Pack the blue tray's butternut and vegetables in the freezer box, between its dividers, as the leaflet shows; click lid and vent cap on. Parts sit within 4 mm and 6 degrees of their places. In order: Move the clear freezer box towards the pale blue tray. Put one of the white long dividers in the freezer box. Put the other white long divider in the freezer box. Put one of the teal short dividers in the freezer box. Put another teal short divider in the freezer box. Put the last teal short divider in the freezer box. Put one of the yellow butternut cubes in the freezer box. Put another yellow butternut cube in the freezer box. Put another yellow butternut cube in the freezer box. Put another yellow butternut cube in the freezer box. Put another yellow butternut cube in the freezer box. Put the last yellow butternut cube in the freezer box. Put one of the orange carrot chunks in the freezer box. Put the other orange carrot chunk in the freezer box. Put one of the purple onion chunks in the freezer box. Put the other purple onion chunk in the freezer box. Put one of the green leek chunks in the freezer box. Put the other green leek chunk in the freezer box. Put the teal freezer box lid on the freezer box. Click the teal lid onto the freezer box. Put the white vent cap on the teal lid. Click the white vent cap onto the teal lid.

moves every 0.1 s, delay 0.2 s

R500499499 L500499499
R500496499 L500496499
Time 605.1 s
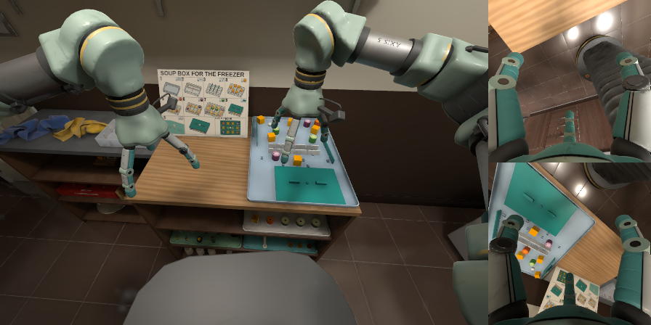C546 R533579353500600500400500494142t500418647i571541647m429541647e594531319 L450579328500600500600500506142t500582647i571459647m429459647e387536302 E496546

R500489499e498492501 L500489499e501491501
R500480498e498482501 L500480499e501482501
R500471498e498474501 L501471498e501474501
R500467498e498470501 L501467498e501470501
R501468499e498471501 L501468498e501470501
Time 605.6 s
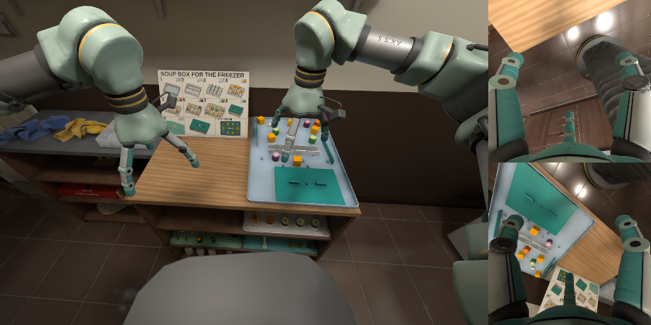C546 R533578353500600500400500494142t500418647i571541647m429541647e594530319 L450578328500600500600500506142t500582647i571459647m429459647e387535302 E496546

R500470499e498472501 L500471499e501472501
R500477499e499477502 L500477499e500477501
R500486499e499486502 L500486499
hold
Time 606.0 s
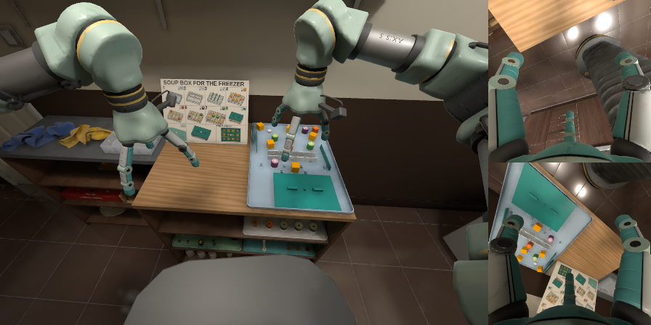C546 R533577353500600500400500494142t500418647i571541647m429541647e594530319 L450577328500600500600500506142t500582647i571459647m429459647e387535302 E496546

hold
L500499499
hold
hold
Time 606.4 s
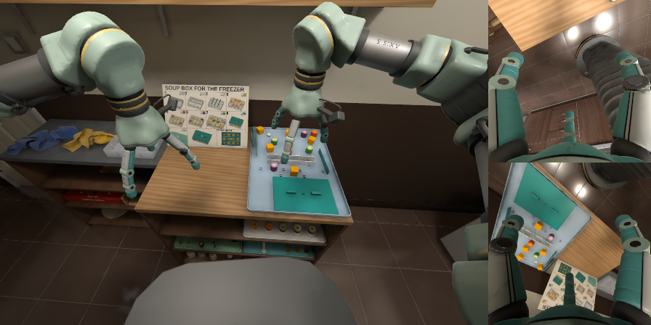C546 R533579353500600500400500494142t500418647i571541647m429541647e594531319 L450579328500600500600500506142t500582647i571459647m429459647e387536302 E496546

hold
B501502501
B505507507
B510515515
B516523523
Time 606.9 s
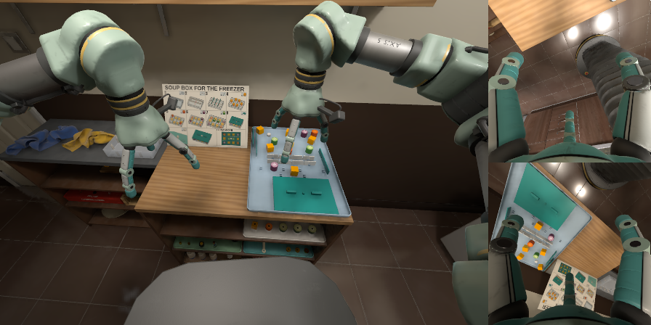C546 R533579353500600500400500494142t500418647i571541647m429541647e594531319 L450579328500600500600500506142t500582647i571459647m429459647e387536303 E496546

B521532530
B526539538
B530546544
B533551549
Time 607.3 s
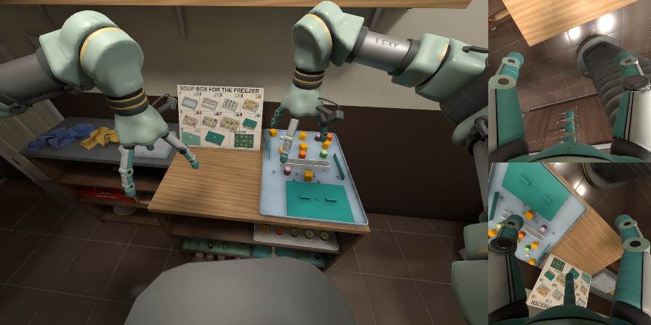C545 R532579353500600500400500494142t500418647i571541647m429541647e591531320 L449579329499600500600501506142t500582647i571459647m429459647e385536303 E496546

B535555552
B537558555
B538560556
B538560557
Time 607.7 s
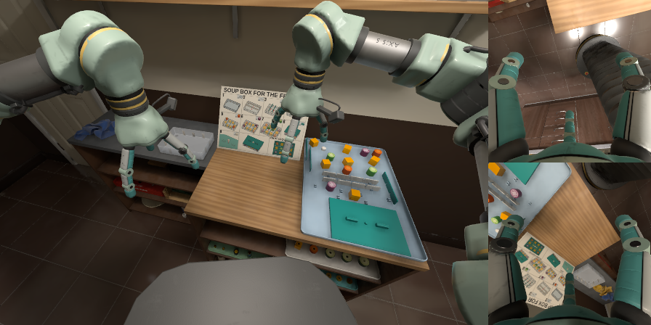C546 R533579353500600500400500494142t500418647i571541647m429541647e593531319 L450579328500600500600500506142t500582647i571459647m429459647e386536302 E496546

B536558556
B535556554
B533552549
B530547544
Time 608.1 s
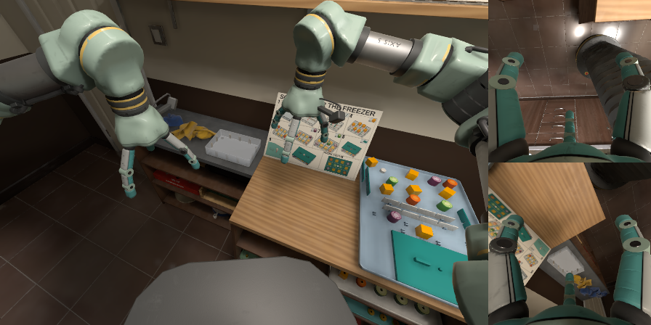C546 R533579352500600500400500494142t500418647i571541647m429541647e594531318 L450579328500600500600500506142t500582647i571459647m429459647e387536301 E496546

B526540539
B522533532
B517525525
B512517516
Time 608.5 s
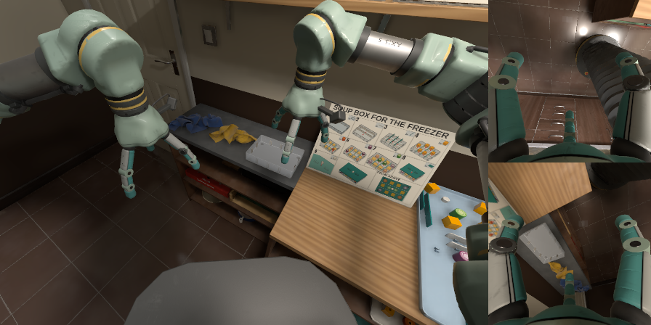C546 R533579352501600500400501494142t500418647i571541647m429541647e593531320 L450579328500600500600500506142t500582647i571459647m429459647e386536301 E496546

B506508508
hold
hold
R502499498
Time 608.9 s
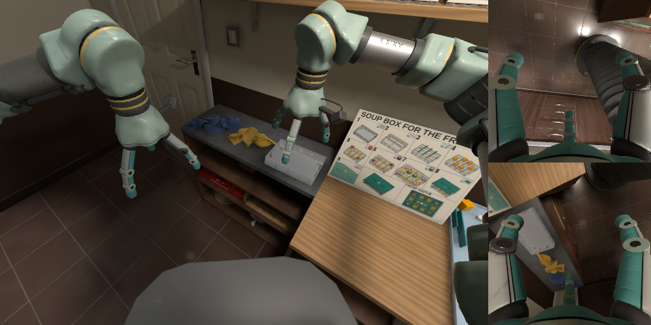C546 R534579352501600500400501494142t500418647i571541647m429541647e596531318 L451579328500600500600500506142t500582647i571459647m429459647e389536302 E496546

hold
hold
hold
hold
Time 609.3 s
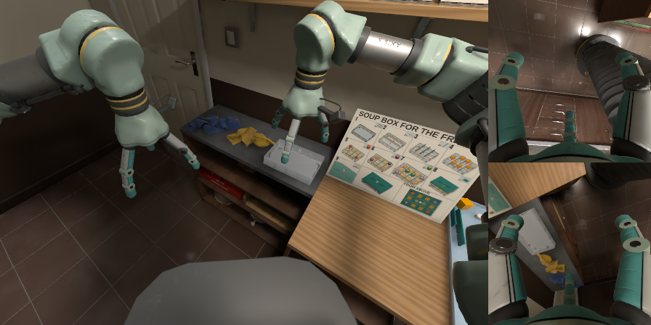C546 R533579353500600500400500494142t500418647i571541647m429541647e593531319 L450579328500600500600500506142t500582647i571459647m429459647e386536303 E496546

hold
hold
hold
hold
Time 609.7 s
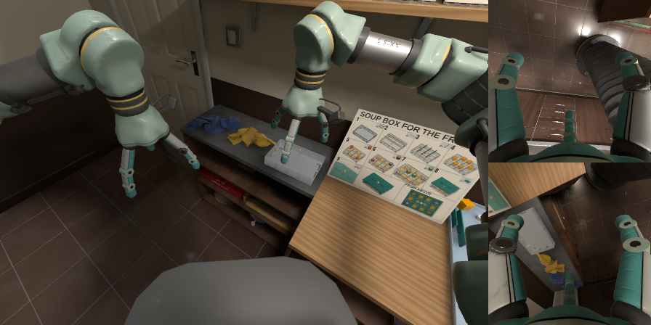C546 R533579352500600500400500494142t500418647i571541647m429541647e594531319 L450579328500600500600500506142t500582647i571459647m429459647e387536302 E496546

hold
E496501
E477504
E446508
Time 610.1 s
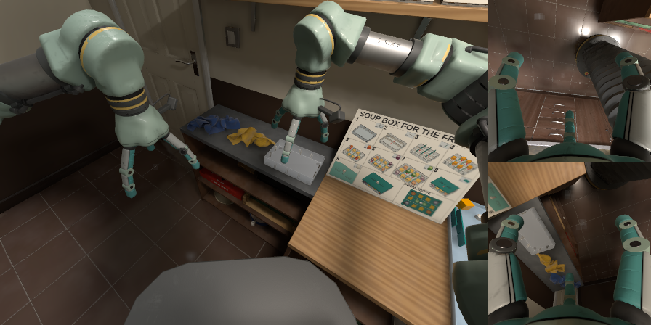C546 R533579353500600500400500494142t500418647i571541647m429541647e594531319 L450579328500600500600500506142t500582647i571459647m429459647e387536302 E496546

E411513
E386517
E378519
E390517
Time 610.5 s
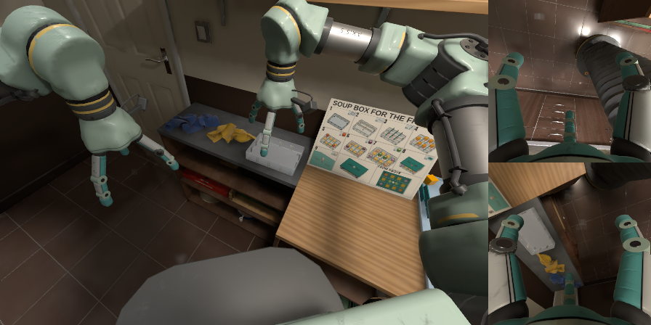C547 R512578357500600500403500477142t500418647i571541647m429541647e578531334 L434578319500600500597500523142t500582647i571459647m429459647e377536282 E486547

E418513
hold
hold
hold
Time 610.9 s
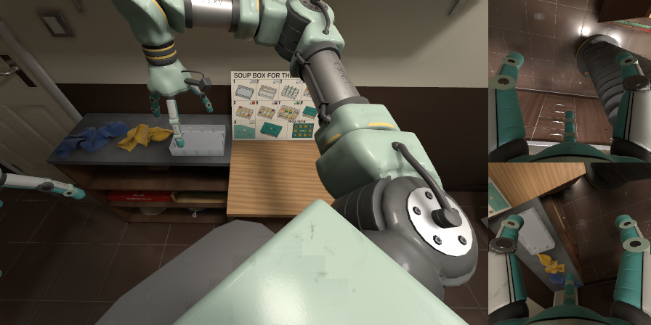C551 R454577350500600500424500435142t500418647i571541647m429541647e523530360 L403577281500600500576500565142t500582647i571459647m429459647e368535222 E459551

hold
hold
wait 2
R499507506501495500500t500507500i494496500m506496500 L496500488500498500500
R497516514502490500500t500512500i490494500m510494500 L489501476500495500500
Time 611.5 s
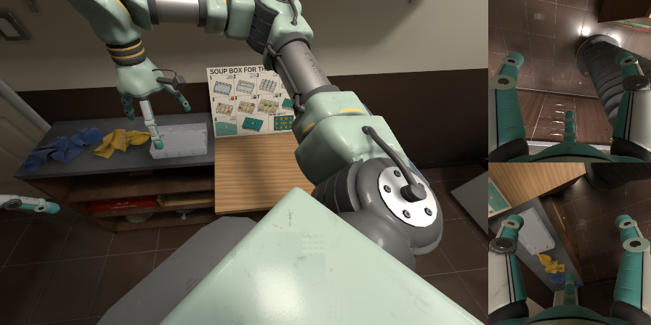C552 R446577347500600500429500430142t500418647i571541647m429541647e514529362 L399577274500600500571500570142t500582647i571459647m429459647e369534213 E455552

R494527523503484499500t500511500i490494500m510494500 L481502461500492500500
R492533528503480499500t500509499i491495499m509495499 L476503452500490500500
R491537532504477499500t500506500i491495500m509495500 L473503446500489500500
R491539533504476499500t500505500i490495500m510495500 L472503444500488500500
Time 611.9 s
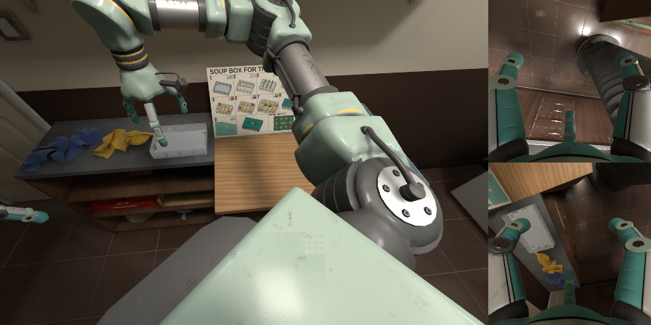C552 R445582351500600501436501423125t500429647i561535647m439535647e513531362 L396578268500600500568500574142t500582647i571459647m429459647e368535205 E455552

R491539534504476499500t500505500i490494500m510494500 L472503443500488500500
R491539534504476499500t500507500i490494500m510494500 L472503443500488500500
R491539534504476499500t500508500i490494500m510494500 L472503443500488500500
R492539534504476499500t500508500i490494500m510494500 L472503444499488501500
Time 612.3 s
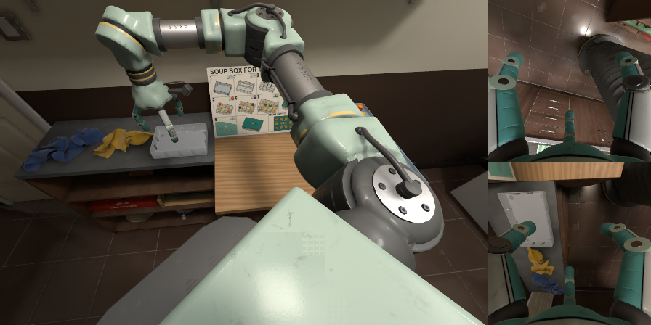C552 R442595363501600506459506409103t500437647i550529647m450529647e512537363 L387579249500600500557500582142t500582647i571459647m429459647e369537184 E455552

R492539534504476499500t500508500i490494500m510494500 L472504444499488501500
R492539534504477500500t500509500i490494500m510494500 L472503444499489501500
R492541531504479500500t500509500i489494500m511494500 L472503444500489500500
R494541526503482500500t500511500i489494500m511494500 L473503447500489500500
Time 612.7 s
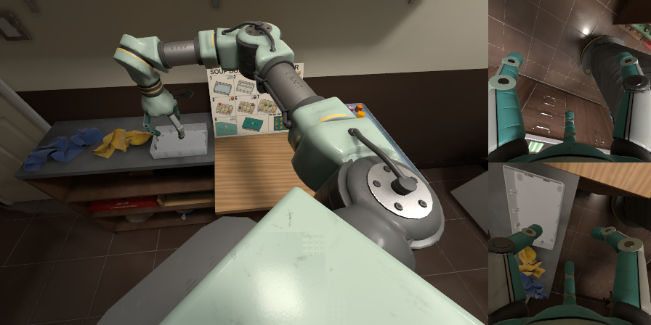C552 R438611376501599510490510401075t500448647i537521647m463521647e507546362 L375581228500600500543500590142t500582647i571459647m429459647e377542158 E455552

R496534517503487500500t500512500i489494500m511494500 L478503455500490500500
R499525509t500512500i495497500m505497500 L483502465499492500500
R501514504t500512500i495497500m505497500 L491500479
R502508502t500513500 L497499490
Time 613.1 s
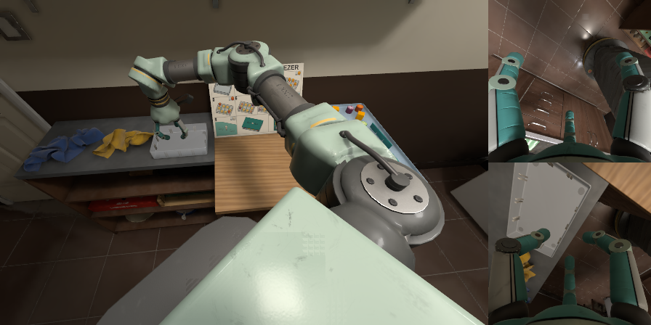C552 R435623384499599513509513401050t500460647i526515647m474515647e504552362 L367582212500600501533499594142t500582647i571459647m429459647e383545147 E455552

R501503501500500500500t500506498i489494496m511494496
R501501500t500503500i499499500m501499500 L502498500500500501500
Rt500502500
hold
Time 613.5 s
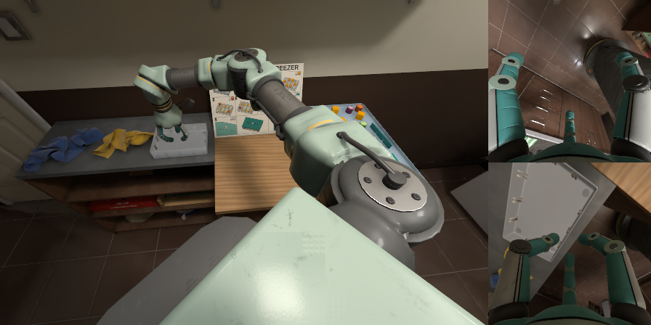C552 R435627386498599514511514402031t500474646i520511646m480511646e504555361 L364583207501600500529500596142t500582647i571459647m429459647e386546144 E455552

hold
Ri501501500m499501500
hold
R502498500
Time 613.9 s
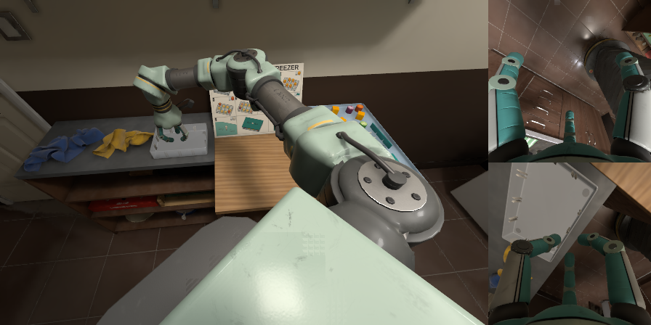C552 R435627385499599514511514402032t500476646i521512647m479512647e504555361 L364583207500600500529500596142t500582647i571459647m429459647e386546143 E455552

R503497500 L502497500
hold
L502497500
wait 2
R501512499
R500526499
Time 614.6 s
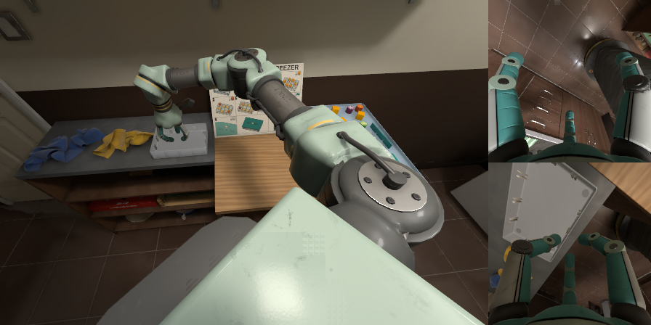C552 R435627385499599514511514402032t500476646i521512647m479512647e504554361 L364582207500600500529500596142t500582647i571459647m429459647e386546144 E455552

R499541499
R499547499
R500544499500499501500
R501537499 L502498500
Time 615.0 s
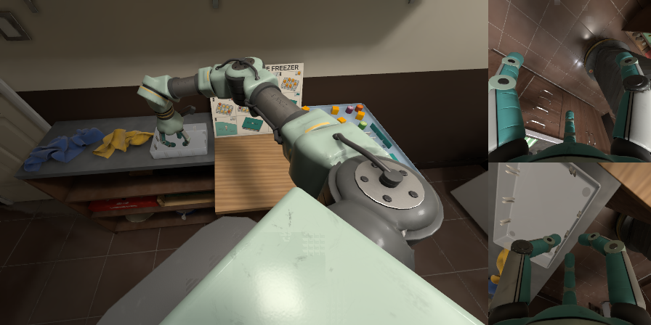C552 R435636385499599514511514402032t500476646i521512647m479512647e503559361 L364582207500600500529500596142t500582647i571459647m429459647e386546144 E455552

R501522499
hold
hold
hold
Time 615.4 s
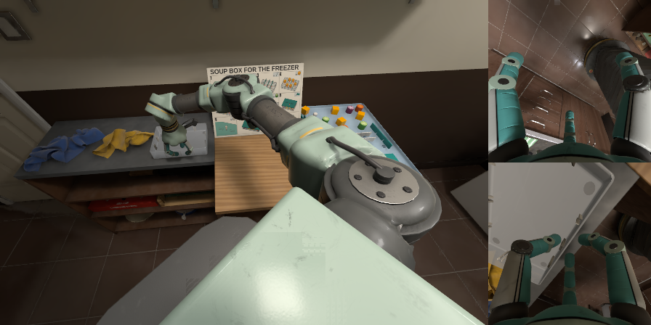C552 R434648385498599514512514402032t500476646i521512647m479512647e501568358 L364582207500600500529500596142t500582647i571459647m429459647e386546143 E455552

R502499500t500504500i496498500m504498500
Rt500505500i495497500m505497500
Rt500505500
Rt500505500i495497500m505497500
Rt500505500i495497500m505497500
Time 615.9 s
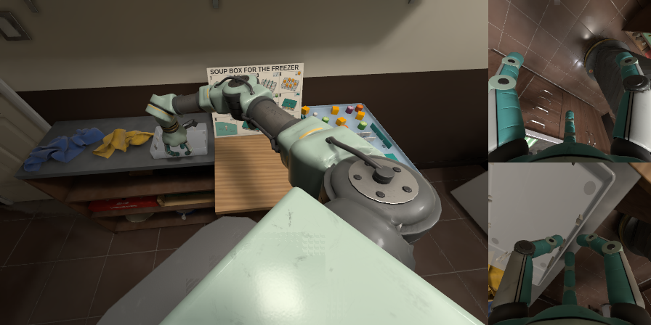C552 R434649385498599514512514402024t500480646i518510647m482510647e501568358 L364582207500600500529500596142t500582647i571459647m429459647e386546144 E455552

Rt500505500i495497500m505497500
Rt500505500i495497500m505497500
Rt500505500i495497499m505497499
Rt500499500i495497500m505497500
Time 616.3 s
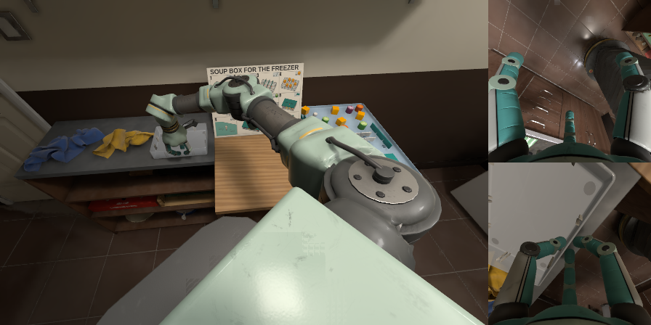C552 R434649385498599514512514402012t500486647i512507647m488507647e501568358 L364582207500600500529500596142t500582647i571459647m429459647e386546144 E455552

Rt500499500i495497500m505497500
Ri495497500m504497500
Rt500507497i493496495m507496495
Rt500518490i480488484m520489484
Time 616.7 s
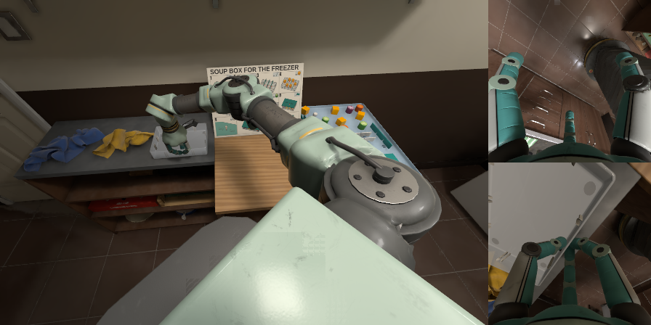C552 R434649385498599514512514402004t500486647i507504647m493504647e501568358 L364582207500600500529500596142t500582647i571459647m429459647e386546144 E455552

Rt500527483i470483472m530483472
R501496500t500528481i468482469m532482469
R501484499
R500471496
R494463482
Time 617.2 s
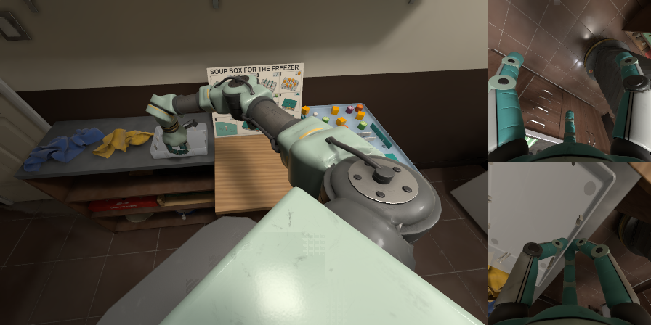C552 R435649385498599514512514402000t500489646i505503646m495503645e501568358 L364582207500600500529500596142t500582647i571459647m429459647e386546143 E455552

R489464465
R486475449
R490486442
R511495446
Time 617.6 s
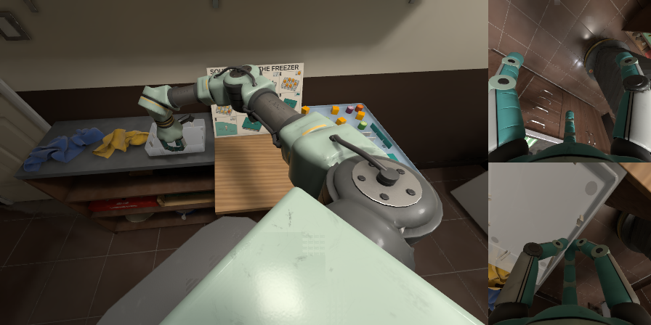C552 R433639380498599513512514402000t500490646i505503646m495503645e501562359 L364582207500600500529500596142t500582647i571459647m429459647e386546143 E455552

R534497457500501500500
R556497474
R566497486
R570498494
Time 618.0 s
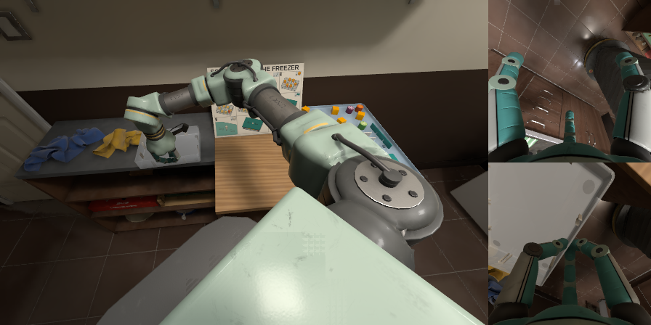C552 R434636362498599514512514402000t500490646i505503646m495503645e504560361 L364583207500600500529500596142t500582647i571459647m429459647e386546144 E455552

R570498497
R569498498
R569498499
R570498498
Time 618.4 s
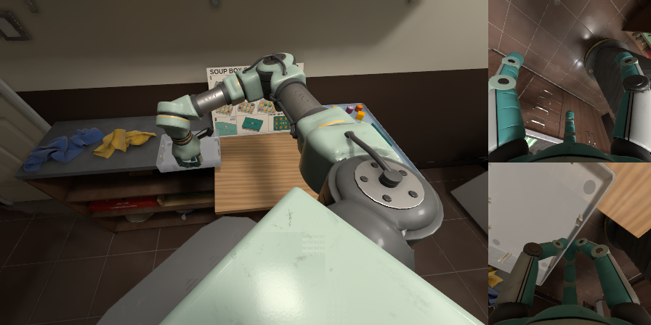C552 R456636358498599514511514402000t500490646i505503646m495503645e524558366 L364582207500600500529500596142t500582647i571459647m429459647e385546143 E455552

R570498498
R570498498500501500500
R569498499
R570498499
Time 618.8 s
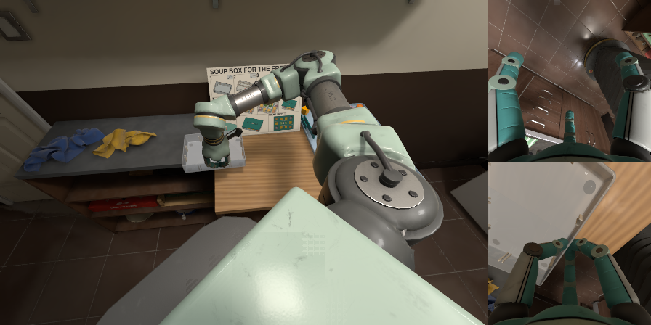C552 R480635358498599513511514402000t500490646i505503646m495503645e547557366 L364582207500600500529500596142t500582647i571459647m429459647e386546144 E455552

R569498498
R569497498
R569498498
R569498498
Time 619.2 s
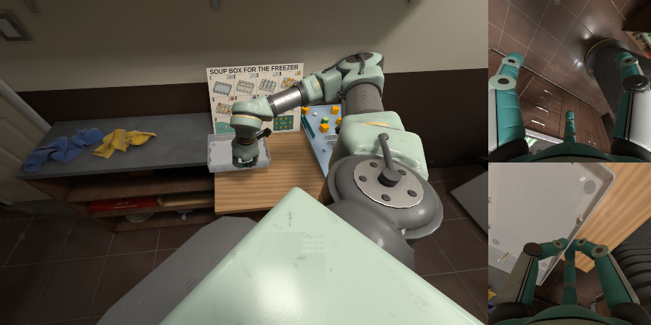C552 R503635358498599513510513401000t500490646i505503646m495503645e571556359 L364582207500600500529500596142t500582647i571459647m429459647e385546144 E455552

R569498498
R569500498501501499500
R565503498e550492448
R551512498
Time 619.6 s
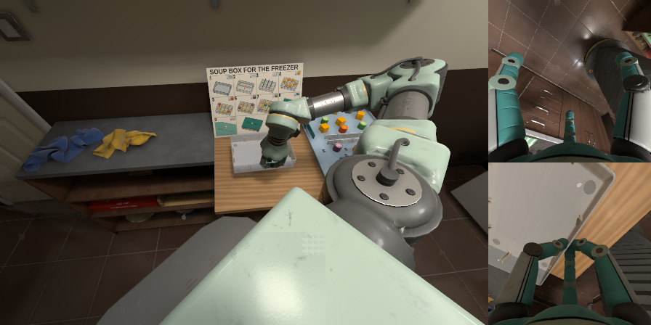C552 R526635357498599513510513401000t500490646i505503646m495503645e594553346 L364582207500600500529500596142t500582647i571459647m429459647e385546144 E455552

R533518499
R516515499
R506508500
hold
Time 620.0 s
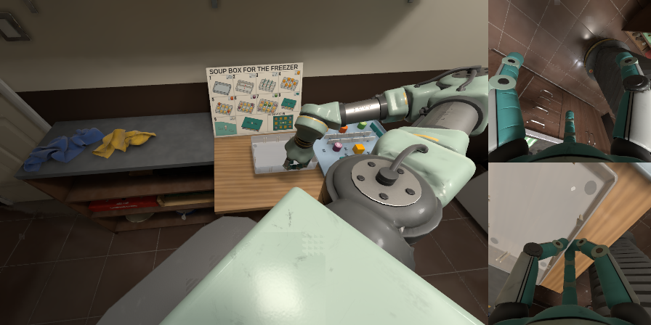C552 R544638357499599513510513401000t500490645i505503646m495503645e607551332 L364582207500600500529500596142t500582647i571459647m429459647e384546144 E455552

hold
R501498499
hold
R501498499501500501500
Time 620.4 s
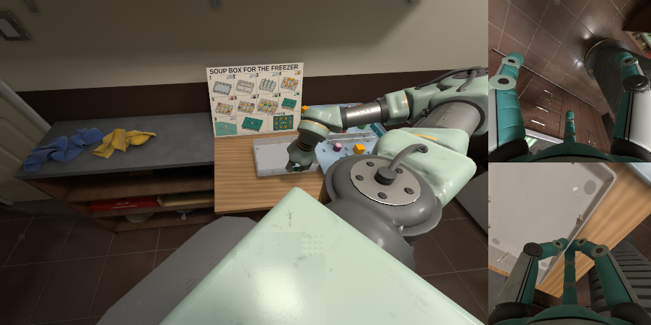C552 R546641357499599513510513401000t500490645i505503646m495503645e607551331 L364582207500600500529500596142t500582647i571459647m429459647e385546144 E455552

R500500499
R500508500
R501516500500500502500
R501521501
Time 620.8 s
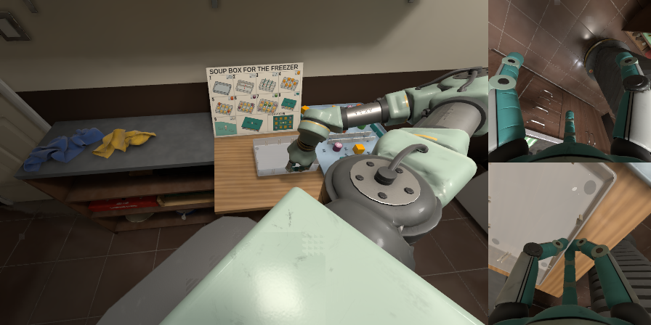C552 R546641357499599513510513401000t500490645i505503646m495503645e607551331 L364582207500600500529500596142t500582647i571459647m429459647e385546144 E455552

R501520500
hold
R500505499
hold
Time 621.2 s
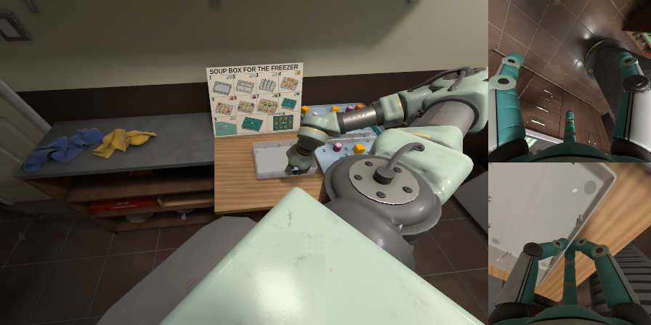C552 R546647357497599513509513401000t500490645i505503646m495503645e605552334 L364582207500600500529500596142t500582647i571459647m429459647e385546144 E455552

hold
hold
hold
R501500499499500500500t500514492i482490487m518490487 L501499500
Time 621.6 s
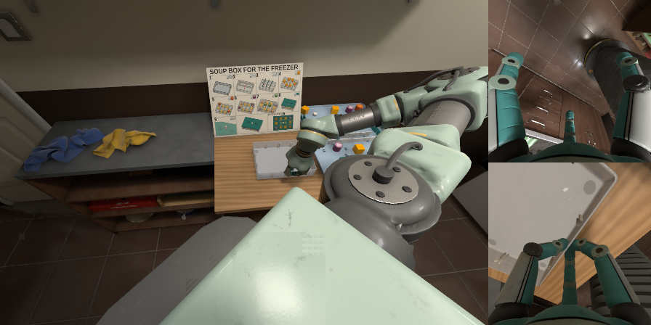C552 R546649357497599513509513401000t500490645i505503645m495503645e605552335 L364582207500600500529500596142t500582647i571459647m429459647e385546144 E455552

Rt500500501i499500500m501500500
Rt500499500i501501500m499501500
Rt500498500i502502500m498502500
Rt500497499i503502499m498502499
Rt500492500i509505500m492505500
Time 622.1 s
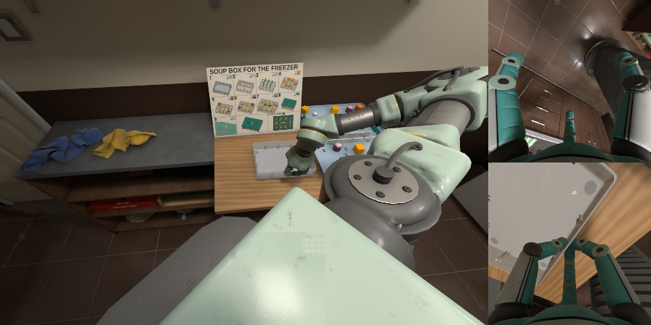C552 R546649357497599512509513401002t500488647i506504646m493504646e605552335 L364582207500600500529500596142t500582647i571459647m429459647e385546144 E455552

Rt500491500m491505501
R501499500t500495500i507504501
Rt500500501i504502501
Rt500502500m498501500
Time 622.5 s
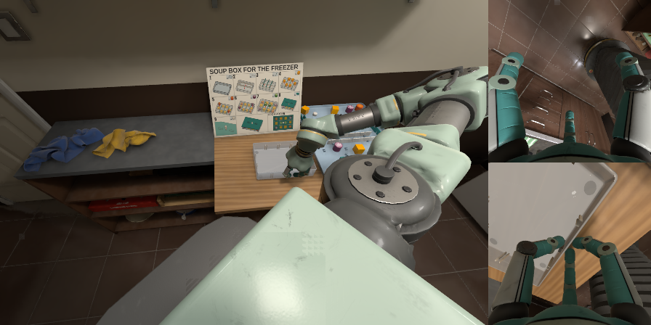C552 R546649357497599512509512401017t500480646i513508646m487508646e605552335 L364582207500600500529500596142t500582647i571459647m429459647e385546144 E455552

R501493499t500501500
R500483499501500500500
R500473499501500501500
R500469499
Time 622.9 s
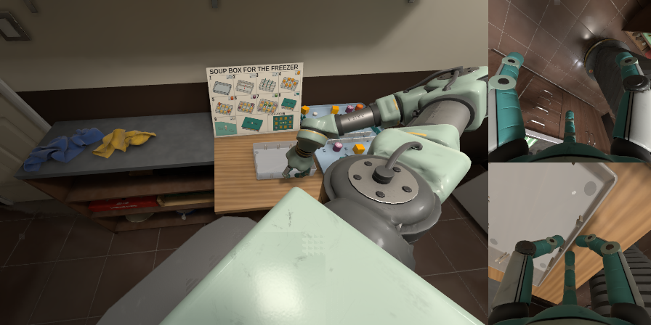C552 R546649357497599512509512401023t500480646i517510647m483510646e605552334 L364582207500600500529500596142t500582647i571459647m429459647e385546144 E455552

R501475499
R500485499
hold
hold
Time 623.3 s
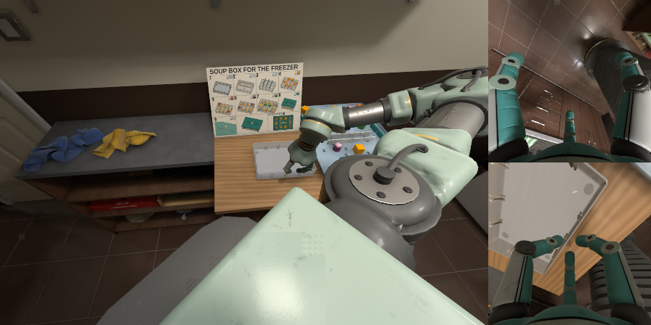C552 R546640357496599513509513401023t500480646i517510647m483510646e608550330 L364582207500600500529500596142t500582647i571459647m429459647e385546144 E455552

hold
R501499499
hold
hold
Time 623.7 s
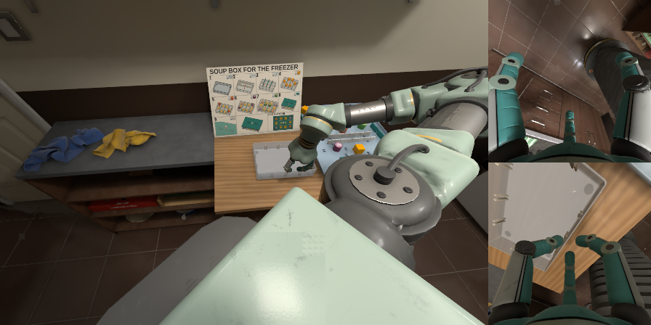C552 R546639357496599513509513401023t500480646i517510647m483510646e608550330 L364582207500600500529500596142t500582647i571459647m429459647e385546144 E455552

R500499499
hold
hold
R500499499 B499498501
B495493502
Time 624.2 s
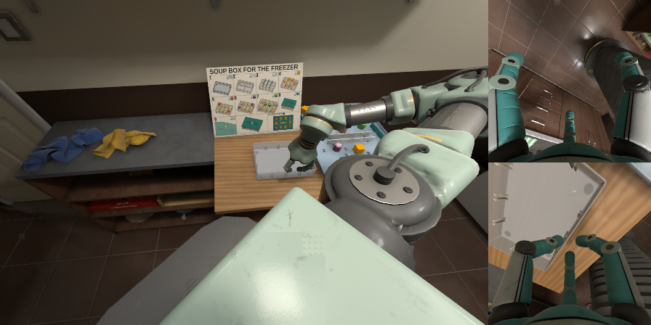C552 R546639357496599513509513401023t500480646i517510647m483510646e608550330 L364582207500600500529500596142t500582647i571459647m429459647e385546144 E455552

B489485505
B483476508
B478468511
B474461512
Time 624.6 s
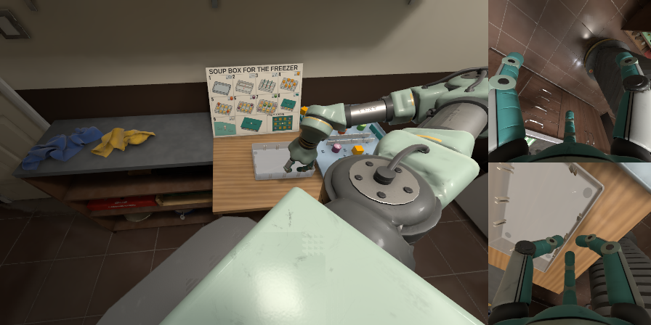C552 R547638357497599513509513401023t500480646i517510647m483510646e610550329 L364583207501600500529500596142t500582647i571459647m429459647e385546145 E455552

B470455514
B466449516
B464445518
B462443519
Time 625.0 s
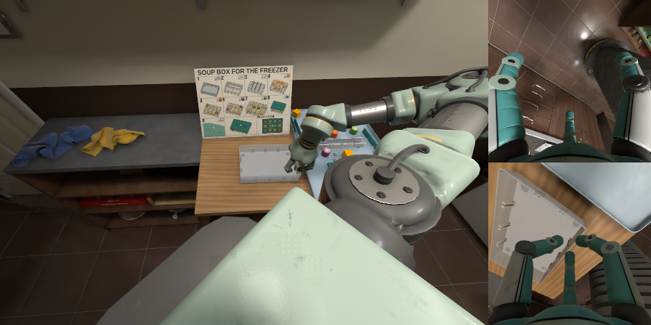C552 R546639357496599513509513401023t500480646i517510647m483510646e607550328 L364582208500600500529500596142t500582647i571459647m429459647e381546145 E455552

B461442519
B460441519
B461441519
B462443518
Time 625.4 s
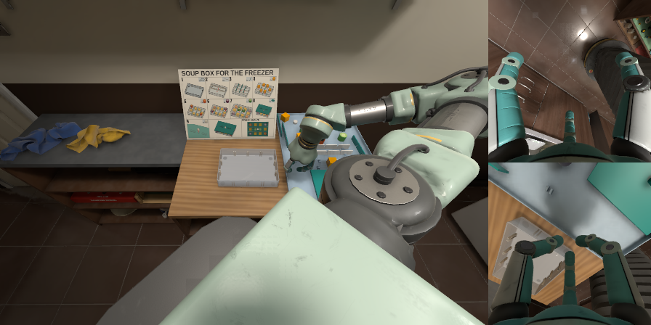C552 R546639357496599513509513401023t500480646i517510647m483510646e605550329 L364582207500600500529500596142t500582647i571459647m429459647e380546144 E455552

B464447517
B467452516
B471457514
B476463512
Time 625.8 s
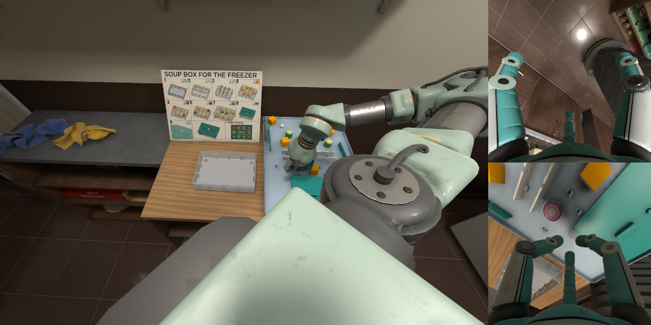C552 R545639357496599513509513401023t500480646i517510647m483510646e605550329 L363582208500600500529500596142t500582647i571459647m429459647e380546144 E455552

B480471510
B485479507
B491487504
hold
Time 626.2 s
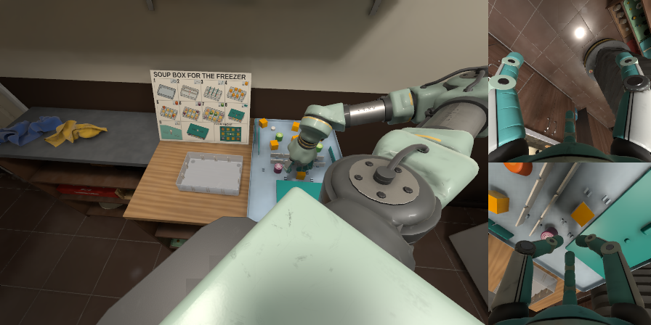C552 R545639357496599513509513401023t500480646i517510647m483510646e606550329 L363581207500600500529500596142t500582647i571459647m429459647e381546144 E455552

hold
R499497501 B500500500
R505492508499502500500
R514486518497504500500
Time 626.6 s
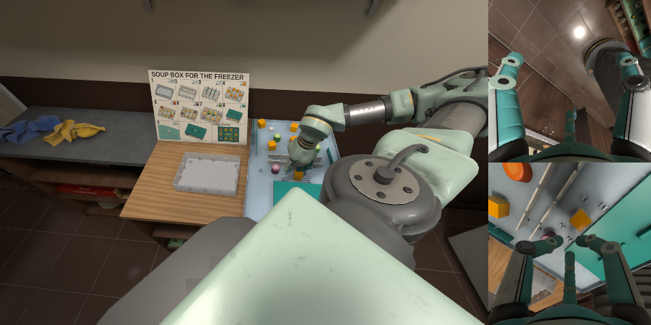C552 R545639357496599513509513401023t500480646i517510647m483510646e608550330 L363582207500600500529500596142t500582647i571459647m429459647e384546144 E455552

R523487534495508499500
R529493546492510498500
R530504552492512498500
R528515550492511498500
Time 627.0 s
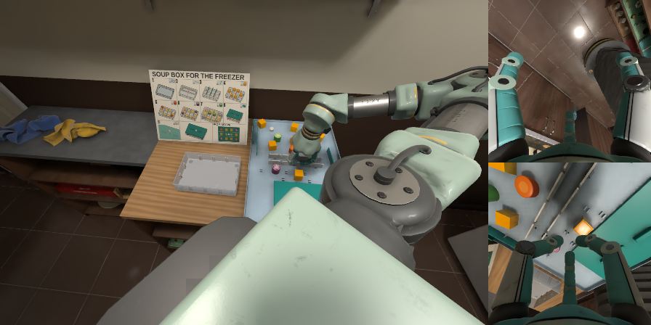C552 R550635364498600509504509401023t500480646i517510647m483510646e609549329 L364582207500600500529500596142t500582647i571459647m429459647e384546144 E455552

R520524535495508499500
R512528519
R506520506
R503510500
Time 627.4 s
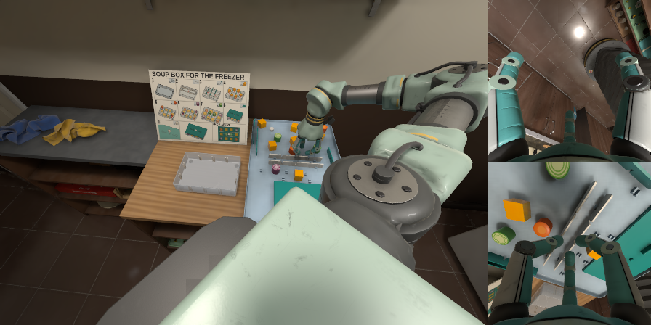C552 R559641379500600500492500400023t500480646i517510647m483510646e605550334 L364582207500600500529500596142t500582647i571459647m429459647e385546144 E455552

hold
hold
hold
hold
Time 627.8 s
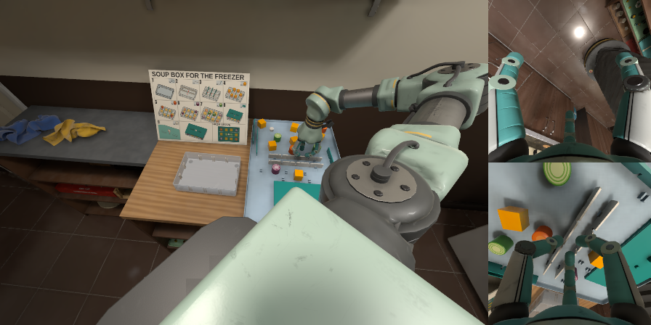C552 R560645380500600500492500400023t500480646i517510647m483510646e603551337 L364582207500600500529500596142t500582647i571459647m429459647e385546144 E455552

R500499500
R500500500
R500506499499500500500
R500513499
R500518499
R500518499
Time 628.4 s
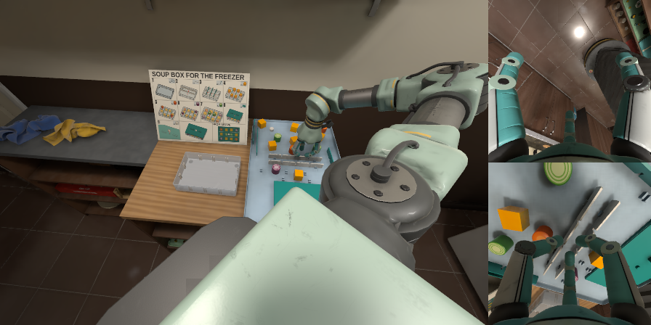C552 R559646380500600500492500400023t500480646i517510647m483510646e602551337 L364582207500600500529500596142t500582647i571459647m429459647e385546144 E455552

R500512499
hold
hold
R501499499
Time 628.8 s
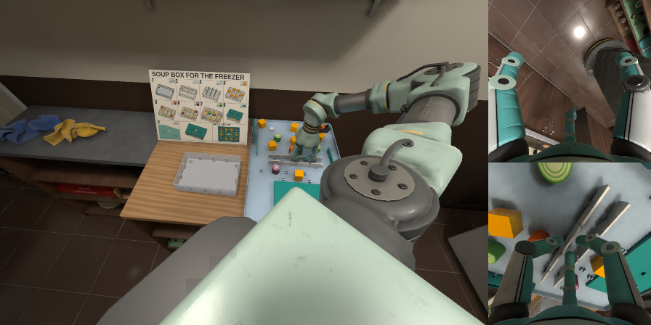C552 R559652380500600499492499400023t500480646i517510647m483510646e600552339 L364582207500600500529500596142t500582647i571459647m429459647e385546144 E455552

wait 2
Rt500504500i496497500m504497500
hold
Rt500504500i495497500
Rt500504500i495497500m504498500
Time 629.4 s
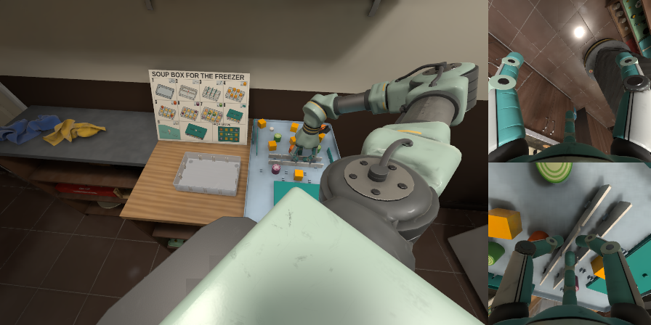C552 R559652380500600500492500400022t500481646i516510647m484510646e600552340 L364582207500600500529500596142t500582647i571459647m429459647e385546144 E455552

Rt500504500i495497500m504498500
Rt500504500i495497500m504498500
Rt500504500i495497499m504497500
Ri495497499m504497500
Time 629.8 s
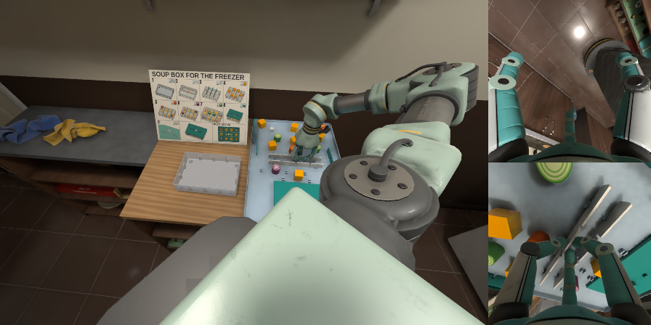C552 R559652380500600500492500400010t500486646i510506647m488507647e600552340 L364582207500600500529500596142t500582647i571459647m429459647e385546144 E455552

Rt500499500i495497499m505497500
Rt500503499i497497498m503498498
Rt500509496i491494494m508495494
Rt500514493i485491489m514492489
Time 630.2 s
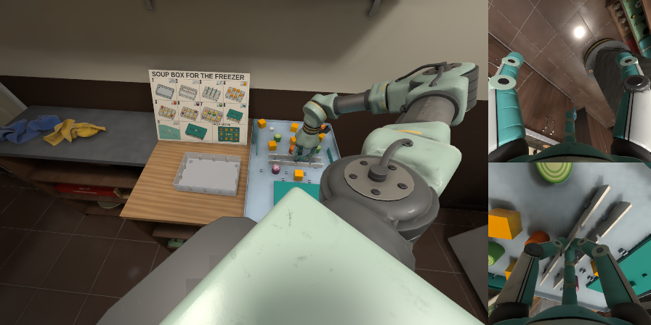C552 R559652380500600500492500400003t500488647i507504647m492505647e600552340 L364582207500600500529500596142t500582647i571459647m429459647e385546144 E455552

R500492499t500514492i484490488m515491489
R500478499t500513493m515491490
R496461499i485490489
R490448497e511495487
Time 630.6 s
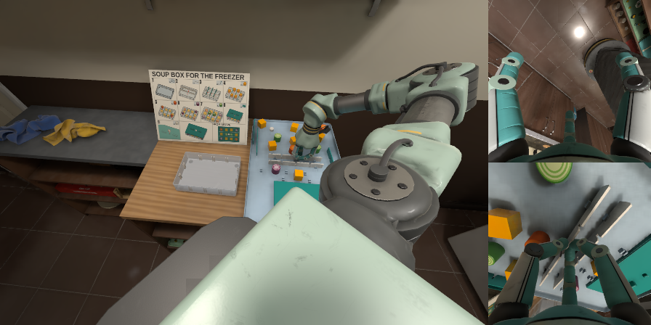C552 R559652380500600499492499400000t500490646i505504646m494504646e600552340 L364582207500600500529500596142t500582647i571459647m429459647e385546144 E455552

R476450495e503498496
R458465491e490502510
R442481489500501500500
R434493488
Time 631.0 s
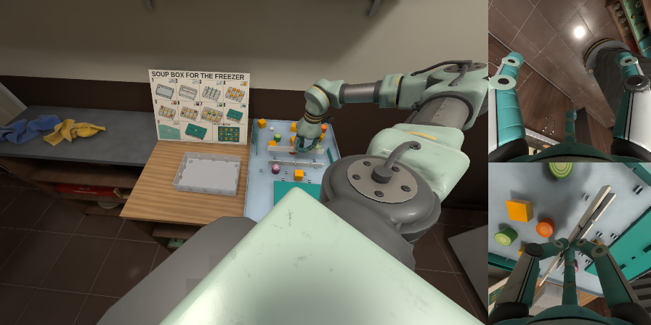C552 R556637380500600500492500400000t500490646i505504646m494504646e603550336 L364582207500600500529500596142t500582647i571459647m429459647e384546144 E455552

R431497487501501500500
R432499486
R432498486
R432498486e447507534
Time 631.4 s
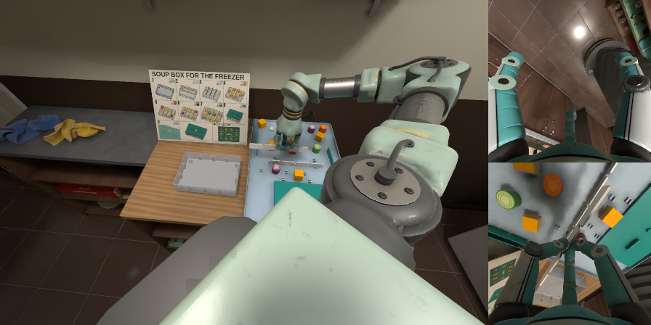C552 R535633376500600500491500400000t500490646i505504646m494504646e594552345 L364582207500600500529500596142t500582647i571459647m429459647e385546144 E455552

R432498487501500500500e444505532
R432498487501501500500e438503530
R432498487
R432499487
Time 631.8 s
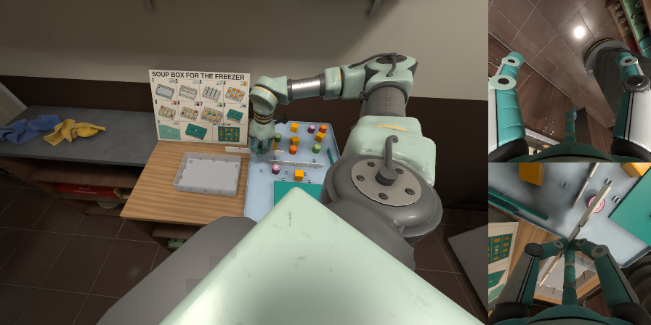C552 R512633372500600501491501400000t500490646i505504646m494504646e578555356 L364582207500600500529500596142t500582647i571459647m429459647e385546144 E455552

R433500487501500501500
R433502487
R443507488
R459516491
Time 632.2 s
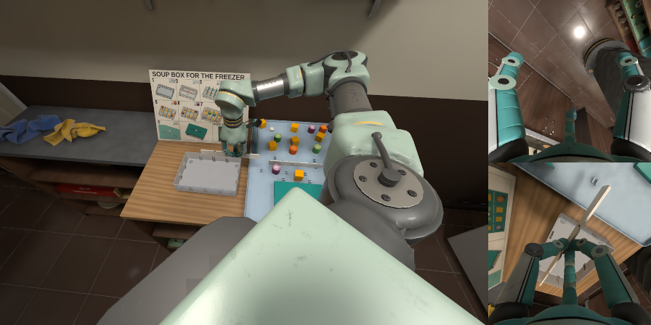C552 R488633368501600502490502401000t500490646i505504646m494504646e557557364 L364582207500600500529500596142t500582647i571459647m429459647e385546144 E455552

R477518494501501500500
R491513498
hold
hold
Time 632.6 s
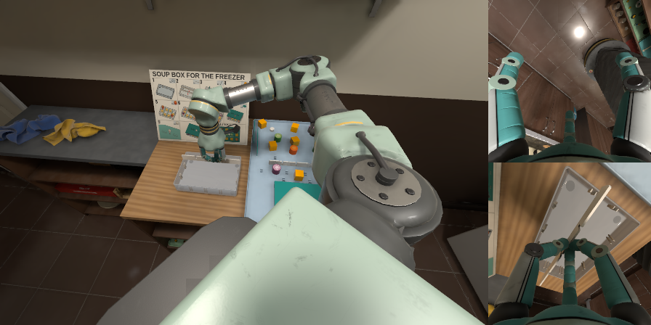C552 R472637365501600502490502401000t500490646i505504646m494504646e541561366 L364582207500600500529500596142t500582647i571459647m429459647e386546144 E455552

hold
hold
hold
hold
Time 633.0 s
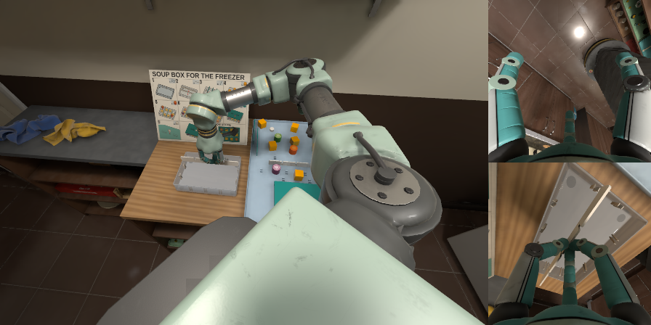C552 R471639365501600503489503401000t500490646i505504646m494504646e539562366 L364582207500600500529500596142t500582647i571459647m429459647e385546144 E455552

hold
hold
R501498500
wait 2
R501506500501499500500
R500514501
R501521500
R501523500
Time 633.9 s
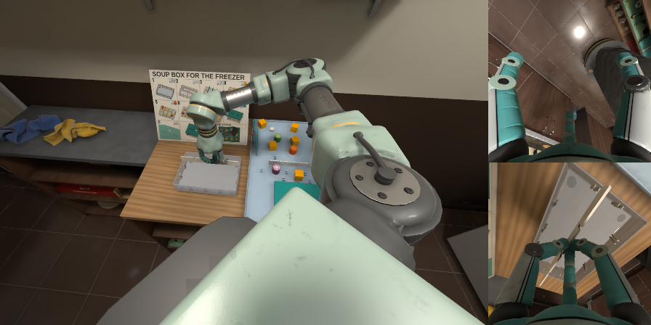C552 R471639365500600503489503401000t500490646i505504646m494504646e539562366 L364582207500600500529500596142t500582647i571459647m429459647e385546144 E455552

R501525500
R501525500
R501518499
hold
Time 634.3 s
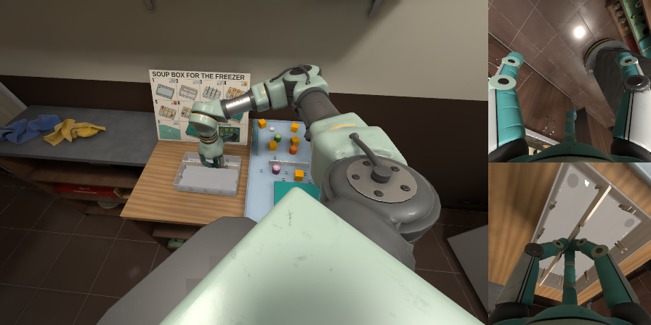C552 R471647365501600504490504401000t500490646i505504646m494504646e538566366 L364582207500600500529500596142t500582647i571459647m429459647e385546144 E455552

hold
R501499500
hold
hold
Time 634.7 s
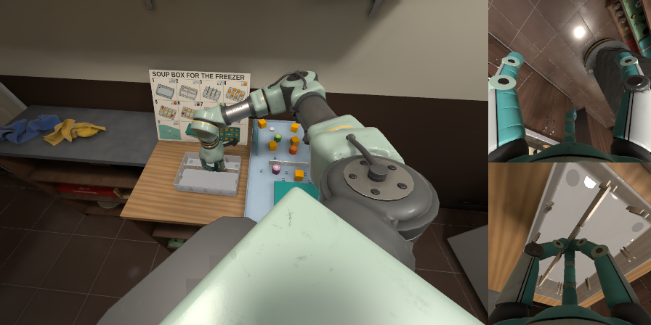C552 R471652365501600504490504401000t500490646i505504646m494504646e537569365 L364582207500600500529500596142t500582647i571459647m429459647e385546144 E455552

Rt500507497i492495496m508495496
Rt500499500i499500500m501500500
Rt500498500i501501500m499501500
Rt500498499i502501499m498501499
Rt500497499i503501499m497502499
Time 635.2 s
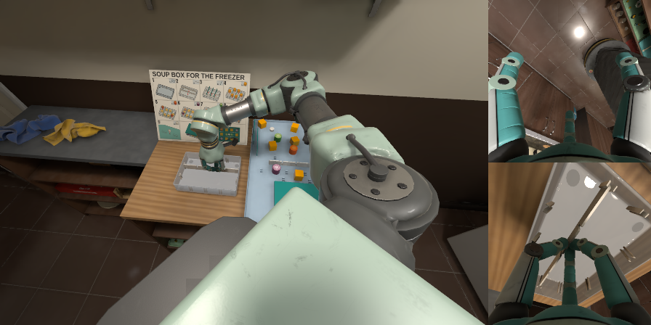C552 R471652365501600504490504401002t500488647i506504647m493504646e537569365 L364582207500600500529500596142t500582647i571459647m429459647e385546144 E455552

Rt500496500i506503500m495502500
Ri506503501m495502501
Rt500499501
R501492500i503501500
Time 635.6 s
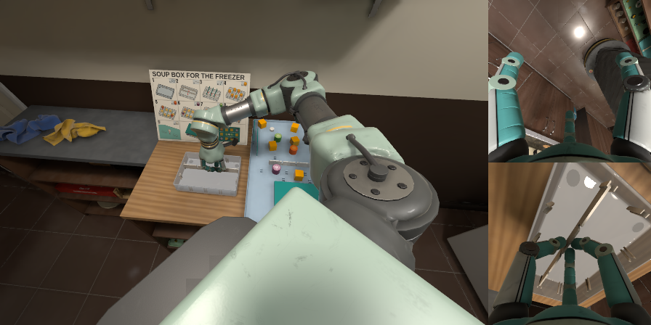C552 R471652365501600504490504401011t500484646i510506646m489506646e537569365 L364582207500600500529500596142t500582647i571459647m429459647e385546144 E455552

R501479500m499501500
R506464500
R514453500
R529456501
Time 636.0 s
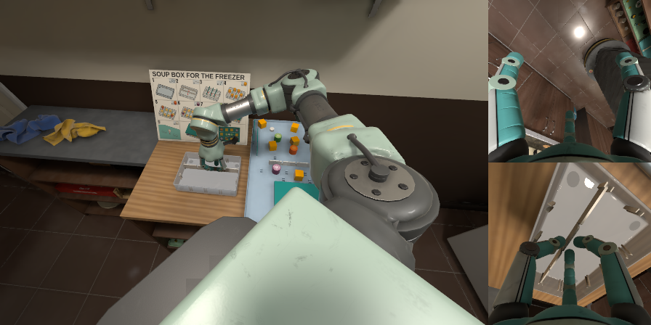C552 R471648365501600504490504401015t500484647i514508646m487508646e538568365 L364582207500600500529500596142t500582647i571459647m429459647e385546144 E455552

R546470504
R560486505499499500500
R566495506
R568499506
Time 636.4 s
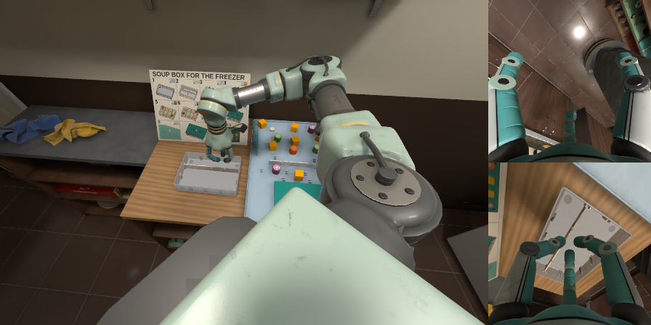C552 R484635366500600504490504401016t500484647i514508646m486508646e553559365 L364582207500600500529500596142t500582647i571459647m429459647e386546144 E455552

R567499505499500500500
R567499505499500500500
R567499505499500500500
R567499505499500500500
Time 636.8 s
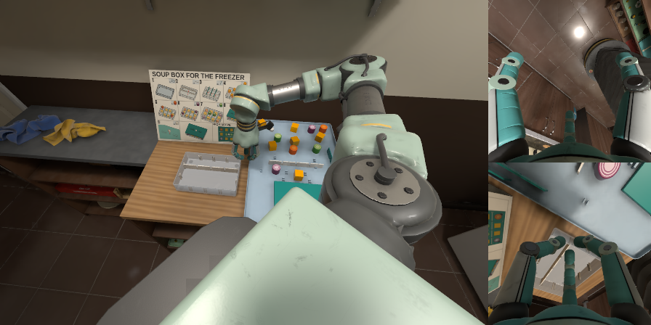C552 R504635368500600503491503400016t500484647i514508646m486508646e569557360 L364582207500600500529500596142t500582647i571459647m429459647e385546144 E455552

R567499505499499500500
R567499505
R567499505499500500500
R565504505499500500500
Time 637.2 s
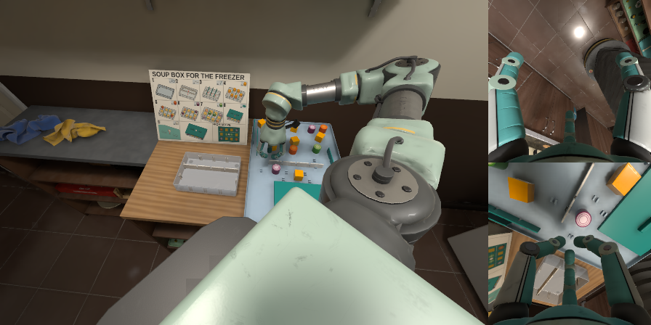C552 R527635370500600502491502400016t500484647i514508646m486508646e588554350 L364582207500600500529500596142t500582647i571459647m429459647e385546144 E455552

R561512505e529495470 Le498500501
R548521504e518499480
R530528502e506503494
R514525501e497503503
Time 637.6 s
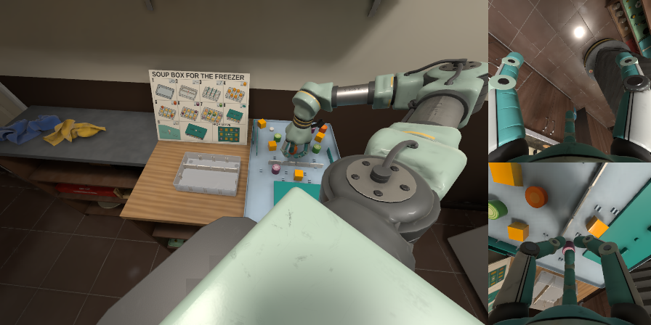C552 R548637372500600501491501400016t500484647i514508646m486508646e602550338 L364582207500600500529500596142t500582647i571459647m429459647e385546144 E455552

R505516500e495502505
Re497501503
R500500498500500500500
hold
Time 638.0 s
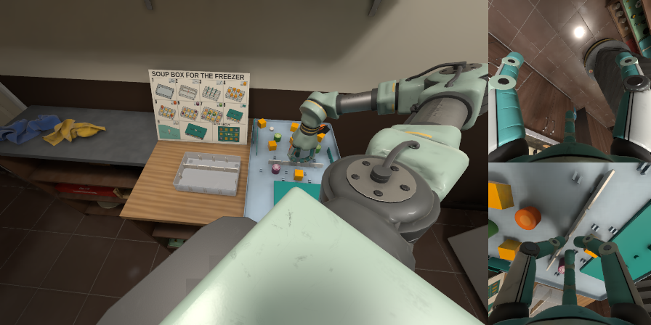C552 R554645372500600501492501400016t500484647i514508646m486508646e603551336 L364582207500600500529500596142t500582647i571459647m429459647e384546144 E455552

hold
hold
R500499500
R500503500t500496499i503502500m496502500
R500509499499500500500
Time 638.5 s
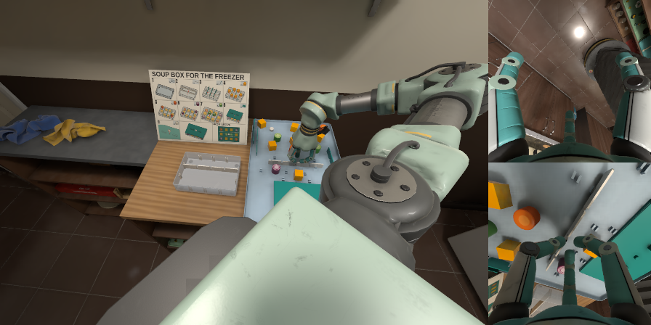C552 R553645372500600501492501400016t500484647i514508646m486508646e603551336 L364582207500600500529500596142t500582647i571459647m429459647e385546144 E455552

R500515498t500497500
R500518498
R500515498
R500508499i501500500
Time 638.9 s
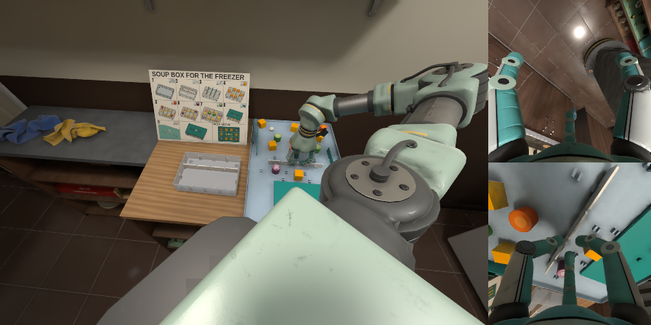C552 R553649372500600500492500400023t500480646i517510646m483510646e602551338 L364582207500600500529500596142t500582647i571459647m429459647e385546144 E455552

hold
hold
hold
Rt500505500i496498500m504498500
hold
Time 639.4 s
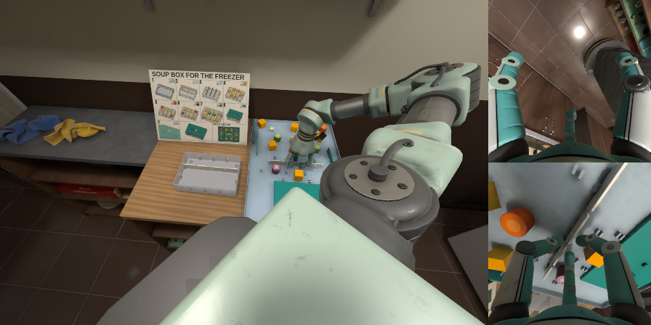C552 R553652372500600500492500400024t500480647i517510646m483510646e600552339 L364582207500600500529500596142t500582647i571459647m429459647e385546144 E455552

Rt500505500i496498500m504498500
Rt500505500i496498500m504498500
Rt500505500i496498500m504498500
Rt500505500i496498500m504498500
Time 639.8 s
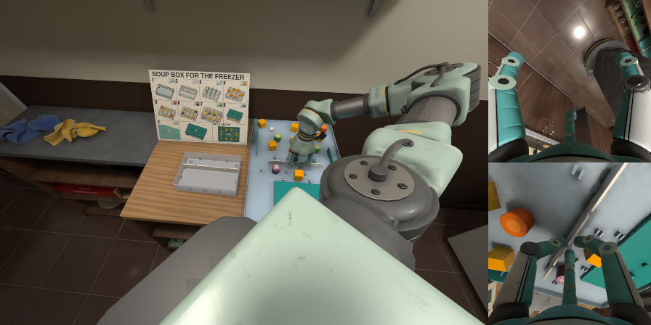C552 R553652372500600500492500400015t500485647i514508647m486508646e600552339 L364582207500600500529500596142t500582647i571459647m429459647e385546144 E455552

Rt500505500i496497500m504498500
Rt500501500i495497500m504497500
Ri495497500m500499500
Rt500500499i494496499
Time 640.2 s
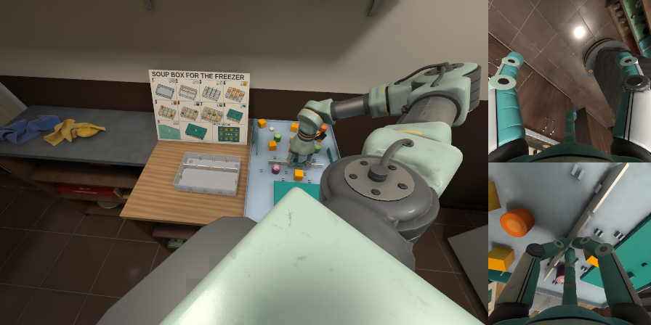C552 R553652372500600500492500400006t500490648i510506647m490506647e600552339 L364582207500600500529500596142t500582647i571459647m429459647e385546144 E455552

Rt500507497i496497497m505497497
Rt500512495i490493493m511493494
Rt500516492i485490488m517490489
hold
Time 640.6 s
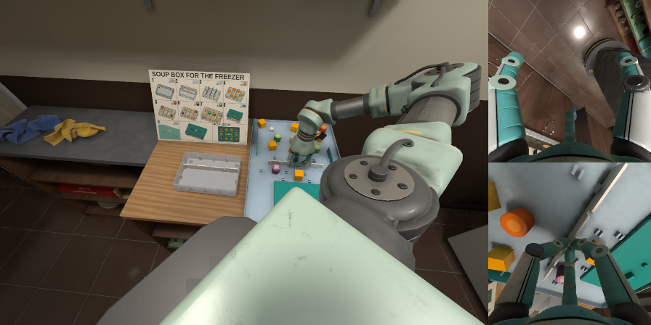C552 R553652372500600500492500400002t500490647i506505647m492505646e600552339 L364582207500600500529500596142t500582647i571459647m429459647e385546144 E455552

R500491499m514490491
R500478498m514491490
R496461498
R489448496
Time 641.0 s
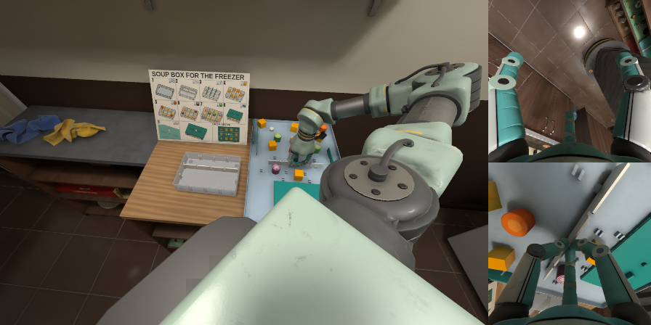C552 R553651372500600500492500400000t500491647i505505646m494505646e601552339 L364582207500600500529500596142t500582647i571459647m429459647e385546144 E455552

R475450494
R457465489
R442482487501500499500
R434493485
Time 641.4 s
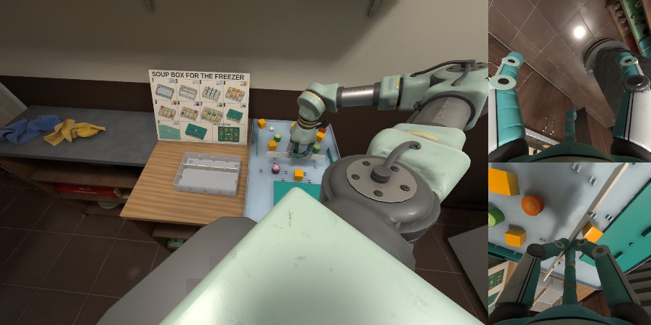C552 R548636371500600500491500400000t500491647i505505646m494505645e604550336 L364582207500600500529500596142t500582647i571459647m429459647e384546144 E455552

R431497484
R431499483e448510540
R432499483501501501500e442507538
R432498484e439506535
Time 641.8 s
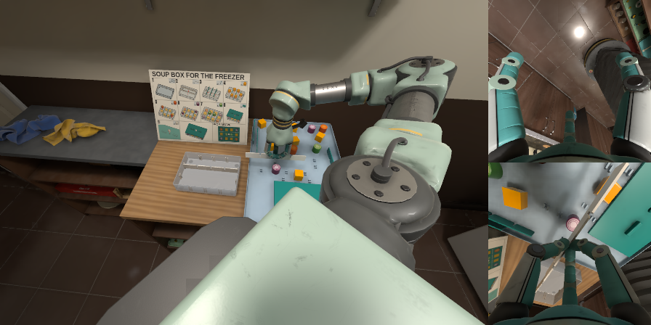C552 R526633366501600501491501400000t500491647i505505646m494505645e593553346 L364582207500600500529500596142t500582647i571459647m429459647e385546144 E455552

R433498484
R432498484
R432499484501500500500
R432499484
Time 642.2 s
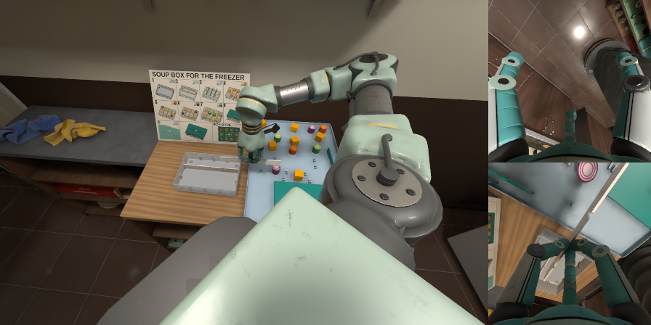C552 R502633361500600502491502400000t500491647i505505646m494505645e573556359 L364582207500600500529500596142t500582647i571459647m429459647e385546144 E455552

R432500484
R433501484501501501500
R442508486
R459516489
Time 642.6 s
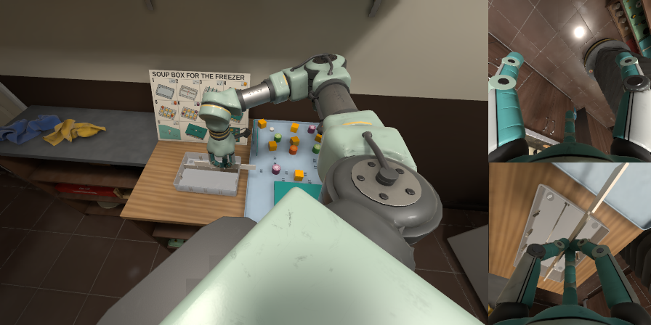C552 R479633356501600503491503400000t500491647i505505646m494505645e550559365 L364582207500600500529500596142t500582647i571459647m429459647e385546144 E455552

R477519494
R491513497
hold
R501500500500500500500
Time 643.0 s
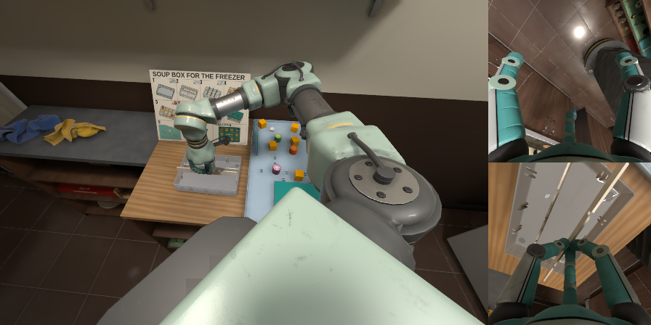C552 R465638352500600503490503401000t500491647i505505646m494505645e533563366 L364582207500600500529500596142t500582647i571459647m429459647e386546144 E455552

hold
hold
R501501501502500500500
R501505502503500500500e496500500
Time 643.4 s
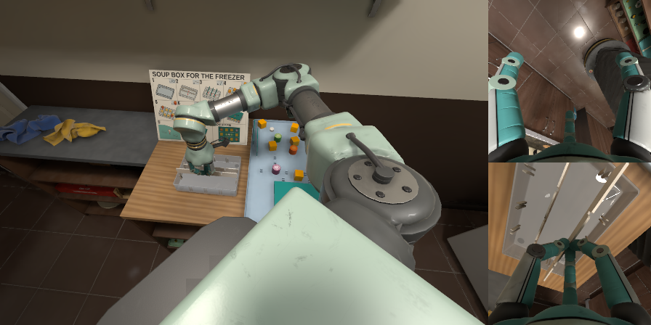C552 R465639352500600503490503401000t500491647i505505646m494505645e531564366 L364582207500600500529500596142t500582647i571459647m429459647e385546144 E455552

R501511502e495504499
R501515501e496506499
R502518500
R502520500
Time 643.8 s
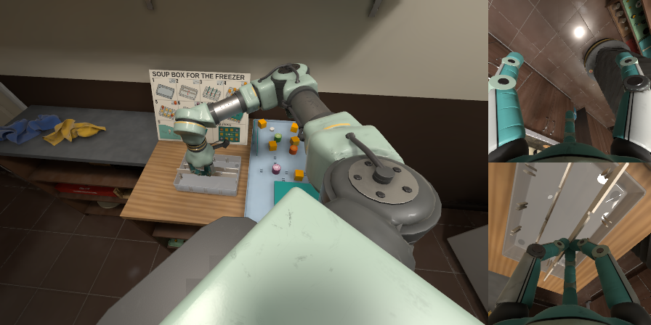C552 R465642353501600506490506401000t500491647i505505646m494505645e531565366 L364582207500600500529500596142t500582647i571459647m429459647e385546144 E455552

R502521500
R501520500
R501514500
hold
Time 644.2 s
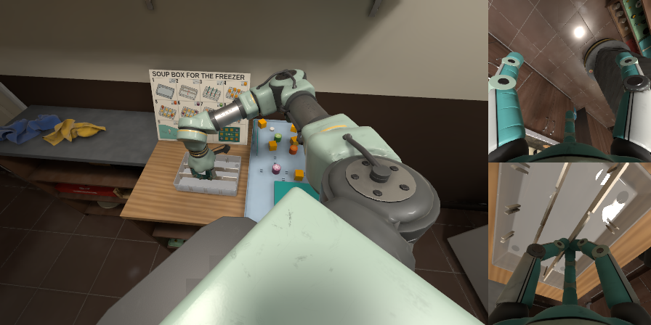C552 R465649353501600506490506401000t500491647i505505646m494505645e530568365 L364582207500600500529500596142t500582647i571459647m429459647e385546144 E455552

hold
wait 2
Rt500507496i493495495m507495495
Rt500501500i499500500m501500500
Rt500498500i501501500m499501500
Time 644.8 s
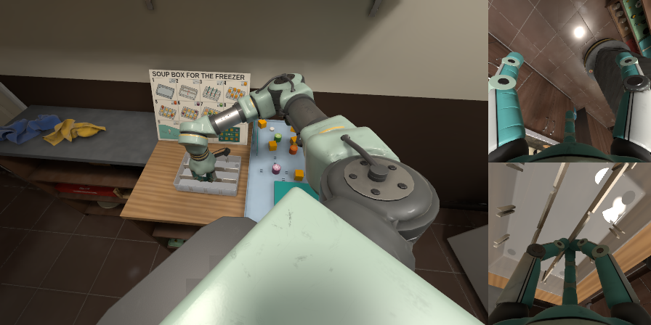C552 R465651353501600506490506401000t500491647i505505646m494505645e530570365 L364582207500600500529500596142t500582647i571459647m429459647e385546144 E455552

Rt500497500i502501500m498501500
Rt500497499i503501499m497501499
Rt500495499i506502500m495502500
hold
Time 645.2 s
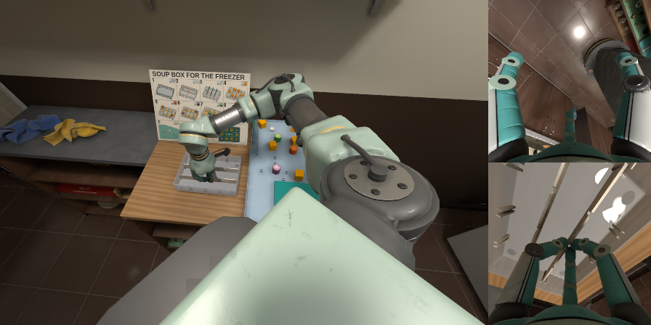C552 R465651353501600506490506401005t500488647i507506646m492506646e530570365 L364582207500600500529500596142t500582647i571459647m429459647e385546144 E455552

Rm496501501
Ri502501500
hold
R501492499i501500500
R501478499
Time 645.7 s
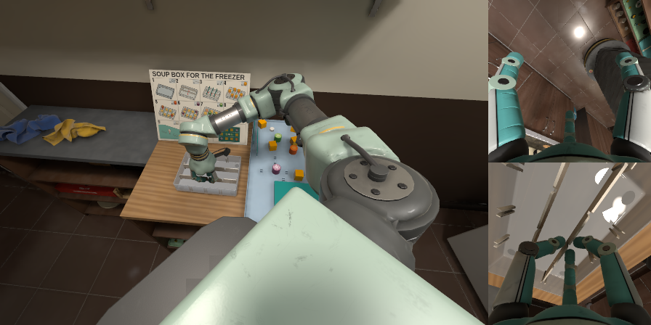C552 R465651353501600506490506401015t500484646i513508646m487508646e530570365 L364582207500600500529500596142t500582647i571459647m429459647e385546144 E455552

R507463501500498500500
R518453503500494500500
R535458505500489500500
R550472507500483500500
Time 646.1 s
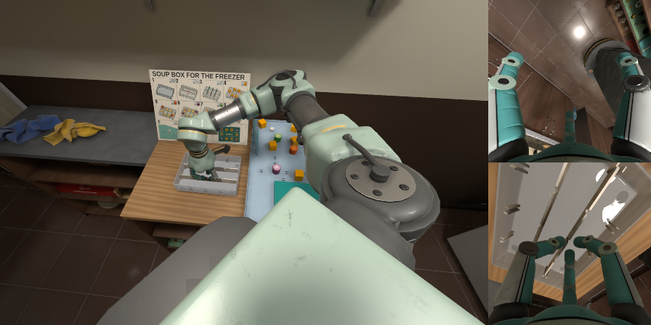C552 R465646353501600506490506401015t500484646i513508646m487508646e531567365 L364582207500600500529500596142t500582647i571459647m429459647e385546144 E455552

R561488510499478500500
R566496511499476499500
R567499511499476499500
R567499510499476499500
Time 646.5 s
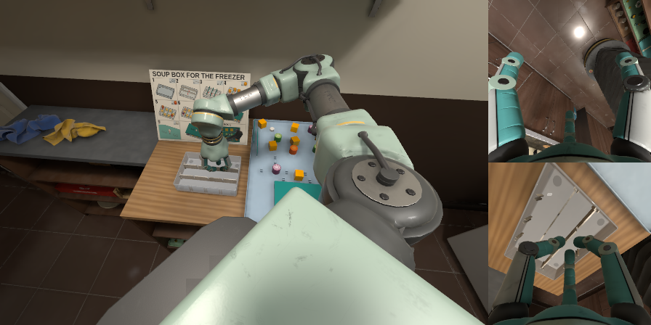C552 R479635355500600506508506400015t500484646i513508646m487508646e546559366 L364582207500600500529500596142t500582647i571459647m429459647e385546144 E455552

R566500510499476499500
R566499510499475499500
R566499510500475499500
R567499510500475499500
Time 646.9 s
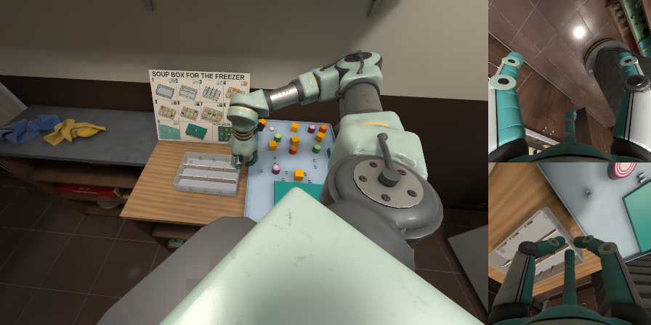C552 R501635359499600504535504407015t500484646i513508646m487508646e569556360 L364582207500600500529500596142t500582647i571459647m429459647e385546144 E455552

R567499510500476499500
R566499511499476499500
R566499511499476499500
R566499511499475499500e541495457
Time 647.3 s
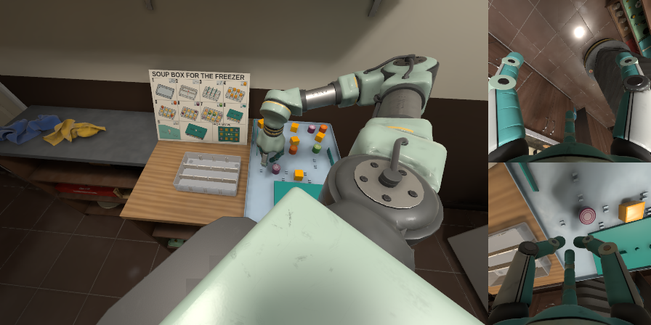C552 R524635363499600504561504421015t500484646i513508646m487508646e590553348 L364582207500600500529500596142t500582647i571459647m429459647e385546144 E455552

R566499510500475499500e537497458
R566499510500475499500
R566500510500475499500
R566500510499475499500
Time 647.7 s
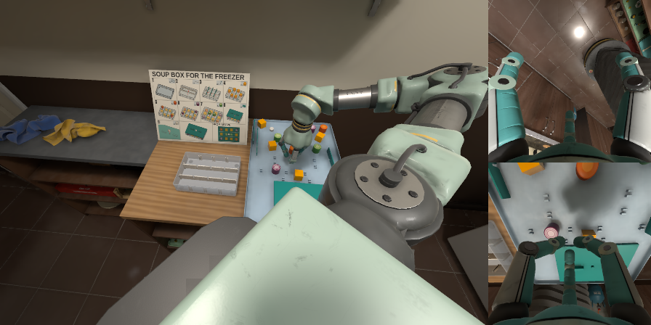C552 R546635367499600502581502441015t500484646i513508646m487508646e605552334 L364582207500600500529500596142t500582647i571459647m429459647e385546144 E455552

R566499510499475499500
R566498510500475499500e515492474
R565503510500476499500e512495478
R562511510500477500500
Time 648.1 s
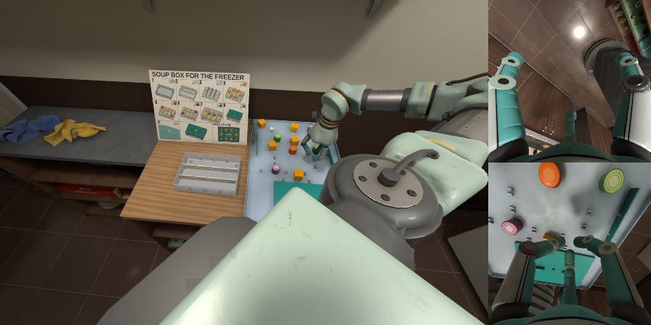C552 R568636370499600501594501466015t500484646i513508646m487508646e613549322 L364582207500600500529500596142t500582647i571459647m429459647e384546144 E455552

R550520508500481500500
R533528504500487499500
R515526502
R505516500
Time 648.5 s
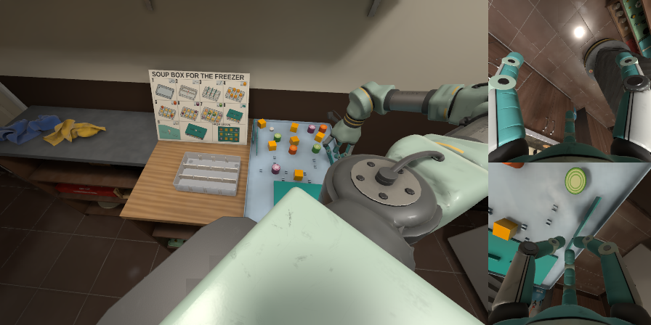C552 R589639374499600500600501492015t500484646i513508646m487508646e616548317 L363582208500600500529500596142t500582647i571459647m429459647e384546144 E455552

R501506500
hold
hold
hold
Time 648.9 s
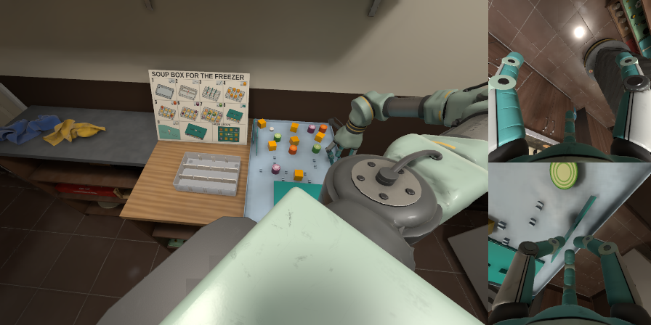C552 R593646374500600500600500498015t500484646i513508646m487508646e615549319 L363582208500600500529500596142t500582647i571459647m429459647e384546144 E455552

hold
hold
R499499499
hold
hold
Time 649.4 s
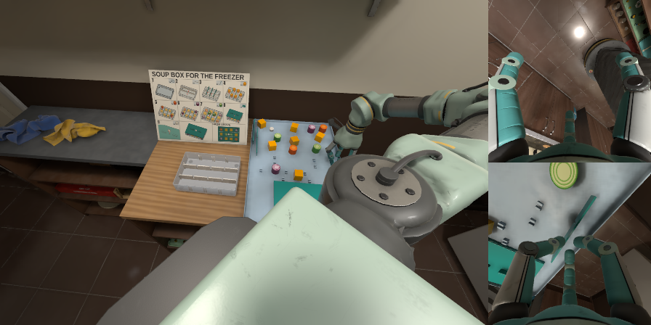C552 R593646374500600500600500498015t500484646i513508646m487508646e615549319 L363582207500600500529500596142t500582647i571459647m429459647e384546144 E455552

hold
R500505499t500496500i504502500m496502500
R500512499
R500516500500501500500
R500516500e495508507
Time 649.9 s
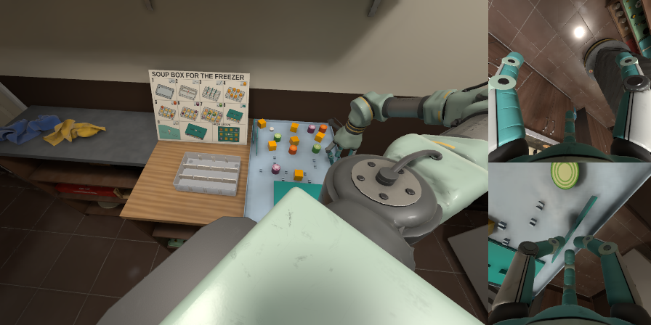C552 R593646374500600500600500498017t500483646i514508646m486508646e615549319 L363582208500600500529500596142t500582647i571459647m429459647e384546144 E455552

R500510500
hold
hold
hold
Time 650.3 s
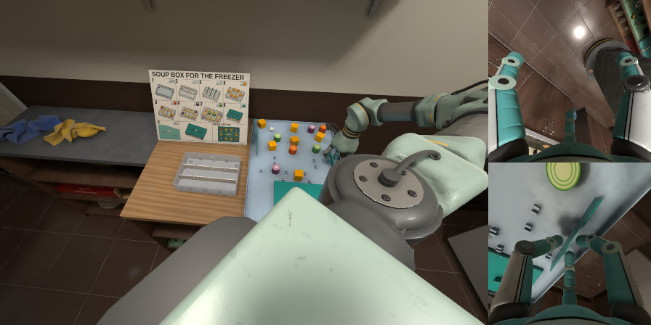C552 R593652374500600500600500497024t500480646i517510646m483510646e614551321 L363582208500600500529500596142t500582647i571459647m429459647e384546144 E455552

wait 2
Rt500505500i496498500m504498500
hold
Rt500505500i496497500
Rt500505500i496497500m504498500
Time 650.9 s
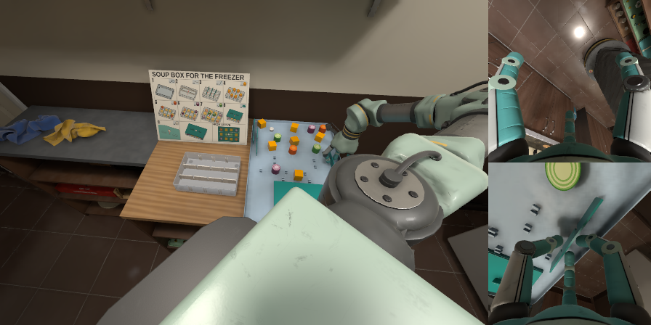C552 R593652374500600500600500497022t500481646i517510646m483509646e614552321 L363582207500600500529500596142t500582647i571459647m429459647e384546144 E455552

Rt500505500i496497500m504498500
Rt500505500i496498500m504498500
Rt500505500i495498500m504498500
Rt500499500i497499500m504497500
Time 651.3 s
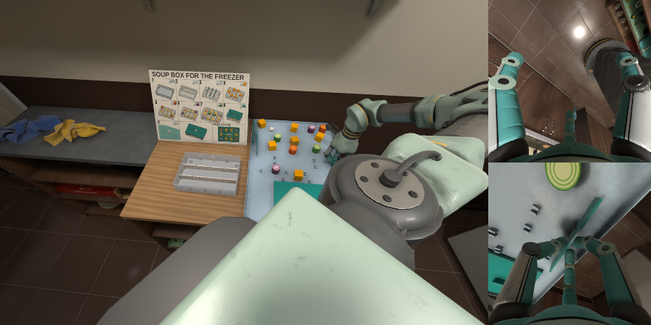C552 R593652374500600500600500497009t500488647i511506647m489507646e614552321 L363582207500600500529500596142t500582647i571459647m429459647e384546144 E455552

Rt500499500i500500499m504497500
Rm505496499
Rt500502499i498498499m501499499
Rt500508496i492494496m506496495
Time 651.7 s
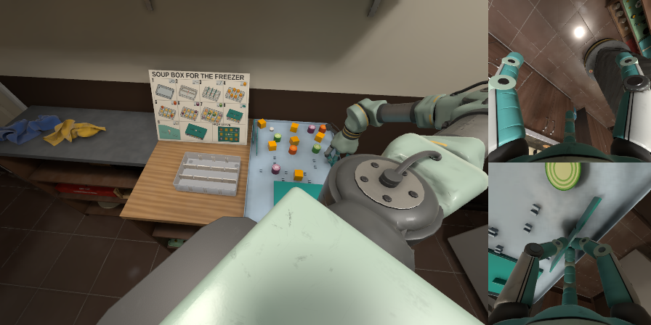C552 R593652374500600500600500497005t500488647i508506647m492505647e614552321 L363582208500600500529500596142t500582647i571459647m429459647e384546144 E455552

Rt500512494i486491492m511493492
Rt500514493i485490491m515491490
R500492499
R500478499i486491490m514491491
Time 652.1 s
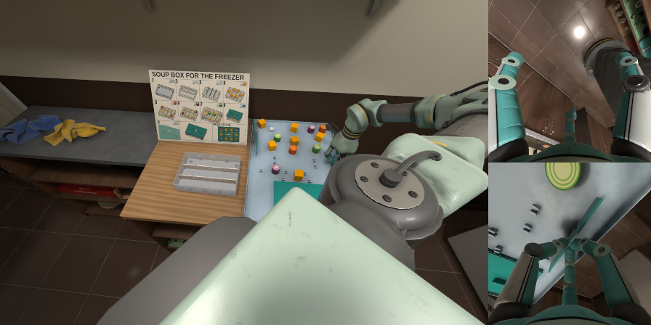C552 R593652374500600500600500497001t500490646i506504646m494504646e614552321 L363582207500600500529500596142t500582647i571459647m429459647e384546144 E455552

R497462499m514491490
R490448498e508487484
R475450496500500501500
R456465493499501501500
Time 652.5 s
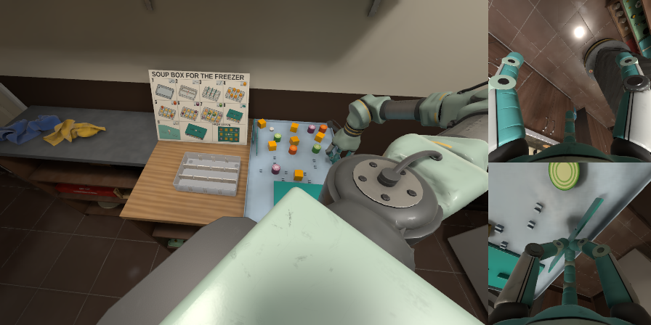C552 R592646374500600500600500497000t500490646i505504645m494504646e615550319 L363582207500600500529500596142t500582647i571459647m429459647e384546144 E455552

R441482491
R433493490499501500500
R432497490500501500500
R431498489500502501500e481509532
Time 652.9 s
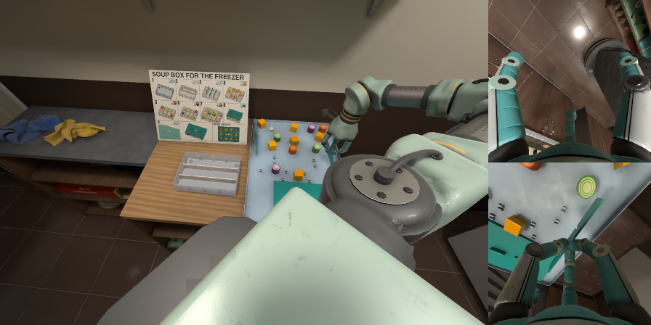C552 R580633373499600500600501496000t500490646i505504645m494504646e615547319 L363582208500600500529500596142t500582647i571459647m429459647e384546145 E455552

R431498489e476511535
R431498489
R432498489500501501500
R431498489
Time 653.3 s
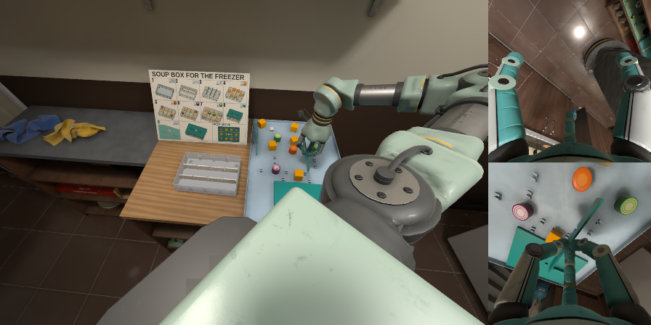C552 R557633369499600500600501495000t500490646i505504645m494504646e609549329 L364582207500600500529500596142t500582647i571459647m429459647e384546144 E455552

R431499489500502501500
R431498489
R432498489
R432498489500501501500e443507538
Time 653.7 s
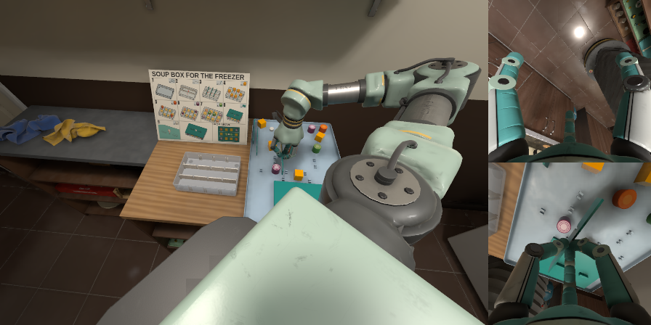C552 R533632366498600500600502494000t500490646i505504645m494504646e597552343 L364582207500600500529500596142t500582647i571459647m429459647e385546144 E455552

R431498489
R431498490500501501500
R432499490500501501500
R432502490500502501500
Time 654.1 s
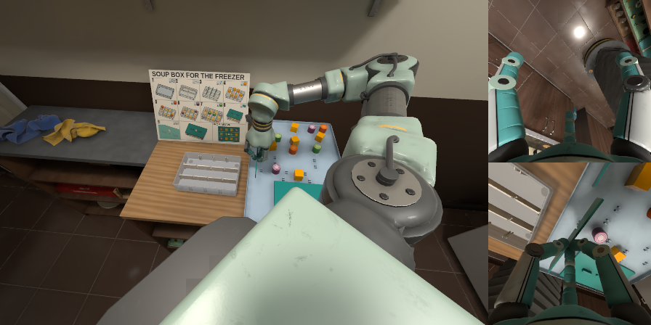C552 R509632363498600500600502492000t500490646i505504645m494504646e578555356 L364582207500600500529500596142t500582647i571459647m429459647e385546144 E455552

R442508490
R458516492
R477518495
R491513498
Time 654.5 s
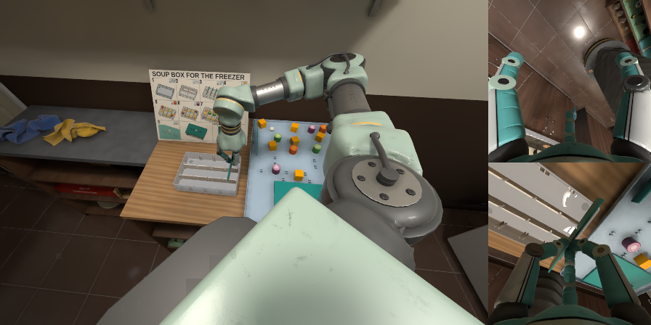C552 R486633359497600500600502490000t500490646i505504645m494504646e556558364 L364582207500600500529500596142t500582647i571459647m429459647e385546144 E455552

hold
hold
R501499500500500501500
hold
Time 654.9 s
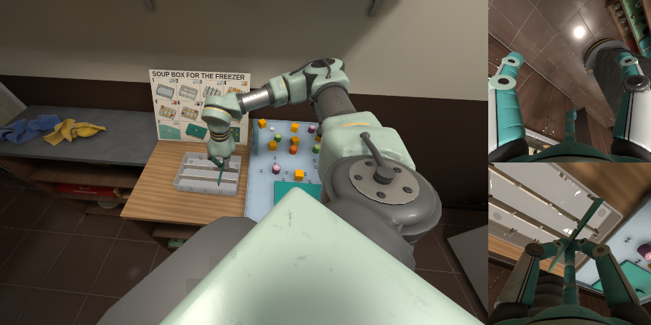C552 R480638358497600500599503490000t500490646i505504645m494504646e550561365 L364582207500600500529500596142t500582647i571459647m429459647e385546144 E455552

hold
R502503499501499501500
R502508498502498502500
R503515498502498502500
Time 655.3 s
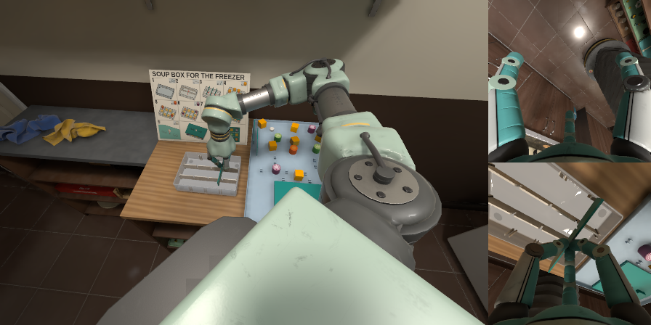C552 R480638358497600500599503490000t500490646i505504645m494504646e550561365 L364582207500600500529500596142t500582647i571459647m429459647e385546144 E455552

R502519499
R502523500
R501524500
R501517500
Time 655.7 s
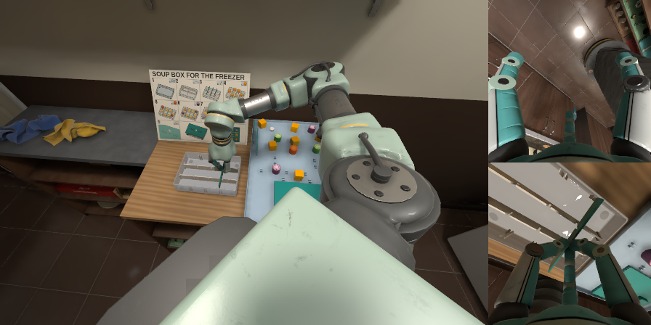C552 R480643358495600501600505492000t500490646i505504645m494504646e551564365 L364582207500600500529500596142t500582647i571459647m429459647e385546144 E455552

hold
hold
R501499499
hold
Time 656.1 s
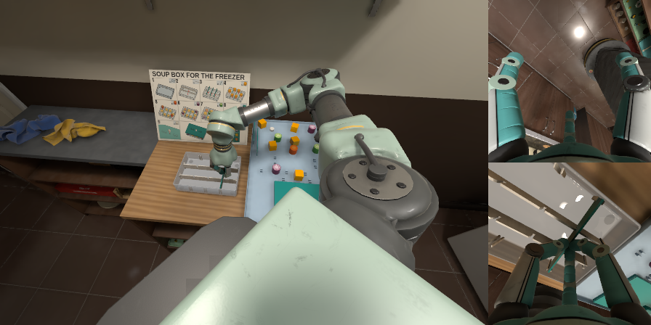C552 R480649358495600501600505492000t500490646i505504645m494504646e550567364 L364582207500600500529500596142t500582647i571459647m429459647e385546144 E455552

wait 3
R501499500
hold
hold
Rt500506497i493495496m508495496
Rt500501500i499500500m501500500
Rt500499500i501501500m499501500
Rt500498499i502501499m498501499
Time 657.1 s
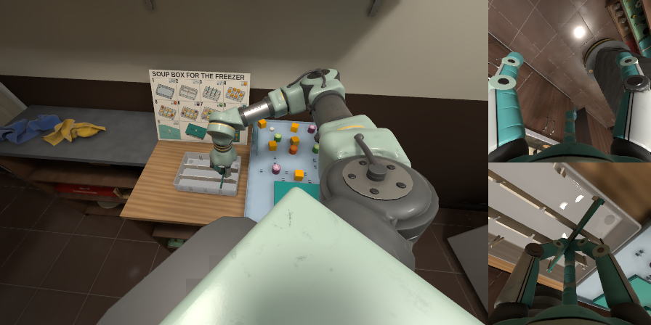C552 R480650358495600501600505492001t500490647i506504646m494504646e550567364 L364582207500600500529500596142t500582647i571459647m429459647e385546144 E455552

Rt500497499i503501499m497501499
Rt500496500i505502500m495502500
Rt500496500i505502501m495502501
Rt500498500i504502501m496502501
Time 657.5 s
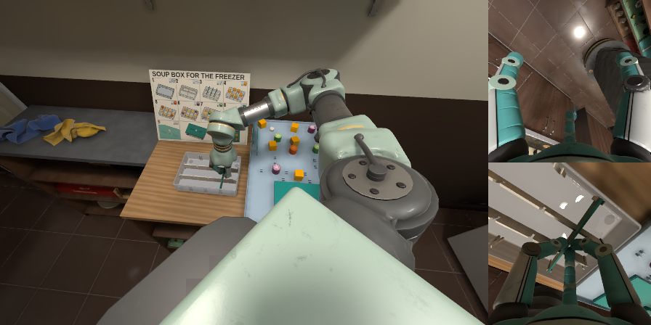C552 R480650358495600501600505492007t500486646i508506645m491506646e550567364 L364582207500600500529500596142t500582647i571459647m429459647e385546144 E455552

R501492500i503501501
R501479500
R506466505501500500500
R515458514502500500500
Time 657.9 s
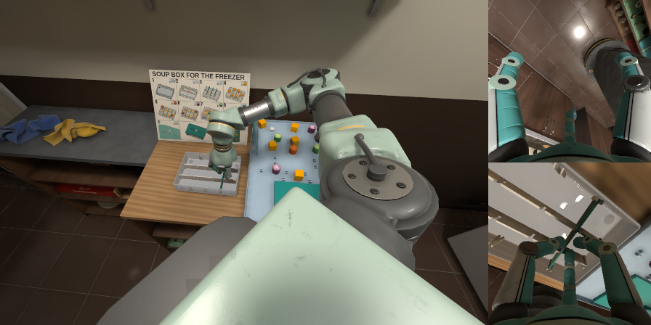C552 R480649358495600501600505492015t500484646i513508646m487508647e550567364 L364582207500600500529500596142t500582647i571459647m429459647e385546144 E455552

R527463526504500500500
R537476537505500499500
R543490544505499499500e536486491
R546497548505499499500e534489490
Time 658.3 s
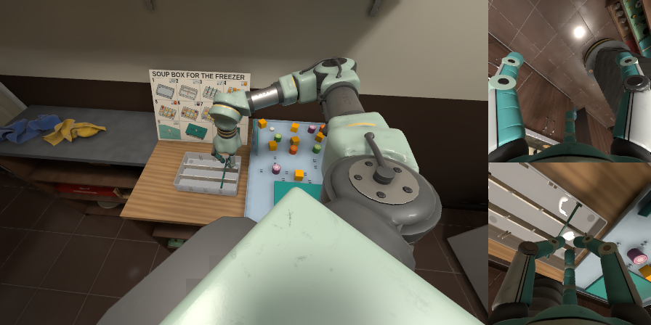C552 R486636364495600504600506492015t500484646i513508646m487508647e556560364 L364582207500600500529500596142t500582647i571459647m429459647e385546144 E455552

R546499549506500499500
R546500548506500499500
R544504547506500499500
R542513543506500499500
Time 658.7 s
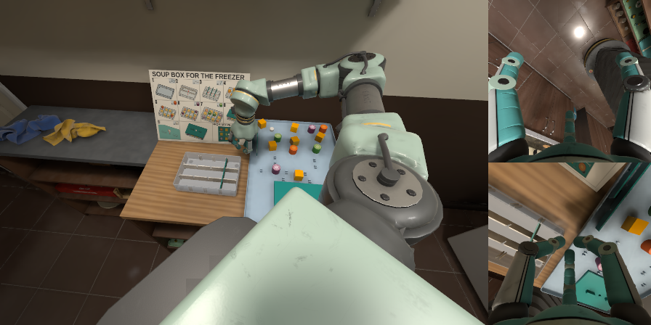C552 R503635382496599511600505493015t500484646i513508646m487508647e571556360 L364582207500600500529500596142t500582647i571459647m429459647e385546144 E455552

R534523534505500499500
R521529521
R510525509
R502515502
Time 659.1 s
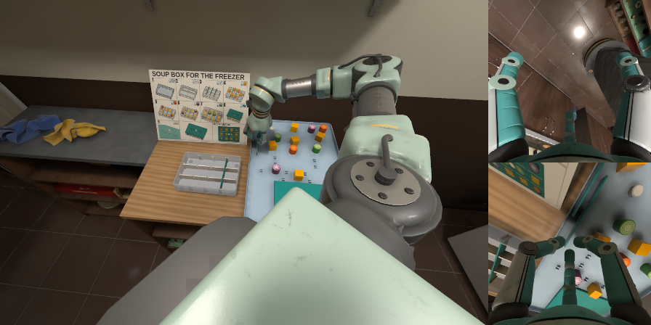C552 R515641395497599517600504493016t500484646i513508646m487508647e575557357 L364582207500600500529500596142t500582647i571459647m429459647e385546144 E455552

hold
hold
R501499499
hold
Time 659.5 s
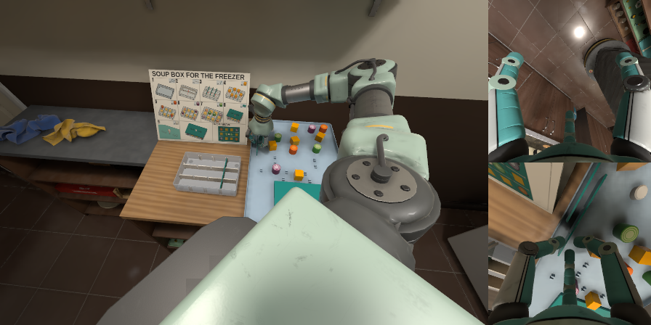C552 R515645396497598517600504494016t500484646i513508646m487508647e575558357 L364582207500600500529500596142t500582647i571459647m429459647e385546144 E455552

R501500499t500499500i502501500m498501500
R501506500500499500500
R501513501
R501518501500499499500
R501518500
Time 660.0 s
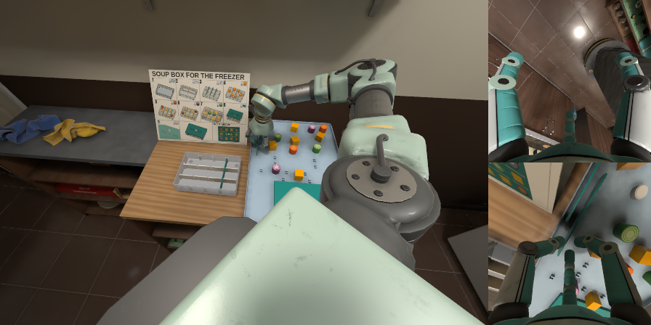C552 R515646396497598517600504494018t500483646i515509646m485508647e575559357 L364582207500600500529500596142t500582647i571459647m429459647e385546144 E455552

R500512500
hold
hold
hold
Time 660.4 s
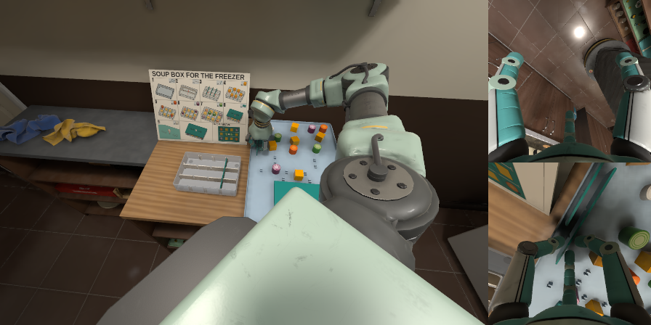C552 R515652396498599517600503495019t500483646i515509647m485509647e572561358 L364582207500600500529500596142t500582647i571459647m429459647e385546144 E455552

Rt500504500i497498500m504498500
Ri496497500
Rt500504500i496497500m504497500
Rt500504500i496497500m505497500
Rt500504500i495498500m505497500
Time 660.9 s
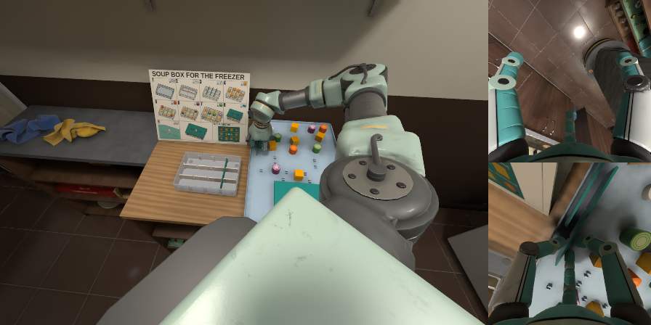C552 R515653397498599517600503495014t500486646i513508647m487508647e572561358 L364582207500600500529500596142t500582647i571459647m429459647e385546144 E455552

Rt500504500i495498500m505497500
Rt500499500i495497500m501499500
Ri495496499m500500499
Rt500505498i496497497m506496497
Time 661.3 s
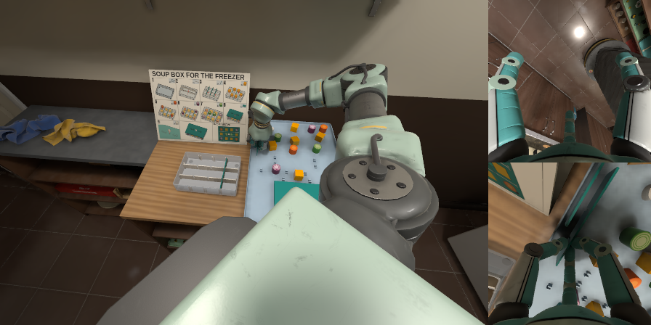C552 R515653397498599517600503495005t500489647i509506647m491505647e572561358 L364582207500600500529500596142t500582647i571459647m429459647e385546144 E455552

Rt500511495i491494493m512493493
Rt500515493i486491489m517490489
Rt500514493i485491489m516490489
R500496499
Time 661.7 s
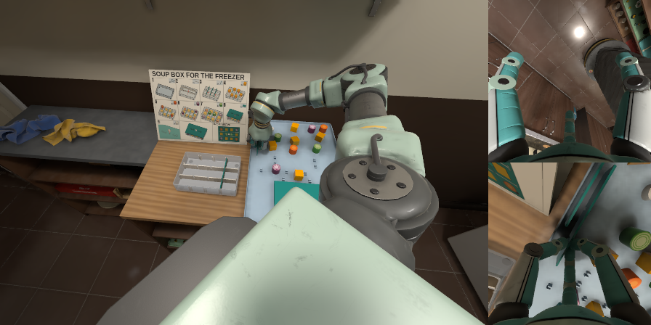C552 R515653397498599517600503495001t500490646i506504646m494504646e572561358 L364582207500600500529500596142t500582647i571459647m429459647e385546144 E455552

R500484499
R501469498
R505454493
R509447485
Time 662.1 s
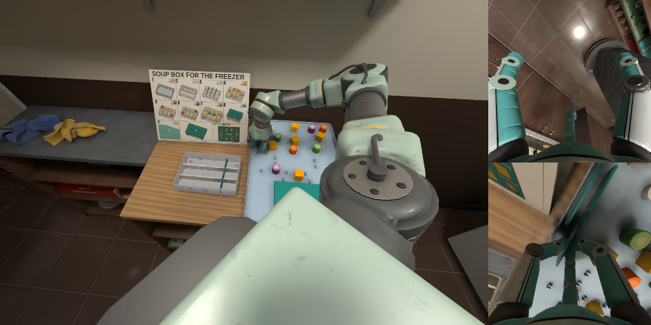C552 R515650396498599517600503495000t500490646i506504646m494504646e574560358 L364582207500600500529500596142t500582647i571459647m429459647e385546144 E455552

R511457468
R508474454
R490489447500501500500
R469496450e480500511
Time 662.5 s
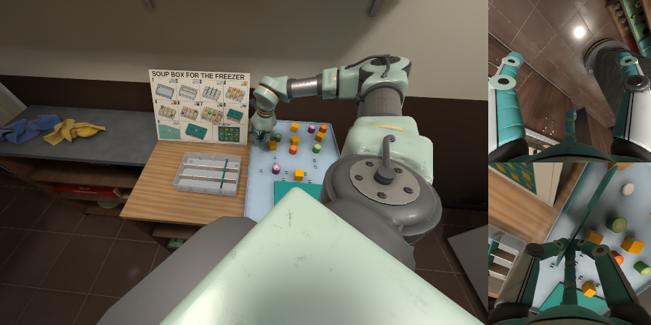C552 R518635390498598517600503495000t500490646i506504646m494504646e582555354 L364582207500600500529500596142t500582647i571459647m429459647e385546144 E455552

R450498456500501500500
R441498462500501500500
R439498464
R439498465499501500500
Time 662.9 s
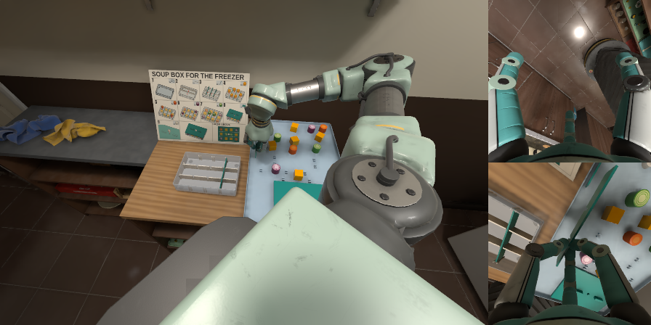C552 R509634376498598518600504494000t500490646i506504646m494504646e577555357 L364582207500600500529500596142t500582647i571459647m429459647e384546144 E455552

R440497465499502500500
R440498465
R440500465
R442503467500501501500
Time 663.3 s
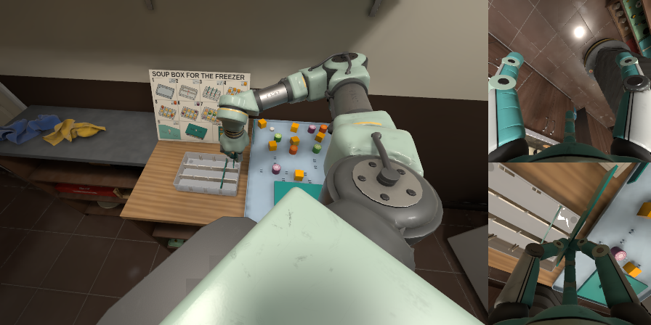C552 R489633364498598517600503492000t500490646i506504646m494504646e557558364 L364582207500600500529500596142t500582647i571459647m429459647e385546144 E455552

R455511474
R471518483
R487517491
hold
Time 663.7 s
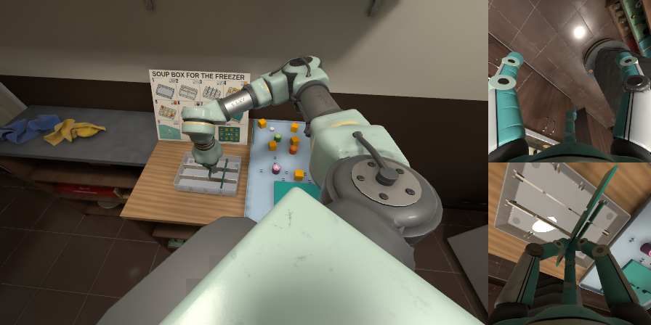C552 R469634353498599517600503491000t500490646i506504646m494504646e535561367 L364582207500600500529500596142t500582647i571459647m429459647e385546144 E455552

hold
hold
R501499500501500500500
hold
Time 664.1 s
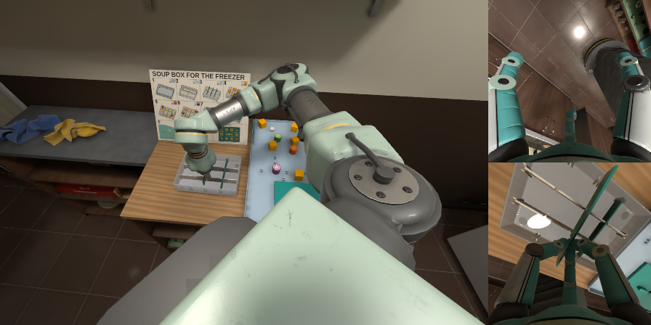C552 R465639350498599517599504491000t500490646i506504646m494504646e530564366 L364582207500600500529500596142t500582647i571459647m429459647e385546144 E455552

hold
hold
R501503501499502501500
R502508503499503501500
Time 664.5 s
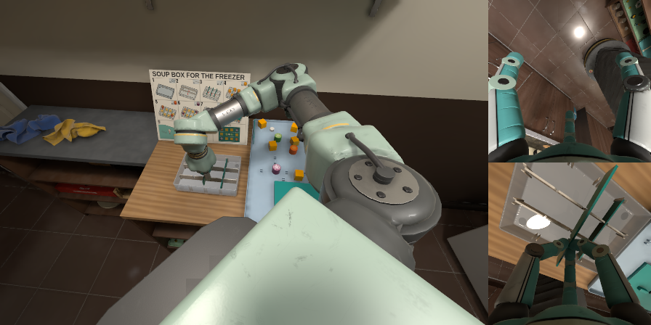C552 R465639351498598518599504491000t500490646i506504646m494504646e530564366 L364582207500600500529500596142t500582647i571459647m429459647e385546144 E455552

R502514503499503501500
R502518502
R501520500
R501519500
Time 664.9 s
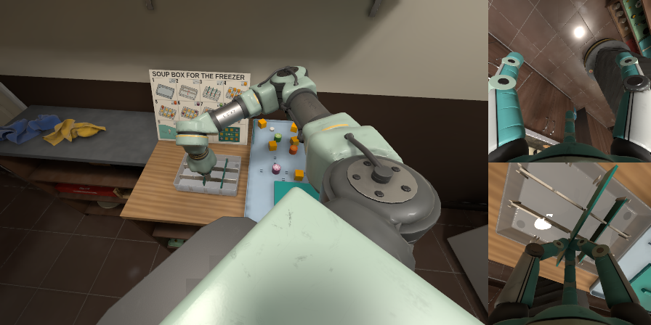C552 R465642351498599517599504488000t500490646i506504646m494504646e530566366 L364582207500600500529500596142t500582647i571459647m429459647e385546144 E455552

R501514500
hold
hold
hold
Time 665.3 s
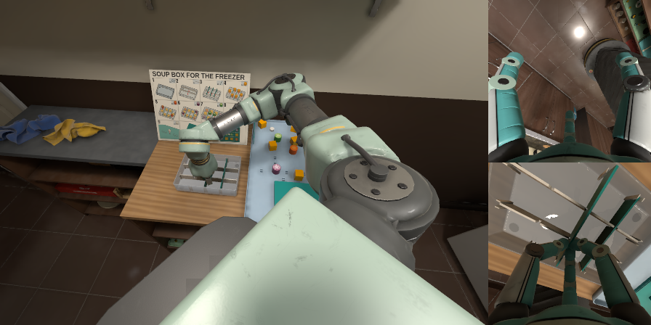C552 R465649351498599517599504488000t500490646i505504646m494504646e530570365 L364582207500600500529500596142t500582647i571459647m429459647e385546144 E455552

hold
Rt500507497i493495495m508495495
Rt500501500i499500500m501500500
Rt500499500i501501500m499501500
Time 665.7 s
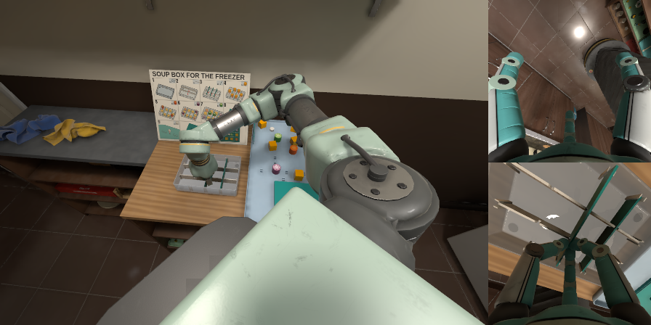C552 R465649351498599517599504488000t500490646i506504646m494504646e530571365 L364582207500600500529500596142t500582647i571459647m429459647e385546144 E455552

Rt500498500i502501500m498501500
Rt500497499i503502499m497501499
Rt500495499i506503500m495502500
Rm495502500
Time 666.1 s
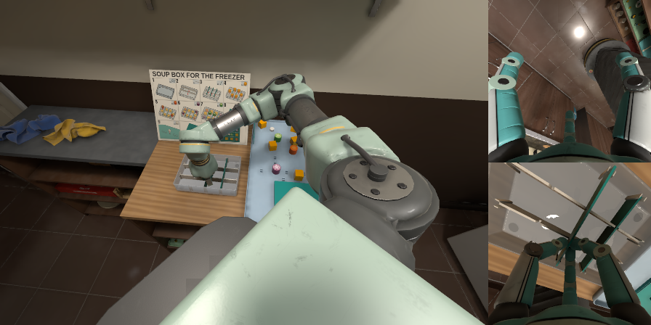C552 R465649351498599517599504488005t500488647i507505646m492506647e530571365 L364582207500600500529500596142t500582647i571459647m429459647e385546144 E455552

Rt500498500
Ri503501501m497501500
Ri503501501
R501491500
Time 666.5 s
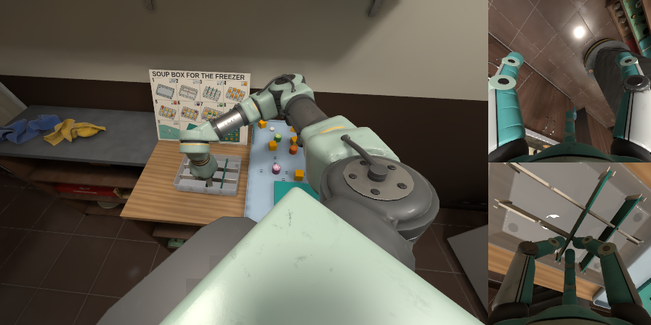C552 R465649351498599517599504488014t500484646i512508646m487508646e530571365 L364582207500600500529500596142t500582647i571459647m429459647e385546144 E455552

R501478500i503500501
R504466502500504500500i501500500
R508460506499510500500
R512467511498516499500i499500500
R515479515497521499500
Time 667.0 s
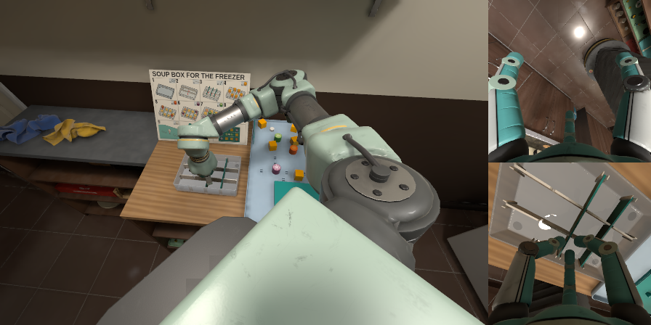C552 R465643351498599517599505487017t500484646i515508647m486508646e531567365 L364582207500600500529500596142t500582647i571459647m429459647e385546144 E455552

R516491516496523499500
R517497517496524499500
R517499517497524499500
R517499517497524499500
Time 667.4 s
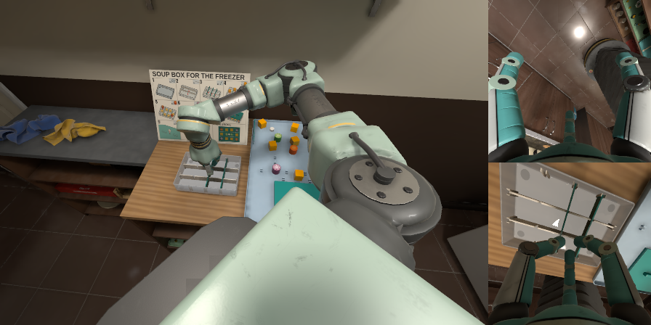C552 R470635356502599514594503466016t500484646i514508647m486508646e535563366 L364582207500600500529500596142t500582647i571459647m429459647e385546144 E455552

R517499517497524499500
R517499517496524499500
R517499517496524499500
R517499517497524499500
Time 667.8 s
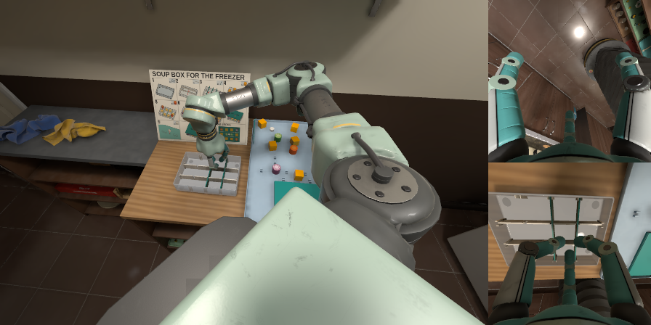C552 R475635361506599509580500441016t500484646i514508647m486508646e540564366 L364582207500600500529500596142t500582647i571459647m429459647e385546144 E455552

R517499517497524499500
R517499517497523499500
R517499517497523499500
R518499517497524499500
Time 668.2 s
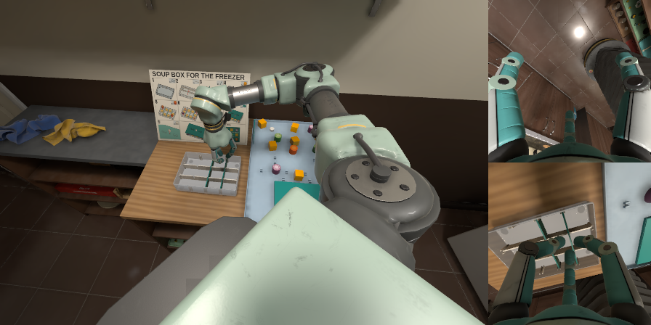C552 R481635367509600502560496420016t500484646i514508647m486508646e545564365 L364582207500600500529500596142t500582647i571459647m429459647e385546144 E455552

R518499517497524500500
R518499517497524500500
R517499517497524500500
R517499517497524500500
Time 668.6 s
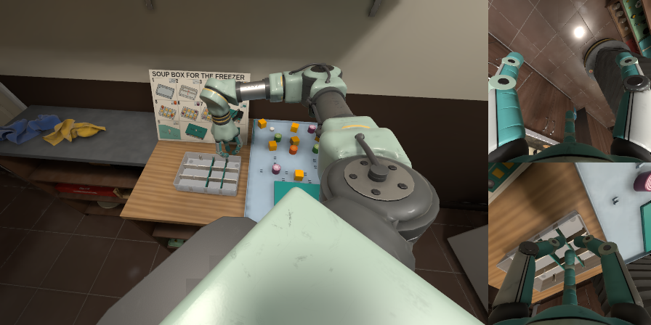C552 R487635373510599495532492406016t500484646i514508647m486508646e551565364 L364582207500600500529500596142t500582647i571459647m429459647e385546144 E455552

R517499517497524501500
R518499516497524501500
R515499513498519501500
R509498508499512501500
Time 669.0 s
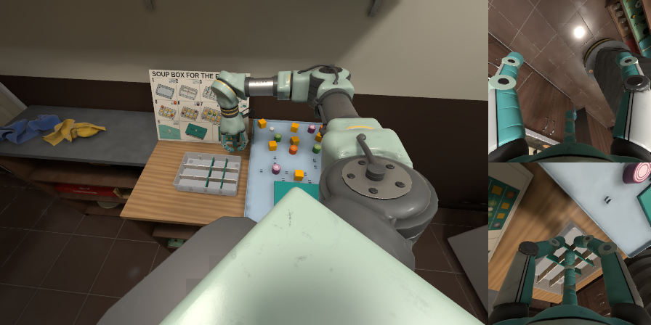C552 R492635378507599489508489401016t500484646i514508647m486508646e554565364 L364582207500600500529500596142t500582647i571459647m429459647e385546144 E455552

R504499503
hold
hold
hold
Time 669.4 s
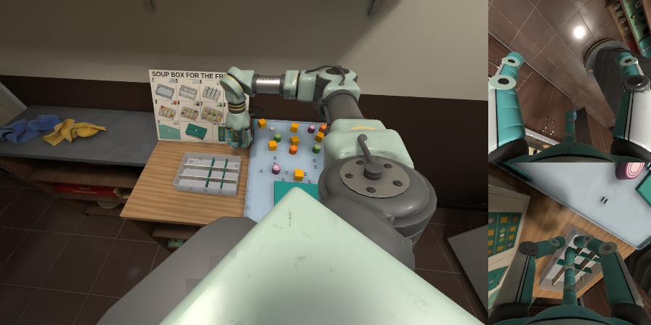C552 R495635382504599486490486401016t500484646i514508647m486508646e557565363 L364582207500600500529500596142t500582647i571459647m429459647e385546144 E455552

R506499505499507501500
R512499510498515501500
R517499515498522502500
R518499516498524502500
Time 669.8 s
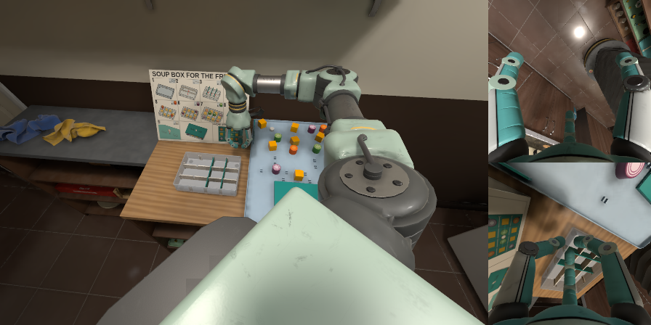C552 R496635383503599485487486402016t500484646i514508647m486508646e558565363 L364582207500600500529500596142t500582647i571459647m429459647e385546144 E455552

R518499517498524503500
R518498517498524503500
R518499516498524503500
R518498516498524503500
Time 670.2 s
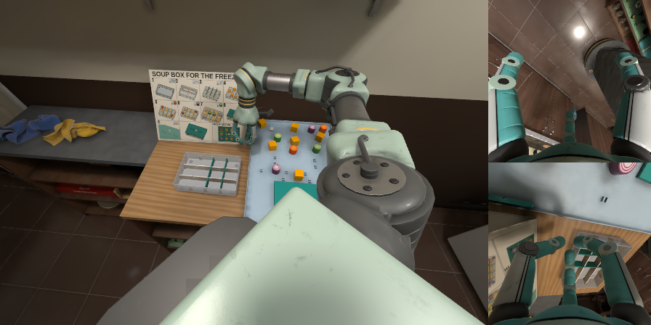C552 R501635388496598483461483410016t500484646i514508647m486508646e562566361 L364582207500600500529500596142t500582647i571459647m429459647e385546144 E455552

R518499515498524503500
R518498516499524504500
R517499516499524504500
R517499516499524504500
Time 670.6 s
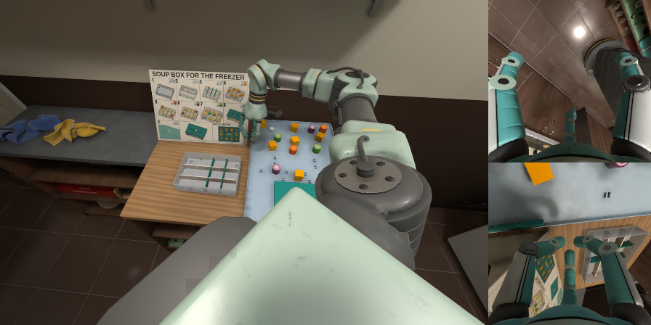C552 R507635394488598483437479425016t500484646i514508647m486508646e567566360 L364582207500600500529500596142t500582647i571459647m429459647e385546144 E455552

R517499516498524503500
R518499515498524503500
R518499515498524503500
R517499515499524503500
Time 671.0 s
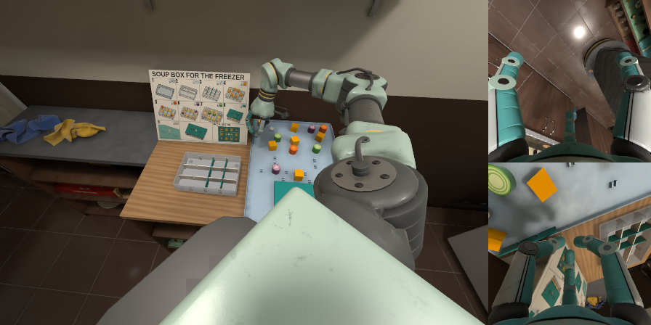C552 R513635400479597486420475446016t500484646i514508647m486508646e572566358 L364582207500600500529500596142t500582647i571459647m429459647e385546144 E455552

R515498517499524503500
R513498518499524503500
R507498523499524504500
R500500527500523504500e490503505
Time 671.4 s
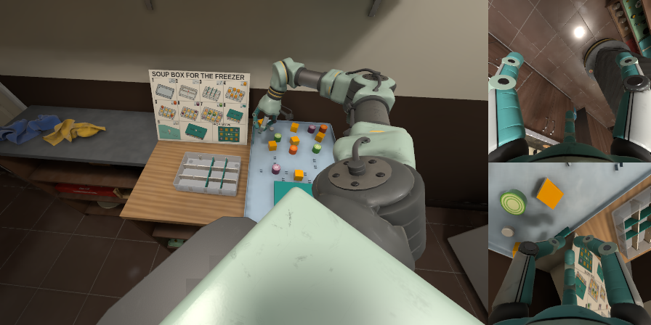C552 R518635406472596491409471471016t500484646i514508647m486508646e576565356 L364582207500600500529500596142t500582647i571459647m429459647e385546144 E455552

R489507534500522503500
R481515538501520503500
R482525530501515502500
R488528517501509501500
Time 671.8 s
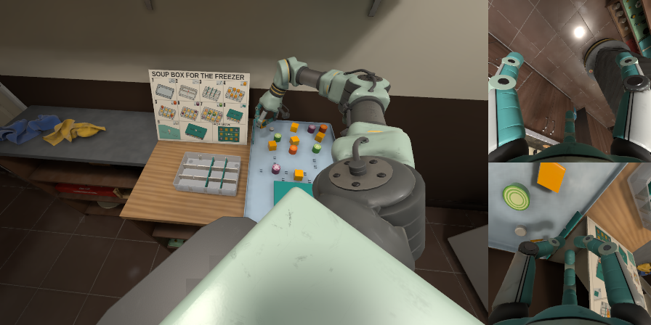C552 R517636416467594499406467497016t500484646i514508647m486508646e573566357 L364582207500600500529500596142t500582647i571459647m429459647e385546144 E455552

R496521505
R500510500
hold
hold
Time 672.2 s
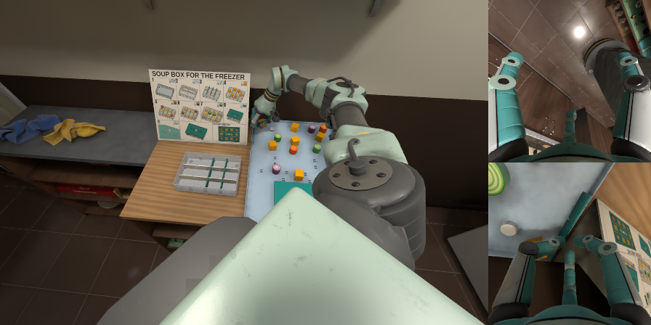C552 R513645422466594503406466507016t500484646i514508647m486508646e564572359 L364582207500600500529500596142t500582647i571459647m429459647e385546144 E455552

R500499499
hold
R499503500t500499500i501501500m499501500
R497509500500499500500
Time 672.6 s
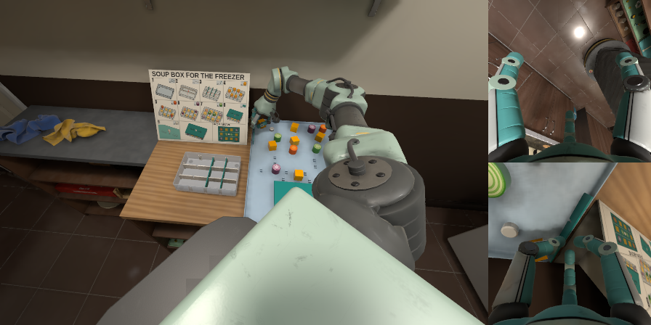C552 R513645423466594503406466507016t500484646i514508647m486508646e564573359 L364582207500600500529500596142t500582647i571459647m429459647e385546144 E455552

R496516500
R498519499
R499516499
hold
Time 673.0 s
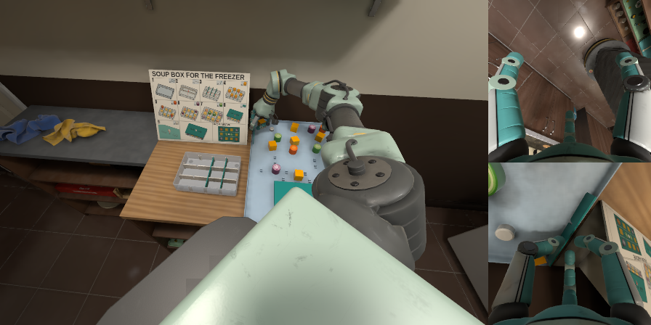C552 R512649423466594502406466506018t500483646i515509647m485509646e561575359 L364582207500600500529500596142t500582647i571459647m429459647e385546144 E455552

hold
hold
hold
Ri501499500
hold
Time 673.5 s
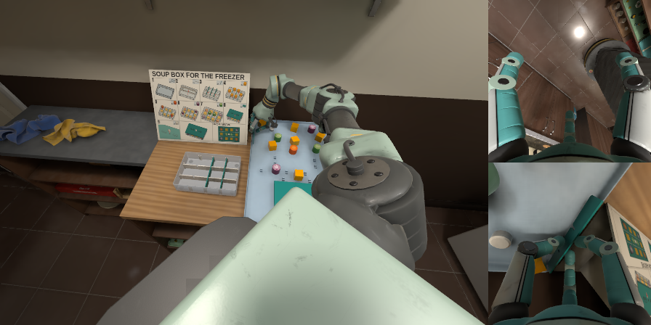C552 R512652423466594502406466506019t500483646i515509646m485509646e559577359 L364582207500600500529500596142t500582647i571459647m429459647e385546144 E455552

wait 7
Ri502499501
hold
hold
hold
Rt500504500i497498500m503498500
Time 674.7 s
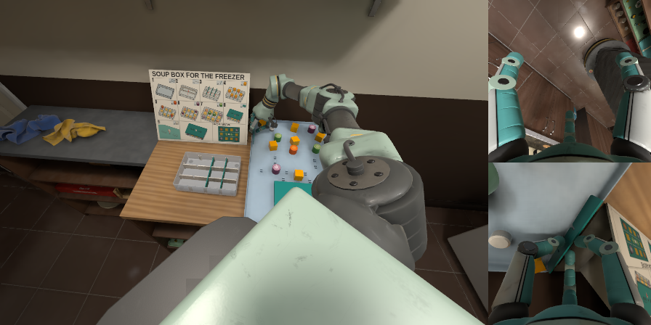C552 R512652423466594502406466506019t500483646i515509647m485509646e559577359 L364582207500600500529500596142t500582647i571459647m429459647e385546144 E455552

Rt500505500i496498500m504497500
Ri495497500
Rt500505500i495497500m504497500
Rt500505500i495497500m504497500
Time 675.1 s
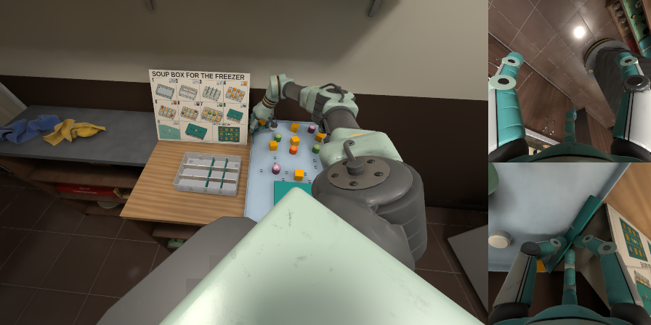C552 R512652423466594502406465506013t500487646i513508647m488507647e560577360 L364582207500600500529500596142t500582647i571459647m429459647e385546144 E455552

Rt500505500i495497500m504498500
Rt500499500i495496500m500500499
Ri494495499m500500499
Rt500505498i496496497m505496498
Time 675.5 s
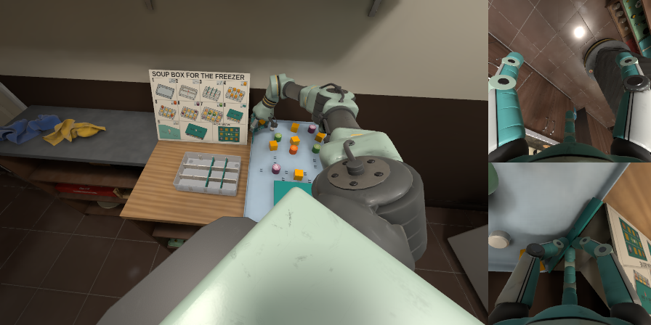C552 R512652423465594502406465506006t500490647i509507648m491506647e560577360 L364582207500600500529500596142t500582647i571459647m429459647e385546144 E455552

Rt500511495i490493492m511493494
Rt500516493i486490489m516490491
Rt500515492i485489489m515490490
hold
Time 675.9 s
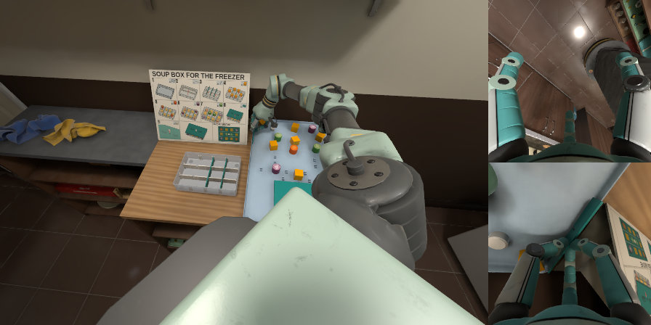C552 R512652423466594502406466506001t500490647i506505646m493505646e560577360 L364582207500600500529500596142t500582647i571459647m429459647e385546144 E455552

Ri487489490
hold
hold
hold
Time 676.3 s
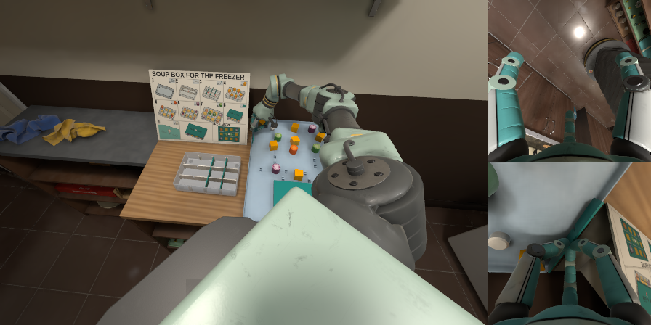C552 R512652423466594503406466506000t500491647i505506646m494505646e560577360 L364582207500600500529500596142t500582647i571459647m429459647e385546144 E455552

hold
hold
hold
hold
hold
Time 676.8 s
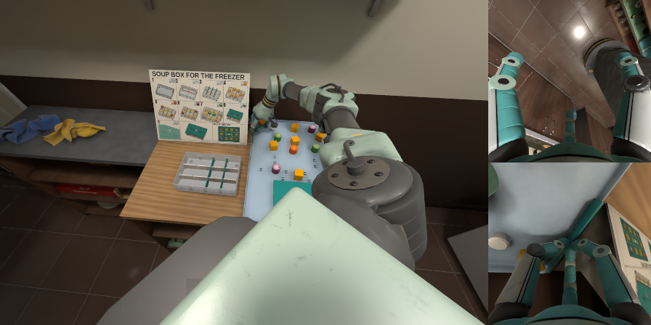C552 R512652423466594503406466506000t500491647i505505646m494505646e560577360 L364582207500600500529500596142t500582647i571459647m429459647e385546144 E455552

hold
hold
Ri488490491m514491490
hold
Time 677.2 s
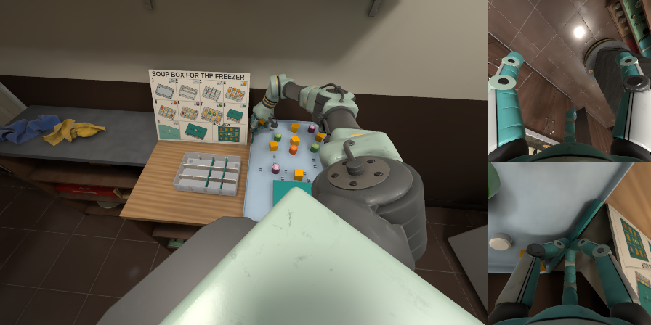C552 R512652423466594502406466506000t500491647i505505646m494505646e559577359 L364582207500600500529500596142t500582647i571459647m429459647e385546144 E455552

hold
hold
hold
R500486499
R500471498
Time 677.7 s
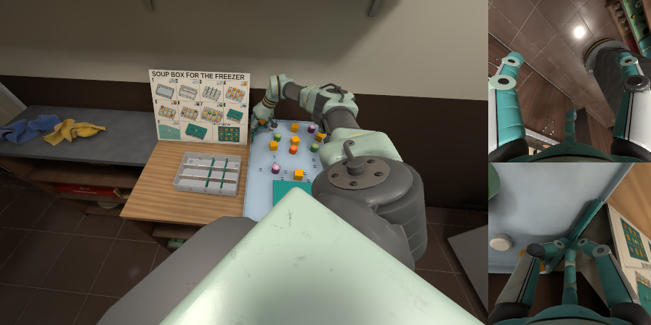C552 R512652423466594502406466506000t500491647i505505646m494505645e559577359 L364582207500600500529500596142t500582647i571459647m429459647e385546144 E455552

R502453493500500500500
R506446483
R512457466t501514492i486490490m514491490
R514473449
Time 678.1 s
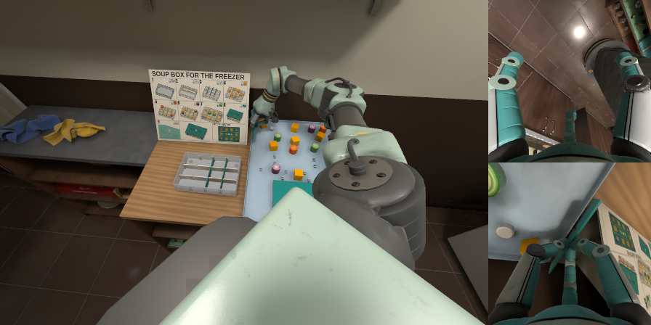C552 R512642422466594502406466506000t500491647i506505646m494505645e563573359 L364582207500600500529500596142t500582647i571459647m429459647e385546144 E455552

R507488438499500499500
R495495435499500497500
R475498440499500495500
R460499447499500493500
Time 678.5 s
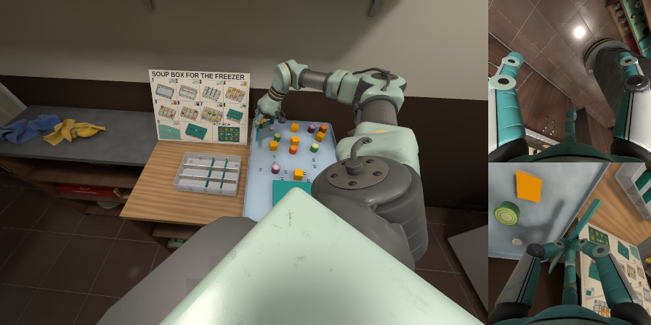C552 R515634406467594503406467506000t500491647i505505646m494505645e580564354 L364582207500600500529500596142t500582647i571459647m429459647e385546144 E455552

R447498456499501491500
R441498462499501491500
R439497466499501491500
R439497467499501491500
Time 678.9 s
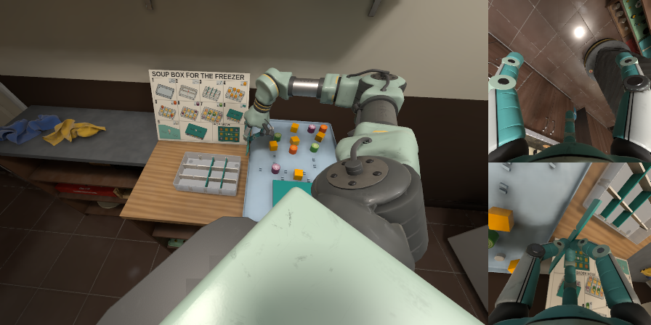C552 R502634388475597502403475507000t500491647i505505646m494505645e580564354 L364582207500600500529500596142t500582647i571459647m429459647e385546144 E455552

R439497468499501490500e432512520
R438498468499501490500
R438498468499501490500
R439499467499501491500t501515492m513490491
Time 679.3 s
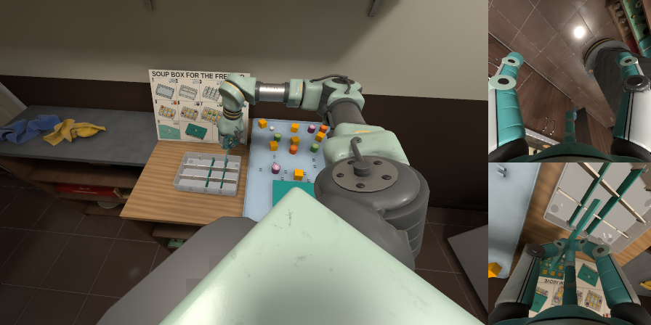C552 R481633377486599501401486509000t500491647i505505646m494505645e561571361 L364582207500600500529500596142t500582647i571459647m429459647e385546144 E455552

R440500468499501491500
R443504469499500491500
R455511476500500493500
R471518484500500496500
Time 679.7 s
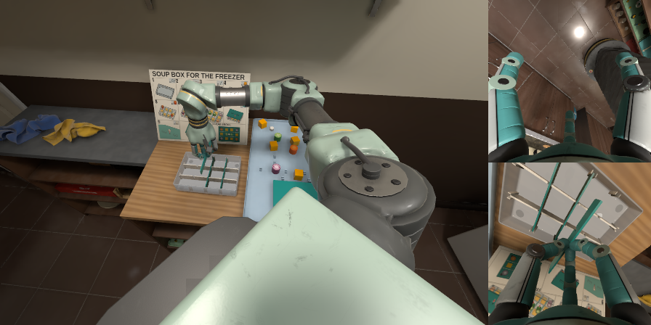C552 R458634365499600500401499510000t500491647i505505646m494504645e529573364 L364582207500600500529500596142t500582647i571459647m429459647e385546144 E455552

R487516492
R497509497500500500500
hold
hold
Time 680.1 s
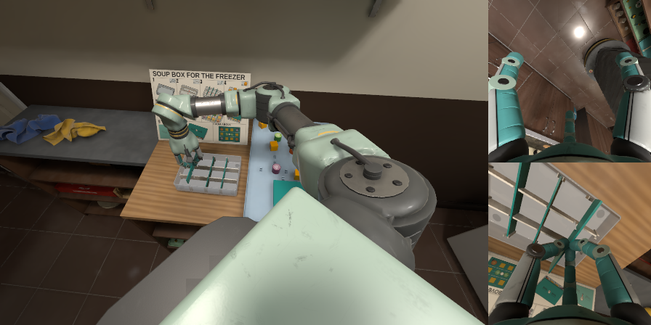C552 R451639361503600500401503510000t500491647i505505646m494504645e520575362 L364582207500600500529500596142t500582647i571459647m429459647e386546144 E455552

hold
hold
R501504501499500500500
R502510502498499500500
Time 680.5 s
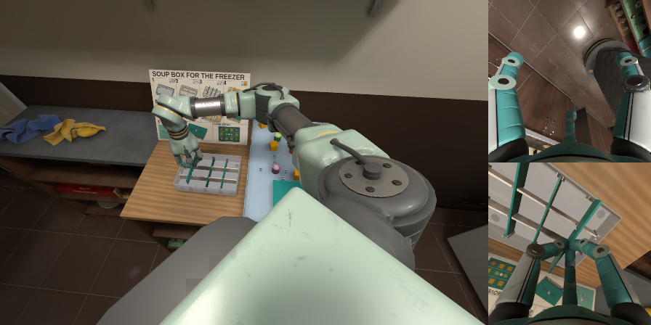C552 R450639361503600500401503510000t500491647i505505646m494504645e519576362 L364582207500600500529500596142t500582647i571459647m429459647e385546144 E455552

R503516502
R502519501
R502521500
R501521500
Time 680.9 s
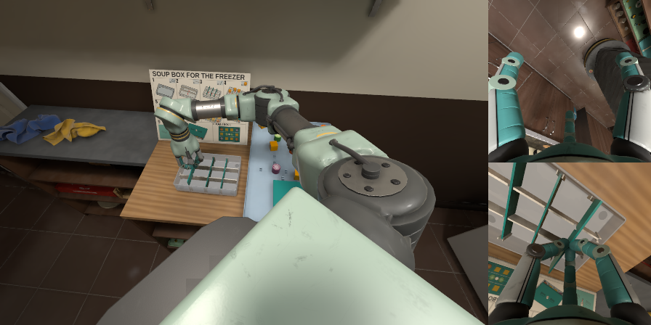C552 R451643362503600498400503509000t500491647i505505646m494504645e519577361 L364582207500600500529500596142t500582647i571459647m429459647e385546144 E455552

R502515500
R501507500
hold
Rt501515492i485490489m512489491
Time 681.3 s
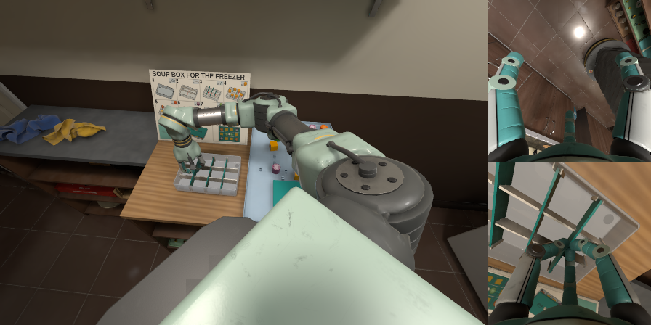C552 R451650362503600498400504509000t500491647i505505646m494504645e519582360 L364582207500600500529500596142t500582647i571459647m429459647e386546144 E455552

Rt501515492i486490490
hold
Rt501508496i493495495m506495496
Rt500501500i500500501m501500500
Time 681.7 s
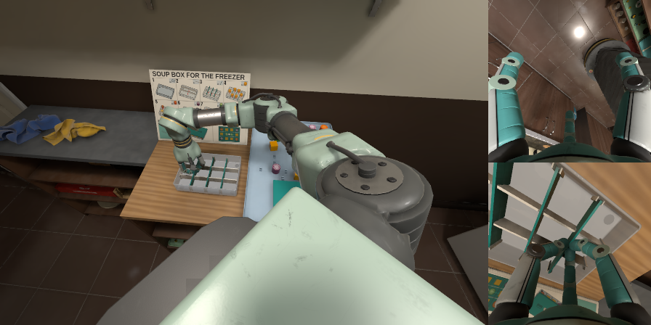C552 R451650362503600498400503509000t500491647i505505646m494504645e519582360 L364582207500600500529500596142t500582647i571459647m429459647e385546144 E455552

Rt500499500i501501500m499501500
Rt500498500i502501500m498501500
Rt500497499i503501499m497501499
Rt500495499i505502500m496502500
Ri505502500m495502500
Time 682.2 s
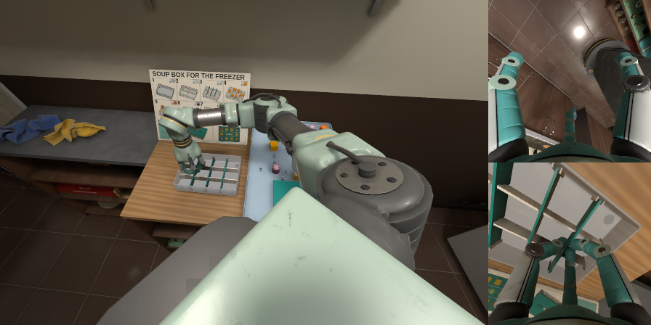C552 R451650362503600498400503509005t500488648i507506646m492506646e519582360 L364582207500600500529500596142t500582647i571459647m429459647e385546144 E455552

Ri504501501m496501501
Rm497501501
Ri502500501
R502494500i501500500
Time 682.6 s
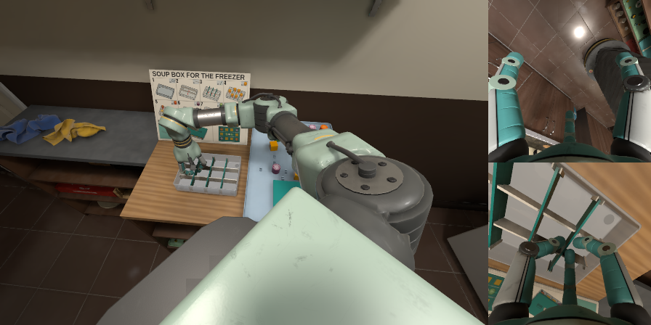C552 R451650362503600498400503509015t500484647i512508646m487508646e519582360 L364582207500600500529500596142t500582647i571459647m429459647e385546144 E455552

R502484500
R501475500t500501500
R501471499
R501476500
R502485499
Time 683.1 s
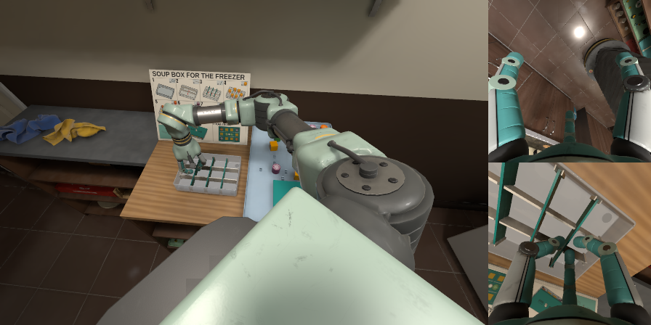C552 R451646362503600498400503509015t500484647i513508647m486508646e519580361 L364582207500600500529500596142t500582647i571459647m429459647e385546144 E455552

hold
hold
hold
R508490504501497500500t500496500i504502500m496502500
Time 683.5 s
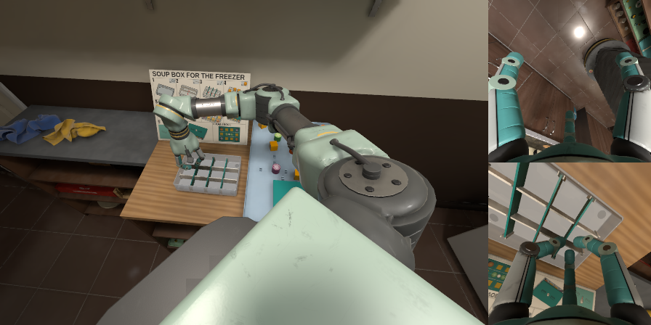C552 R451640362503600498400503509015t500484647i513508647m486508646e519576362 L364582207500600500529500596142t500582647i571459647m429459647e385546144 E455552

R517482509501494501500t500487500i511506500m489506500
R532482518502488501500t500484500i514508500m486508500
R546488524503483501500
R555495529503479500500
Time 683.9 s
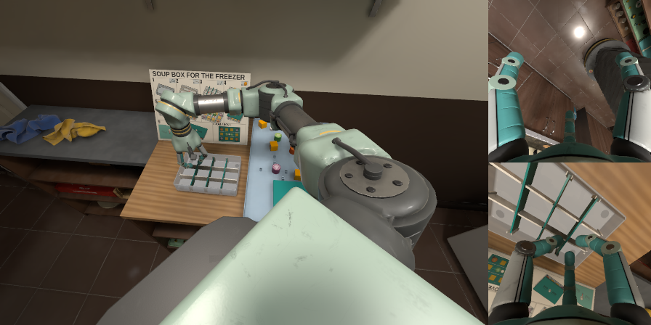C552 R454637363503600499400503505029t500476647i519511646m480511646e522575363 L364582207500600500529500596142t500582647i571459647m429459647e386546144 E455552

R558498531504477500500
R558499532504477500500
R558499531504477501500
R558499531503478501500
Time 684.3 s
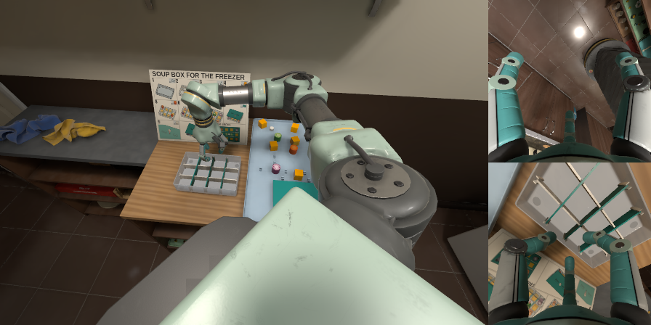C552 R471635373502600504402503481048t500468647i528516647m472516646e538570365 L364582207500600500529500596142t500582647i571459647m429459647e385546144 E455552

R558499531503478501500
R558499531504478500500
R558499531504477500500
R558499531504477500500
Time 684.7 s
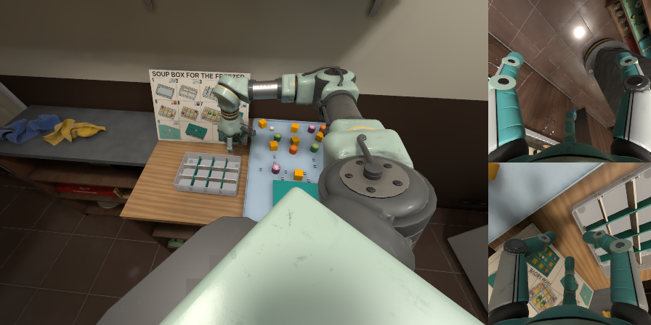C552 R490635384499600508410503456048t500468647i528516647m472516647e557566363 L364582207500600500529500596142t500582647i571459647m429459647e385546144 E455552

R558499532504477501500
R558499533504478501500
R556499534504478501500
R551499540504479500500
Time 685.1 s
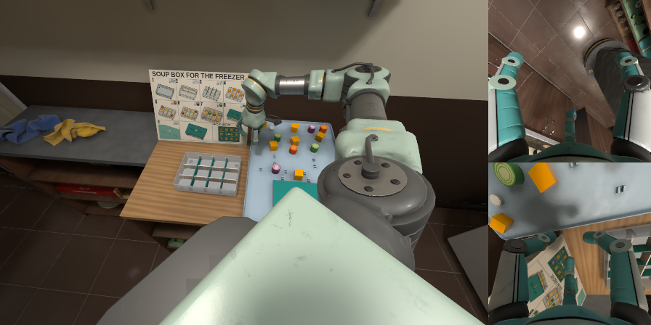C552 R510635395496599512425505434048t500468647i528516647m472516647e572562358 L364582207500600500529500596142t500582647i571459647m429459647e385546144 E455552

R543499547504481500500
R527498555503485500500
R511499559502490500500e467506517
R496505558
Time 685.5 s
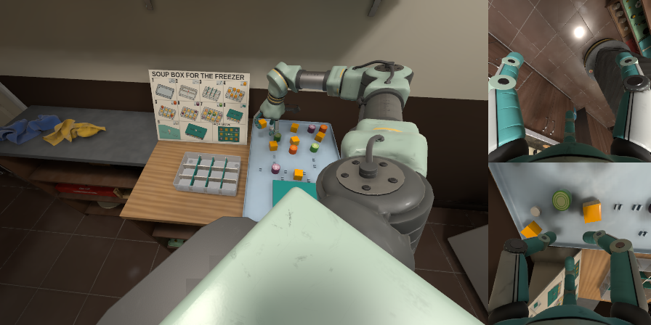C552 R526635410492599514443508418048t500468647i528516647m472516647e580559354 L364582207500600500529500596142t500582647i571459647m429459647e385546144 E455552

R488511554501498500500
R489519539
R493524523
R498520508
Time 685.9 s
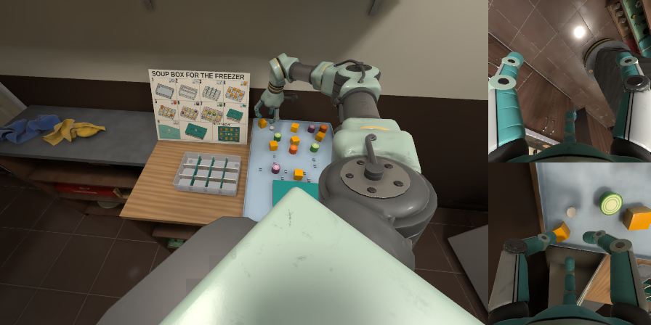C552 R526638429491599514449508415048t500468647i528516647m472516647e568562360 L364582207500600500529500596142t500582647i571459647m429459647e385546144 E455552

hold
hold
R500499499
hold
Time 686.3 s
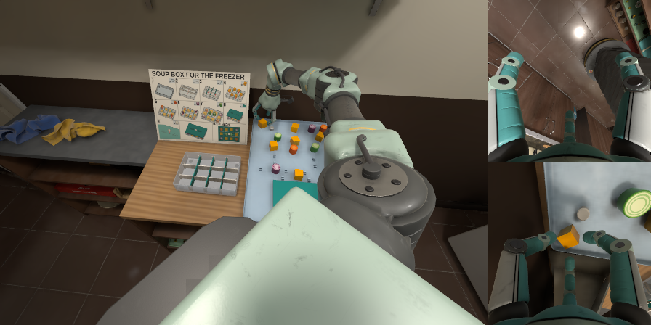C552 R525644433491598515449508415048t500468647i528516647m472516647e558567362 L364581207500600500529500596142t500582647i571459647m429459647e385546144 E455552

hold
R500505497501498500500
R500512494
R501517494500498500500
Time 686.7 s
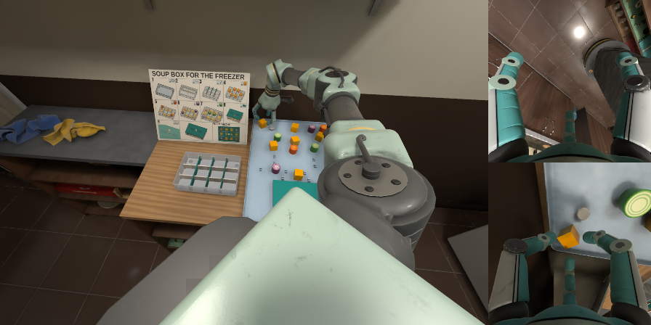C552 R525644433491598515449508415048t500468647i528516647m472516647e558567362 L364582207500600500529500596142t500582647i571459647m429459647e385546144 E455552

R501517496500499500500
R500512498
hold
hold
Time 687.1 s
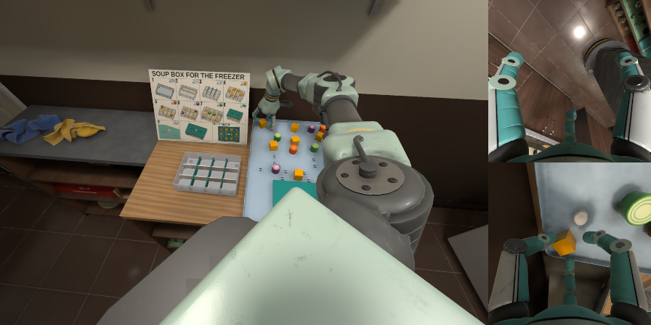C552 R525650432491598515451509414048t500468647i528516647m472516647e558569362 L364582207500600500529500596142t500582647i571459647m429459647e385546144 E455552

hold
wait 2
Rt500504500i497498500m503498500
Rt500505500i496498500m504498500
Rt500505500i496498500m504498500
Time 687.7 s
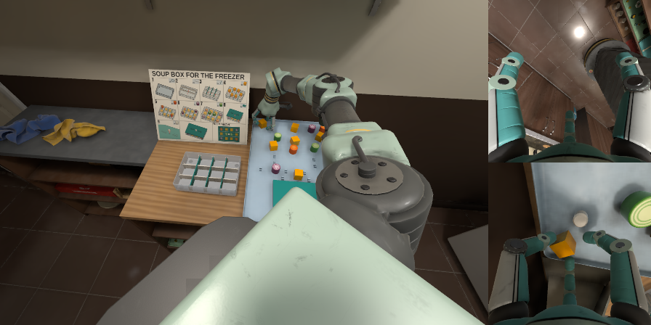C552 R524651432491598515451509413048t500468647i528516647m472516647e557570362 L364582207500600500529500596142t500582647i571459647m429459647e385546144 E455552

Rt500505500i496498500m504498500
Ri496498500m504498500
Rt500503499i497498499m503498499
R501496499t500504498i495497498m505496498
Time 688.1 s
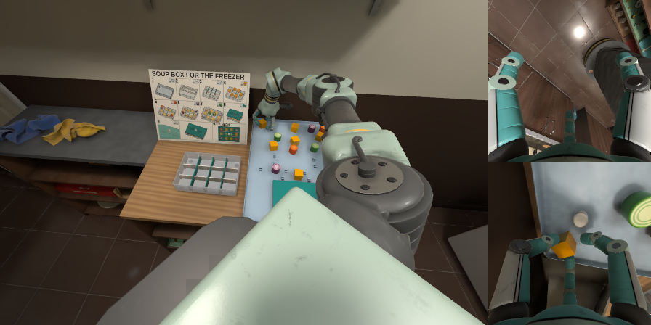C552 R524651432491598515451509413037t500474647i523514647m476514647e557570362 L364582207500600500529500596142t500582647i571459647m429459647e385546144 E455552

R501484499
R501469498t500505499i496498499m505496498
R504453493
R508446485m504495498
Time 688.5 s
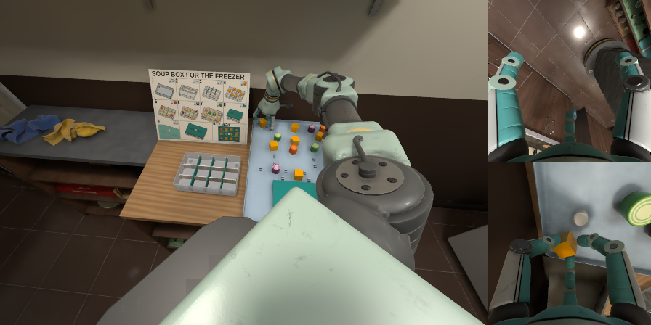C552 R525648432491598515451509413031t500476646i518511645m478514646e558570362 L364582207500600500529500596142t500582647i571459647m429459647e385546144 E455552

R512456468500502500500
R511474452500504500500
R496490442500508500500
R476497441499512500500
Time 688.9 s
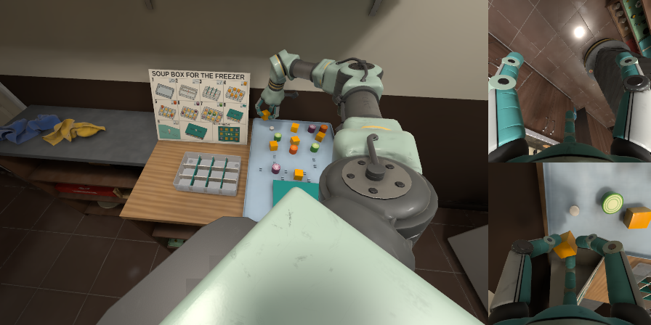C552 R527633426491598516450509414030t500476647i517510645m479514646e568561360 L364582207500600500529500596142t500582647i571459647m429459647e385546144 E455552

R457498446499515500500
R449499450499516500500
R446499452499516500500
R447499453500517500500
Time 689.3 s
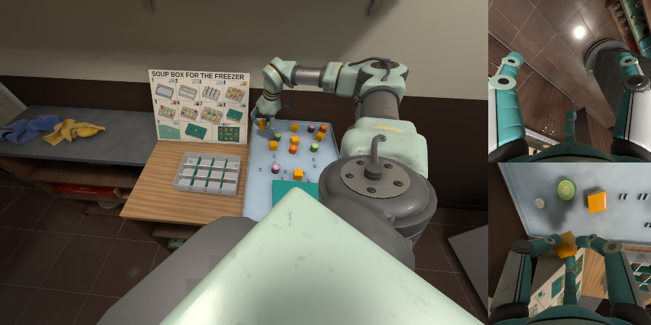C552 R519632407494598517438509422030t500476647i517510645m479514646e578558356 L364581207500600500529500596142t500582647i571459647m429459647e384546144 E455552

R447499453500517500500e465507514
R447499454500517501500
R446499454499517501500
R446499454499517500500
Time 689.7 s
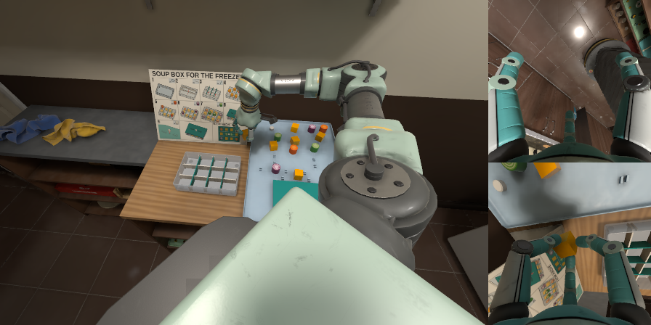C552 R501632391498598518424510436029t500476647i517510645m479514646e570561359 L364582207500600500529500596142t500582647i571459647m429459647e385546144 E455552

R446501454499517500500
R450505457500516500500
R462514466500512500500
R476521478500507500500
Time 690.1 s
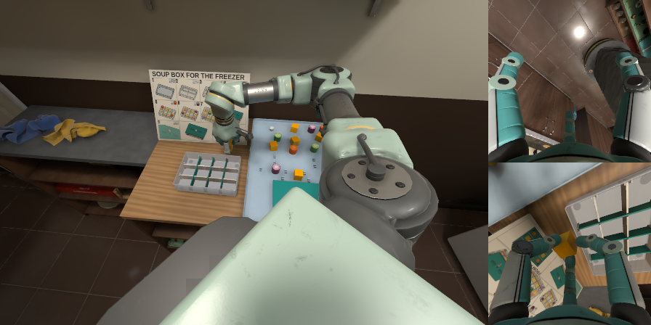C552 R482633376501598517413509452029t500476647i517510645m479514646e554565364 L364582207500600500529500596142t500582647i571459647m429459647e385546144 E455552

R490518489m503494499
R497510496500501501500
hold
hold
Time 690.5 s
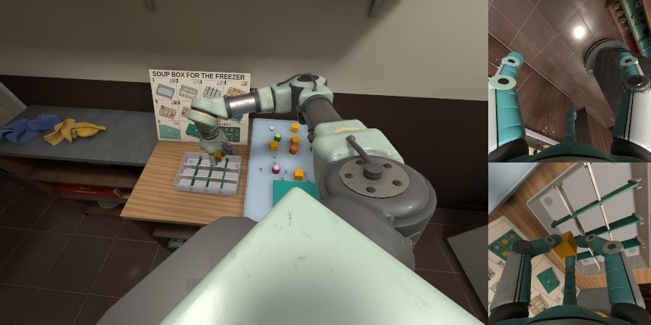C552 R474639369503598517409510459030t500476647i517510645m478514646e542571365 L364582207500600500529500596142t500582647i571459647m429459647e386546144 E455552

hold
Rt500503499i501500500m503495498
R501504500
R502513501t500502499i502501501m502496499
R502521501t500503498i501500500m503495498
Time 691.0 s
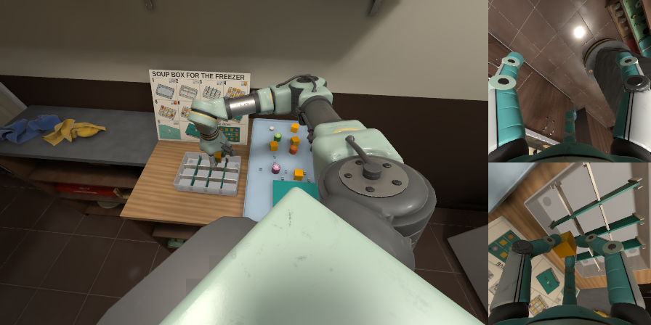C552 R474639369502598517409509460030t500476647i517510645m478513647e542571364 L364582207500600500529500596142t500582647i571459647m429459647e385546144 E455552

R502525501t500504498i499500500m504495498
R501521501
hold
R501504500
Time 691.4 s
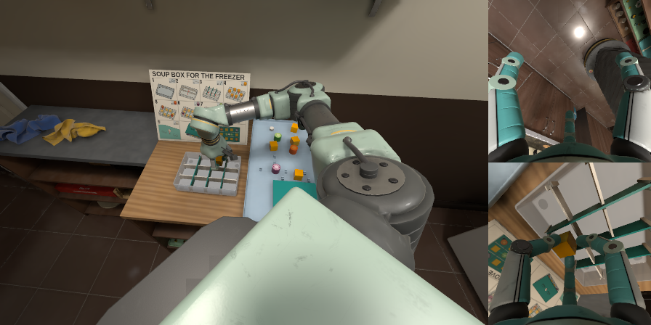C552 R474646369502598517409509460031t500476646i517510645m478513646e542575363 L364582207500600500529500596142t500582647i571459647m429459647e385546144 E455552

hold
R501499500501500500500
R501499500
hold
hold
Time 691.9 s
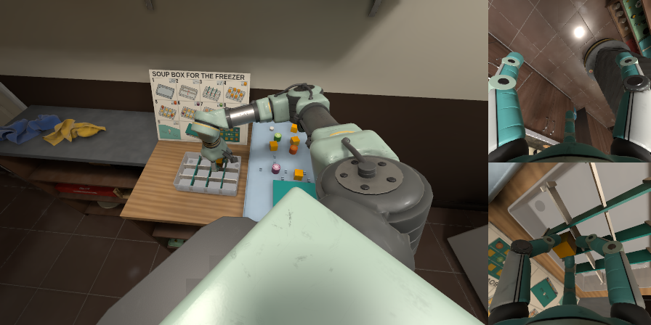C552 R474649369502598517409509460030t500476646i516510645m478513646e542576363 L364582207500600500529500596142t500582647i571459647m429459647e385546144 E455552

hold
R502499499
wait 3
Rt500503500m503496499
Rt500501500m501499500
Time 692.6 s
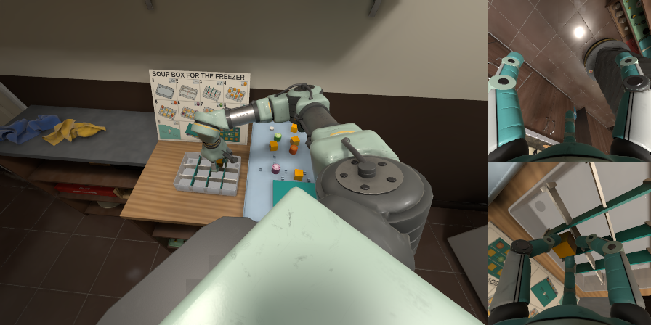C552 R474649369502598518409509460030t500476646i516510645m478513646e542576363 L364582207500600500529500596142t500582647i571459647m429459647e385546144 E455552

Rt500499500i501500500m499500500
Rt500498499i502501500m498501500
Rt500497499i504502500m497501499
Rt500496500m497502500
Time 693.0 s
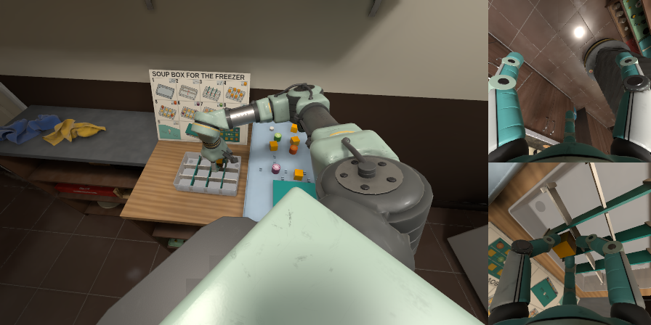C552 R474649369502598518409509460031t500475647i516510645m477514647e542576363 L364582207500600500529500596142t500582647i571459647m429459647e385546144 E455552

Ri505503501m498501500
Ri505503501
R501497500i505503501
R501486500t500499500i504502501
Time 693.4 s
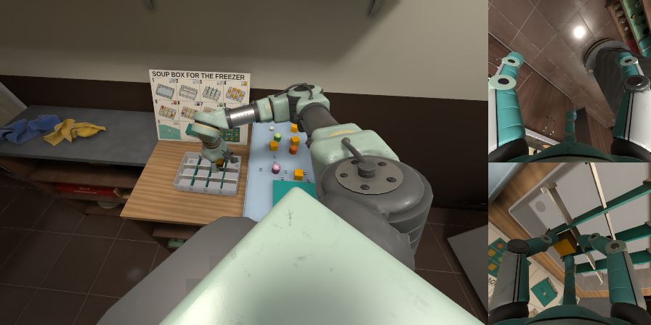C552 R474649369502598518409509460039t500471646i520512645m474515647e542576363 L364582207500600500529500596142t500582647i571459647m429459647e385546144 E455552

R504472501
R515463509499501501500
R529462518498503501500
R544474528497505501500
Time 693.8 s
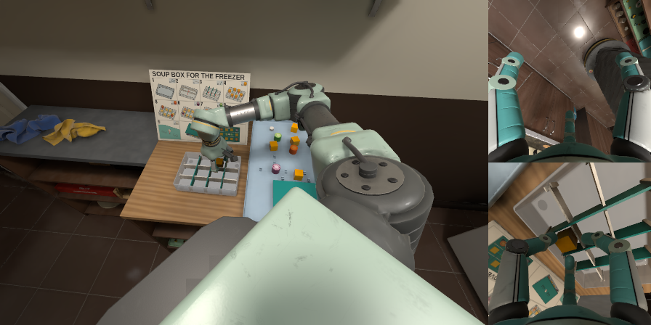C552 R474645369502598518409509460044t500470646i525515646m474515647e542575363 L364582207500600500529500596142t500582647i571459647m429459647e385546144 E455552

R553486534497505501500e545481495
R558496538496506500500
R559499538496506501500
R558499538497506501500
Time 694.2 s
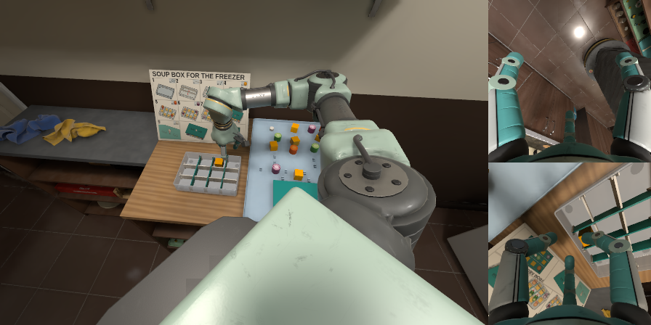C552 R486635377502599515407507464044t500470646i526515646m474515647e555567363 L364582207500600500529500596142t500582647i571459647m429459647e385546144 E455552

R558499538497506501500
R558499538497506501500
R558499538497506501500
R559499537497506501500
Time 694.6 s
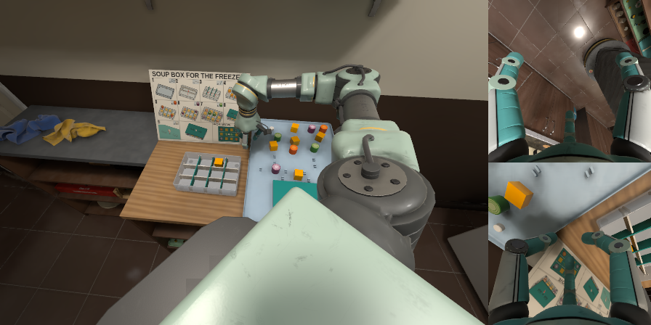C552 R508635392502599510405505471044t500470646i526515646m474515647e572562358 L364582207500600500529500596142t500582647i571459647m429459647e385546144 E455552

R559499538497506501500
R559498538497506501500
R558499537497506500500
R558499537497506500500
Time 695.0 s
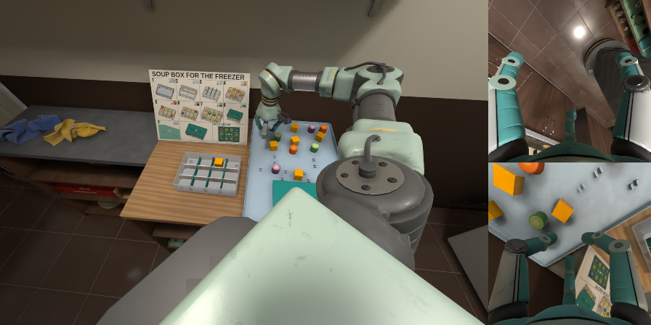C552 R525635403501600507403503477044t500470646i526515646m474515647e578560355 L364582207500600500529500596142t500582647i571459647m429459647e385546144 E455552

R557499537497506501500
R554503535497505501500
R549507532498505501500
R539515524499504500500
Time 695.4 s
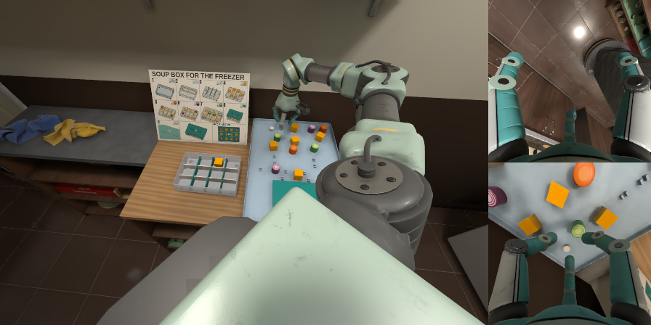C552 R545636416501600502401501483044t500470646i526515646m474515647e579560355 L364582207500600500529500596142t500582647i571459647m429459647e385546144 E455552

R526523515
R513521507
R506513502
hold
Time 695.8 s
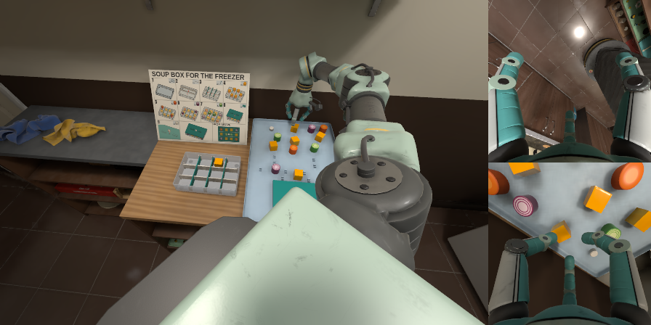C552 R559640425499600500401499488044t500470646i526515646m474515647e572564358 L364582207500600500529500596142t500582647i571459647m429459647e385546144 E455552

hold
R500498498500500500500
hold
hold
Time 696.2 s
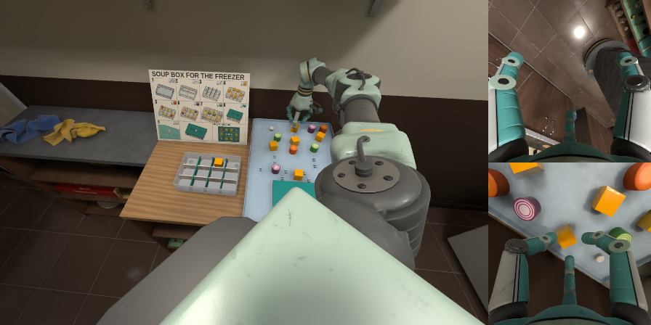C552 R561644426500600500401500488044t500470646i526515646m474515647e569566358 L364582207500600500529500596142t500582647i571459647m429459647e385546144 E455552

R499505496t500498500i502501500m498501500
R499511493
R499516493
R500516495
R500511498
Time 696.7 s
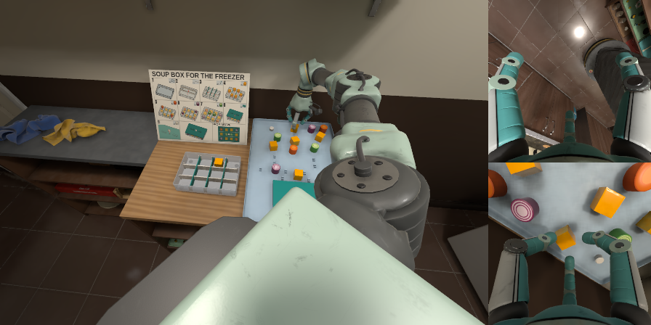C552 R560646425500600500401500488047t500468646i527516646m473516647e570567358 L364582207500600500529500596142t500582647i571459647m429459647e385546144 E455552

R500505499
hold
hold
hold
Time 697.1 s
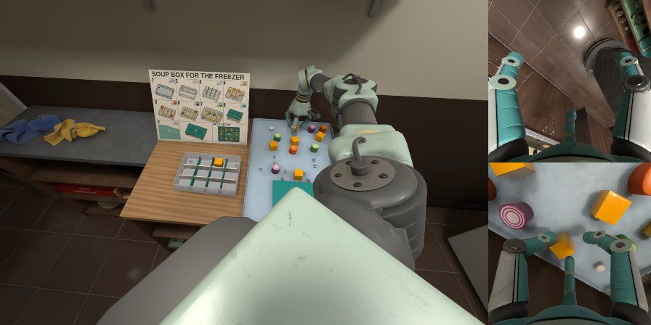C552 R560650424500600500401500488048t500468646i528516646m472516647e569569358 L364582207500600500529500596142t500582647i571459647m429459647e385546144 E455552

hold
hold
R500498498
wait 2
R500498498
hold
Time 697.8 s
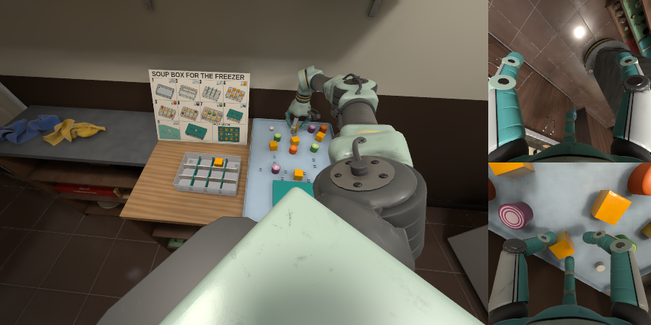C552 R560650424500600500401500488048t500468646i528516646m472516647e569569358 L364582207500600500529500596142t500582647i571459647m429459647e385546144 E455552

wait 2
Rt500505500i496498500m504498500
hold
Ri496498500m504498500
Rt500504500i496498500m504497500
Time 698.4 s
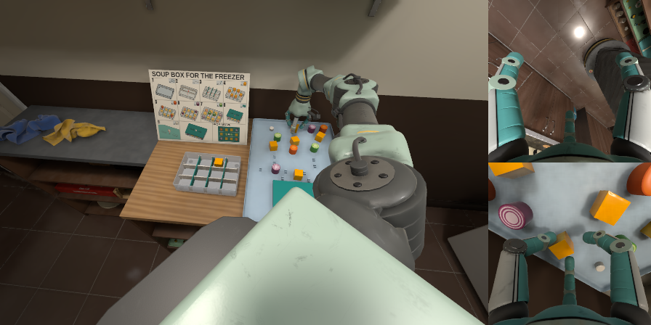C552 R560650424500600500401500488047t500469646i527516646m473516647e570569358 L364582207500600500529500596142t500582647i571459647m429459647e385546144 E455552

Rt500501500i500499500m501499500
Rt500504499i496497499m505497498
R500491499i496497499m505497498
R500477499t500505499i495497499m506497498
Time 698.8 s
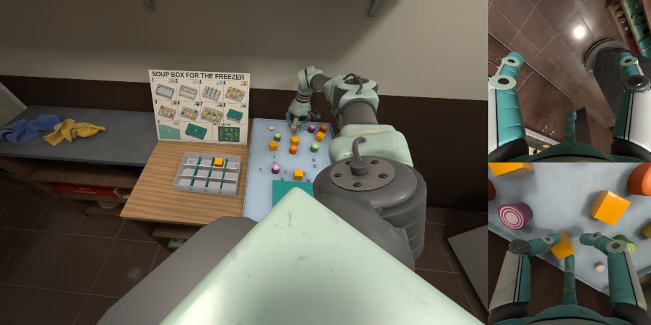C552 R560650424500600500401500488037t500474647i523513646m477513647e570569358 L364582207500600500529500596142t500582647i571459647m429459647e385546144 E455552

R497460497i497498499m504496499
R491447493500499500500t500505499i498499499
R478450486500498500500i498499499m504495498
R461465477500496500500m504494498
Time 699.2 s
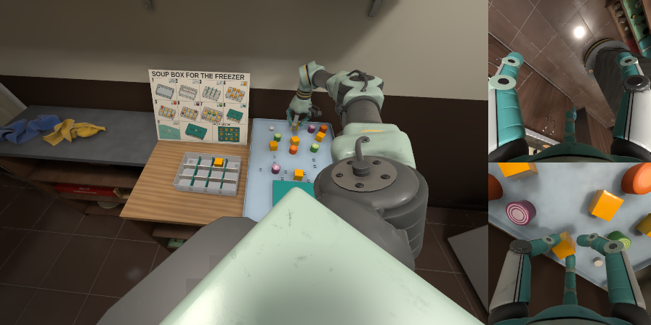C552 R560645424500600500401500488031t500475646i518510645m479514646e572566357 L364582207500600500529500596142t500582647i571459647m429459647e385546144 E455552

R447482470500495500500
R440493467500495500500
R438497466499495500500e492499504
R438499465499495500500
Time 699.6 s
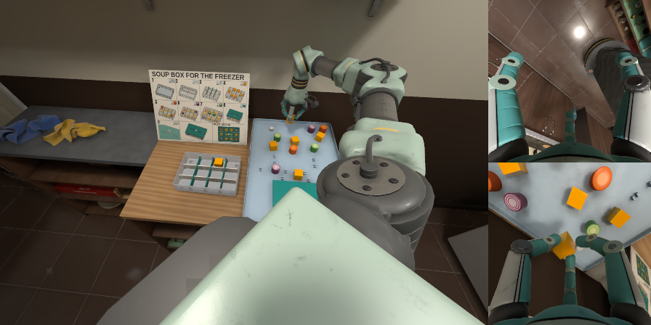C552 R548632418500600500401500485029t500476647i517510644m479514646e578559356 L364582207500600500529500596142t500582647i571459647m429459647e385546144 E455552

R438499465500494500500
R438499465500494500500
R438499465500494500500
R438499465500495501500
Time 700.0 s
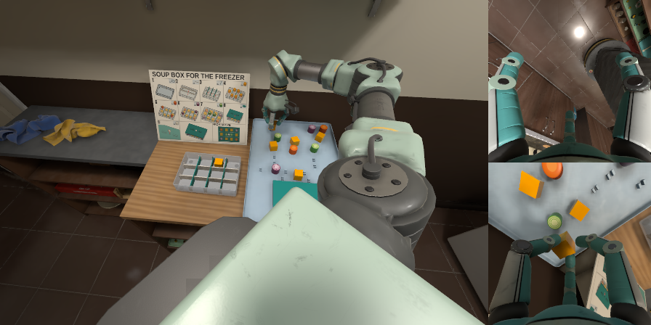C552 R527631407501600500402501479029t500476647i517509644m479513646e575560357 L364582207500600500529500596142t500582647i571459647m429459647e385546144 E455552

R439499466500495501500
R439499466499495501500
R439498466499495500500
R439498466500495500500
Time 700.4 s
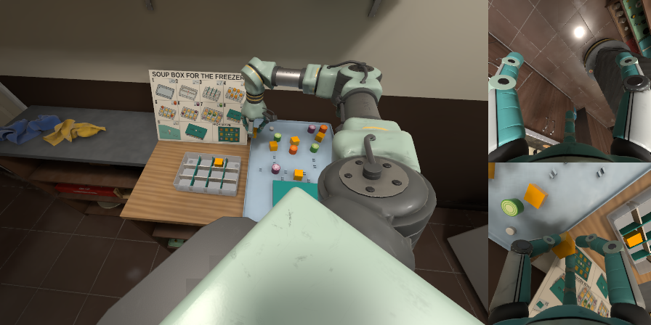C552 R506632395500600500404500473029t500476647i517509644m479513646e567563360 L364582207500600500529500596142t500582647i571459647m429459647e385546144 E455552

R439499466500494500500m503494498e450506510
R438499465500494500500
R439500466500494501500
R440503466500495501500
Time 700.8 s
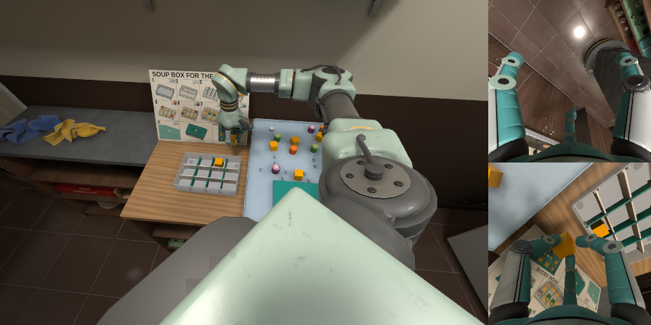C552 R485632384500600500406500467029t500476647i517509644m479513646e552566364 L364582207500600500529500596142t500582647i571459647m429459647e385546144 E455552

R450510472500496501500
R465520480500497500500
R481521489
R493514495
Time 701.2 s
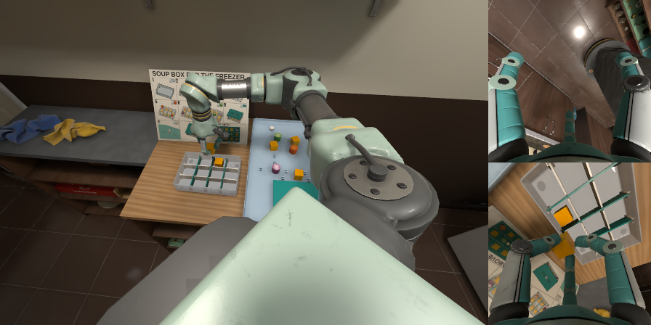C552 R464633373500600500408500461029t500475647i517509644m479513646e535568365 L364582207500600500529500596142t500582647i571459647m429459647e385546144 E455552

R499505498
hold
hold
hold
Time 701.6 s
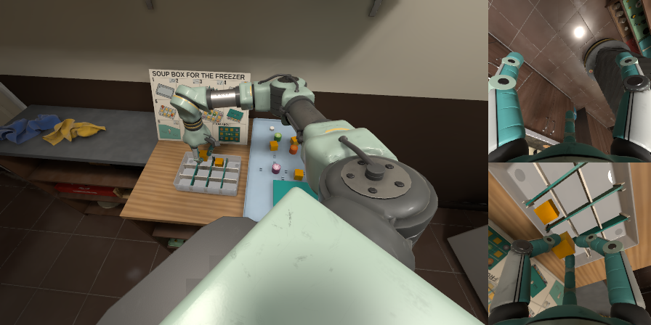C552 R459638370500600500409500459029t500475647i517509644m479513646e529571364 L364582207500600500529500596142t500582647i571459647m429459647e385546144 E455552

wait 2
R502499501
hold
R502499501
hold
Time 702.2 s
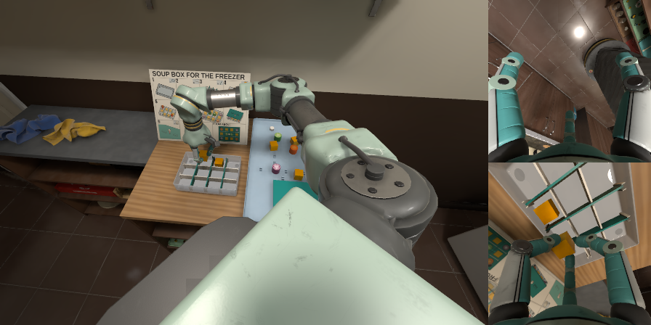C552 R459638370500600500409500459029t500475647i517509644m479513646e529571364 L364582207500600500529500596142t500582647i571459647m429459647e385546144 E455552

hold
R502509499
R502518499500499500500
R502525499
R501524499
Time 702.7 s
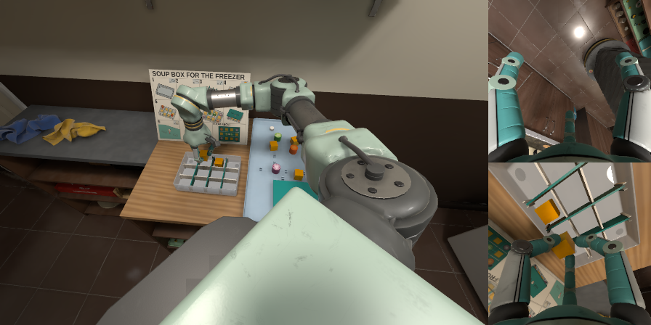C552 R460639371500600500409500459029t500475647i517509644m479513646e530572364 L364582207500600500529500596142t500582647i571459647m429459647e385546144 E455552

R501516499
R501508499
hold
hold
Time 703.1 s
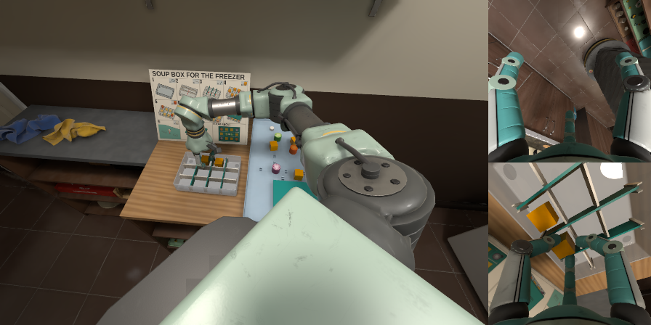C552 R460647370501600500409500459029t500475647i517509644m479513646e529576363 L364582207500600500529500596142t500582647i571459647m429459647e385546144 E455552

hold
Rt500502499m501497499
Rt500501500m501500500
Rt500498500i501501500m499501500
Rt500497500i503502500m498501500
Rt500496500i504502500m496501500
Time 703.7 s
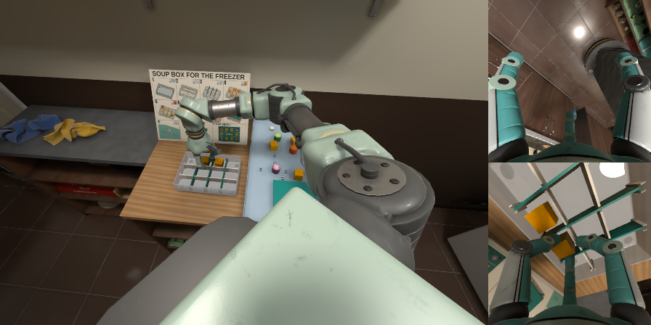C552 R460648370500600500409500459030t500475647i517509644m478513646e529577363 L364582207500600500529500596142t500582647i571459647m429459647e385546144 E455552

R501499500t500496500i504502500m496501500
Ri505503501m498501500
Ri505503502m499500500
R501492500i504503502
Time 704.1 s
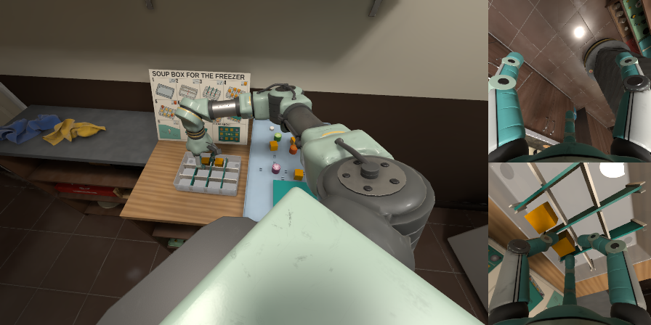C552 R460648370500600500409500459038t500471647i520511644m475515647e529577363 L364582207500600500529500596142t500582647i571459647m429459647e385546144 E455552

R502479499i503502501
R511467498500499501500
R527462497500496501500
R546469495500494500500
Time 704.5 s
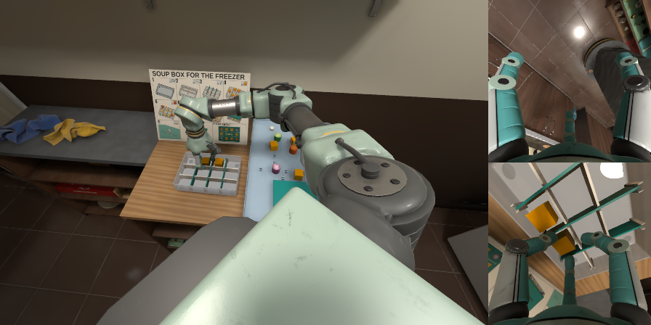C552 R460646370500600500409500459043t500469647i525515646m474515647e529576363 L364582207500600500529500596142t500582647i571459647m429459647e385546144 E455552

R559481493500491500500
R567492491500490500500
R569498491500490500500
R569500491500490500500
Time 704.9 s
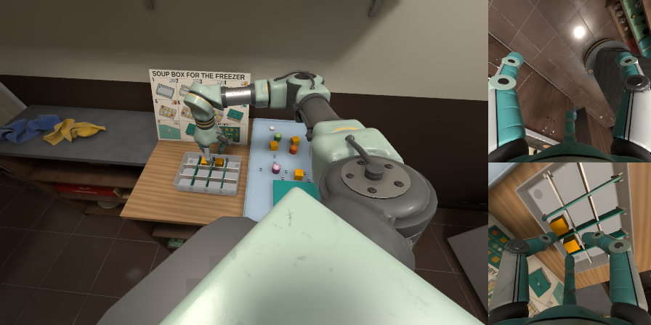C552 R472635369500600500412500453044t500469647i526515646m474515647e542569365 L364582207500600500529500596142t500582647i571459647m429459647e386546144 E455552

R569500491500490500500
R569500491500490500500
R569499491500490500500
R568499491499490500500
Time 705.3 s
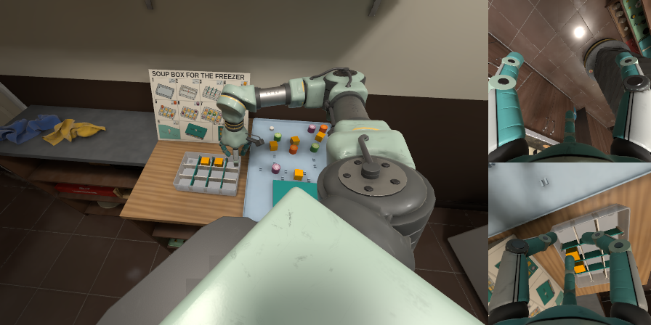C552 R495635366499600501418500443044t500469647i526515646m474515647e565565361 L364582207500600500529500596142t500582647i571459647m429459647e385546144 E455552

R568499490499490500500
R568499490500490500500
R569499491500489499500
R568502491500490499500
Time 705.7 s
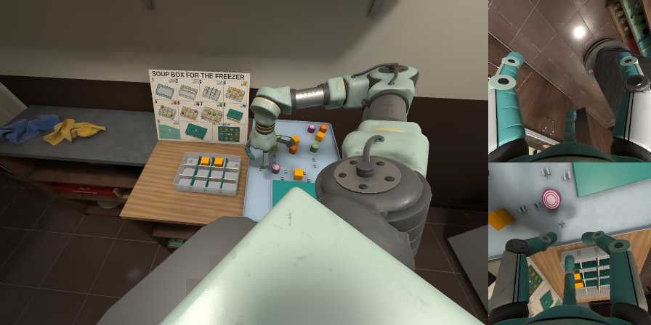C552 R518635363499600500425499433044t500469647i526515646m474515647e585558351 L364582207500600500529500596142t500582647i571459647m429459647e385546144 E455552

R566507491500490500500
R555515492500492500500
R537523494500494500500
R519523497
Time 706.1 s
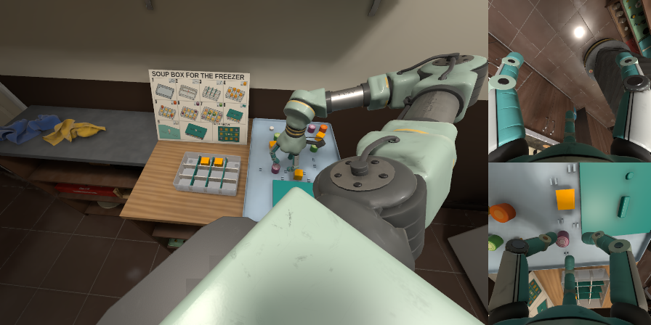C552 R541636360499600500434500425044t500469647i526515646m474515647e601547339 L364582207500600500529500596142t500582647i571459647m429459647e385546144 E455552

hold
hold
R501500500
R501499499
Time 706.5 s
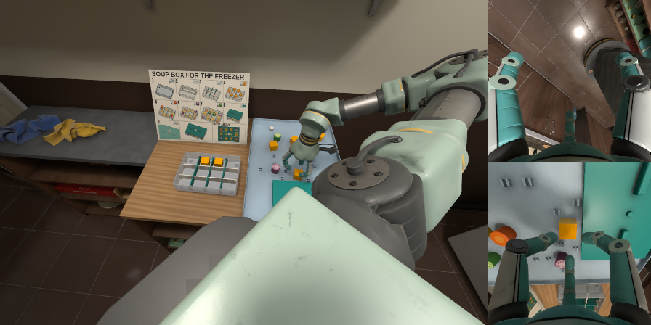C552 R550644359499600500438500421044t500469647i526515646m474515647e604545335 L363582208500600500529500596142t500582647i571459647m429459647e384546144 E455552

hold
hold
hold
hold
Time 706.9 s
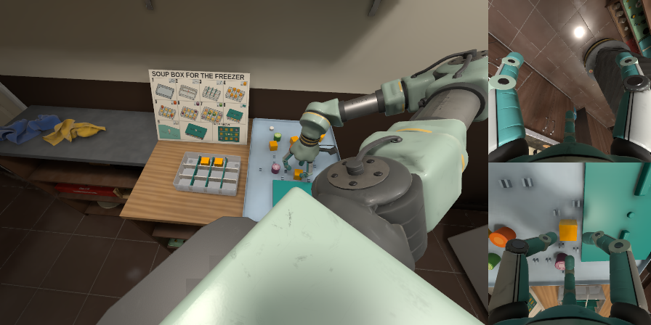C552 R550644359499600500438500421044t500469647i526515646m474515647e604545335 L364582207500600500529500596142t500582647i571459647m429459647e384546144 E455552

R499499499
hold
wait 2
R500505501t500498500i502501500m498501500
R499512502
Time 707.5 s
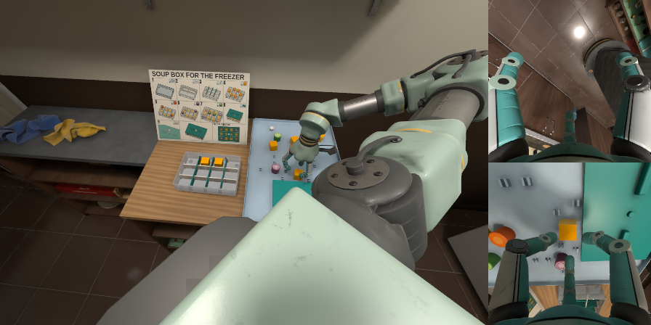C552 R550644359500600500438500421044t500469647i526515646m474515647e604545335 L364582207500600500529500596142t500582647i571459647m429459647e385546144 E455552

R499517502m498501500
R499517500
R501511499
R501505499
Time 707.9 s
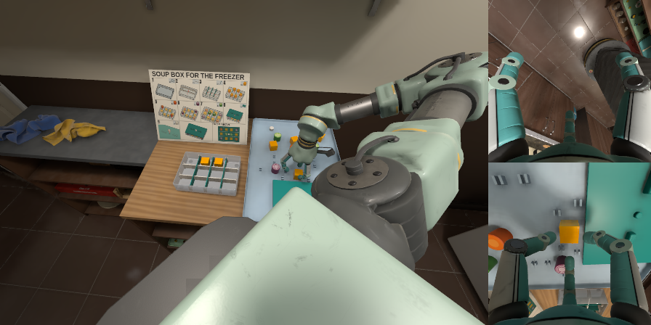C552 R550648359499600500438500421048t500468647i528516646m472516647e602547337 L364582207500600500529500596142t500582647i571459647m429459647e385546144 E455552

hold
hold
hold
Rt500505500i497498500m504498500
Rt500506500i496498500
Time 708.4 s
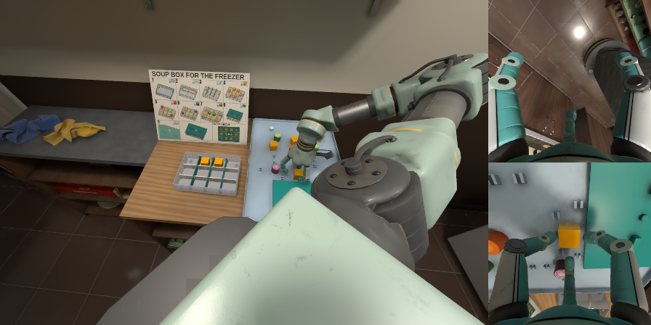C552 R550650359500600500438500421048t500467647i528516646m472516647e601548338 L364582207500600500529500596142t500582647i571459647m429459647e385546144 E455552

Rt500506500i496498500m504497500
Rt500505500i496498500m504497500
Ri496498500m504498500
Rt500503499i497498499m504498499
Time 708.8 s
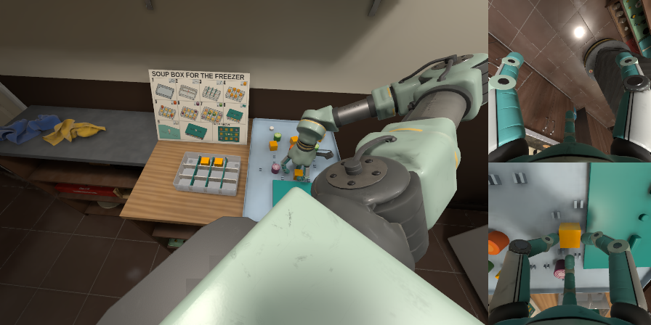C552 R550650359500600500438500421039t500474647i524514646m476514647e601548338 L364582207500600500529500596142t500582647i571459647m429459647e385546144 E455552

R500496499t500504498i495496498m505498498
R500485499i496496498
R499470499t500506498i495495498m504498498e509493490
R493454500m502498499
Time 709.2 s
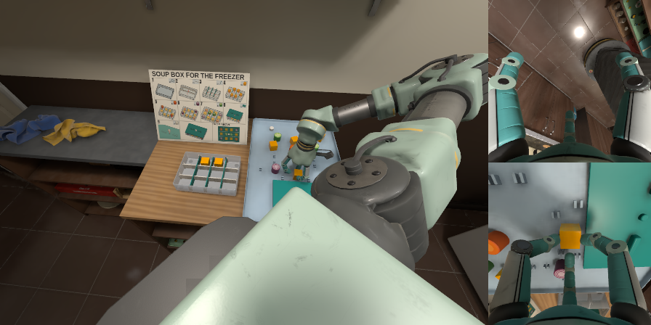C552 R550650359500600500438500421032t500476646i522514646m481511645e601548338 L364582207500600500529500596142t500582647i571459647m429459647e385546144 E455552

R483447499t500505499
R464457499
R447474498
R434490498500499499500
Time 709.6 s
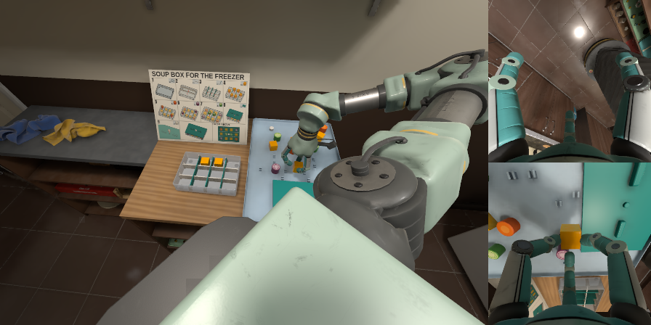C552 R546635359499600500438500422029t500477646i522514646m483509644e604545335 L364582207500600500529500596142t500582647i571459647m429459647e384546144 E455552

R430497499
R429499499500498500500
R430498499e440529538
R430498498e436524535
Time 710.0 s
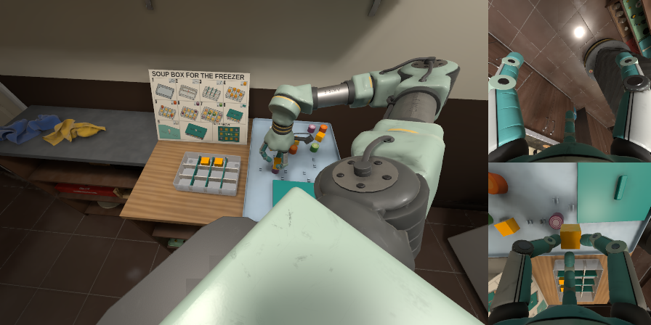C552 R524631359500600500439500421029t500477647i522514646m483509644e594553345 L364582207500600500529500596142t500582647i571459647m429459647e385546144 E455552

R430499497500499500500t500503499i497495499m500501501
R430502498
R434506498500499500500
R450514499m499500500
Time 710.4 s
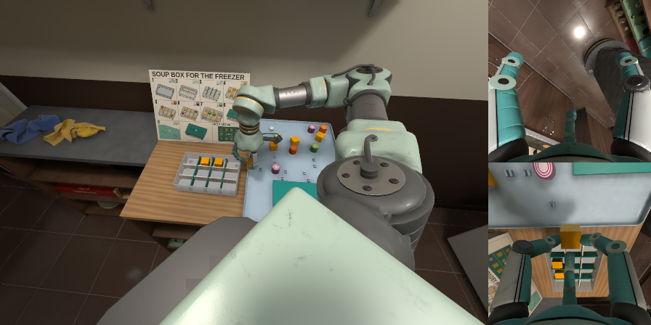C552 R500632359500600500440500420030t500477647i522514646m483510645e573562358 L364582207500600500529500596142t500582647i571459647m429459647e385546144 E455552

R468521498t500502499i498496499m498501500
R486519499
R496510499501499501500t500501499i499497499m497501501
Rt500503499i496496498m501500500
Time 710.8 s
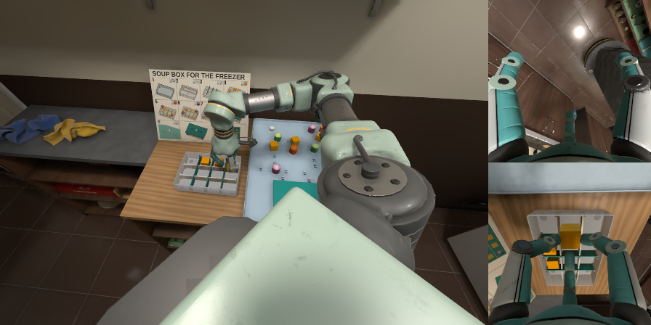C552 R484637358501600500440500420031t500476647i522514647m482510645e555568363 L364582207500600500529500596142t500582647i571459647m429459647e386546144 E455552

Rt500505499i495495498m502499500
R501499500500500500500m503498499
hold
R501504500t500504498i496495498m500500499
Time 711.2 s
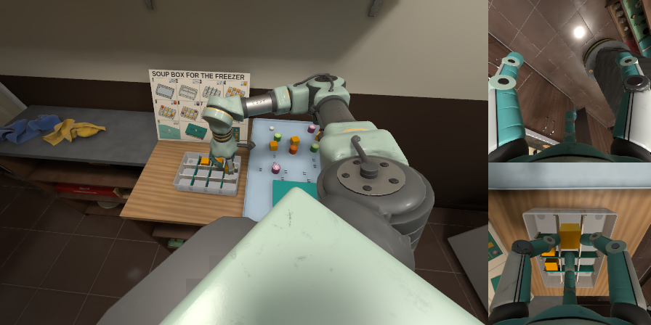C552 R483638358500600501441500419030t500476647i522514646m482510645e553570363 L364582207500600500529500596142t500582647i571459647m429459647e385546144 E455552

R501513500t500503499i497496499m498501501
R502521500499500501500t500502499i498497499
R501525500
R502521500i498497499m498501500
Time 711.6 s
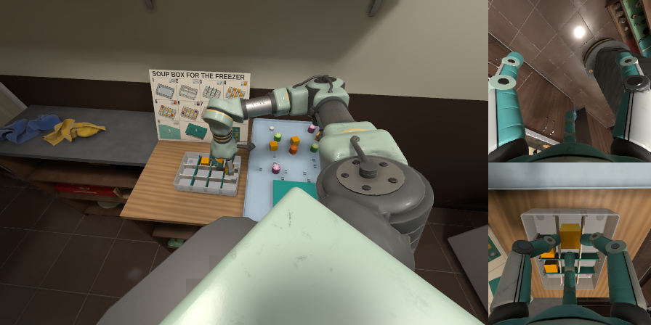C552 R483641358500600500441500419030t500476647i522514647m482510645e553571363 L364582207500600500529500596142t500582647i571459647m429459647e385546144 E455552

R501512500t500502499i499497499m498501500
hold
Rt500504499i496496499m502499500
R501499499i494495498m503498499
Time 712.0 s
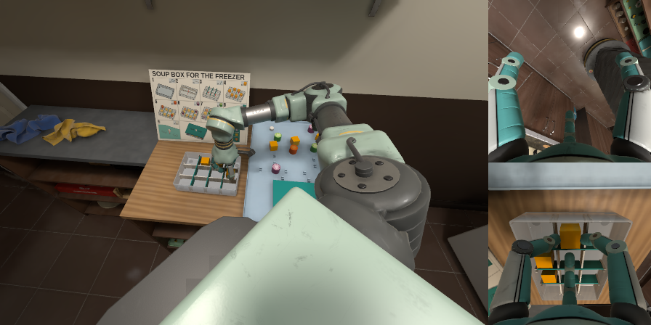C552 R483648359500600499441499419033t500476647i523514647m480511646e553575362 L364582207500600500529500596142t500582647i571459647m429459647e385546144 E455552

Rt500505499m503498499
hold
Rt500503498i497496498m500501500
Rt500502499i498496499m498501501
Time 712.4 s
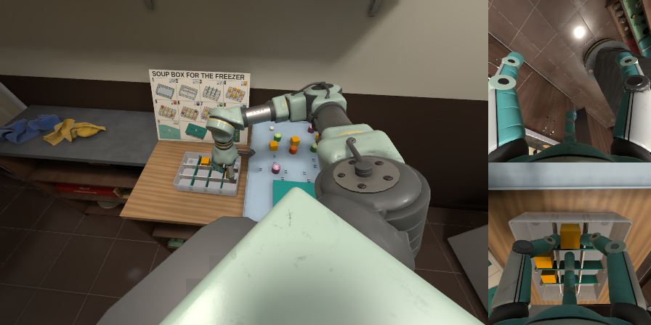C552 R483648359499600499441499419030t500476647i522514647m483510645e553575362 L364582207500600500529500596142t500582647i571459647m429459647e385546144 E455552

Ri499496499
Ri498496499
Rt500504499m500500499
Rt500503499m500500499
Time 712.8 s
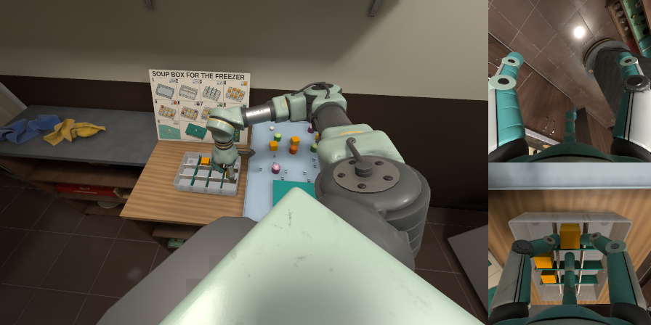C552 R483648358500600499441499419031t500476647i522513647m482510646e553575362 L364582207500600500529500596142t500582647i571459647m429459647e385546144 E455552

Rm500501500
Rm500500501
Rm501500500
Rt500501500i499499500m500499500
Rt500499500i501500500m499500499
Rt500498500i502501500m498501500
Rt500497500i503502500m496502500
Rt500496500i504502500m496503500
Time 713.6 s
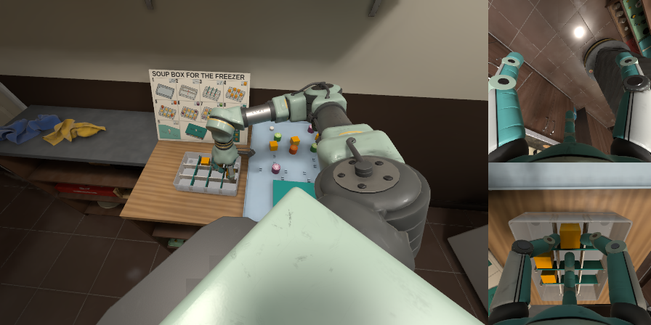C552 R483648358500600499441499419032t500475647i523514647m482510645e553575362 L364582207500600500529500596142t500582647i571459647m429459647e385546144 E455552

Rt500496500i502501500m495503501
hold
Rm497502501
Rm498501501
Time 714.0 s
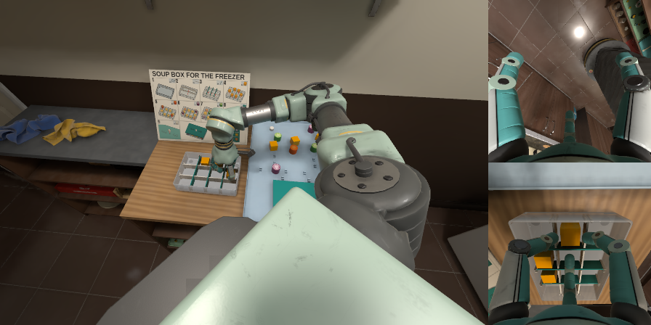C552 R483648359500600499441499419041t500471647i526516647m477513645e553575362 L364582207500600500529500596142t500582647i571459647m429459647e385546144 E455552

R502497500
R502487500
R504475501500501500500m499501500
R512465507500502500500
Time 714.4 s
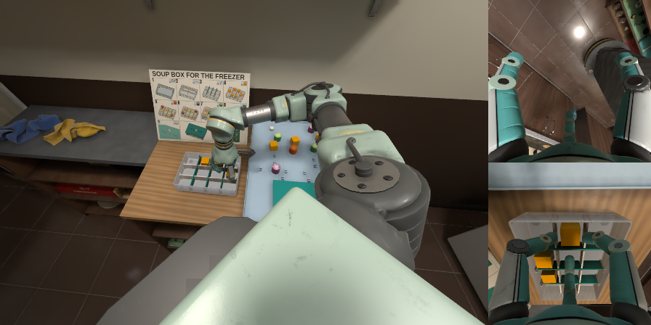C552 R483648359500600499441499419044t500470647i526516647m474515647e553575362 L364582207500600500529500596142t500582647i571459647m429459647e385546144 E455552

R523463516500504500500
R536473525500506500500
R546485532500507500500
R551495535500508500500
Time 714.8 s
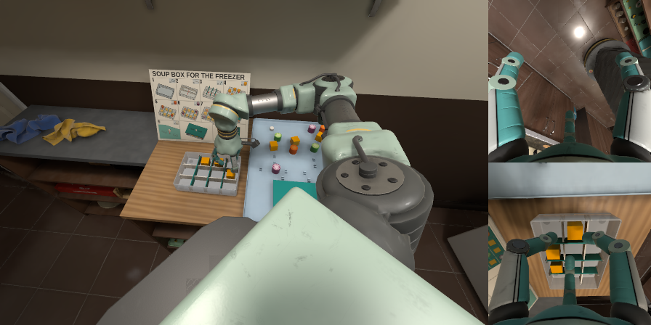C552 R490636363500600500438499422045t500470647i526516647m474515647e560568362 L364582207500600500529500596142t500582647i571459647m429459647e385546144 E455552

R552498537501508500500
R552499536501508500500
R552499536501508499500
R552498536500508499500
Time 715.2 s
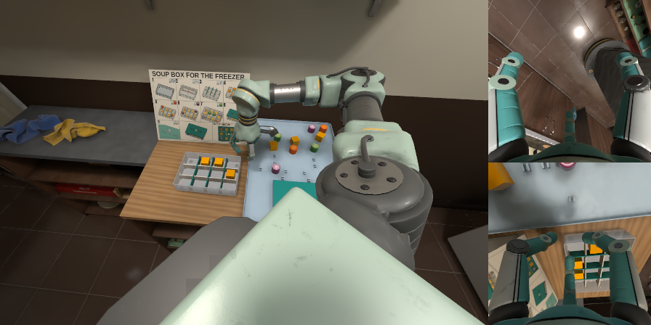C552 R504635374499600500432499427045t500470647i526516647m474515647e571564359 L364582207500600500529500596142t500582647i571459647m429459647e385546144 E455552

R551499536500508499500
R550505534500508500500
R546512531501507500500
R534520522501505500500
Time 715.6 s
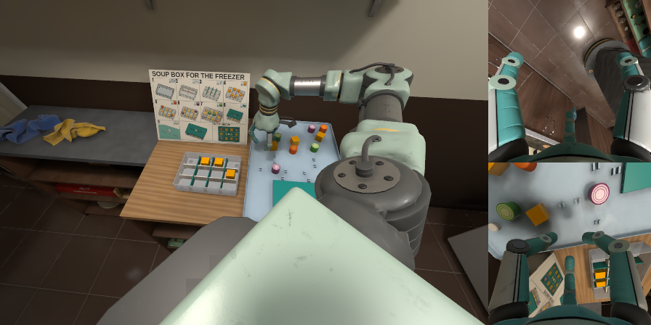C552 R522635386500600500425500434045t500470647i526516647m474515647e581560354 L364582207500600500529500596142t500582647i571459647m429459647e385546144 E455552

R519523513501503500500
R508518505
hold
hold
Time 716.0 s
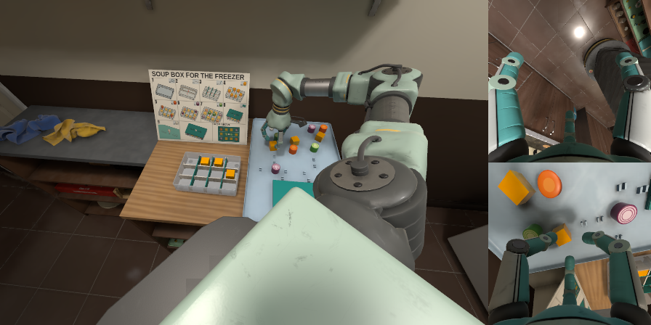C552 R532642394500600500421500438045t500470647i526516647m474515647e585560352 L364582207500600500529500596142t500582647i571459647m429459647e385546144 E455552

hold
hold
hold
R501506500t500498499i502500499m498501500
R501513500
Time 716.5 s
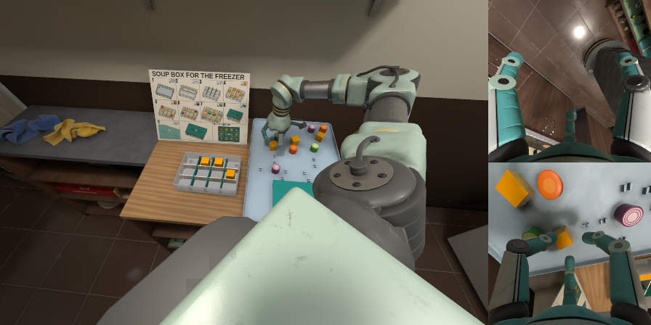C552 R533643394500600500421500438045t500470647i526516647m474515647e584560352 L364582207500600500529500596142t500582647i571459647m429459647e385546144 E455552

R501518500t500498500
R501518500500499500500
R500512500
Re495500503
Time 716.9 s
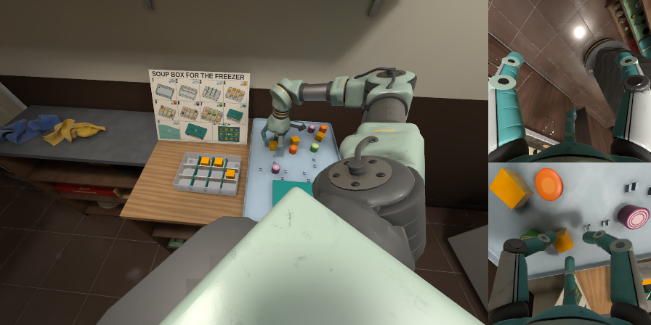C552 R533647394500600500421500438048t500468646i528516646m472516647e583562352 L364582207500600500529500596142t500582647i571459647m429459647e385546144 E455552

R500500499500500500500
hold
hold
hold
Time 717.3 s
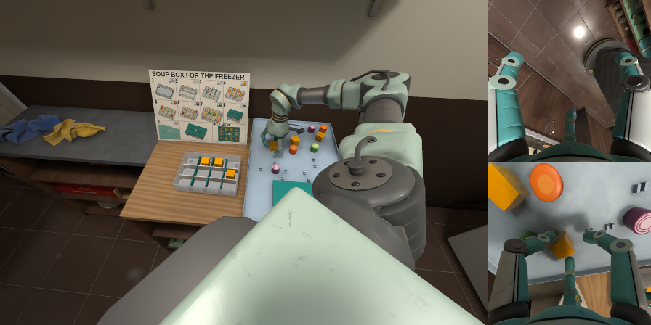C552 R533650394500600500422500438049t500467647i528516646m472516647e582563353 L364582207500600500529500596142t500582647i571459647m429459647e385546144 E455552

Rt500506500i496498501m504497500
hold
Rt500506500i496498500m504497500
Rt500504500i495497500m504498500
Rt500502499i497498499m502499499
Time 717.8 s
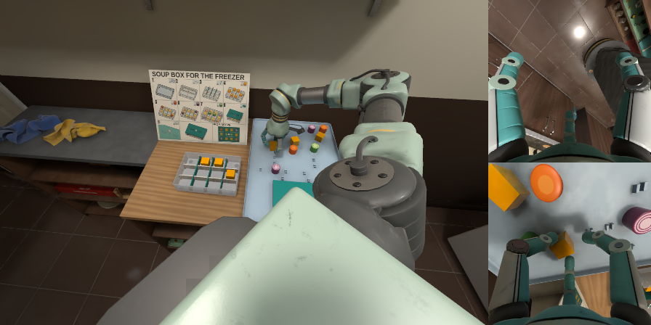C552 R533650394500600500422500438042t500472647i526515647m474515647e582562353 L364582207500600500529500596142t500582647i571459647m429459647e385546144 E455552

Rt500505498i494497498m506497498
R501492499
R501479499i496498499
R498463499500499500500t500504499m504495498
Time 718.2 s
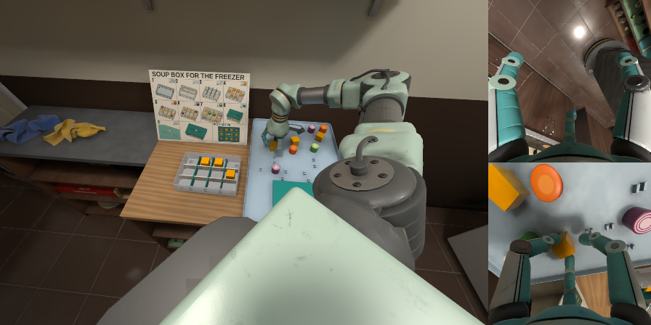C552 R533650394500600500422500438035t500475646i521512646m477514646e582562353 L364582207500600500529500596142t500582647i571459647m429459647e385546144 E455552

R493449497500497500500
R482450492500492500500
R467463486500485500500
R455480482500480500500
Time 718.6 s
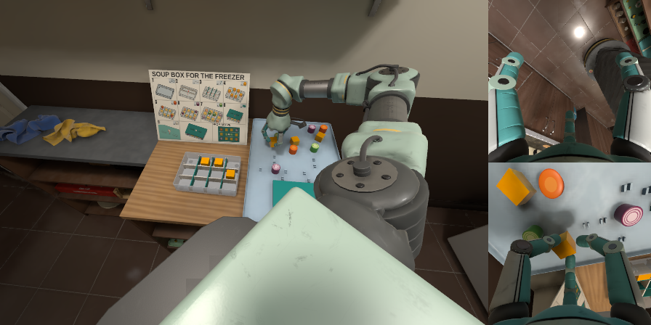C552 R532641394500600500422500437030t500476646i518510645m479514646e584559352 L364582207500600500529500596142t500582647i571459647m429459647e385546144 E455552

R449492480500477500500
R448497480500477500500
R447499479500476500500
R448499478500476500500t500504499m503494499
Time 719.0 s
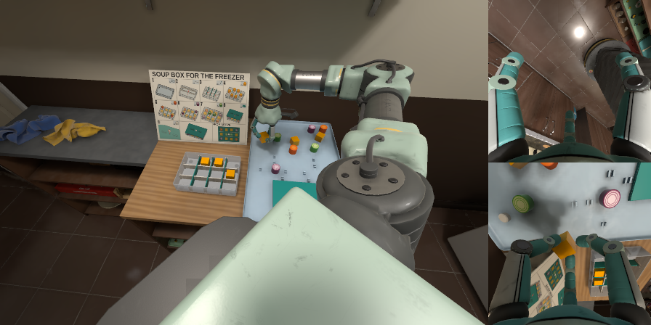C552 R517631388500600500439500421030t500476646i517510645m479514646e577560356 L364582207500600500529500596142t500582647i571459647m429459647e385546144 E455552

R448499478500476501500
R448498479500477501500
R448498479500477501500
R448498480500477500500
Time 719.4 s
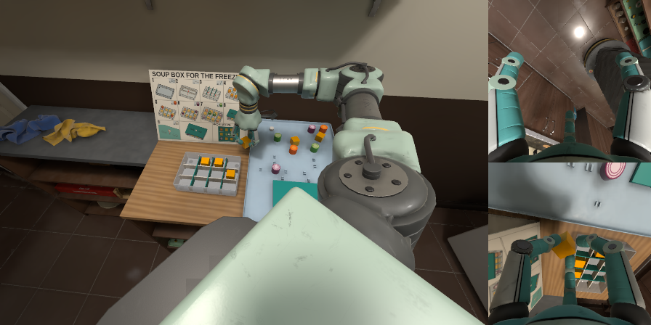C552 R501631382500600500461500408030t500476646i517510645m478513646e567563360 L364582207500600500529500596142t500582647i571459647m429459647e385546144 E455552

R448499479500477500500
R448499479500477500500e449500509
R448499479500476501500e449501506
R448498480500476501500e447499504
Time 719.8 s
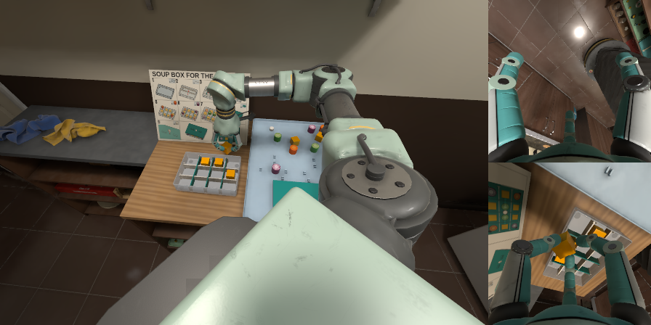C552 R483631375500600500487500401030t500476646i517510645m478513647e552565364 L364582207500600500529500596142t500582647i571459647m429459647e385546144 E455552

R448498479500476501500
R449500480500477500500
R449503479500477500500
R457510482500481500500
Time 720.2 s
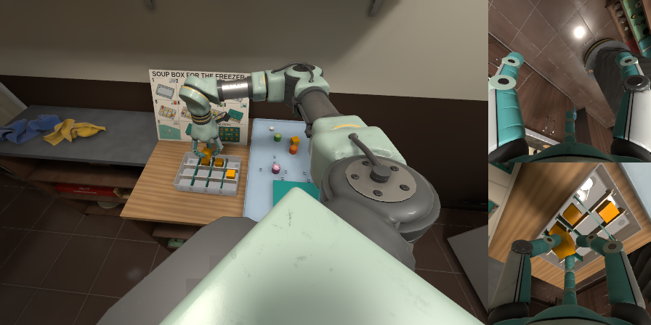C552 R465631368500600500515500401030t500476646i517510645m478513647e535565366 L364582207500600500529500596142t500582647i571459647m429459647e385546144 E455552

R470519487500486501500
R485521493
R495514497500497501500
hold
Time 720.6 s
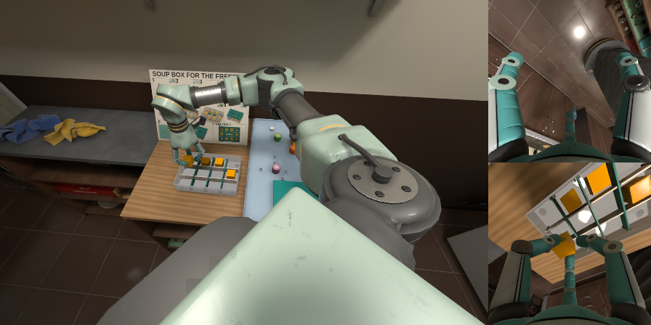C552 R449634362500600500538500408030t500476646i517510645m478513647e520566364 L364582207500600500529500596142t500582647i571459647m429459647e386546144 E455552

R501500500
hold
hold
R501509500501499500500
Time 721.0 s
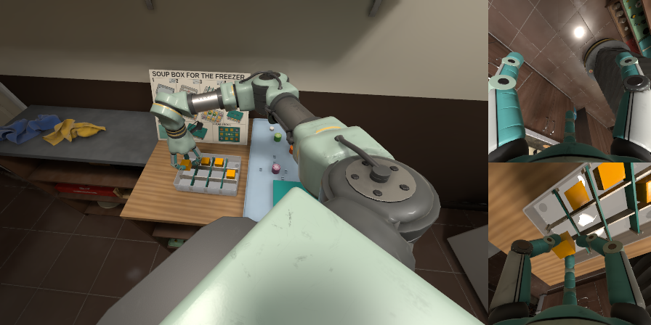C552 R447638362500600500541500409030t500476646i517510645m478513647e518568364 L364582207500600500529500596142t500582647i571459647m429459647e385546144 E455552

R502519500
R503526500
R502525501
R502517501500500500500
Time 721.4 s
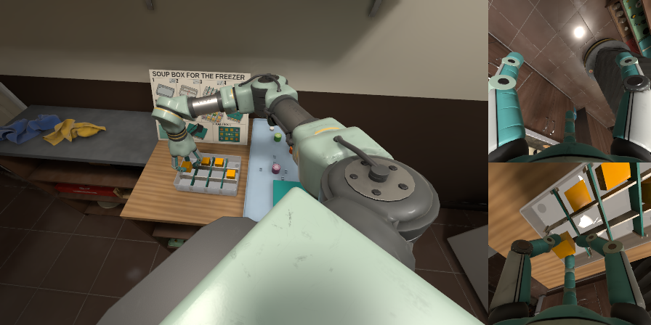C552 R448642362500600500541500409030t500476646i517510645m478513647e517570363 L364582207500600500529500596142t500582647i571459647m429459647e386546144 E455552

R501508500
hold
hold
hold
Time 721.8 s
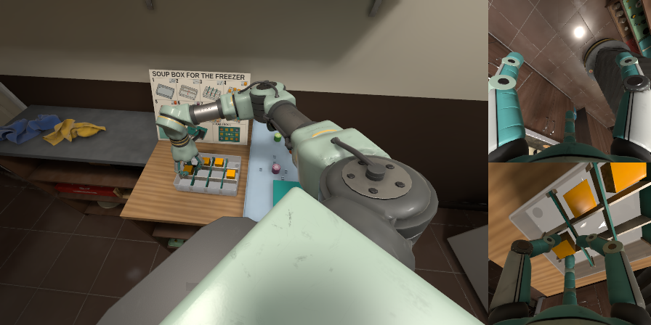C552 R448648362500600500541500409030t500476646i517510645m478513647e517574362 L364582207500600500529500596142t500582647i571459647m429459647e386546144 E455552

R501499501
R502499502
hold
hold
hold
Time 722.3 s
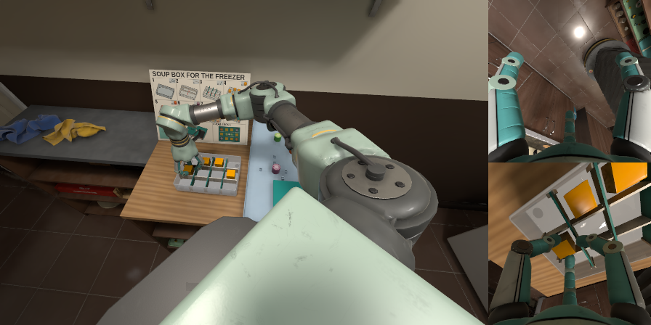C552 R448648362500600501541500409030t500476646i517510645m478513647e517574362 L364582207500600500529500596142t500582647i571459647m429459647e386546144 E455552

Rt500503499m503496499
Rt500501500m501499500
Rt500499500i501500500m499500500
Rt500498500i502501500m498501500
Rt500497500i504502500m497501500
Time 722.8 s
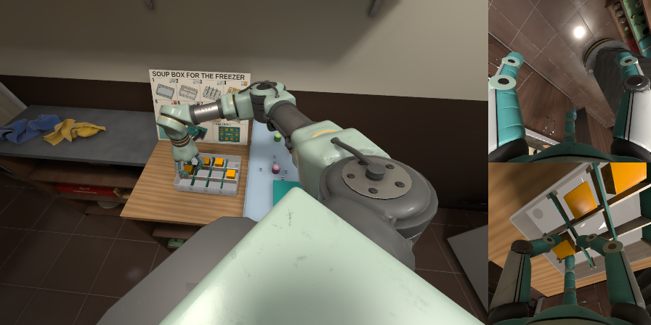C552 R448648362500600501541500409031t500476647i517510645m477513647e517574362 L364582207500600500529500596142t500582647i571459647m429459647e386546144 E455552

Rt500496499i504503500m496502499
Rt500496500i504503501
Ri504502501m499501500
R501497500i504502501
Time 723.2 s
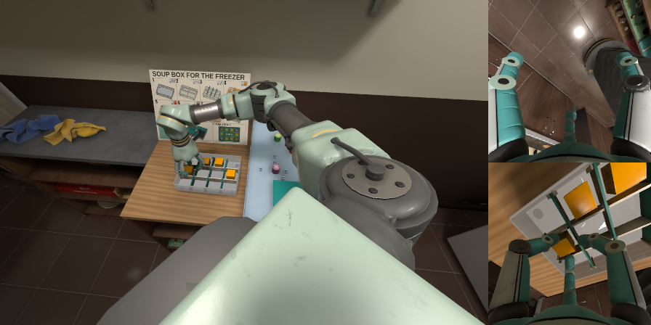C552 R448648362500600501541501409037t500472647i520512645m475515647e517574362 L364582207500600500529500596142t500582647i571459647m429459647e386546144 E455552

R501486500
R503473501500499500500
R514463505500494500500i502501501
R526463510500488500500
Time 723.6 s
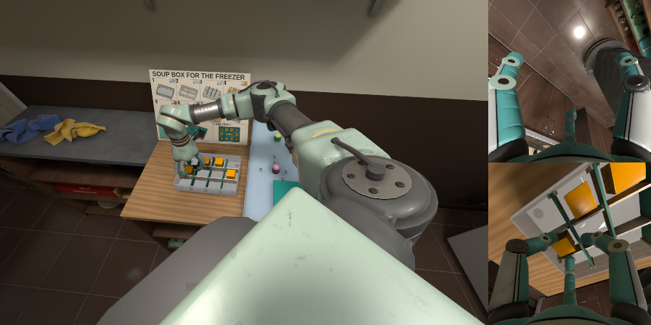C552 R448647362500600501541500409043t500470647i525514646m473516647e517573362 L364582207500600500529500596142t500582647i571459647m429459647e386546144 E455552

R538474515500482500500
R544486518500478500500
R546495519500477500500
R547499519500477500500
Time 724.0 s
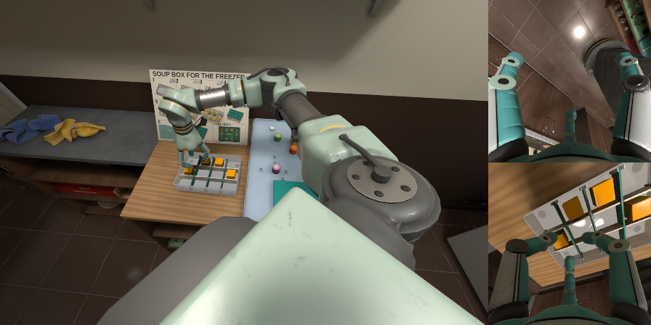C552 R454636365500600501552501414045t500470647i526515647m474516647e525566365 L364582207500600500529500596142t500582647i571459647m429459647e386546144 E455552

R546499519500477500500
R547499519500477499500
R547499519499476499500
R547499519500476500500
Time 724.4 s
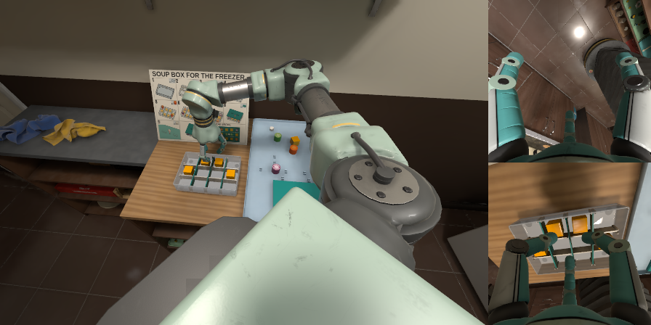C552 R472635373500600501575501434045t500470647i526515647m474516647e543561366 L364582207500600500529500596142t500582647i571459647m429459647e385546144 E455552

R547499519500476500500
R547498519500477500500
R547498519500477500500
R547499519500477500500
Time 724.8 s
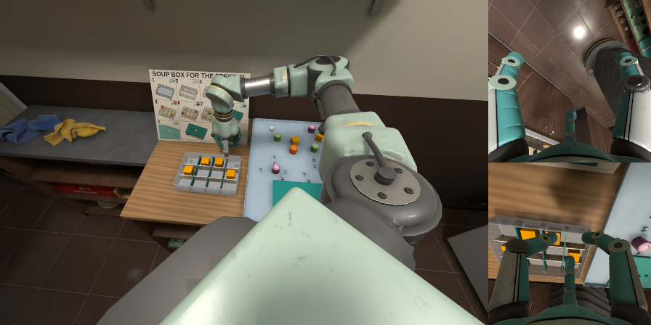C552 R487635379500600501591500458045t500470647i526515647m474516647e556559364 L364582207500600500529500596142t500582647i571459647m429459647e385546144 E455552

R547499519500476500500
R547499519500476500500
R547499519500476500500
R546499519500477500500
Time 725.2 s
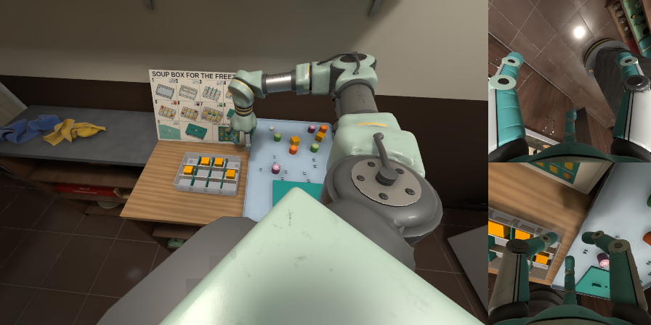C552 R501635385500600500598500480045t500470647i526515647m474516647e565557362 L364582207500600500529500596142t500582647i571459647m429459647e385546144 E455552

R546499519500477500500
R546498519500477500500
R547498519500476500500
R547498519500476499500
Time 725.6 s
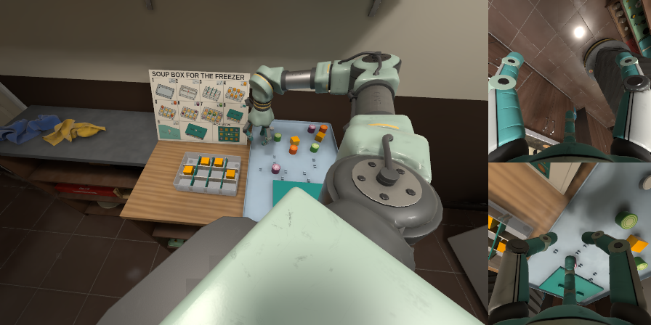C552 R517635392500600500600500508045t500470647i526515647m474516647e575555357 L364582207500600500529500596142t500582647i571459647m429459647e385546144 E455552

R547499519500476499500
R546499519500476500500
R547499519500477500500
R546499518501477500500
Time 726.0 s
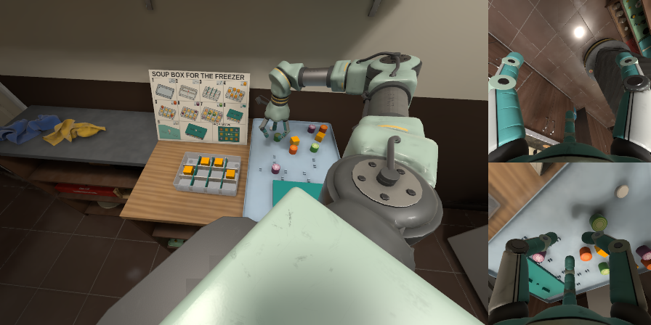C552 R532635398500600500594500535045t500470647i526515647m474516647e582554354 L364582207500600500529500596142t500582647i571459647m429459647e385546144 E455552

R546503518501477500500
R543509517501478500500
R533519513500483500500
R520524508500489500500
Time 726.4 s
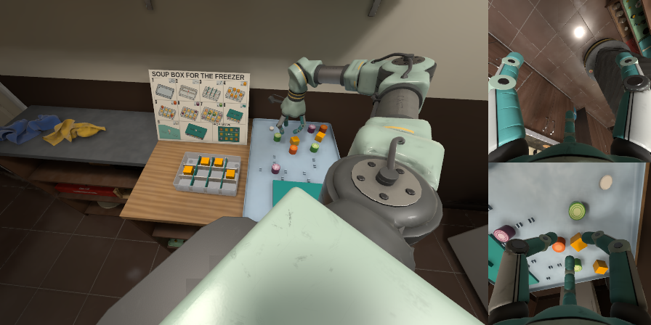C552 R548635405500600500581500559045t500470647i526515647m474516647e587554350 L364582207500600500529500596142t500582647i571459647m429459647e385546144 E455552

R508519503
R503510500
hold
hold
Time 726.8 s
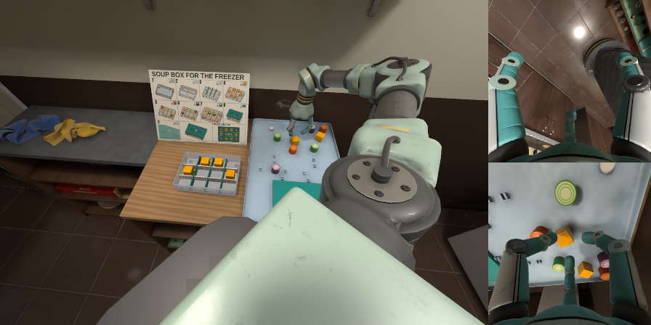C552 R557642409500600500570500571045t500470647i526515647m474516647e586555351 L364582207500600500529500596142t500582647i571459647m429459647e385546144 E455552

hold
hold
hold
hold
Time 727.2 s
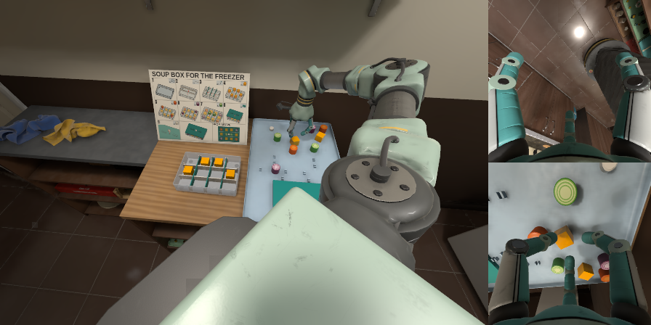C552 R557643409500600500570500571045t500470647i526515647m474516647e586556351 L364582207500600500529500596142t500582647i571459647m429459647e385546144 E455552

R499498499
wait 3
R500506499t500498500i502501500m498501500
R500514498
R501519498
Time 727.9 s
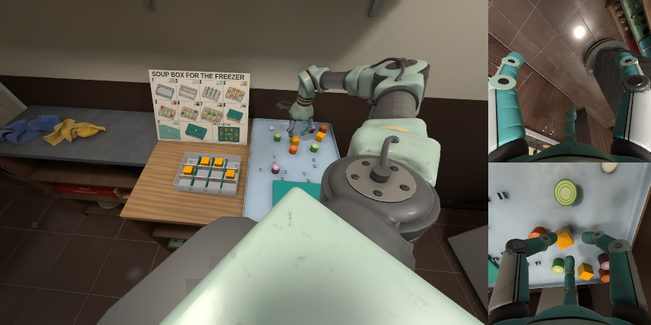C552 R557643409500600500570500571045t500470647i526515647m474516647e586556351 L364582207500600500529500596142t500582647i571459647m429459647e385546144 E455552

R500518498501501500500
R501512499
hold
R501501499500500500500
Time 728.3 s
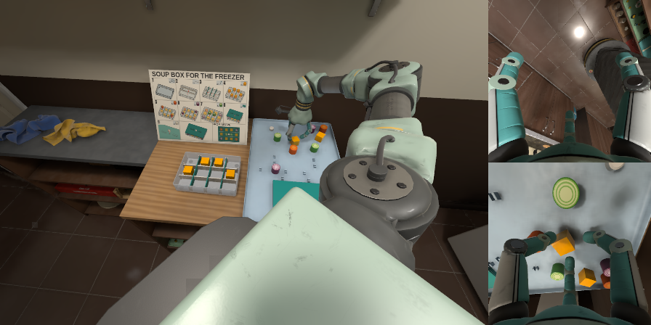C552 R557649408500600500570500571049t500468647i528516647m472517647e584557352 L364582207500600500529500596142t500582647i571459647m429459647e385546144 E455552

hold
hold
R500498499
Rt500505500i495497500m504497500
hold
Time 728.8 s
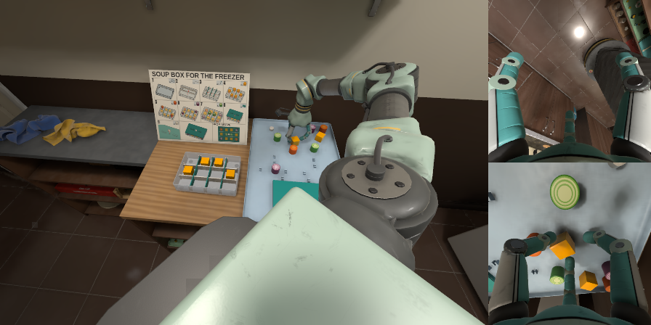C552 R557651408500600500571500571049t500468647i528516647m472517647e584558352 L364582207500600500529500596142t500582647i571459647m429459647e385546144 E455552

Rt500505500i495497500m505497500
Rt500505500i496498500m505497500
Rt500503499i496498499m503498499
Rt500505498i494496497m506497497
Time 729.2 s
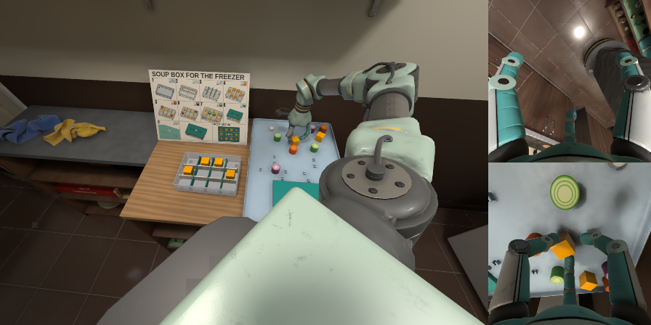C552 R557650408500600500571500571038t500473647i523513647m476514647e584558352 L364582207500600500529500596142t500582647i571459647m429459647e385546144 E455552

R500491499
R500477499i496497498m505496498
R496460496t500504499m503495499
R491447492500501500500
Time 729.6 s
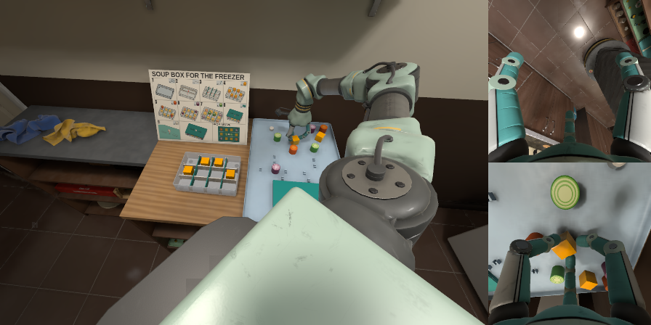C552 R557649408500600500571500571030t500475646i517510644m479514646e584558352 L364582207500600500529500596142t500582647i571459647m429459647e385546144 E455552

R478450483500503500500i499500500
R463465473500505500500
R450483464500506500500
R443494460500507500500
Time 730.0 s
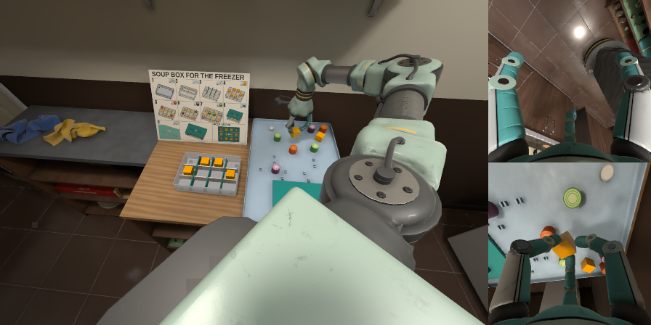C552 R552634405500600500572500569029t500476646i516509644m479514646e589554349 L364582207500600500529500596142t500582647i571459647m429459647e385546144 E455552

R441498459500507500500e485500512
R442499458499507500500e480500514
R442499458499507500500e474500517
R442499458499508500500
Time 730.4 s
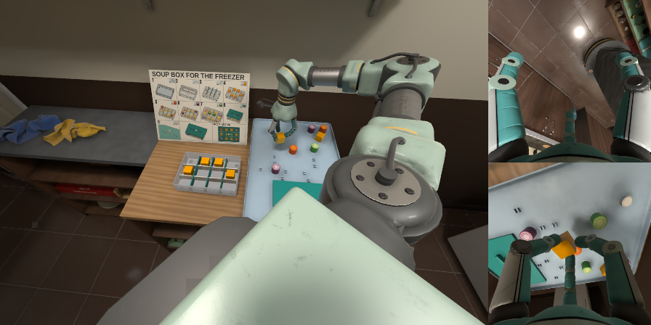C552 R533632392500600501577499564029t500476646i516509644m479514646e588553350 L364582207500600500529500596142t500582647i571459647m429459647e385546144 E455552

R442499459500508500500
R442499459500508500500t500504499m503494499
R442499459500507500500
R442499458500507501500
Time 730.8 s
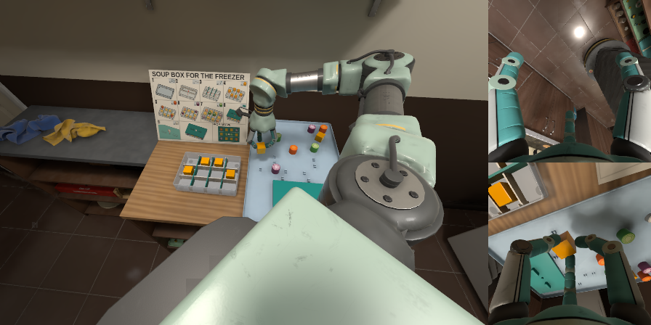C552 R513632379501600500583499556029t500476646i516509644m479514646e579554356 L364582207500600500529500596142t500582647i571459647m429459647e385546144 E455552

R442499458500507501500
R442499458499507501500
R443500459499507500500
R443503459499507500500
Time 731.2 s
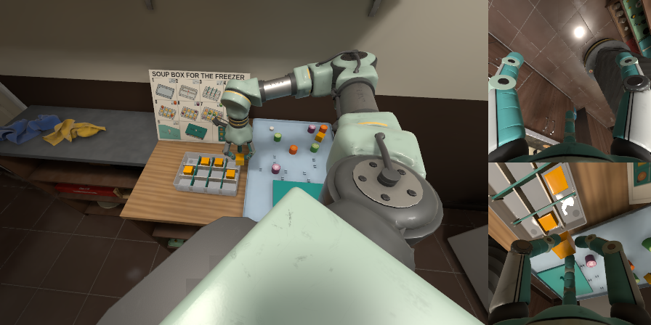C552 R493632365501600501587499549029t500476646i516509644m478513647e564556362 L364582207500600500529500596142t500582647i571459647m429459647e385546144 E455552

R452510465500506500500e442512506
R466519475500505501500
R482520486
R494514494
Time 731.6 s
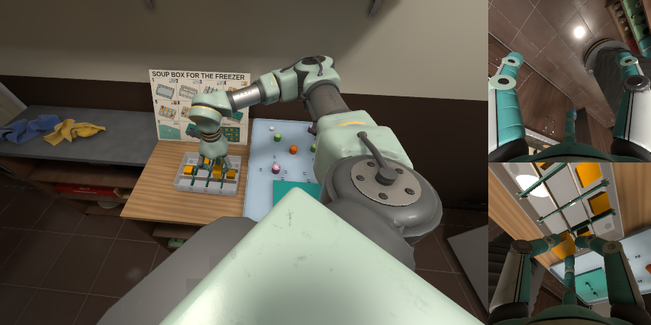C552 R475634352501600500590499543029t500476646i516509644m478513647e544560366 L364582207500600500529500596142t500582647i571459647m429459647e385546144 E455552

hold
hold
R501499500
hold
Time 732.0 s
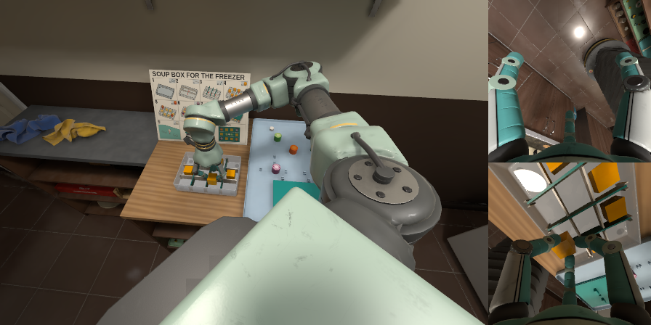C552 R471639349500600500591500541029t500476646i516509644m478513647e538563366 L364582207500600500529500596142t500582647i571459647m429459647e385546144 E455552

hold
hold
R502499500
R502499501
hold
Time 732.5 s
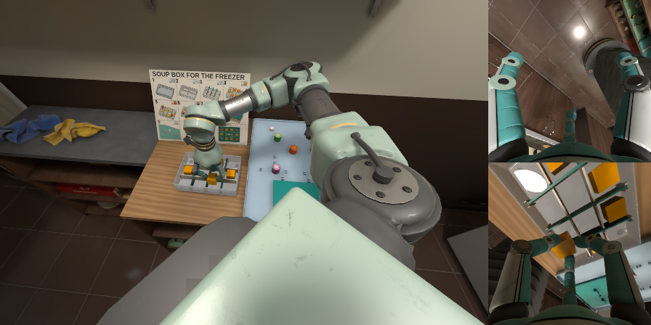C552 R471639349500600500591500541029t500476646i516509644m478513647e538563366 L364582207500600500529500596142t500582647i571459647m429459647e385546144 E455552

hold
hold
R502508500501501500500
R502517501
R502525500
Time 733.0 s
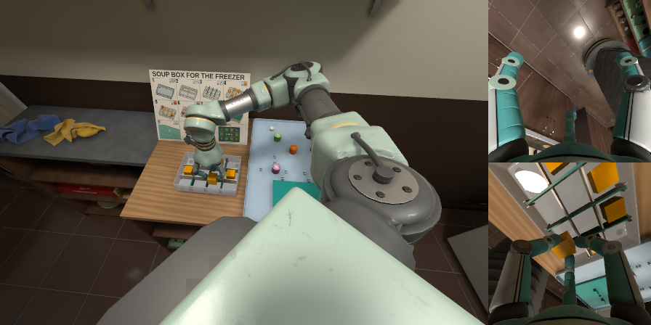C552 R471639350500600500591500541029t500476646i516509644m478513647e538563366 L364582207500600500529500596142t500582647i571459647m429459647e385546144 E455552

R501524500
R501517500
hold
hold
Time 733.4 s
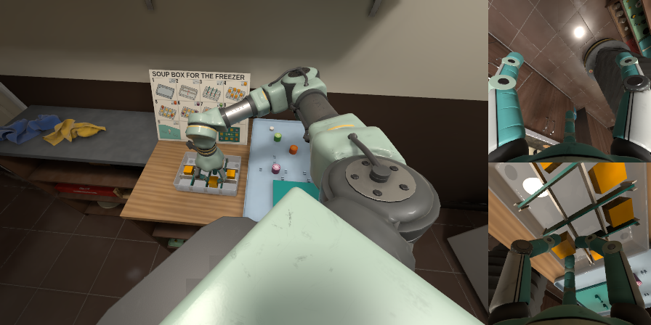C552 R472646350500600500592499540029t500476646i516509644m478513647e537567365 L364582207500600500529500596142t500582647i571459647m429459647e385546144 E455552

hold
hold
Rt500502499m502497499
Rt500500501m501500500
Rt500498500i501501500m499501500
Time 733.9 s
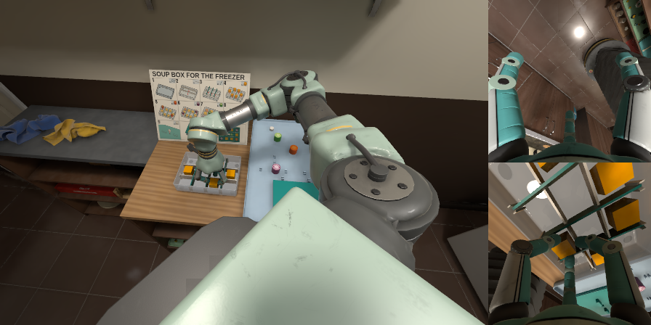C552 R472648350500600501592500540029t500476646i516509644m478513647e537569365 L364582207500600500529500596142t500582647i571459647m429459647e385546144 E455552

Rt500497500i503502500m497501500
Rt500496499i504502500m496502500
Ri504502501m496502500
Ri506503502m498501500
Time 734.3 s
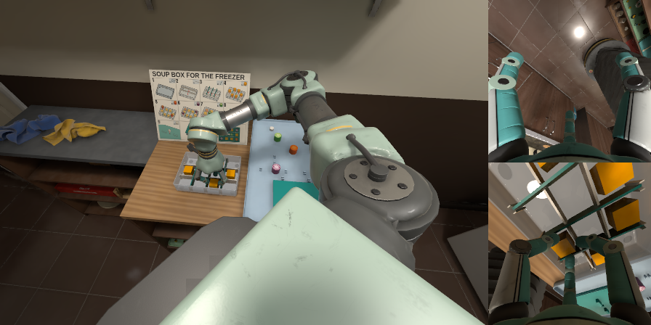C552 R472648350500600501592500540034t500473647i517510644m476514647e537569365 L364582207500600500529500596142t500582647i571459647m429459647e385546144 E455552

Rt500499500i506503502
R501492500i505503501
R501480500
R509468504i502502500
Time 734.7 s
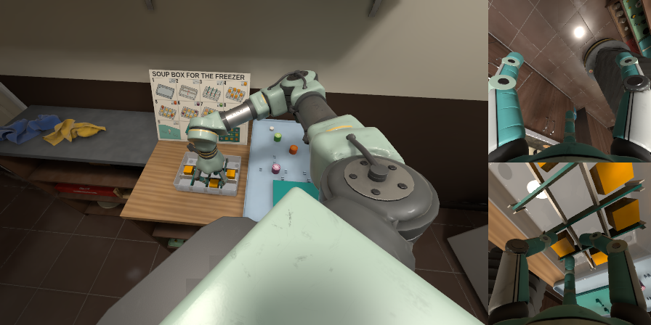C552 R472648350500600501592500540042t500470646i523513646m474516647e537569365 L364582207500600500529500596142t500582647i571459647m429459647e385546144 E455552

R522462510
R539468518500501500500
R551480524
R558492528
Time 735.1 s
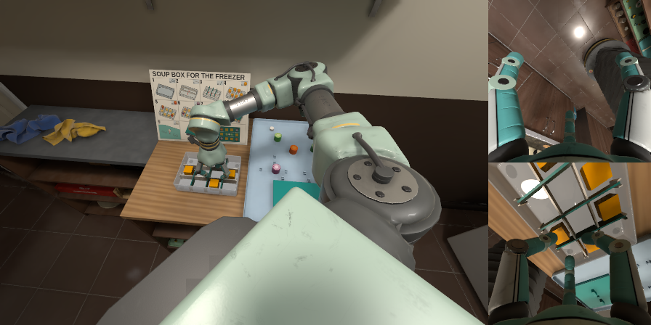C552 R477637353500600501592500540044t500470646i526515646m473516647e545562366 L364582207500600500529500596142t500582647i571459647m429459647e386546144 E455552

R560498529500501500500
R560499530
R560499529500501500500
R561499529500501500500
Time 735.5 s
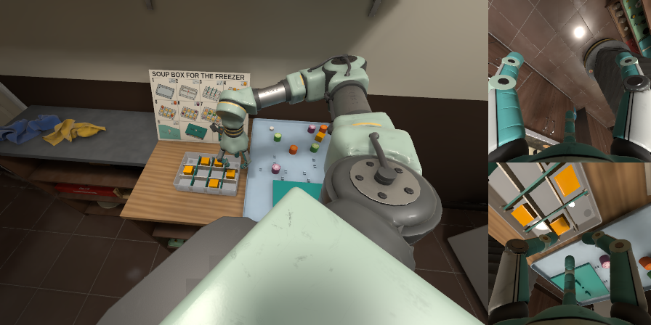C552 R494635361500600501592500539044t500470646i526515646m473516647e560559363 L364582207500600500529500596142t500582647i571459647m429459647e385546144 E455552

R561499529500501500500
R561499529
R560499530500501499500
R560499530500502499500
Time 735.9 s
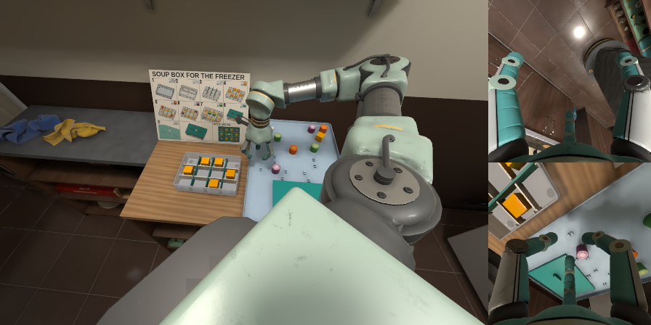C552 R515635372500600501592500538044t500470646i526515646m473516647e578556356 L364582207500600500529500596142t500582647i571459647m429459647e385546144 E455552

R560499529
R560498529
R560498529500501500500
R560498529
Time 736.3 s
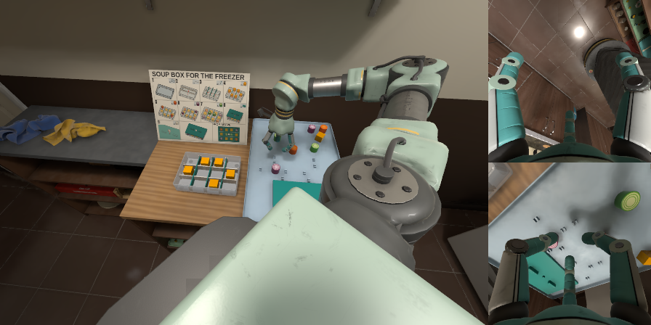C552 R535635382500600500593500537044t500470646i526515646m473516647e591553348 L364582207500600500529500596142t500582647i571459647m429459647e385546144 E455552

R560499529
R560499529501501500500
R560499529
R560499529
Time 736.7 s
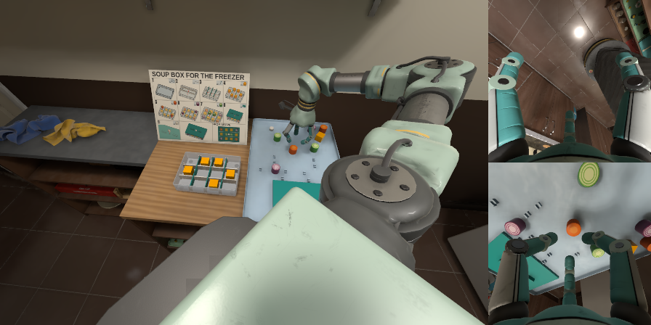C552 R555635392500600500593500536044t500470646i526515646m473516647e597551342 L364582207500600500529500596142t500582647i571459647m429459647e385546144 E455552

R560498529500501500500
R559501528
R557507527500501500500
R547515523
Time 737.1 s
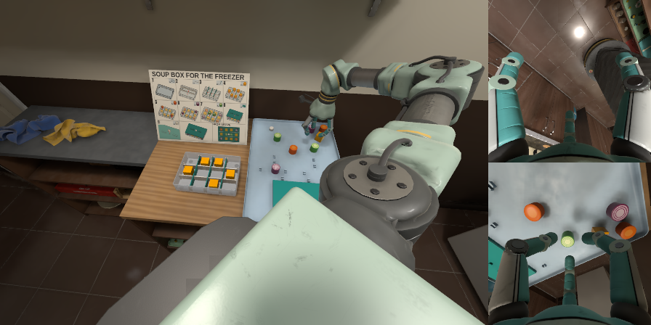C552 R576635402500600500594500535044t500470646i526515646m473516647e599551340 L364582207500600500529500596142t500582647i571459647m429459647e385546144 E455552

R532522515501501499500
R517521508
R507513502
hold
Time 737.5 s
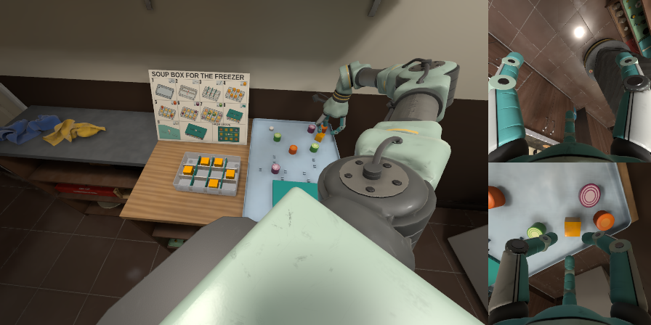C552 R590641410500600500594500534044t500470646i526515646m473516647e594554344 L364582207500600500529500596142t500582647i571459647m429459647e384546144 E455552

hold
R500499499
hold
hold
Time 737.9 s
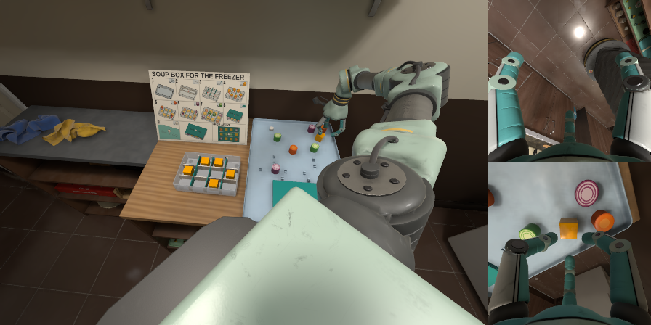C552 R591643410500600500594500533044t500470646i526515646m473516647e593555346 L364582207500600500529500596142t500582647i571459647m429459647e385546144 E455552

R499506498t500497500i502501500m498501499
R498513497500500501500
R498518497i502501501
R499518498
R500512499
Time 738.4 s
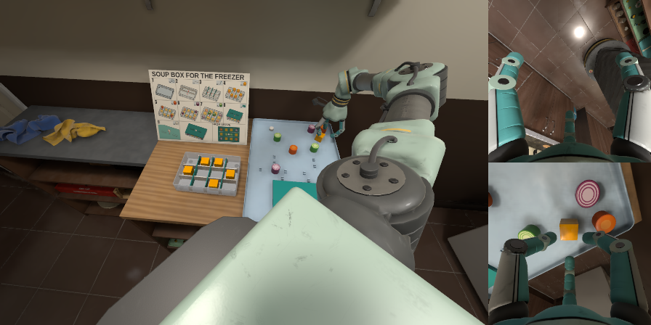C552 R591646410500600500594500533048t500468646i527516646m472516646e592556347 L364582207500600500529500596142t500582647i571459647m429459647e385546144 E455552

hold
hold
hold
hold
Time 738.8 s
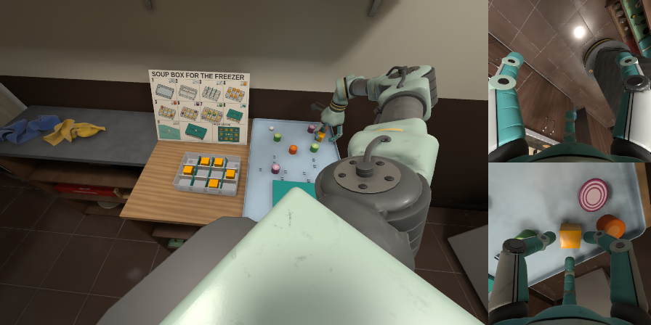C552 R591651410499600500594501533049t500467646i528517647m472517646e590558348 L364582207500600500529500596142t500582647i571459647m429459647e385546144 E455552

hold
R500498498
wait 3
R500498499t500504500i496497499m503498500
Ri495497499
Rt500504501i495497500m503498501
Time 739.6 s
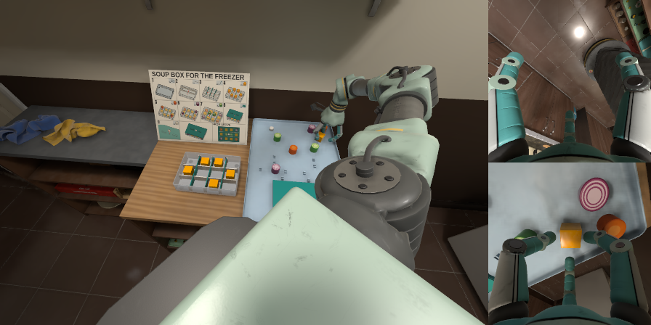C552 R591651409499600500594500533050t500467646i528517647m472517646e590558348 L364582207500600500529500596142t500582647i571459647m429459647e385546144 E455552

Rt500504500i496498500m503498500
Rt500505500i496498500m504498500
Rt500501500i499499500m501499500
Rt500504498i496497498m504497498
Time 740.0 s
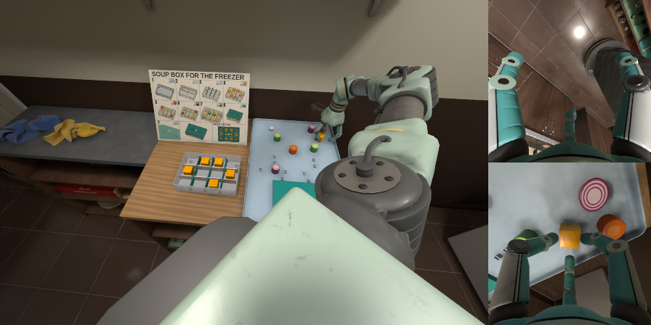C552 R591650409499600500594501533040t500472647i523514647m475515647e590558347 L364582207500600500529500596142t500582647i571459647m429459647e385546144 E455552

Ri495496498m505497498
R500496499t500505499i494496498
R500485499t500504499
R499470498i496496498
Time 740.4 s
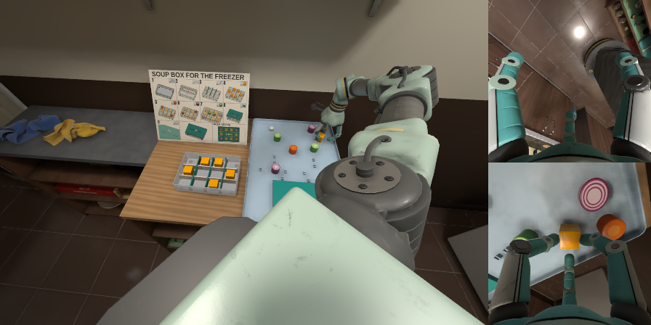C552 R591650409499600500594501533034t500475646i521513646m479512645e590558347 L364582207500600500529500596142t500582647i571459647m429459647e385546144 E455552

R495454496500498500500i497495499
R488446493500495500500
R475456488500488500500
R462472483500482500500
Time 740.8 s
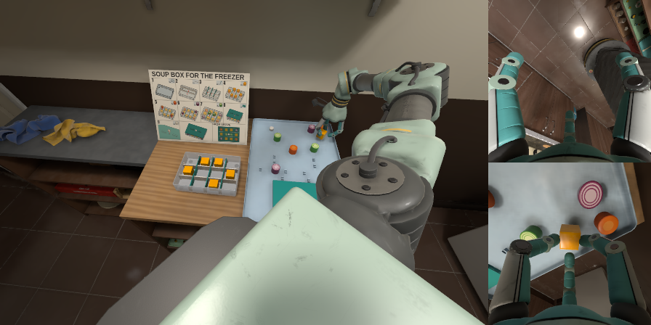C552 R590643409499600500594500534031t500475646i520514646m481511645e594554345 L364582207500600500529500596142t500582647i571459647m429459647e385546144 E455552

R453488479500478500500
R450495477500477500500
R449498477500477500500
R450499476500477500500
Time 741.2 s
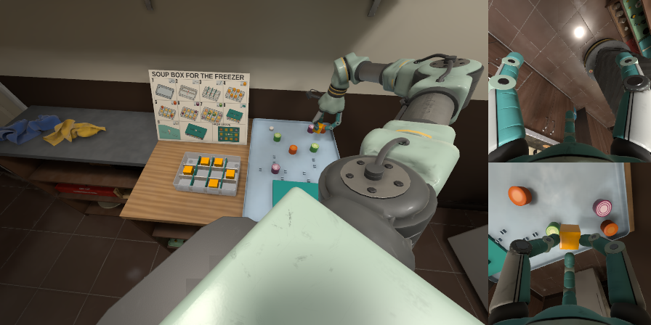C552 R579632405500600500587500550031t500475646i520513647m481511645e599550341 L364582207500600500529500596142t500582647i571459647m429459647e384546144 E455552

R450499476499476500500i497494498
R450499476499476500500
R449499477500476500500
R449499478500477501500
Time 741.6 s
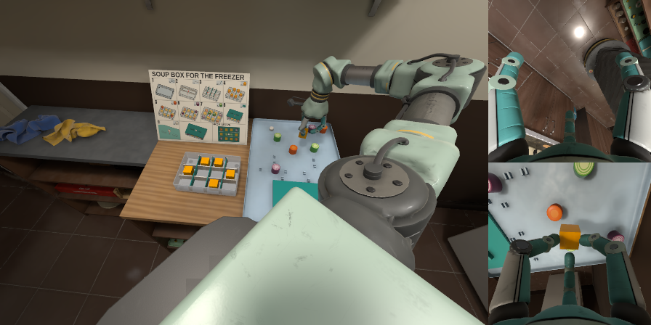C552 R562631397500600500570500572031t500475646i520513647m481511645e599550341 L364582207500600500529500596142t500582647i571459647m429459647e385546144 E455552

R450499477500477501500
R450499477499477501500
R450498477500476500500
R450498477500476500500
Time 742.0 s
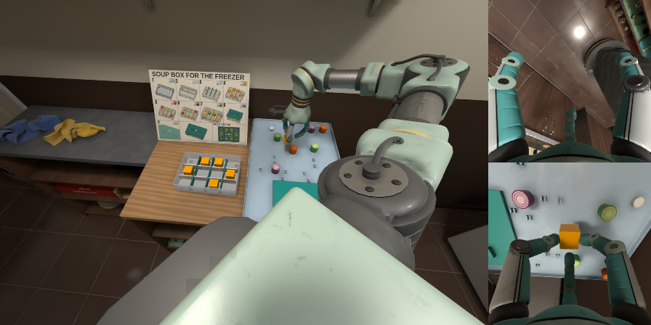C552 R545632390500600500547500588031t500475646i521513647m481511645e595552344 L364582207500600500529500596142t500582647i571459647m429459647e385546144 E455552

R450498477500476500500e473507520
R450499477500477500500e470506520
R450499478500477500500
R450499477500477501500
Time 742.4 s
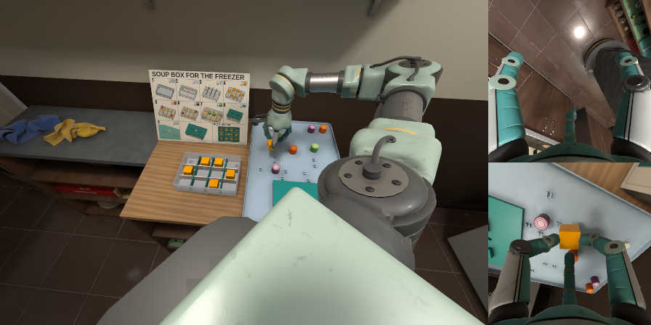C552 R527632382500600500520500598031t500475646i521513647m481511645e588555350 L364582207500600500529500596142t500582647i571459647m429459647e385546144 E455552

R450499477500476501500
R450498477500476501500
R450498477500476500500
R450499477500477500500
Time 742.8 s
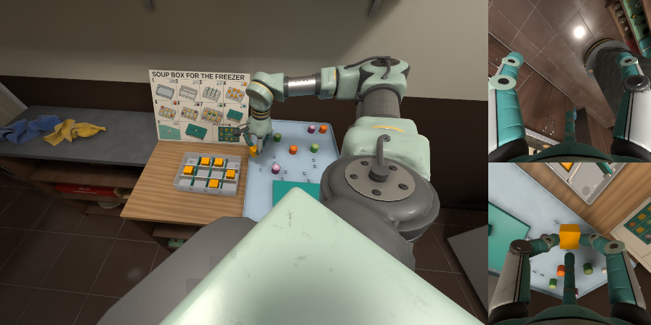C552 R510632375500600500493500600031t500475646i521513647m481511645e577557357 L364582207500600500529500596142t500582647i571459647m429459647e385546144 E455552

R450499477500477500500
R450499477500477500500
R451499478500476500500
R451499477500476500500
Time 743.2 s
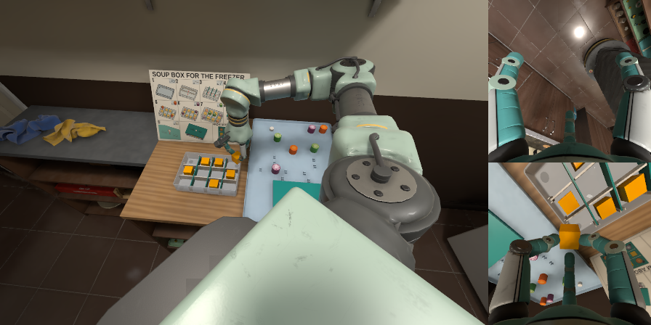C552 R493632367500600500466500594031t500475646i521513647m481511645e562560362 L364582207500600500529500596142t500582647i571459647m429459647e385546144 E455552

R451499478500476501500
R450499477500477501500
R451502478500477500500
R453506479500478500500
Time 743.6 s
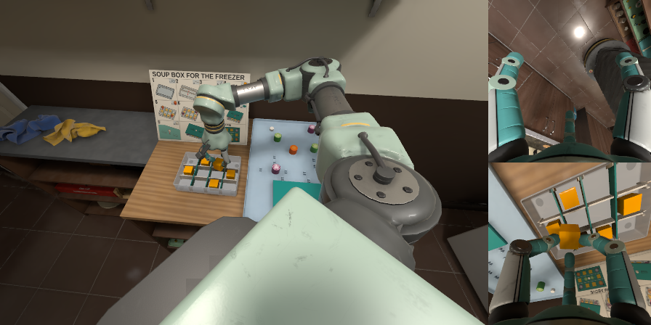C552 R476632360500600500441500580031t500475646i521513647m481511645e545561366 L364582207500600500529500596142t500582647i571459647m429459647e385546144 E455552

R464514483500483500500
R478520489500489501500
R491517494
R498510498500498501500
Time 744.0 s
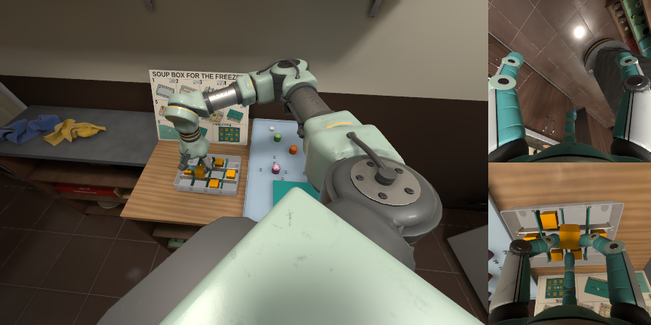C552 R460634353501600500422500563031t500475646i521513647m481511645e528562366 L364582207500600500529500596142t500582647i571459647m429459647e386546144 E455552

hold
hold
hold
hold
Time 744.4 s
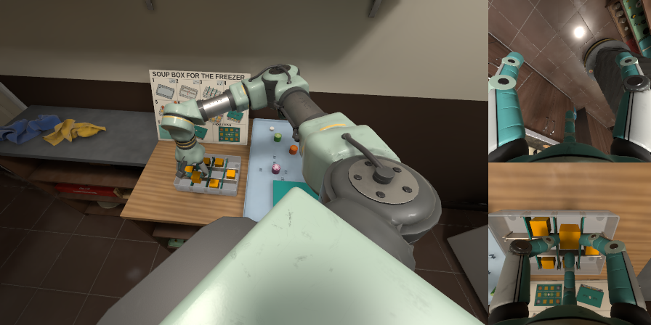C552 R457639351500600500419500559031t500475646i521513647m481511645e524565365 L364582207500600500529500596142t500582647i571459647m429459647e385546144 E455552

hold
R502499501
hold
hold
R502499501
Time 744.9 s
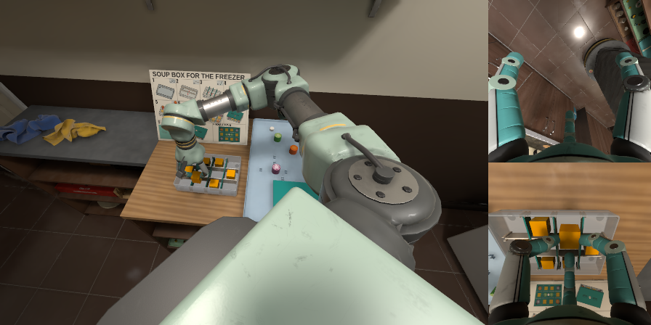C552 R457639351500600500419500559031t500475646i521513647m481511645e525565365 L364582207500600500529500596142t500582647i571459647m429459647e386546144 E455552

hold
hold
hold
R502508499500499499500
R503517499
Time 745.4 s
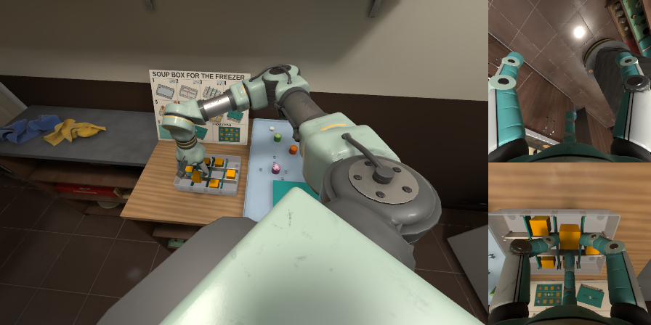C552 R457639352500600500419500559031t500475646i521513647m481511645e525565365 L364582207500600500529500596142t500582647i571459647m429459647e385546144 E455552

R503524499
R502524499
R502516499
R501508499
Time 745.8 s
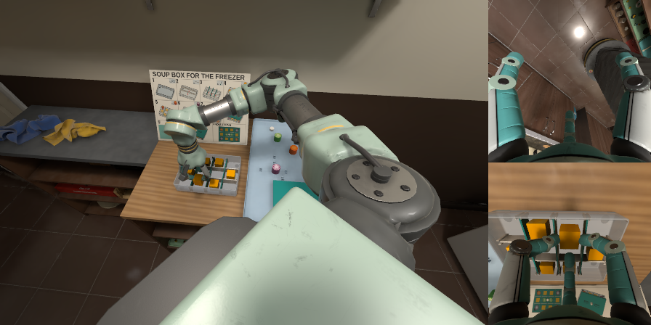C552 R458645352501600500419501558031t500475646i521513647m481511645e524567365 L364582207500600500529500596142t500582647i571459647m429459647e385546144 E455552

hold
hold
hold
Rt500502500i498497499
Rt500501500i499500500
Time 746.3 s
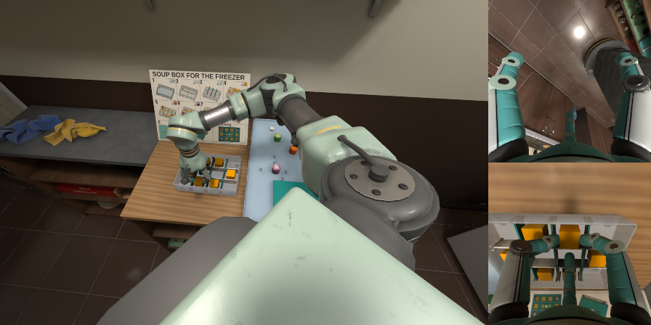C552 R458648351501600500419501558031t500475646i521513647m481511645e524570364 L364582207500600500529500596142t500582647i571459647m429459647e385546144 E455552

Rt500499500i501501500m499501500
Rt500497499i503501500m497502500
Rt500496499i504501499m496502500
R502499500t500497500i503501500
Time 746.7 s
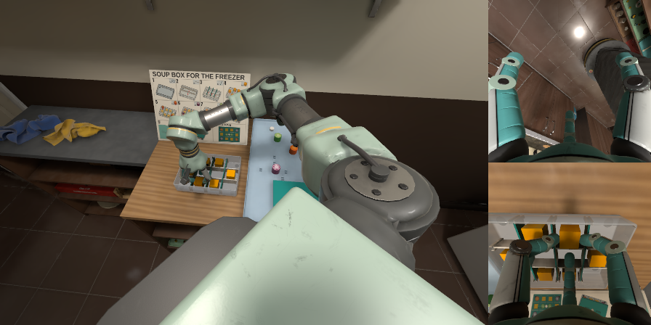C552 R457648351501600500419501558033t500473647i522514647m481511645e524570364 L364582207500600500529500596142t500582647i571459647m429459647e385546144 E455552

Ri503501500m497502501
Rm497502501
R501492500m497502501
R502478500m497502501
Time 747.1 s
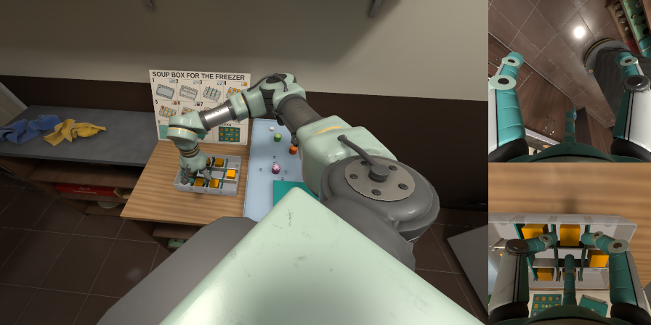C552 R458648351501600500419501558041t500470646i525515647m477513645e524570364 L364582207500600500529500596142t500582647i571459647m429459647e385546144 E455552

R506467503499503500500
R514463507498510500500
R522470512498517500500
R528481515497521500500
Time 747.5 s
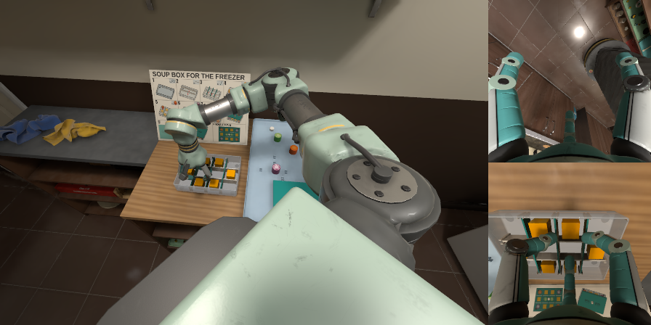C552 R458641352501600500420501560044t500470646i526515647m474515646e525567365 L364582207500600500529500596142t500582647i571459647m429459647e386546144 E455552

R531492517497523500500
R531498517497524500500
R531500517497524500500
R531499517497524500500
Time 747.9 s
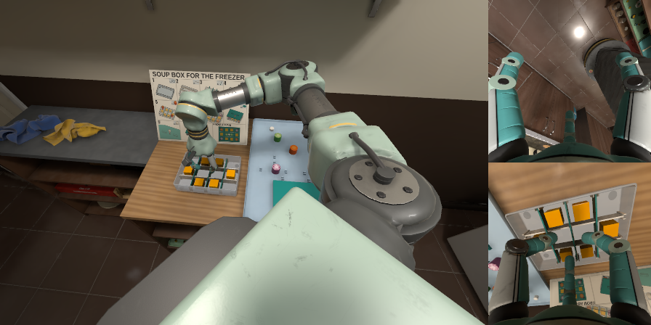C552 R467635357500600496437503577044t500470646i526515647m474515646e534563366 L364582207500600500529500596142t500582647i571459647m429459647e385546144 E455552

R531499517497524500500
R532499517497524500500
R531499517498524500500
R531499517498524500500
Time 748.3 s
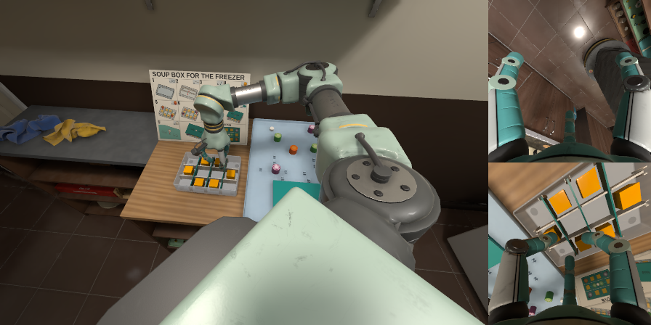C552 R477635362499600493461506592044t500470646i526515647m474515646e546563365 L364582207500600500529500596142t500582647i571459647m429459647e385546144 E455552

R531499516498524500500
R531499517497524500500
R531500517497523500500
R531499517497523500500
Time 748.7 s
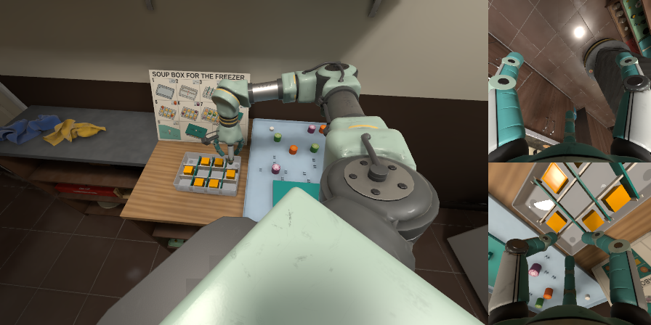C552 R487635368496600491488509599044t500470646i526515647m474515646e557563363 L364582207500600500529500596142t500582647i571459647m429459647e385546144 E455552

R531499516497523500500
R531499516497524500500
R531499516498524500500
R531499516498524500500
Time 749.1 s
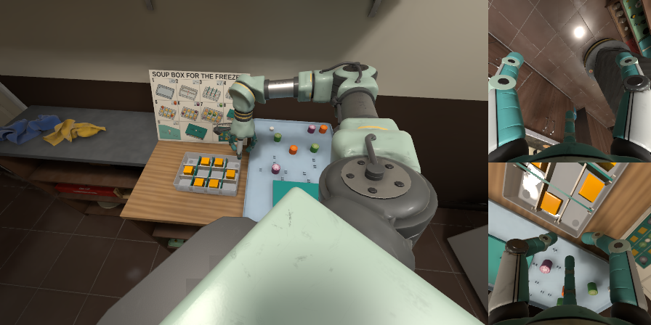C552 R498636374493599488516513598044t500470646i526515647m474515646e566562361 L364582207500600500529500596142t500582647i571459647m429459647e385546144 E455552

R531499516498524500500
R531499516497524500500
R531499516497524500500
R531499517498524501500
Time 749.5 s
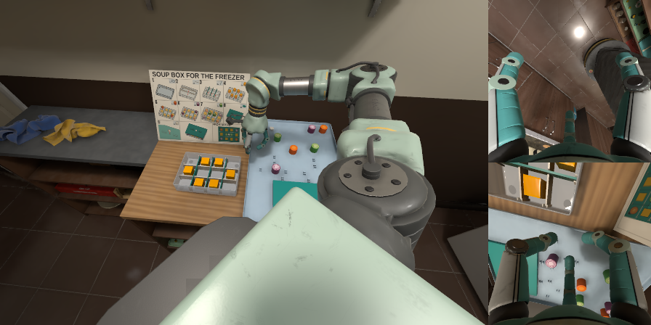C552 R508636380490599488543515589044t500470646i526515647m474515646e575561357 L364582207500600500529500596142t500582647i571459647m429459647e385546144 E455552

R530499516498524501500
R531499516499524501500
R525499513499520501500
R516499508
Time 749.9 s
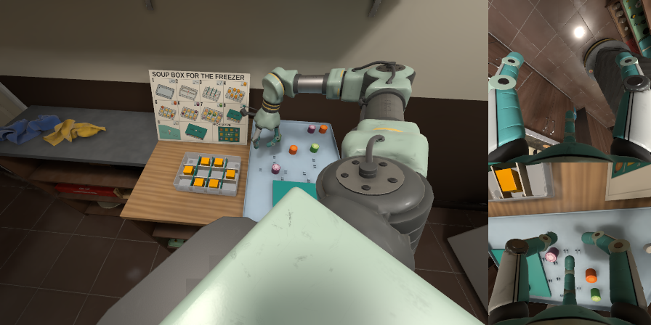C552 R518636386486598488566518573044t500470646i526515647m474515646e581559354 L364582207500600500529500596142t500582647i571459647m429459647e385546144 E455552

hold
hold
hold
hold
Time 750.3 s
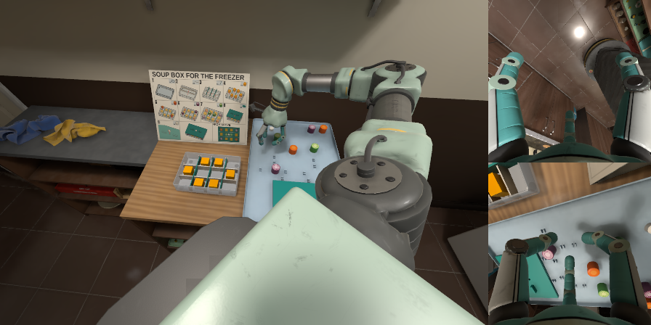C552 R523636389483598490576519562044t500470646i526515647m474515646e585558352 L364582207500600500529500596142t500582647i571459647m429459647e385546144 E455552

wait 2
R501498498
R500498498
hold
R500499498
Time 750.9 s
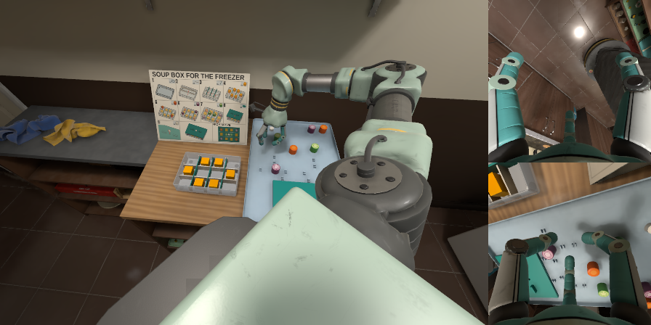C552 R523636388483598490576519563044t500470646i526515647m474515646e585558352 L364582207500600500529500596142t500582647i571459647m429459647e385546144 E455552

hold
hold
hold
R511499505500508500500
R521499511499516501500
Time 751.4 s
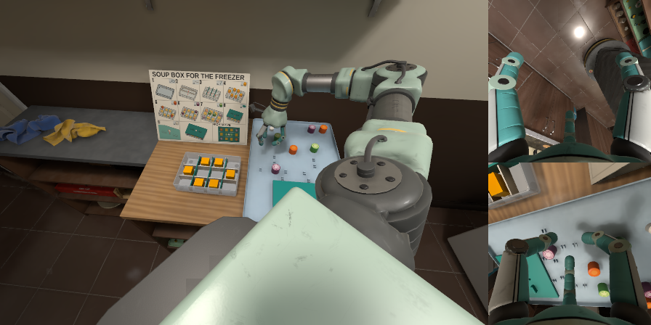C552 R523636388483598490576519563044t500470646i526515647m474515646e585558351 L364582207500600500529500596142t500582647i571459647m429459647e385546144 E455552

R529499515499522501500
R531499515499524502500
R531499516500524502500
R531499516500524502500
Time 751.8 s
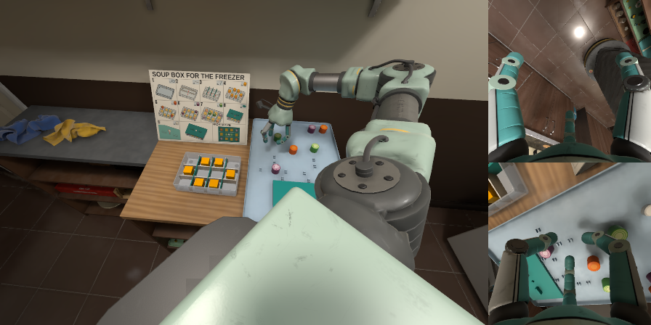C552 R529636392481598492585520548044t500470646i526515647m474515646e588556350 L364582207500600500529500596142t500582647i571459647m429459647e385546144 E455552

R530498516500524502500
R531498515500524502500
R531499515500524502500
R531499515501524503500
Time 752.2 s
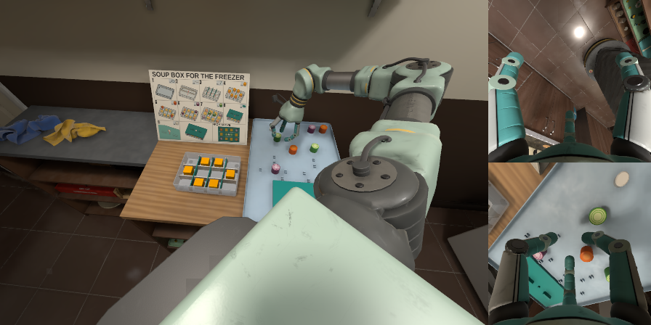C552 R539636398477597498595523522044t500470646i526515647m474515646e592554346 L364582207500600500529500596142t500582647i571459647m429459647e385546144 E455552

R530499515501524503500
R530499515502524502500
R530499516501524502500
R530499516501524502500
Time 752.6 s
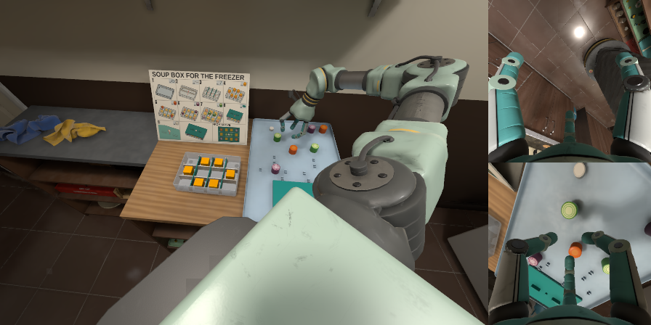C552 R550636403475597505596526494044t500470646i526515647m474515646e596552344 L364582207500600500529500596142t500582647i571459647m429459647e385546144 E455552

R530499515501524503500
R530498515502524502500
R530498515502524502500
R530499515501524502500
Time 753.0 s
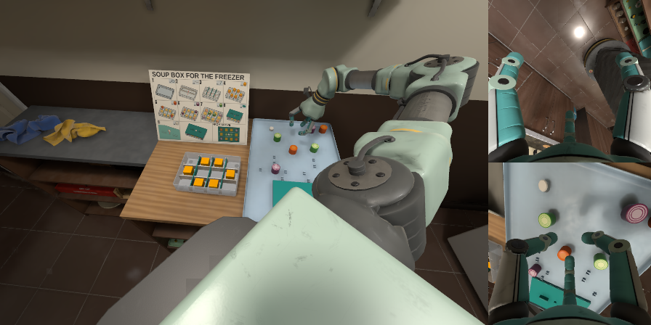C552 R560636409475596513590529468044t500470646i526515647m474515646e598550342 L364582207500600500529500596142t500582647i571459647m429459647e385546144 E455552

R530499515501524503500
R530499515501524503500
R530499515501523502500
R530499515501523502500
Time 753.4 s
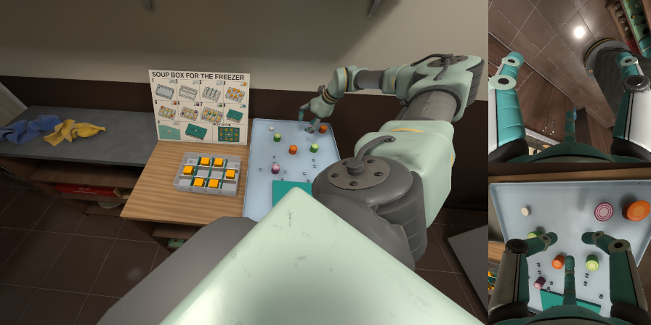C552 R570636415477595522577531444044t500470646i526515647m474515646e599549341 L364582207500600500529500596142t500582647i571459647m429459647e385546144 E455552

R529499515501524502500
R530498515502524502500
R529498515502524502500
R530499516502524502500
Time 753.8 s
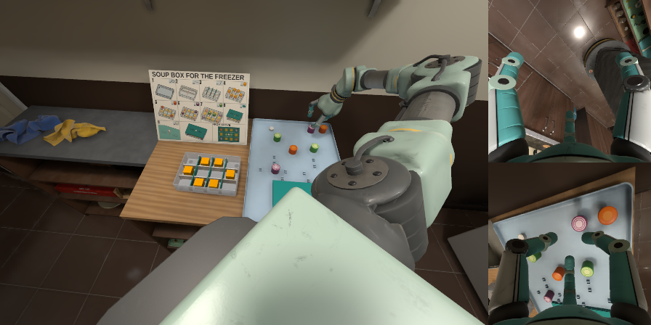C552 R580636421481594528557534425044t500470646i526515647m474515646e599550341 L364582207500600500529500596142t500582647i571459647m429459647e385546144 E455552

R529502515501524502500
R528506515501523502500
R522515511501517502500
R514523507501511501500
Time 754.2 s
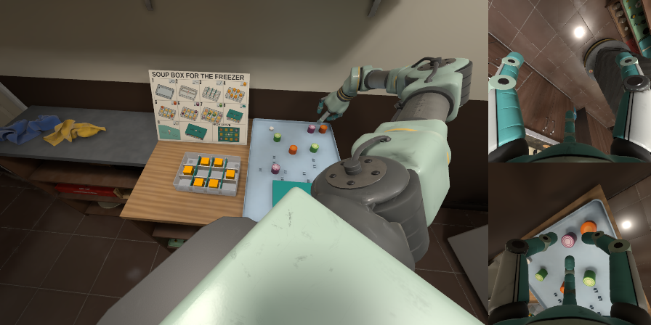C552 R590637426488593534533536413044t500470646i526515647m474515646e597551342 L364582207500600500529500596142t500582647i571459647m429459647e384546144 E455552

R507519502
R503510500
hold
hold
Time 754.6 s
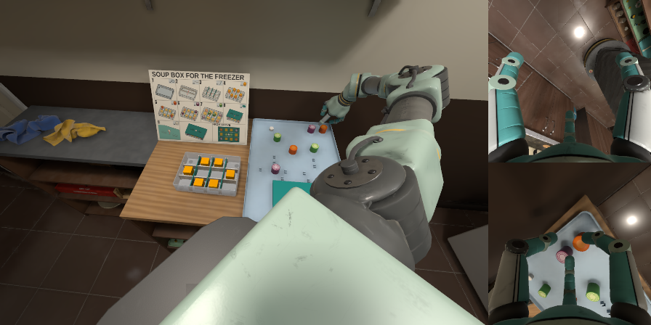C552 R595643429491593536521537410044t500470646i526515647m474515646e594556345 L364582207500600500529500596142t500582647i571459647m429459647e384546144 E455552

hold
hold
R499499499
R498499499
hold
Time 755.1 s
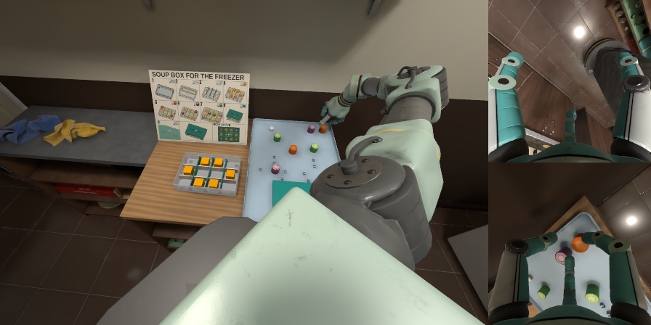C552 R596644429491593536521537410044t500470646i526515647m474515646e593557345 L364582207500600500529500596142t500582647i571459647m429459647e385546144 E455552

hold
hold
hold
Rt500510503i502501500m498501500
Rt500520495
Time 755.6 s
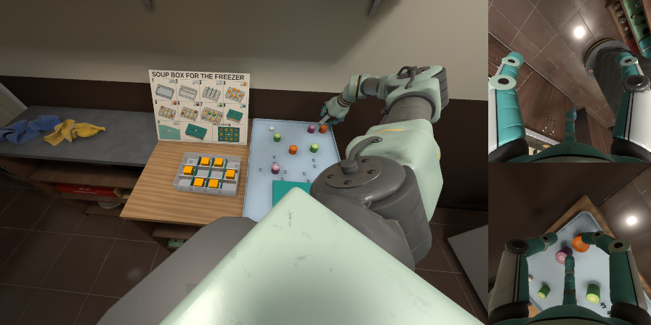C552 R595644429491593536521537410044t500470646i526515647m474515646e593557345 L364582207500600500529500596142t500582647i571459647m429459647e385546144 E455552

Rt500527487
Rt500528483
Rt500522486
Rt500517489
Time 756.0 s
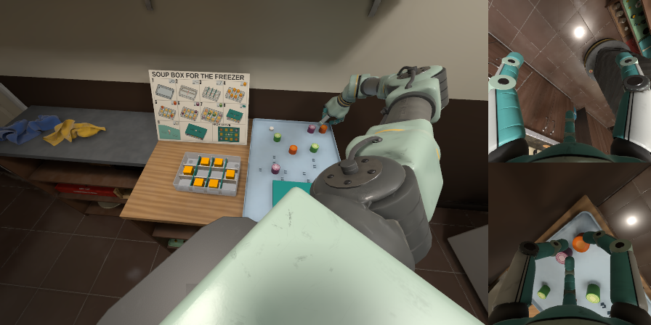C552 R595644429491593536521537410031t500494639i528516647m472516646e593557345 L364582207500600500529500596142t500582647i571459647m429459647e385546144 E455552

Rt500516488
Rt500512490
Rt500507491
Rt500503494
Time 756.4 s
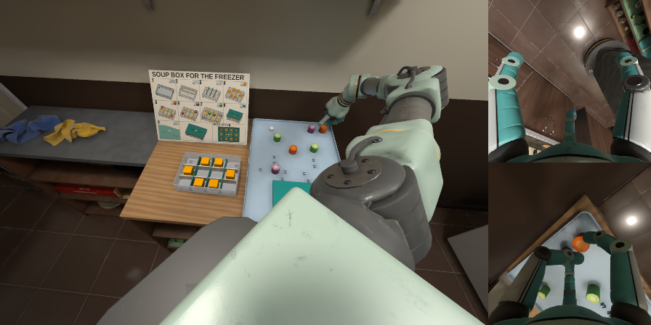C552 R595644429491593536521537410039t500518623i528516647m472516646e593557345 L364582207500600500529500596142t500582647i571459647m429459647e385546144 E455552

Rt500501496
Rt500500496
Rt500500496
Rt500500496
R500502499500501500500t500498501
R500508498t500498501
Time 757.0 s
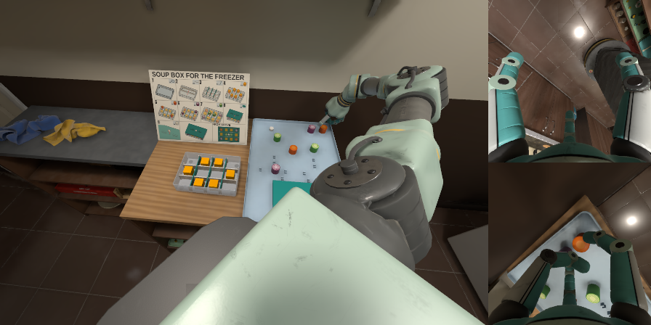C552 R595644429491593536521537410042t500523612i528516647m472516646e593557345 L364582207500600500529500596142t500582647i571459647m429459647e385546144 E455552

R500513497t500499500
R501515497500501500500
R501512498
R501507498t500501498
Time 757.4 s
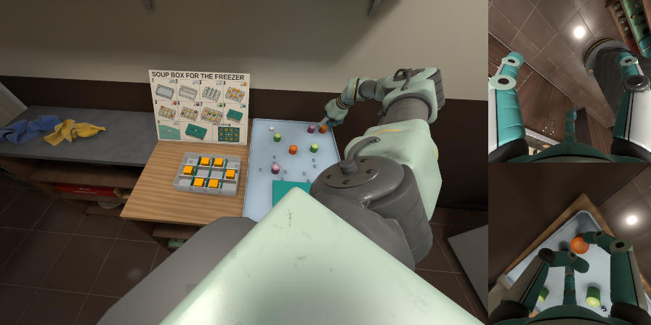C552 R595647429492593536520537409041t500521612i528516647m472516646e593558346 L364582207500600500529500596142t500582647i571459647m429459647e385546144 E455552

hold
Rt500501498
R500498499t500501499
Rt500501500
Rt500500501i499499500m501499500
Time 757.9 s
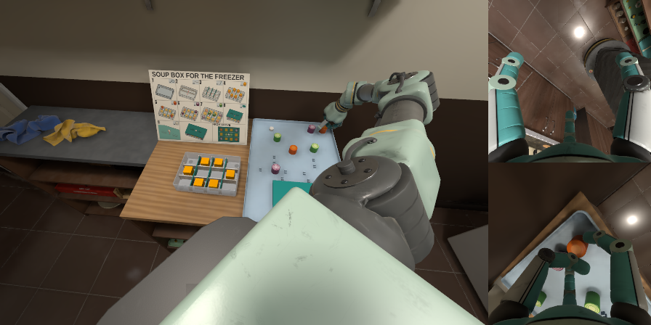C552 R595650428492593536520537409042t500522610i528516647m472516646e591560346 L364582207500600500529500596142t500582647i571459647m429459647e385546144 E455552

Rt500500502
Rt500500503
Ri498499500m501499500
Rt500500502m502499500
Rt500500502
Rt500500502i498499500
Rt500500499m502499500
Rt500500499
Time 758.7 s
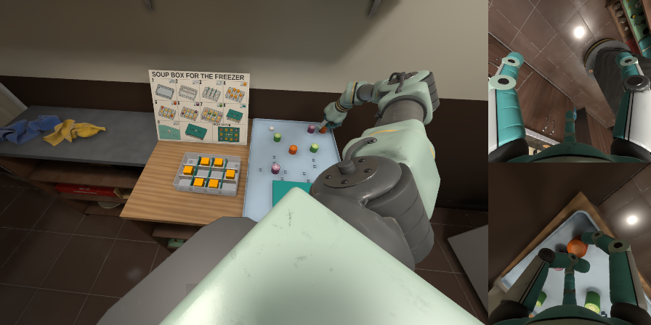C552 R595650428492593536520537409038t500523614i526515647m474515646e591560346 L364582207500600500529500596142t500582647i571459647m429459647e385546144 E455552

Ri498499500
Rm502499500
Rt500500501
Rt500500502
hold
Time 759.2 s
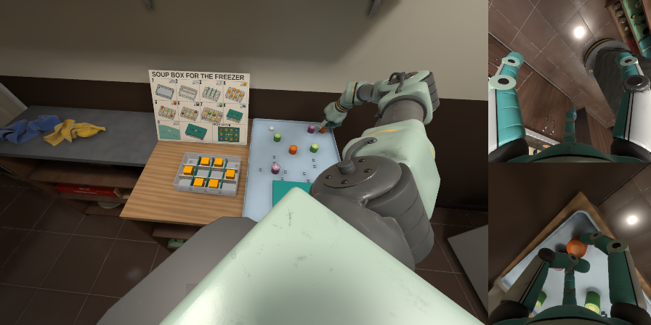C552 R595650428492593536520537409036t500523614i524514647m476514646e591560346 L364582207500600500529500596142t500582647i571459647m429459647e385546144 E455552

Rt500500499i498500500m502500500
R500491499t500500499
R500477499
R497461498i498499500
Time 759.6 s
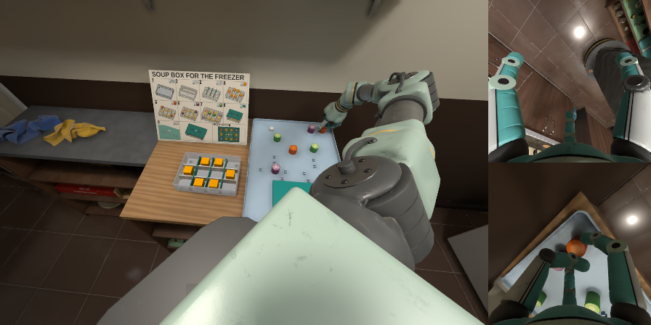C552 R595650428492593536520537409036t500523615i524514647m476513647e591560346 L364582207500600500529500596142t500582647i571459647m429459647e385546144 E455552

R490448495500499500500
R477450490500498500500
R459464484500497500500e518481484
R444481479500496500500
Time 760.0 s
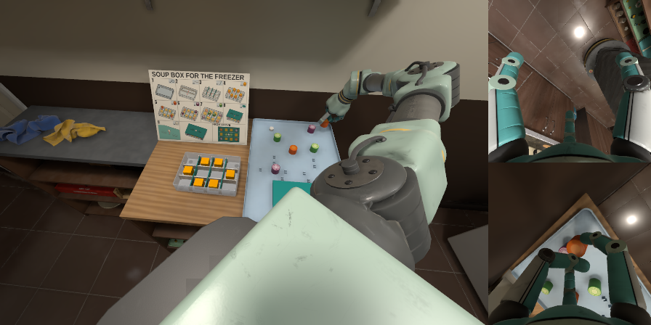C552 R593637428492593536520537409036t500523614i524513647m476514647e595554343 L364582207500600500529500596142t500582647i571459647m429459647e384546144 E455552

R436493478500495500500
R435497477500495500500
R435498477500495500500
R435499476500495500500
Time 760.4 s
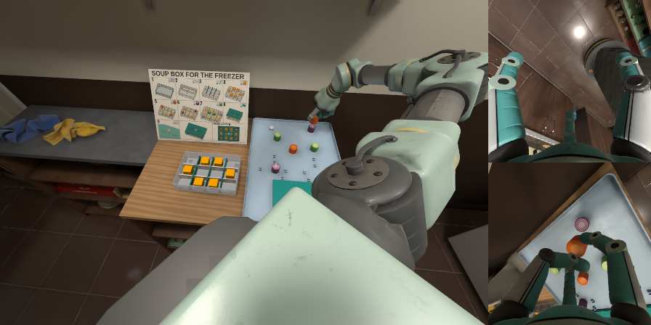C552 R575630422490593536524537410036t500523614i524513647m476514647e600547339 L364581207500600500529500596142t500582647i571459647m429459647e384545144 E455552

R434499476500494501500
R434499477500494501500
R434498477500495501500
R435498477500495500500
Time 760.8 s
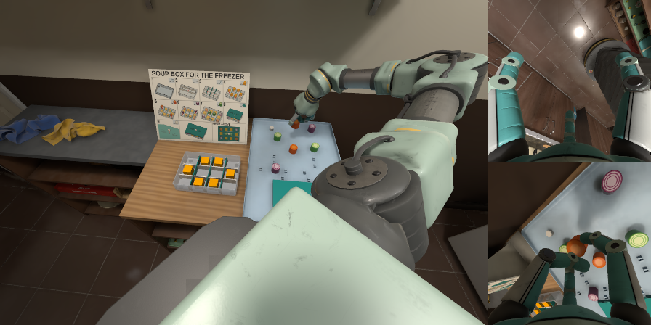C552 R552630414488593535530537412035t500523614i524513647m476514647e599548340 L364581207500600500529500596142t500582647i571459647m429459647e384545144 E455552

R435498477500495500500e478516519
R434499477500495500500e473516522
R434499477500495500500
R434499477500495500500
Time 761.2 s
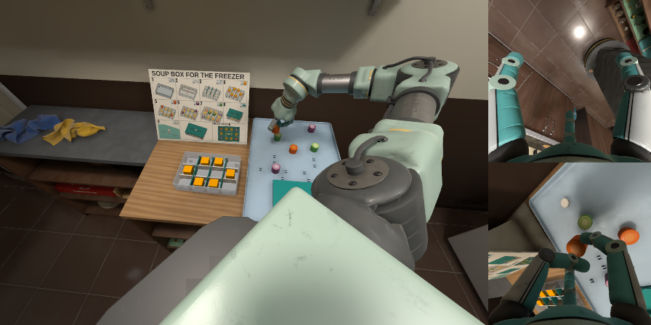C552 R530630406486593534535537414036t500523614i524513647m476514647e594553345 L364581207500600500529500596142t500582647i571459647m429459647e385546144 E455552

R435499477500495500500
R435499477500495500500
R435498477500495501500
R435498477500494501500
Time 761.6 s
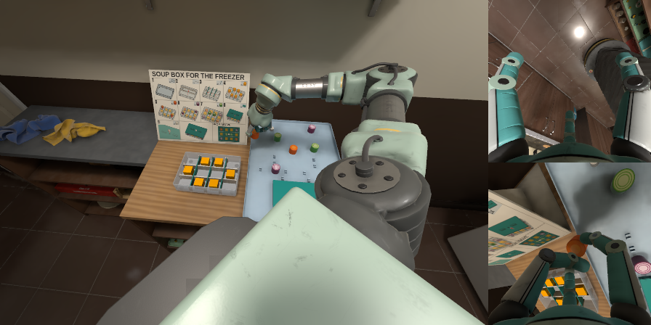C552 R507631399484593534540537416035t500523614i524513647m476514647e582559353 L364582207500600500529500596142t500582647i571459647m429459647e385546144 E455552

R435498477500495500500
R435499477500495500500
R435499477500495500500
R435499477500495500500e439508512
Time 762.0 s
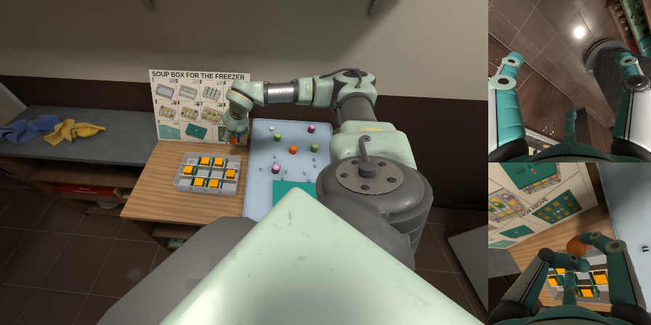C552 R485631391482593533545537419036t500523614i524513647m476514647e567566360 L364582207500600500529500596142t500582647i571459647m429459647e385546144 E455552

R435499477500495500500
R436500477500495500500
R437503477501495500500
R447510480501495501500
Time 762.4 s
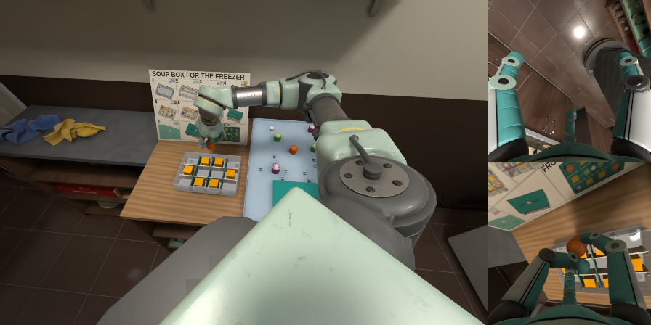C552 R462631384480593531550537422036t500523614i524513647m476514647e547569364 L364582207500600500529500596142t500582647i571459647m429459647e385546144 E455552

R463519486
R481520493
R493514497
hold
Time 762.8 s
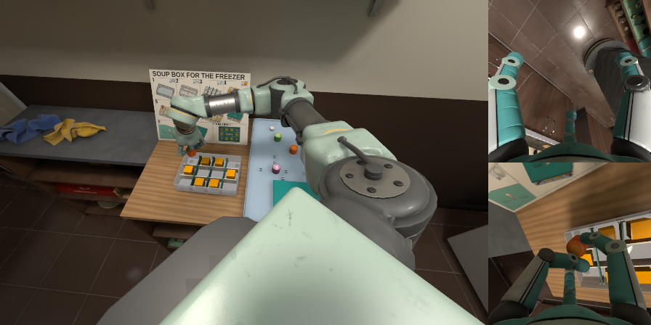C552 R445636378479593531554538425035t500523614i524513647m476514647e528574364 L364582207500600500529500596142t500582647i571459647m429459647e386546144 E455552

hold
hold
hold
hold
hold
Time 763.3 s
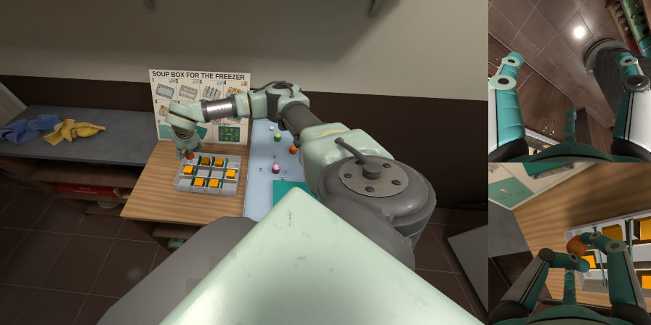C552 R444638377478592531554538425036t500523614i524513647m476514647e527575363 L364582207500600500529500596142t500582647i571459647m429459647e385546144 E455552

R503499501
hold
hold
hold
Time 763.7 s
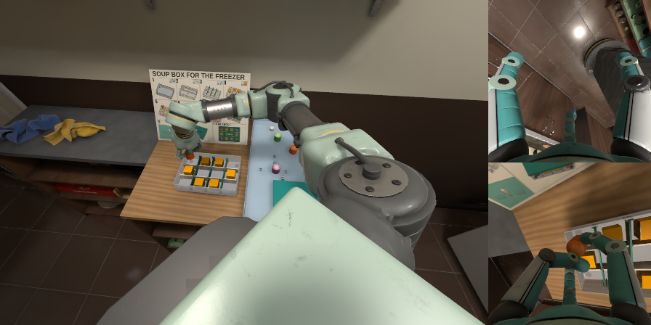C552 R444638378478592531554538425035t500523614i524513647m476514647e527575363 L364582207500600500529500596142t500582647i571459647m429459647e385546144 E455552

R503507500499500500500
R505515501498500500500
R505521500
R504521500499500501500
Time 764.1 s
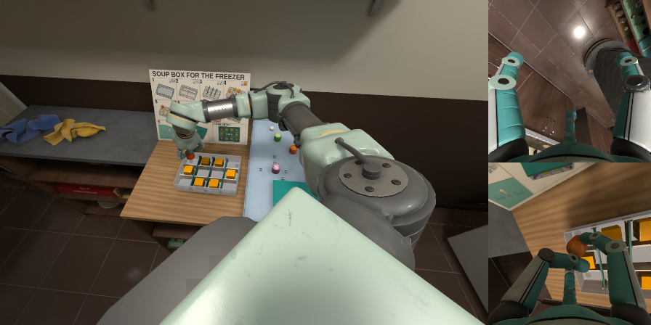C552 R444639378478593530554538424036t500523614i524513647m476514647e527575363 L364582207500600500529500596142t500582647i571459647m429459647e385546144 E455552

R502515499
hold
hold
hold
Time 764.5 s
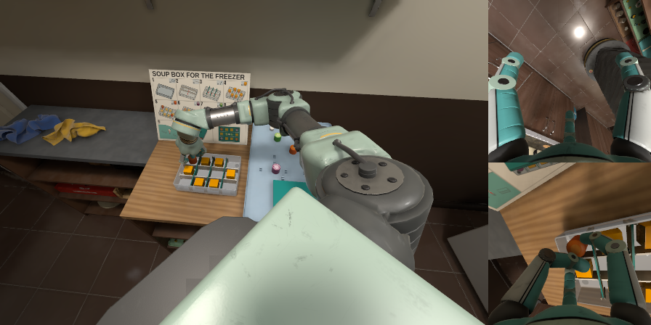C552 R445646378477593529554537424036t500523614i524513647m476514647e528580362 L364582207500600500529500596142t500582647i571459647m429459647e385546144 E455552

hold
hold
R500499500
R499499499
hold
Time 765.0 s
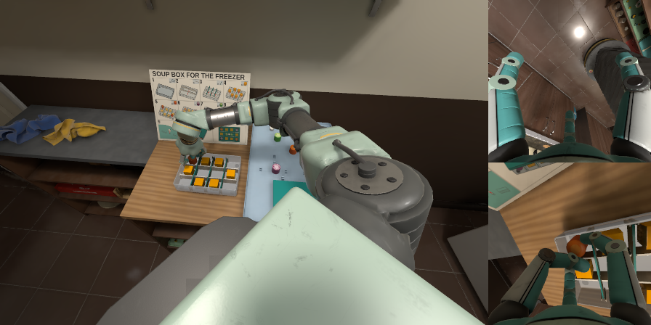C552 R445646378477593529554537424035t500523614i524513647m476514647e528580362 L364582207500600500529500596142t500582647i571459647m429459647e385546144 E455552

hold
R501498500
hold
hold
hold
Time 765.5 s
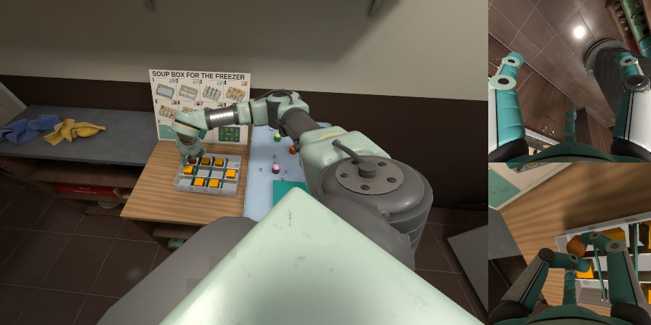C552 R444646377477593529554537424036t500523614i524513647m476514647e528580362 L364582207500600500529500596142t500582647i571459647m429459647e385546144 E455552

Rt500500499i502501500m498501500
hold
hold
Rt500500501m498501500
Ri501501500m498501500
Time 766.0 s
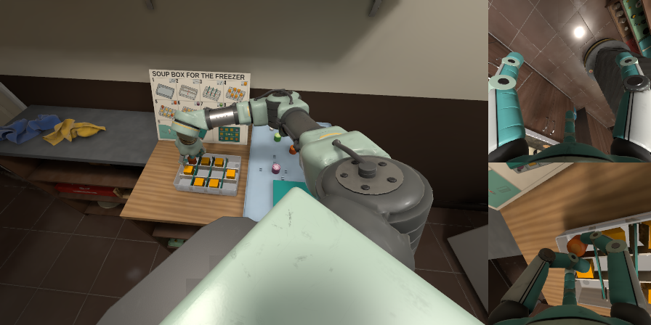C552 R444646378477593529554537424037t500523614i525514648m475514647e528580362 L364582207500600500529500596142t500582647i571459647m429459647e385546144 E455552

Rt500500503m498501500
Rt500500502
Rt500500499i501501500
Rt500499500
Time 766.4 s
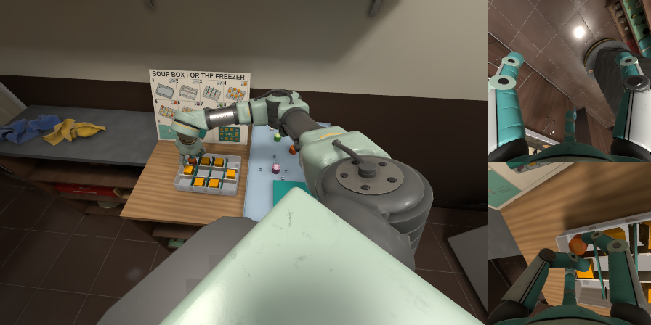C552 R444646378477593529554537424040t500523616i526515648m473516647e528580362 L364582207500600500529500596142t500582647i571459647m429459647e385546144 E455552

Rt500500499i501501500
Ri501501500
hold
Rt500500501i501501499
hold
R502492500i500500499
R503479500500499500500
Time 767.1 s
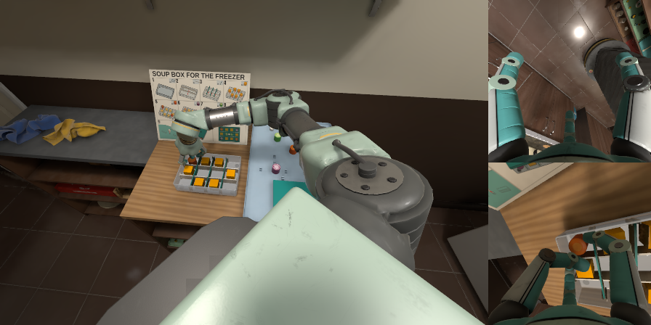C552 R444646378477593529554537424042t500523616i528516647m472516647e528580362 L364582207500600500529500596142t500582647i571459647m429459647e385546144 E455552

R512470501500495500500
R526468503500488500500
R541476505500482500500
R550485507500479500500
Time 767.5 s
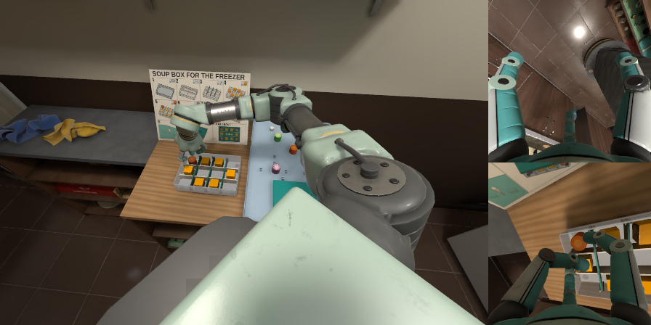C552 R446640378477593529556537426042t500523616i528516646m472516647e529577363 L364582207500600500529500596142t500582647i571459647m429459647e386546144 E455552

R554493507500477500500
R554498507500477500500
R553499507500476501500
R553499507500477501500
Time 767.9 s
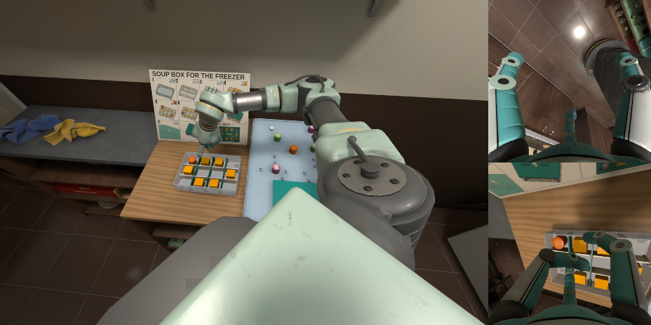C552 R462635380471593522572537442042t500523616i528516646m472516647e547571364 L364582207500600500529500596142t500582647i571459647m429459647e385546144 E455552

R553498507500477500500
R554499507500477500500
R553499507500476500500
R553499507500476500500
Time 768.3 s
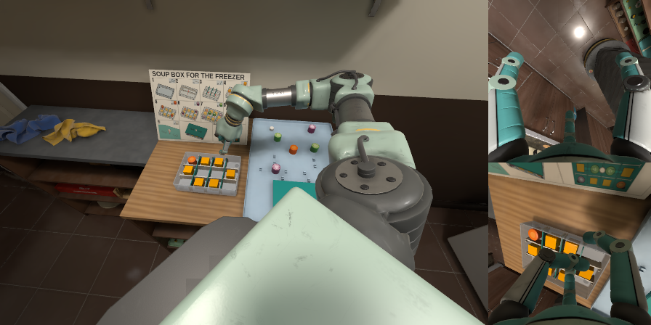C552 R480635382465593514585537464042t500523616i528516646m472516647e566567360 L364582207500600500529500596142t500582647i571459647m429459647e385546144 E455552

R553499507500476500500
R553498507500476500500
R553498507500476500500
R553499506500476500500
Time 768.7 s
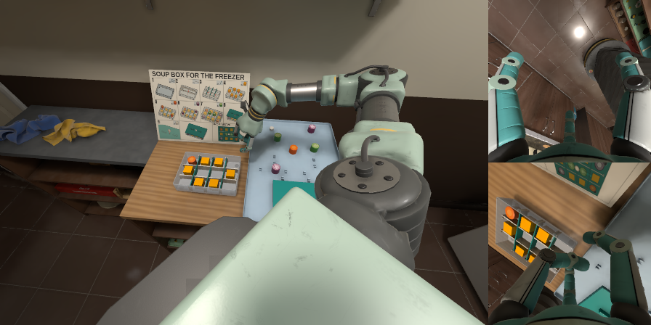C552 R498635384463593503592537489042t500523616i528516646m472516647e580561354 L364582207500600500529500596142t500582647i571459647m429459647e385546144 E455552

R552499506500476500500
R552499507501476501500
R552498507500476501500
R553499507500476500500
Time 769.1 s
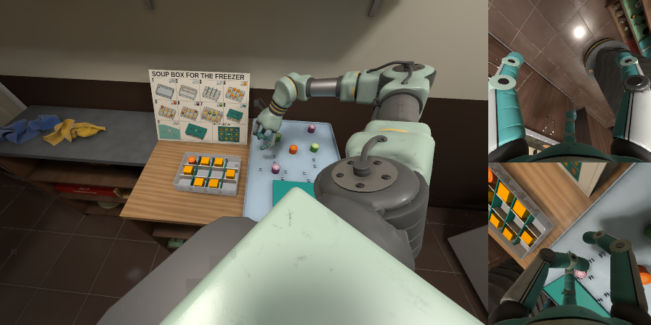C552 R515635386463593493592537514042t500523616i528516646m472516647e588557349 L364582207500600500529500596142t500582647i571459647m429459647e385546144 E455552

R552498506500476500500
R552499506501476500500
R552501506501476500500
R551505506501476500500
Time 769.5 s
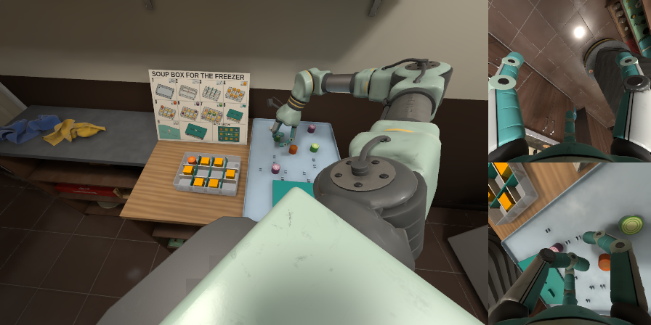C552 R535635389467593482583538542042t500523616i528516646m472516647e593554346 L364582207500600500529500596142t500582647i571459647m429459647e385546144 E455552

R544511505500479500500
R530520503500485500500
R516521501
R507515500
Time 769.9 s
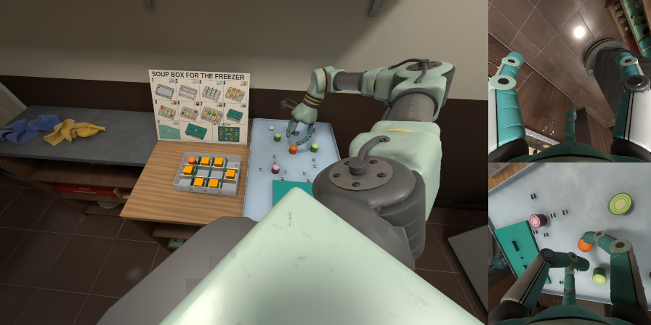C552 R550637391471593475571538559042t500523616i528516646m472516647e593554346 L364582207500600500529500596142t500582647i571459647m429459647e385546144 E455552

hold
R501500499
hold
hold
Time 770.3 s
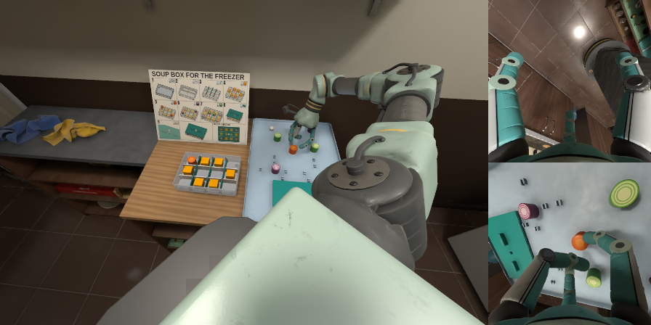C552 R553643391472593474568538562042t500523616i528516646m472516647e591556347 L364582207500600500529500596142t500582647i571459647m429459647e385546144 E455552

hold
hold
R499499499
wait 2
R499498499
hold
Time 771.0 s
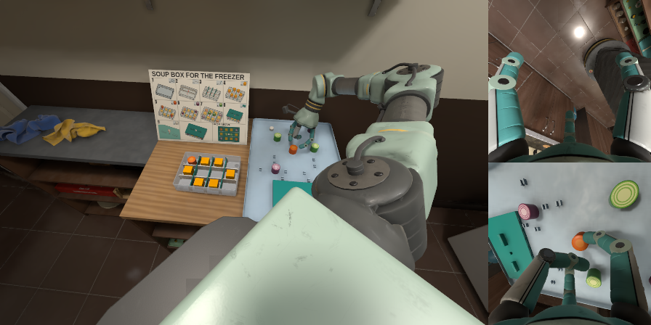C552 R552643391473593474568538562042t500523616i528516646m472516647e591557347 L364582207500600500529500596142t500582647i571459647m429459647e385546144 E455552

hold
hold
R501506498
R501513498
R501519498501499500500t500500499
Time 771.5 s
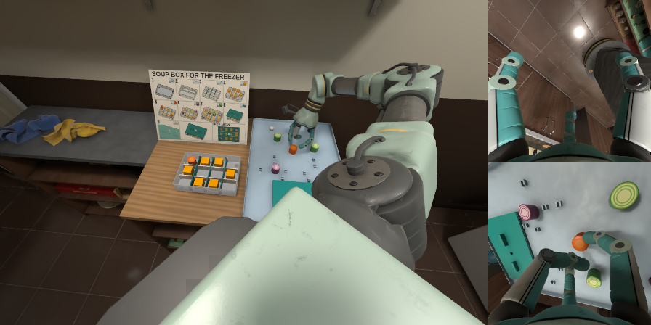C552 R552642391473593474568538562042t500523616i528516646m472516647e591557347 L364582207500600500529500596142t500582647i571459647m429459647e385546144 E455552

R500518499
R500512499t500500501
Rt500500501
Rt500500499
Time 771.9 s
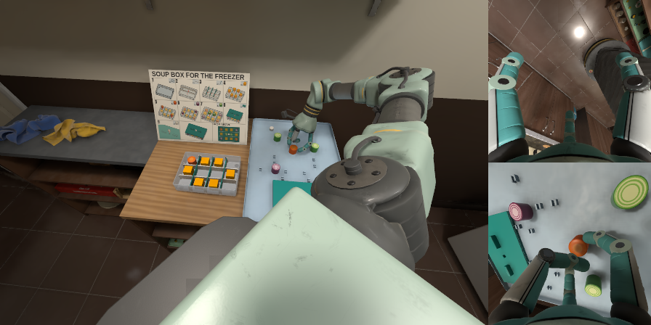C552 R552649391473593475568537563042t500523615i528516646m472516647e590559348 L364582207500600500529500596142t500582647i571459647m429459647e385546144 E455552

Rt500499500
Rt500500499
hold
Ri499499501m501499501
Rt500500501
hold
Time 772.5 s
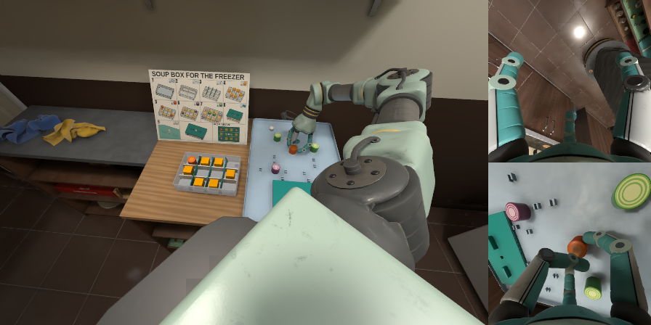C552 R552649391473593475568537563042t500523615i528516646m472516647e589559348 L364582207500600500529500596142t500582647i571459647m429459647e385546144 E455552

Rt500500499i499499500m502499500
Rt500500499i499499500m502499500
Ri499499500
Ri498499500m502499500
Rm502499500
Rt500500501m502499500
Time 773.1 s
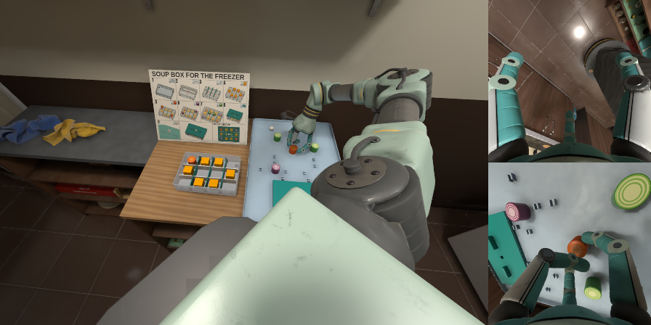C552 R552649391473593475568537563038t500523615i526515647m475514648e589559348 L364582207500600500529500596142t500582647i571459647m429459647e385546144 E455552

Ri498499500m502499500
Rt500500499m502499500
Rm503499500
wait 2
R500486499t500500501i498500500
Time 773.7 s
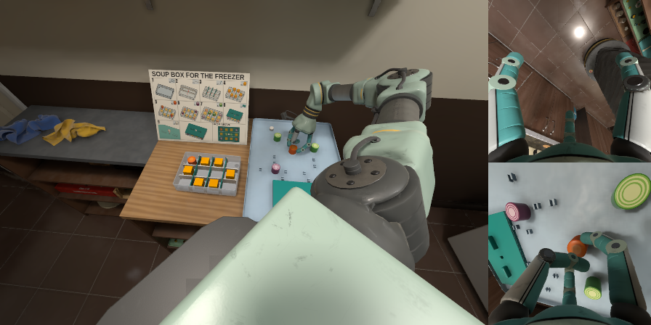C552 R552649391473593475568537563036t500523614i525514648m477513648e589559348 L364582207500600500529500596142t500582647i571459647m429459647e385546144 E455552

R500472499t500500502
R497454497500498500500
R492446493500495500500t500500499
R482455485500489500500
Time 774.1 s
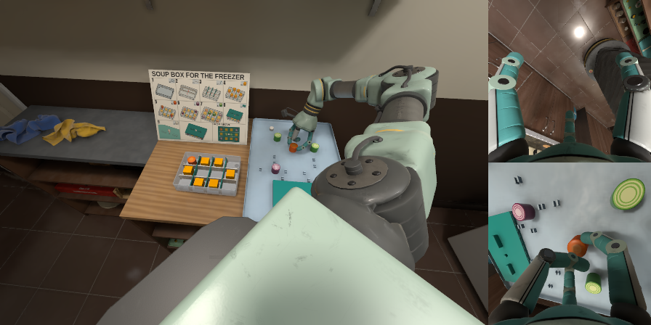C552 R552644391473593475568537563036t500523616i525514648m477513648e591558347 L364582207500600500529500596142t500582647i571459647m429459647e385546144 E455552

R473472479500483500500
R466488475500478500500
R463495474500477500500
R463498473499477500500
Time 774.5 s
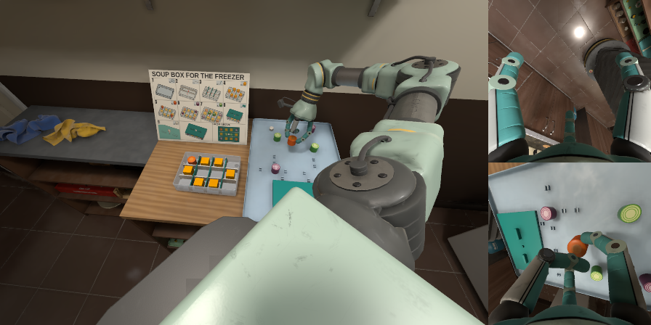C552 R546631386477593472559537572036t500523614i525514648m477513648e594553345 L364582207500600500529500596142t500582647i571459647m429459647e384546144 E455552

R463499472499477500500
R463499472499477501500e481508514
R463498472500477501500e479508514
R463498473500477501500e477507515
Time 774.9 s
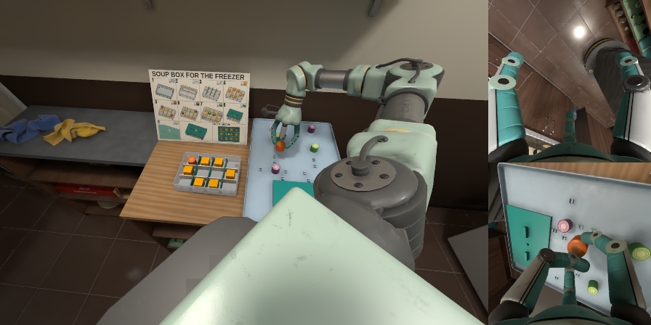C552 R533631377486593466537537585036t500523614i525514648m477513648e590555348 L364582207500600500529500596142t500582647i571459647m429459647e385546144 E455552

R463498472500477500500
R463499472500477500500
R463498472500476500500
R464499472500477500500
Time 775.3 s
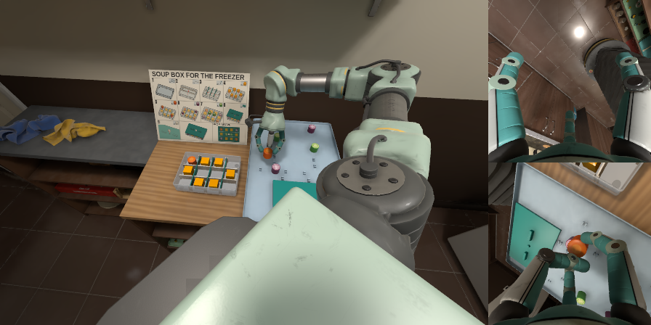C552 R520630368495593463512537592036t500523614i525514648m477513648e583558353 L364582207500600500529500596142t500582647i571459647m429459647e385546144 E455552

R464499472500477500500
R464499472500477500500
R463499472500477500500
R463498473500477500500
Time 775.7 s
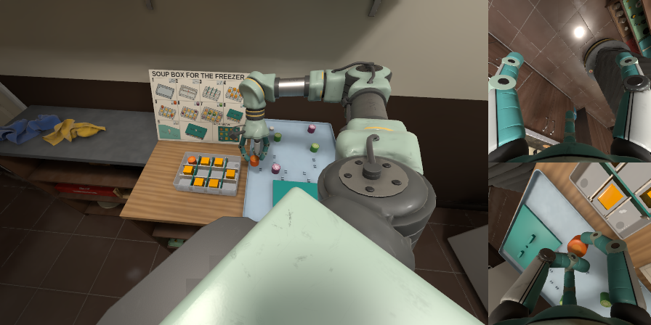C552 R508630358505593463487537592036t500523614i525514648m477513648e573561358 L364582207500600500529500596142t500582647i571459647m429459647e385546144 E455552

R463499472500477500500
R464502472500477501500
R466506473500478501500
R474515480500483500500
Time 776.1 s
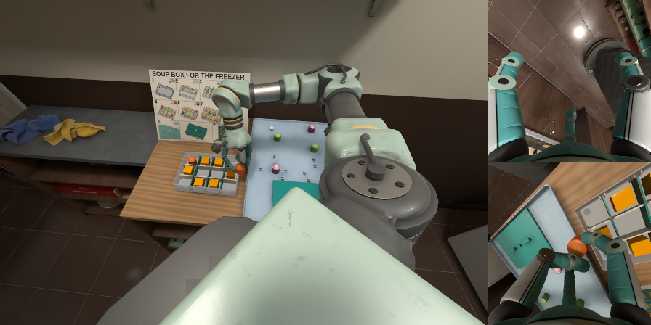C552 R496630349515593466462537585036t500523614i525514648m477513648e558564363 L364582207500600500529500596142t500582647i571459647m429459647e385546144 E455552

R484521487500489500500
R493518494
R499510497
hold
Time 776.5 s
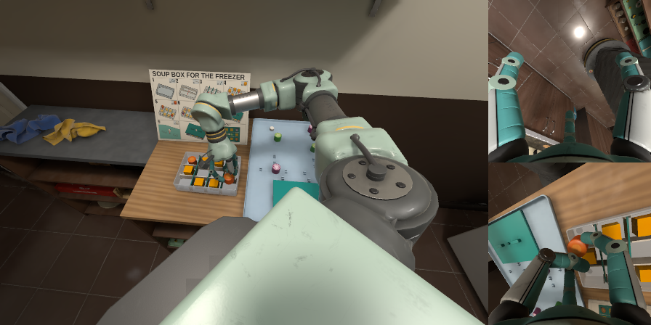C552 R487636343522593470447537576036t500523614i525514648m477513648e545567365 L364582207500600500529500596142t500582647i571459647m429459647e385546144 E455552

hold
hold
hold
hold
hold
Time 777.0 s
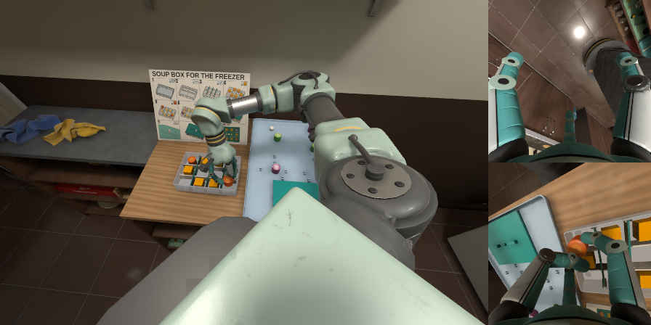C552 R487638342522593470446537575036t500523614i525514648m477513648e543569365 L364582207500600500529500596142t500582647i571459647m429459647e385546144 E455552

R502499501
hold
hold
hold
hold
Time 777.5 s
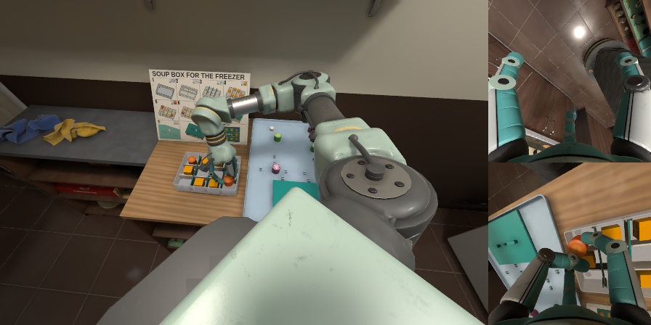C552 R487638343522593470446537576036t500523614i525514648m477513648e544569365 L364582207500600500529500596142t500582647i571459647m429459647e385546144 E455552

R502507500499499501500
R502515500499497502500
R502521500499496502500
R501521500500495501500
R501515500
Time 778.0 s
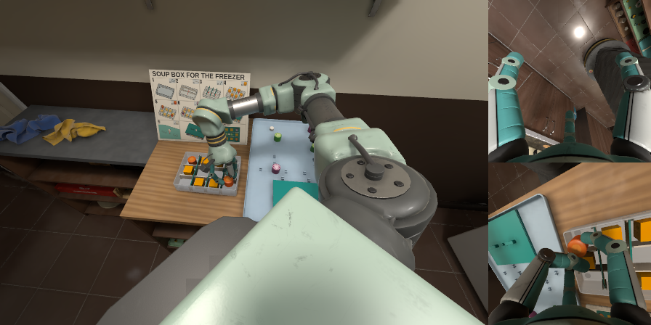C552 R487640343521593469445537575036t500523614i525514648m477513648e544570365 L364582207500600500529500596142t500582647i571459647m429459647e385546144 E455552

hold
hold
hold
hold
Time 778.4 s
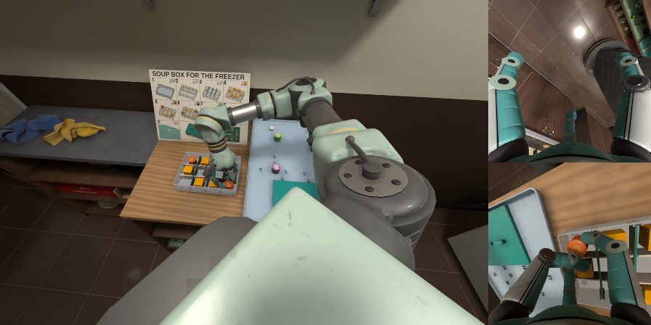C552 R487646343522593470442537572035t500523614i525514648m477513648e543572364 L364582207500600500529500596142t500582647i571459647m429459647e385546144 E455552

R501499499
R500499499
hold
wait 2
Rt500500499i501501500m498501500
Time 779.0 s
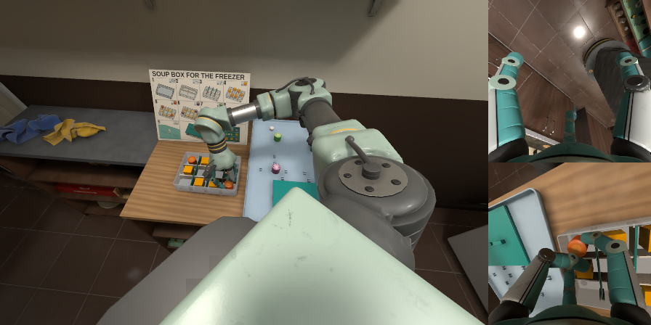C552 R487646343522593470441537572036t500523614i525514648m477513648e542573364 L364582207500600500529500596142t500582647i571459647m429459647e385546144 E455552

hold
hold
Rt500500502i501501500m499501500
hold
Ri501501500m499501500
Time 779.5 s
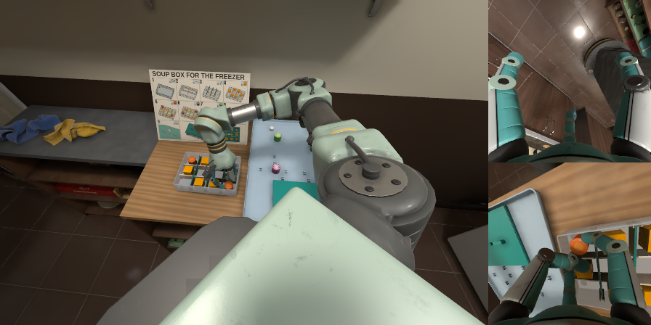C552 R487646343522593470442537572038t500523613i526515648m475514648e542573364 L364582207500600500529500596142t500582647i571459647m429459647e385546144 E455552

Rt500500499i502501499
Rt500500499m499501499
hold
Rm499501500
Rt500500501m499501500
Rt500500502m499501500
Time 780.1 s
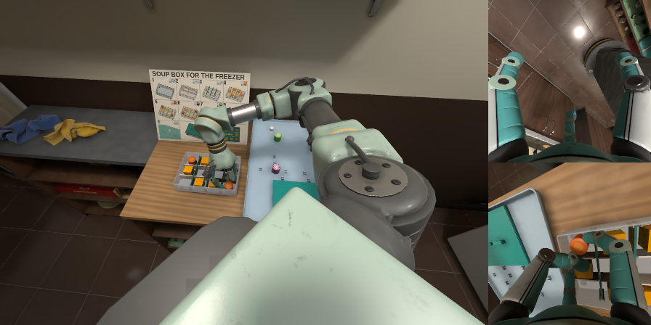C552 R487646343522593470442537572040t500523614i528516647m474515648e542573364 L364582207500600500529500596142t500582647i571459647m429459647e385546144 E455552

Rt500500501m498501499
Rt500500499
R501495500t500500501m499500499
R501490500t500500501
R501485500
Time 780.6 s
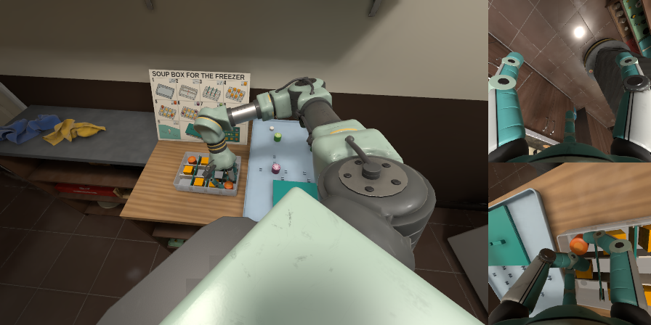C552 R487646343522593470442537572042t500523616i528516647m472516647e542573364 L364582207500600500529500596142t500582647i571459647m429459647e385546144 E455552

R501483499
R501485500
hold
hold
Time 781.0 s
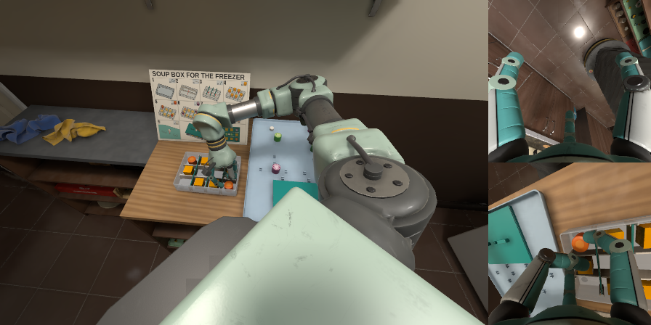C552 R487642343522593470441537572042t500523617i528516647m472516647e543571364 L364582207500600500529500596142t500582647i571459647m429459647e385546144 E455552

hold
hold
R507489505501503501500t500468525i496497499m504498500
R515481511502507501500t500450529i498499499m501499500
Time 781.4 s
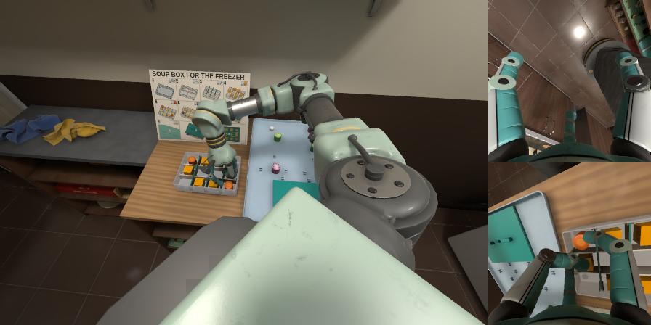C552 R487640343522593470442537572042t500523616i528516647m472516647e543570365 L364582207500600500529500596142t500582647i571459647m429459647e385546144 E455552

R526481521505514502500m501500500
R535489529507518502500t500474508
R541496534509521502500t500490502
R543499536509522502500
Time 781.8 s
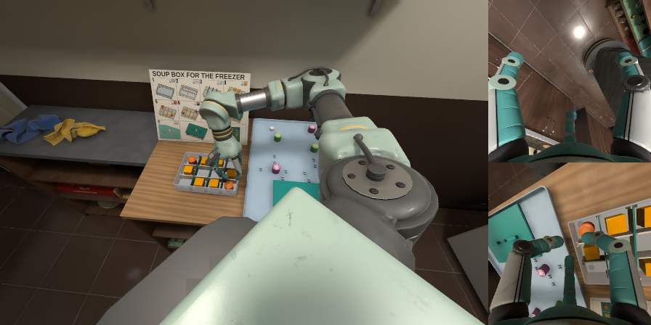C552 R492635347518594471449534579039t500477645i526515646m474515647e549566365 L364582207500600500529500596142t500582647i571459647m429459647e385546144 E455552

R543499536509523502500t500498500
R543499536509523502500
R543499536509523502500
R543499536509523502500
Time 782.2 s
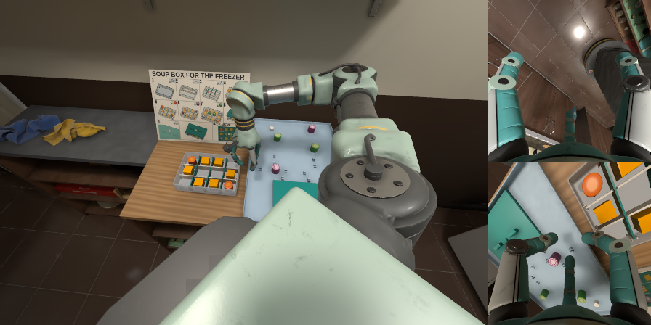C552 R506635360509597478471524593044t500470646i526515646m474515647e566563360 L364582207500600500529500596142t500582647i571459647m429459647e385546144 E455552

R543499536509523502500
R542499536509523502500
R542499535510522502500
R542499535510522502500
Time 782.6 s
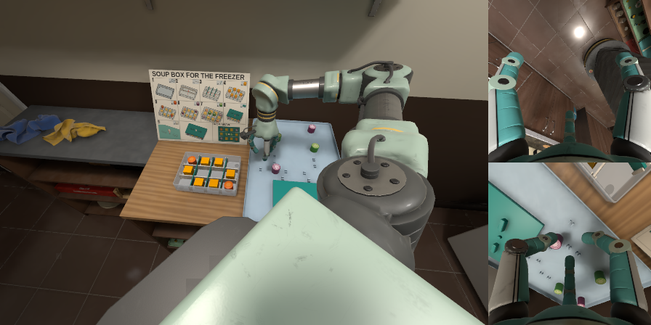C552 R520635373501599487497513599044t500470646i526515646m474515647e581559354 L364582207500600500529500596142t500582647i571459647m429459647e385546144 E455552

R542498535510522502500
R542499536509523503500
R542499536509523503500
R542499535509523502500
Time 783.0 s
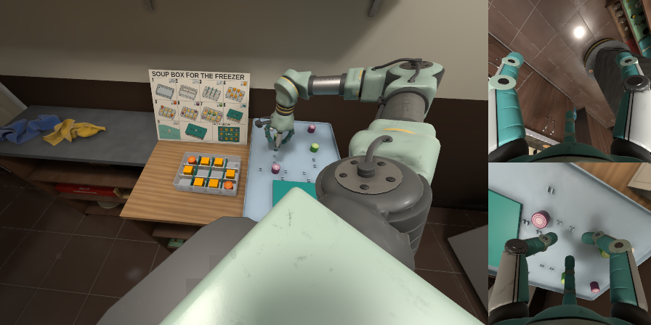C552 R534635385497600498523503597044t500470646i526515646m474515647e590555348 L364582207500600500529500596142t500582647i571459647m429459647e385546144 E455552

R542499535509523502500
R542499535509523502500
R542499535510523502500
R542499535510522502500
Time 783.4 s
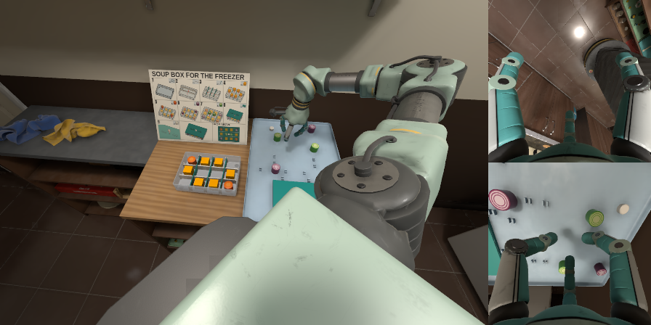C552 R548635398495599509548494587044t500470646i526515646m474515647e595552344 L364582207500600500529500596142t500582647i571459647m429459647e385546144 E455552

R541499535510522502500
R541499535509522502500
R541499535509523502500
R541499535509523502500
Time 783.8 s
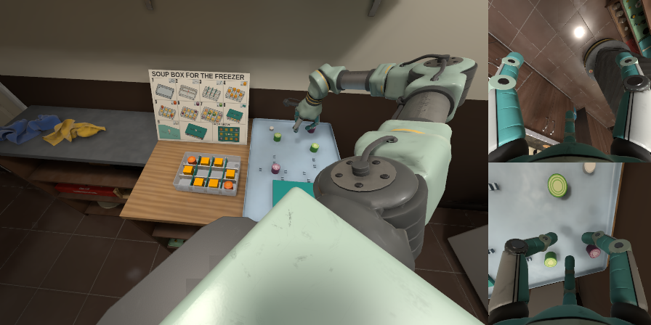C552 R562636411496598521570487570044t500470646i526515646m474515647e597551342 L364582207500600500529500596142t500582647i571459647m429459647e385546144 E455552

R541502535510523502500
R539506534509522502500
R530516525507517501500
R519523516505511501500
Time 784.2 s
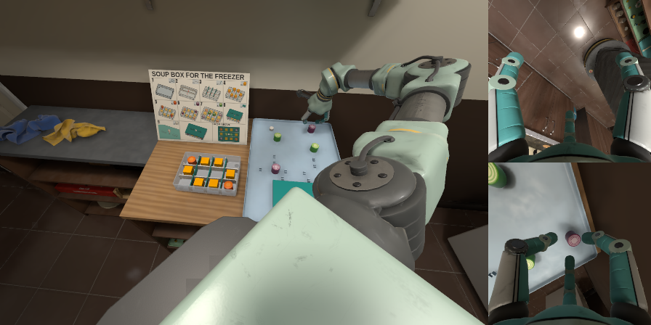C552 R578636425502594533588483544044t500470646i526515646m474515647e596552344 L364582207500600500529500596142t500582647i571459647m429459647e384546144 E455552

R509519506
R504510502
hold
hold
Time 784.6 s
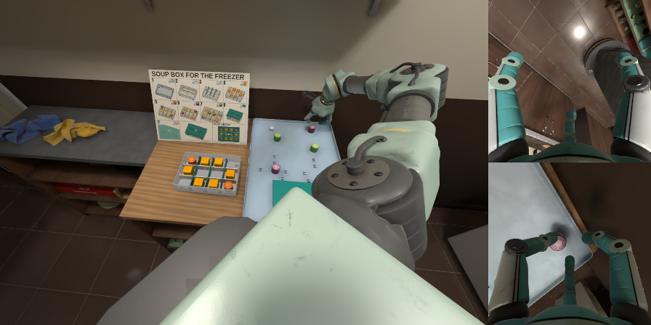C552 R583643429504593536592482535044t500470646i526515646m474515647e593556346 L364582207500600500529500596142t500582647i571459647m429459647e385546144 E455552

hold
R500498499
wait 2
R499498498
hold
R499498498
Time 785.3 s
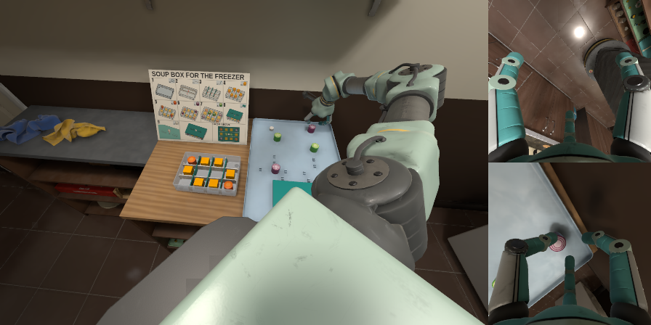C552 R583643429504593537592482535044t500470646i526515646m474515647e592556346 L364582207500600500529500596142t500582647i571459647m429459647e385546144 E455552

hold
hold
Rt500498500i491495500m498501500
R500498499t500498501i489493499
Ri484490493
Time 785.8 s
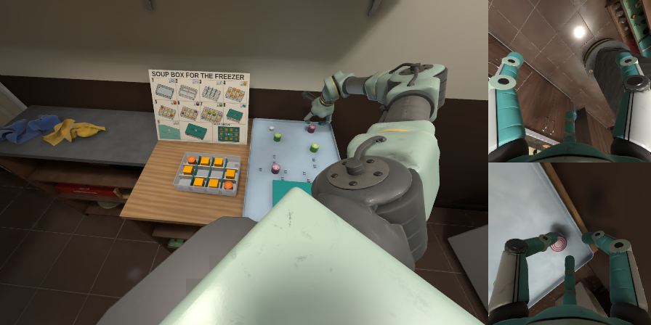C552 R583643429505593537592482535044t500470646i526515646m474515647e593556346 L364582207500600500529500596142t500582647i571459647m429459647e385546144 E455552

Ri484491491
Ri484491491
Ri486492490
Ri487493491
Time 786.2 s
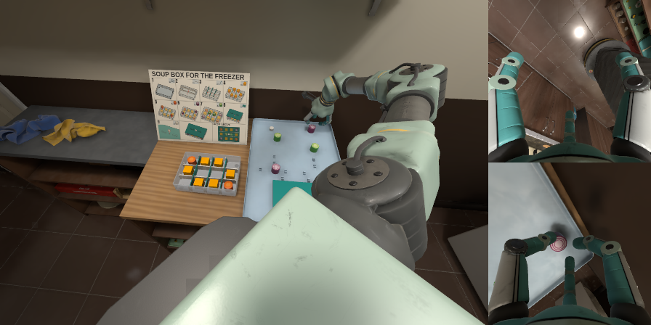C552 R583643429504593537592482535034t500468647i510506641m472516647e593556346 L364582207500600500529500596142t500582647i571459647m429459647e385546144 E455552

Ri489493491
hold
hold
hold
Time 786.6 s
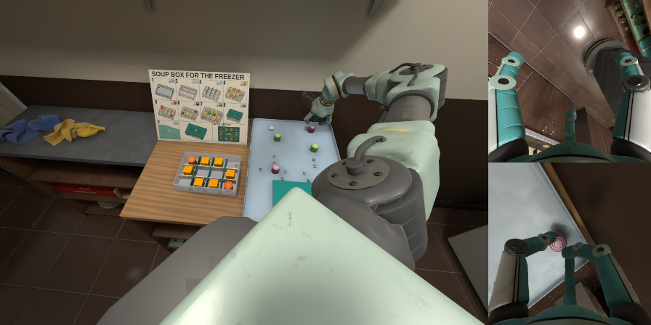C552 R583643429504593537592482535031t500468647i494497630m472516647e593556346 L364582207500600500529500596142t500582647i571459647m429459647e385546144 E455552

R499505498i499500499
R499512497501500499500
R499517497
R500516497
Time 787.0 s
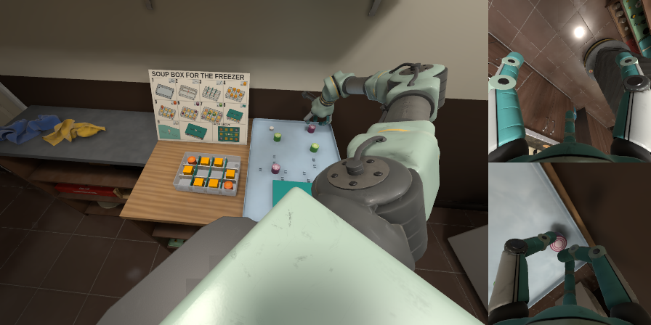C552 R582644429504593537592482535034t500468647i490494627m472516647e592557346 L364582207500600500529500596142t500582647i571459647m429459647e385546144 E455552

R500510498
hold
hold
R500499499
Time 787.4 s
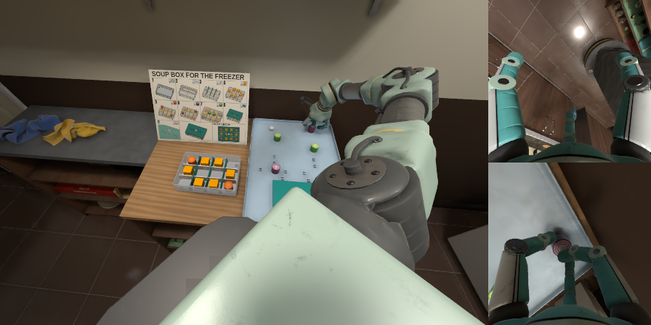C552 R582649429505593537592481535034t500468647i490494627m472516647e591558347 L364582207500600500529500596142t500582647i571459647m429459647e385546144 E455552

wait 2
Rt500503500m501499501
hold
Rt500504500
Rt500504499m501499500
Rm501499500
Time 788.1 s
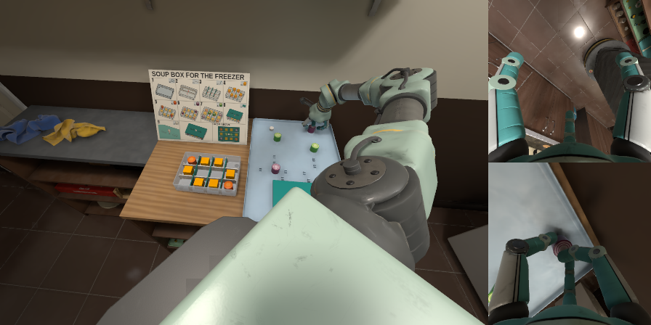C552 R582650429505593537592481535033t500470647i490494627m472516647e591559347 L364582207500600500529500596142t500582647i571459647m429459647e385546144 E455552

Rm501499501
Rm502499500
Rm502499500
Rm502499500
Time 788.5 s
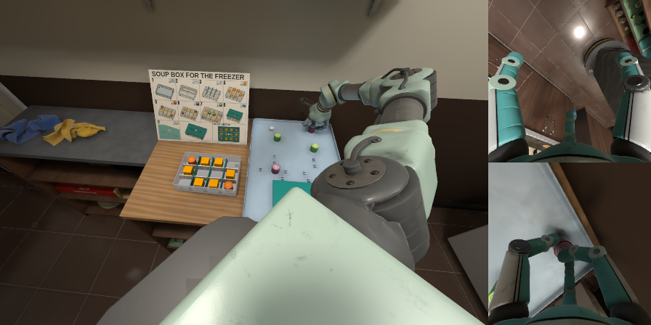C552 R582650429505593537592481535029t500474646i490494627m473515648e591559347 L364582207500600500529500596142t500582647i571459647m429459647e385546144 E455552

Rm502499500
Rm502499500
Rt500501500m502499500
Rt500502500m503498500
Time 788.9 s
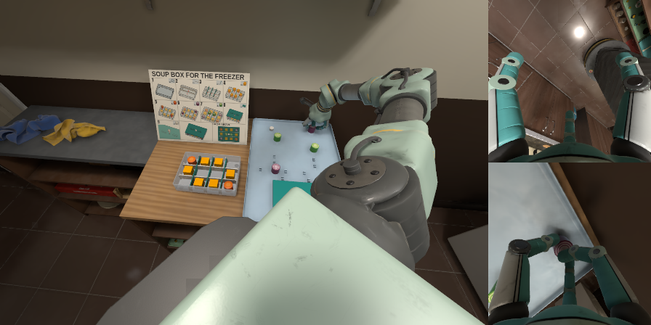C552 R582650429505593537592481535028t500474646i490494627m475515648e591559347 L364582207500600500529500596142t500582647i571459647m429459647e385546144 E455552

Rt500503500
R500491499
R500478499
R498462497t500501499
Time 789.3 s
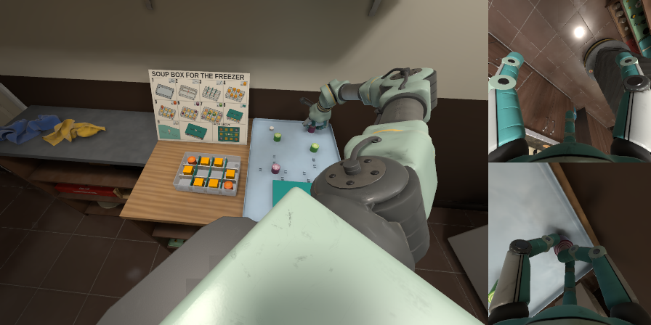C552 R582649429505593537592481535027t500475647i490494627m476515649e591559347 L364582207500600500529500596142t500582647i571459647m429459647e385546144 E455552

R494449494500501500500t500499499m502498499
R482450487500504500500
R466463477500507500500
R452480470500510500500t500500501
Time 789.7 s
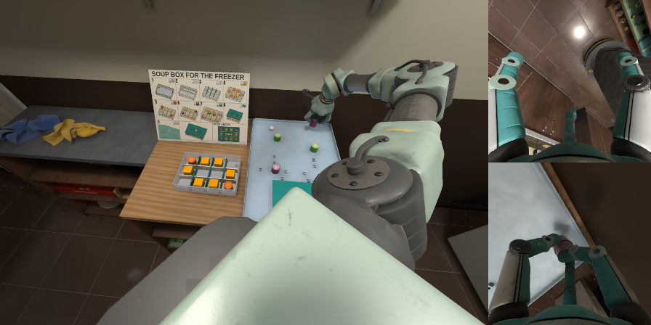C552 R581637428506593537592481534027t500474646i490494627m476514649e594554344 L364582207500600500529500596142t500582647i571459647m429459647e384546144 E455552

R444491466500512500500t500502501
R442496465500513500500t500502501
R442498464500513500500t500503499
R442499464500513500500t500502499
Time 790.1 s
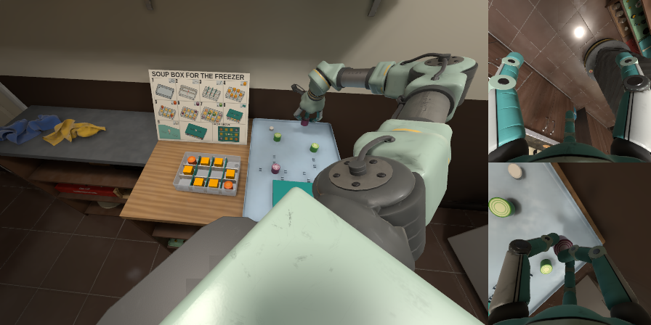C552 R565630418510593536595481523027t500473647i490494627m477514648e597550342 L364582207500600500529500596142t500582647i571459647m429459647e384546144 E455552

R442499464500513501500t500500499
R442499464500513501500e474514520
R443499464500513500500e469514522
R442498464500512500500e463514524
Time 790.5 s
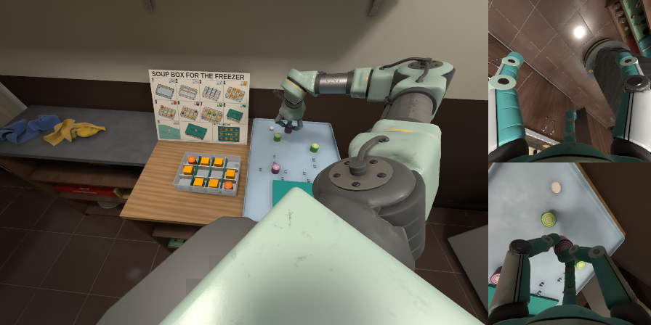C552 R545630406515593535598481508027t500473647i490494627m477514648e593554346 L364582207500600500529500596142t500582647i571459647m429459647e385546144 E455552

R442498464500512500500t500502499
R442498464500512500500t500503499
R443498464500513500500t500504499
R443499464499513500500t500504499
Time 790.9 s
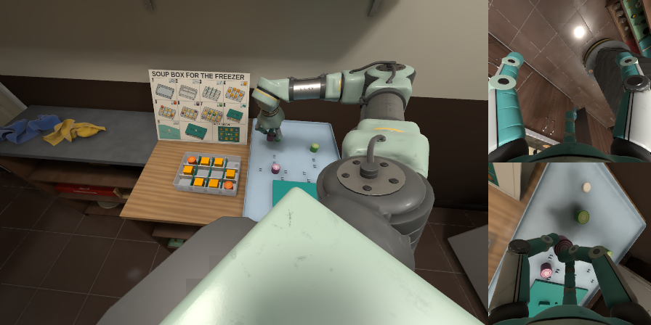C552 R526630394520593532598481494027t500473646i490494627m477514648e581559354 L364582207500600500529500596142t500582647i571459647m429459647e385546144 E455552

R443499464499513500500e439507521
R443501464499512500500e435500519
R444504465500512500500e432495516
R453511470500510500500e439497511
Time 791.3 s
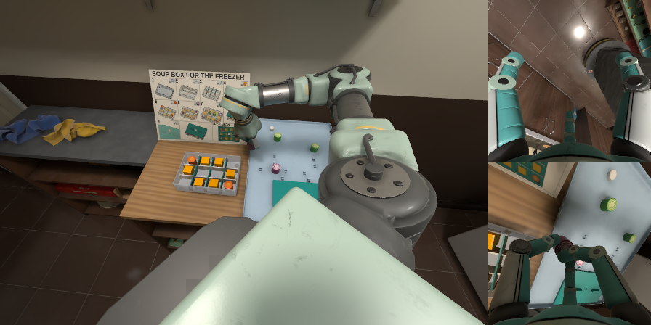C552 R506630382524593528596481479026t500475646i490494627m476515648e564564361 L364582207500600500529500596142t500582647i571459647m429459647e385546144 E455552

R468519480500507500500e456501506
R484520489500504501500e473504502
R495514495
hold
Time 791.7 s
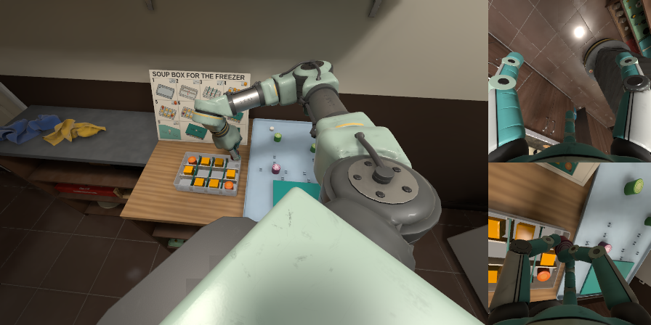C552 R491635373528593526593481469026t500475646i490494627m476515648e544563366 L364582207500600500529500596142t500582647i571459647m429459647e386546144 E455552

hold
R501499500500500500500
hold
R501500500
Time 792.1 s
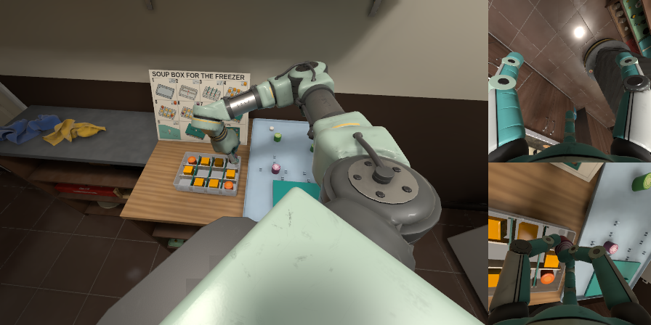C552 R490638372527593525593482468026t500475646i490494627m476515648e541563366 L364582207500600500529500596142t500582647i571459647m429459647e385546144 E455552

R500507501499499499500
R500515503499499498500
R500521502499498498500
R500522501499498499500
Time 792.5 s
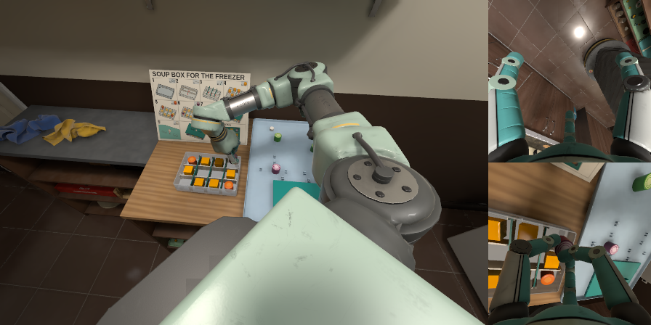C552 R490639372528593525593481468026t500475646i490494627m476515648e541564366 L364582207500600500529500596142t500582647i571459647m429459647e385546144 E455552

R501515500
hold
R501501500
hold
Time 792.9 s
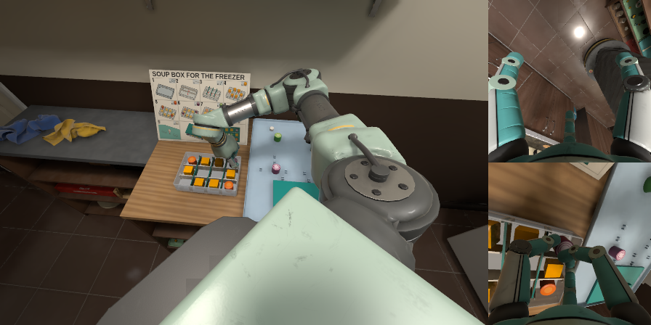C552 R490646373529593524593479470026t500475646i490494627m476515648e539568365 L364582207500600500529500596142t500582647i571459647m429459647e385546144 E455552

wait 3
R502499500
hold
hold
Rt500498499m498501500
hold
hold
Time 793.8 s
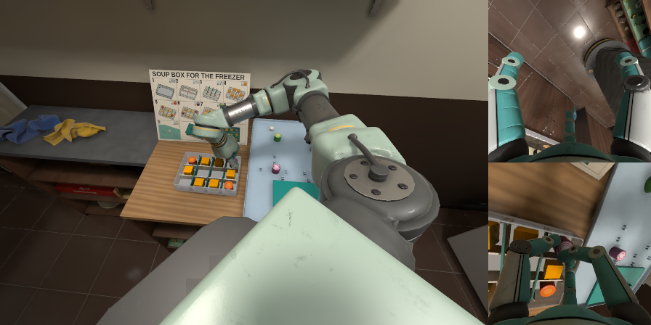C552 R490646373529593525593479470026t500475646i490494627m476515648e539568365 L364582207500600500529500596142t500582647i571459647m429459647e385546144 E455552

Rt500496501
Rt500495501m498500499
hold
hold
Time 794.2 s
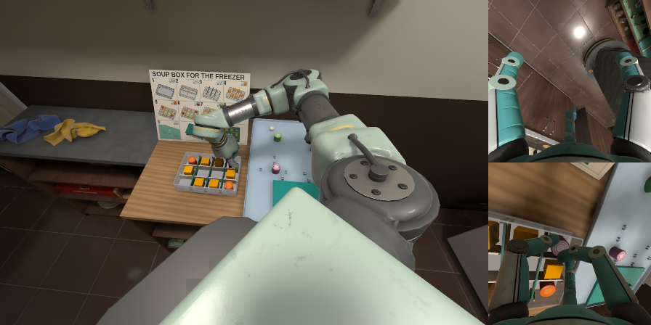C552 R490646373529593525593479470030t500473645i490494627m474516649e539568365 L364582207500600500529500596142t500582647i571459647m429459647e385546144 E455552

Rm498501499
hold
Rm499500499
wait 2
R501493500t500499501
R501487499
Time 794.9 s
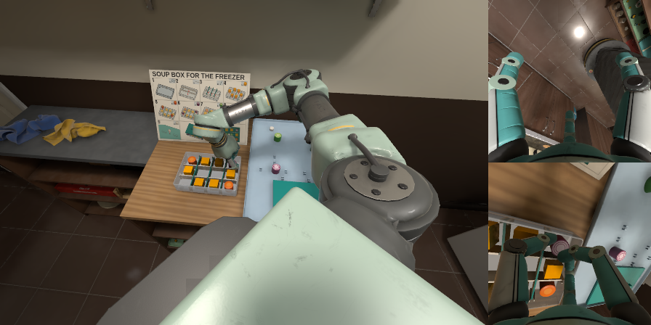C552 R490646373529593525593479470034t500469646i490494627m472516646e539568365 L364582207500600500529500596142t500582647i571459647m429459647e385546144 E455552

R500483499
R500483499
R501488500
R501493500
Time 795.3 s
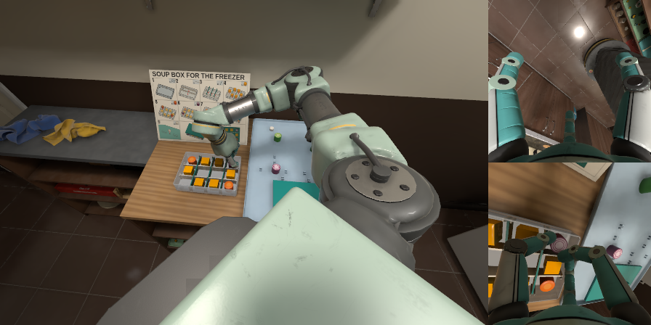C552 R490642373529593525593479470034t500468647i490494627m472516646e540566366 L364582207500600500529500596142t500582647i571459647m429459647e385546144 E455552

hold
hold
R507490499499498503500t500502500i517510513m502499500
R515482498498496506500i536521520
R527482496496493511500
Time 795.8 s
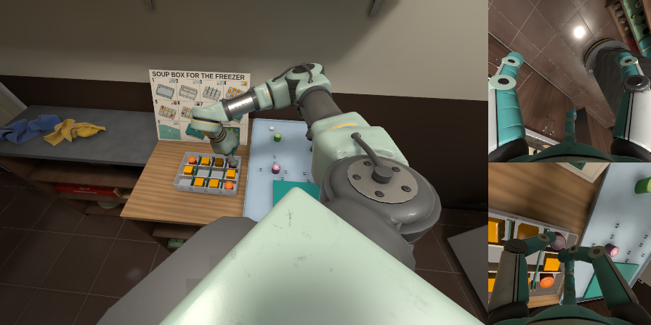C552 R490640373529593525593479470035t500468647i490494627m472516646e540564366 L364582207500600500529500596142t500582647i571459647m429459647e385546144 E455552

R537488494494491515500
R544495493493490518500
R546498494492489519500
R545499494492489519500
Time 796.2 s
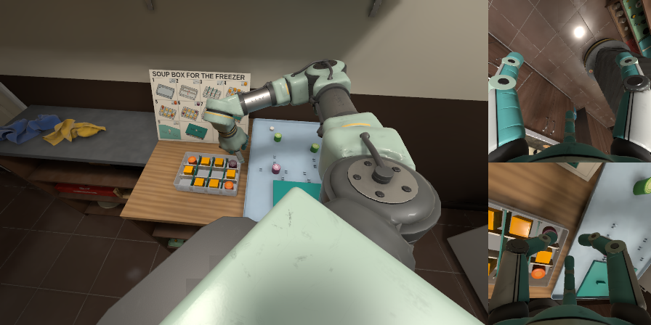C552 R498635371514597522597490479043t500469647i524514646m474515646e562561362 L364582207500600500529500596142t500582647i571459647m429459647e385546144 E455552

R544499494492489519500
R544498493492489519500
R544499493492489520500
R544502493492489520500
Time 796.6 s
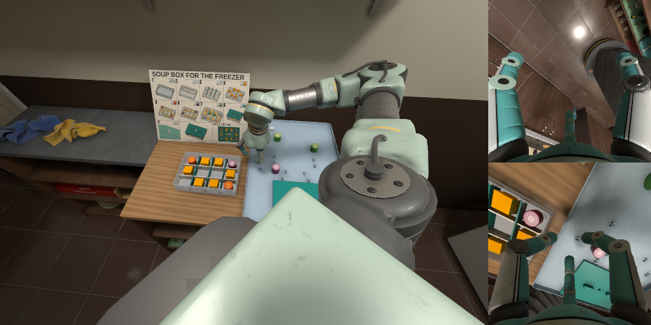C552 R510636369493599514599508490044t500469647i526515647m474515646e582558354 L364582207500600500529500596142t500582647i571459647m429459647e385546144 E455552

R542508494493490519500
R532516496495492515500
R520522498
R509518499499498504500
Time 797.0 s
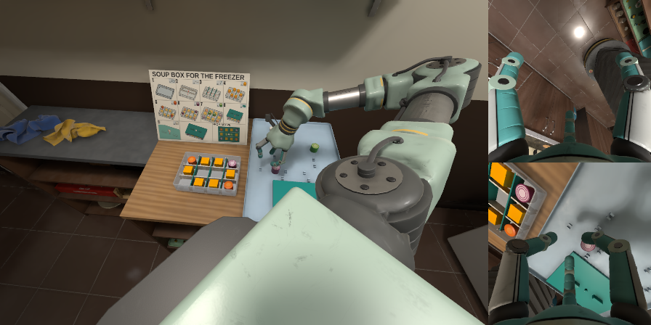C552 R525637367470595502596530501044t500469647i526515647m474515646e600550340 L364582207500600500529500596142t500582647i571459647m429459647e385546144 E455552

R503510499
hold
hold
hold
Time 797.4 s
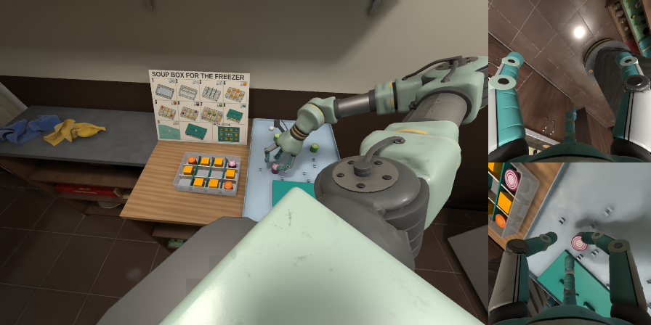C552 R529643366463593499593537504044t500469647i526515647m474515646e602549337 L364582207500600500529500596142t500582647i571459647m429459647e384546144 E455552

hold
hold
hold
R499499499
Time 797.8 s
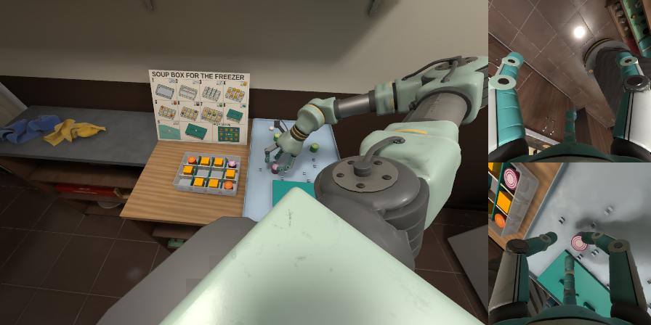C552 R530643366463593499593537504044t500469647i526515647m474515646e602549338 L364582207500600500529500596142t500582647i571459647m429459647e385546144 E455552

hold
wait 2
Rt500510500i502501500m499501500
Rt500516499
Rt500525490
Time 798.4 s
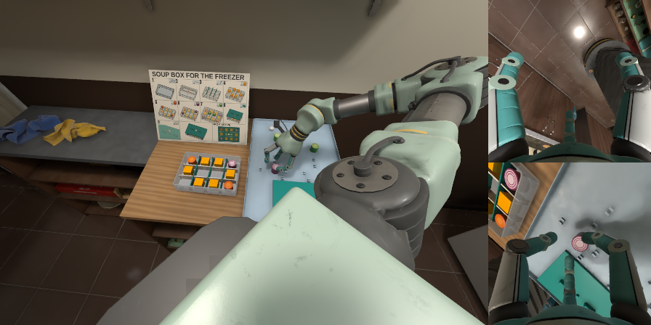C552 R529643366463593499593537504044t500469647i526515647m474515646e602549338 L364582207500600500529500596142t500582647i571459647m429459647e385546144 E455552

Rt500527485
Rt500525484
Rt500519487
Rt500517488
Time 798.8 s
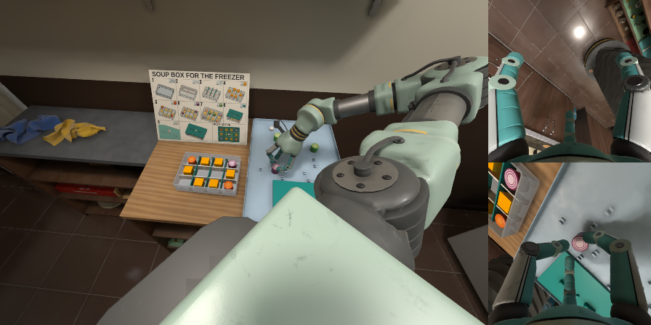C552 R529643366463593499593537504029t500496639i528516647m473516646e602549338 L364582207500600500529500596142t500582647i571459647m429459647e385546144 E455552

Rt500513489
Rt500508490
hold
Rt500501496
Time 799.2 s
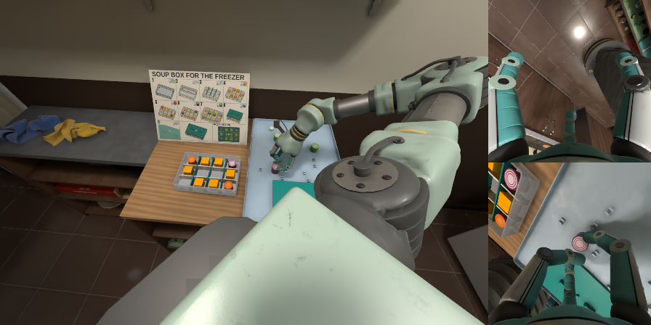C552 R529643366463593499593537504039t500519622i528516647m473516646e602549338 L364582207500600500529500596142t500582647i571459647m429459647e385546144 E455552

Rt500500497
Rt500500497
Rt500500496
R500502499t500498501
R500509499t500498501
R500515499t500499500
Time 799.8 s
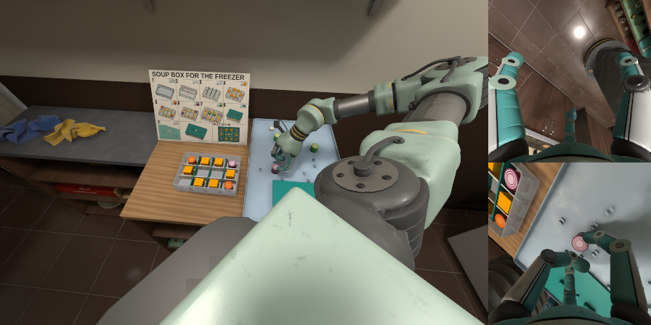C552 R529643366463593499593537504041t500523613i528516647m473516646e602549338 L364582207500600500529500596142t500582647i571459647m429459647e385546144 E455552

R500518500500499501500t500500499
R500515500
Rt500501499
R501502499500500500500
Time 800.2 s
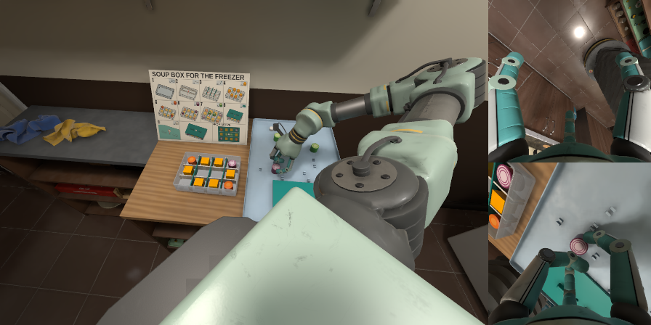C552 R529647366463593498593537504040t500521613i528516647m473516646e600550339 L364582207500600500529500596142t500582647i571459647m429459647e385546144 E455552

R501499499t500501498
hold
hold
Ri499499500m501499500
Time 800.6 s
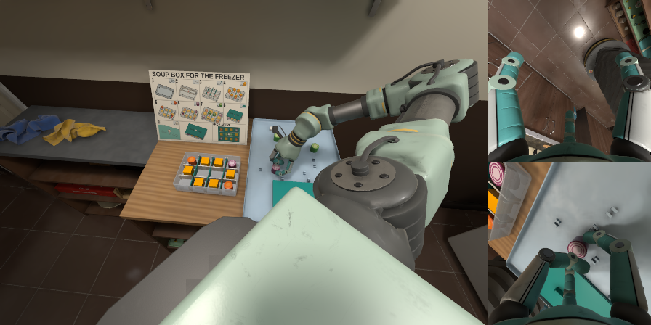C552 R529650366462593498592538505041t500523611i528516647m473516646e599551340 L364582207500600500529500596142t500582647i571459647m429459647e385546144 E455552

Rt500500501
Rt500500502
Ri498499501m502499501
Rt500501502
hold
Rt500500502i498499500m502499500
Rt500500499i498499500m502499500
Rt500499500
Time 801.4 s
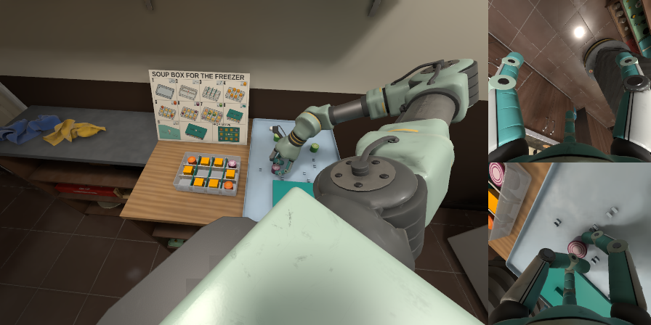C552 R529650366462593498592538505038t500524614i526515648m475514647e599551340 L364582207500600500529500596142t500582647i571459647m429459647e385546144 E455552

Ri498499500
Rt500500501m502499500
Rt500500501
Rt500500502m502500500
Ri498500500
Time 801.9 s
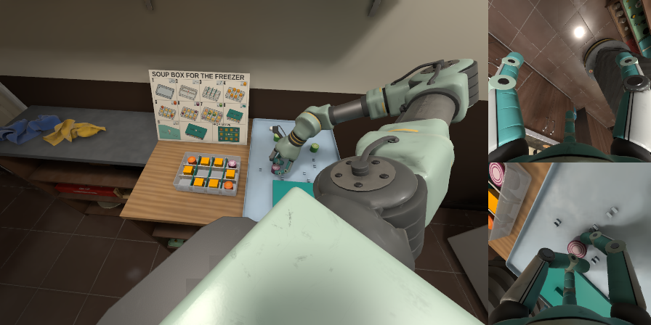C552 R529650366462593498592538505036t500523614i524514648m476513648e599551340 L364582207500600500529500596142t500582647i571459647m429459647e385546144 E455552

R501491499t500500499
R501478499t500500499m502500500
R496461499500499500500
R489448497500498500500i498499500
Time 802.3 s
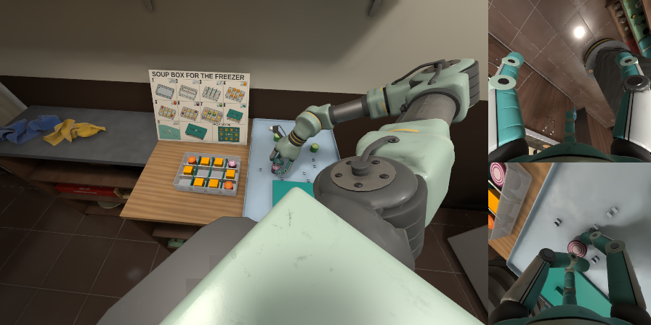C552 R529648366462593498592538505036t500523615i524514648m477514648e600551340 L364582207500600500529500596142t500582647i571459647m429459647e385546144 E455552

R474450494500494500500
R456466490500490500500
R441483487500487500500
R432494486499485500500
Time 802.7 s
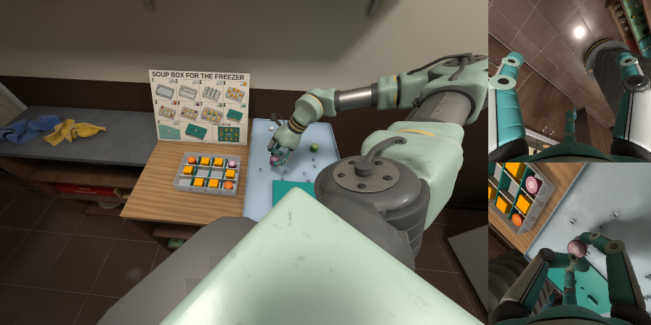C552 R522632365462593496592538510035t500523615i524513649m477514648e601548339 L364582207500600500529500596142t500582647i571459647m429459647e384546144 E455552

R431497486500485500500
R431498485500485500500e445524538
R432499485500485500500e440519536
R431498485500485500500
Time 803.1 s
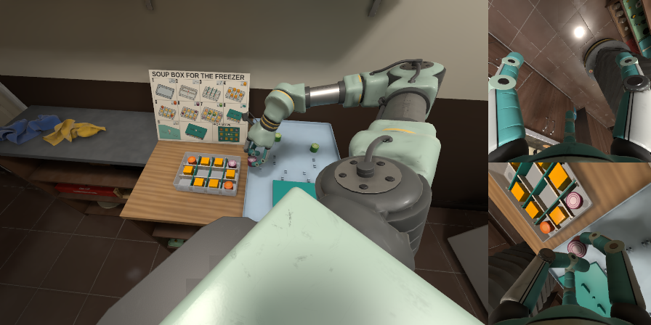C552 R501631360464593490590538524035t500523615i524513649m477514648e591555348 L364582207500600500529500596142t500582647i571459647m429459647e385546144 E455552

R431499485500485500500
R431499485500485501500
R431499485500485501500
R431498485501485501500
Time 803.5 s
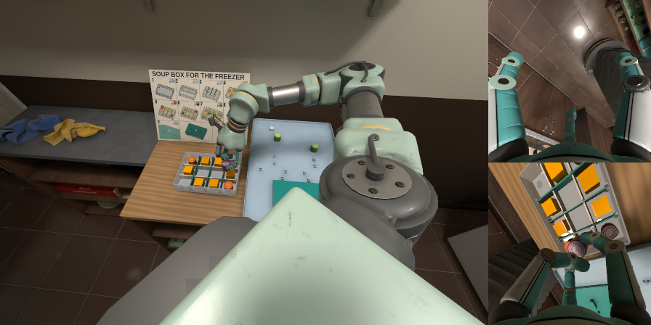C552 R478631356467593483584537539035t500523615i524513649m477514648e569561360 L364582207500600500529500596142t500582647i571459647m429459647e385546144 E455552

R432499485501485500500
R433503485501485500500
R443510487500487500500
R460519491500491501500
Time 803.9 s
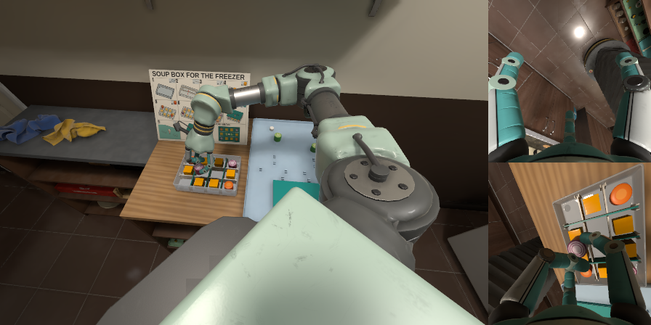C552 R454631351470593478575537554035t500523615i524513649m477514648e545565365 L364582207500600500529500596142t500582647i571459647m429459647e385546144 E455552

R479521495500495501500
R493515498
hold
hold
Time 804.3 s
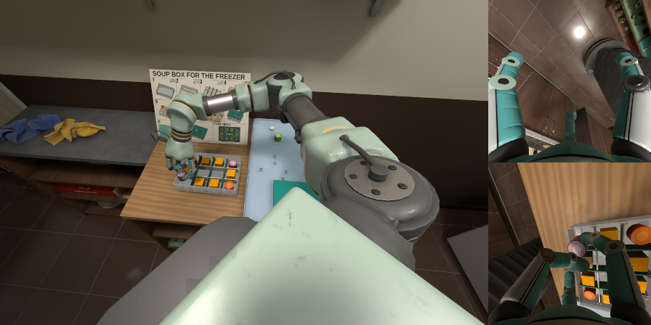C552 R441637348472593475569537562035t500523615i524513649m477514648e528569365 L364582207500600500529500596142t500582647i571459647m429459647e386546144 E455552

hold
hold
hold
hold
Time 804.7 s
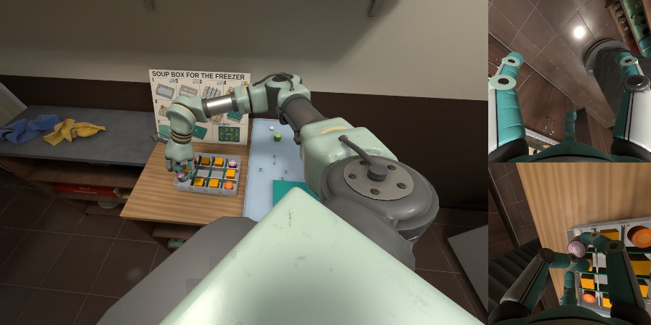C552 R441638348472593475569538562035t500523615i524513649m477514648e527570364 L364582207500600500529500596142t500582647i571459647m429459647e385546144 E455552

R502498500
R503498500
hold
hold
hold
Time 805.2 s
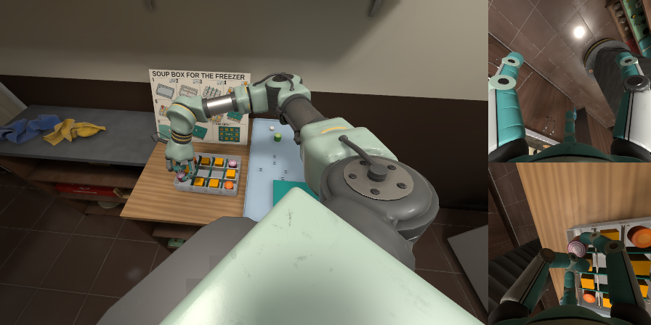C552 R441638348472593475569538562035t500523615i524513649m477514648e527570364 L364582207500600500529500596142t500582647i571459647m429459647e385546144 E455552

hold
R501506500499500499500
R500514500498500498500
R500520500
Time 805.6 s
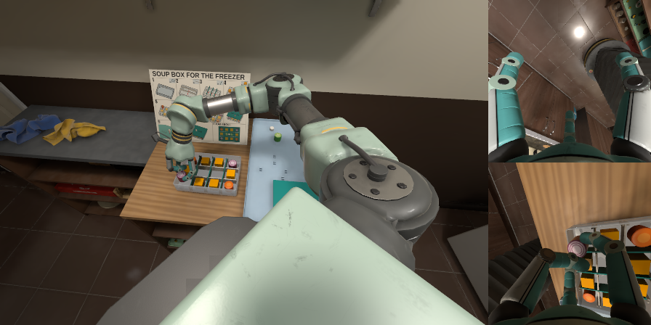C552 R441638348472593475569538562035t500523615i524513649m477514648e527570365 L364582207500600500529500596142t500582647i571459647m429459647e385546144 E455552

R501520500
R502514500
hold
hold
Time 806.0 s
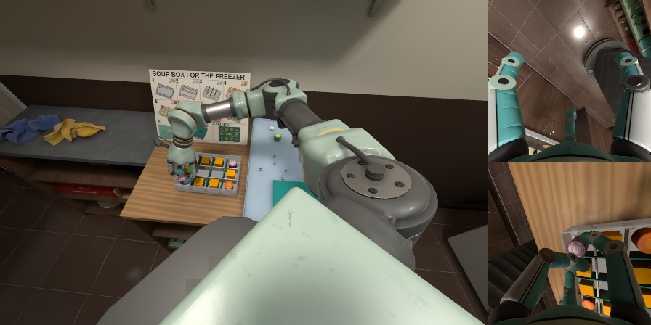C552 R441644348474593473570538561035t500523615i524513649m477514648e525573364 L364582207500600500529500596142t500582647i571459647m429459647e385546144 E455552

hold
hold
Rt500500499i502501500m498501500
hold
hold
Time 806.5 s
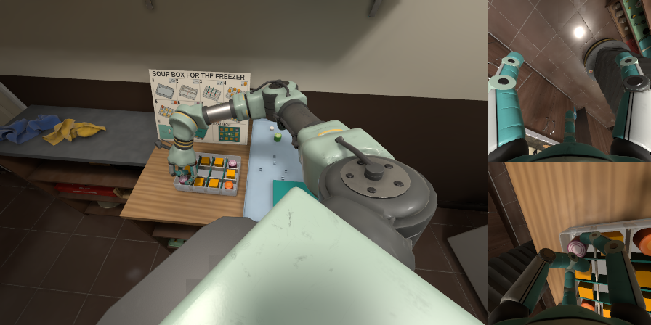C552 R441645348474593473570538561035t500523615i524513649m477514648e525574363 L364582207500600500529500596142t500582647i571459647m429459647e385546144 E455552

Rt500500501
Rt500500502i501501499m498501499
hold
Rt500500499
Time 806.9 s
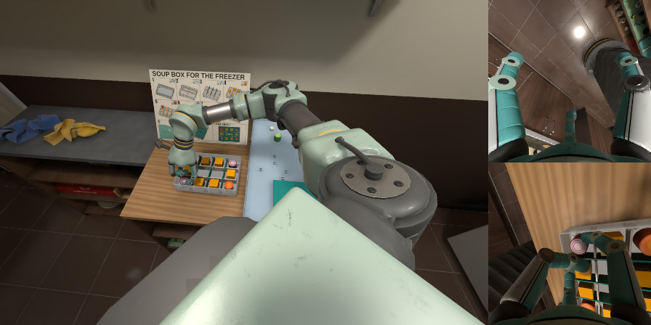C552 R441645348474593473570538561038t500523615i526514649m475515648e525574363 L364582207500600500529500596142t500582647i571459647m429459647e385546144 E455552

Rt500500499i501501499
Rm499501499
Ri501501500
Rt500500501i501501500
Rt500500502m499500500
Rt500500501
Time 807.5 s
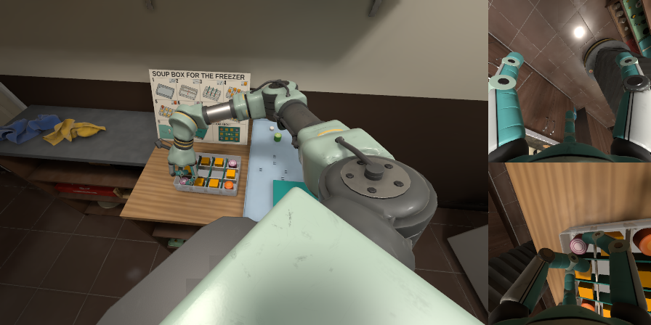C552 R441645348474593473570538561041t500523615i527516647m473516646e525574363 L364582207500600500529500596142t500582647i571459647m429459647e385546144 E455552

Rt500500499
R502492501t500501500
R504480502t500500501
R513471508501500499500t500500501
R528470517502500498500
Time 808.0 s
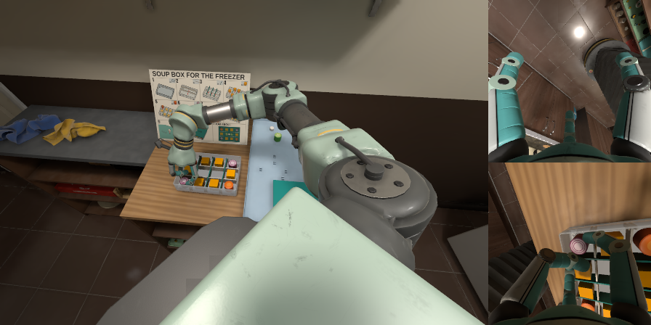C552 R441645348474593473570537561042t500523615i527516647m472516646e525574363 L364582207500600500529500596142t500582647i571459647m429459647e385546144 E455552

R542477526503500497500
R552487532504500496500
R555494535504499496500
R557498536505499495500
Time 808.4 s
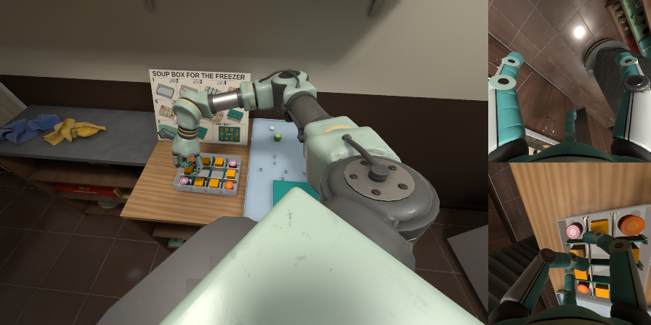C552 R448636353475594475570535562042t500523616i527516647m472516646e532567365 L364582207500600500529500596142t500582647i571459647m429459647e386546144 E455552

R556499536505499495500
R556499536505500495500
R556499536505500495500
R557499536504500495500
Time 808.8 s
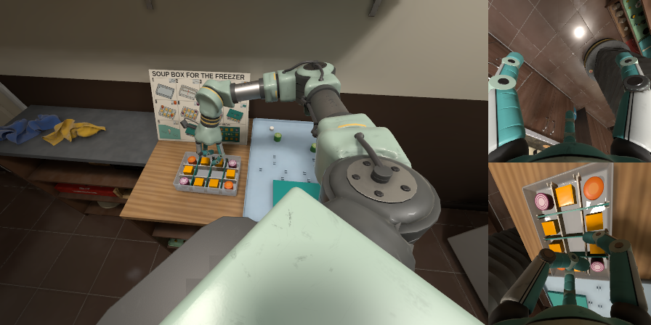C552 R467635365480596480571528564042t500523616i527516647m472516646e546563365 L364582207500600500529500596142t500582647i571459647m429459647e385546144 E455552

R556499536505500495500
R556499536505500495500
R556499536505499495500
R556498536505499496500
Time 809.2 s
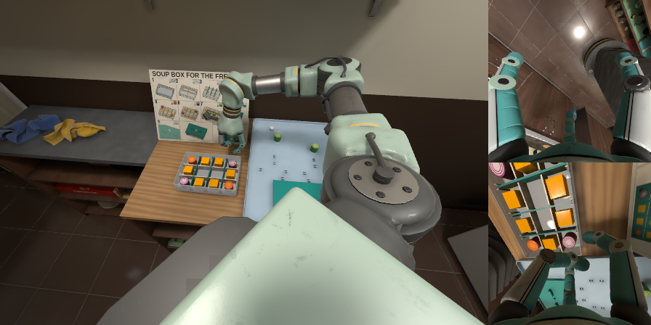C552 R488635379487598486573519565042t500523616i527516647m472516646e561559363 L364582207500600500529500596142t500582647i571459647m429459647e385546144 E455552

R556499536505500496500
R556499536505500495500
R556499536505500495500
R556499535505500495500
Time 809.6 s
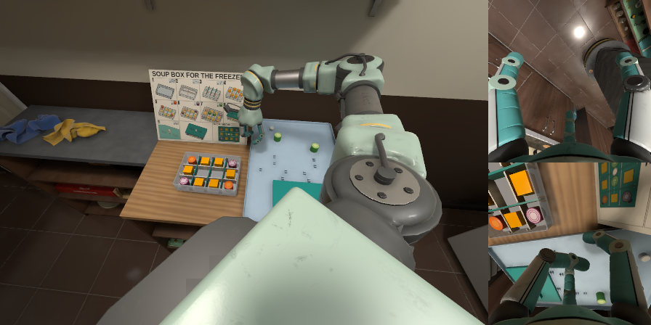C552 R505635390491599491573513567042t500523616i527516647m472516646e569557360 L364582207500600500529500596142t500582647i571459647m429459647e385546144 E455552

R555502534505500495500
R552508533505499496500
R543516527504499496500e500502500
R529524518
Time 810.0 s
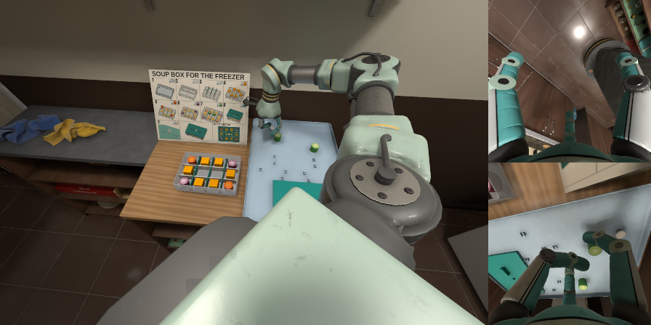C552 R524635403496600496574505567042t500523616i527516647m472516646e575556358 L364582207500600500529500596142t500582647i571459647m429459647e385546144 E455552

R514523508
hold
R501505500
hold
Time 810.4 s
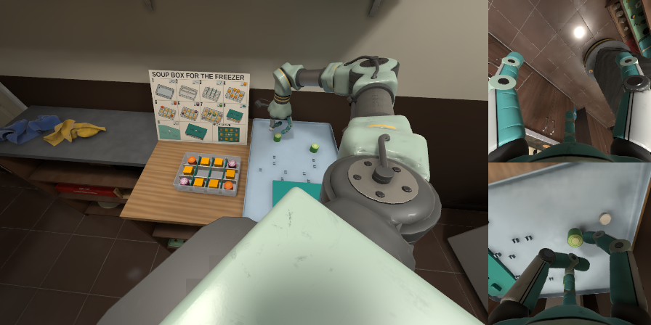C552 R535643410500600499573501568042t500523616i527516647m472516646e574558358 L364582207500600500529500596142t500582647i571459647m429459647e385546144 E455552

hold
hold
hold
hold
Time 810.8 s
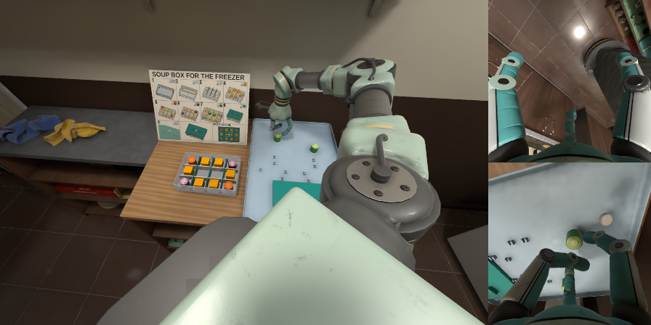C552 R536645411500600500573500568042t500523616i527516647m472516646e574558358 L364582207500600500529500596142t500582647i571459647m429459647e385546144 E455552

hold
R499498498
hold
hold
hold
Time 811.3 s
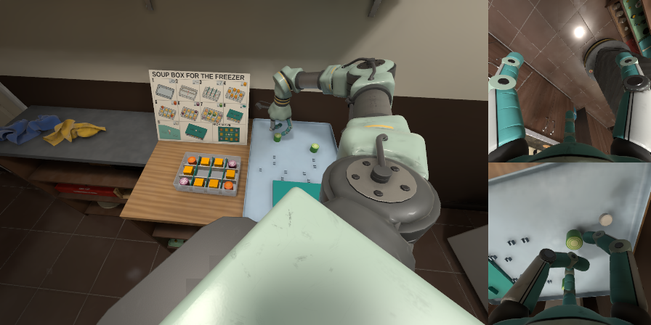C552 R536645410500600500573500568042t500523616i527516647m472516646e574558358 L364582207500600500529500596142t500582647i571459647m429459647e385546144 E455552

hold
hold
R503505498
R505512497
R505518497500501500500
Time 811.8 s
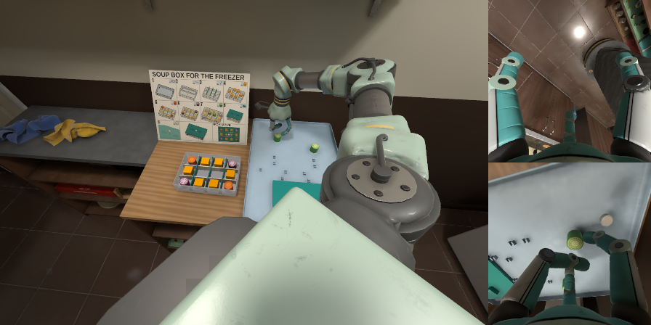C552 R535644410500600500573500568042t500523616i527516647m472516646e574558358 L364582207500600500529500596142t500582647i571459647m429459647e385546144 E455552

R503518498t500499500
R501512498
Rt500500499
R500500499
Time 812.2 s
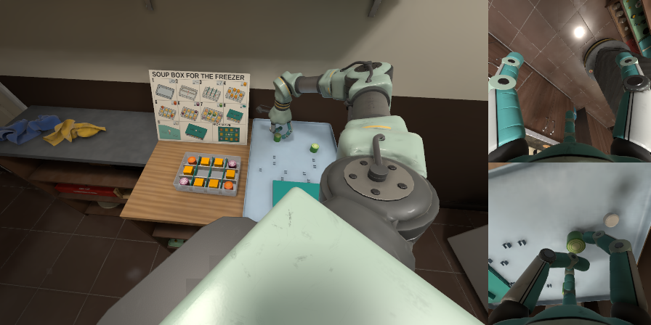C552 R537650410500600500574500567041t500523616i527516647m472516646e574560358 L364582207500600500529500596142t500582647i571459647m429459647e385546144 E455552

Rt500501500
hold
Rt500500499
Rt500499500i499499501m501499501
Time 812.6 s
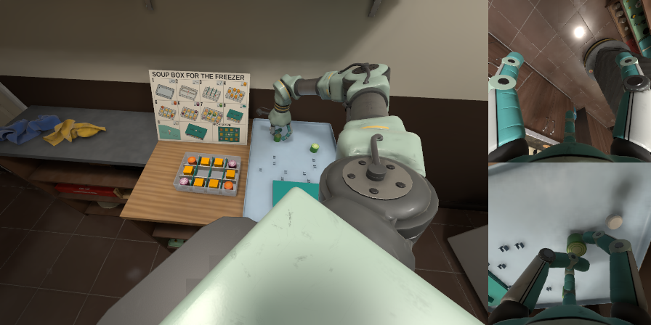C552 R537651410500600500574500567042t500523616i527516647m472516646e573561358 L364582207500600500529500596142t500582647i571459647m429459647e385546144 E455552

hold
Rt500500499
Rt500501500i498499501m502499501
Rt500500501i498499500
Rt500500501i497498500
Rt500500499i497498499m502499500
Rt500500499m503499500
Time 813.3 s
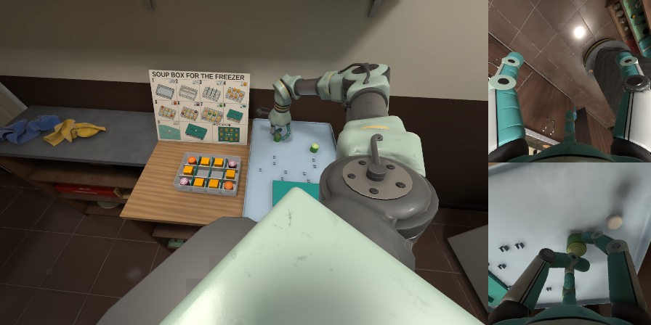C552 R537651410500600500574500567039t500523616i526515649m474515648e573561358 L364582207500600500529500596142t500582647i571459647m429459647e385546144 E455552

Ri497498499
Rm503499500
Rm503498499
Rt500500501i497500500m504498499
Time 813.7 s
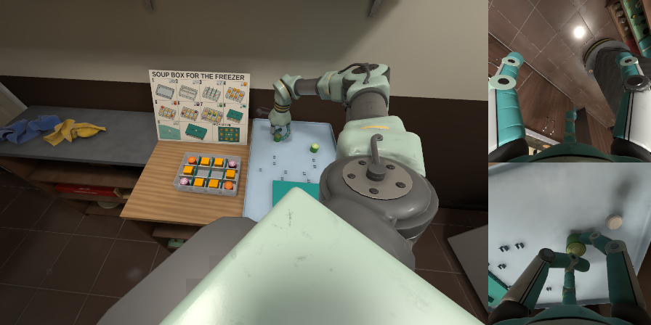C552 R537651410500600500574500567036t500523615i524513648m476514648e573561358 L364582207500600500529500596142t500582647i571459647m429459647e385546144 E455552

Rm503499499
Rt500500499
R501496499t500500499
R501485499
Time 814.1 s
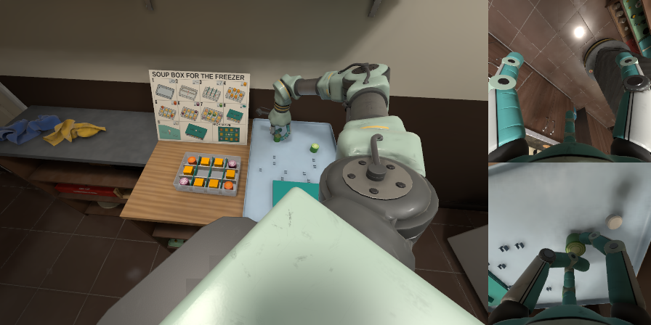C552 R537651410500600500574500567034t500523616i523513648m477513648e573561358 L364582207500600500529500596142t500582647i571459647m429459647e385546144 E455552

R500471498
R495455495
R489448490
R475456479
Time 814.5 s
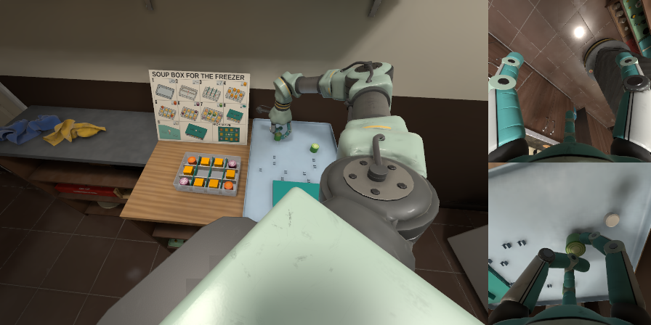C552 R537648410500600500574500567035t500523615i523513648m477513648e575559357 L364582207500600500529500596142t500582647i571459647m429459647e385546144 E455552

R462472469
R452487461
R448495458
R447498457
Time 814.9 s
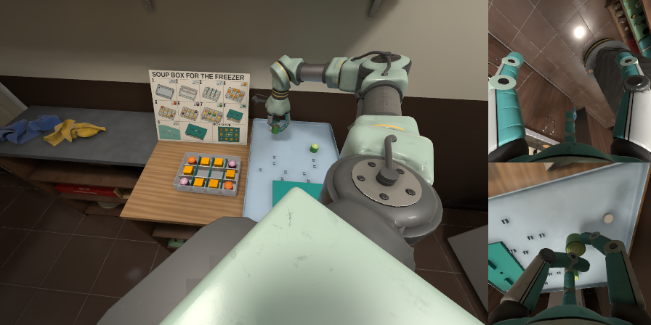C552 R530633404500600500574500567034t500523615i523513648m477513648e578555356 L364582207500600500529500596142t500582647i571459647m429459647e385546144 E455552

R448499456500500500500
R448499456e470500513
R448499457e467501513
R448499457
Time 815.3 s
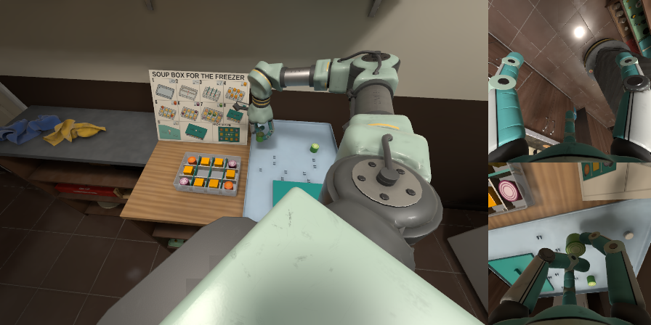C552 R509632388500600500574500567034t500523615i523513648m477513648e570555360 L364582207500600500529500596142t500582647i571459647m429459647e385546144 E455552

R448499457
R448499457500499500500
R448500458
R449502458
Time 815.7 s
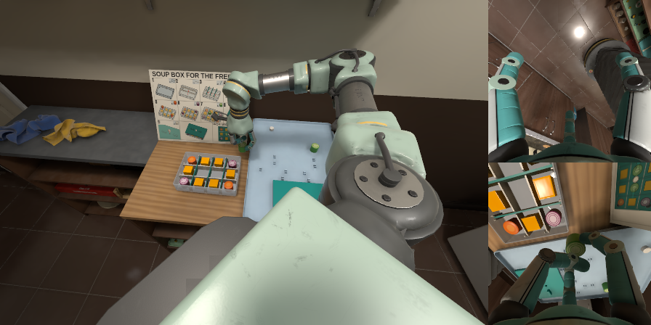C552 R494632376500600500574500567034t500523615i523513648m477513648e561556363 L364582207500600500529500596142t500582647i571459647m429459647e385546144 E455552

R452507460
R464515469
R477521480
R490517491
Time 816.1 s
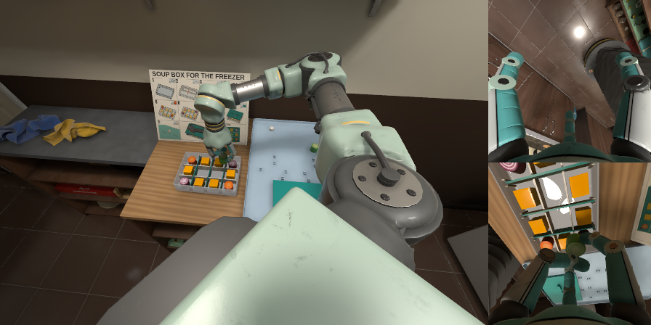C552 R476633362501600501573499568034t500523615i523513648m477513648e544559366 L364582207500600500529500596142t500582647i571459647m429459647e385546144 E455552

R498509497
hold
hold
hold
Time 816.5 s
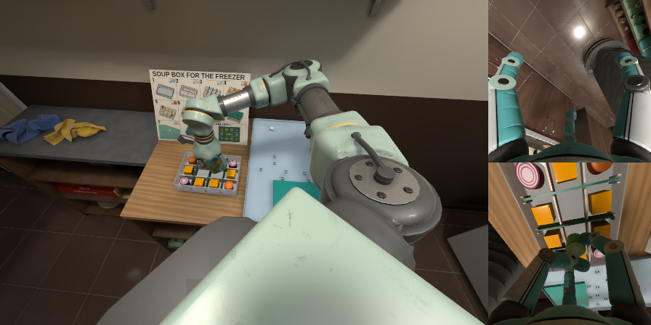C552 R470639356501600500573499568034t500523615i523513648m477513648e537563366 L364582207500600500529500596142t500582647i571459647m429459647e385546144 E455552

hold
hold
hold
R502499501
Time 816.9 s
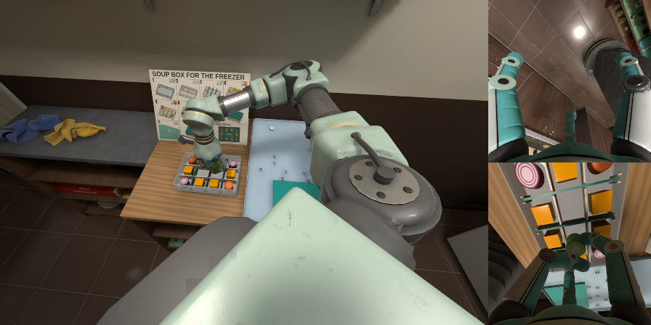C552 R470639357500600500573500568034t500523615i523513648m477513648e537563366 L364582207500600500529500596142t500582647i571459647m429459647e385546144 E455552

hold
hold
hold
R502509500
R502518500499499500500
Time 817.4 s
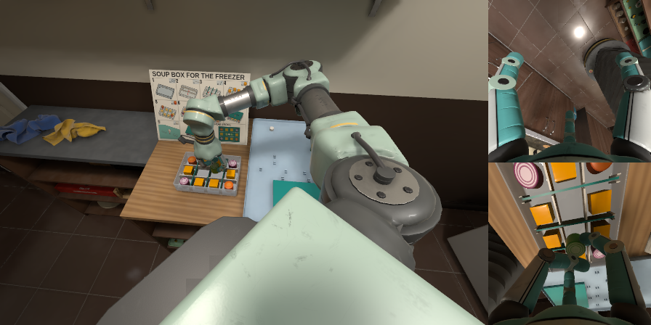C552 R470639357500600500573500568034t500523615i523513648m477513648e538563366 L364582207500600500529500596142t500582647i571459647m429459647e385546144 E455552

R502526500499498500500
R501525500500498501500
R501517500
R501508500
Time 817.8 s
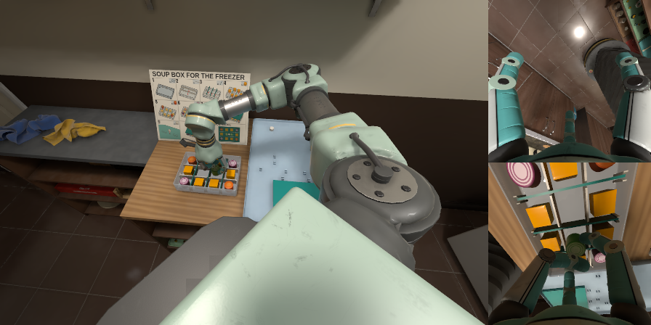C552 R470644357500600499573500569034t500523615i523513648m477513648e537565366 L364582207500600500529500596142t500582647i571459647m429459647e385546144 E455552

hold
hold
hold
Rt500500499i502501500m498501500
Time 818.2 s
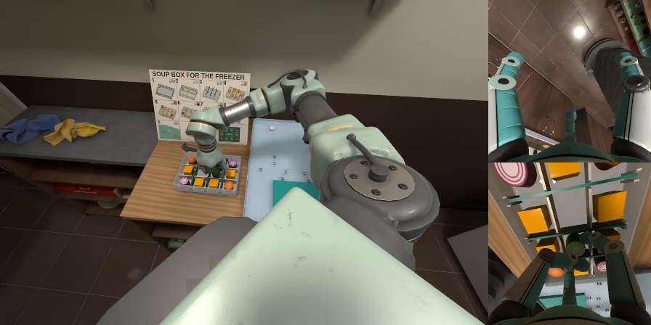C552 R470649357500600500572500569034t500523615i523513648m477513648e537568365 L364582207500600500529500596142t500582647i571459647m429459647e385546144 E455552

hold
hold
Rt500500501i501501500m498501500
Rt500500502i501501499
Rm499501500
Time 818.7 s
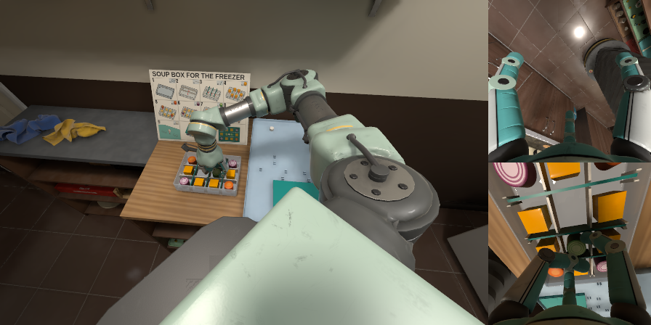C552 R470649357500600500572500569037t500523614i525514648m475514648e537568365 L364582207500600500529500596142t500582647i571459647m429459647e385546144 E455552

Rt500500499i501501499m499501499
Rt500500499
Ri501501499m499501499
Ri501501500
Rt500500501i502501500
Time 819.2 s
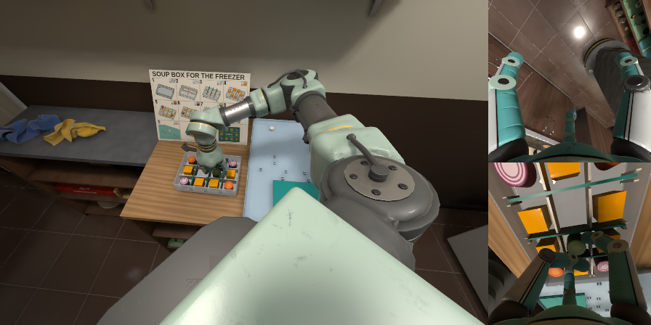C552 R470649357500600500572500569039t500523615i526515647m473515647e537568365 L364582207500600500529500596142t500582647i571459647m429459647e385546144 E455552

Rt500500502
Rt500500501
Rt500500499
R501492500t500501500
R501479500t500500501
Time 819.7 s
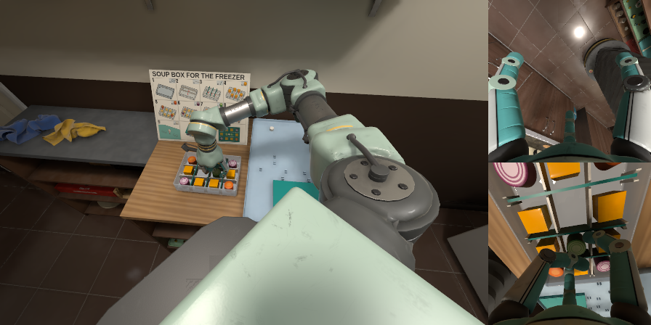C552 R470649357500600500572500569041t500523616i528516647m473515647e537568365 L364582207500600500529500596142t500582647i571459647m429459647e385546144 E455552

R509467503t500500501
R523460507
R540466513
R553478518
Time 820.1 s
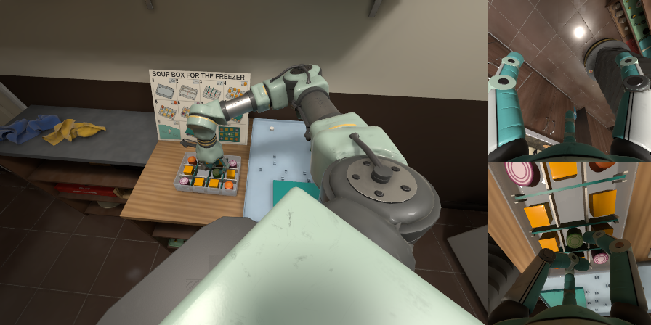C552 R473640358499600500572500569041t500523616i528516647m473515647e541563366 L364582207500600500529500596142t500582647i571459647m429459647e386546144 E455552

R561491521499500499500
R564497522
R565499522
R565499522
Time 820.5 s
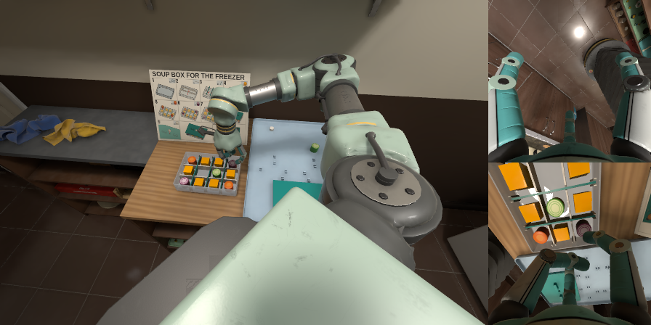C552 R488635364500600500572500569042t500523616i528516647m473515647e555559365 L364582207500600500529500596142t500582647i571459647m429459647e385546144 E455552

R565499522
R565499522500501500500
R565499522
R564499522
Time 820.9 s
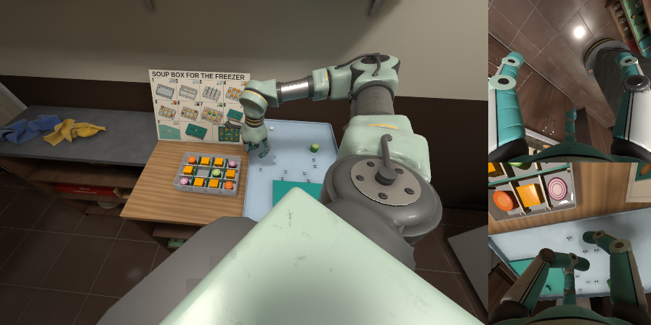C552 R510635371500600499572501569041t500523616i528516647m473515647e574556358 L364582207500600500529500596142t500582647i571459647m429459647e385546144 E455552

R564499522
R564499522
R565499522
R564499522
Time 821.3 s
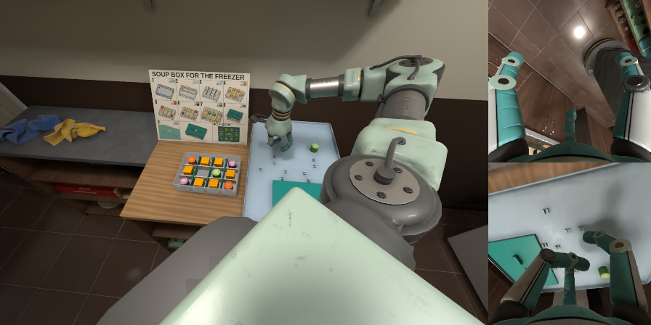C552 R532635379500600499572501569042t500523616i528516647m473515647e589554349 L364582207500600500529500596142t500582647i571459647m429459647e385546144 E455552

R564498522501501500500
R564498522
R563502521e514498486
R561508520e509501491
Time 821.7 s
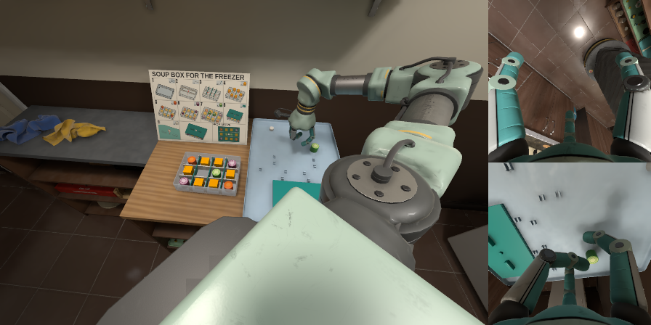C552 R554635387500600499573501569041t500523616i528516647m473515647e599551341 L364582207500600500529500596142t500582647i571459647m429459647e385546144 E455552

R551517516
R534523511
R517522505
R506514501
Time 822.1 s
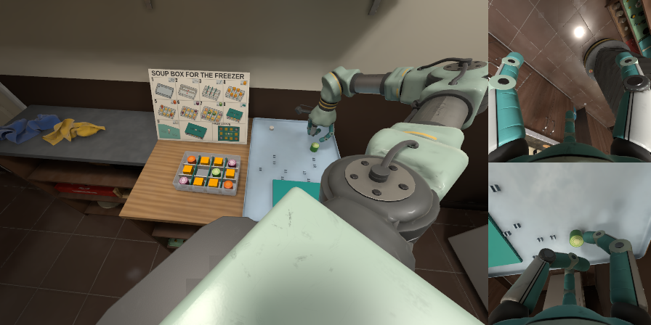C552 R573638394499600499573501568042t500523616i528516647m473515647e603550337 L364581207500600500529500596142t500582647i571459647m429459647e384545144 E455552

hold
R500500499
hold
hold
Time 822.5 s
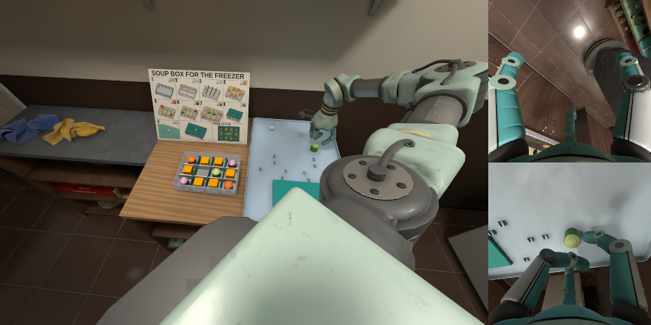C552 R576643394500600500573500568041t500523616i528516647m473515647e602551338 L364581207500600500529500596142t500582647i571459647m429459647e384545144 E455552

hold
hold
hold
R499498498
hold
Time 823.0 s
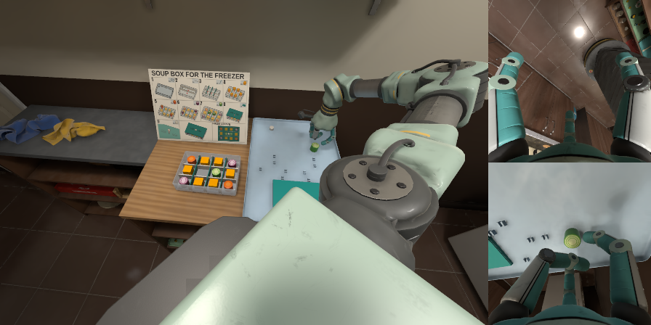C552 R576643394500600500573500568041t500523616i528516647m473515647e602551338 L364581207500600500529500596142t500582647i571459647m429459647e384545144 E455552

hold
R500499499
hold
hold
R500506496500501499500
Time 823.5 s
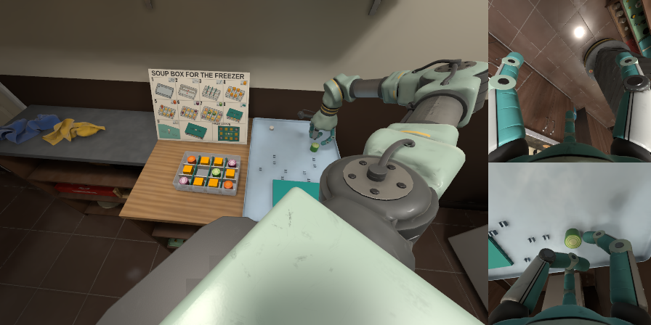C552 R576643394500600500573500568042t500523616i528516647m473515647e602551338 L364581207500600500529500596142t500582647i571459647m429459647e384545144 E455552

R501513494
R501518494t500499500
R501518496
R500512498
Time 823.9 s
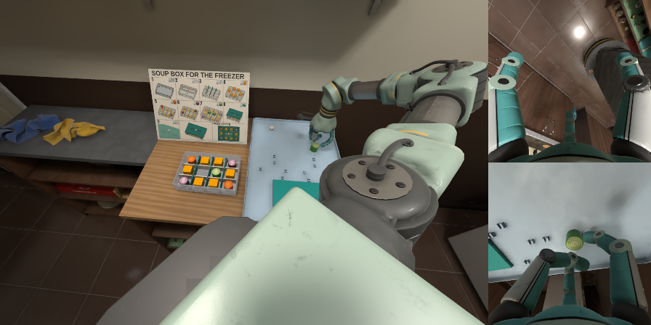C552 R576646393501600500574500568041t500523616i528516647m473515647e601551338 L364581207500600500529500596142t500582647i571459647m429459647e384545144 E455552

R500506499t500501499
Rt500501499
Rt500501500
hold
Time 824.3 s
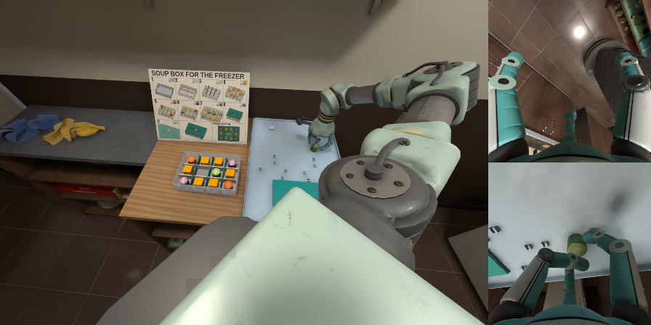C552 R576650393501600500574500568041t500523616i528516647m473515647e600552340 L364581207500600500529500596142t500582647i571459647m429459647e384545144 E455552

Rt500499500
Rt500499500i499499500m502499500
hold
Rt500500499
Rt500501500i498499501m502499501
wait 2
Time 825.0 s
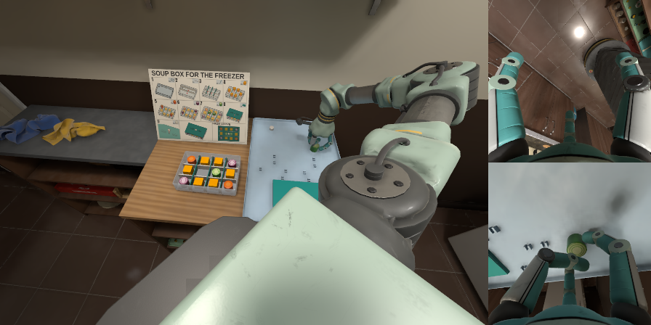C552 R576650393501600500574500568039t500523615i527515647m474514647e600552340 L364581207500600500529500596142t500582647i571459647m429459647e384545144 E455552

Rt500499500i498499500m502499500
Ri498499500m502499500
Ri498499500m502499500
Rt500500499i497499500m503499500
Rt500501500
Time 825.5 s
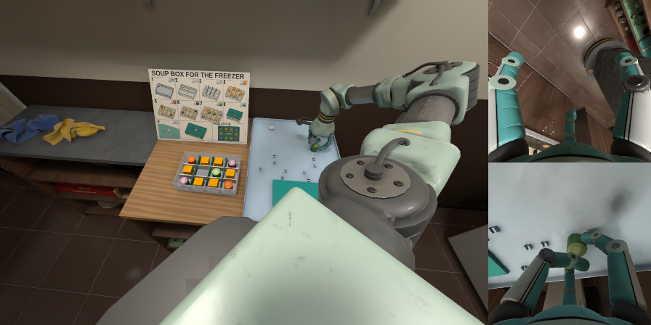C552 R576650393501600500574500568036t500522616i525514648m476513648e600552340 L364581207500600500529500596142t500582647i571459647m429459647e384545144 E455552

Rm503499499
hold
hold
R501485499t500499500i497499499
R499469499m502500500
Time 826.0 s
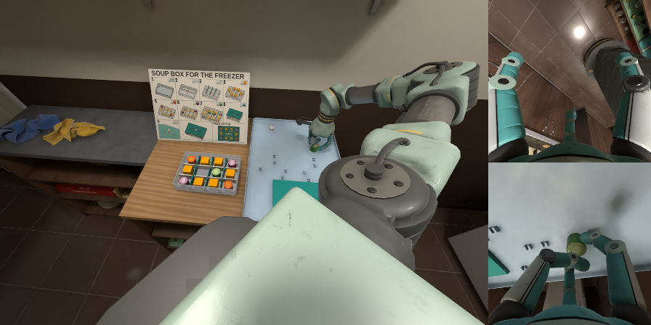C552 R576650393501600500574500568035t500523616i524514648m477513648e600552340 L364581207500600500529500596142t500582647i571459647m429459647e384545144 E455552

R493452497
R484446494
R467457489
R450474484
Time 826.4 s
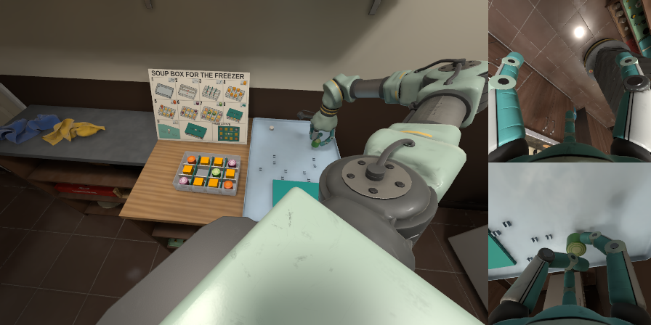C552 R574640392501600500574500568035t500522616i524513648m477513648e602550337 L364581207500600500529500596142t500582647i571459647m429459647e384545144 E455552

R438489481500500500500
R433496481
R433498480
R433499480
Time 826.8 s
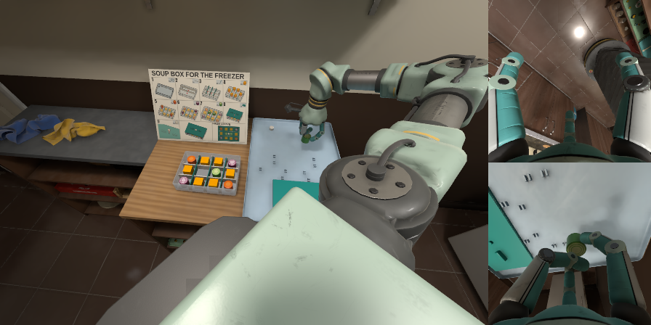C552 R558631388501600500574499568035t500522616i524513648m477513648e602549337 L364581207500600500529500596142t500582647i571459647m429459647e384545145 E455552

R434499479e469507527
R434498480500500501500e464505529 Le500496499
R433498480e459504531
R433499480e455505530
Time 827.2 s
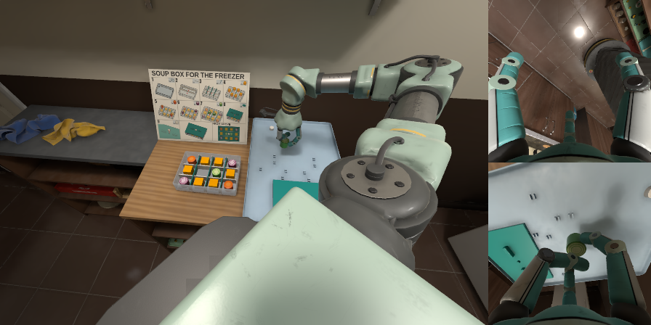C552 R535632381501600500574499568035t500522616i524513648m477513648e594553345 L364582207500600500529500596142t500582647i571459647m429459647e385546144 E455552

R433499480
R434498480
R434498480
R434498480
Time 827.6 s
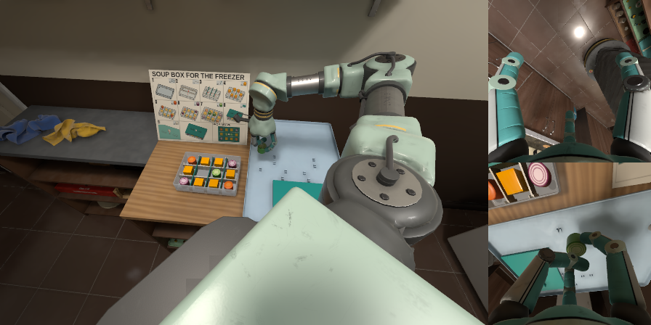C552 R512632375500600500574500568035t500522616i524513648m477513648e580554355 L364582207500600500529500596142t500582647i571459647m429459647e385546144 E455552

R434498480
R433499480
R433499480
R434499480
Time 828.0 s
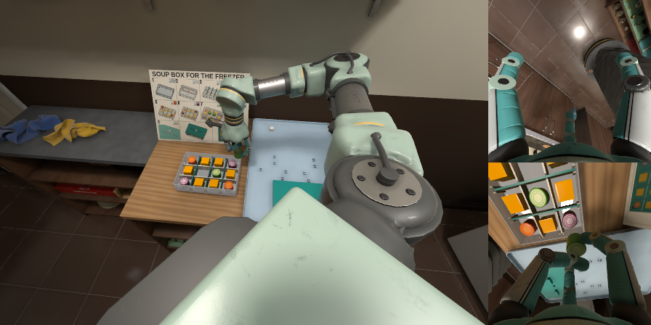C552 R486632367500600500574500568035t500522616i524513648m477513648e555558365 L364582207500600500529500596142t500582647i571459647m429459647e385546144 E455552

R435501480
R438505481
R453514485
R470520490
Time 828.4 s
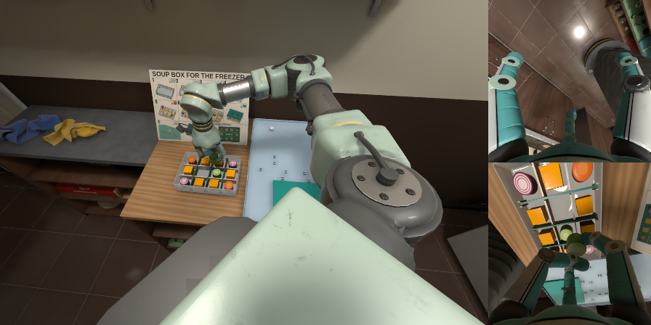C552 R466632362500600500574500568035t500522616i524513648m477513648e538560367 L364582207500600500529500596142t500582647i571459647m429459647e385546144 E455552

R487518496
hold
R501502500
hold
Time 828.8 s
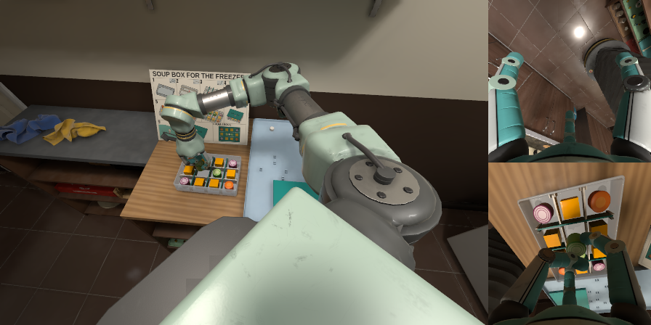C552 R456638359500600500574500568035t500522616i524513648m477513648e525564365 L364582207500600500529500596142t500582647i571459647m429459647e386546144 E455552

hold
hold
hold
hold
R503499501
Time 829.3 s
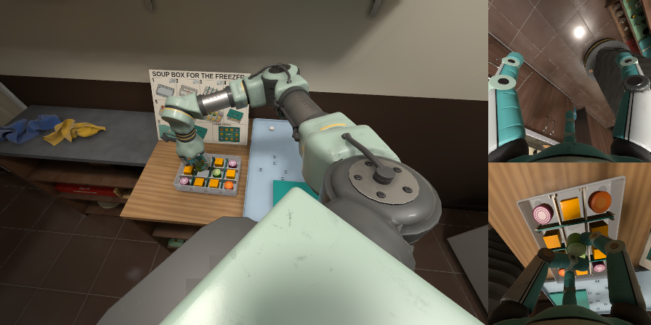C552 R455639359500600500574500568035t500522616i524513648m477513648e524564365 L364582207500600500529500596142t500582647i571459647m429459647e385546144 E455552

hold
hold
hold
hold
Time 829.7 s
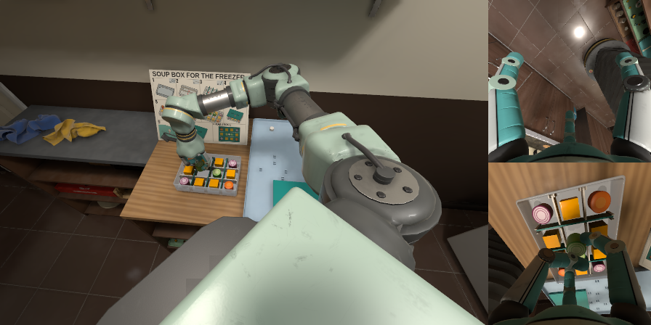C552 R456639359500600500574500568035t500522616i524513648m477513648e525564365 L364582207500600500529500596142t500582647i571459647m429459647e385546144 E455552

hold
R501505499
R501512499
R501518499500499500500
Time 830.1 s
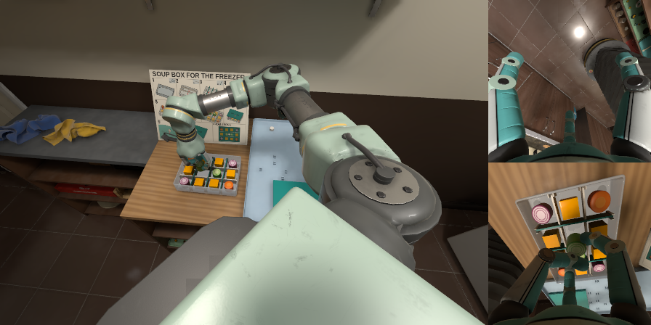C552 R456639359500600500574500568035t500522616i524513648m477513648e525564365 L364582207500600500529500596142t500582647i571459647m429459647e385546144 E455552

R501520500500498500500
R502519499
R502517499500498500500
R502511499
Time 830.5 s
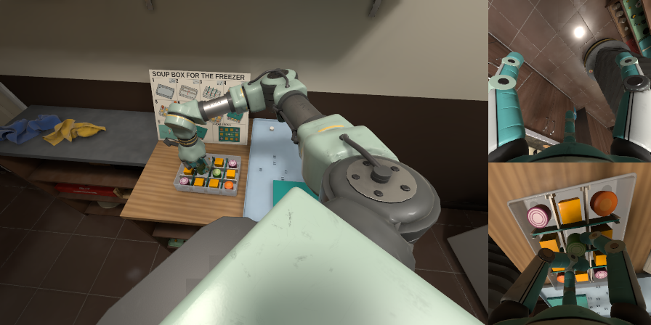C552 R456645359500600500573500569035t500522616i524513648m477513648e524567365 L364582207500600500529500596142t500582647i571459647m429459647e385546144 E455552

hold
hold
R501499500
hold
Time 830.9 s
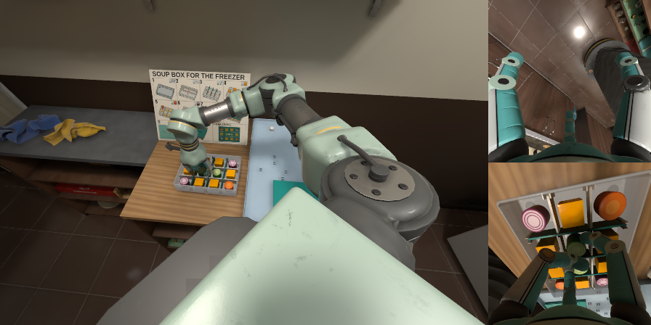C552 R456649358500600500572500570035t500522616i524513648m477513648e523570364 L364582207500600500529500596142t500582647i571459647m429459647e385546144 E455552

hold
Rt500501500i502501500m498501500
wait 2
Rm499501500
Rt500499500i501501500m499501500
hold
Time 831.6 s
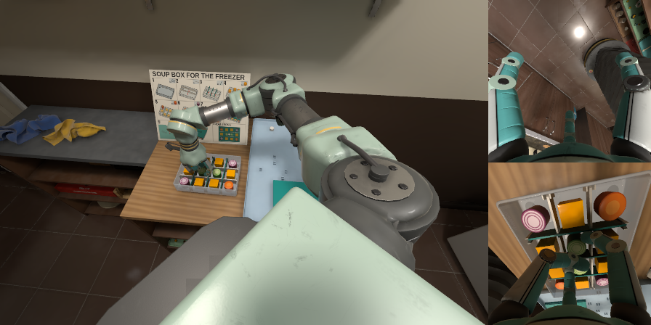C552 R456649359500600500572500569038t500523616i526514648m475514648e523570364 L364582207500600500529500596142t500582647i571459647m429459647e385546144 E455552

Rt500500499m499501499
Rt500501500i501501500m499501500
Rt500500501m499501500
Rt500500501i501501500m499501500
Rt500499500i501501500m499501500
Rm498501500
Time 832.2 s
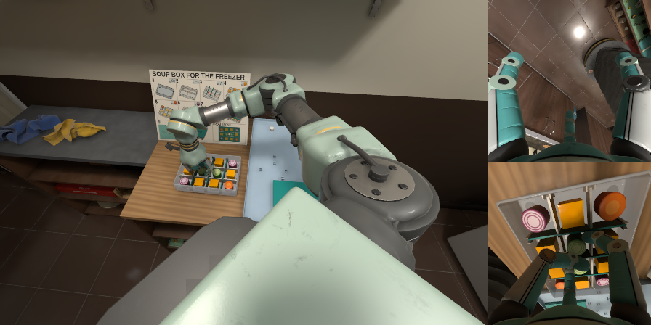C552 R456649359500600500572500569041t500523616i527516648m473516648e523570364 L364582207500600500529500596142t500582647i571459647m429459647e385546144 E455552

hold
Rt500501499i501501500
R501493500t500501500i502501497m499500497
R501484500i505503497m497501497
R501475500i502501498m499500498
R502471500i499500500
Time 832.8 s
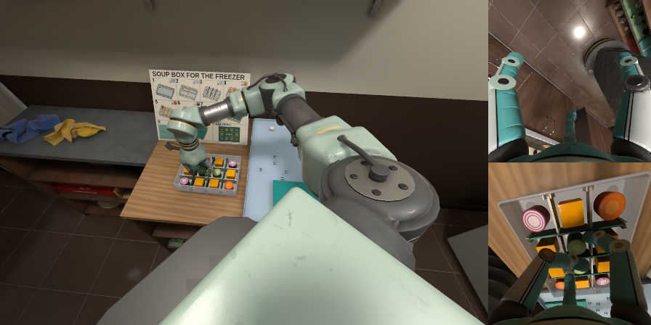C552 R456648359500600500572500569042t500523616i528516647m472516647e523570364 L364582207500600500529500596142t500582647i571459647m429459647e385546144 E455552

R502476500i498499501m501500501
R502485500i498499501
hold
hold
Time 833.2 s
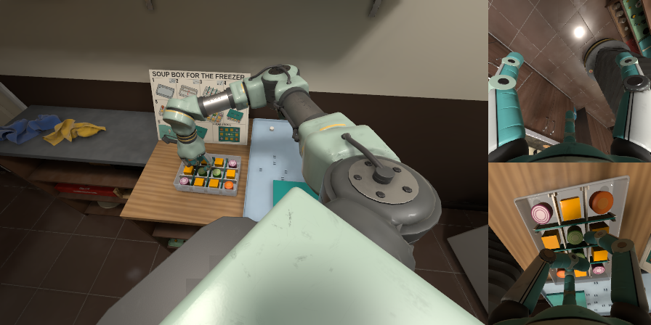C552 R456640359500600500572500570044t500523616i529517646m471516646e524565365 L364582207500600500529500596142t500582647i571459647m429459647e385546144 E455552

R501499500
hold
B501500501
B505502511
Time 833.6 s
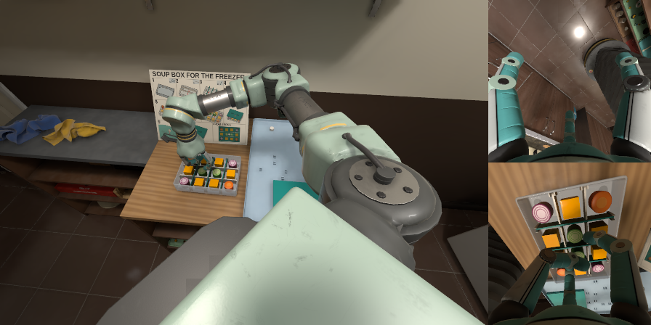C552 R456639359500600500572500569043t500523616i528516646m472516646e525564365 L364582207500600500529500596142t500582647i571459647m429459647e385546144 E455552

B511506529
B518510546
B521512554
B521512551
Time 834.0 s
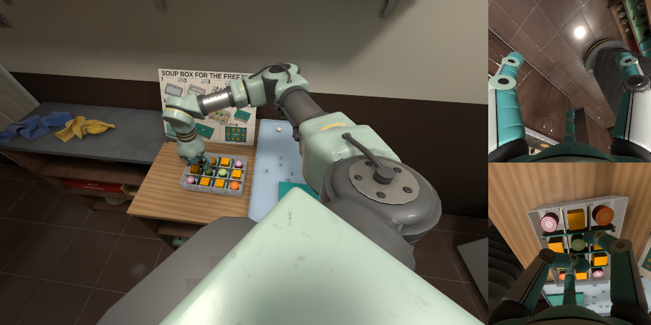C552 R455639359500600500572500569043t500523616i528516646m472516646e526564365 L363581207499600500529500596142t500582647i571459647m429459647e383546146 E455552

B516509538
B508504518
hold
hold
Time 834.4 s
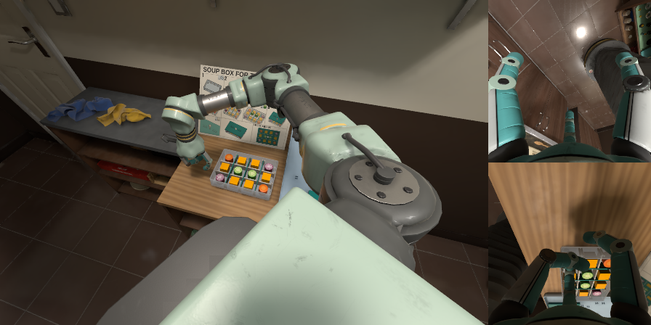C552 R457639358501600500572499570042t500523616i528516646m472516646e528564365 L365583207501600500529500596142t500582647i571459647m429459647e388546144 E455552

hold
hold
hold
hold
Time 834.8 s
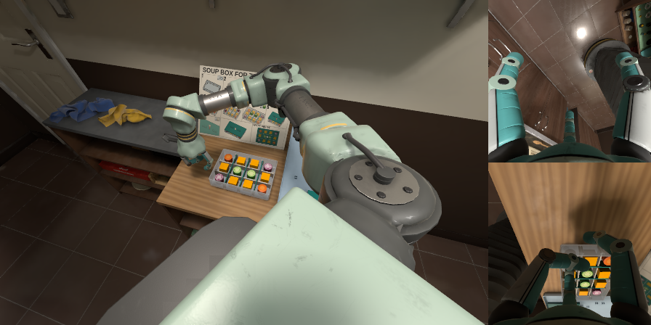C552 R456639359500600500572500569043t500523616i528516646m472516646e523564366 L364581207499600500529500596142t500582647i571459647m429459647e384546144 E455552

hold
hold
hold
hold
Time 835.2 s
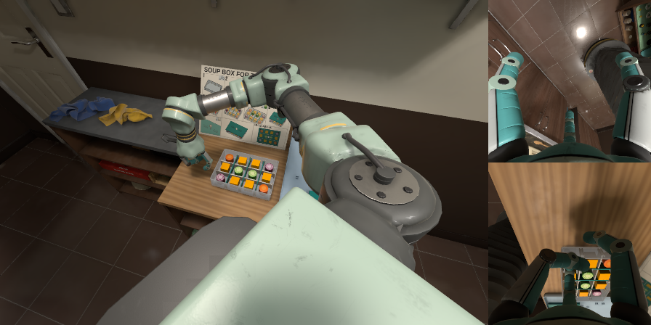C552 R456639359501600500572500570043t500523616i528516646m472516646e525564365 L364582207500600500529500596142t500582647i571459647m429459647e386546144 E455552

hold
hold
R510492497500499500500t500471523i495497500m505497500
R522486494500498500500t500456529
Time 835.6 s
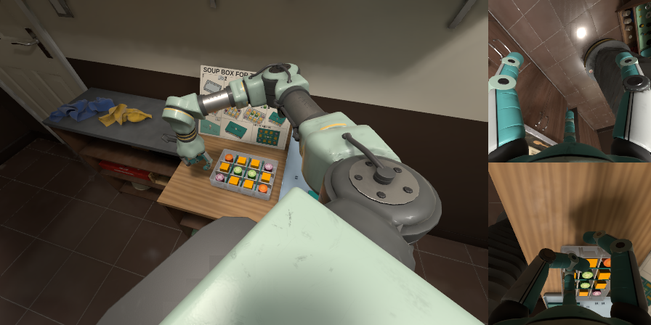C552 R456639359500600500572500569042t500523616i528516646m472516646e524564365 L364582207500600500529500596142t500582647i571459647m429459647e385546144 E455552

R540486489500496500500t500460523i496498500
R554491486500494500500t500475509
R563496483500493500500t500489503
R565498483500493500500 L502498500
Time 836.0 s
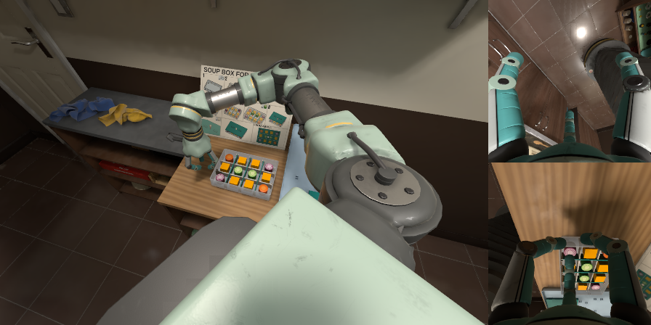C552 R464636356500600500570500572032t500482644i523514646m477514646e530562366 L364582207500600500529500596142t500582647i571459647m429459647e386546144 E455552

R566499483499493500500
R566499484499493500500t500498500
R566499485500493500500
R566499486500493500500
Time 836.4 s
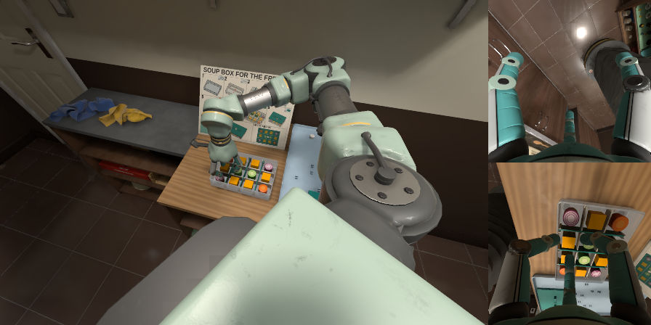C552 R488635350500600500563500578037t500474646i523514646m477513646e556560364 L364582207500600500529500596142t500582647i571459647m429459647e385546144 E455552

R567499488500493500500
R567499490500493500500
R567499491500493499500
R567499492500493499500
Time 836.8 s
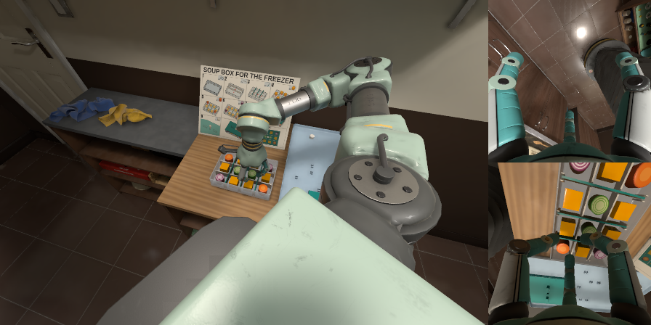C552 R508635346500600500557500582038t500473646i523514646m477513646e572558359 L364582207500600500529500596142t500582647i571459647m429459647e385546144 E455552

R567499493499494499500
R567499493500494500500
R567499491500494500500
R567499489500494500500e550479439
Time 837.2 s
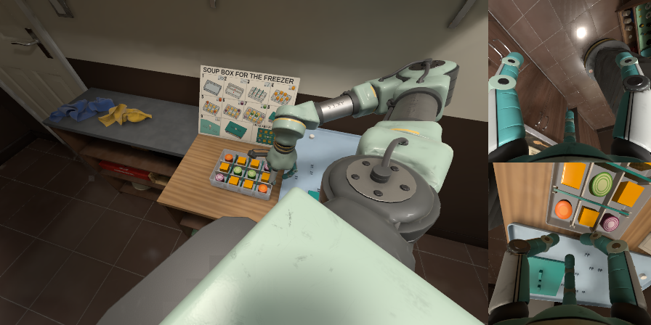C552 R531635344500600500550500586038t500473646i523514646m477513646e594553345 L364582207500600500529500596142t500582647i571459647m429459647e385546144 E455552

R566499486500494500500e542480437
R564499483500494500500e537477436
R563499478500494500500e530476435
R561499473500494500500e524472436
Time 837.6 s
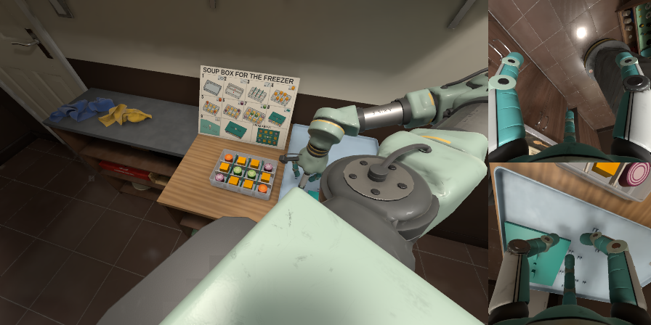C552 R553635340500600500544500590038t500473646i523514646m477513646e612546324 L364582207500600500529500596142t500582647i571459647m429459647e384546144 E455552

R560499468500494500500e518472435
R558499465500494499500e514471436
R555499461500493499500e508472439
R552500459500493500500e503473442
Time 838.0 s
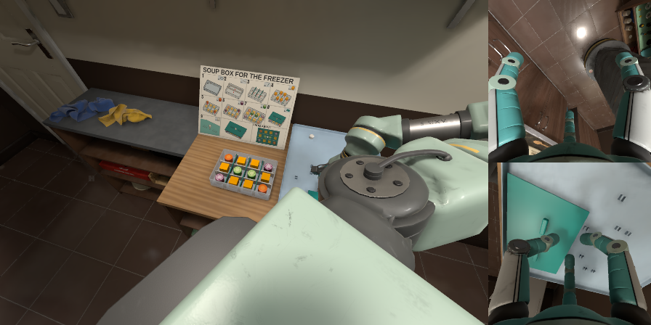C552 R574635331499600500537500593038t500473646i523514646m477513646e621537302 L364582208500600500529500596142t500582647i571459647m429459647e384546145 E455552

R547509459500493500500e499476458
R541518463500494500500e497480479
R528527474e498494503
R516528486
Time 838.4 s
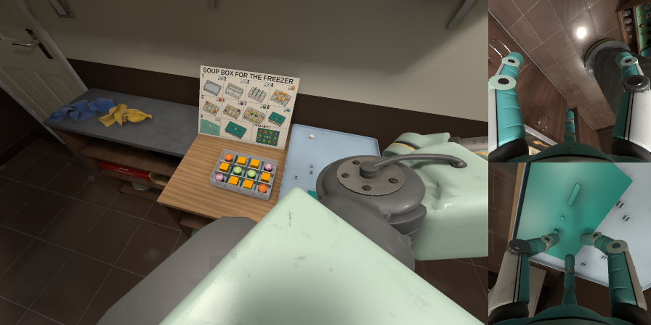C552 R591637318500600500530500596038t500473646i523514646m477513646e623528282 L363582208500600500529500596142t500582647i571459647m429459647e384546145 E455552

R506521495500499500500
R502511499
hold
hold
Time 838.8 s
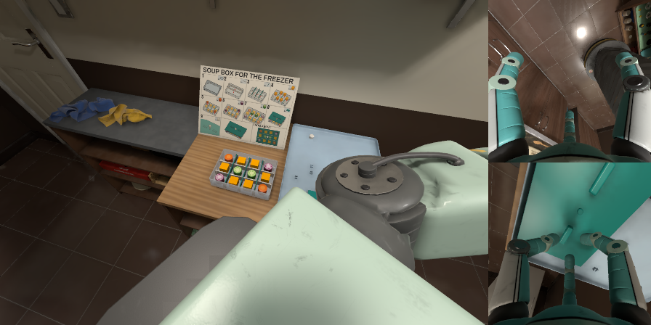C552 R596645313500600500527500596038t500473646i523514646m477513646e623528283 L363582208500600500529500596142t500582647i571459647m429459647e384546145 E455552

hold
hold
hold
R500500500
hold
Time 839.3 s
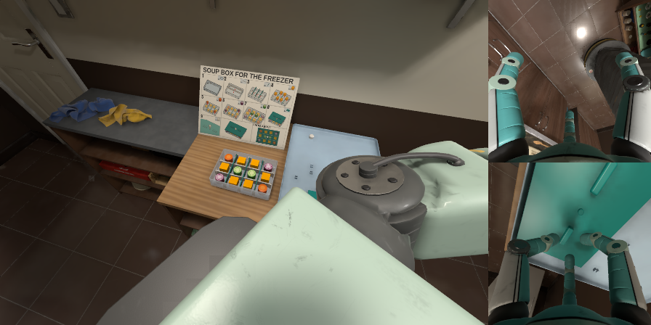C552 R596646313500600500527500596038t500473646i523514646m477513646e623529283 L363582208500600500529500596142t500582647i571459647m429459647e384546145 E455552

hold
hold
R501506498
R501513497
R501519497499500500500
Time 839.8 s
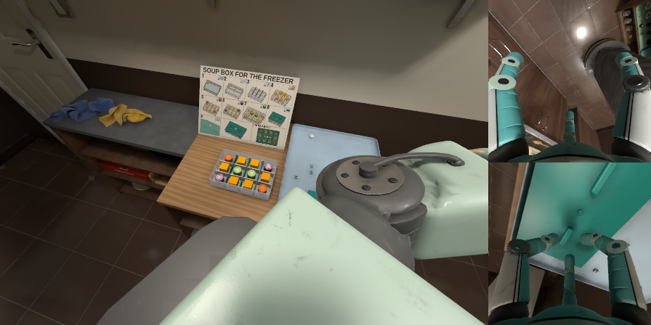C552 R596646313500600500527500596038t500473646i523514646m477513646e623529283 L363582208500600500529500596142t500582647i571459647m429459647e384546145 E455552

R501518498
R501513499
R501506500
hold
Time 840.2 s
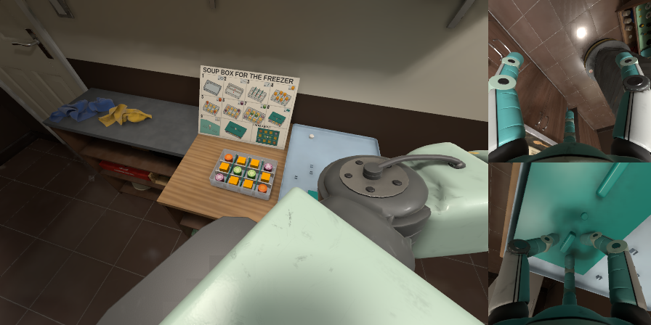C552 R596652312500600499527501596038t500473646i523514646m477513646e624534285 L363582208500600500529500596142t500582647i571459647m429459647e384546145 E455552

hold
hold
Rt500503500i496497500m504498500
hold
Rt500503501i496497500
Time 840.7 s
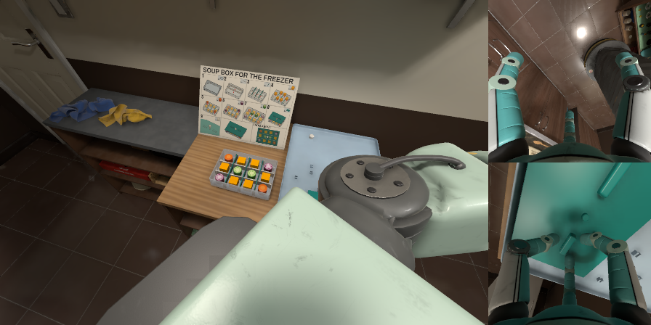C552 R596653312500600499527501596037t500473646i523514646m477513646e624536285 L363582208500600500529500596142t500582647i571459647m429459647e384546145 E455552

Rt500503501i496498500m504498500
Rt500504500i496498500m504498500
Rt500505500i496498500m504498500
Rt500505500i496498500m504498500
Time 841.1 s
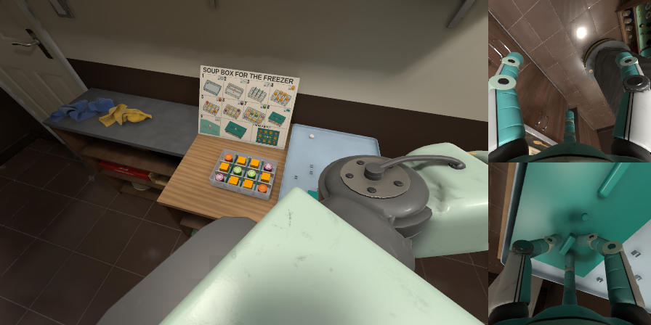C552 R596653312500600499527501596027t500477647i518510647m482511646e624536285 L363582208500600500529500596142t500582647i571459647m429459647e384546145 E455552

Rt500505500i496497500m504498500
Rt500505500i496497500m504497500
Rt500500499i495497500m504497500
Rt500500499i495497499m500499500
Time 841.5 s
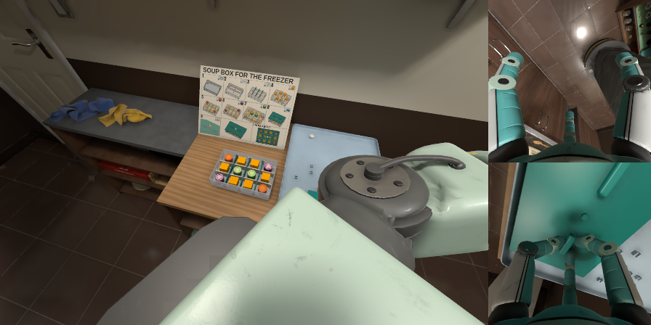C552 R596653312500600499527501596017t500483647i514508647m486509647e624536285 L363582208500600500529500596142t500582647i571459647m429459647e384546145 E455552

Ri494496499
Rt500501500i494496499
Rt500501500
Ri494496499
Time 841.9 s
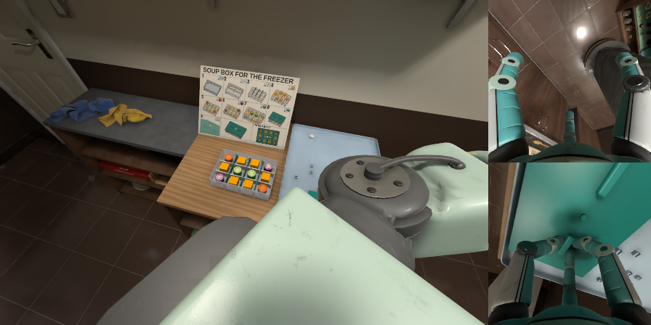C552 R596653312500600499527501596015t500481647i510507647m487508647e624536285 L363582208500600500529500596142t500582647i571459647m429459647e384546145 E455552

Rt500505498i494496497m505497498
Rt500514494i484490489m516491491
Rt500522488i476484479m525486482
R500492500t500524486i475483477m523486481
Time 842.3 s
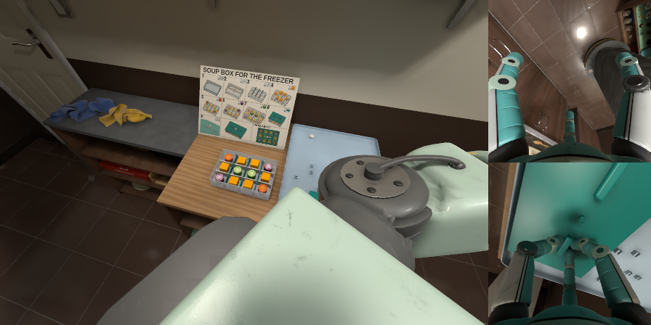C552 R596653312500600499527501596010t500481647i506506647m489506646e624535285 L363582208500600500529500596142t500582647i571459647m429459647e384546145 E455552

R500479499t500524486i476483478m521486483
R498463501i477483480m522486483e494466492
R495450505t500523487i477482479e490454491
R485450515e489459501
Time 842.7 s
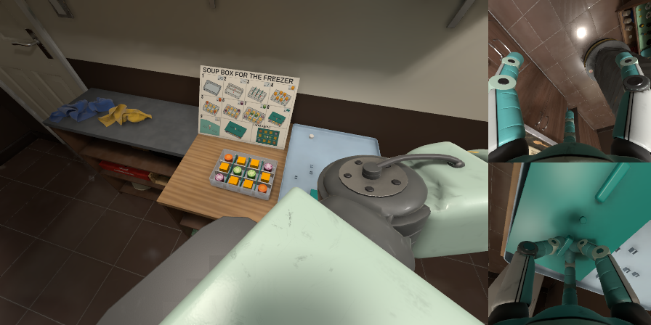C552 R596649312500600499527501596005t500483646i503505645m493505644e624533285 L363582208500600500529500596142t500582647i571459647m429459647e384546145 E455552

R472463528500500501500
R459479538500500502500
R452491543
R449496542e496524550
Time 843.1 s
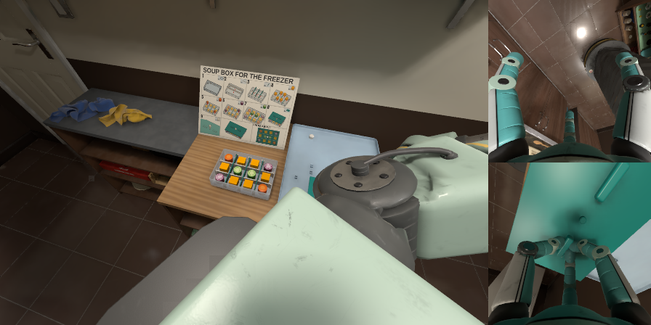C552 R590634318500600499527501596005t500483646i504505645m493505644e621521286 L363582208500600500529500596142t500582647i571459647m429459647e384546145 E455552

R446497539e495529551
R444497535501500502500
R442496532
R440496528500501502500
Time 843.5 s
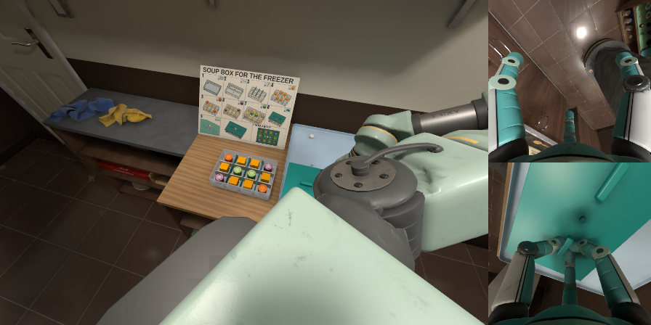C552 R572633332499600499527501596005t500483646i504505645m493505644e619527302 L363582208500600500529500596142t500582647i571459647m429459647e384546145 E455552

R438497525500501502500i478482480
R437497523
R437497522501500502500
R437496522
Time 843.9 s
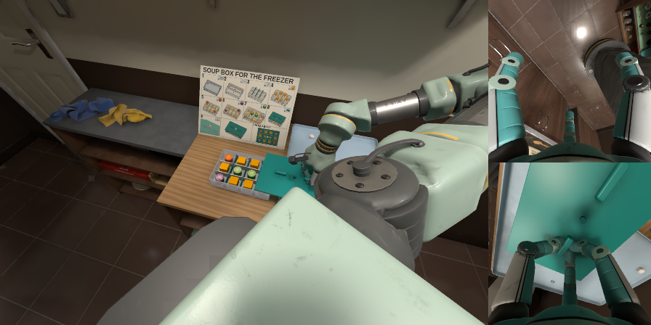C552 R552632342497600499528502596005t500483646i504505645m493505644e613537321 L364582208500600500529500596142t500582647i571459647m429459647e384546145 E455552

R438496522500500502500
R438497524
R439500524500501502500
R447506521
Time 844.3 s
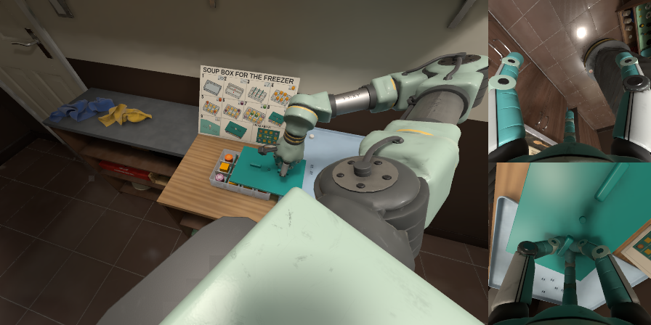C552 R530631350495600499528502596005t500483646i504505645m493505644e601548339 L364582207500600500529500596142t500582647i571459647m429459647e384546144 E455552

R463515514
R480517508
R492512503
hold
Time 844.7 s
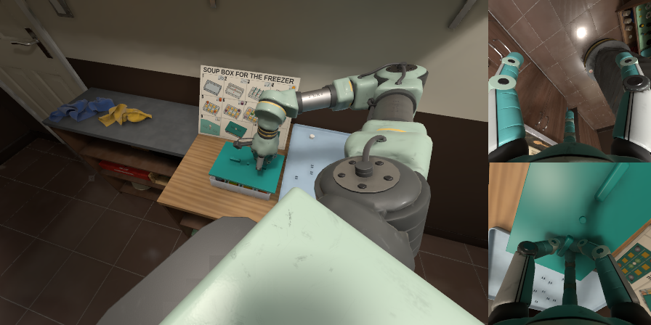C552 R514635356494600499528503596005t500483646i504505645m493505644e586558351 L364582207500600500529500596142t500582647i571459647m429459647e385546144 E455552

Rt500524486i479481480
R501499499
hold
R501500499500499501500
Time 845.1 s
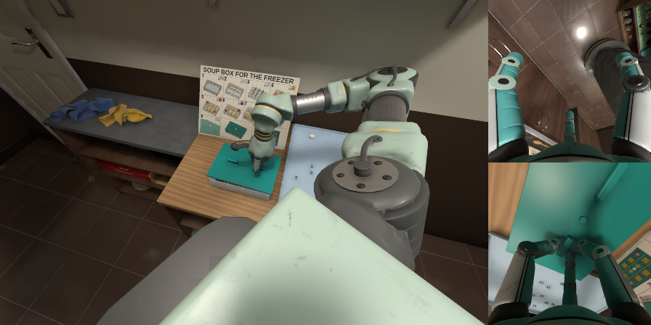C552 R512637357494600499528502596005t500483646i504505645m493505644e583560352 L364582207500600500529500596142t500582647i571459647m429459647e385546144 E455552

R501502499502498501500
R501504498503497502500
R501506498503497501500
R501507499e496500502
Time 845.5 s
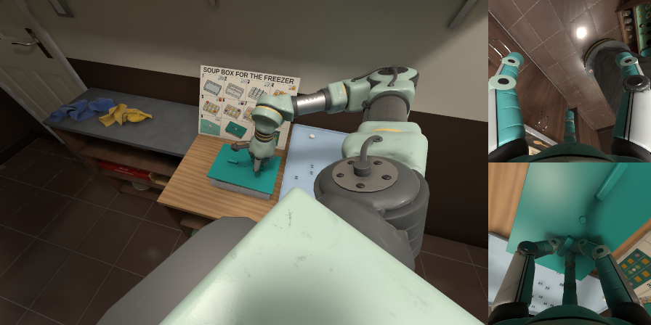C552 R512638357493600500527502596005t500483646i504505645m493505644e584560352 L364582207500600500529500596142t500582647i571459647m429459647e385546144 E455552

R501507499
R500507500
R500506500
R500503501
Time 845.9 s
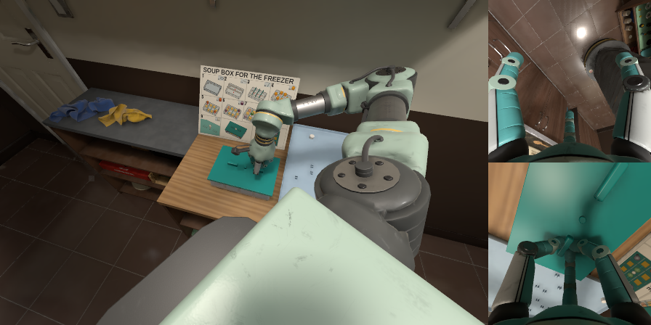C552 R512640357493600502525500597005t500483646i504505645m493505644e583560352 L364582207500600500529500596142t500582647i571459647m429459647e385546144 E455552

R500501502i480481481
R499499503
R499499502
hold
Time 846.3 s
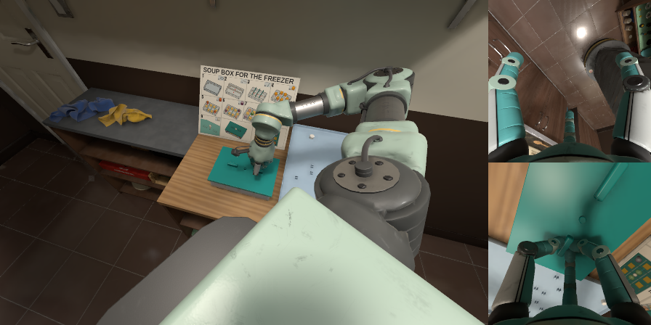C552 R512642357493600502525500597005t500483646i504505645m493505644e583561353 L364582207500600500529500596142t500582647i571459647m429459647e385546144 E455552

R500500501499500500500
R500501500498500500500
R500502500497500499500
R500503499497500499500
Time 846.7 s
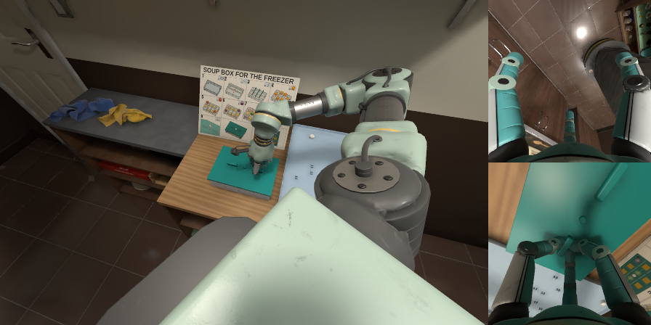C552 R512642358493600501525500597005t500483646i504505645m493505644e582561353 L364582207500600500529500596142t500582647i571459647m429459647e385546144 E455552

hold
hold
R501499499
hold
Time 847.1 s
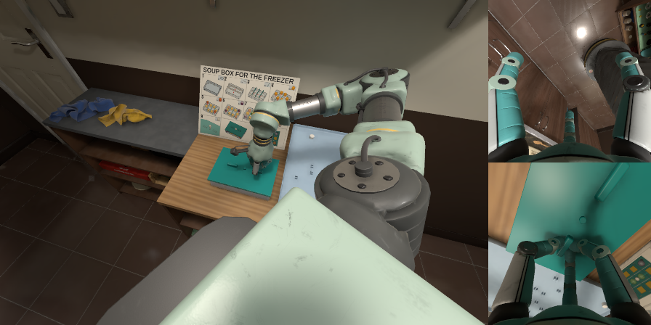C552 R512643358494600498525503597005t500483646i504505645m493505644e581562354 L364582207500600500529500596142t500582647i571459647m429459647e385546144 E455552

hold
Ri481480482
Rt500519490i485484487m517489488
Rt500507497i495494496m506496496
Rt500499500i501500500m499500500
Rt500498500i502501500m498501500
Rt500497500i502501500m497501500
Rt500496500i503501500m497502500
Rt500491500i516507500m490505501
Ri519508500m489505502
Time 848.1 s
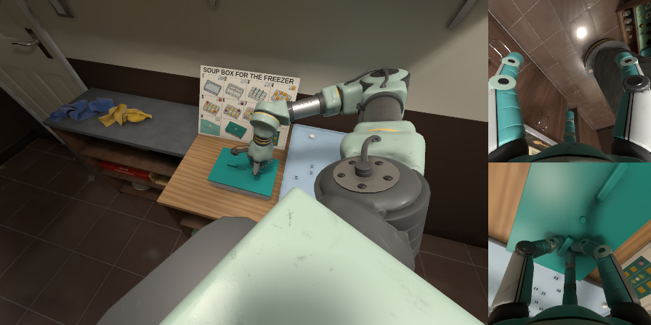C552 R512643358494600498525503597011t500480647i506507646m491507644e581561353 L364582207500600500529500596142t500582647i571459647m429459647e385546144 E455552

Ri514505500
Rt500501500i505501501m495502502
R501498500t500503500m495502502
R501491500t500503500m495502502
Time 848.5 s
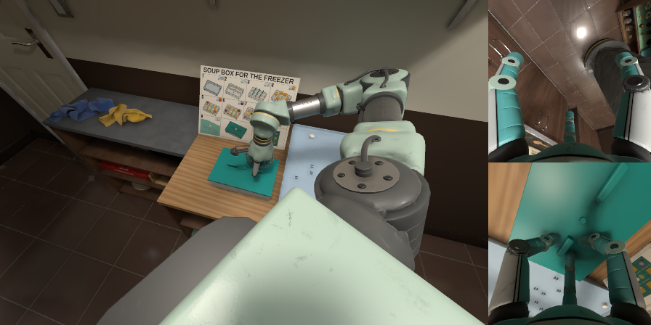C552 R512643358494600498525503597033t500472647i522513646m482511645e582561354 L364582207500600500529500596142t500582647i571459647m429459647e385546144 E455552

R501484500m495503502
R501484500m498501501
hold
R501496499m501499499
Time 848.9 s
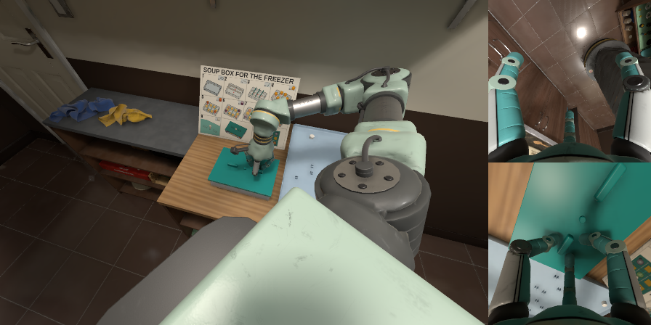C552 R512641358494600498525503597035t500475647i522513647m478513647e582561353 L364582207500600500529500596142t500582647i571459647m429459647e385546144 E455552

hold
hold
R495499500500500499500t500505500i495497500m505498500
R490499501m504498500
R485499501501500498500t500505500m504498500
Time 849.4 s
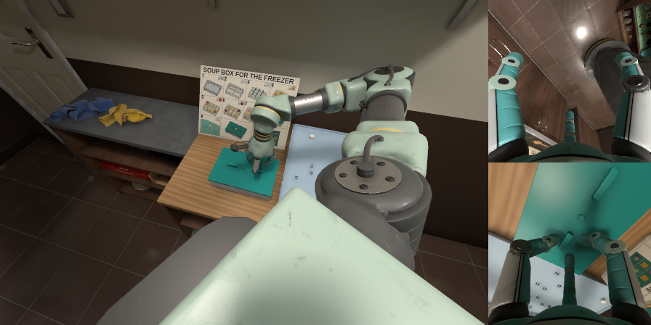C552 R512639358494600498525503597034t500475647i522513647m478512646e582560353 L364582207500600500529500596142t500582647i571459647m429459647e385546144 E455552

R484498502501500498500t500505500i495497500m504497500
R484498502501500498500t500505500i495497500m504498500
R485499502501500498500t500505500i495497500m504498500
R485500501501500497500t500505500i495497500m505498500
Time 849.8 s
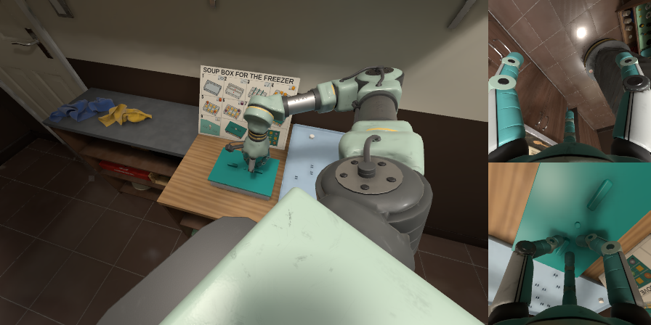C552 R507639359496600499525502597023t500481647i517510647m483510647e578562356 L364582207500600500529500596142t500582647i571459647m429459647e385546144 E455552

R486501501t500505500i495497500m504497500
R489503501t500505500i495497500m504497500
R493506500500500499500t500505500i495497500m505497500
R498508500t500505500i495497500m505497500
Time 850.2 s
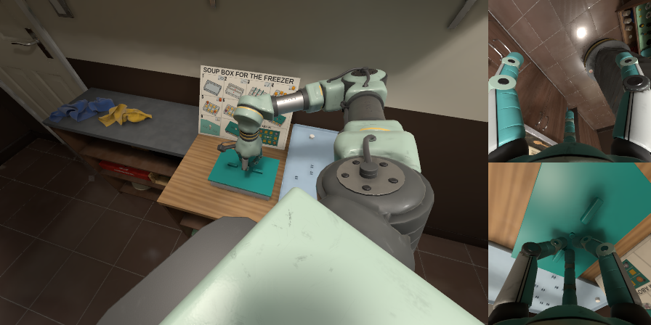C552 R502639359499600500525501597010t500487647i511506647m488507647e571564358 L364582207500600500529500596142t500582647i571459647m429459647e385546144 E455552

R500508499t500505500i495497500m505497500
R501505500t500503500i498499499
Rt500505498i493496496m506497497
Rt500507496i490494494m509495495
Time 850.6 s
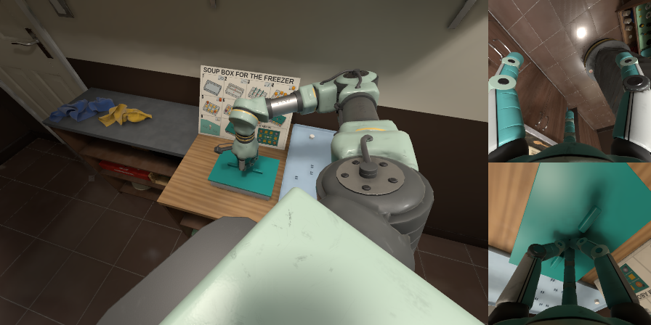C552 R500642360500600500525500597000t500492647i507504648m492504647e569565359 L364582207500600500529500596142t500582647i571459647m429459647e385546144 E455552

hold
Rm509495495
hold
R501502499t500507496i489494494m510495494
R502505498t500508496i488493493m511494494
R502508498t500509495i487493492m512494493
R503510497t500510495i486492492m513493492
R503512497t500509495i487493492m512494493
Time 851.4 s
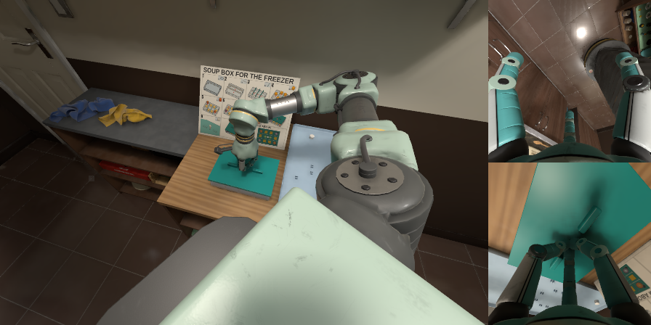C552 R500642360500600500525500597000t500493647i506503647m493503647e569566359 L364582207500600500529500596142t500582647i571459647m429459647e385546144 E455552

R504514497t500507496i490494494m509495495
R504514497t500507497i491495495m508496496
hold
hold
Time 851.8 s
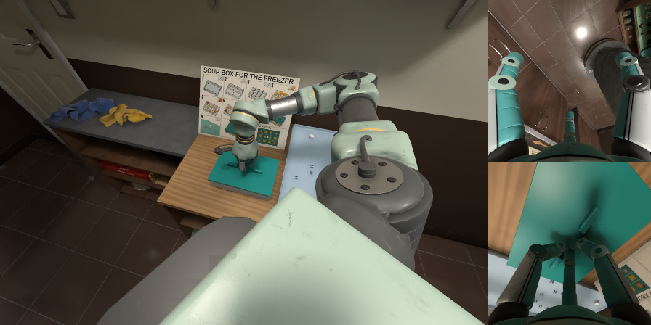C552 R500643361499600501525499597000t500493647i506503647m493504646e569566360 L364582208500600500529500596142t500582647i571459647m429459647e385546145 E455552

R504513497
hold
hold
R504515497
R505517497
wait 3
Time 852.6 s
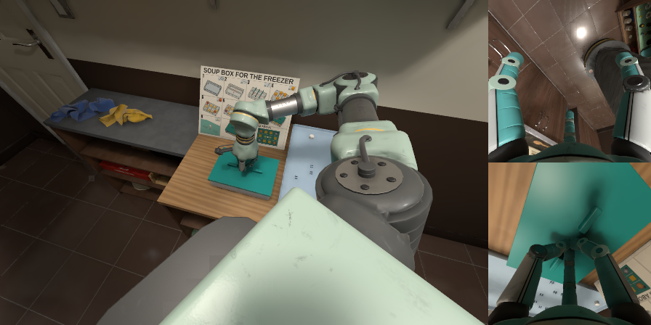C552 R500643361499600501525499597000t500494647i506504647m493504646e569566360 L364582208500600500529500596142t500582647i571459647m429459647e385546145 E455552

R503510497
R502502498t500501498i495497497m504498498
R502493499499500499500t500493500i504502499m497502500
R501484499500500500500t500488500i510505500m491505501
R501477499501500501500i510506500m491506501
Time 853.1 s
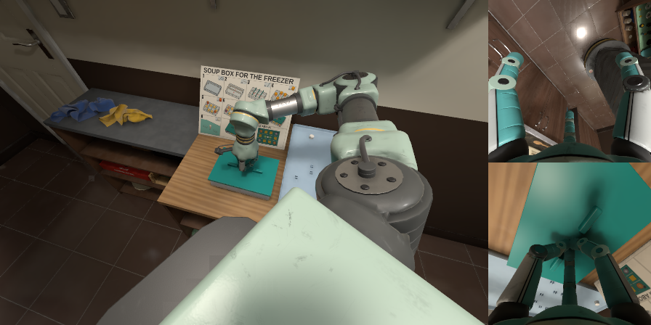C552 R500643360500600500525500597000t500493646i506504647m493504646e569566360 L364582208500600500529500596142t500582647i571459647m429459647e385546145 E455552

R500475499
R501483498501500501500m497502500
Rt500499500
R501497500
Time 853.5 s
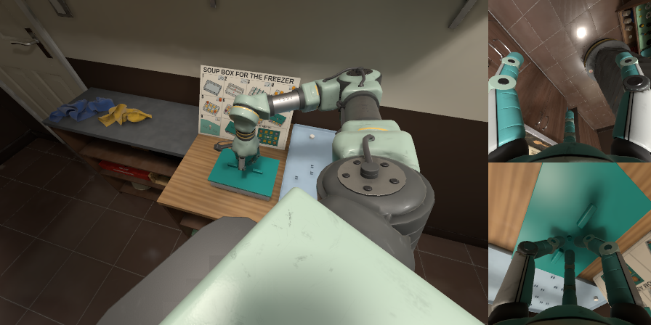C552 R500637360499600501525499597019t500482647i515509646m485509647e570564359 L364582207500600500529500596142t500582647i571459647m429459647e385546144 E455552

hold
hold
hold
R509490504500503500500t500494500i505503500m495503500
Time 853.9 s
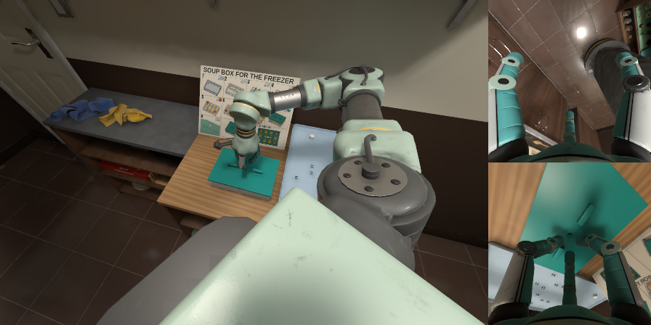C552 R500635360499600502525499597022t500481647i517510646m484510647e570563359 L364582207500600500529500596142t500582647i571459647m429459647e385546144 E455552

R520483509500507500500
R538483517500514500500
R552490523499519500500
R562496528499522500500
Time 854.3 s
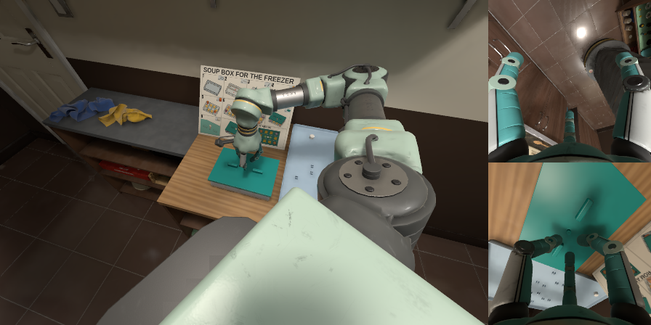C552 R503633361499600502528499596030t500477647i520511646m481511647e573561358 L364582207500600500529500596142t500582647i571459647m429459647e385546144 E455552

R565498530499523500500m499500500
R565499530500524500500
R565499530500524500500
R565499530500524500500
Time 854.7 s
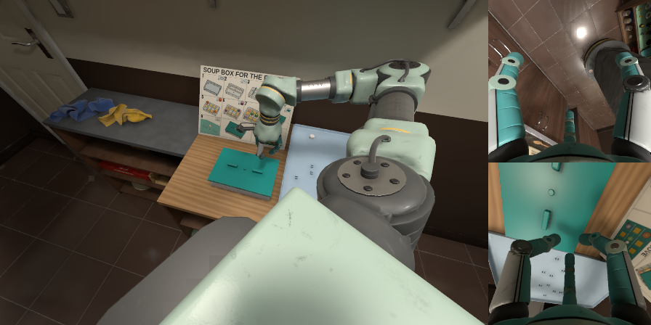C552 R521630370499600501550500587033t500475647i522513646m479512647e588555350 L364582207500600500529500596142t500582647i571459647m429459647e385546144 E455552

R565499530500524500500
R565499530500524500500
R565499530500523500500e516493485
R565499530500523500500e512496487
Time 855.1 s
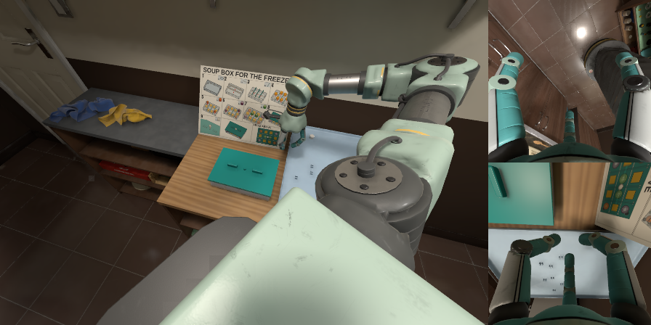C552 R543631380499600500573500569034t500475647i522513646m478512647e598550341 L364582207500600500529500596142t500582647i571459647m429459647e385546144 E455552

R564499531500524500500e508499492
R563499533500524499500
R558499538500523499500
R540501547500518499500
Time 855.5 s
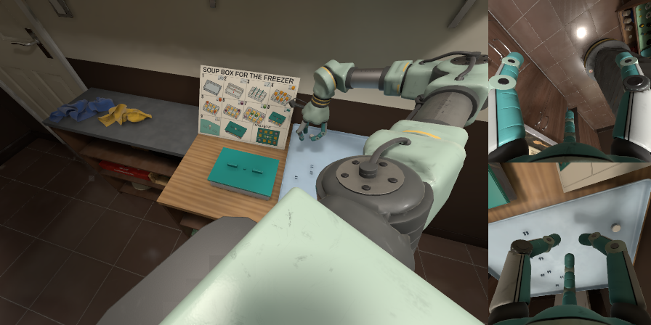C552 R565630391499600500589501546034t500475647i522513646m478512647e603547336 L364582207500600500529500596142t500582647i571459647m429459647e384546144 E455552

R520505553500513500500
R502522547500507500500
R495540534
R494547518
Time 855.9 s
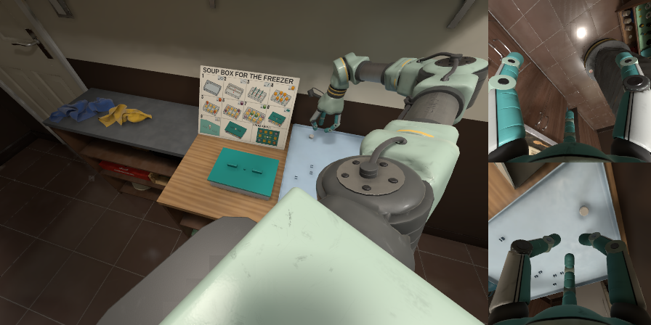C552 R580631406499600500597501524034t500475647i522513646m478512647e598550342 L364582207500600500529500596142t500582647i571459647m429459647e384546144 E455552

R497542507
R500526501
hold
hold
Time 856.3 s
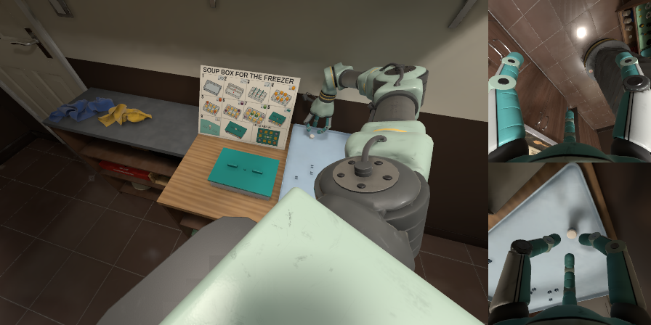C552 R579645415499600499598501522034t500475647i522513646m478512647e586559350 L364582207500600500529500596142t500582647i571459647m429459647e385546144 E455552

hold
hold
hold
hold
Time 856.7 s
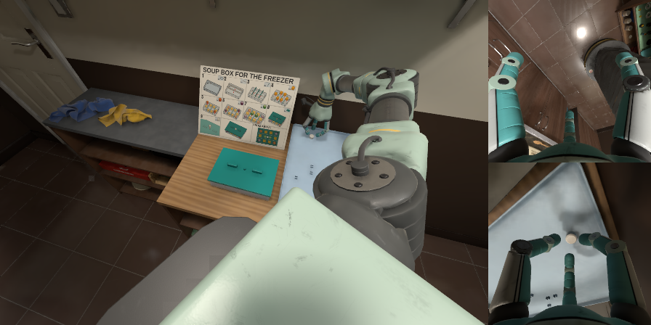C552 R579649415500600500598501522034t500475647i522513646m478512647e585561351 L364582207500600500529500596142t500582647i571459647m429459647e385546144 E455552

R500498498
R499497498
hold
hold
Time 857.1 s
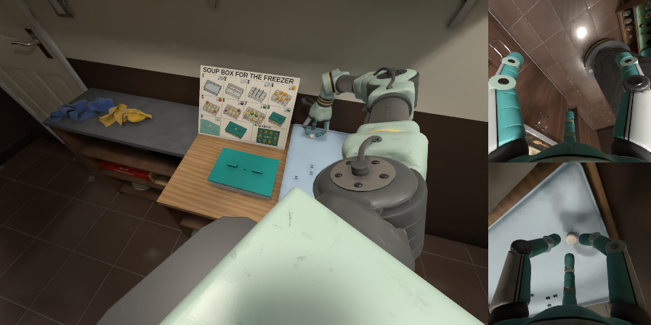C552 R579649415500600500598501522034t500475647i522513646m478512647e585561351 L364582207500600500529500596142t500582647i571459647m429459647e385546144 E455552

hold
R503506499501501500500
R505514499
R505520499
R503519499
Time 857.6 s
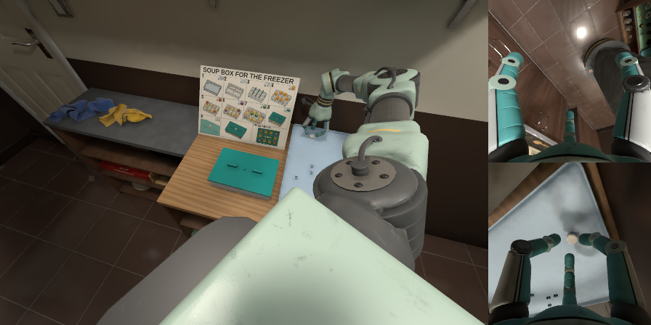C552 R579649415500600500598500522034t500475647i522513646m478512647e585561351 L364582207500600500529500596142t500582647i571459647m429459647e385546144 E455552

R501513499
hold
hold
hold
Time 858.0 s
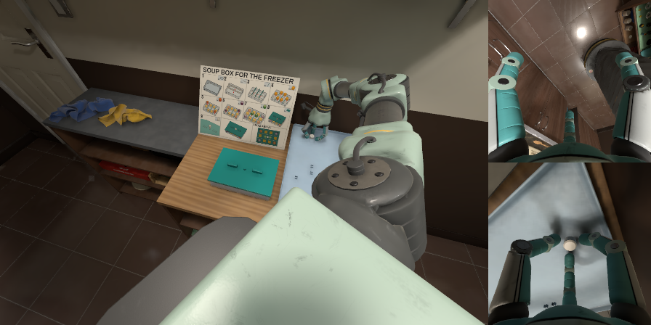C552 R580656415500600500598500521034t500475647i522513646m478512646e583565352 L364582207500600500529500596142t500582647i571459647m429459647e385546144 E455552

hold
hold
Rt500505500i496498500m504498500
hold
Rt500505500i496498500
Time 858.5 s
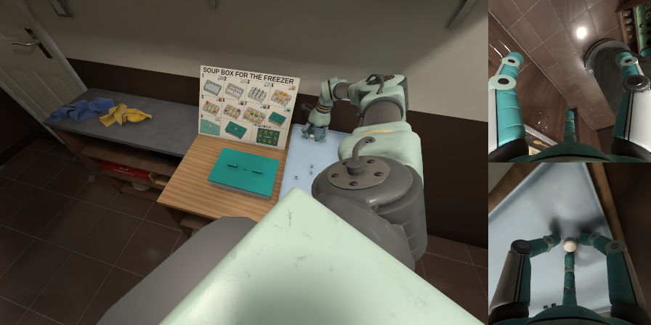C552 R580656415500600500598500521033t500475647i522513646m479512646e583565352 L364582207500600500529500596142t500582647i571459647m429459647e385546144 E455552

Rt500505500i496498500m504498500
Rt500505500i496498500m504498500
Rt500505500i496498500m504498500
Rt500501500i499499500m504498500
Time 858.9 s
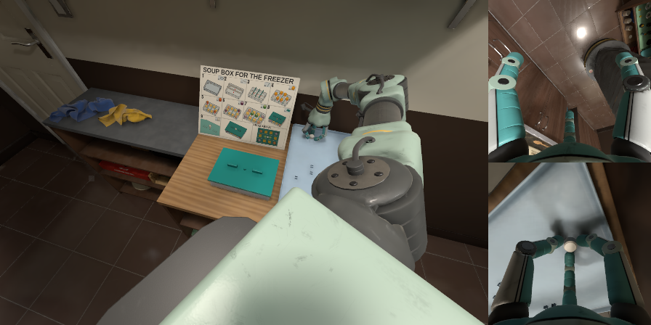C552 R580656415500600500598500521023t500481647i517510646m483510646e583565352 L364582207500600500529500596142t500582647i571459647m429459647e385546144 E455552

Rt500503498i496497498m504498498
R500500499t500507496i491495495m508495495
Rt500510495i487493493m511493493
R500492499
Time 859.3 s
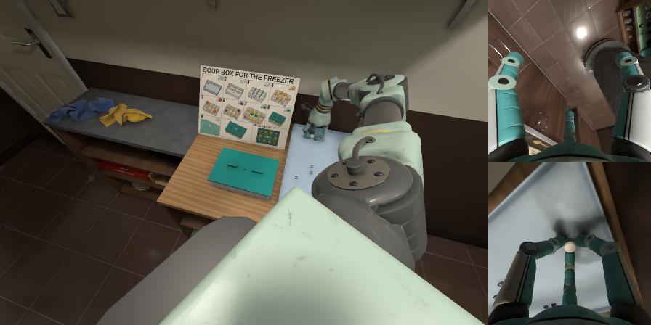C552 R580656415500600500598500521019t500484647i516509647m485509647e583565352 L364582207500600500529500596142t500582647i571459647m429459647e385546144 E455552

R500478499
R501459498
R501443497
R502441485
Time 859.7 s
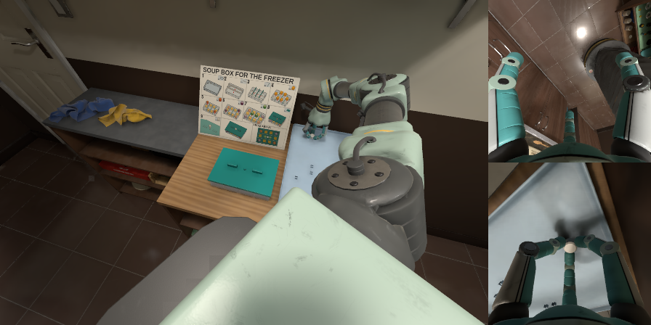C552 R580654415500600500598500521017t500485646i515509646m486508646e584563351 L364582207500600500529500596142t500582647i571459647m429459647e385546144 E455552

R504450468
R503467449
R499482438e543474458
R487493436e533481464
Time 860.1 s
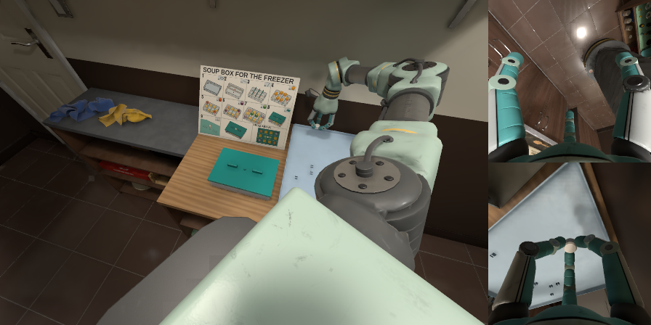C552 R581636411500600501598500521017t500485646i515509646m486508646e594553345 L364582207500600500529500596142t500582647i571459647m429459647e385546144 E455552

R470498441499500500500e521489475
R453499451
R442499461
R436499469
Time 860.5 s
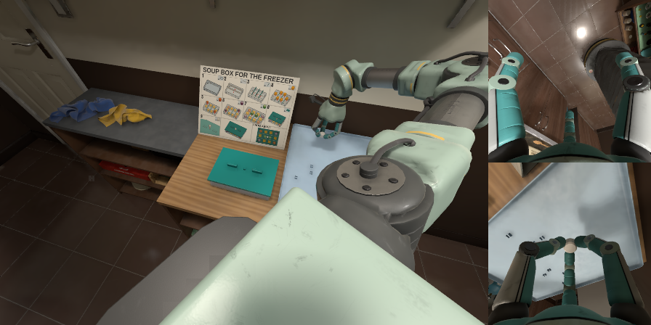C552 R577632391500600501598500521017t500485646i515509646m486508646e606545333 L364582207500600500529500596142t500582647i571459647m429459647e384546144 E455552

R434499473
R434498475
R434498476
R434499476
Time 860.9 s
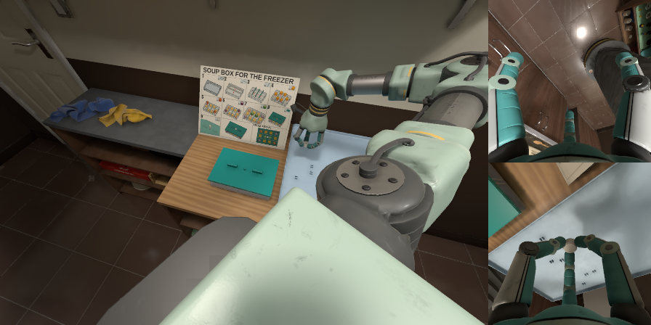C552 R557632379501600500598499521017t500485646i515509646m486508646e604546335 L364582207500600500529500596142t500582647i571459647m429459647e384546144 E455552

R434499476
R434499476
R433498476
R434499476
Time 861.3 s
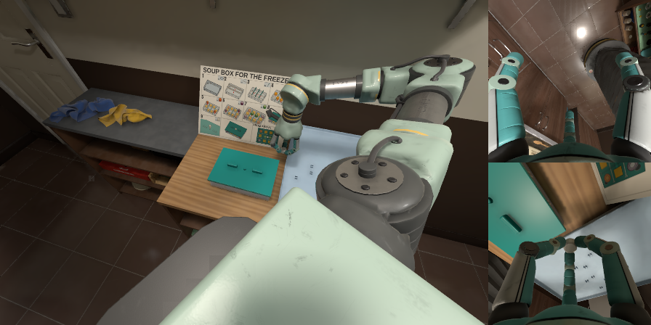C552 R534632371501600500598499521017t500485646i515509646m486508646e595552344 L364582207500600500529500596142t500582647i571459647m429459647e385546144 E455552

R434501476e445520531
R444508479e447517526
R459516485500499500500e459516518
R478519491
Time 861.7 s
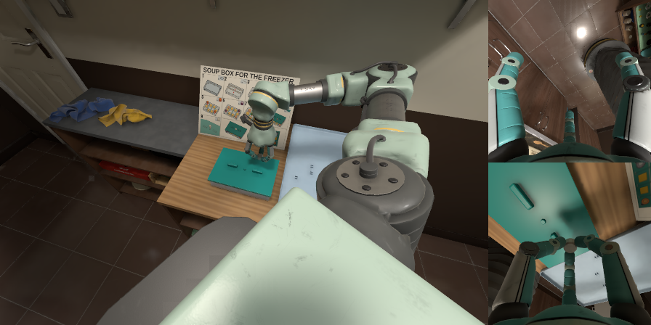C552 R511632363500600500598500521017t500485646i515509646m486508646e580559355 L364582207500600500529500596142t500582647i571459647m429459647e385546144 E455552

R491513495
hold
hold
hold
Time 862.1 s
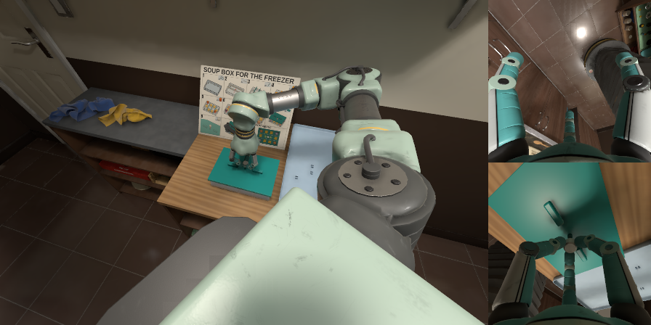C552 R500637359501600500598499522017t500485646i515509646m486508646e569564359 L364582207500600500529500596142t500582647i571459647m429459647e385546144 E455552

hold
hold
hold
R501499501
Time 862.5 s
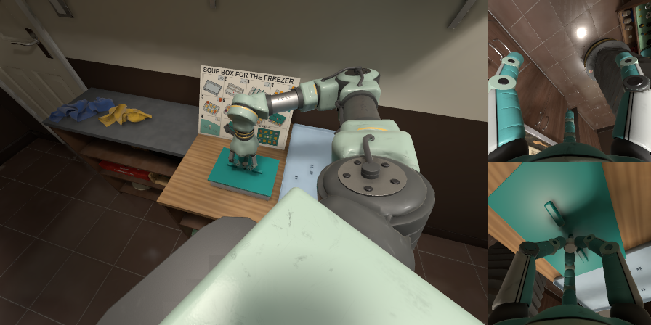C552 R500638359500600500598500522017t500485646i515509646m486508646e569564359 L364582207500600500529500596142t500582647i571459647m429459647e385546144 E455552

R502499501
hold
Rm511495495
hold
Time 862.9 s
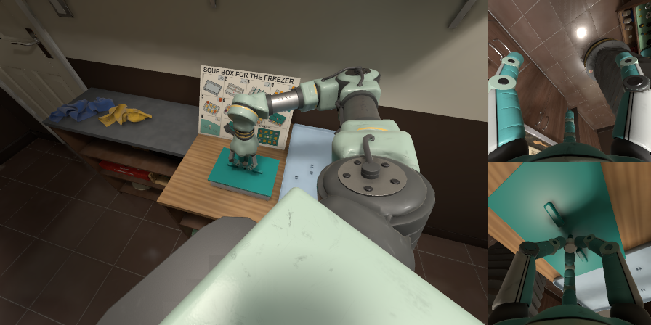C552 R500638360500600500598500522017t500485646i515509646m486508646e569564359 L364582207500600500529500596142t500582647i571459647m429459647e385546144 E455552

hold
R501503500
R501507500500500501500
R501510500
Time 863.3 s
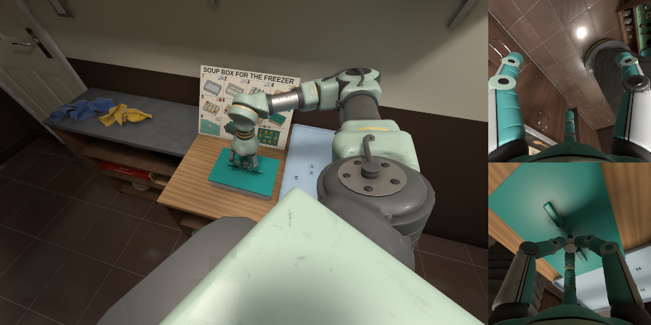C552 R500638360500600500598500522017t500485646i515509646m486509646e569564359 L364582207500600500529500596142t500582647i571459647m429459647e385546144 E455552

R501510500
R501509500
R501508500
R501506499
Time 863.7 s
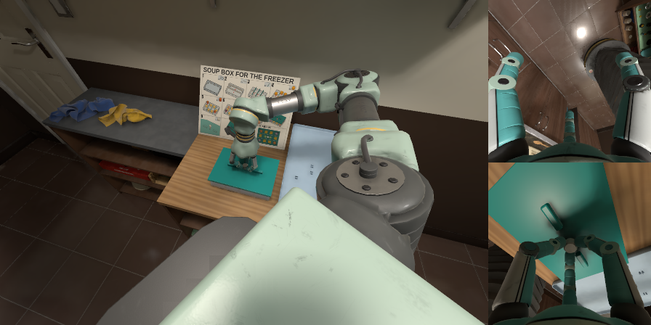C552 R500641360500600500598500522017t500485646i515509646m486509646e569565359 L364582207500600500529500596142t500582647i571459647m429459647e385546144 E455552

hold
hold
hold
hold
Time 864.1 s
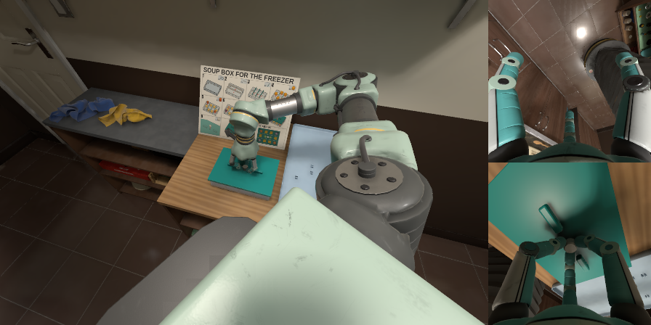C552 R500643360500600500598500522017t500485646i515509646m486509646e569566359 L364582207500600500529500596142t500582647i571459647m429459647e385546144 E455552

Rt500504498i494497497m505496497
Rt500501500i499500500m501500500
Rt500499500i501501500m499501500
R501499500t500497500i502501500m498502500
Ri502501500m498502500
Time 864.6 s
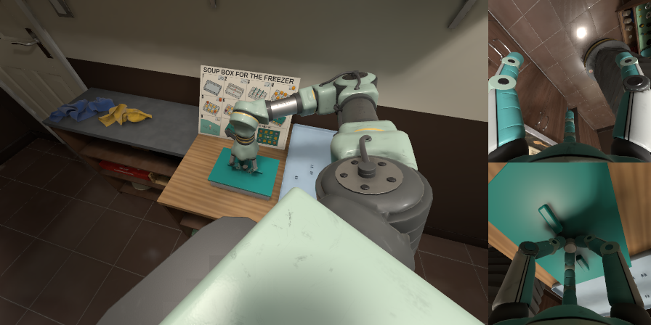C552 R500643360500600500598500522019t500484646i516509646m485509646e569566359 L364582207500600500529500596142t500582647i571459647m429459647e385546144 E455552

Ri502501500m498501500
Rt500498500
Rt500498500
R501496499t500498500m499500500
R501491499t500498500
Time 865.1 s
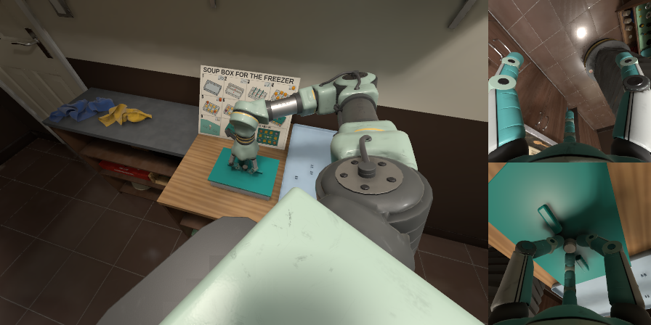C552 R500643360500600500598500522025t500480646i518511646m482511646e569566359 L364582207500600500529500596142t500582647i571459647m429459647e385546144 E455552

R501486500
R502485500
R502488500
R502492500
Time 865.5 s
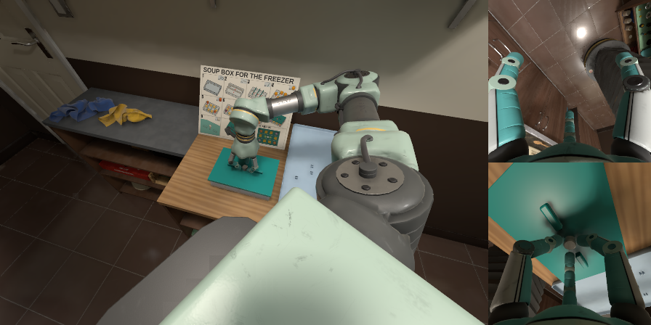C552 R500641360500600500598500522027t500478646i518511646m482511646e569565359 L364582207500600500529500596142t500582647i571459647m429459647e385546144 E455552

hold
hold
hold
Rt500503500i497498500m503498500
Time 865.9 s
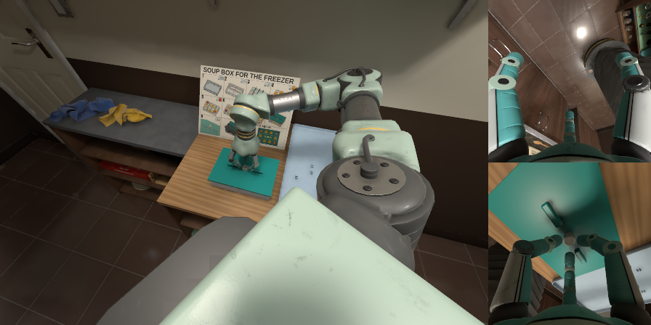C552 R501638360500600500598500522027t500478646i518511646m482511646e570564359 L364582207500600500529500596142t500582647i571459647m429459647e385546144 E455552

Rt500504500
Ri496498500m503498500
Rt500504500i496498500m504498500
Rt500504500i496498500m503498500
Rt500504500i496498500m504498500
Rt500504500i496498500m504498500
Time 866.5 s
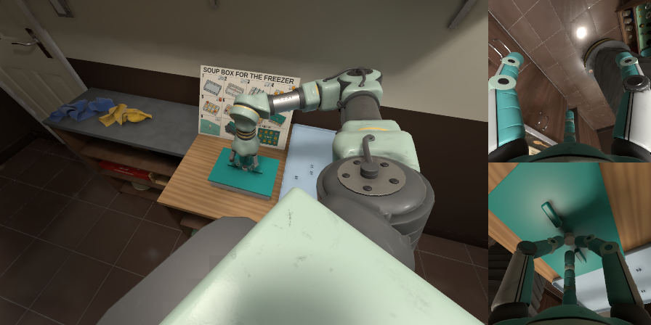C552 R501638360500600500598500522018t500482646i515509646m485509646e570564359 L364582207500600500529500596142t500582647i571459647m429459647e385546144 E455552

Rt500504500i496497500m504498500
Rt500504500i496497500m504498500
Rt500504500i496497500m504497500
Rt500504500i496498500m504497500
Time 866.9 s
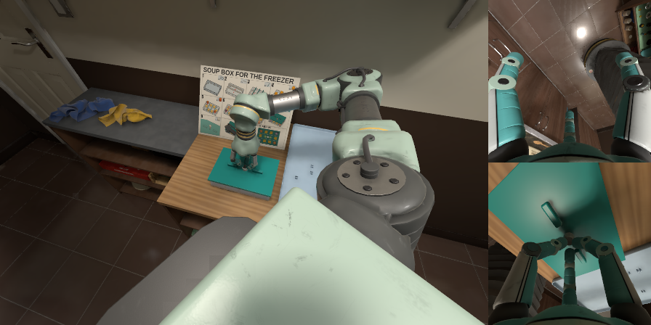C552 R501638360500600500598500522008t500488646i510506647m489506646e570564359 L364582207500600500529500596142t500582647i571459647m429459647e385546144 E455552

Rt500504500i496498500m504497500
R500500499t500504500m504498500
R500503499500500499500t500503499i495497498m504498498
R500506499t500505498i493496496m506496496
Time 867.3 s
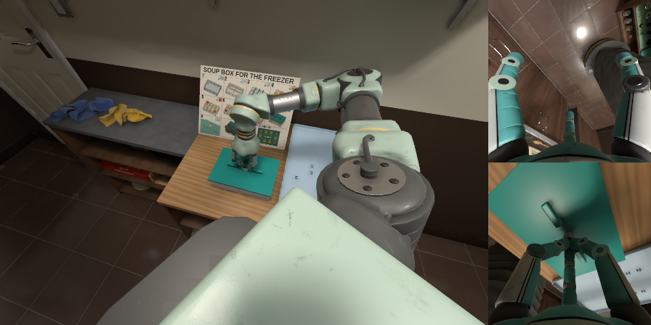C552 R501638360500600500598500522001t500492647i507504647m493504647e570564359 L364582207500600500529500596142t500582647i571459647m429459647e385546144 E455552

Rm507496496
hold
R501502499t500507497i491494495m509495495
Rt500513493i483490489m517491489
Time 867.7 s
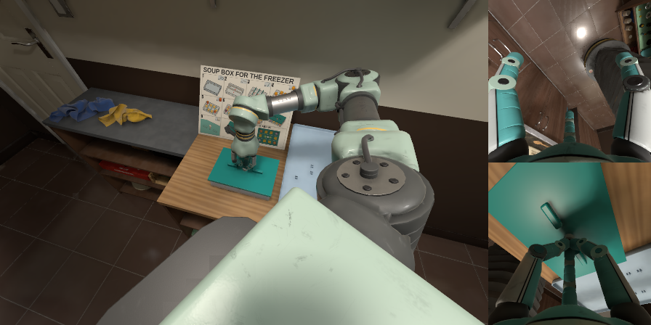C552 R501639360501600500598499522000t500493647i506504647m493504647e569565359 L364582207500600500529500596142t500582647i571459647m429459647e385546144 E455552

Rt500517490i478487484m522487484
hold
R501503499
R502505498
R502508498
R503511497
R503513497
R504515497
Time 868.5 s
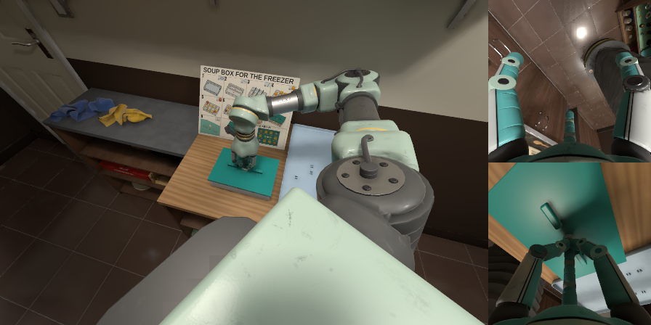C552 R500640361500600501598500522000t500494647i505503647m494503647e569565360 L364582207500600500529500596142t500582647i571459647m429459647e385546145 E455552

hold
R504515497
Rm521488485
hold
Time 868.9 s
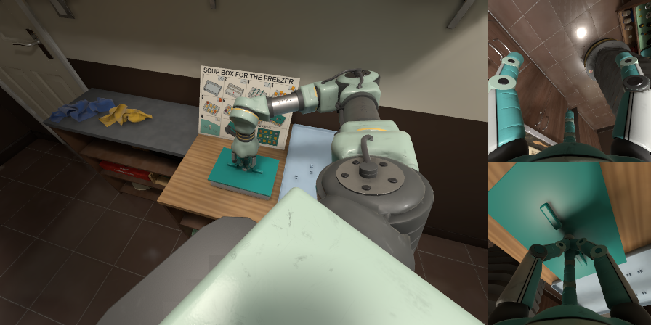C552 R501640361500600501598500522000t500494646i505503647m494503646e569565360 L364582208500600500529500596142t500582647i571459647m429459647e385546145 E455552

hold
R504517497
R504518496
R504519496
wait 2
R503510497t500515491m520488485
R501500498t500506494i489493491m511494491
R501485499t500487499i508505498m492505498
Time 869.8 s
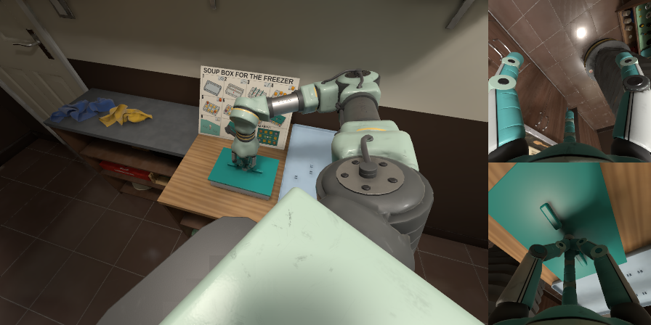C552 R500640362499600502598500522000t500494646i505503646m495503646e569565360 L364582208500600500529500596142t500582647i571459647m429459647e384546146 E455552

R500468499t500476500i521513500m479513500
R500449499i522513502m478513502
R501443498t500485501i517510502
R501449498
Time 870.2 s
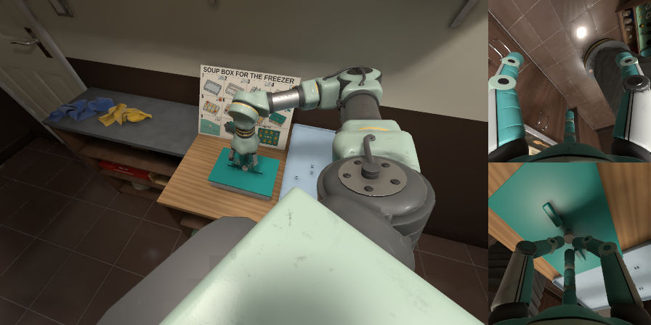C552 R501634360501600500598499522025t500477646i516510645m483510645e569563359 L364582207500600500529500596142t500582647i571459647m429459647e385546144 E455552

R501460499
R500476500
hold
hold
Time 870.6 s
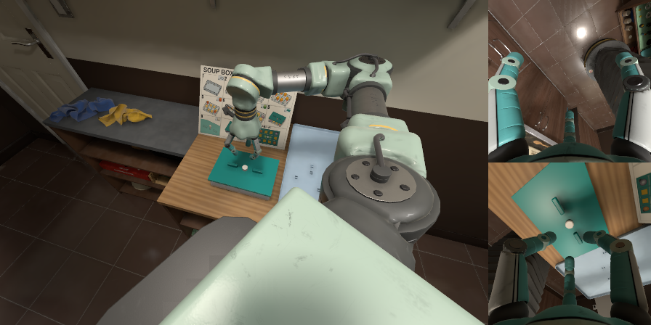C552 R500618360500600500598500522049t500468646i528516647m472516647e571557360 L364582207500600500529500596142t500582647i571459647m429459647e385546144 E455552

hold
hold
hold
hold
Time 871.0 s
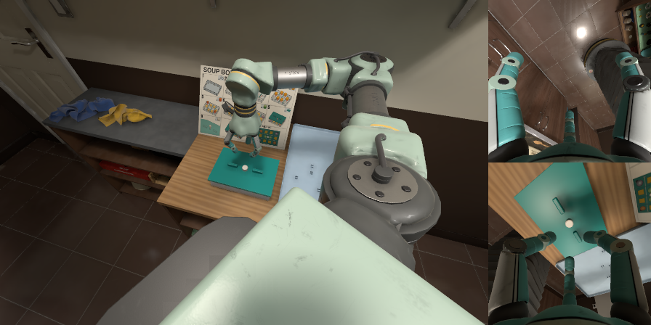C552 R500617360501600500598499522049t500468646i529517647m472516647e571556360 L364582207500600500529500596142t500582647i571459647m429459647e385546144 E455552

hold
hold
hold
hold
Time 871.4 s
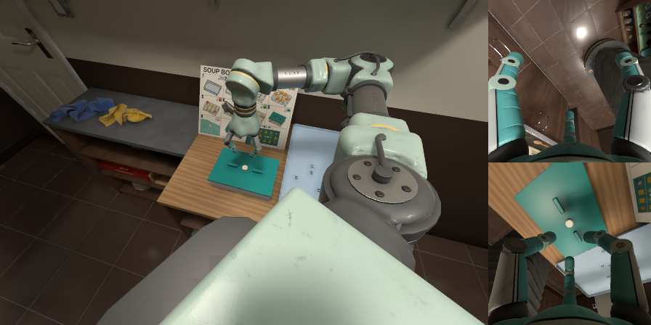C552 R500617360501600500598499522049t500468646i529517647m472516647e571556360 L364582207500600500529500596142t500582647i571459647m429459647e385546144 E455552

hold
hold
hold
hold
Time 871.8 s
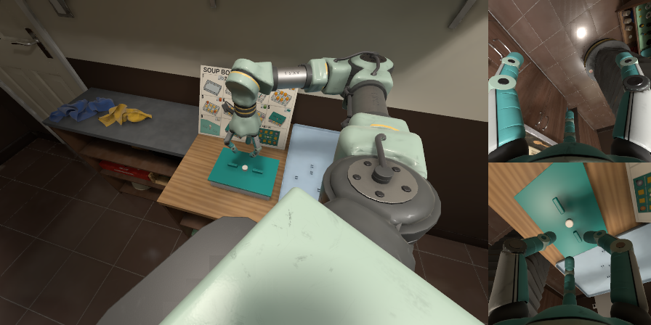C552 R500617360501600500598499522049t500468646i529517647m472516647e571556360 L364582207500600500529500596142t500582647i571459647m429459647e385546144 E455552

done
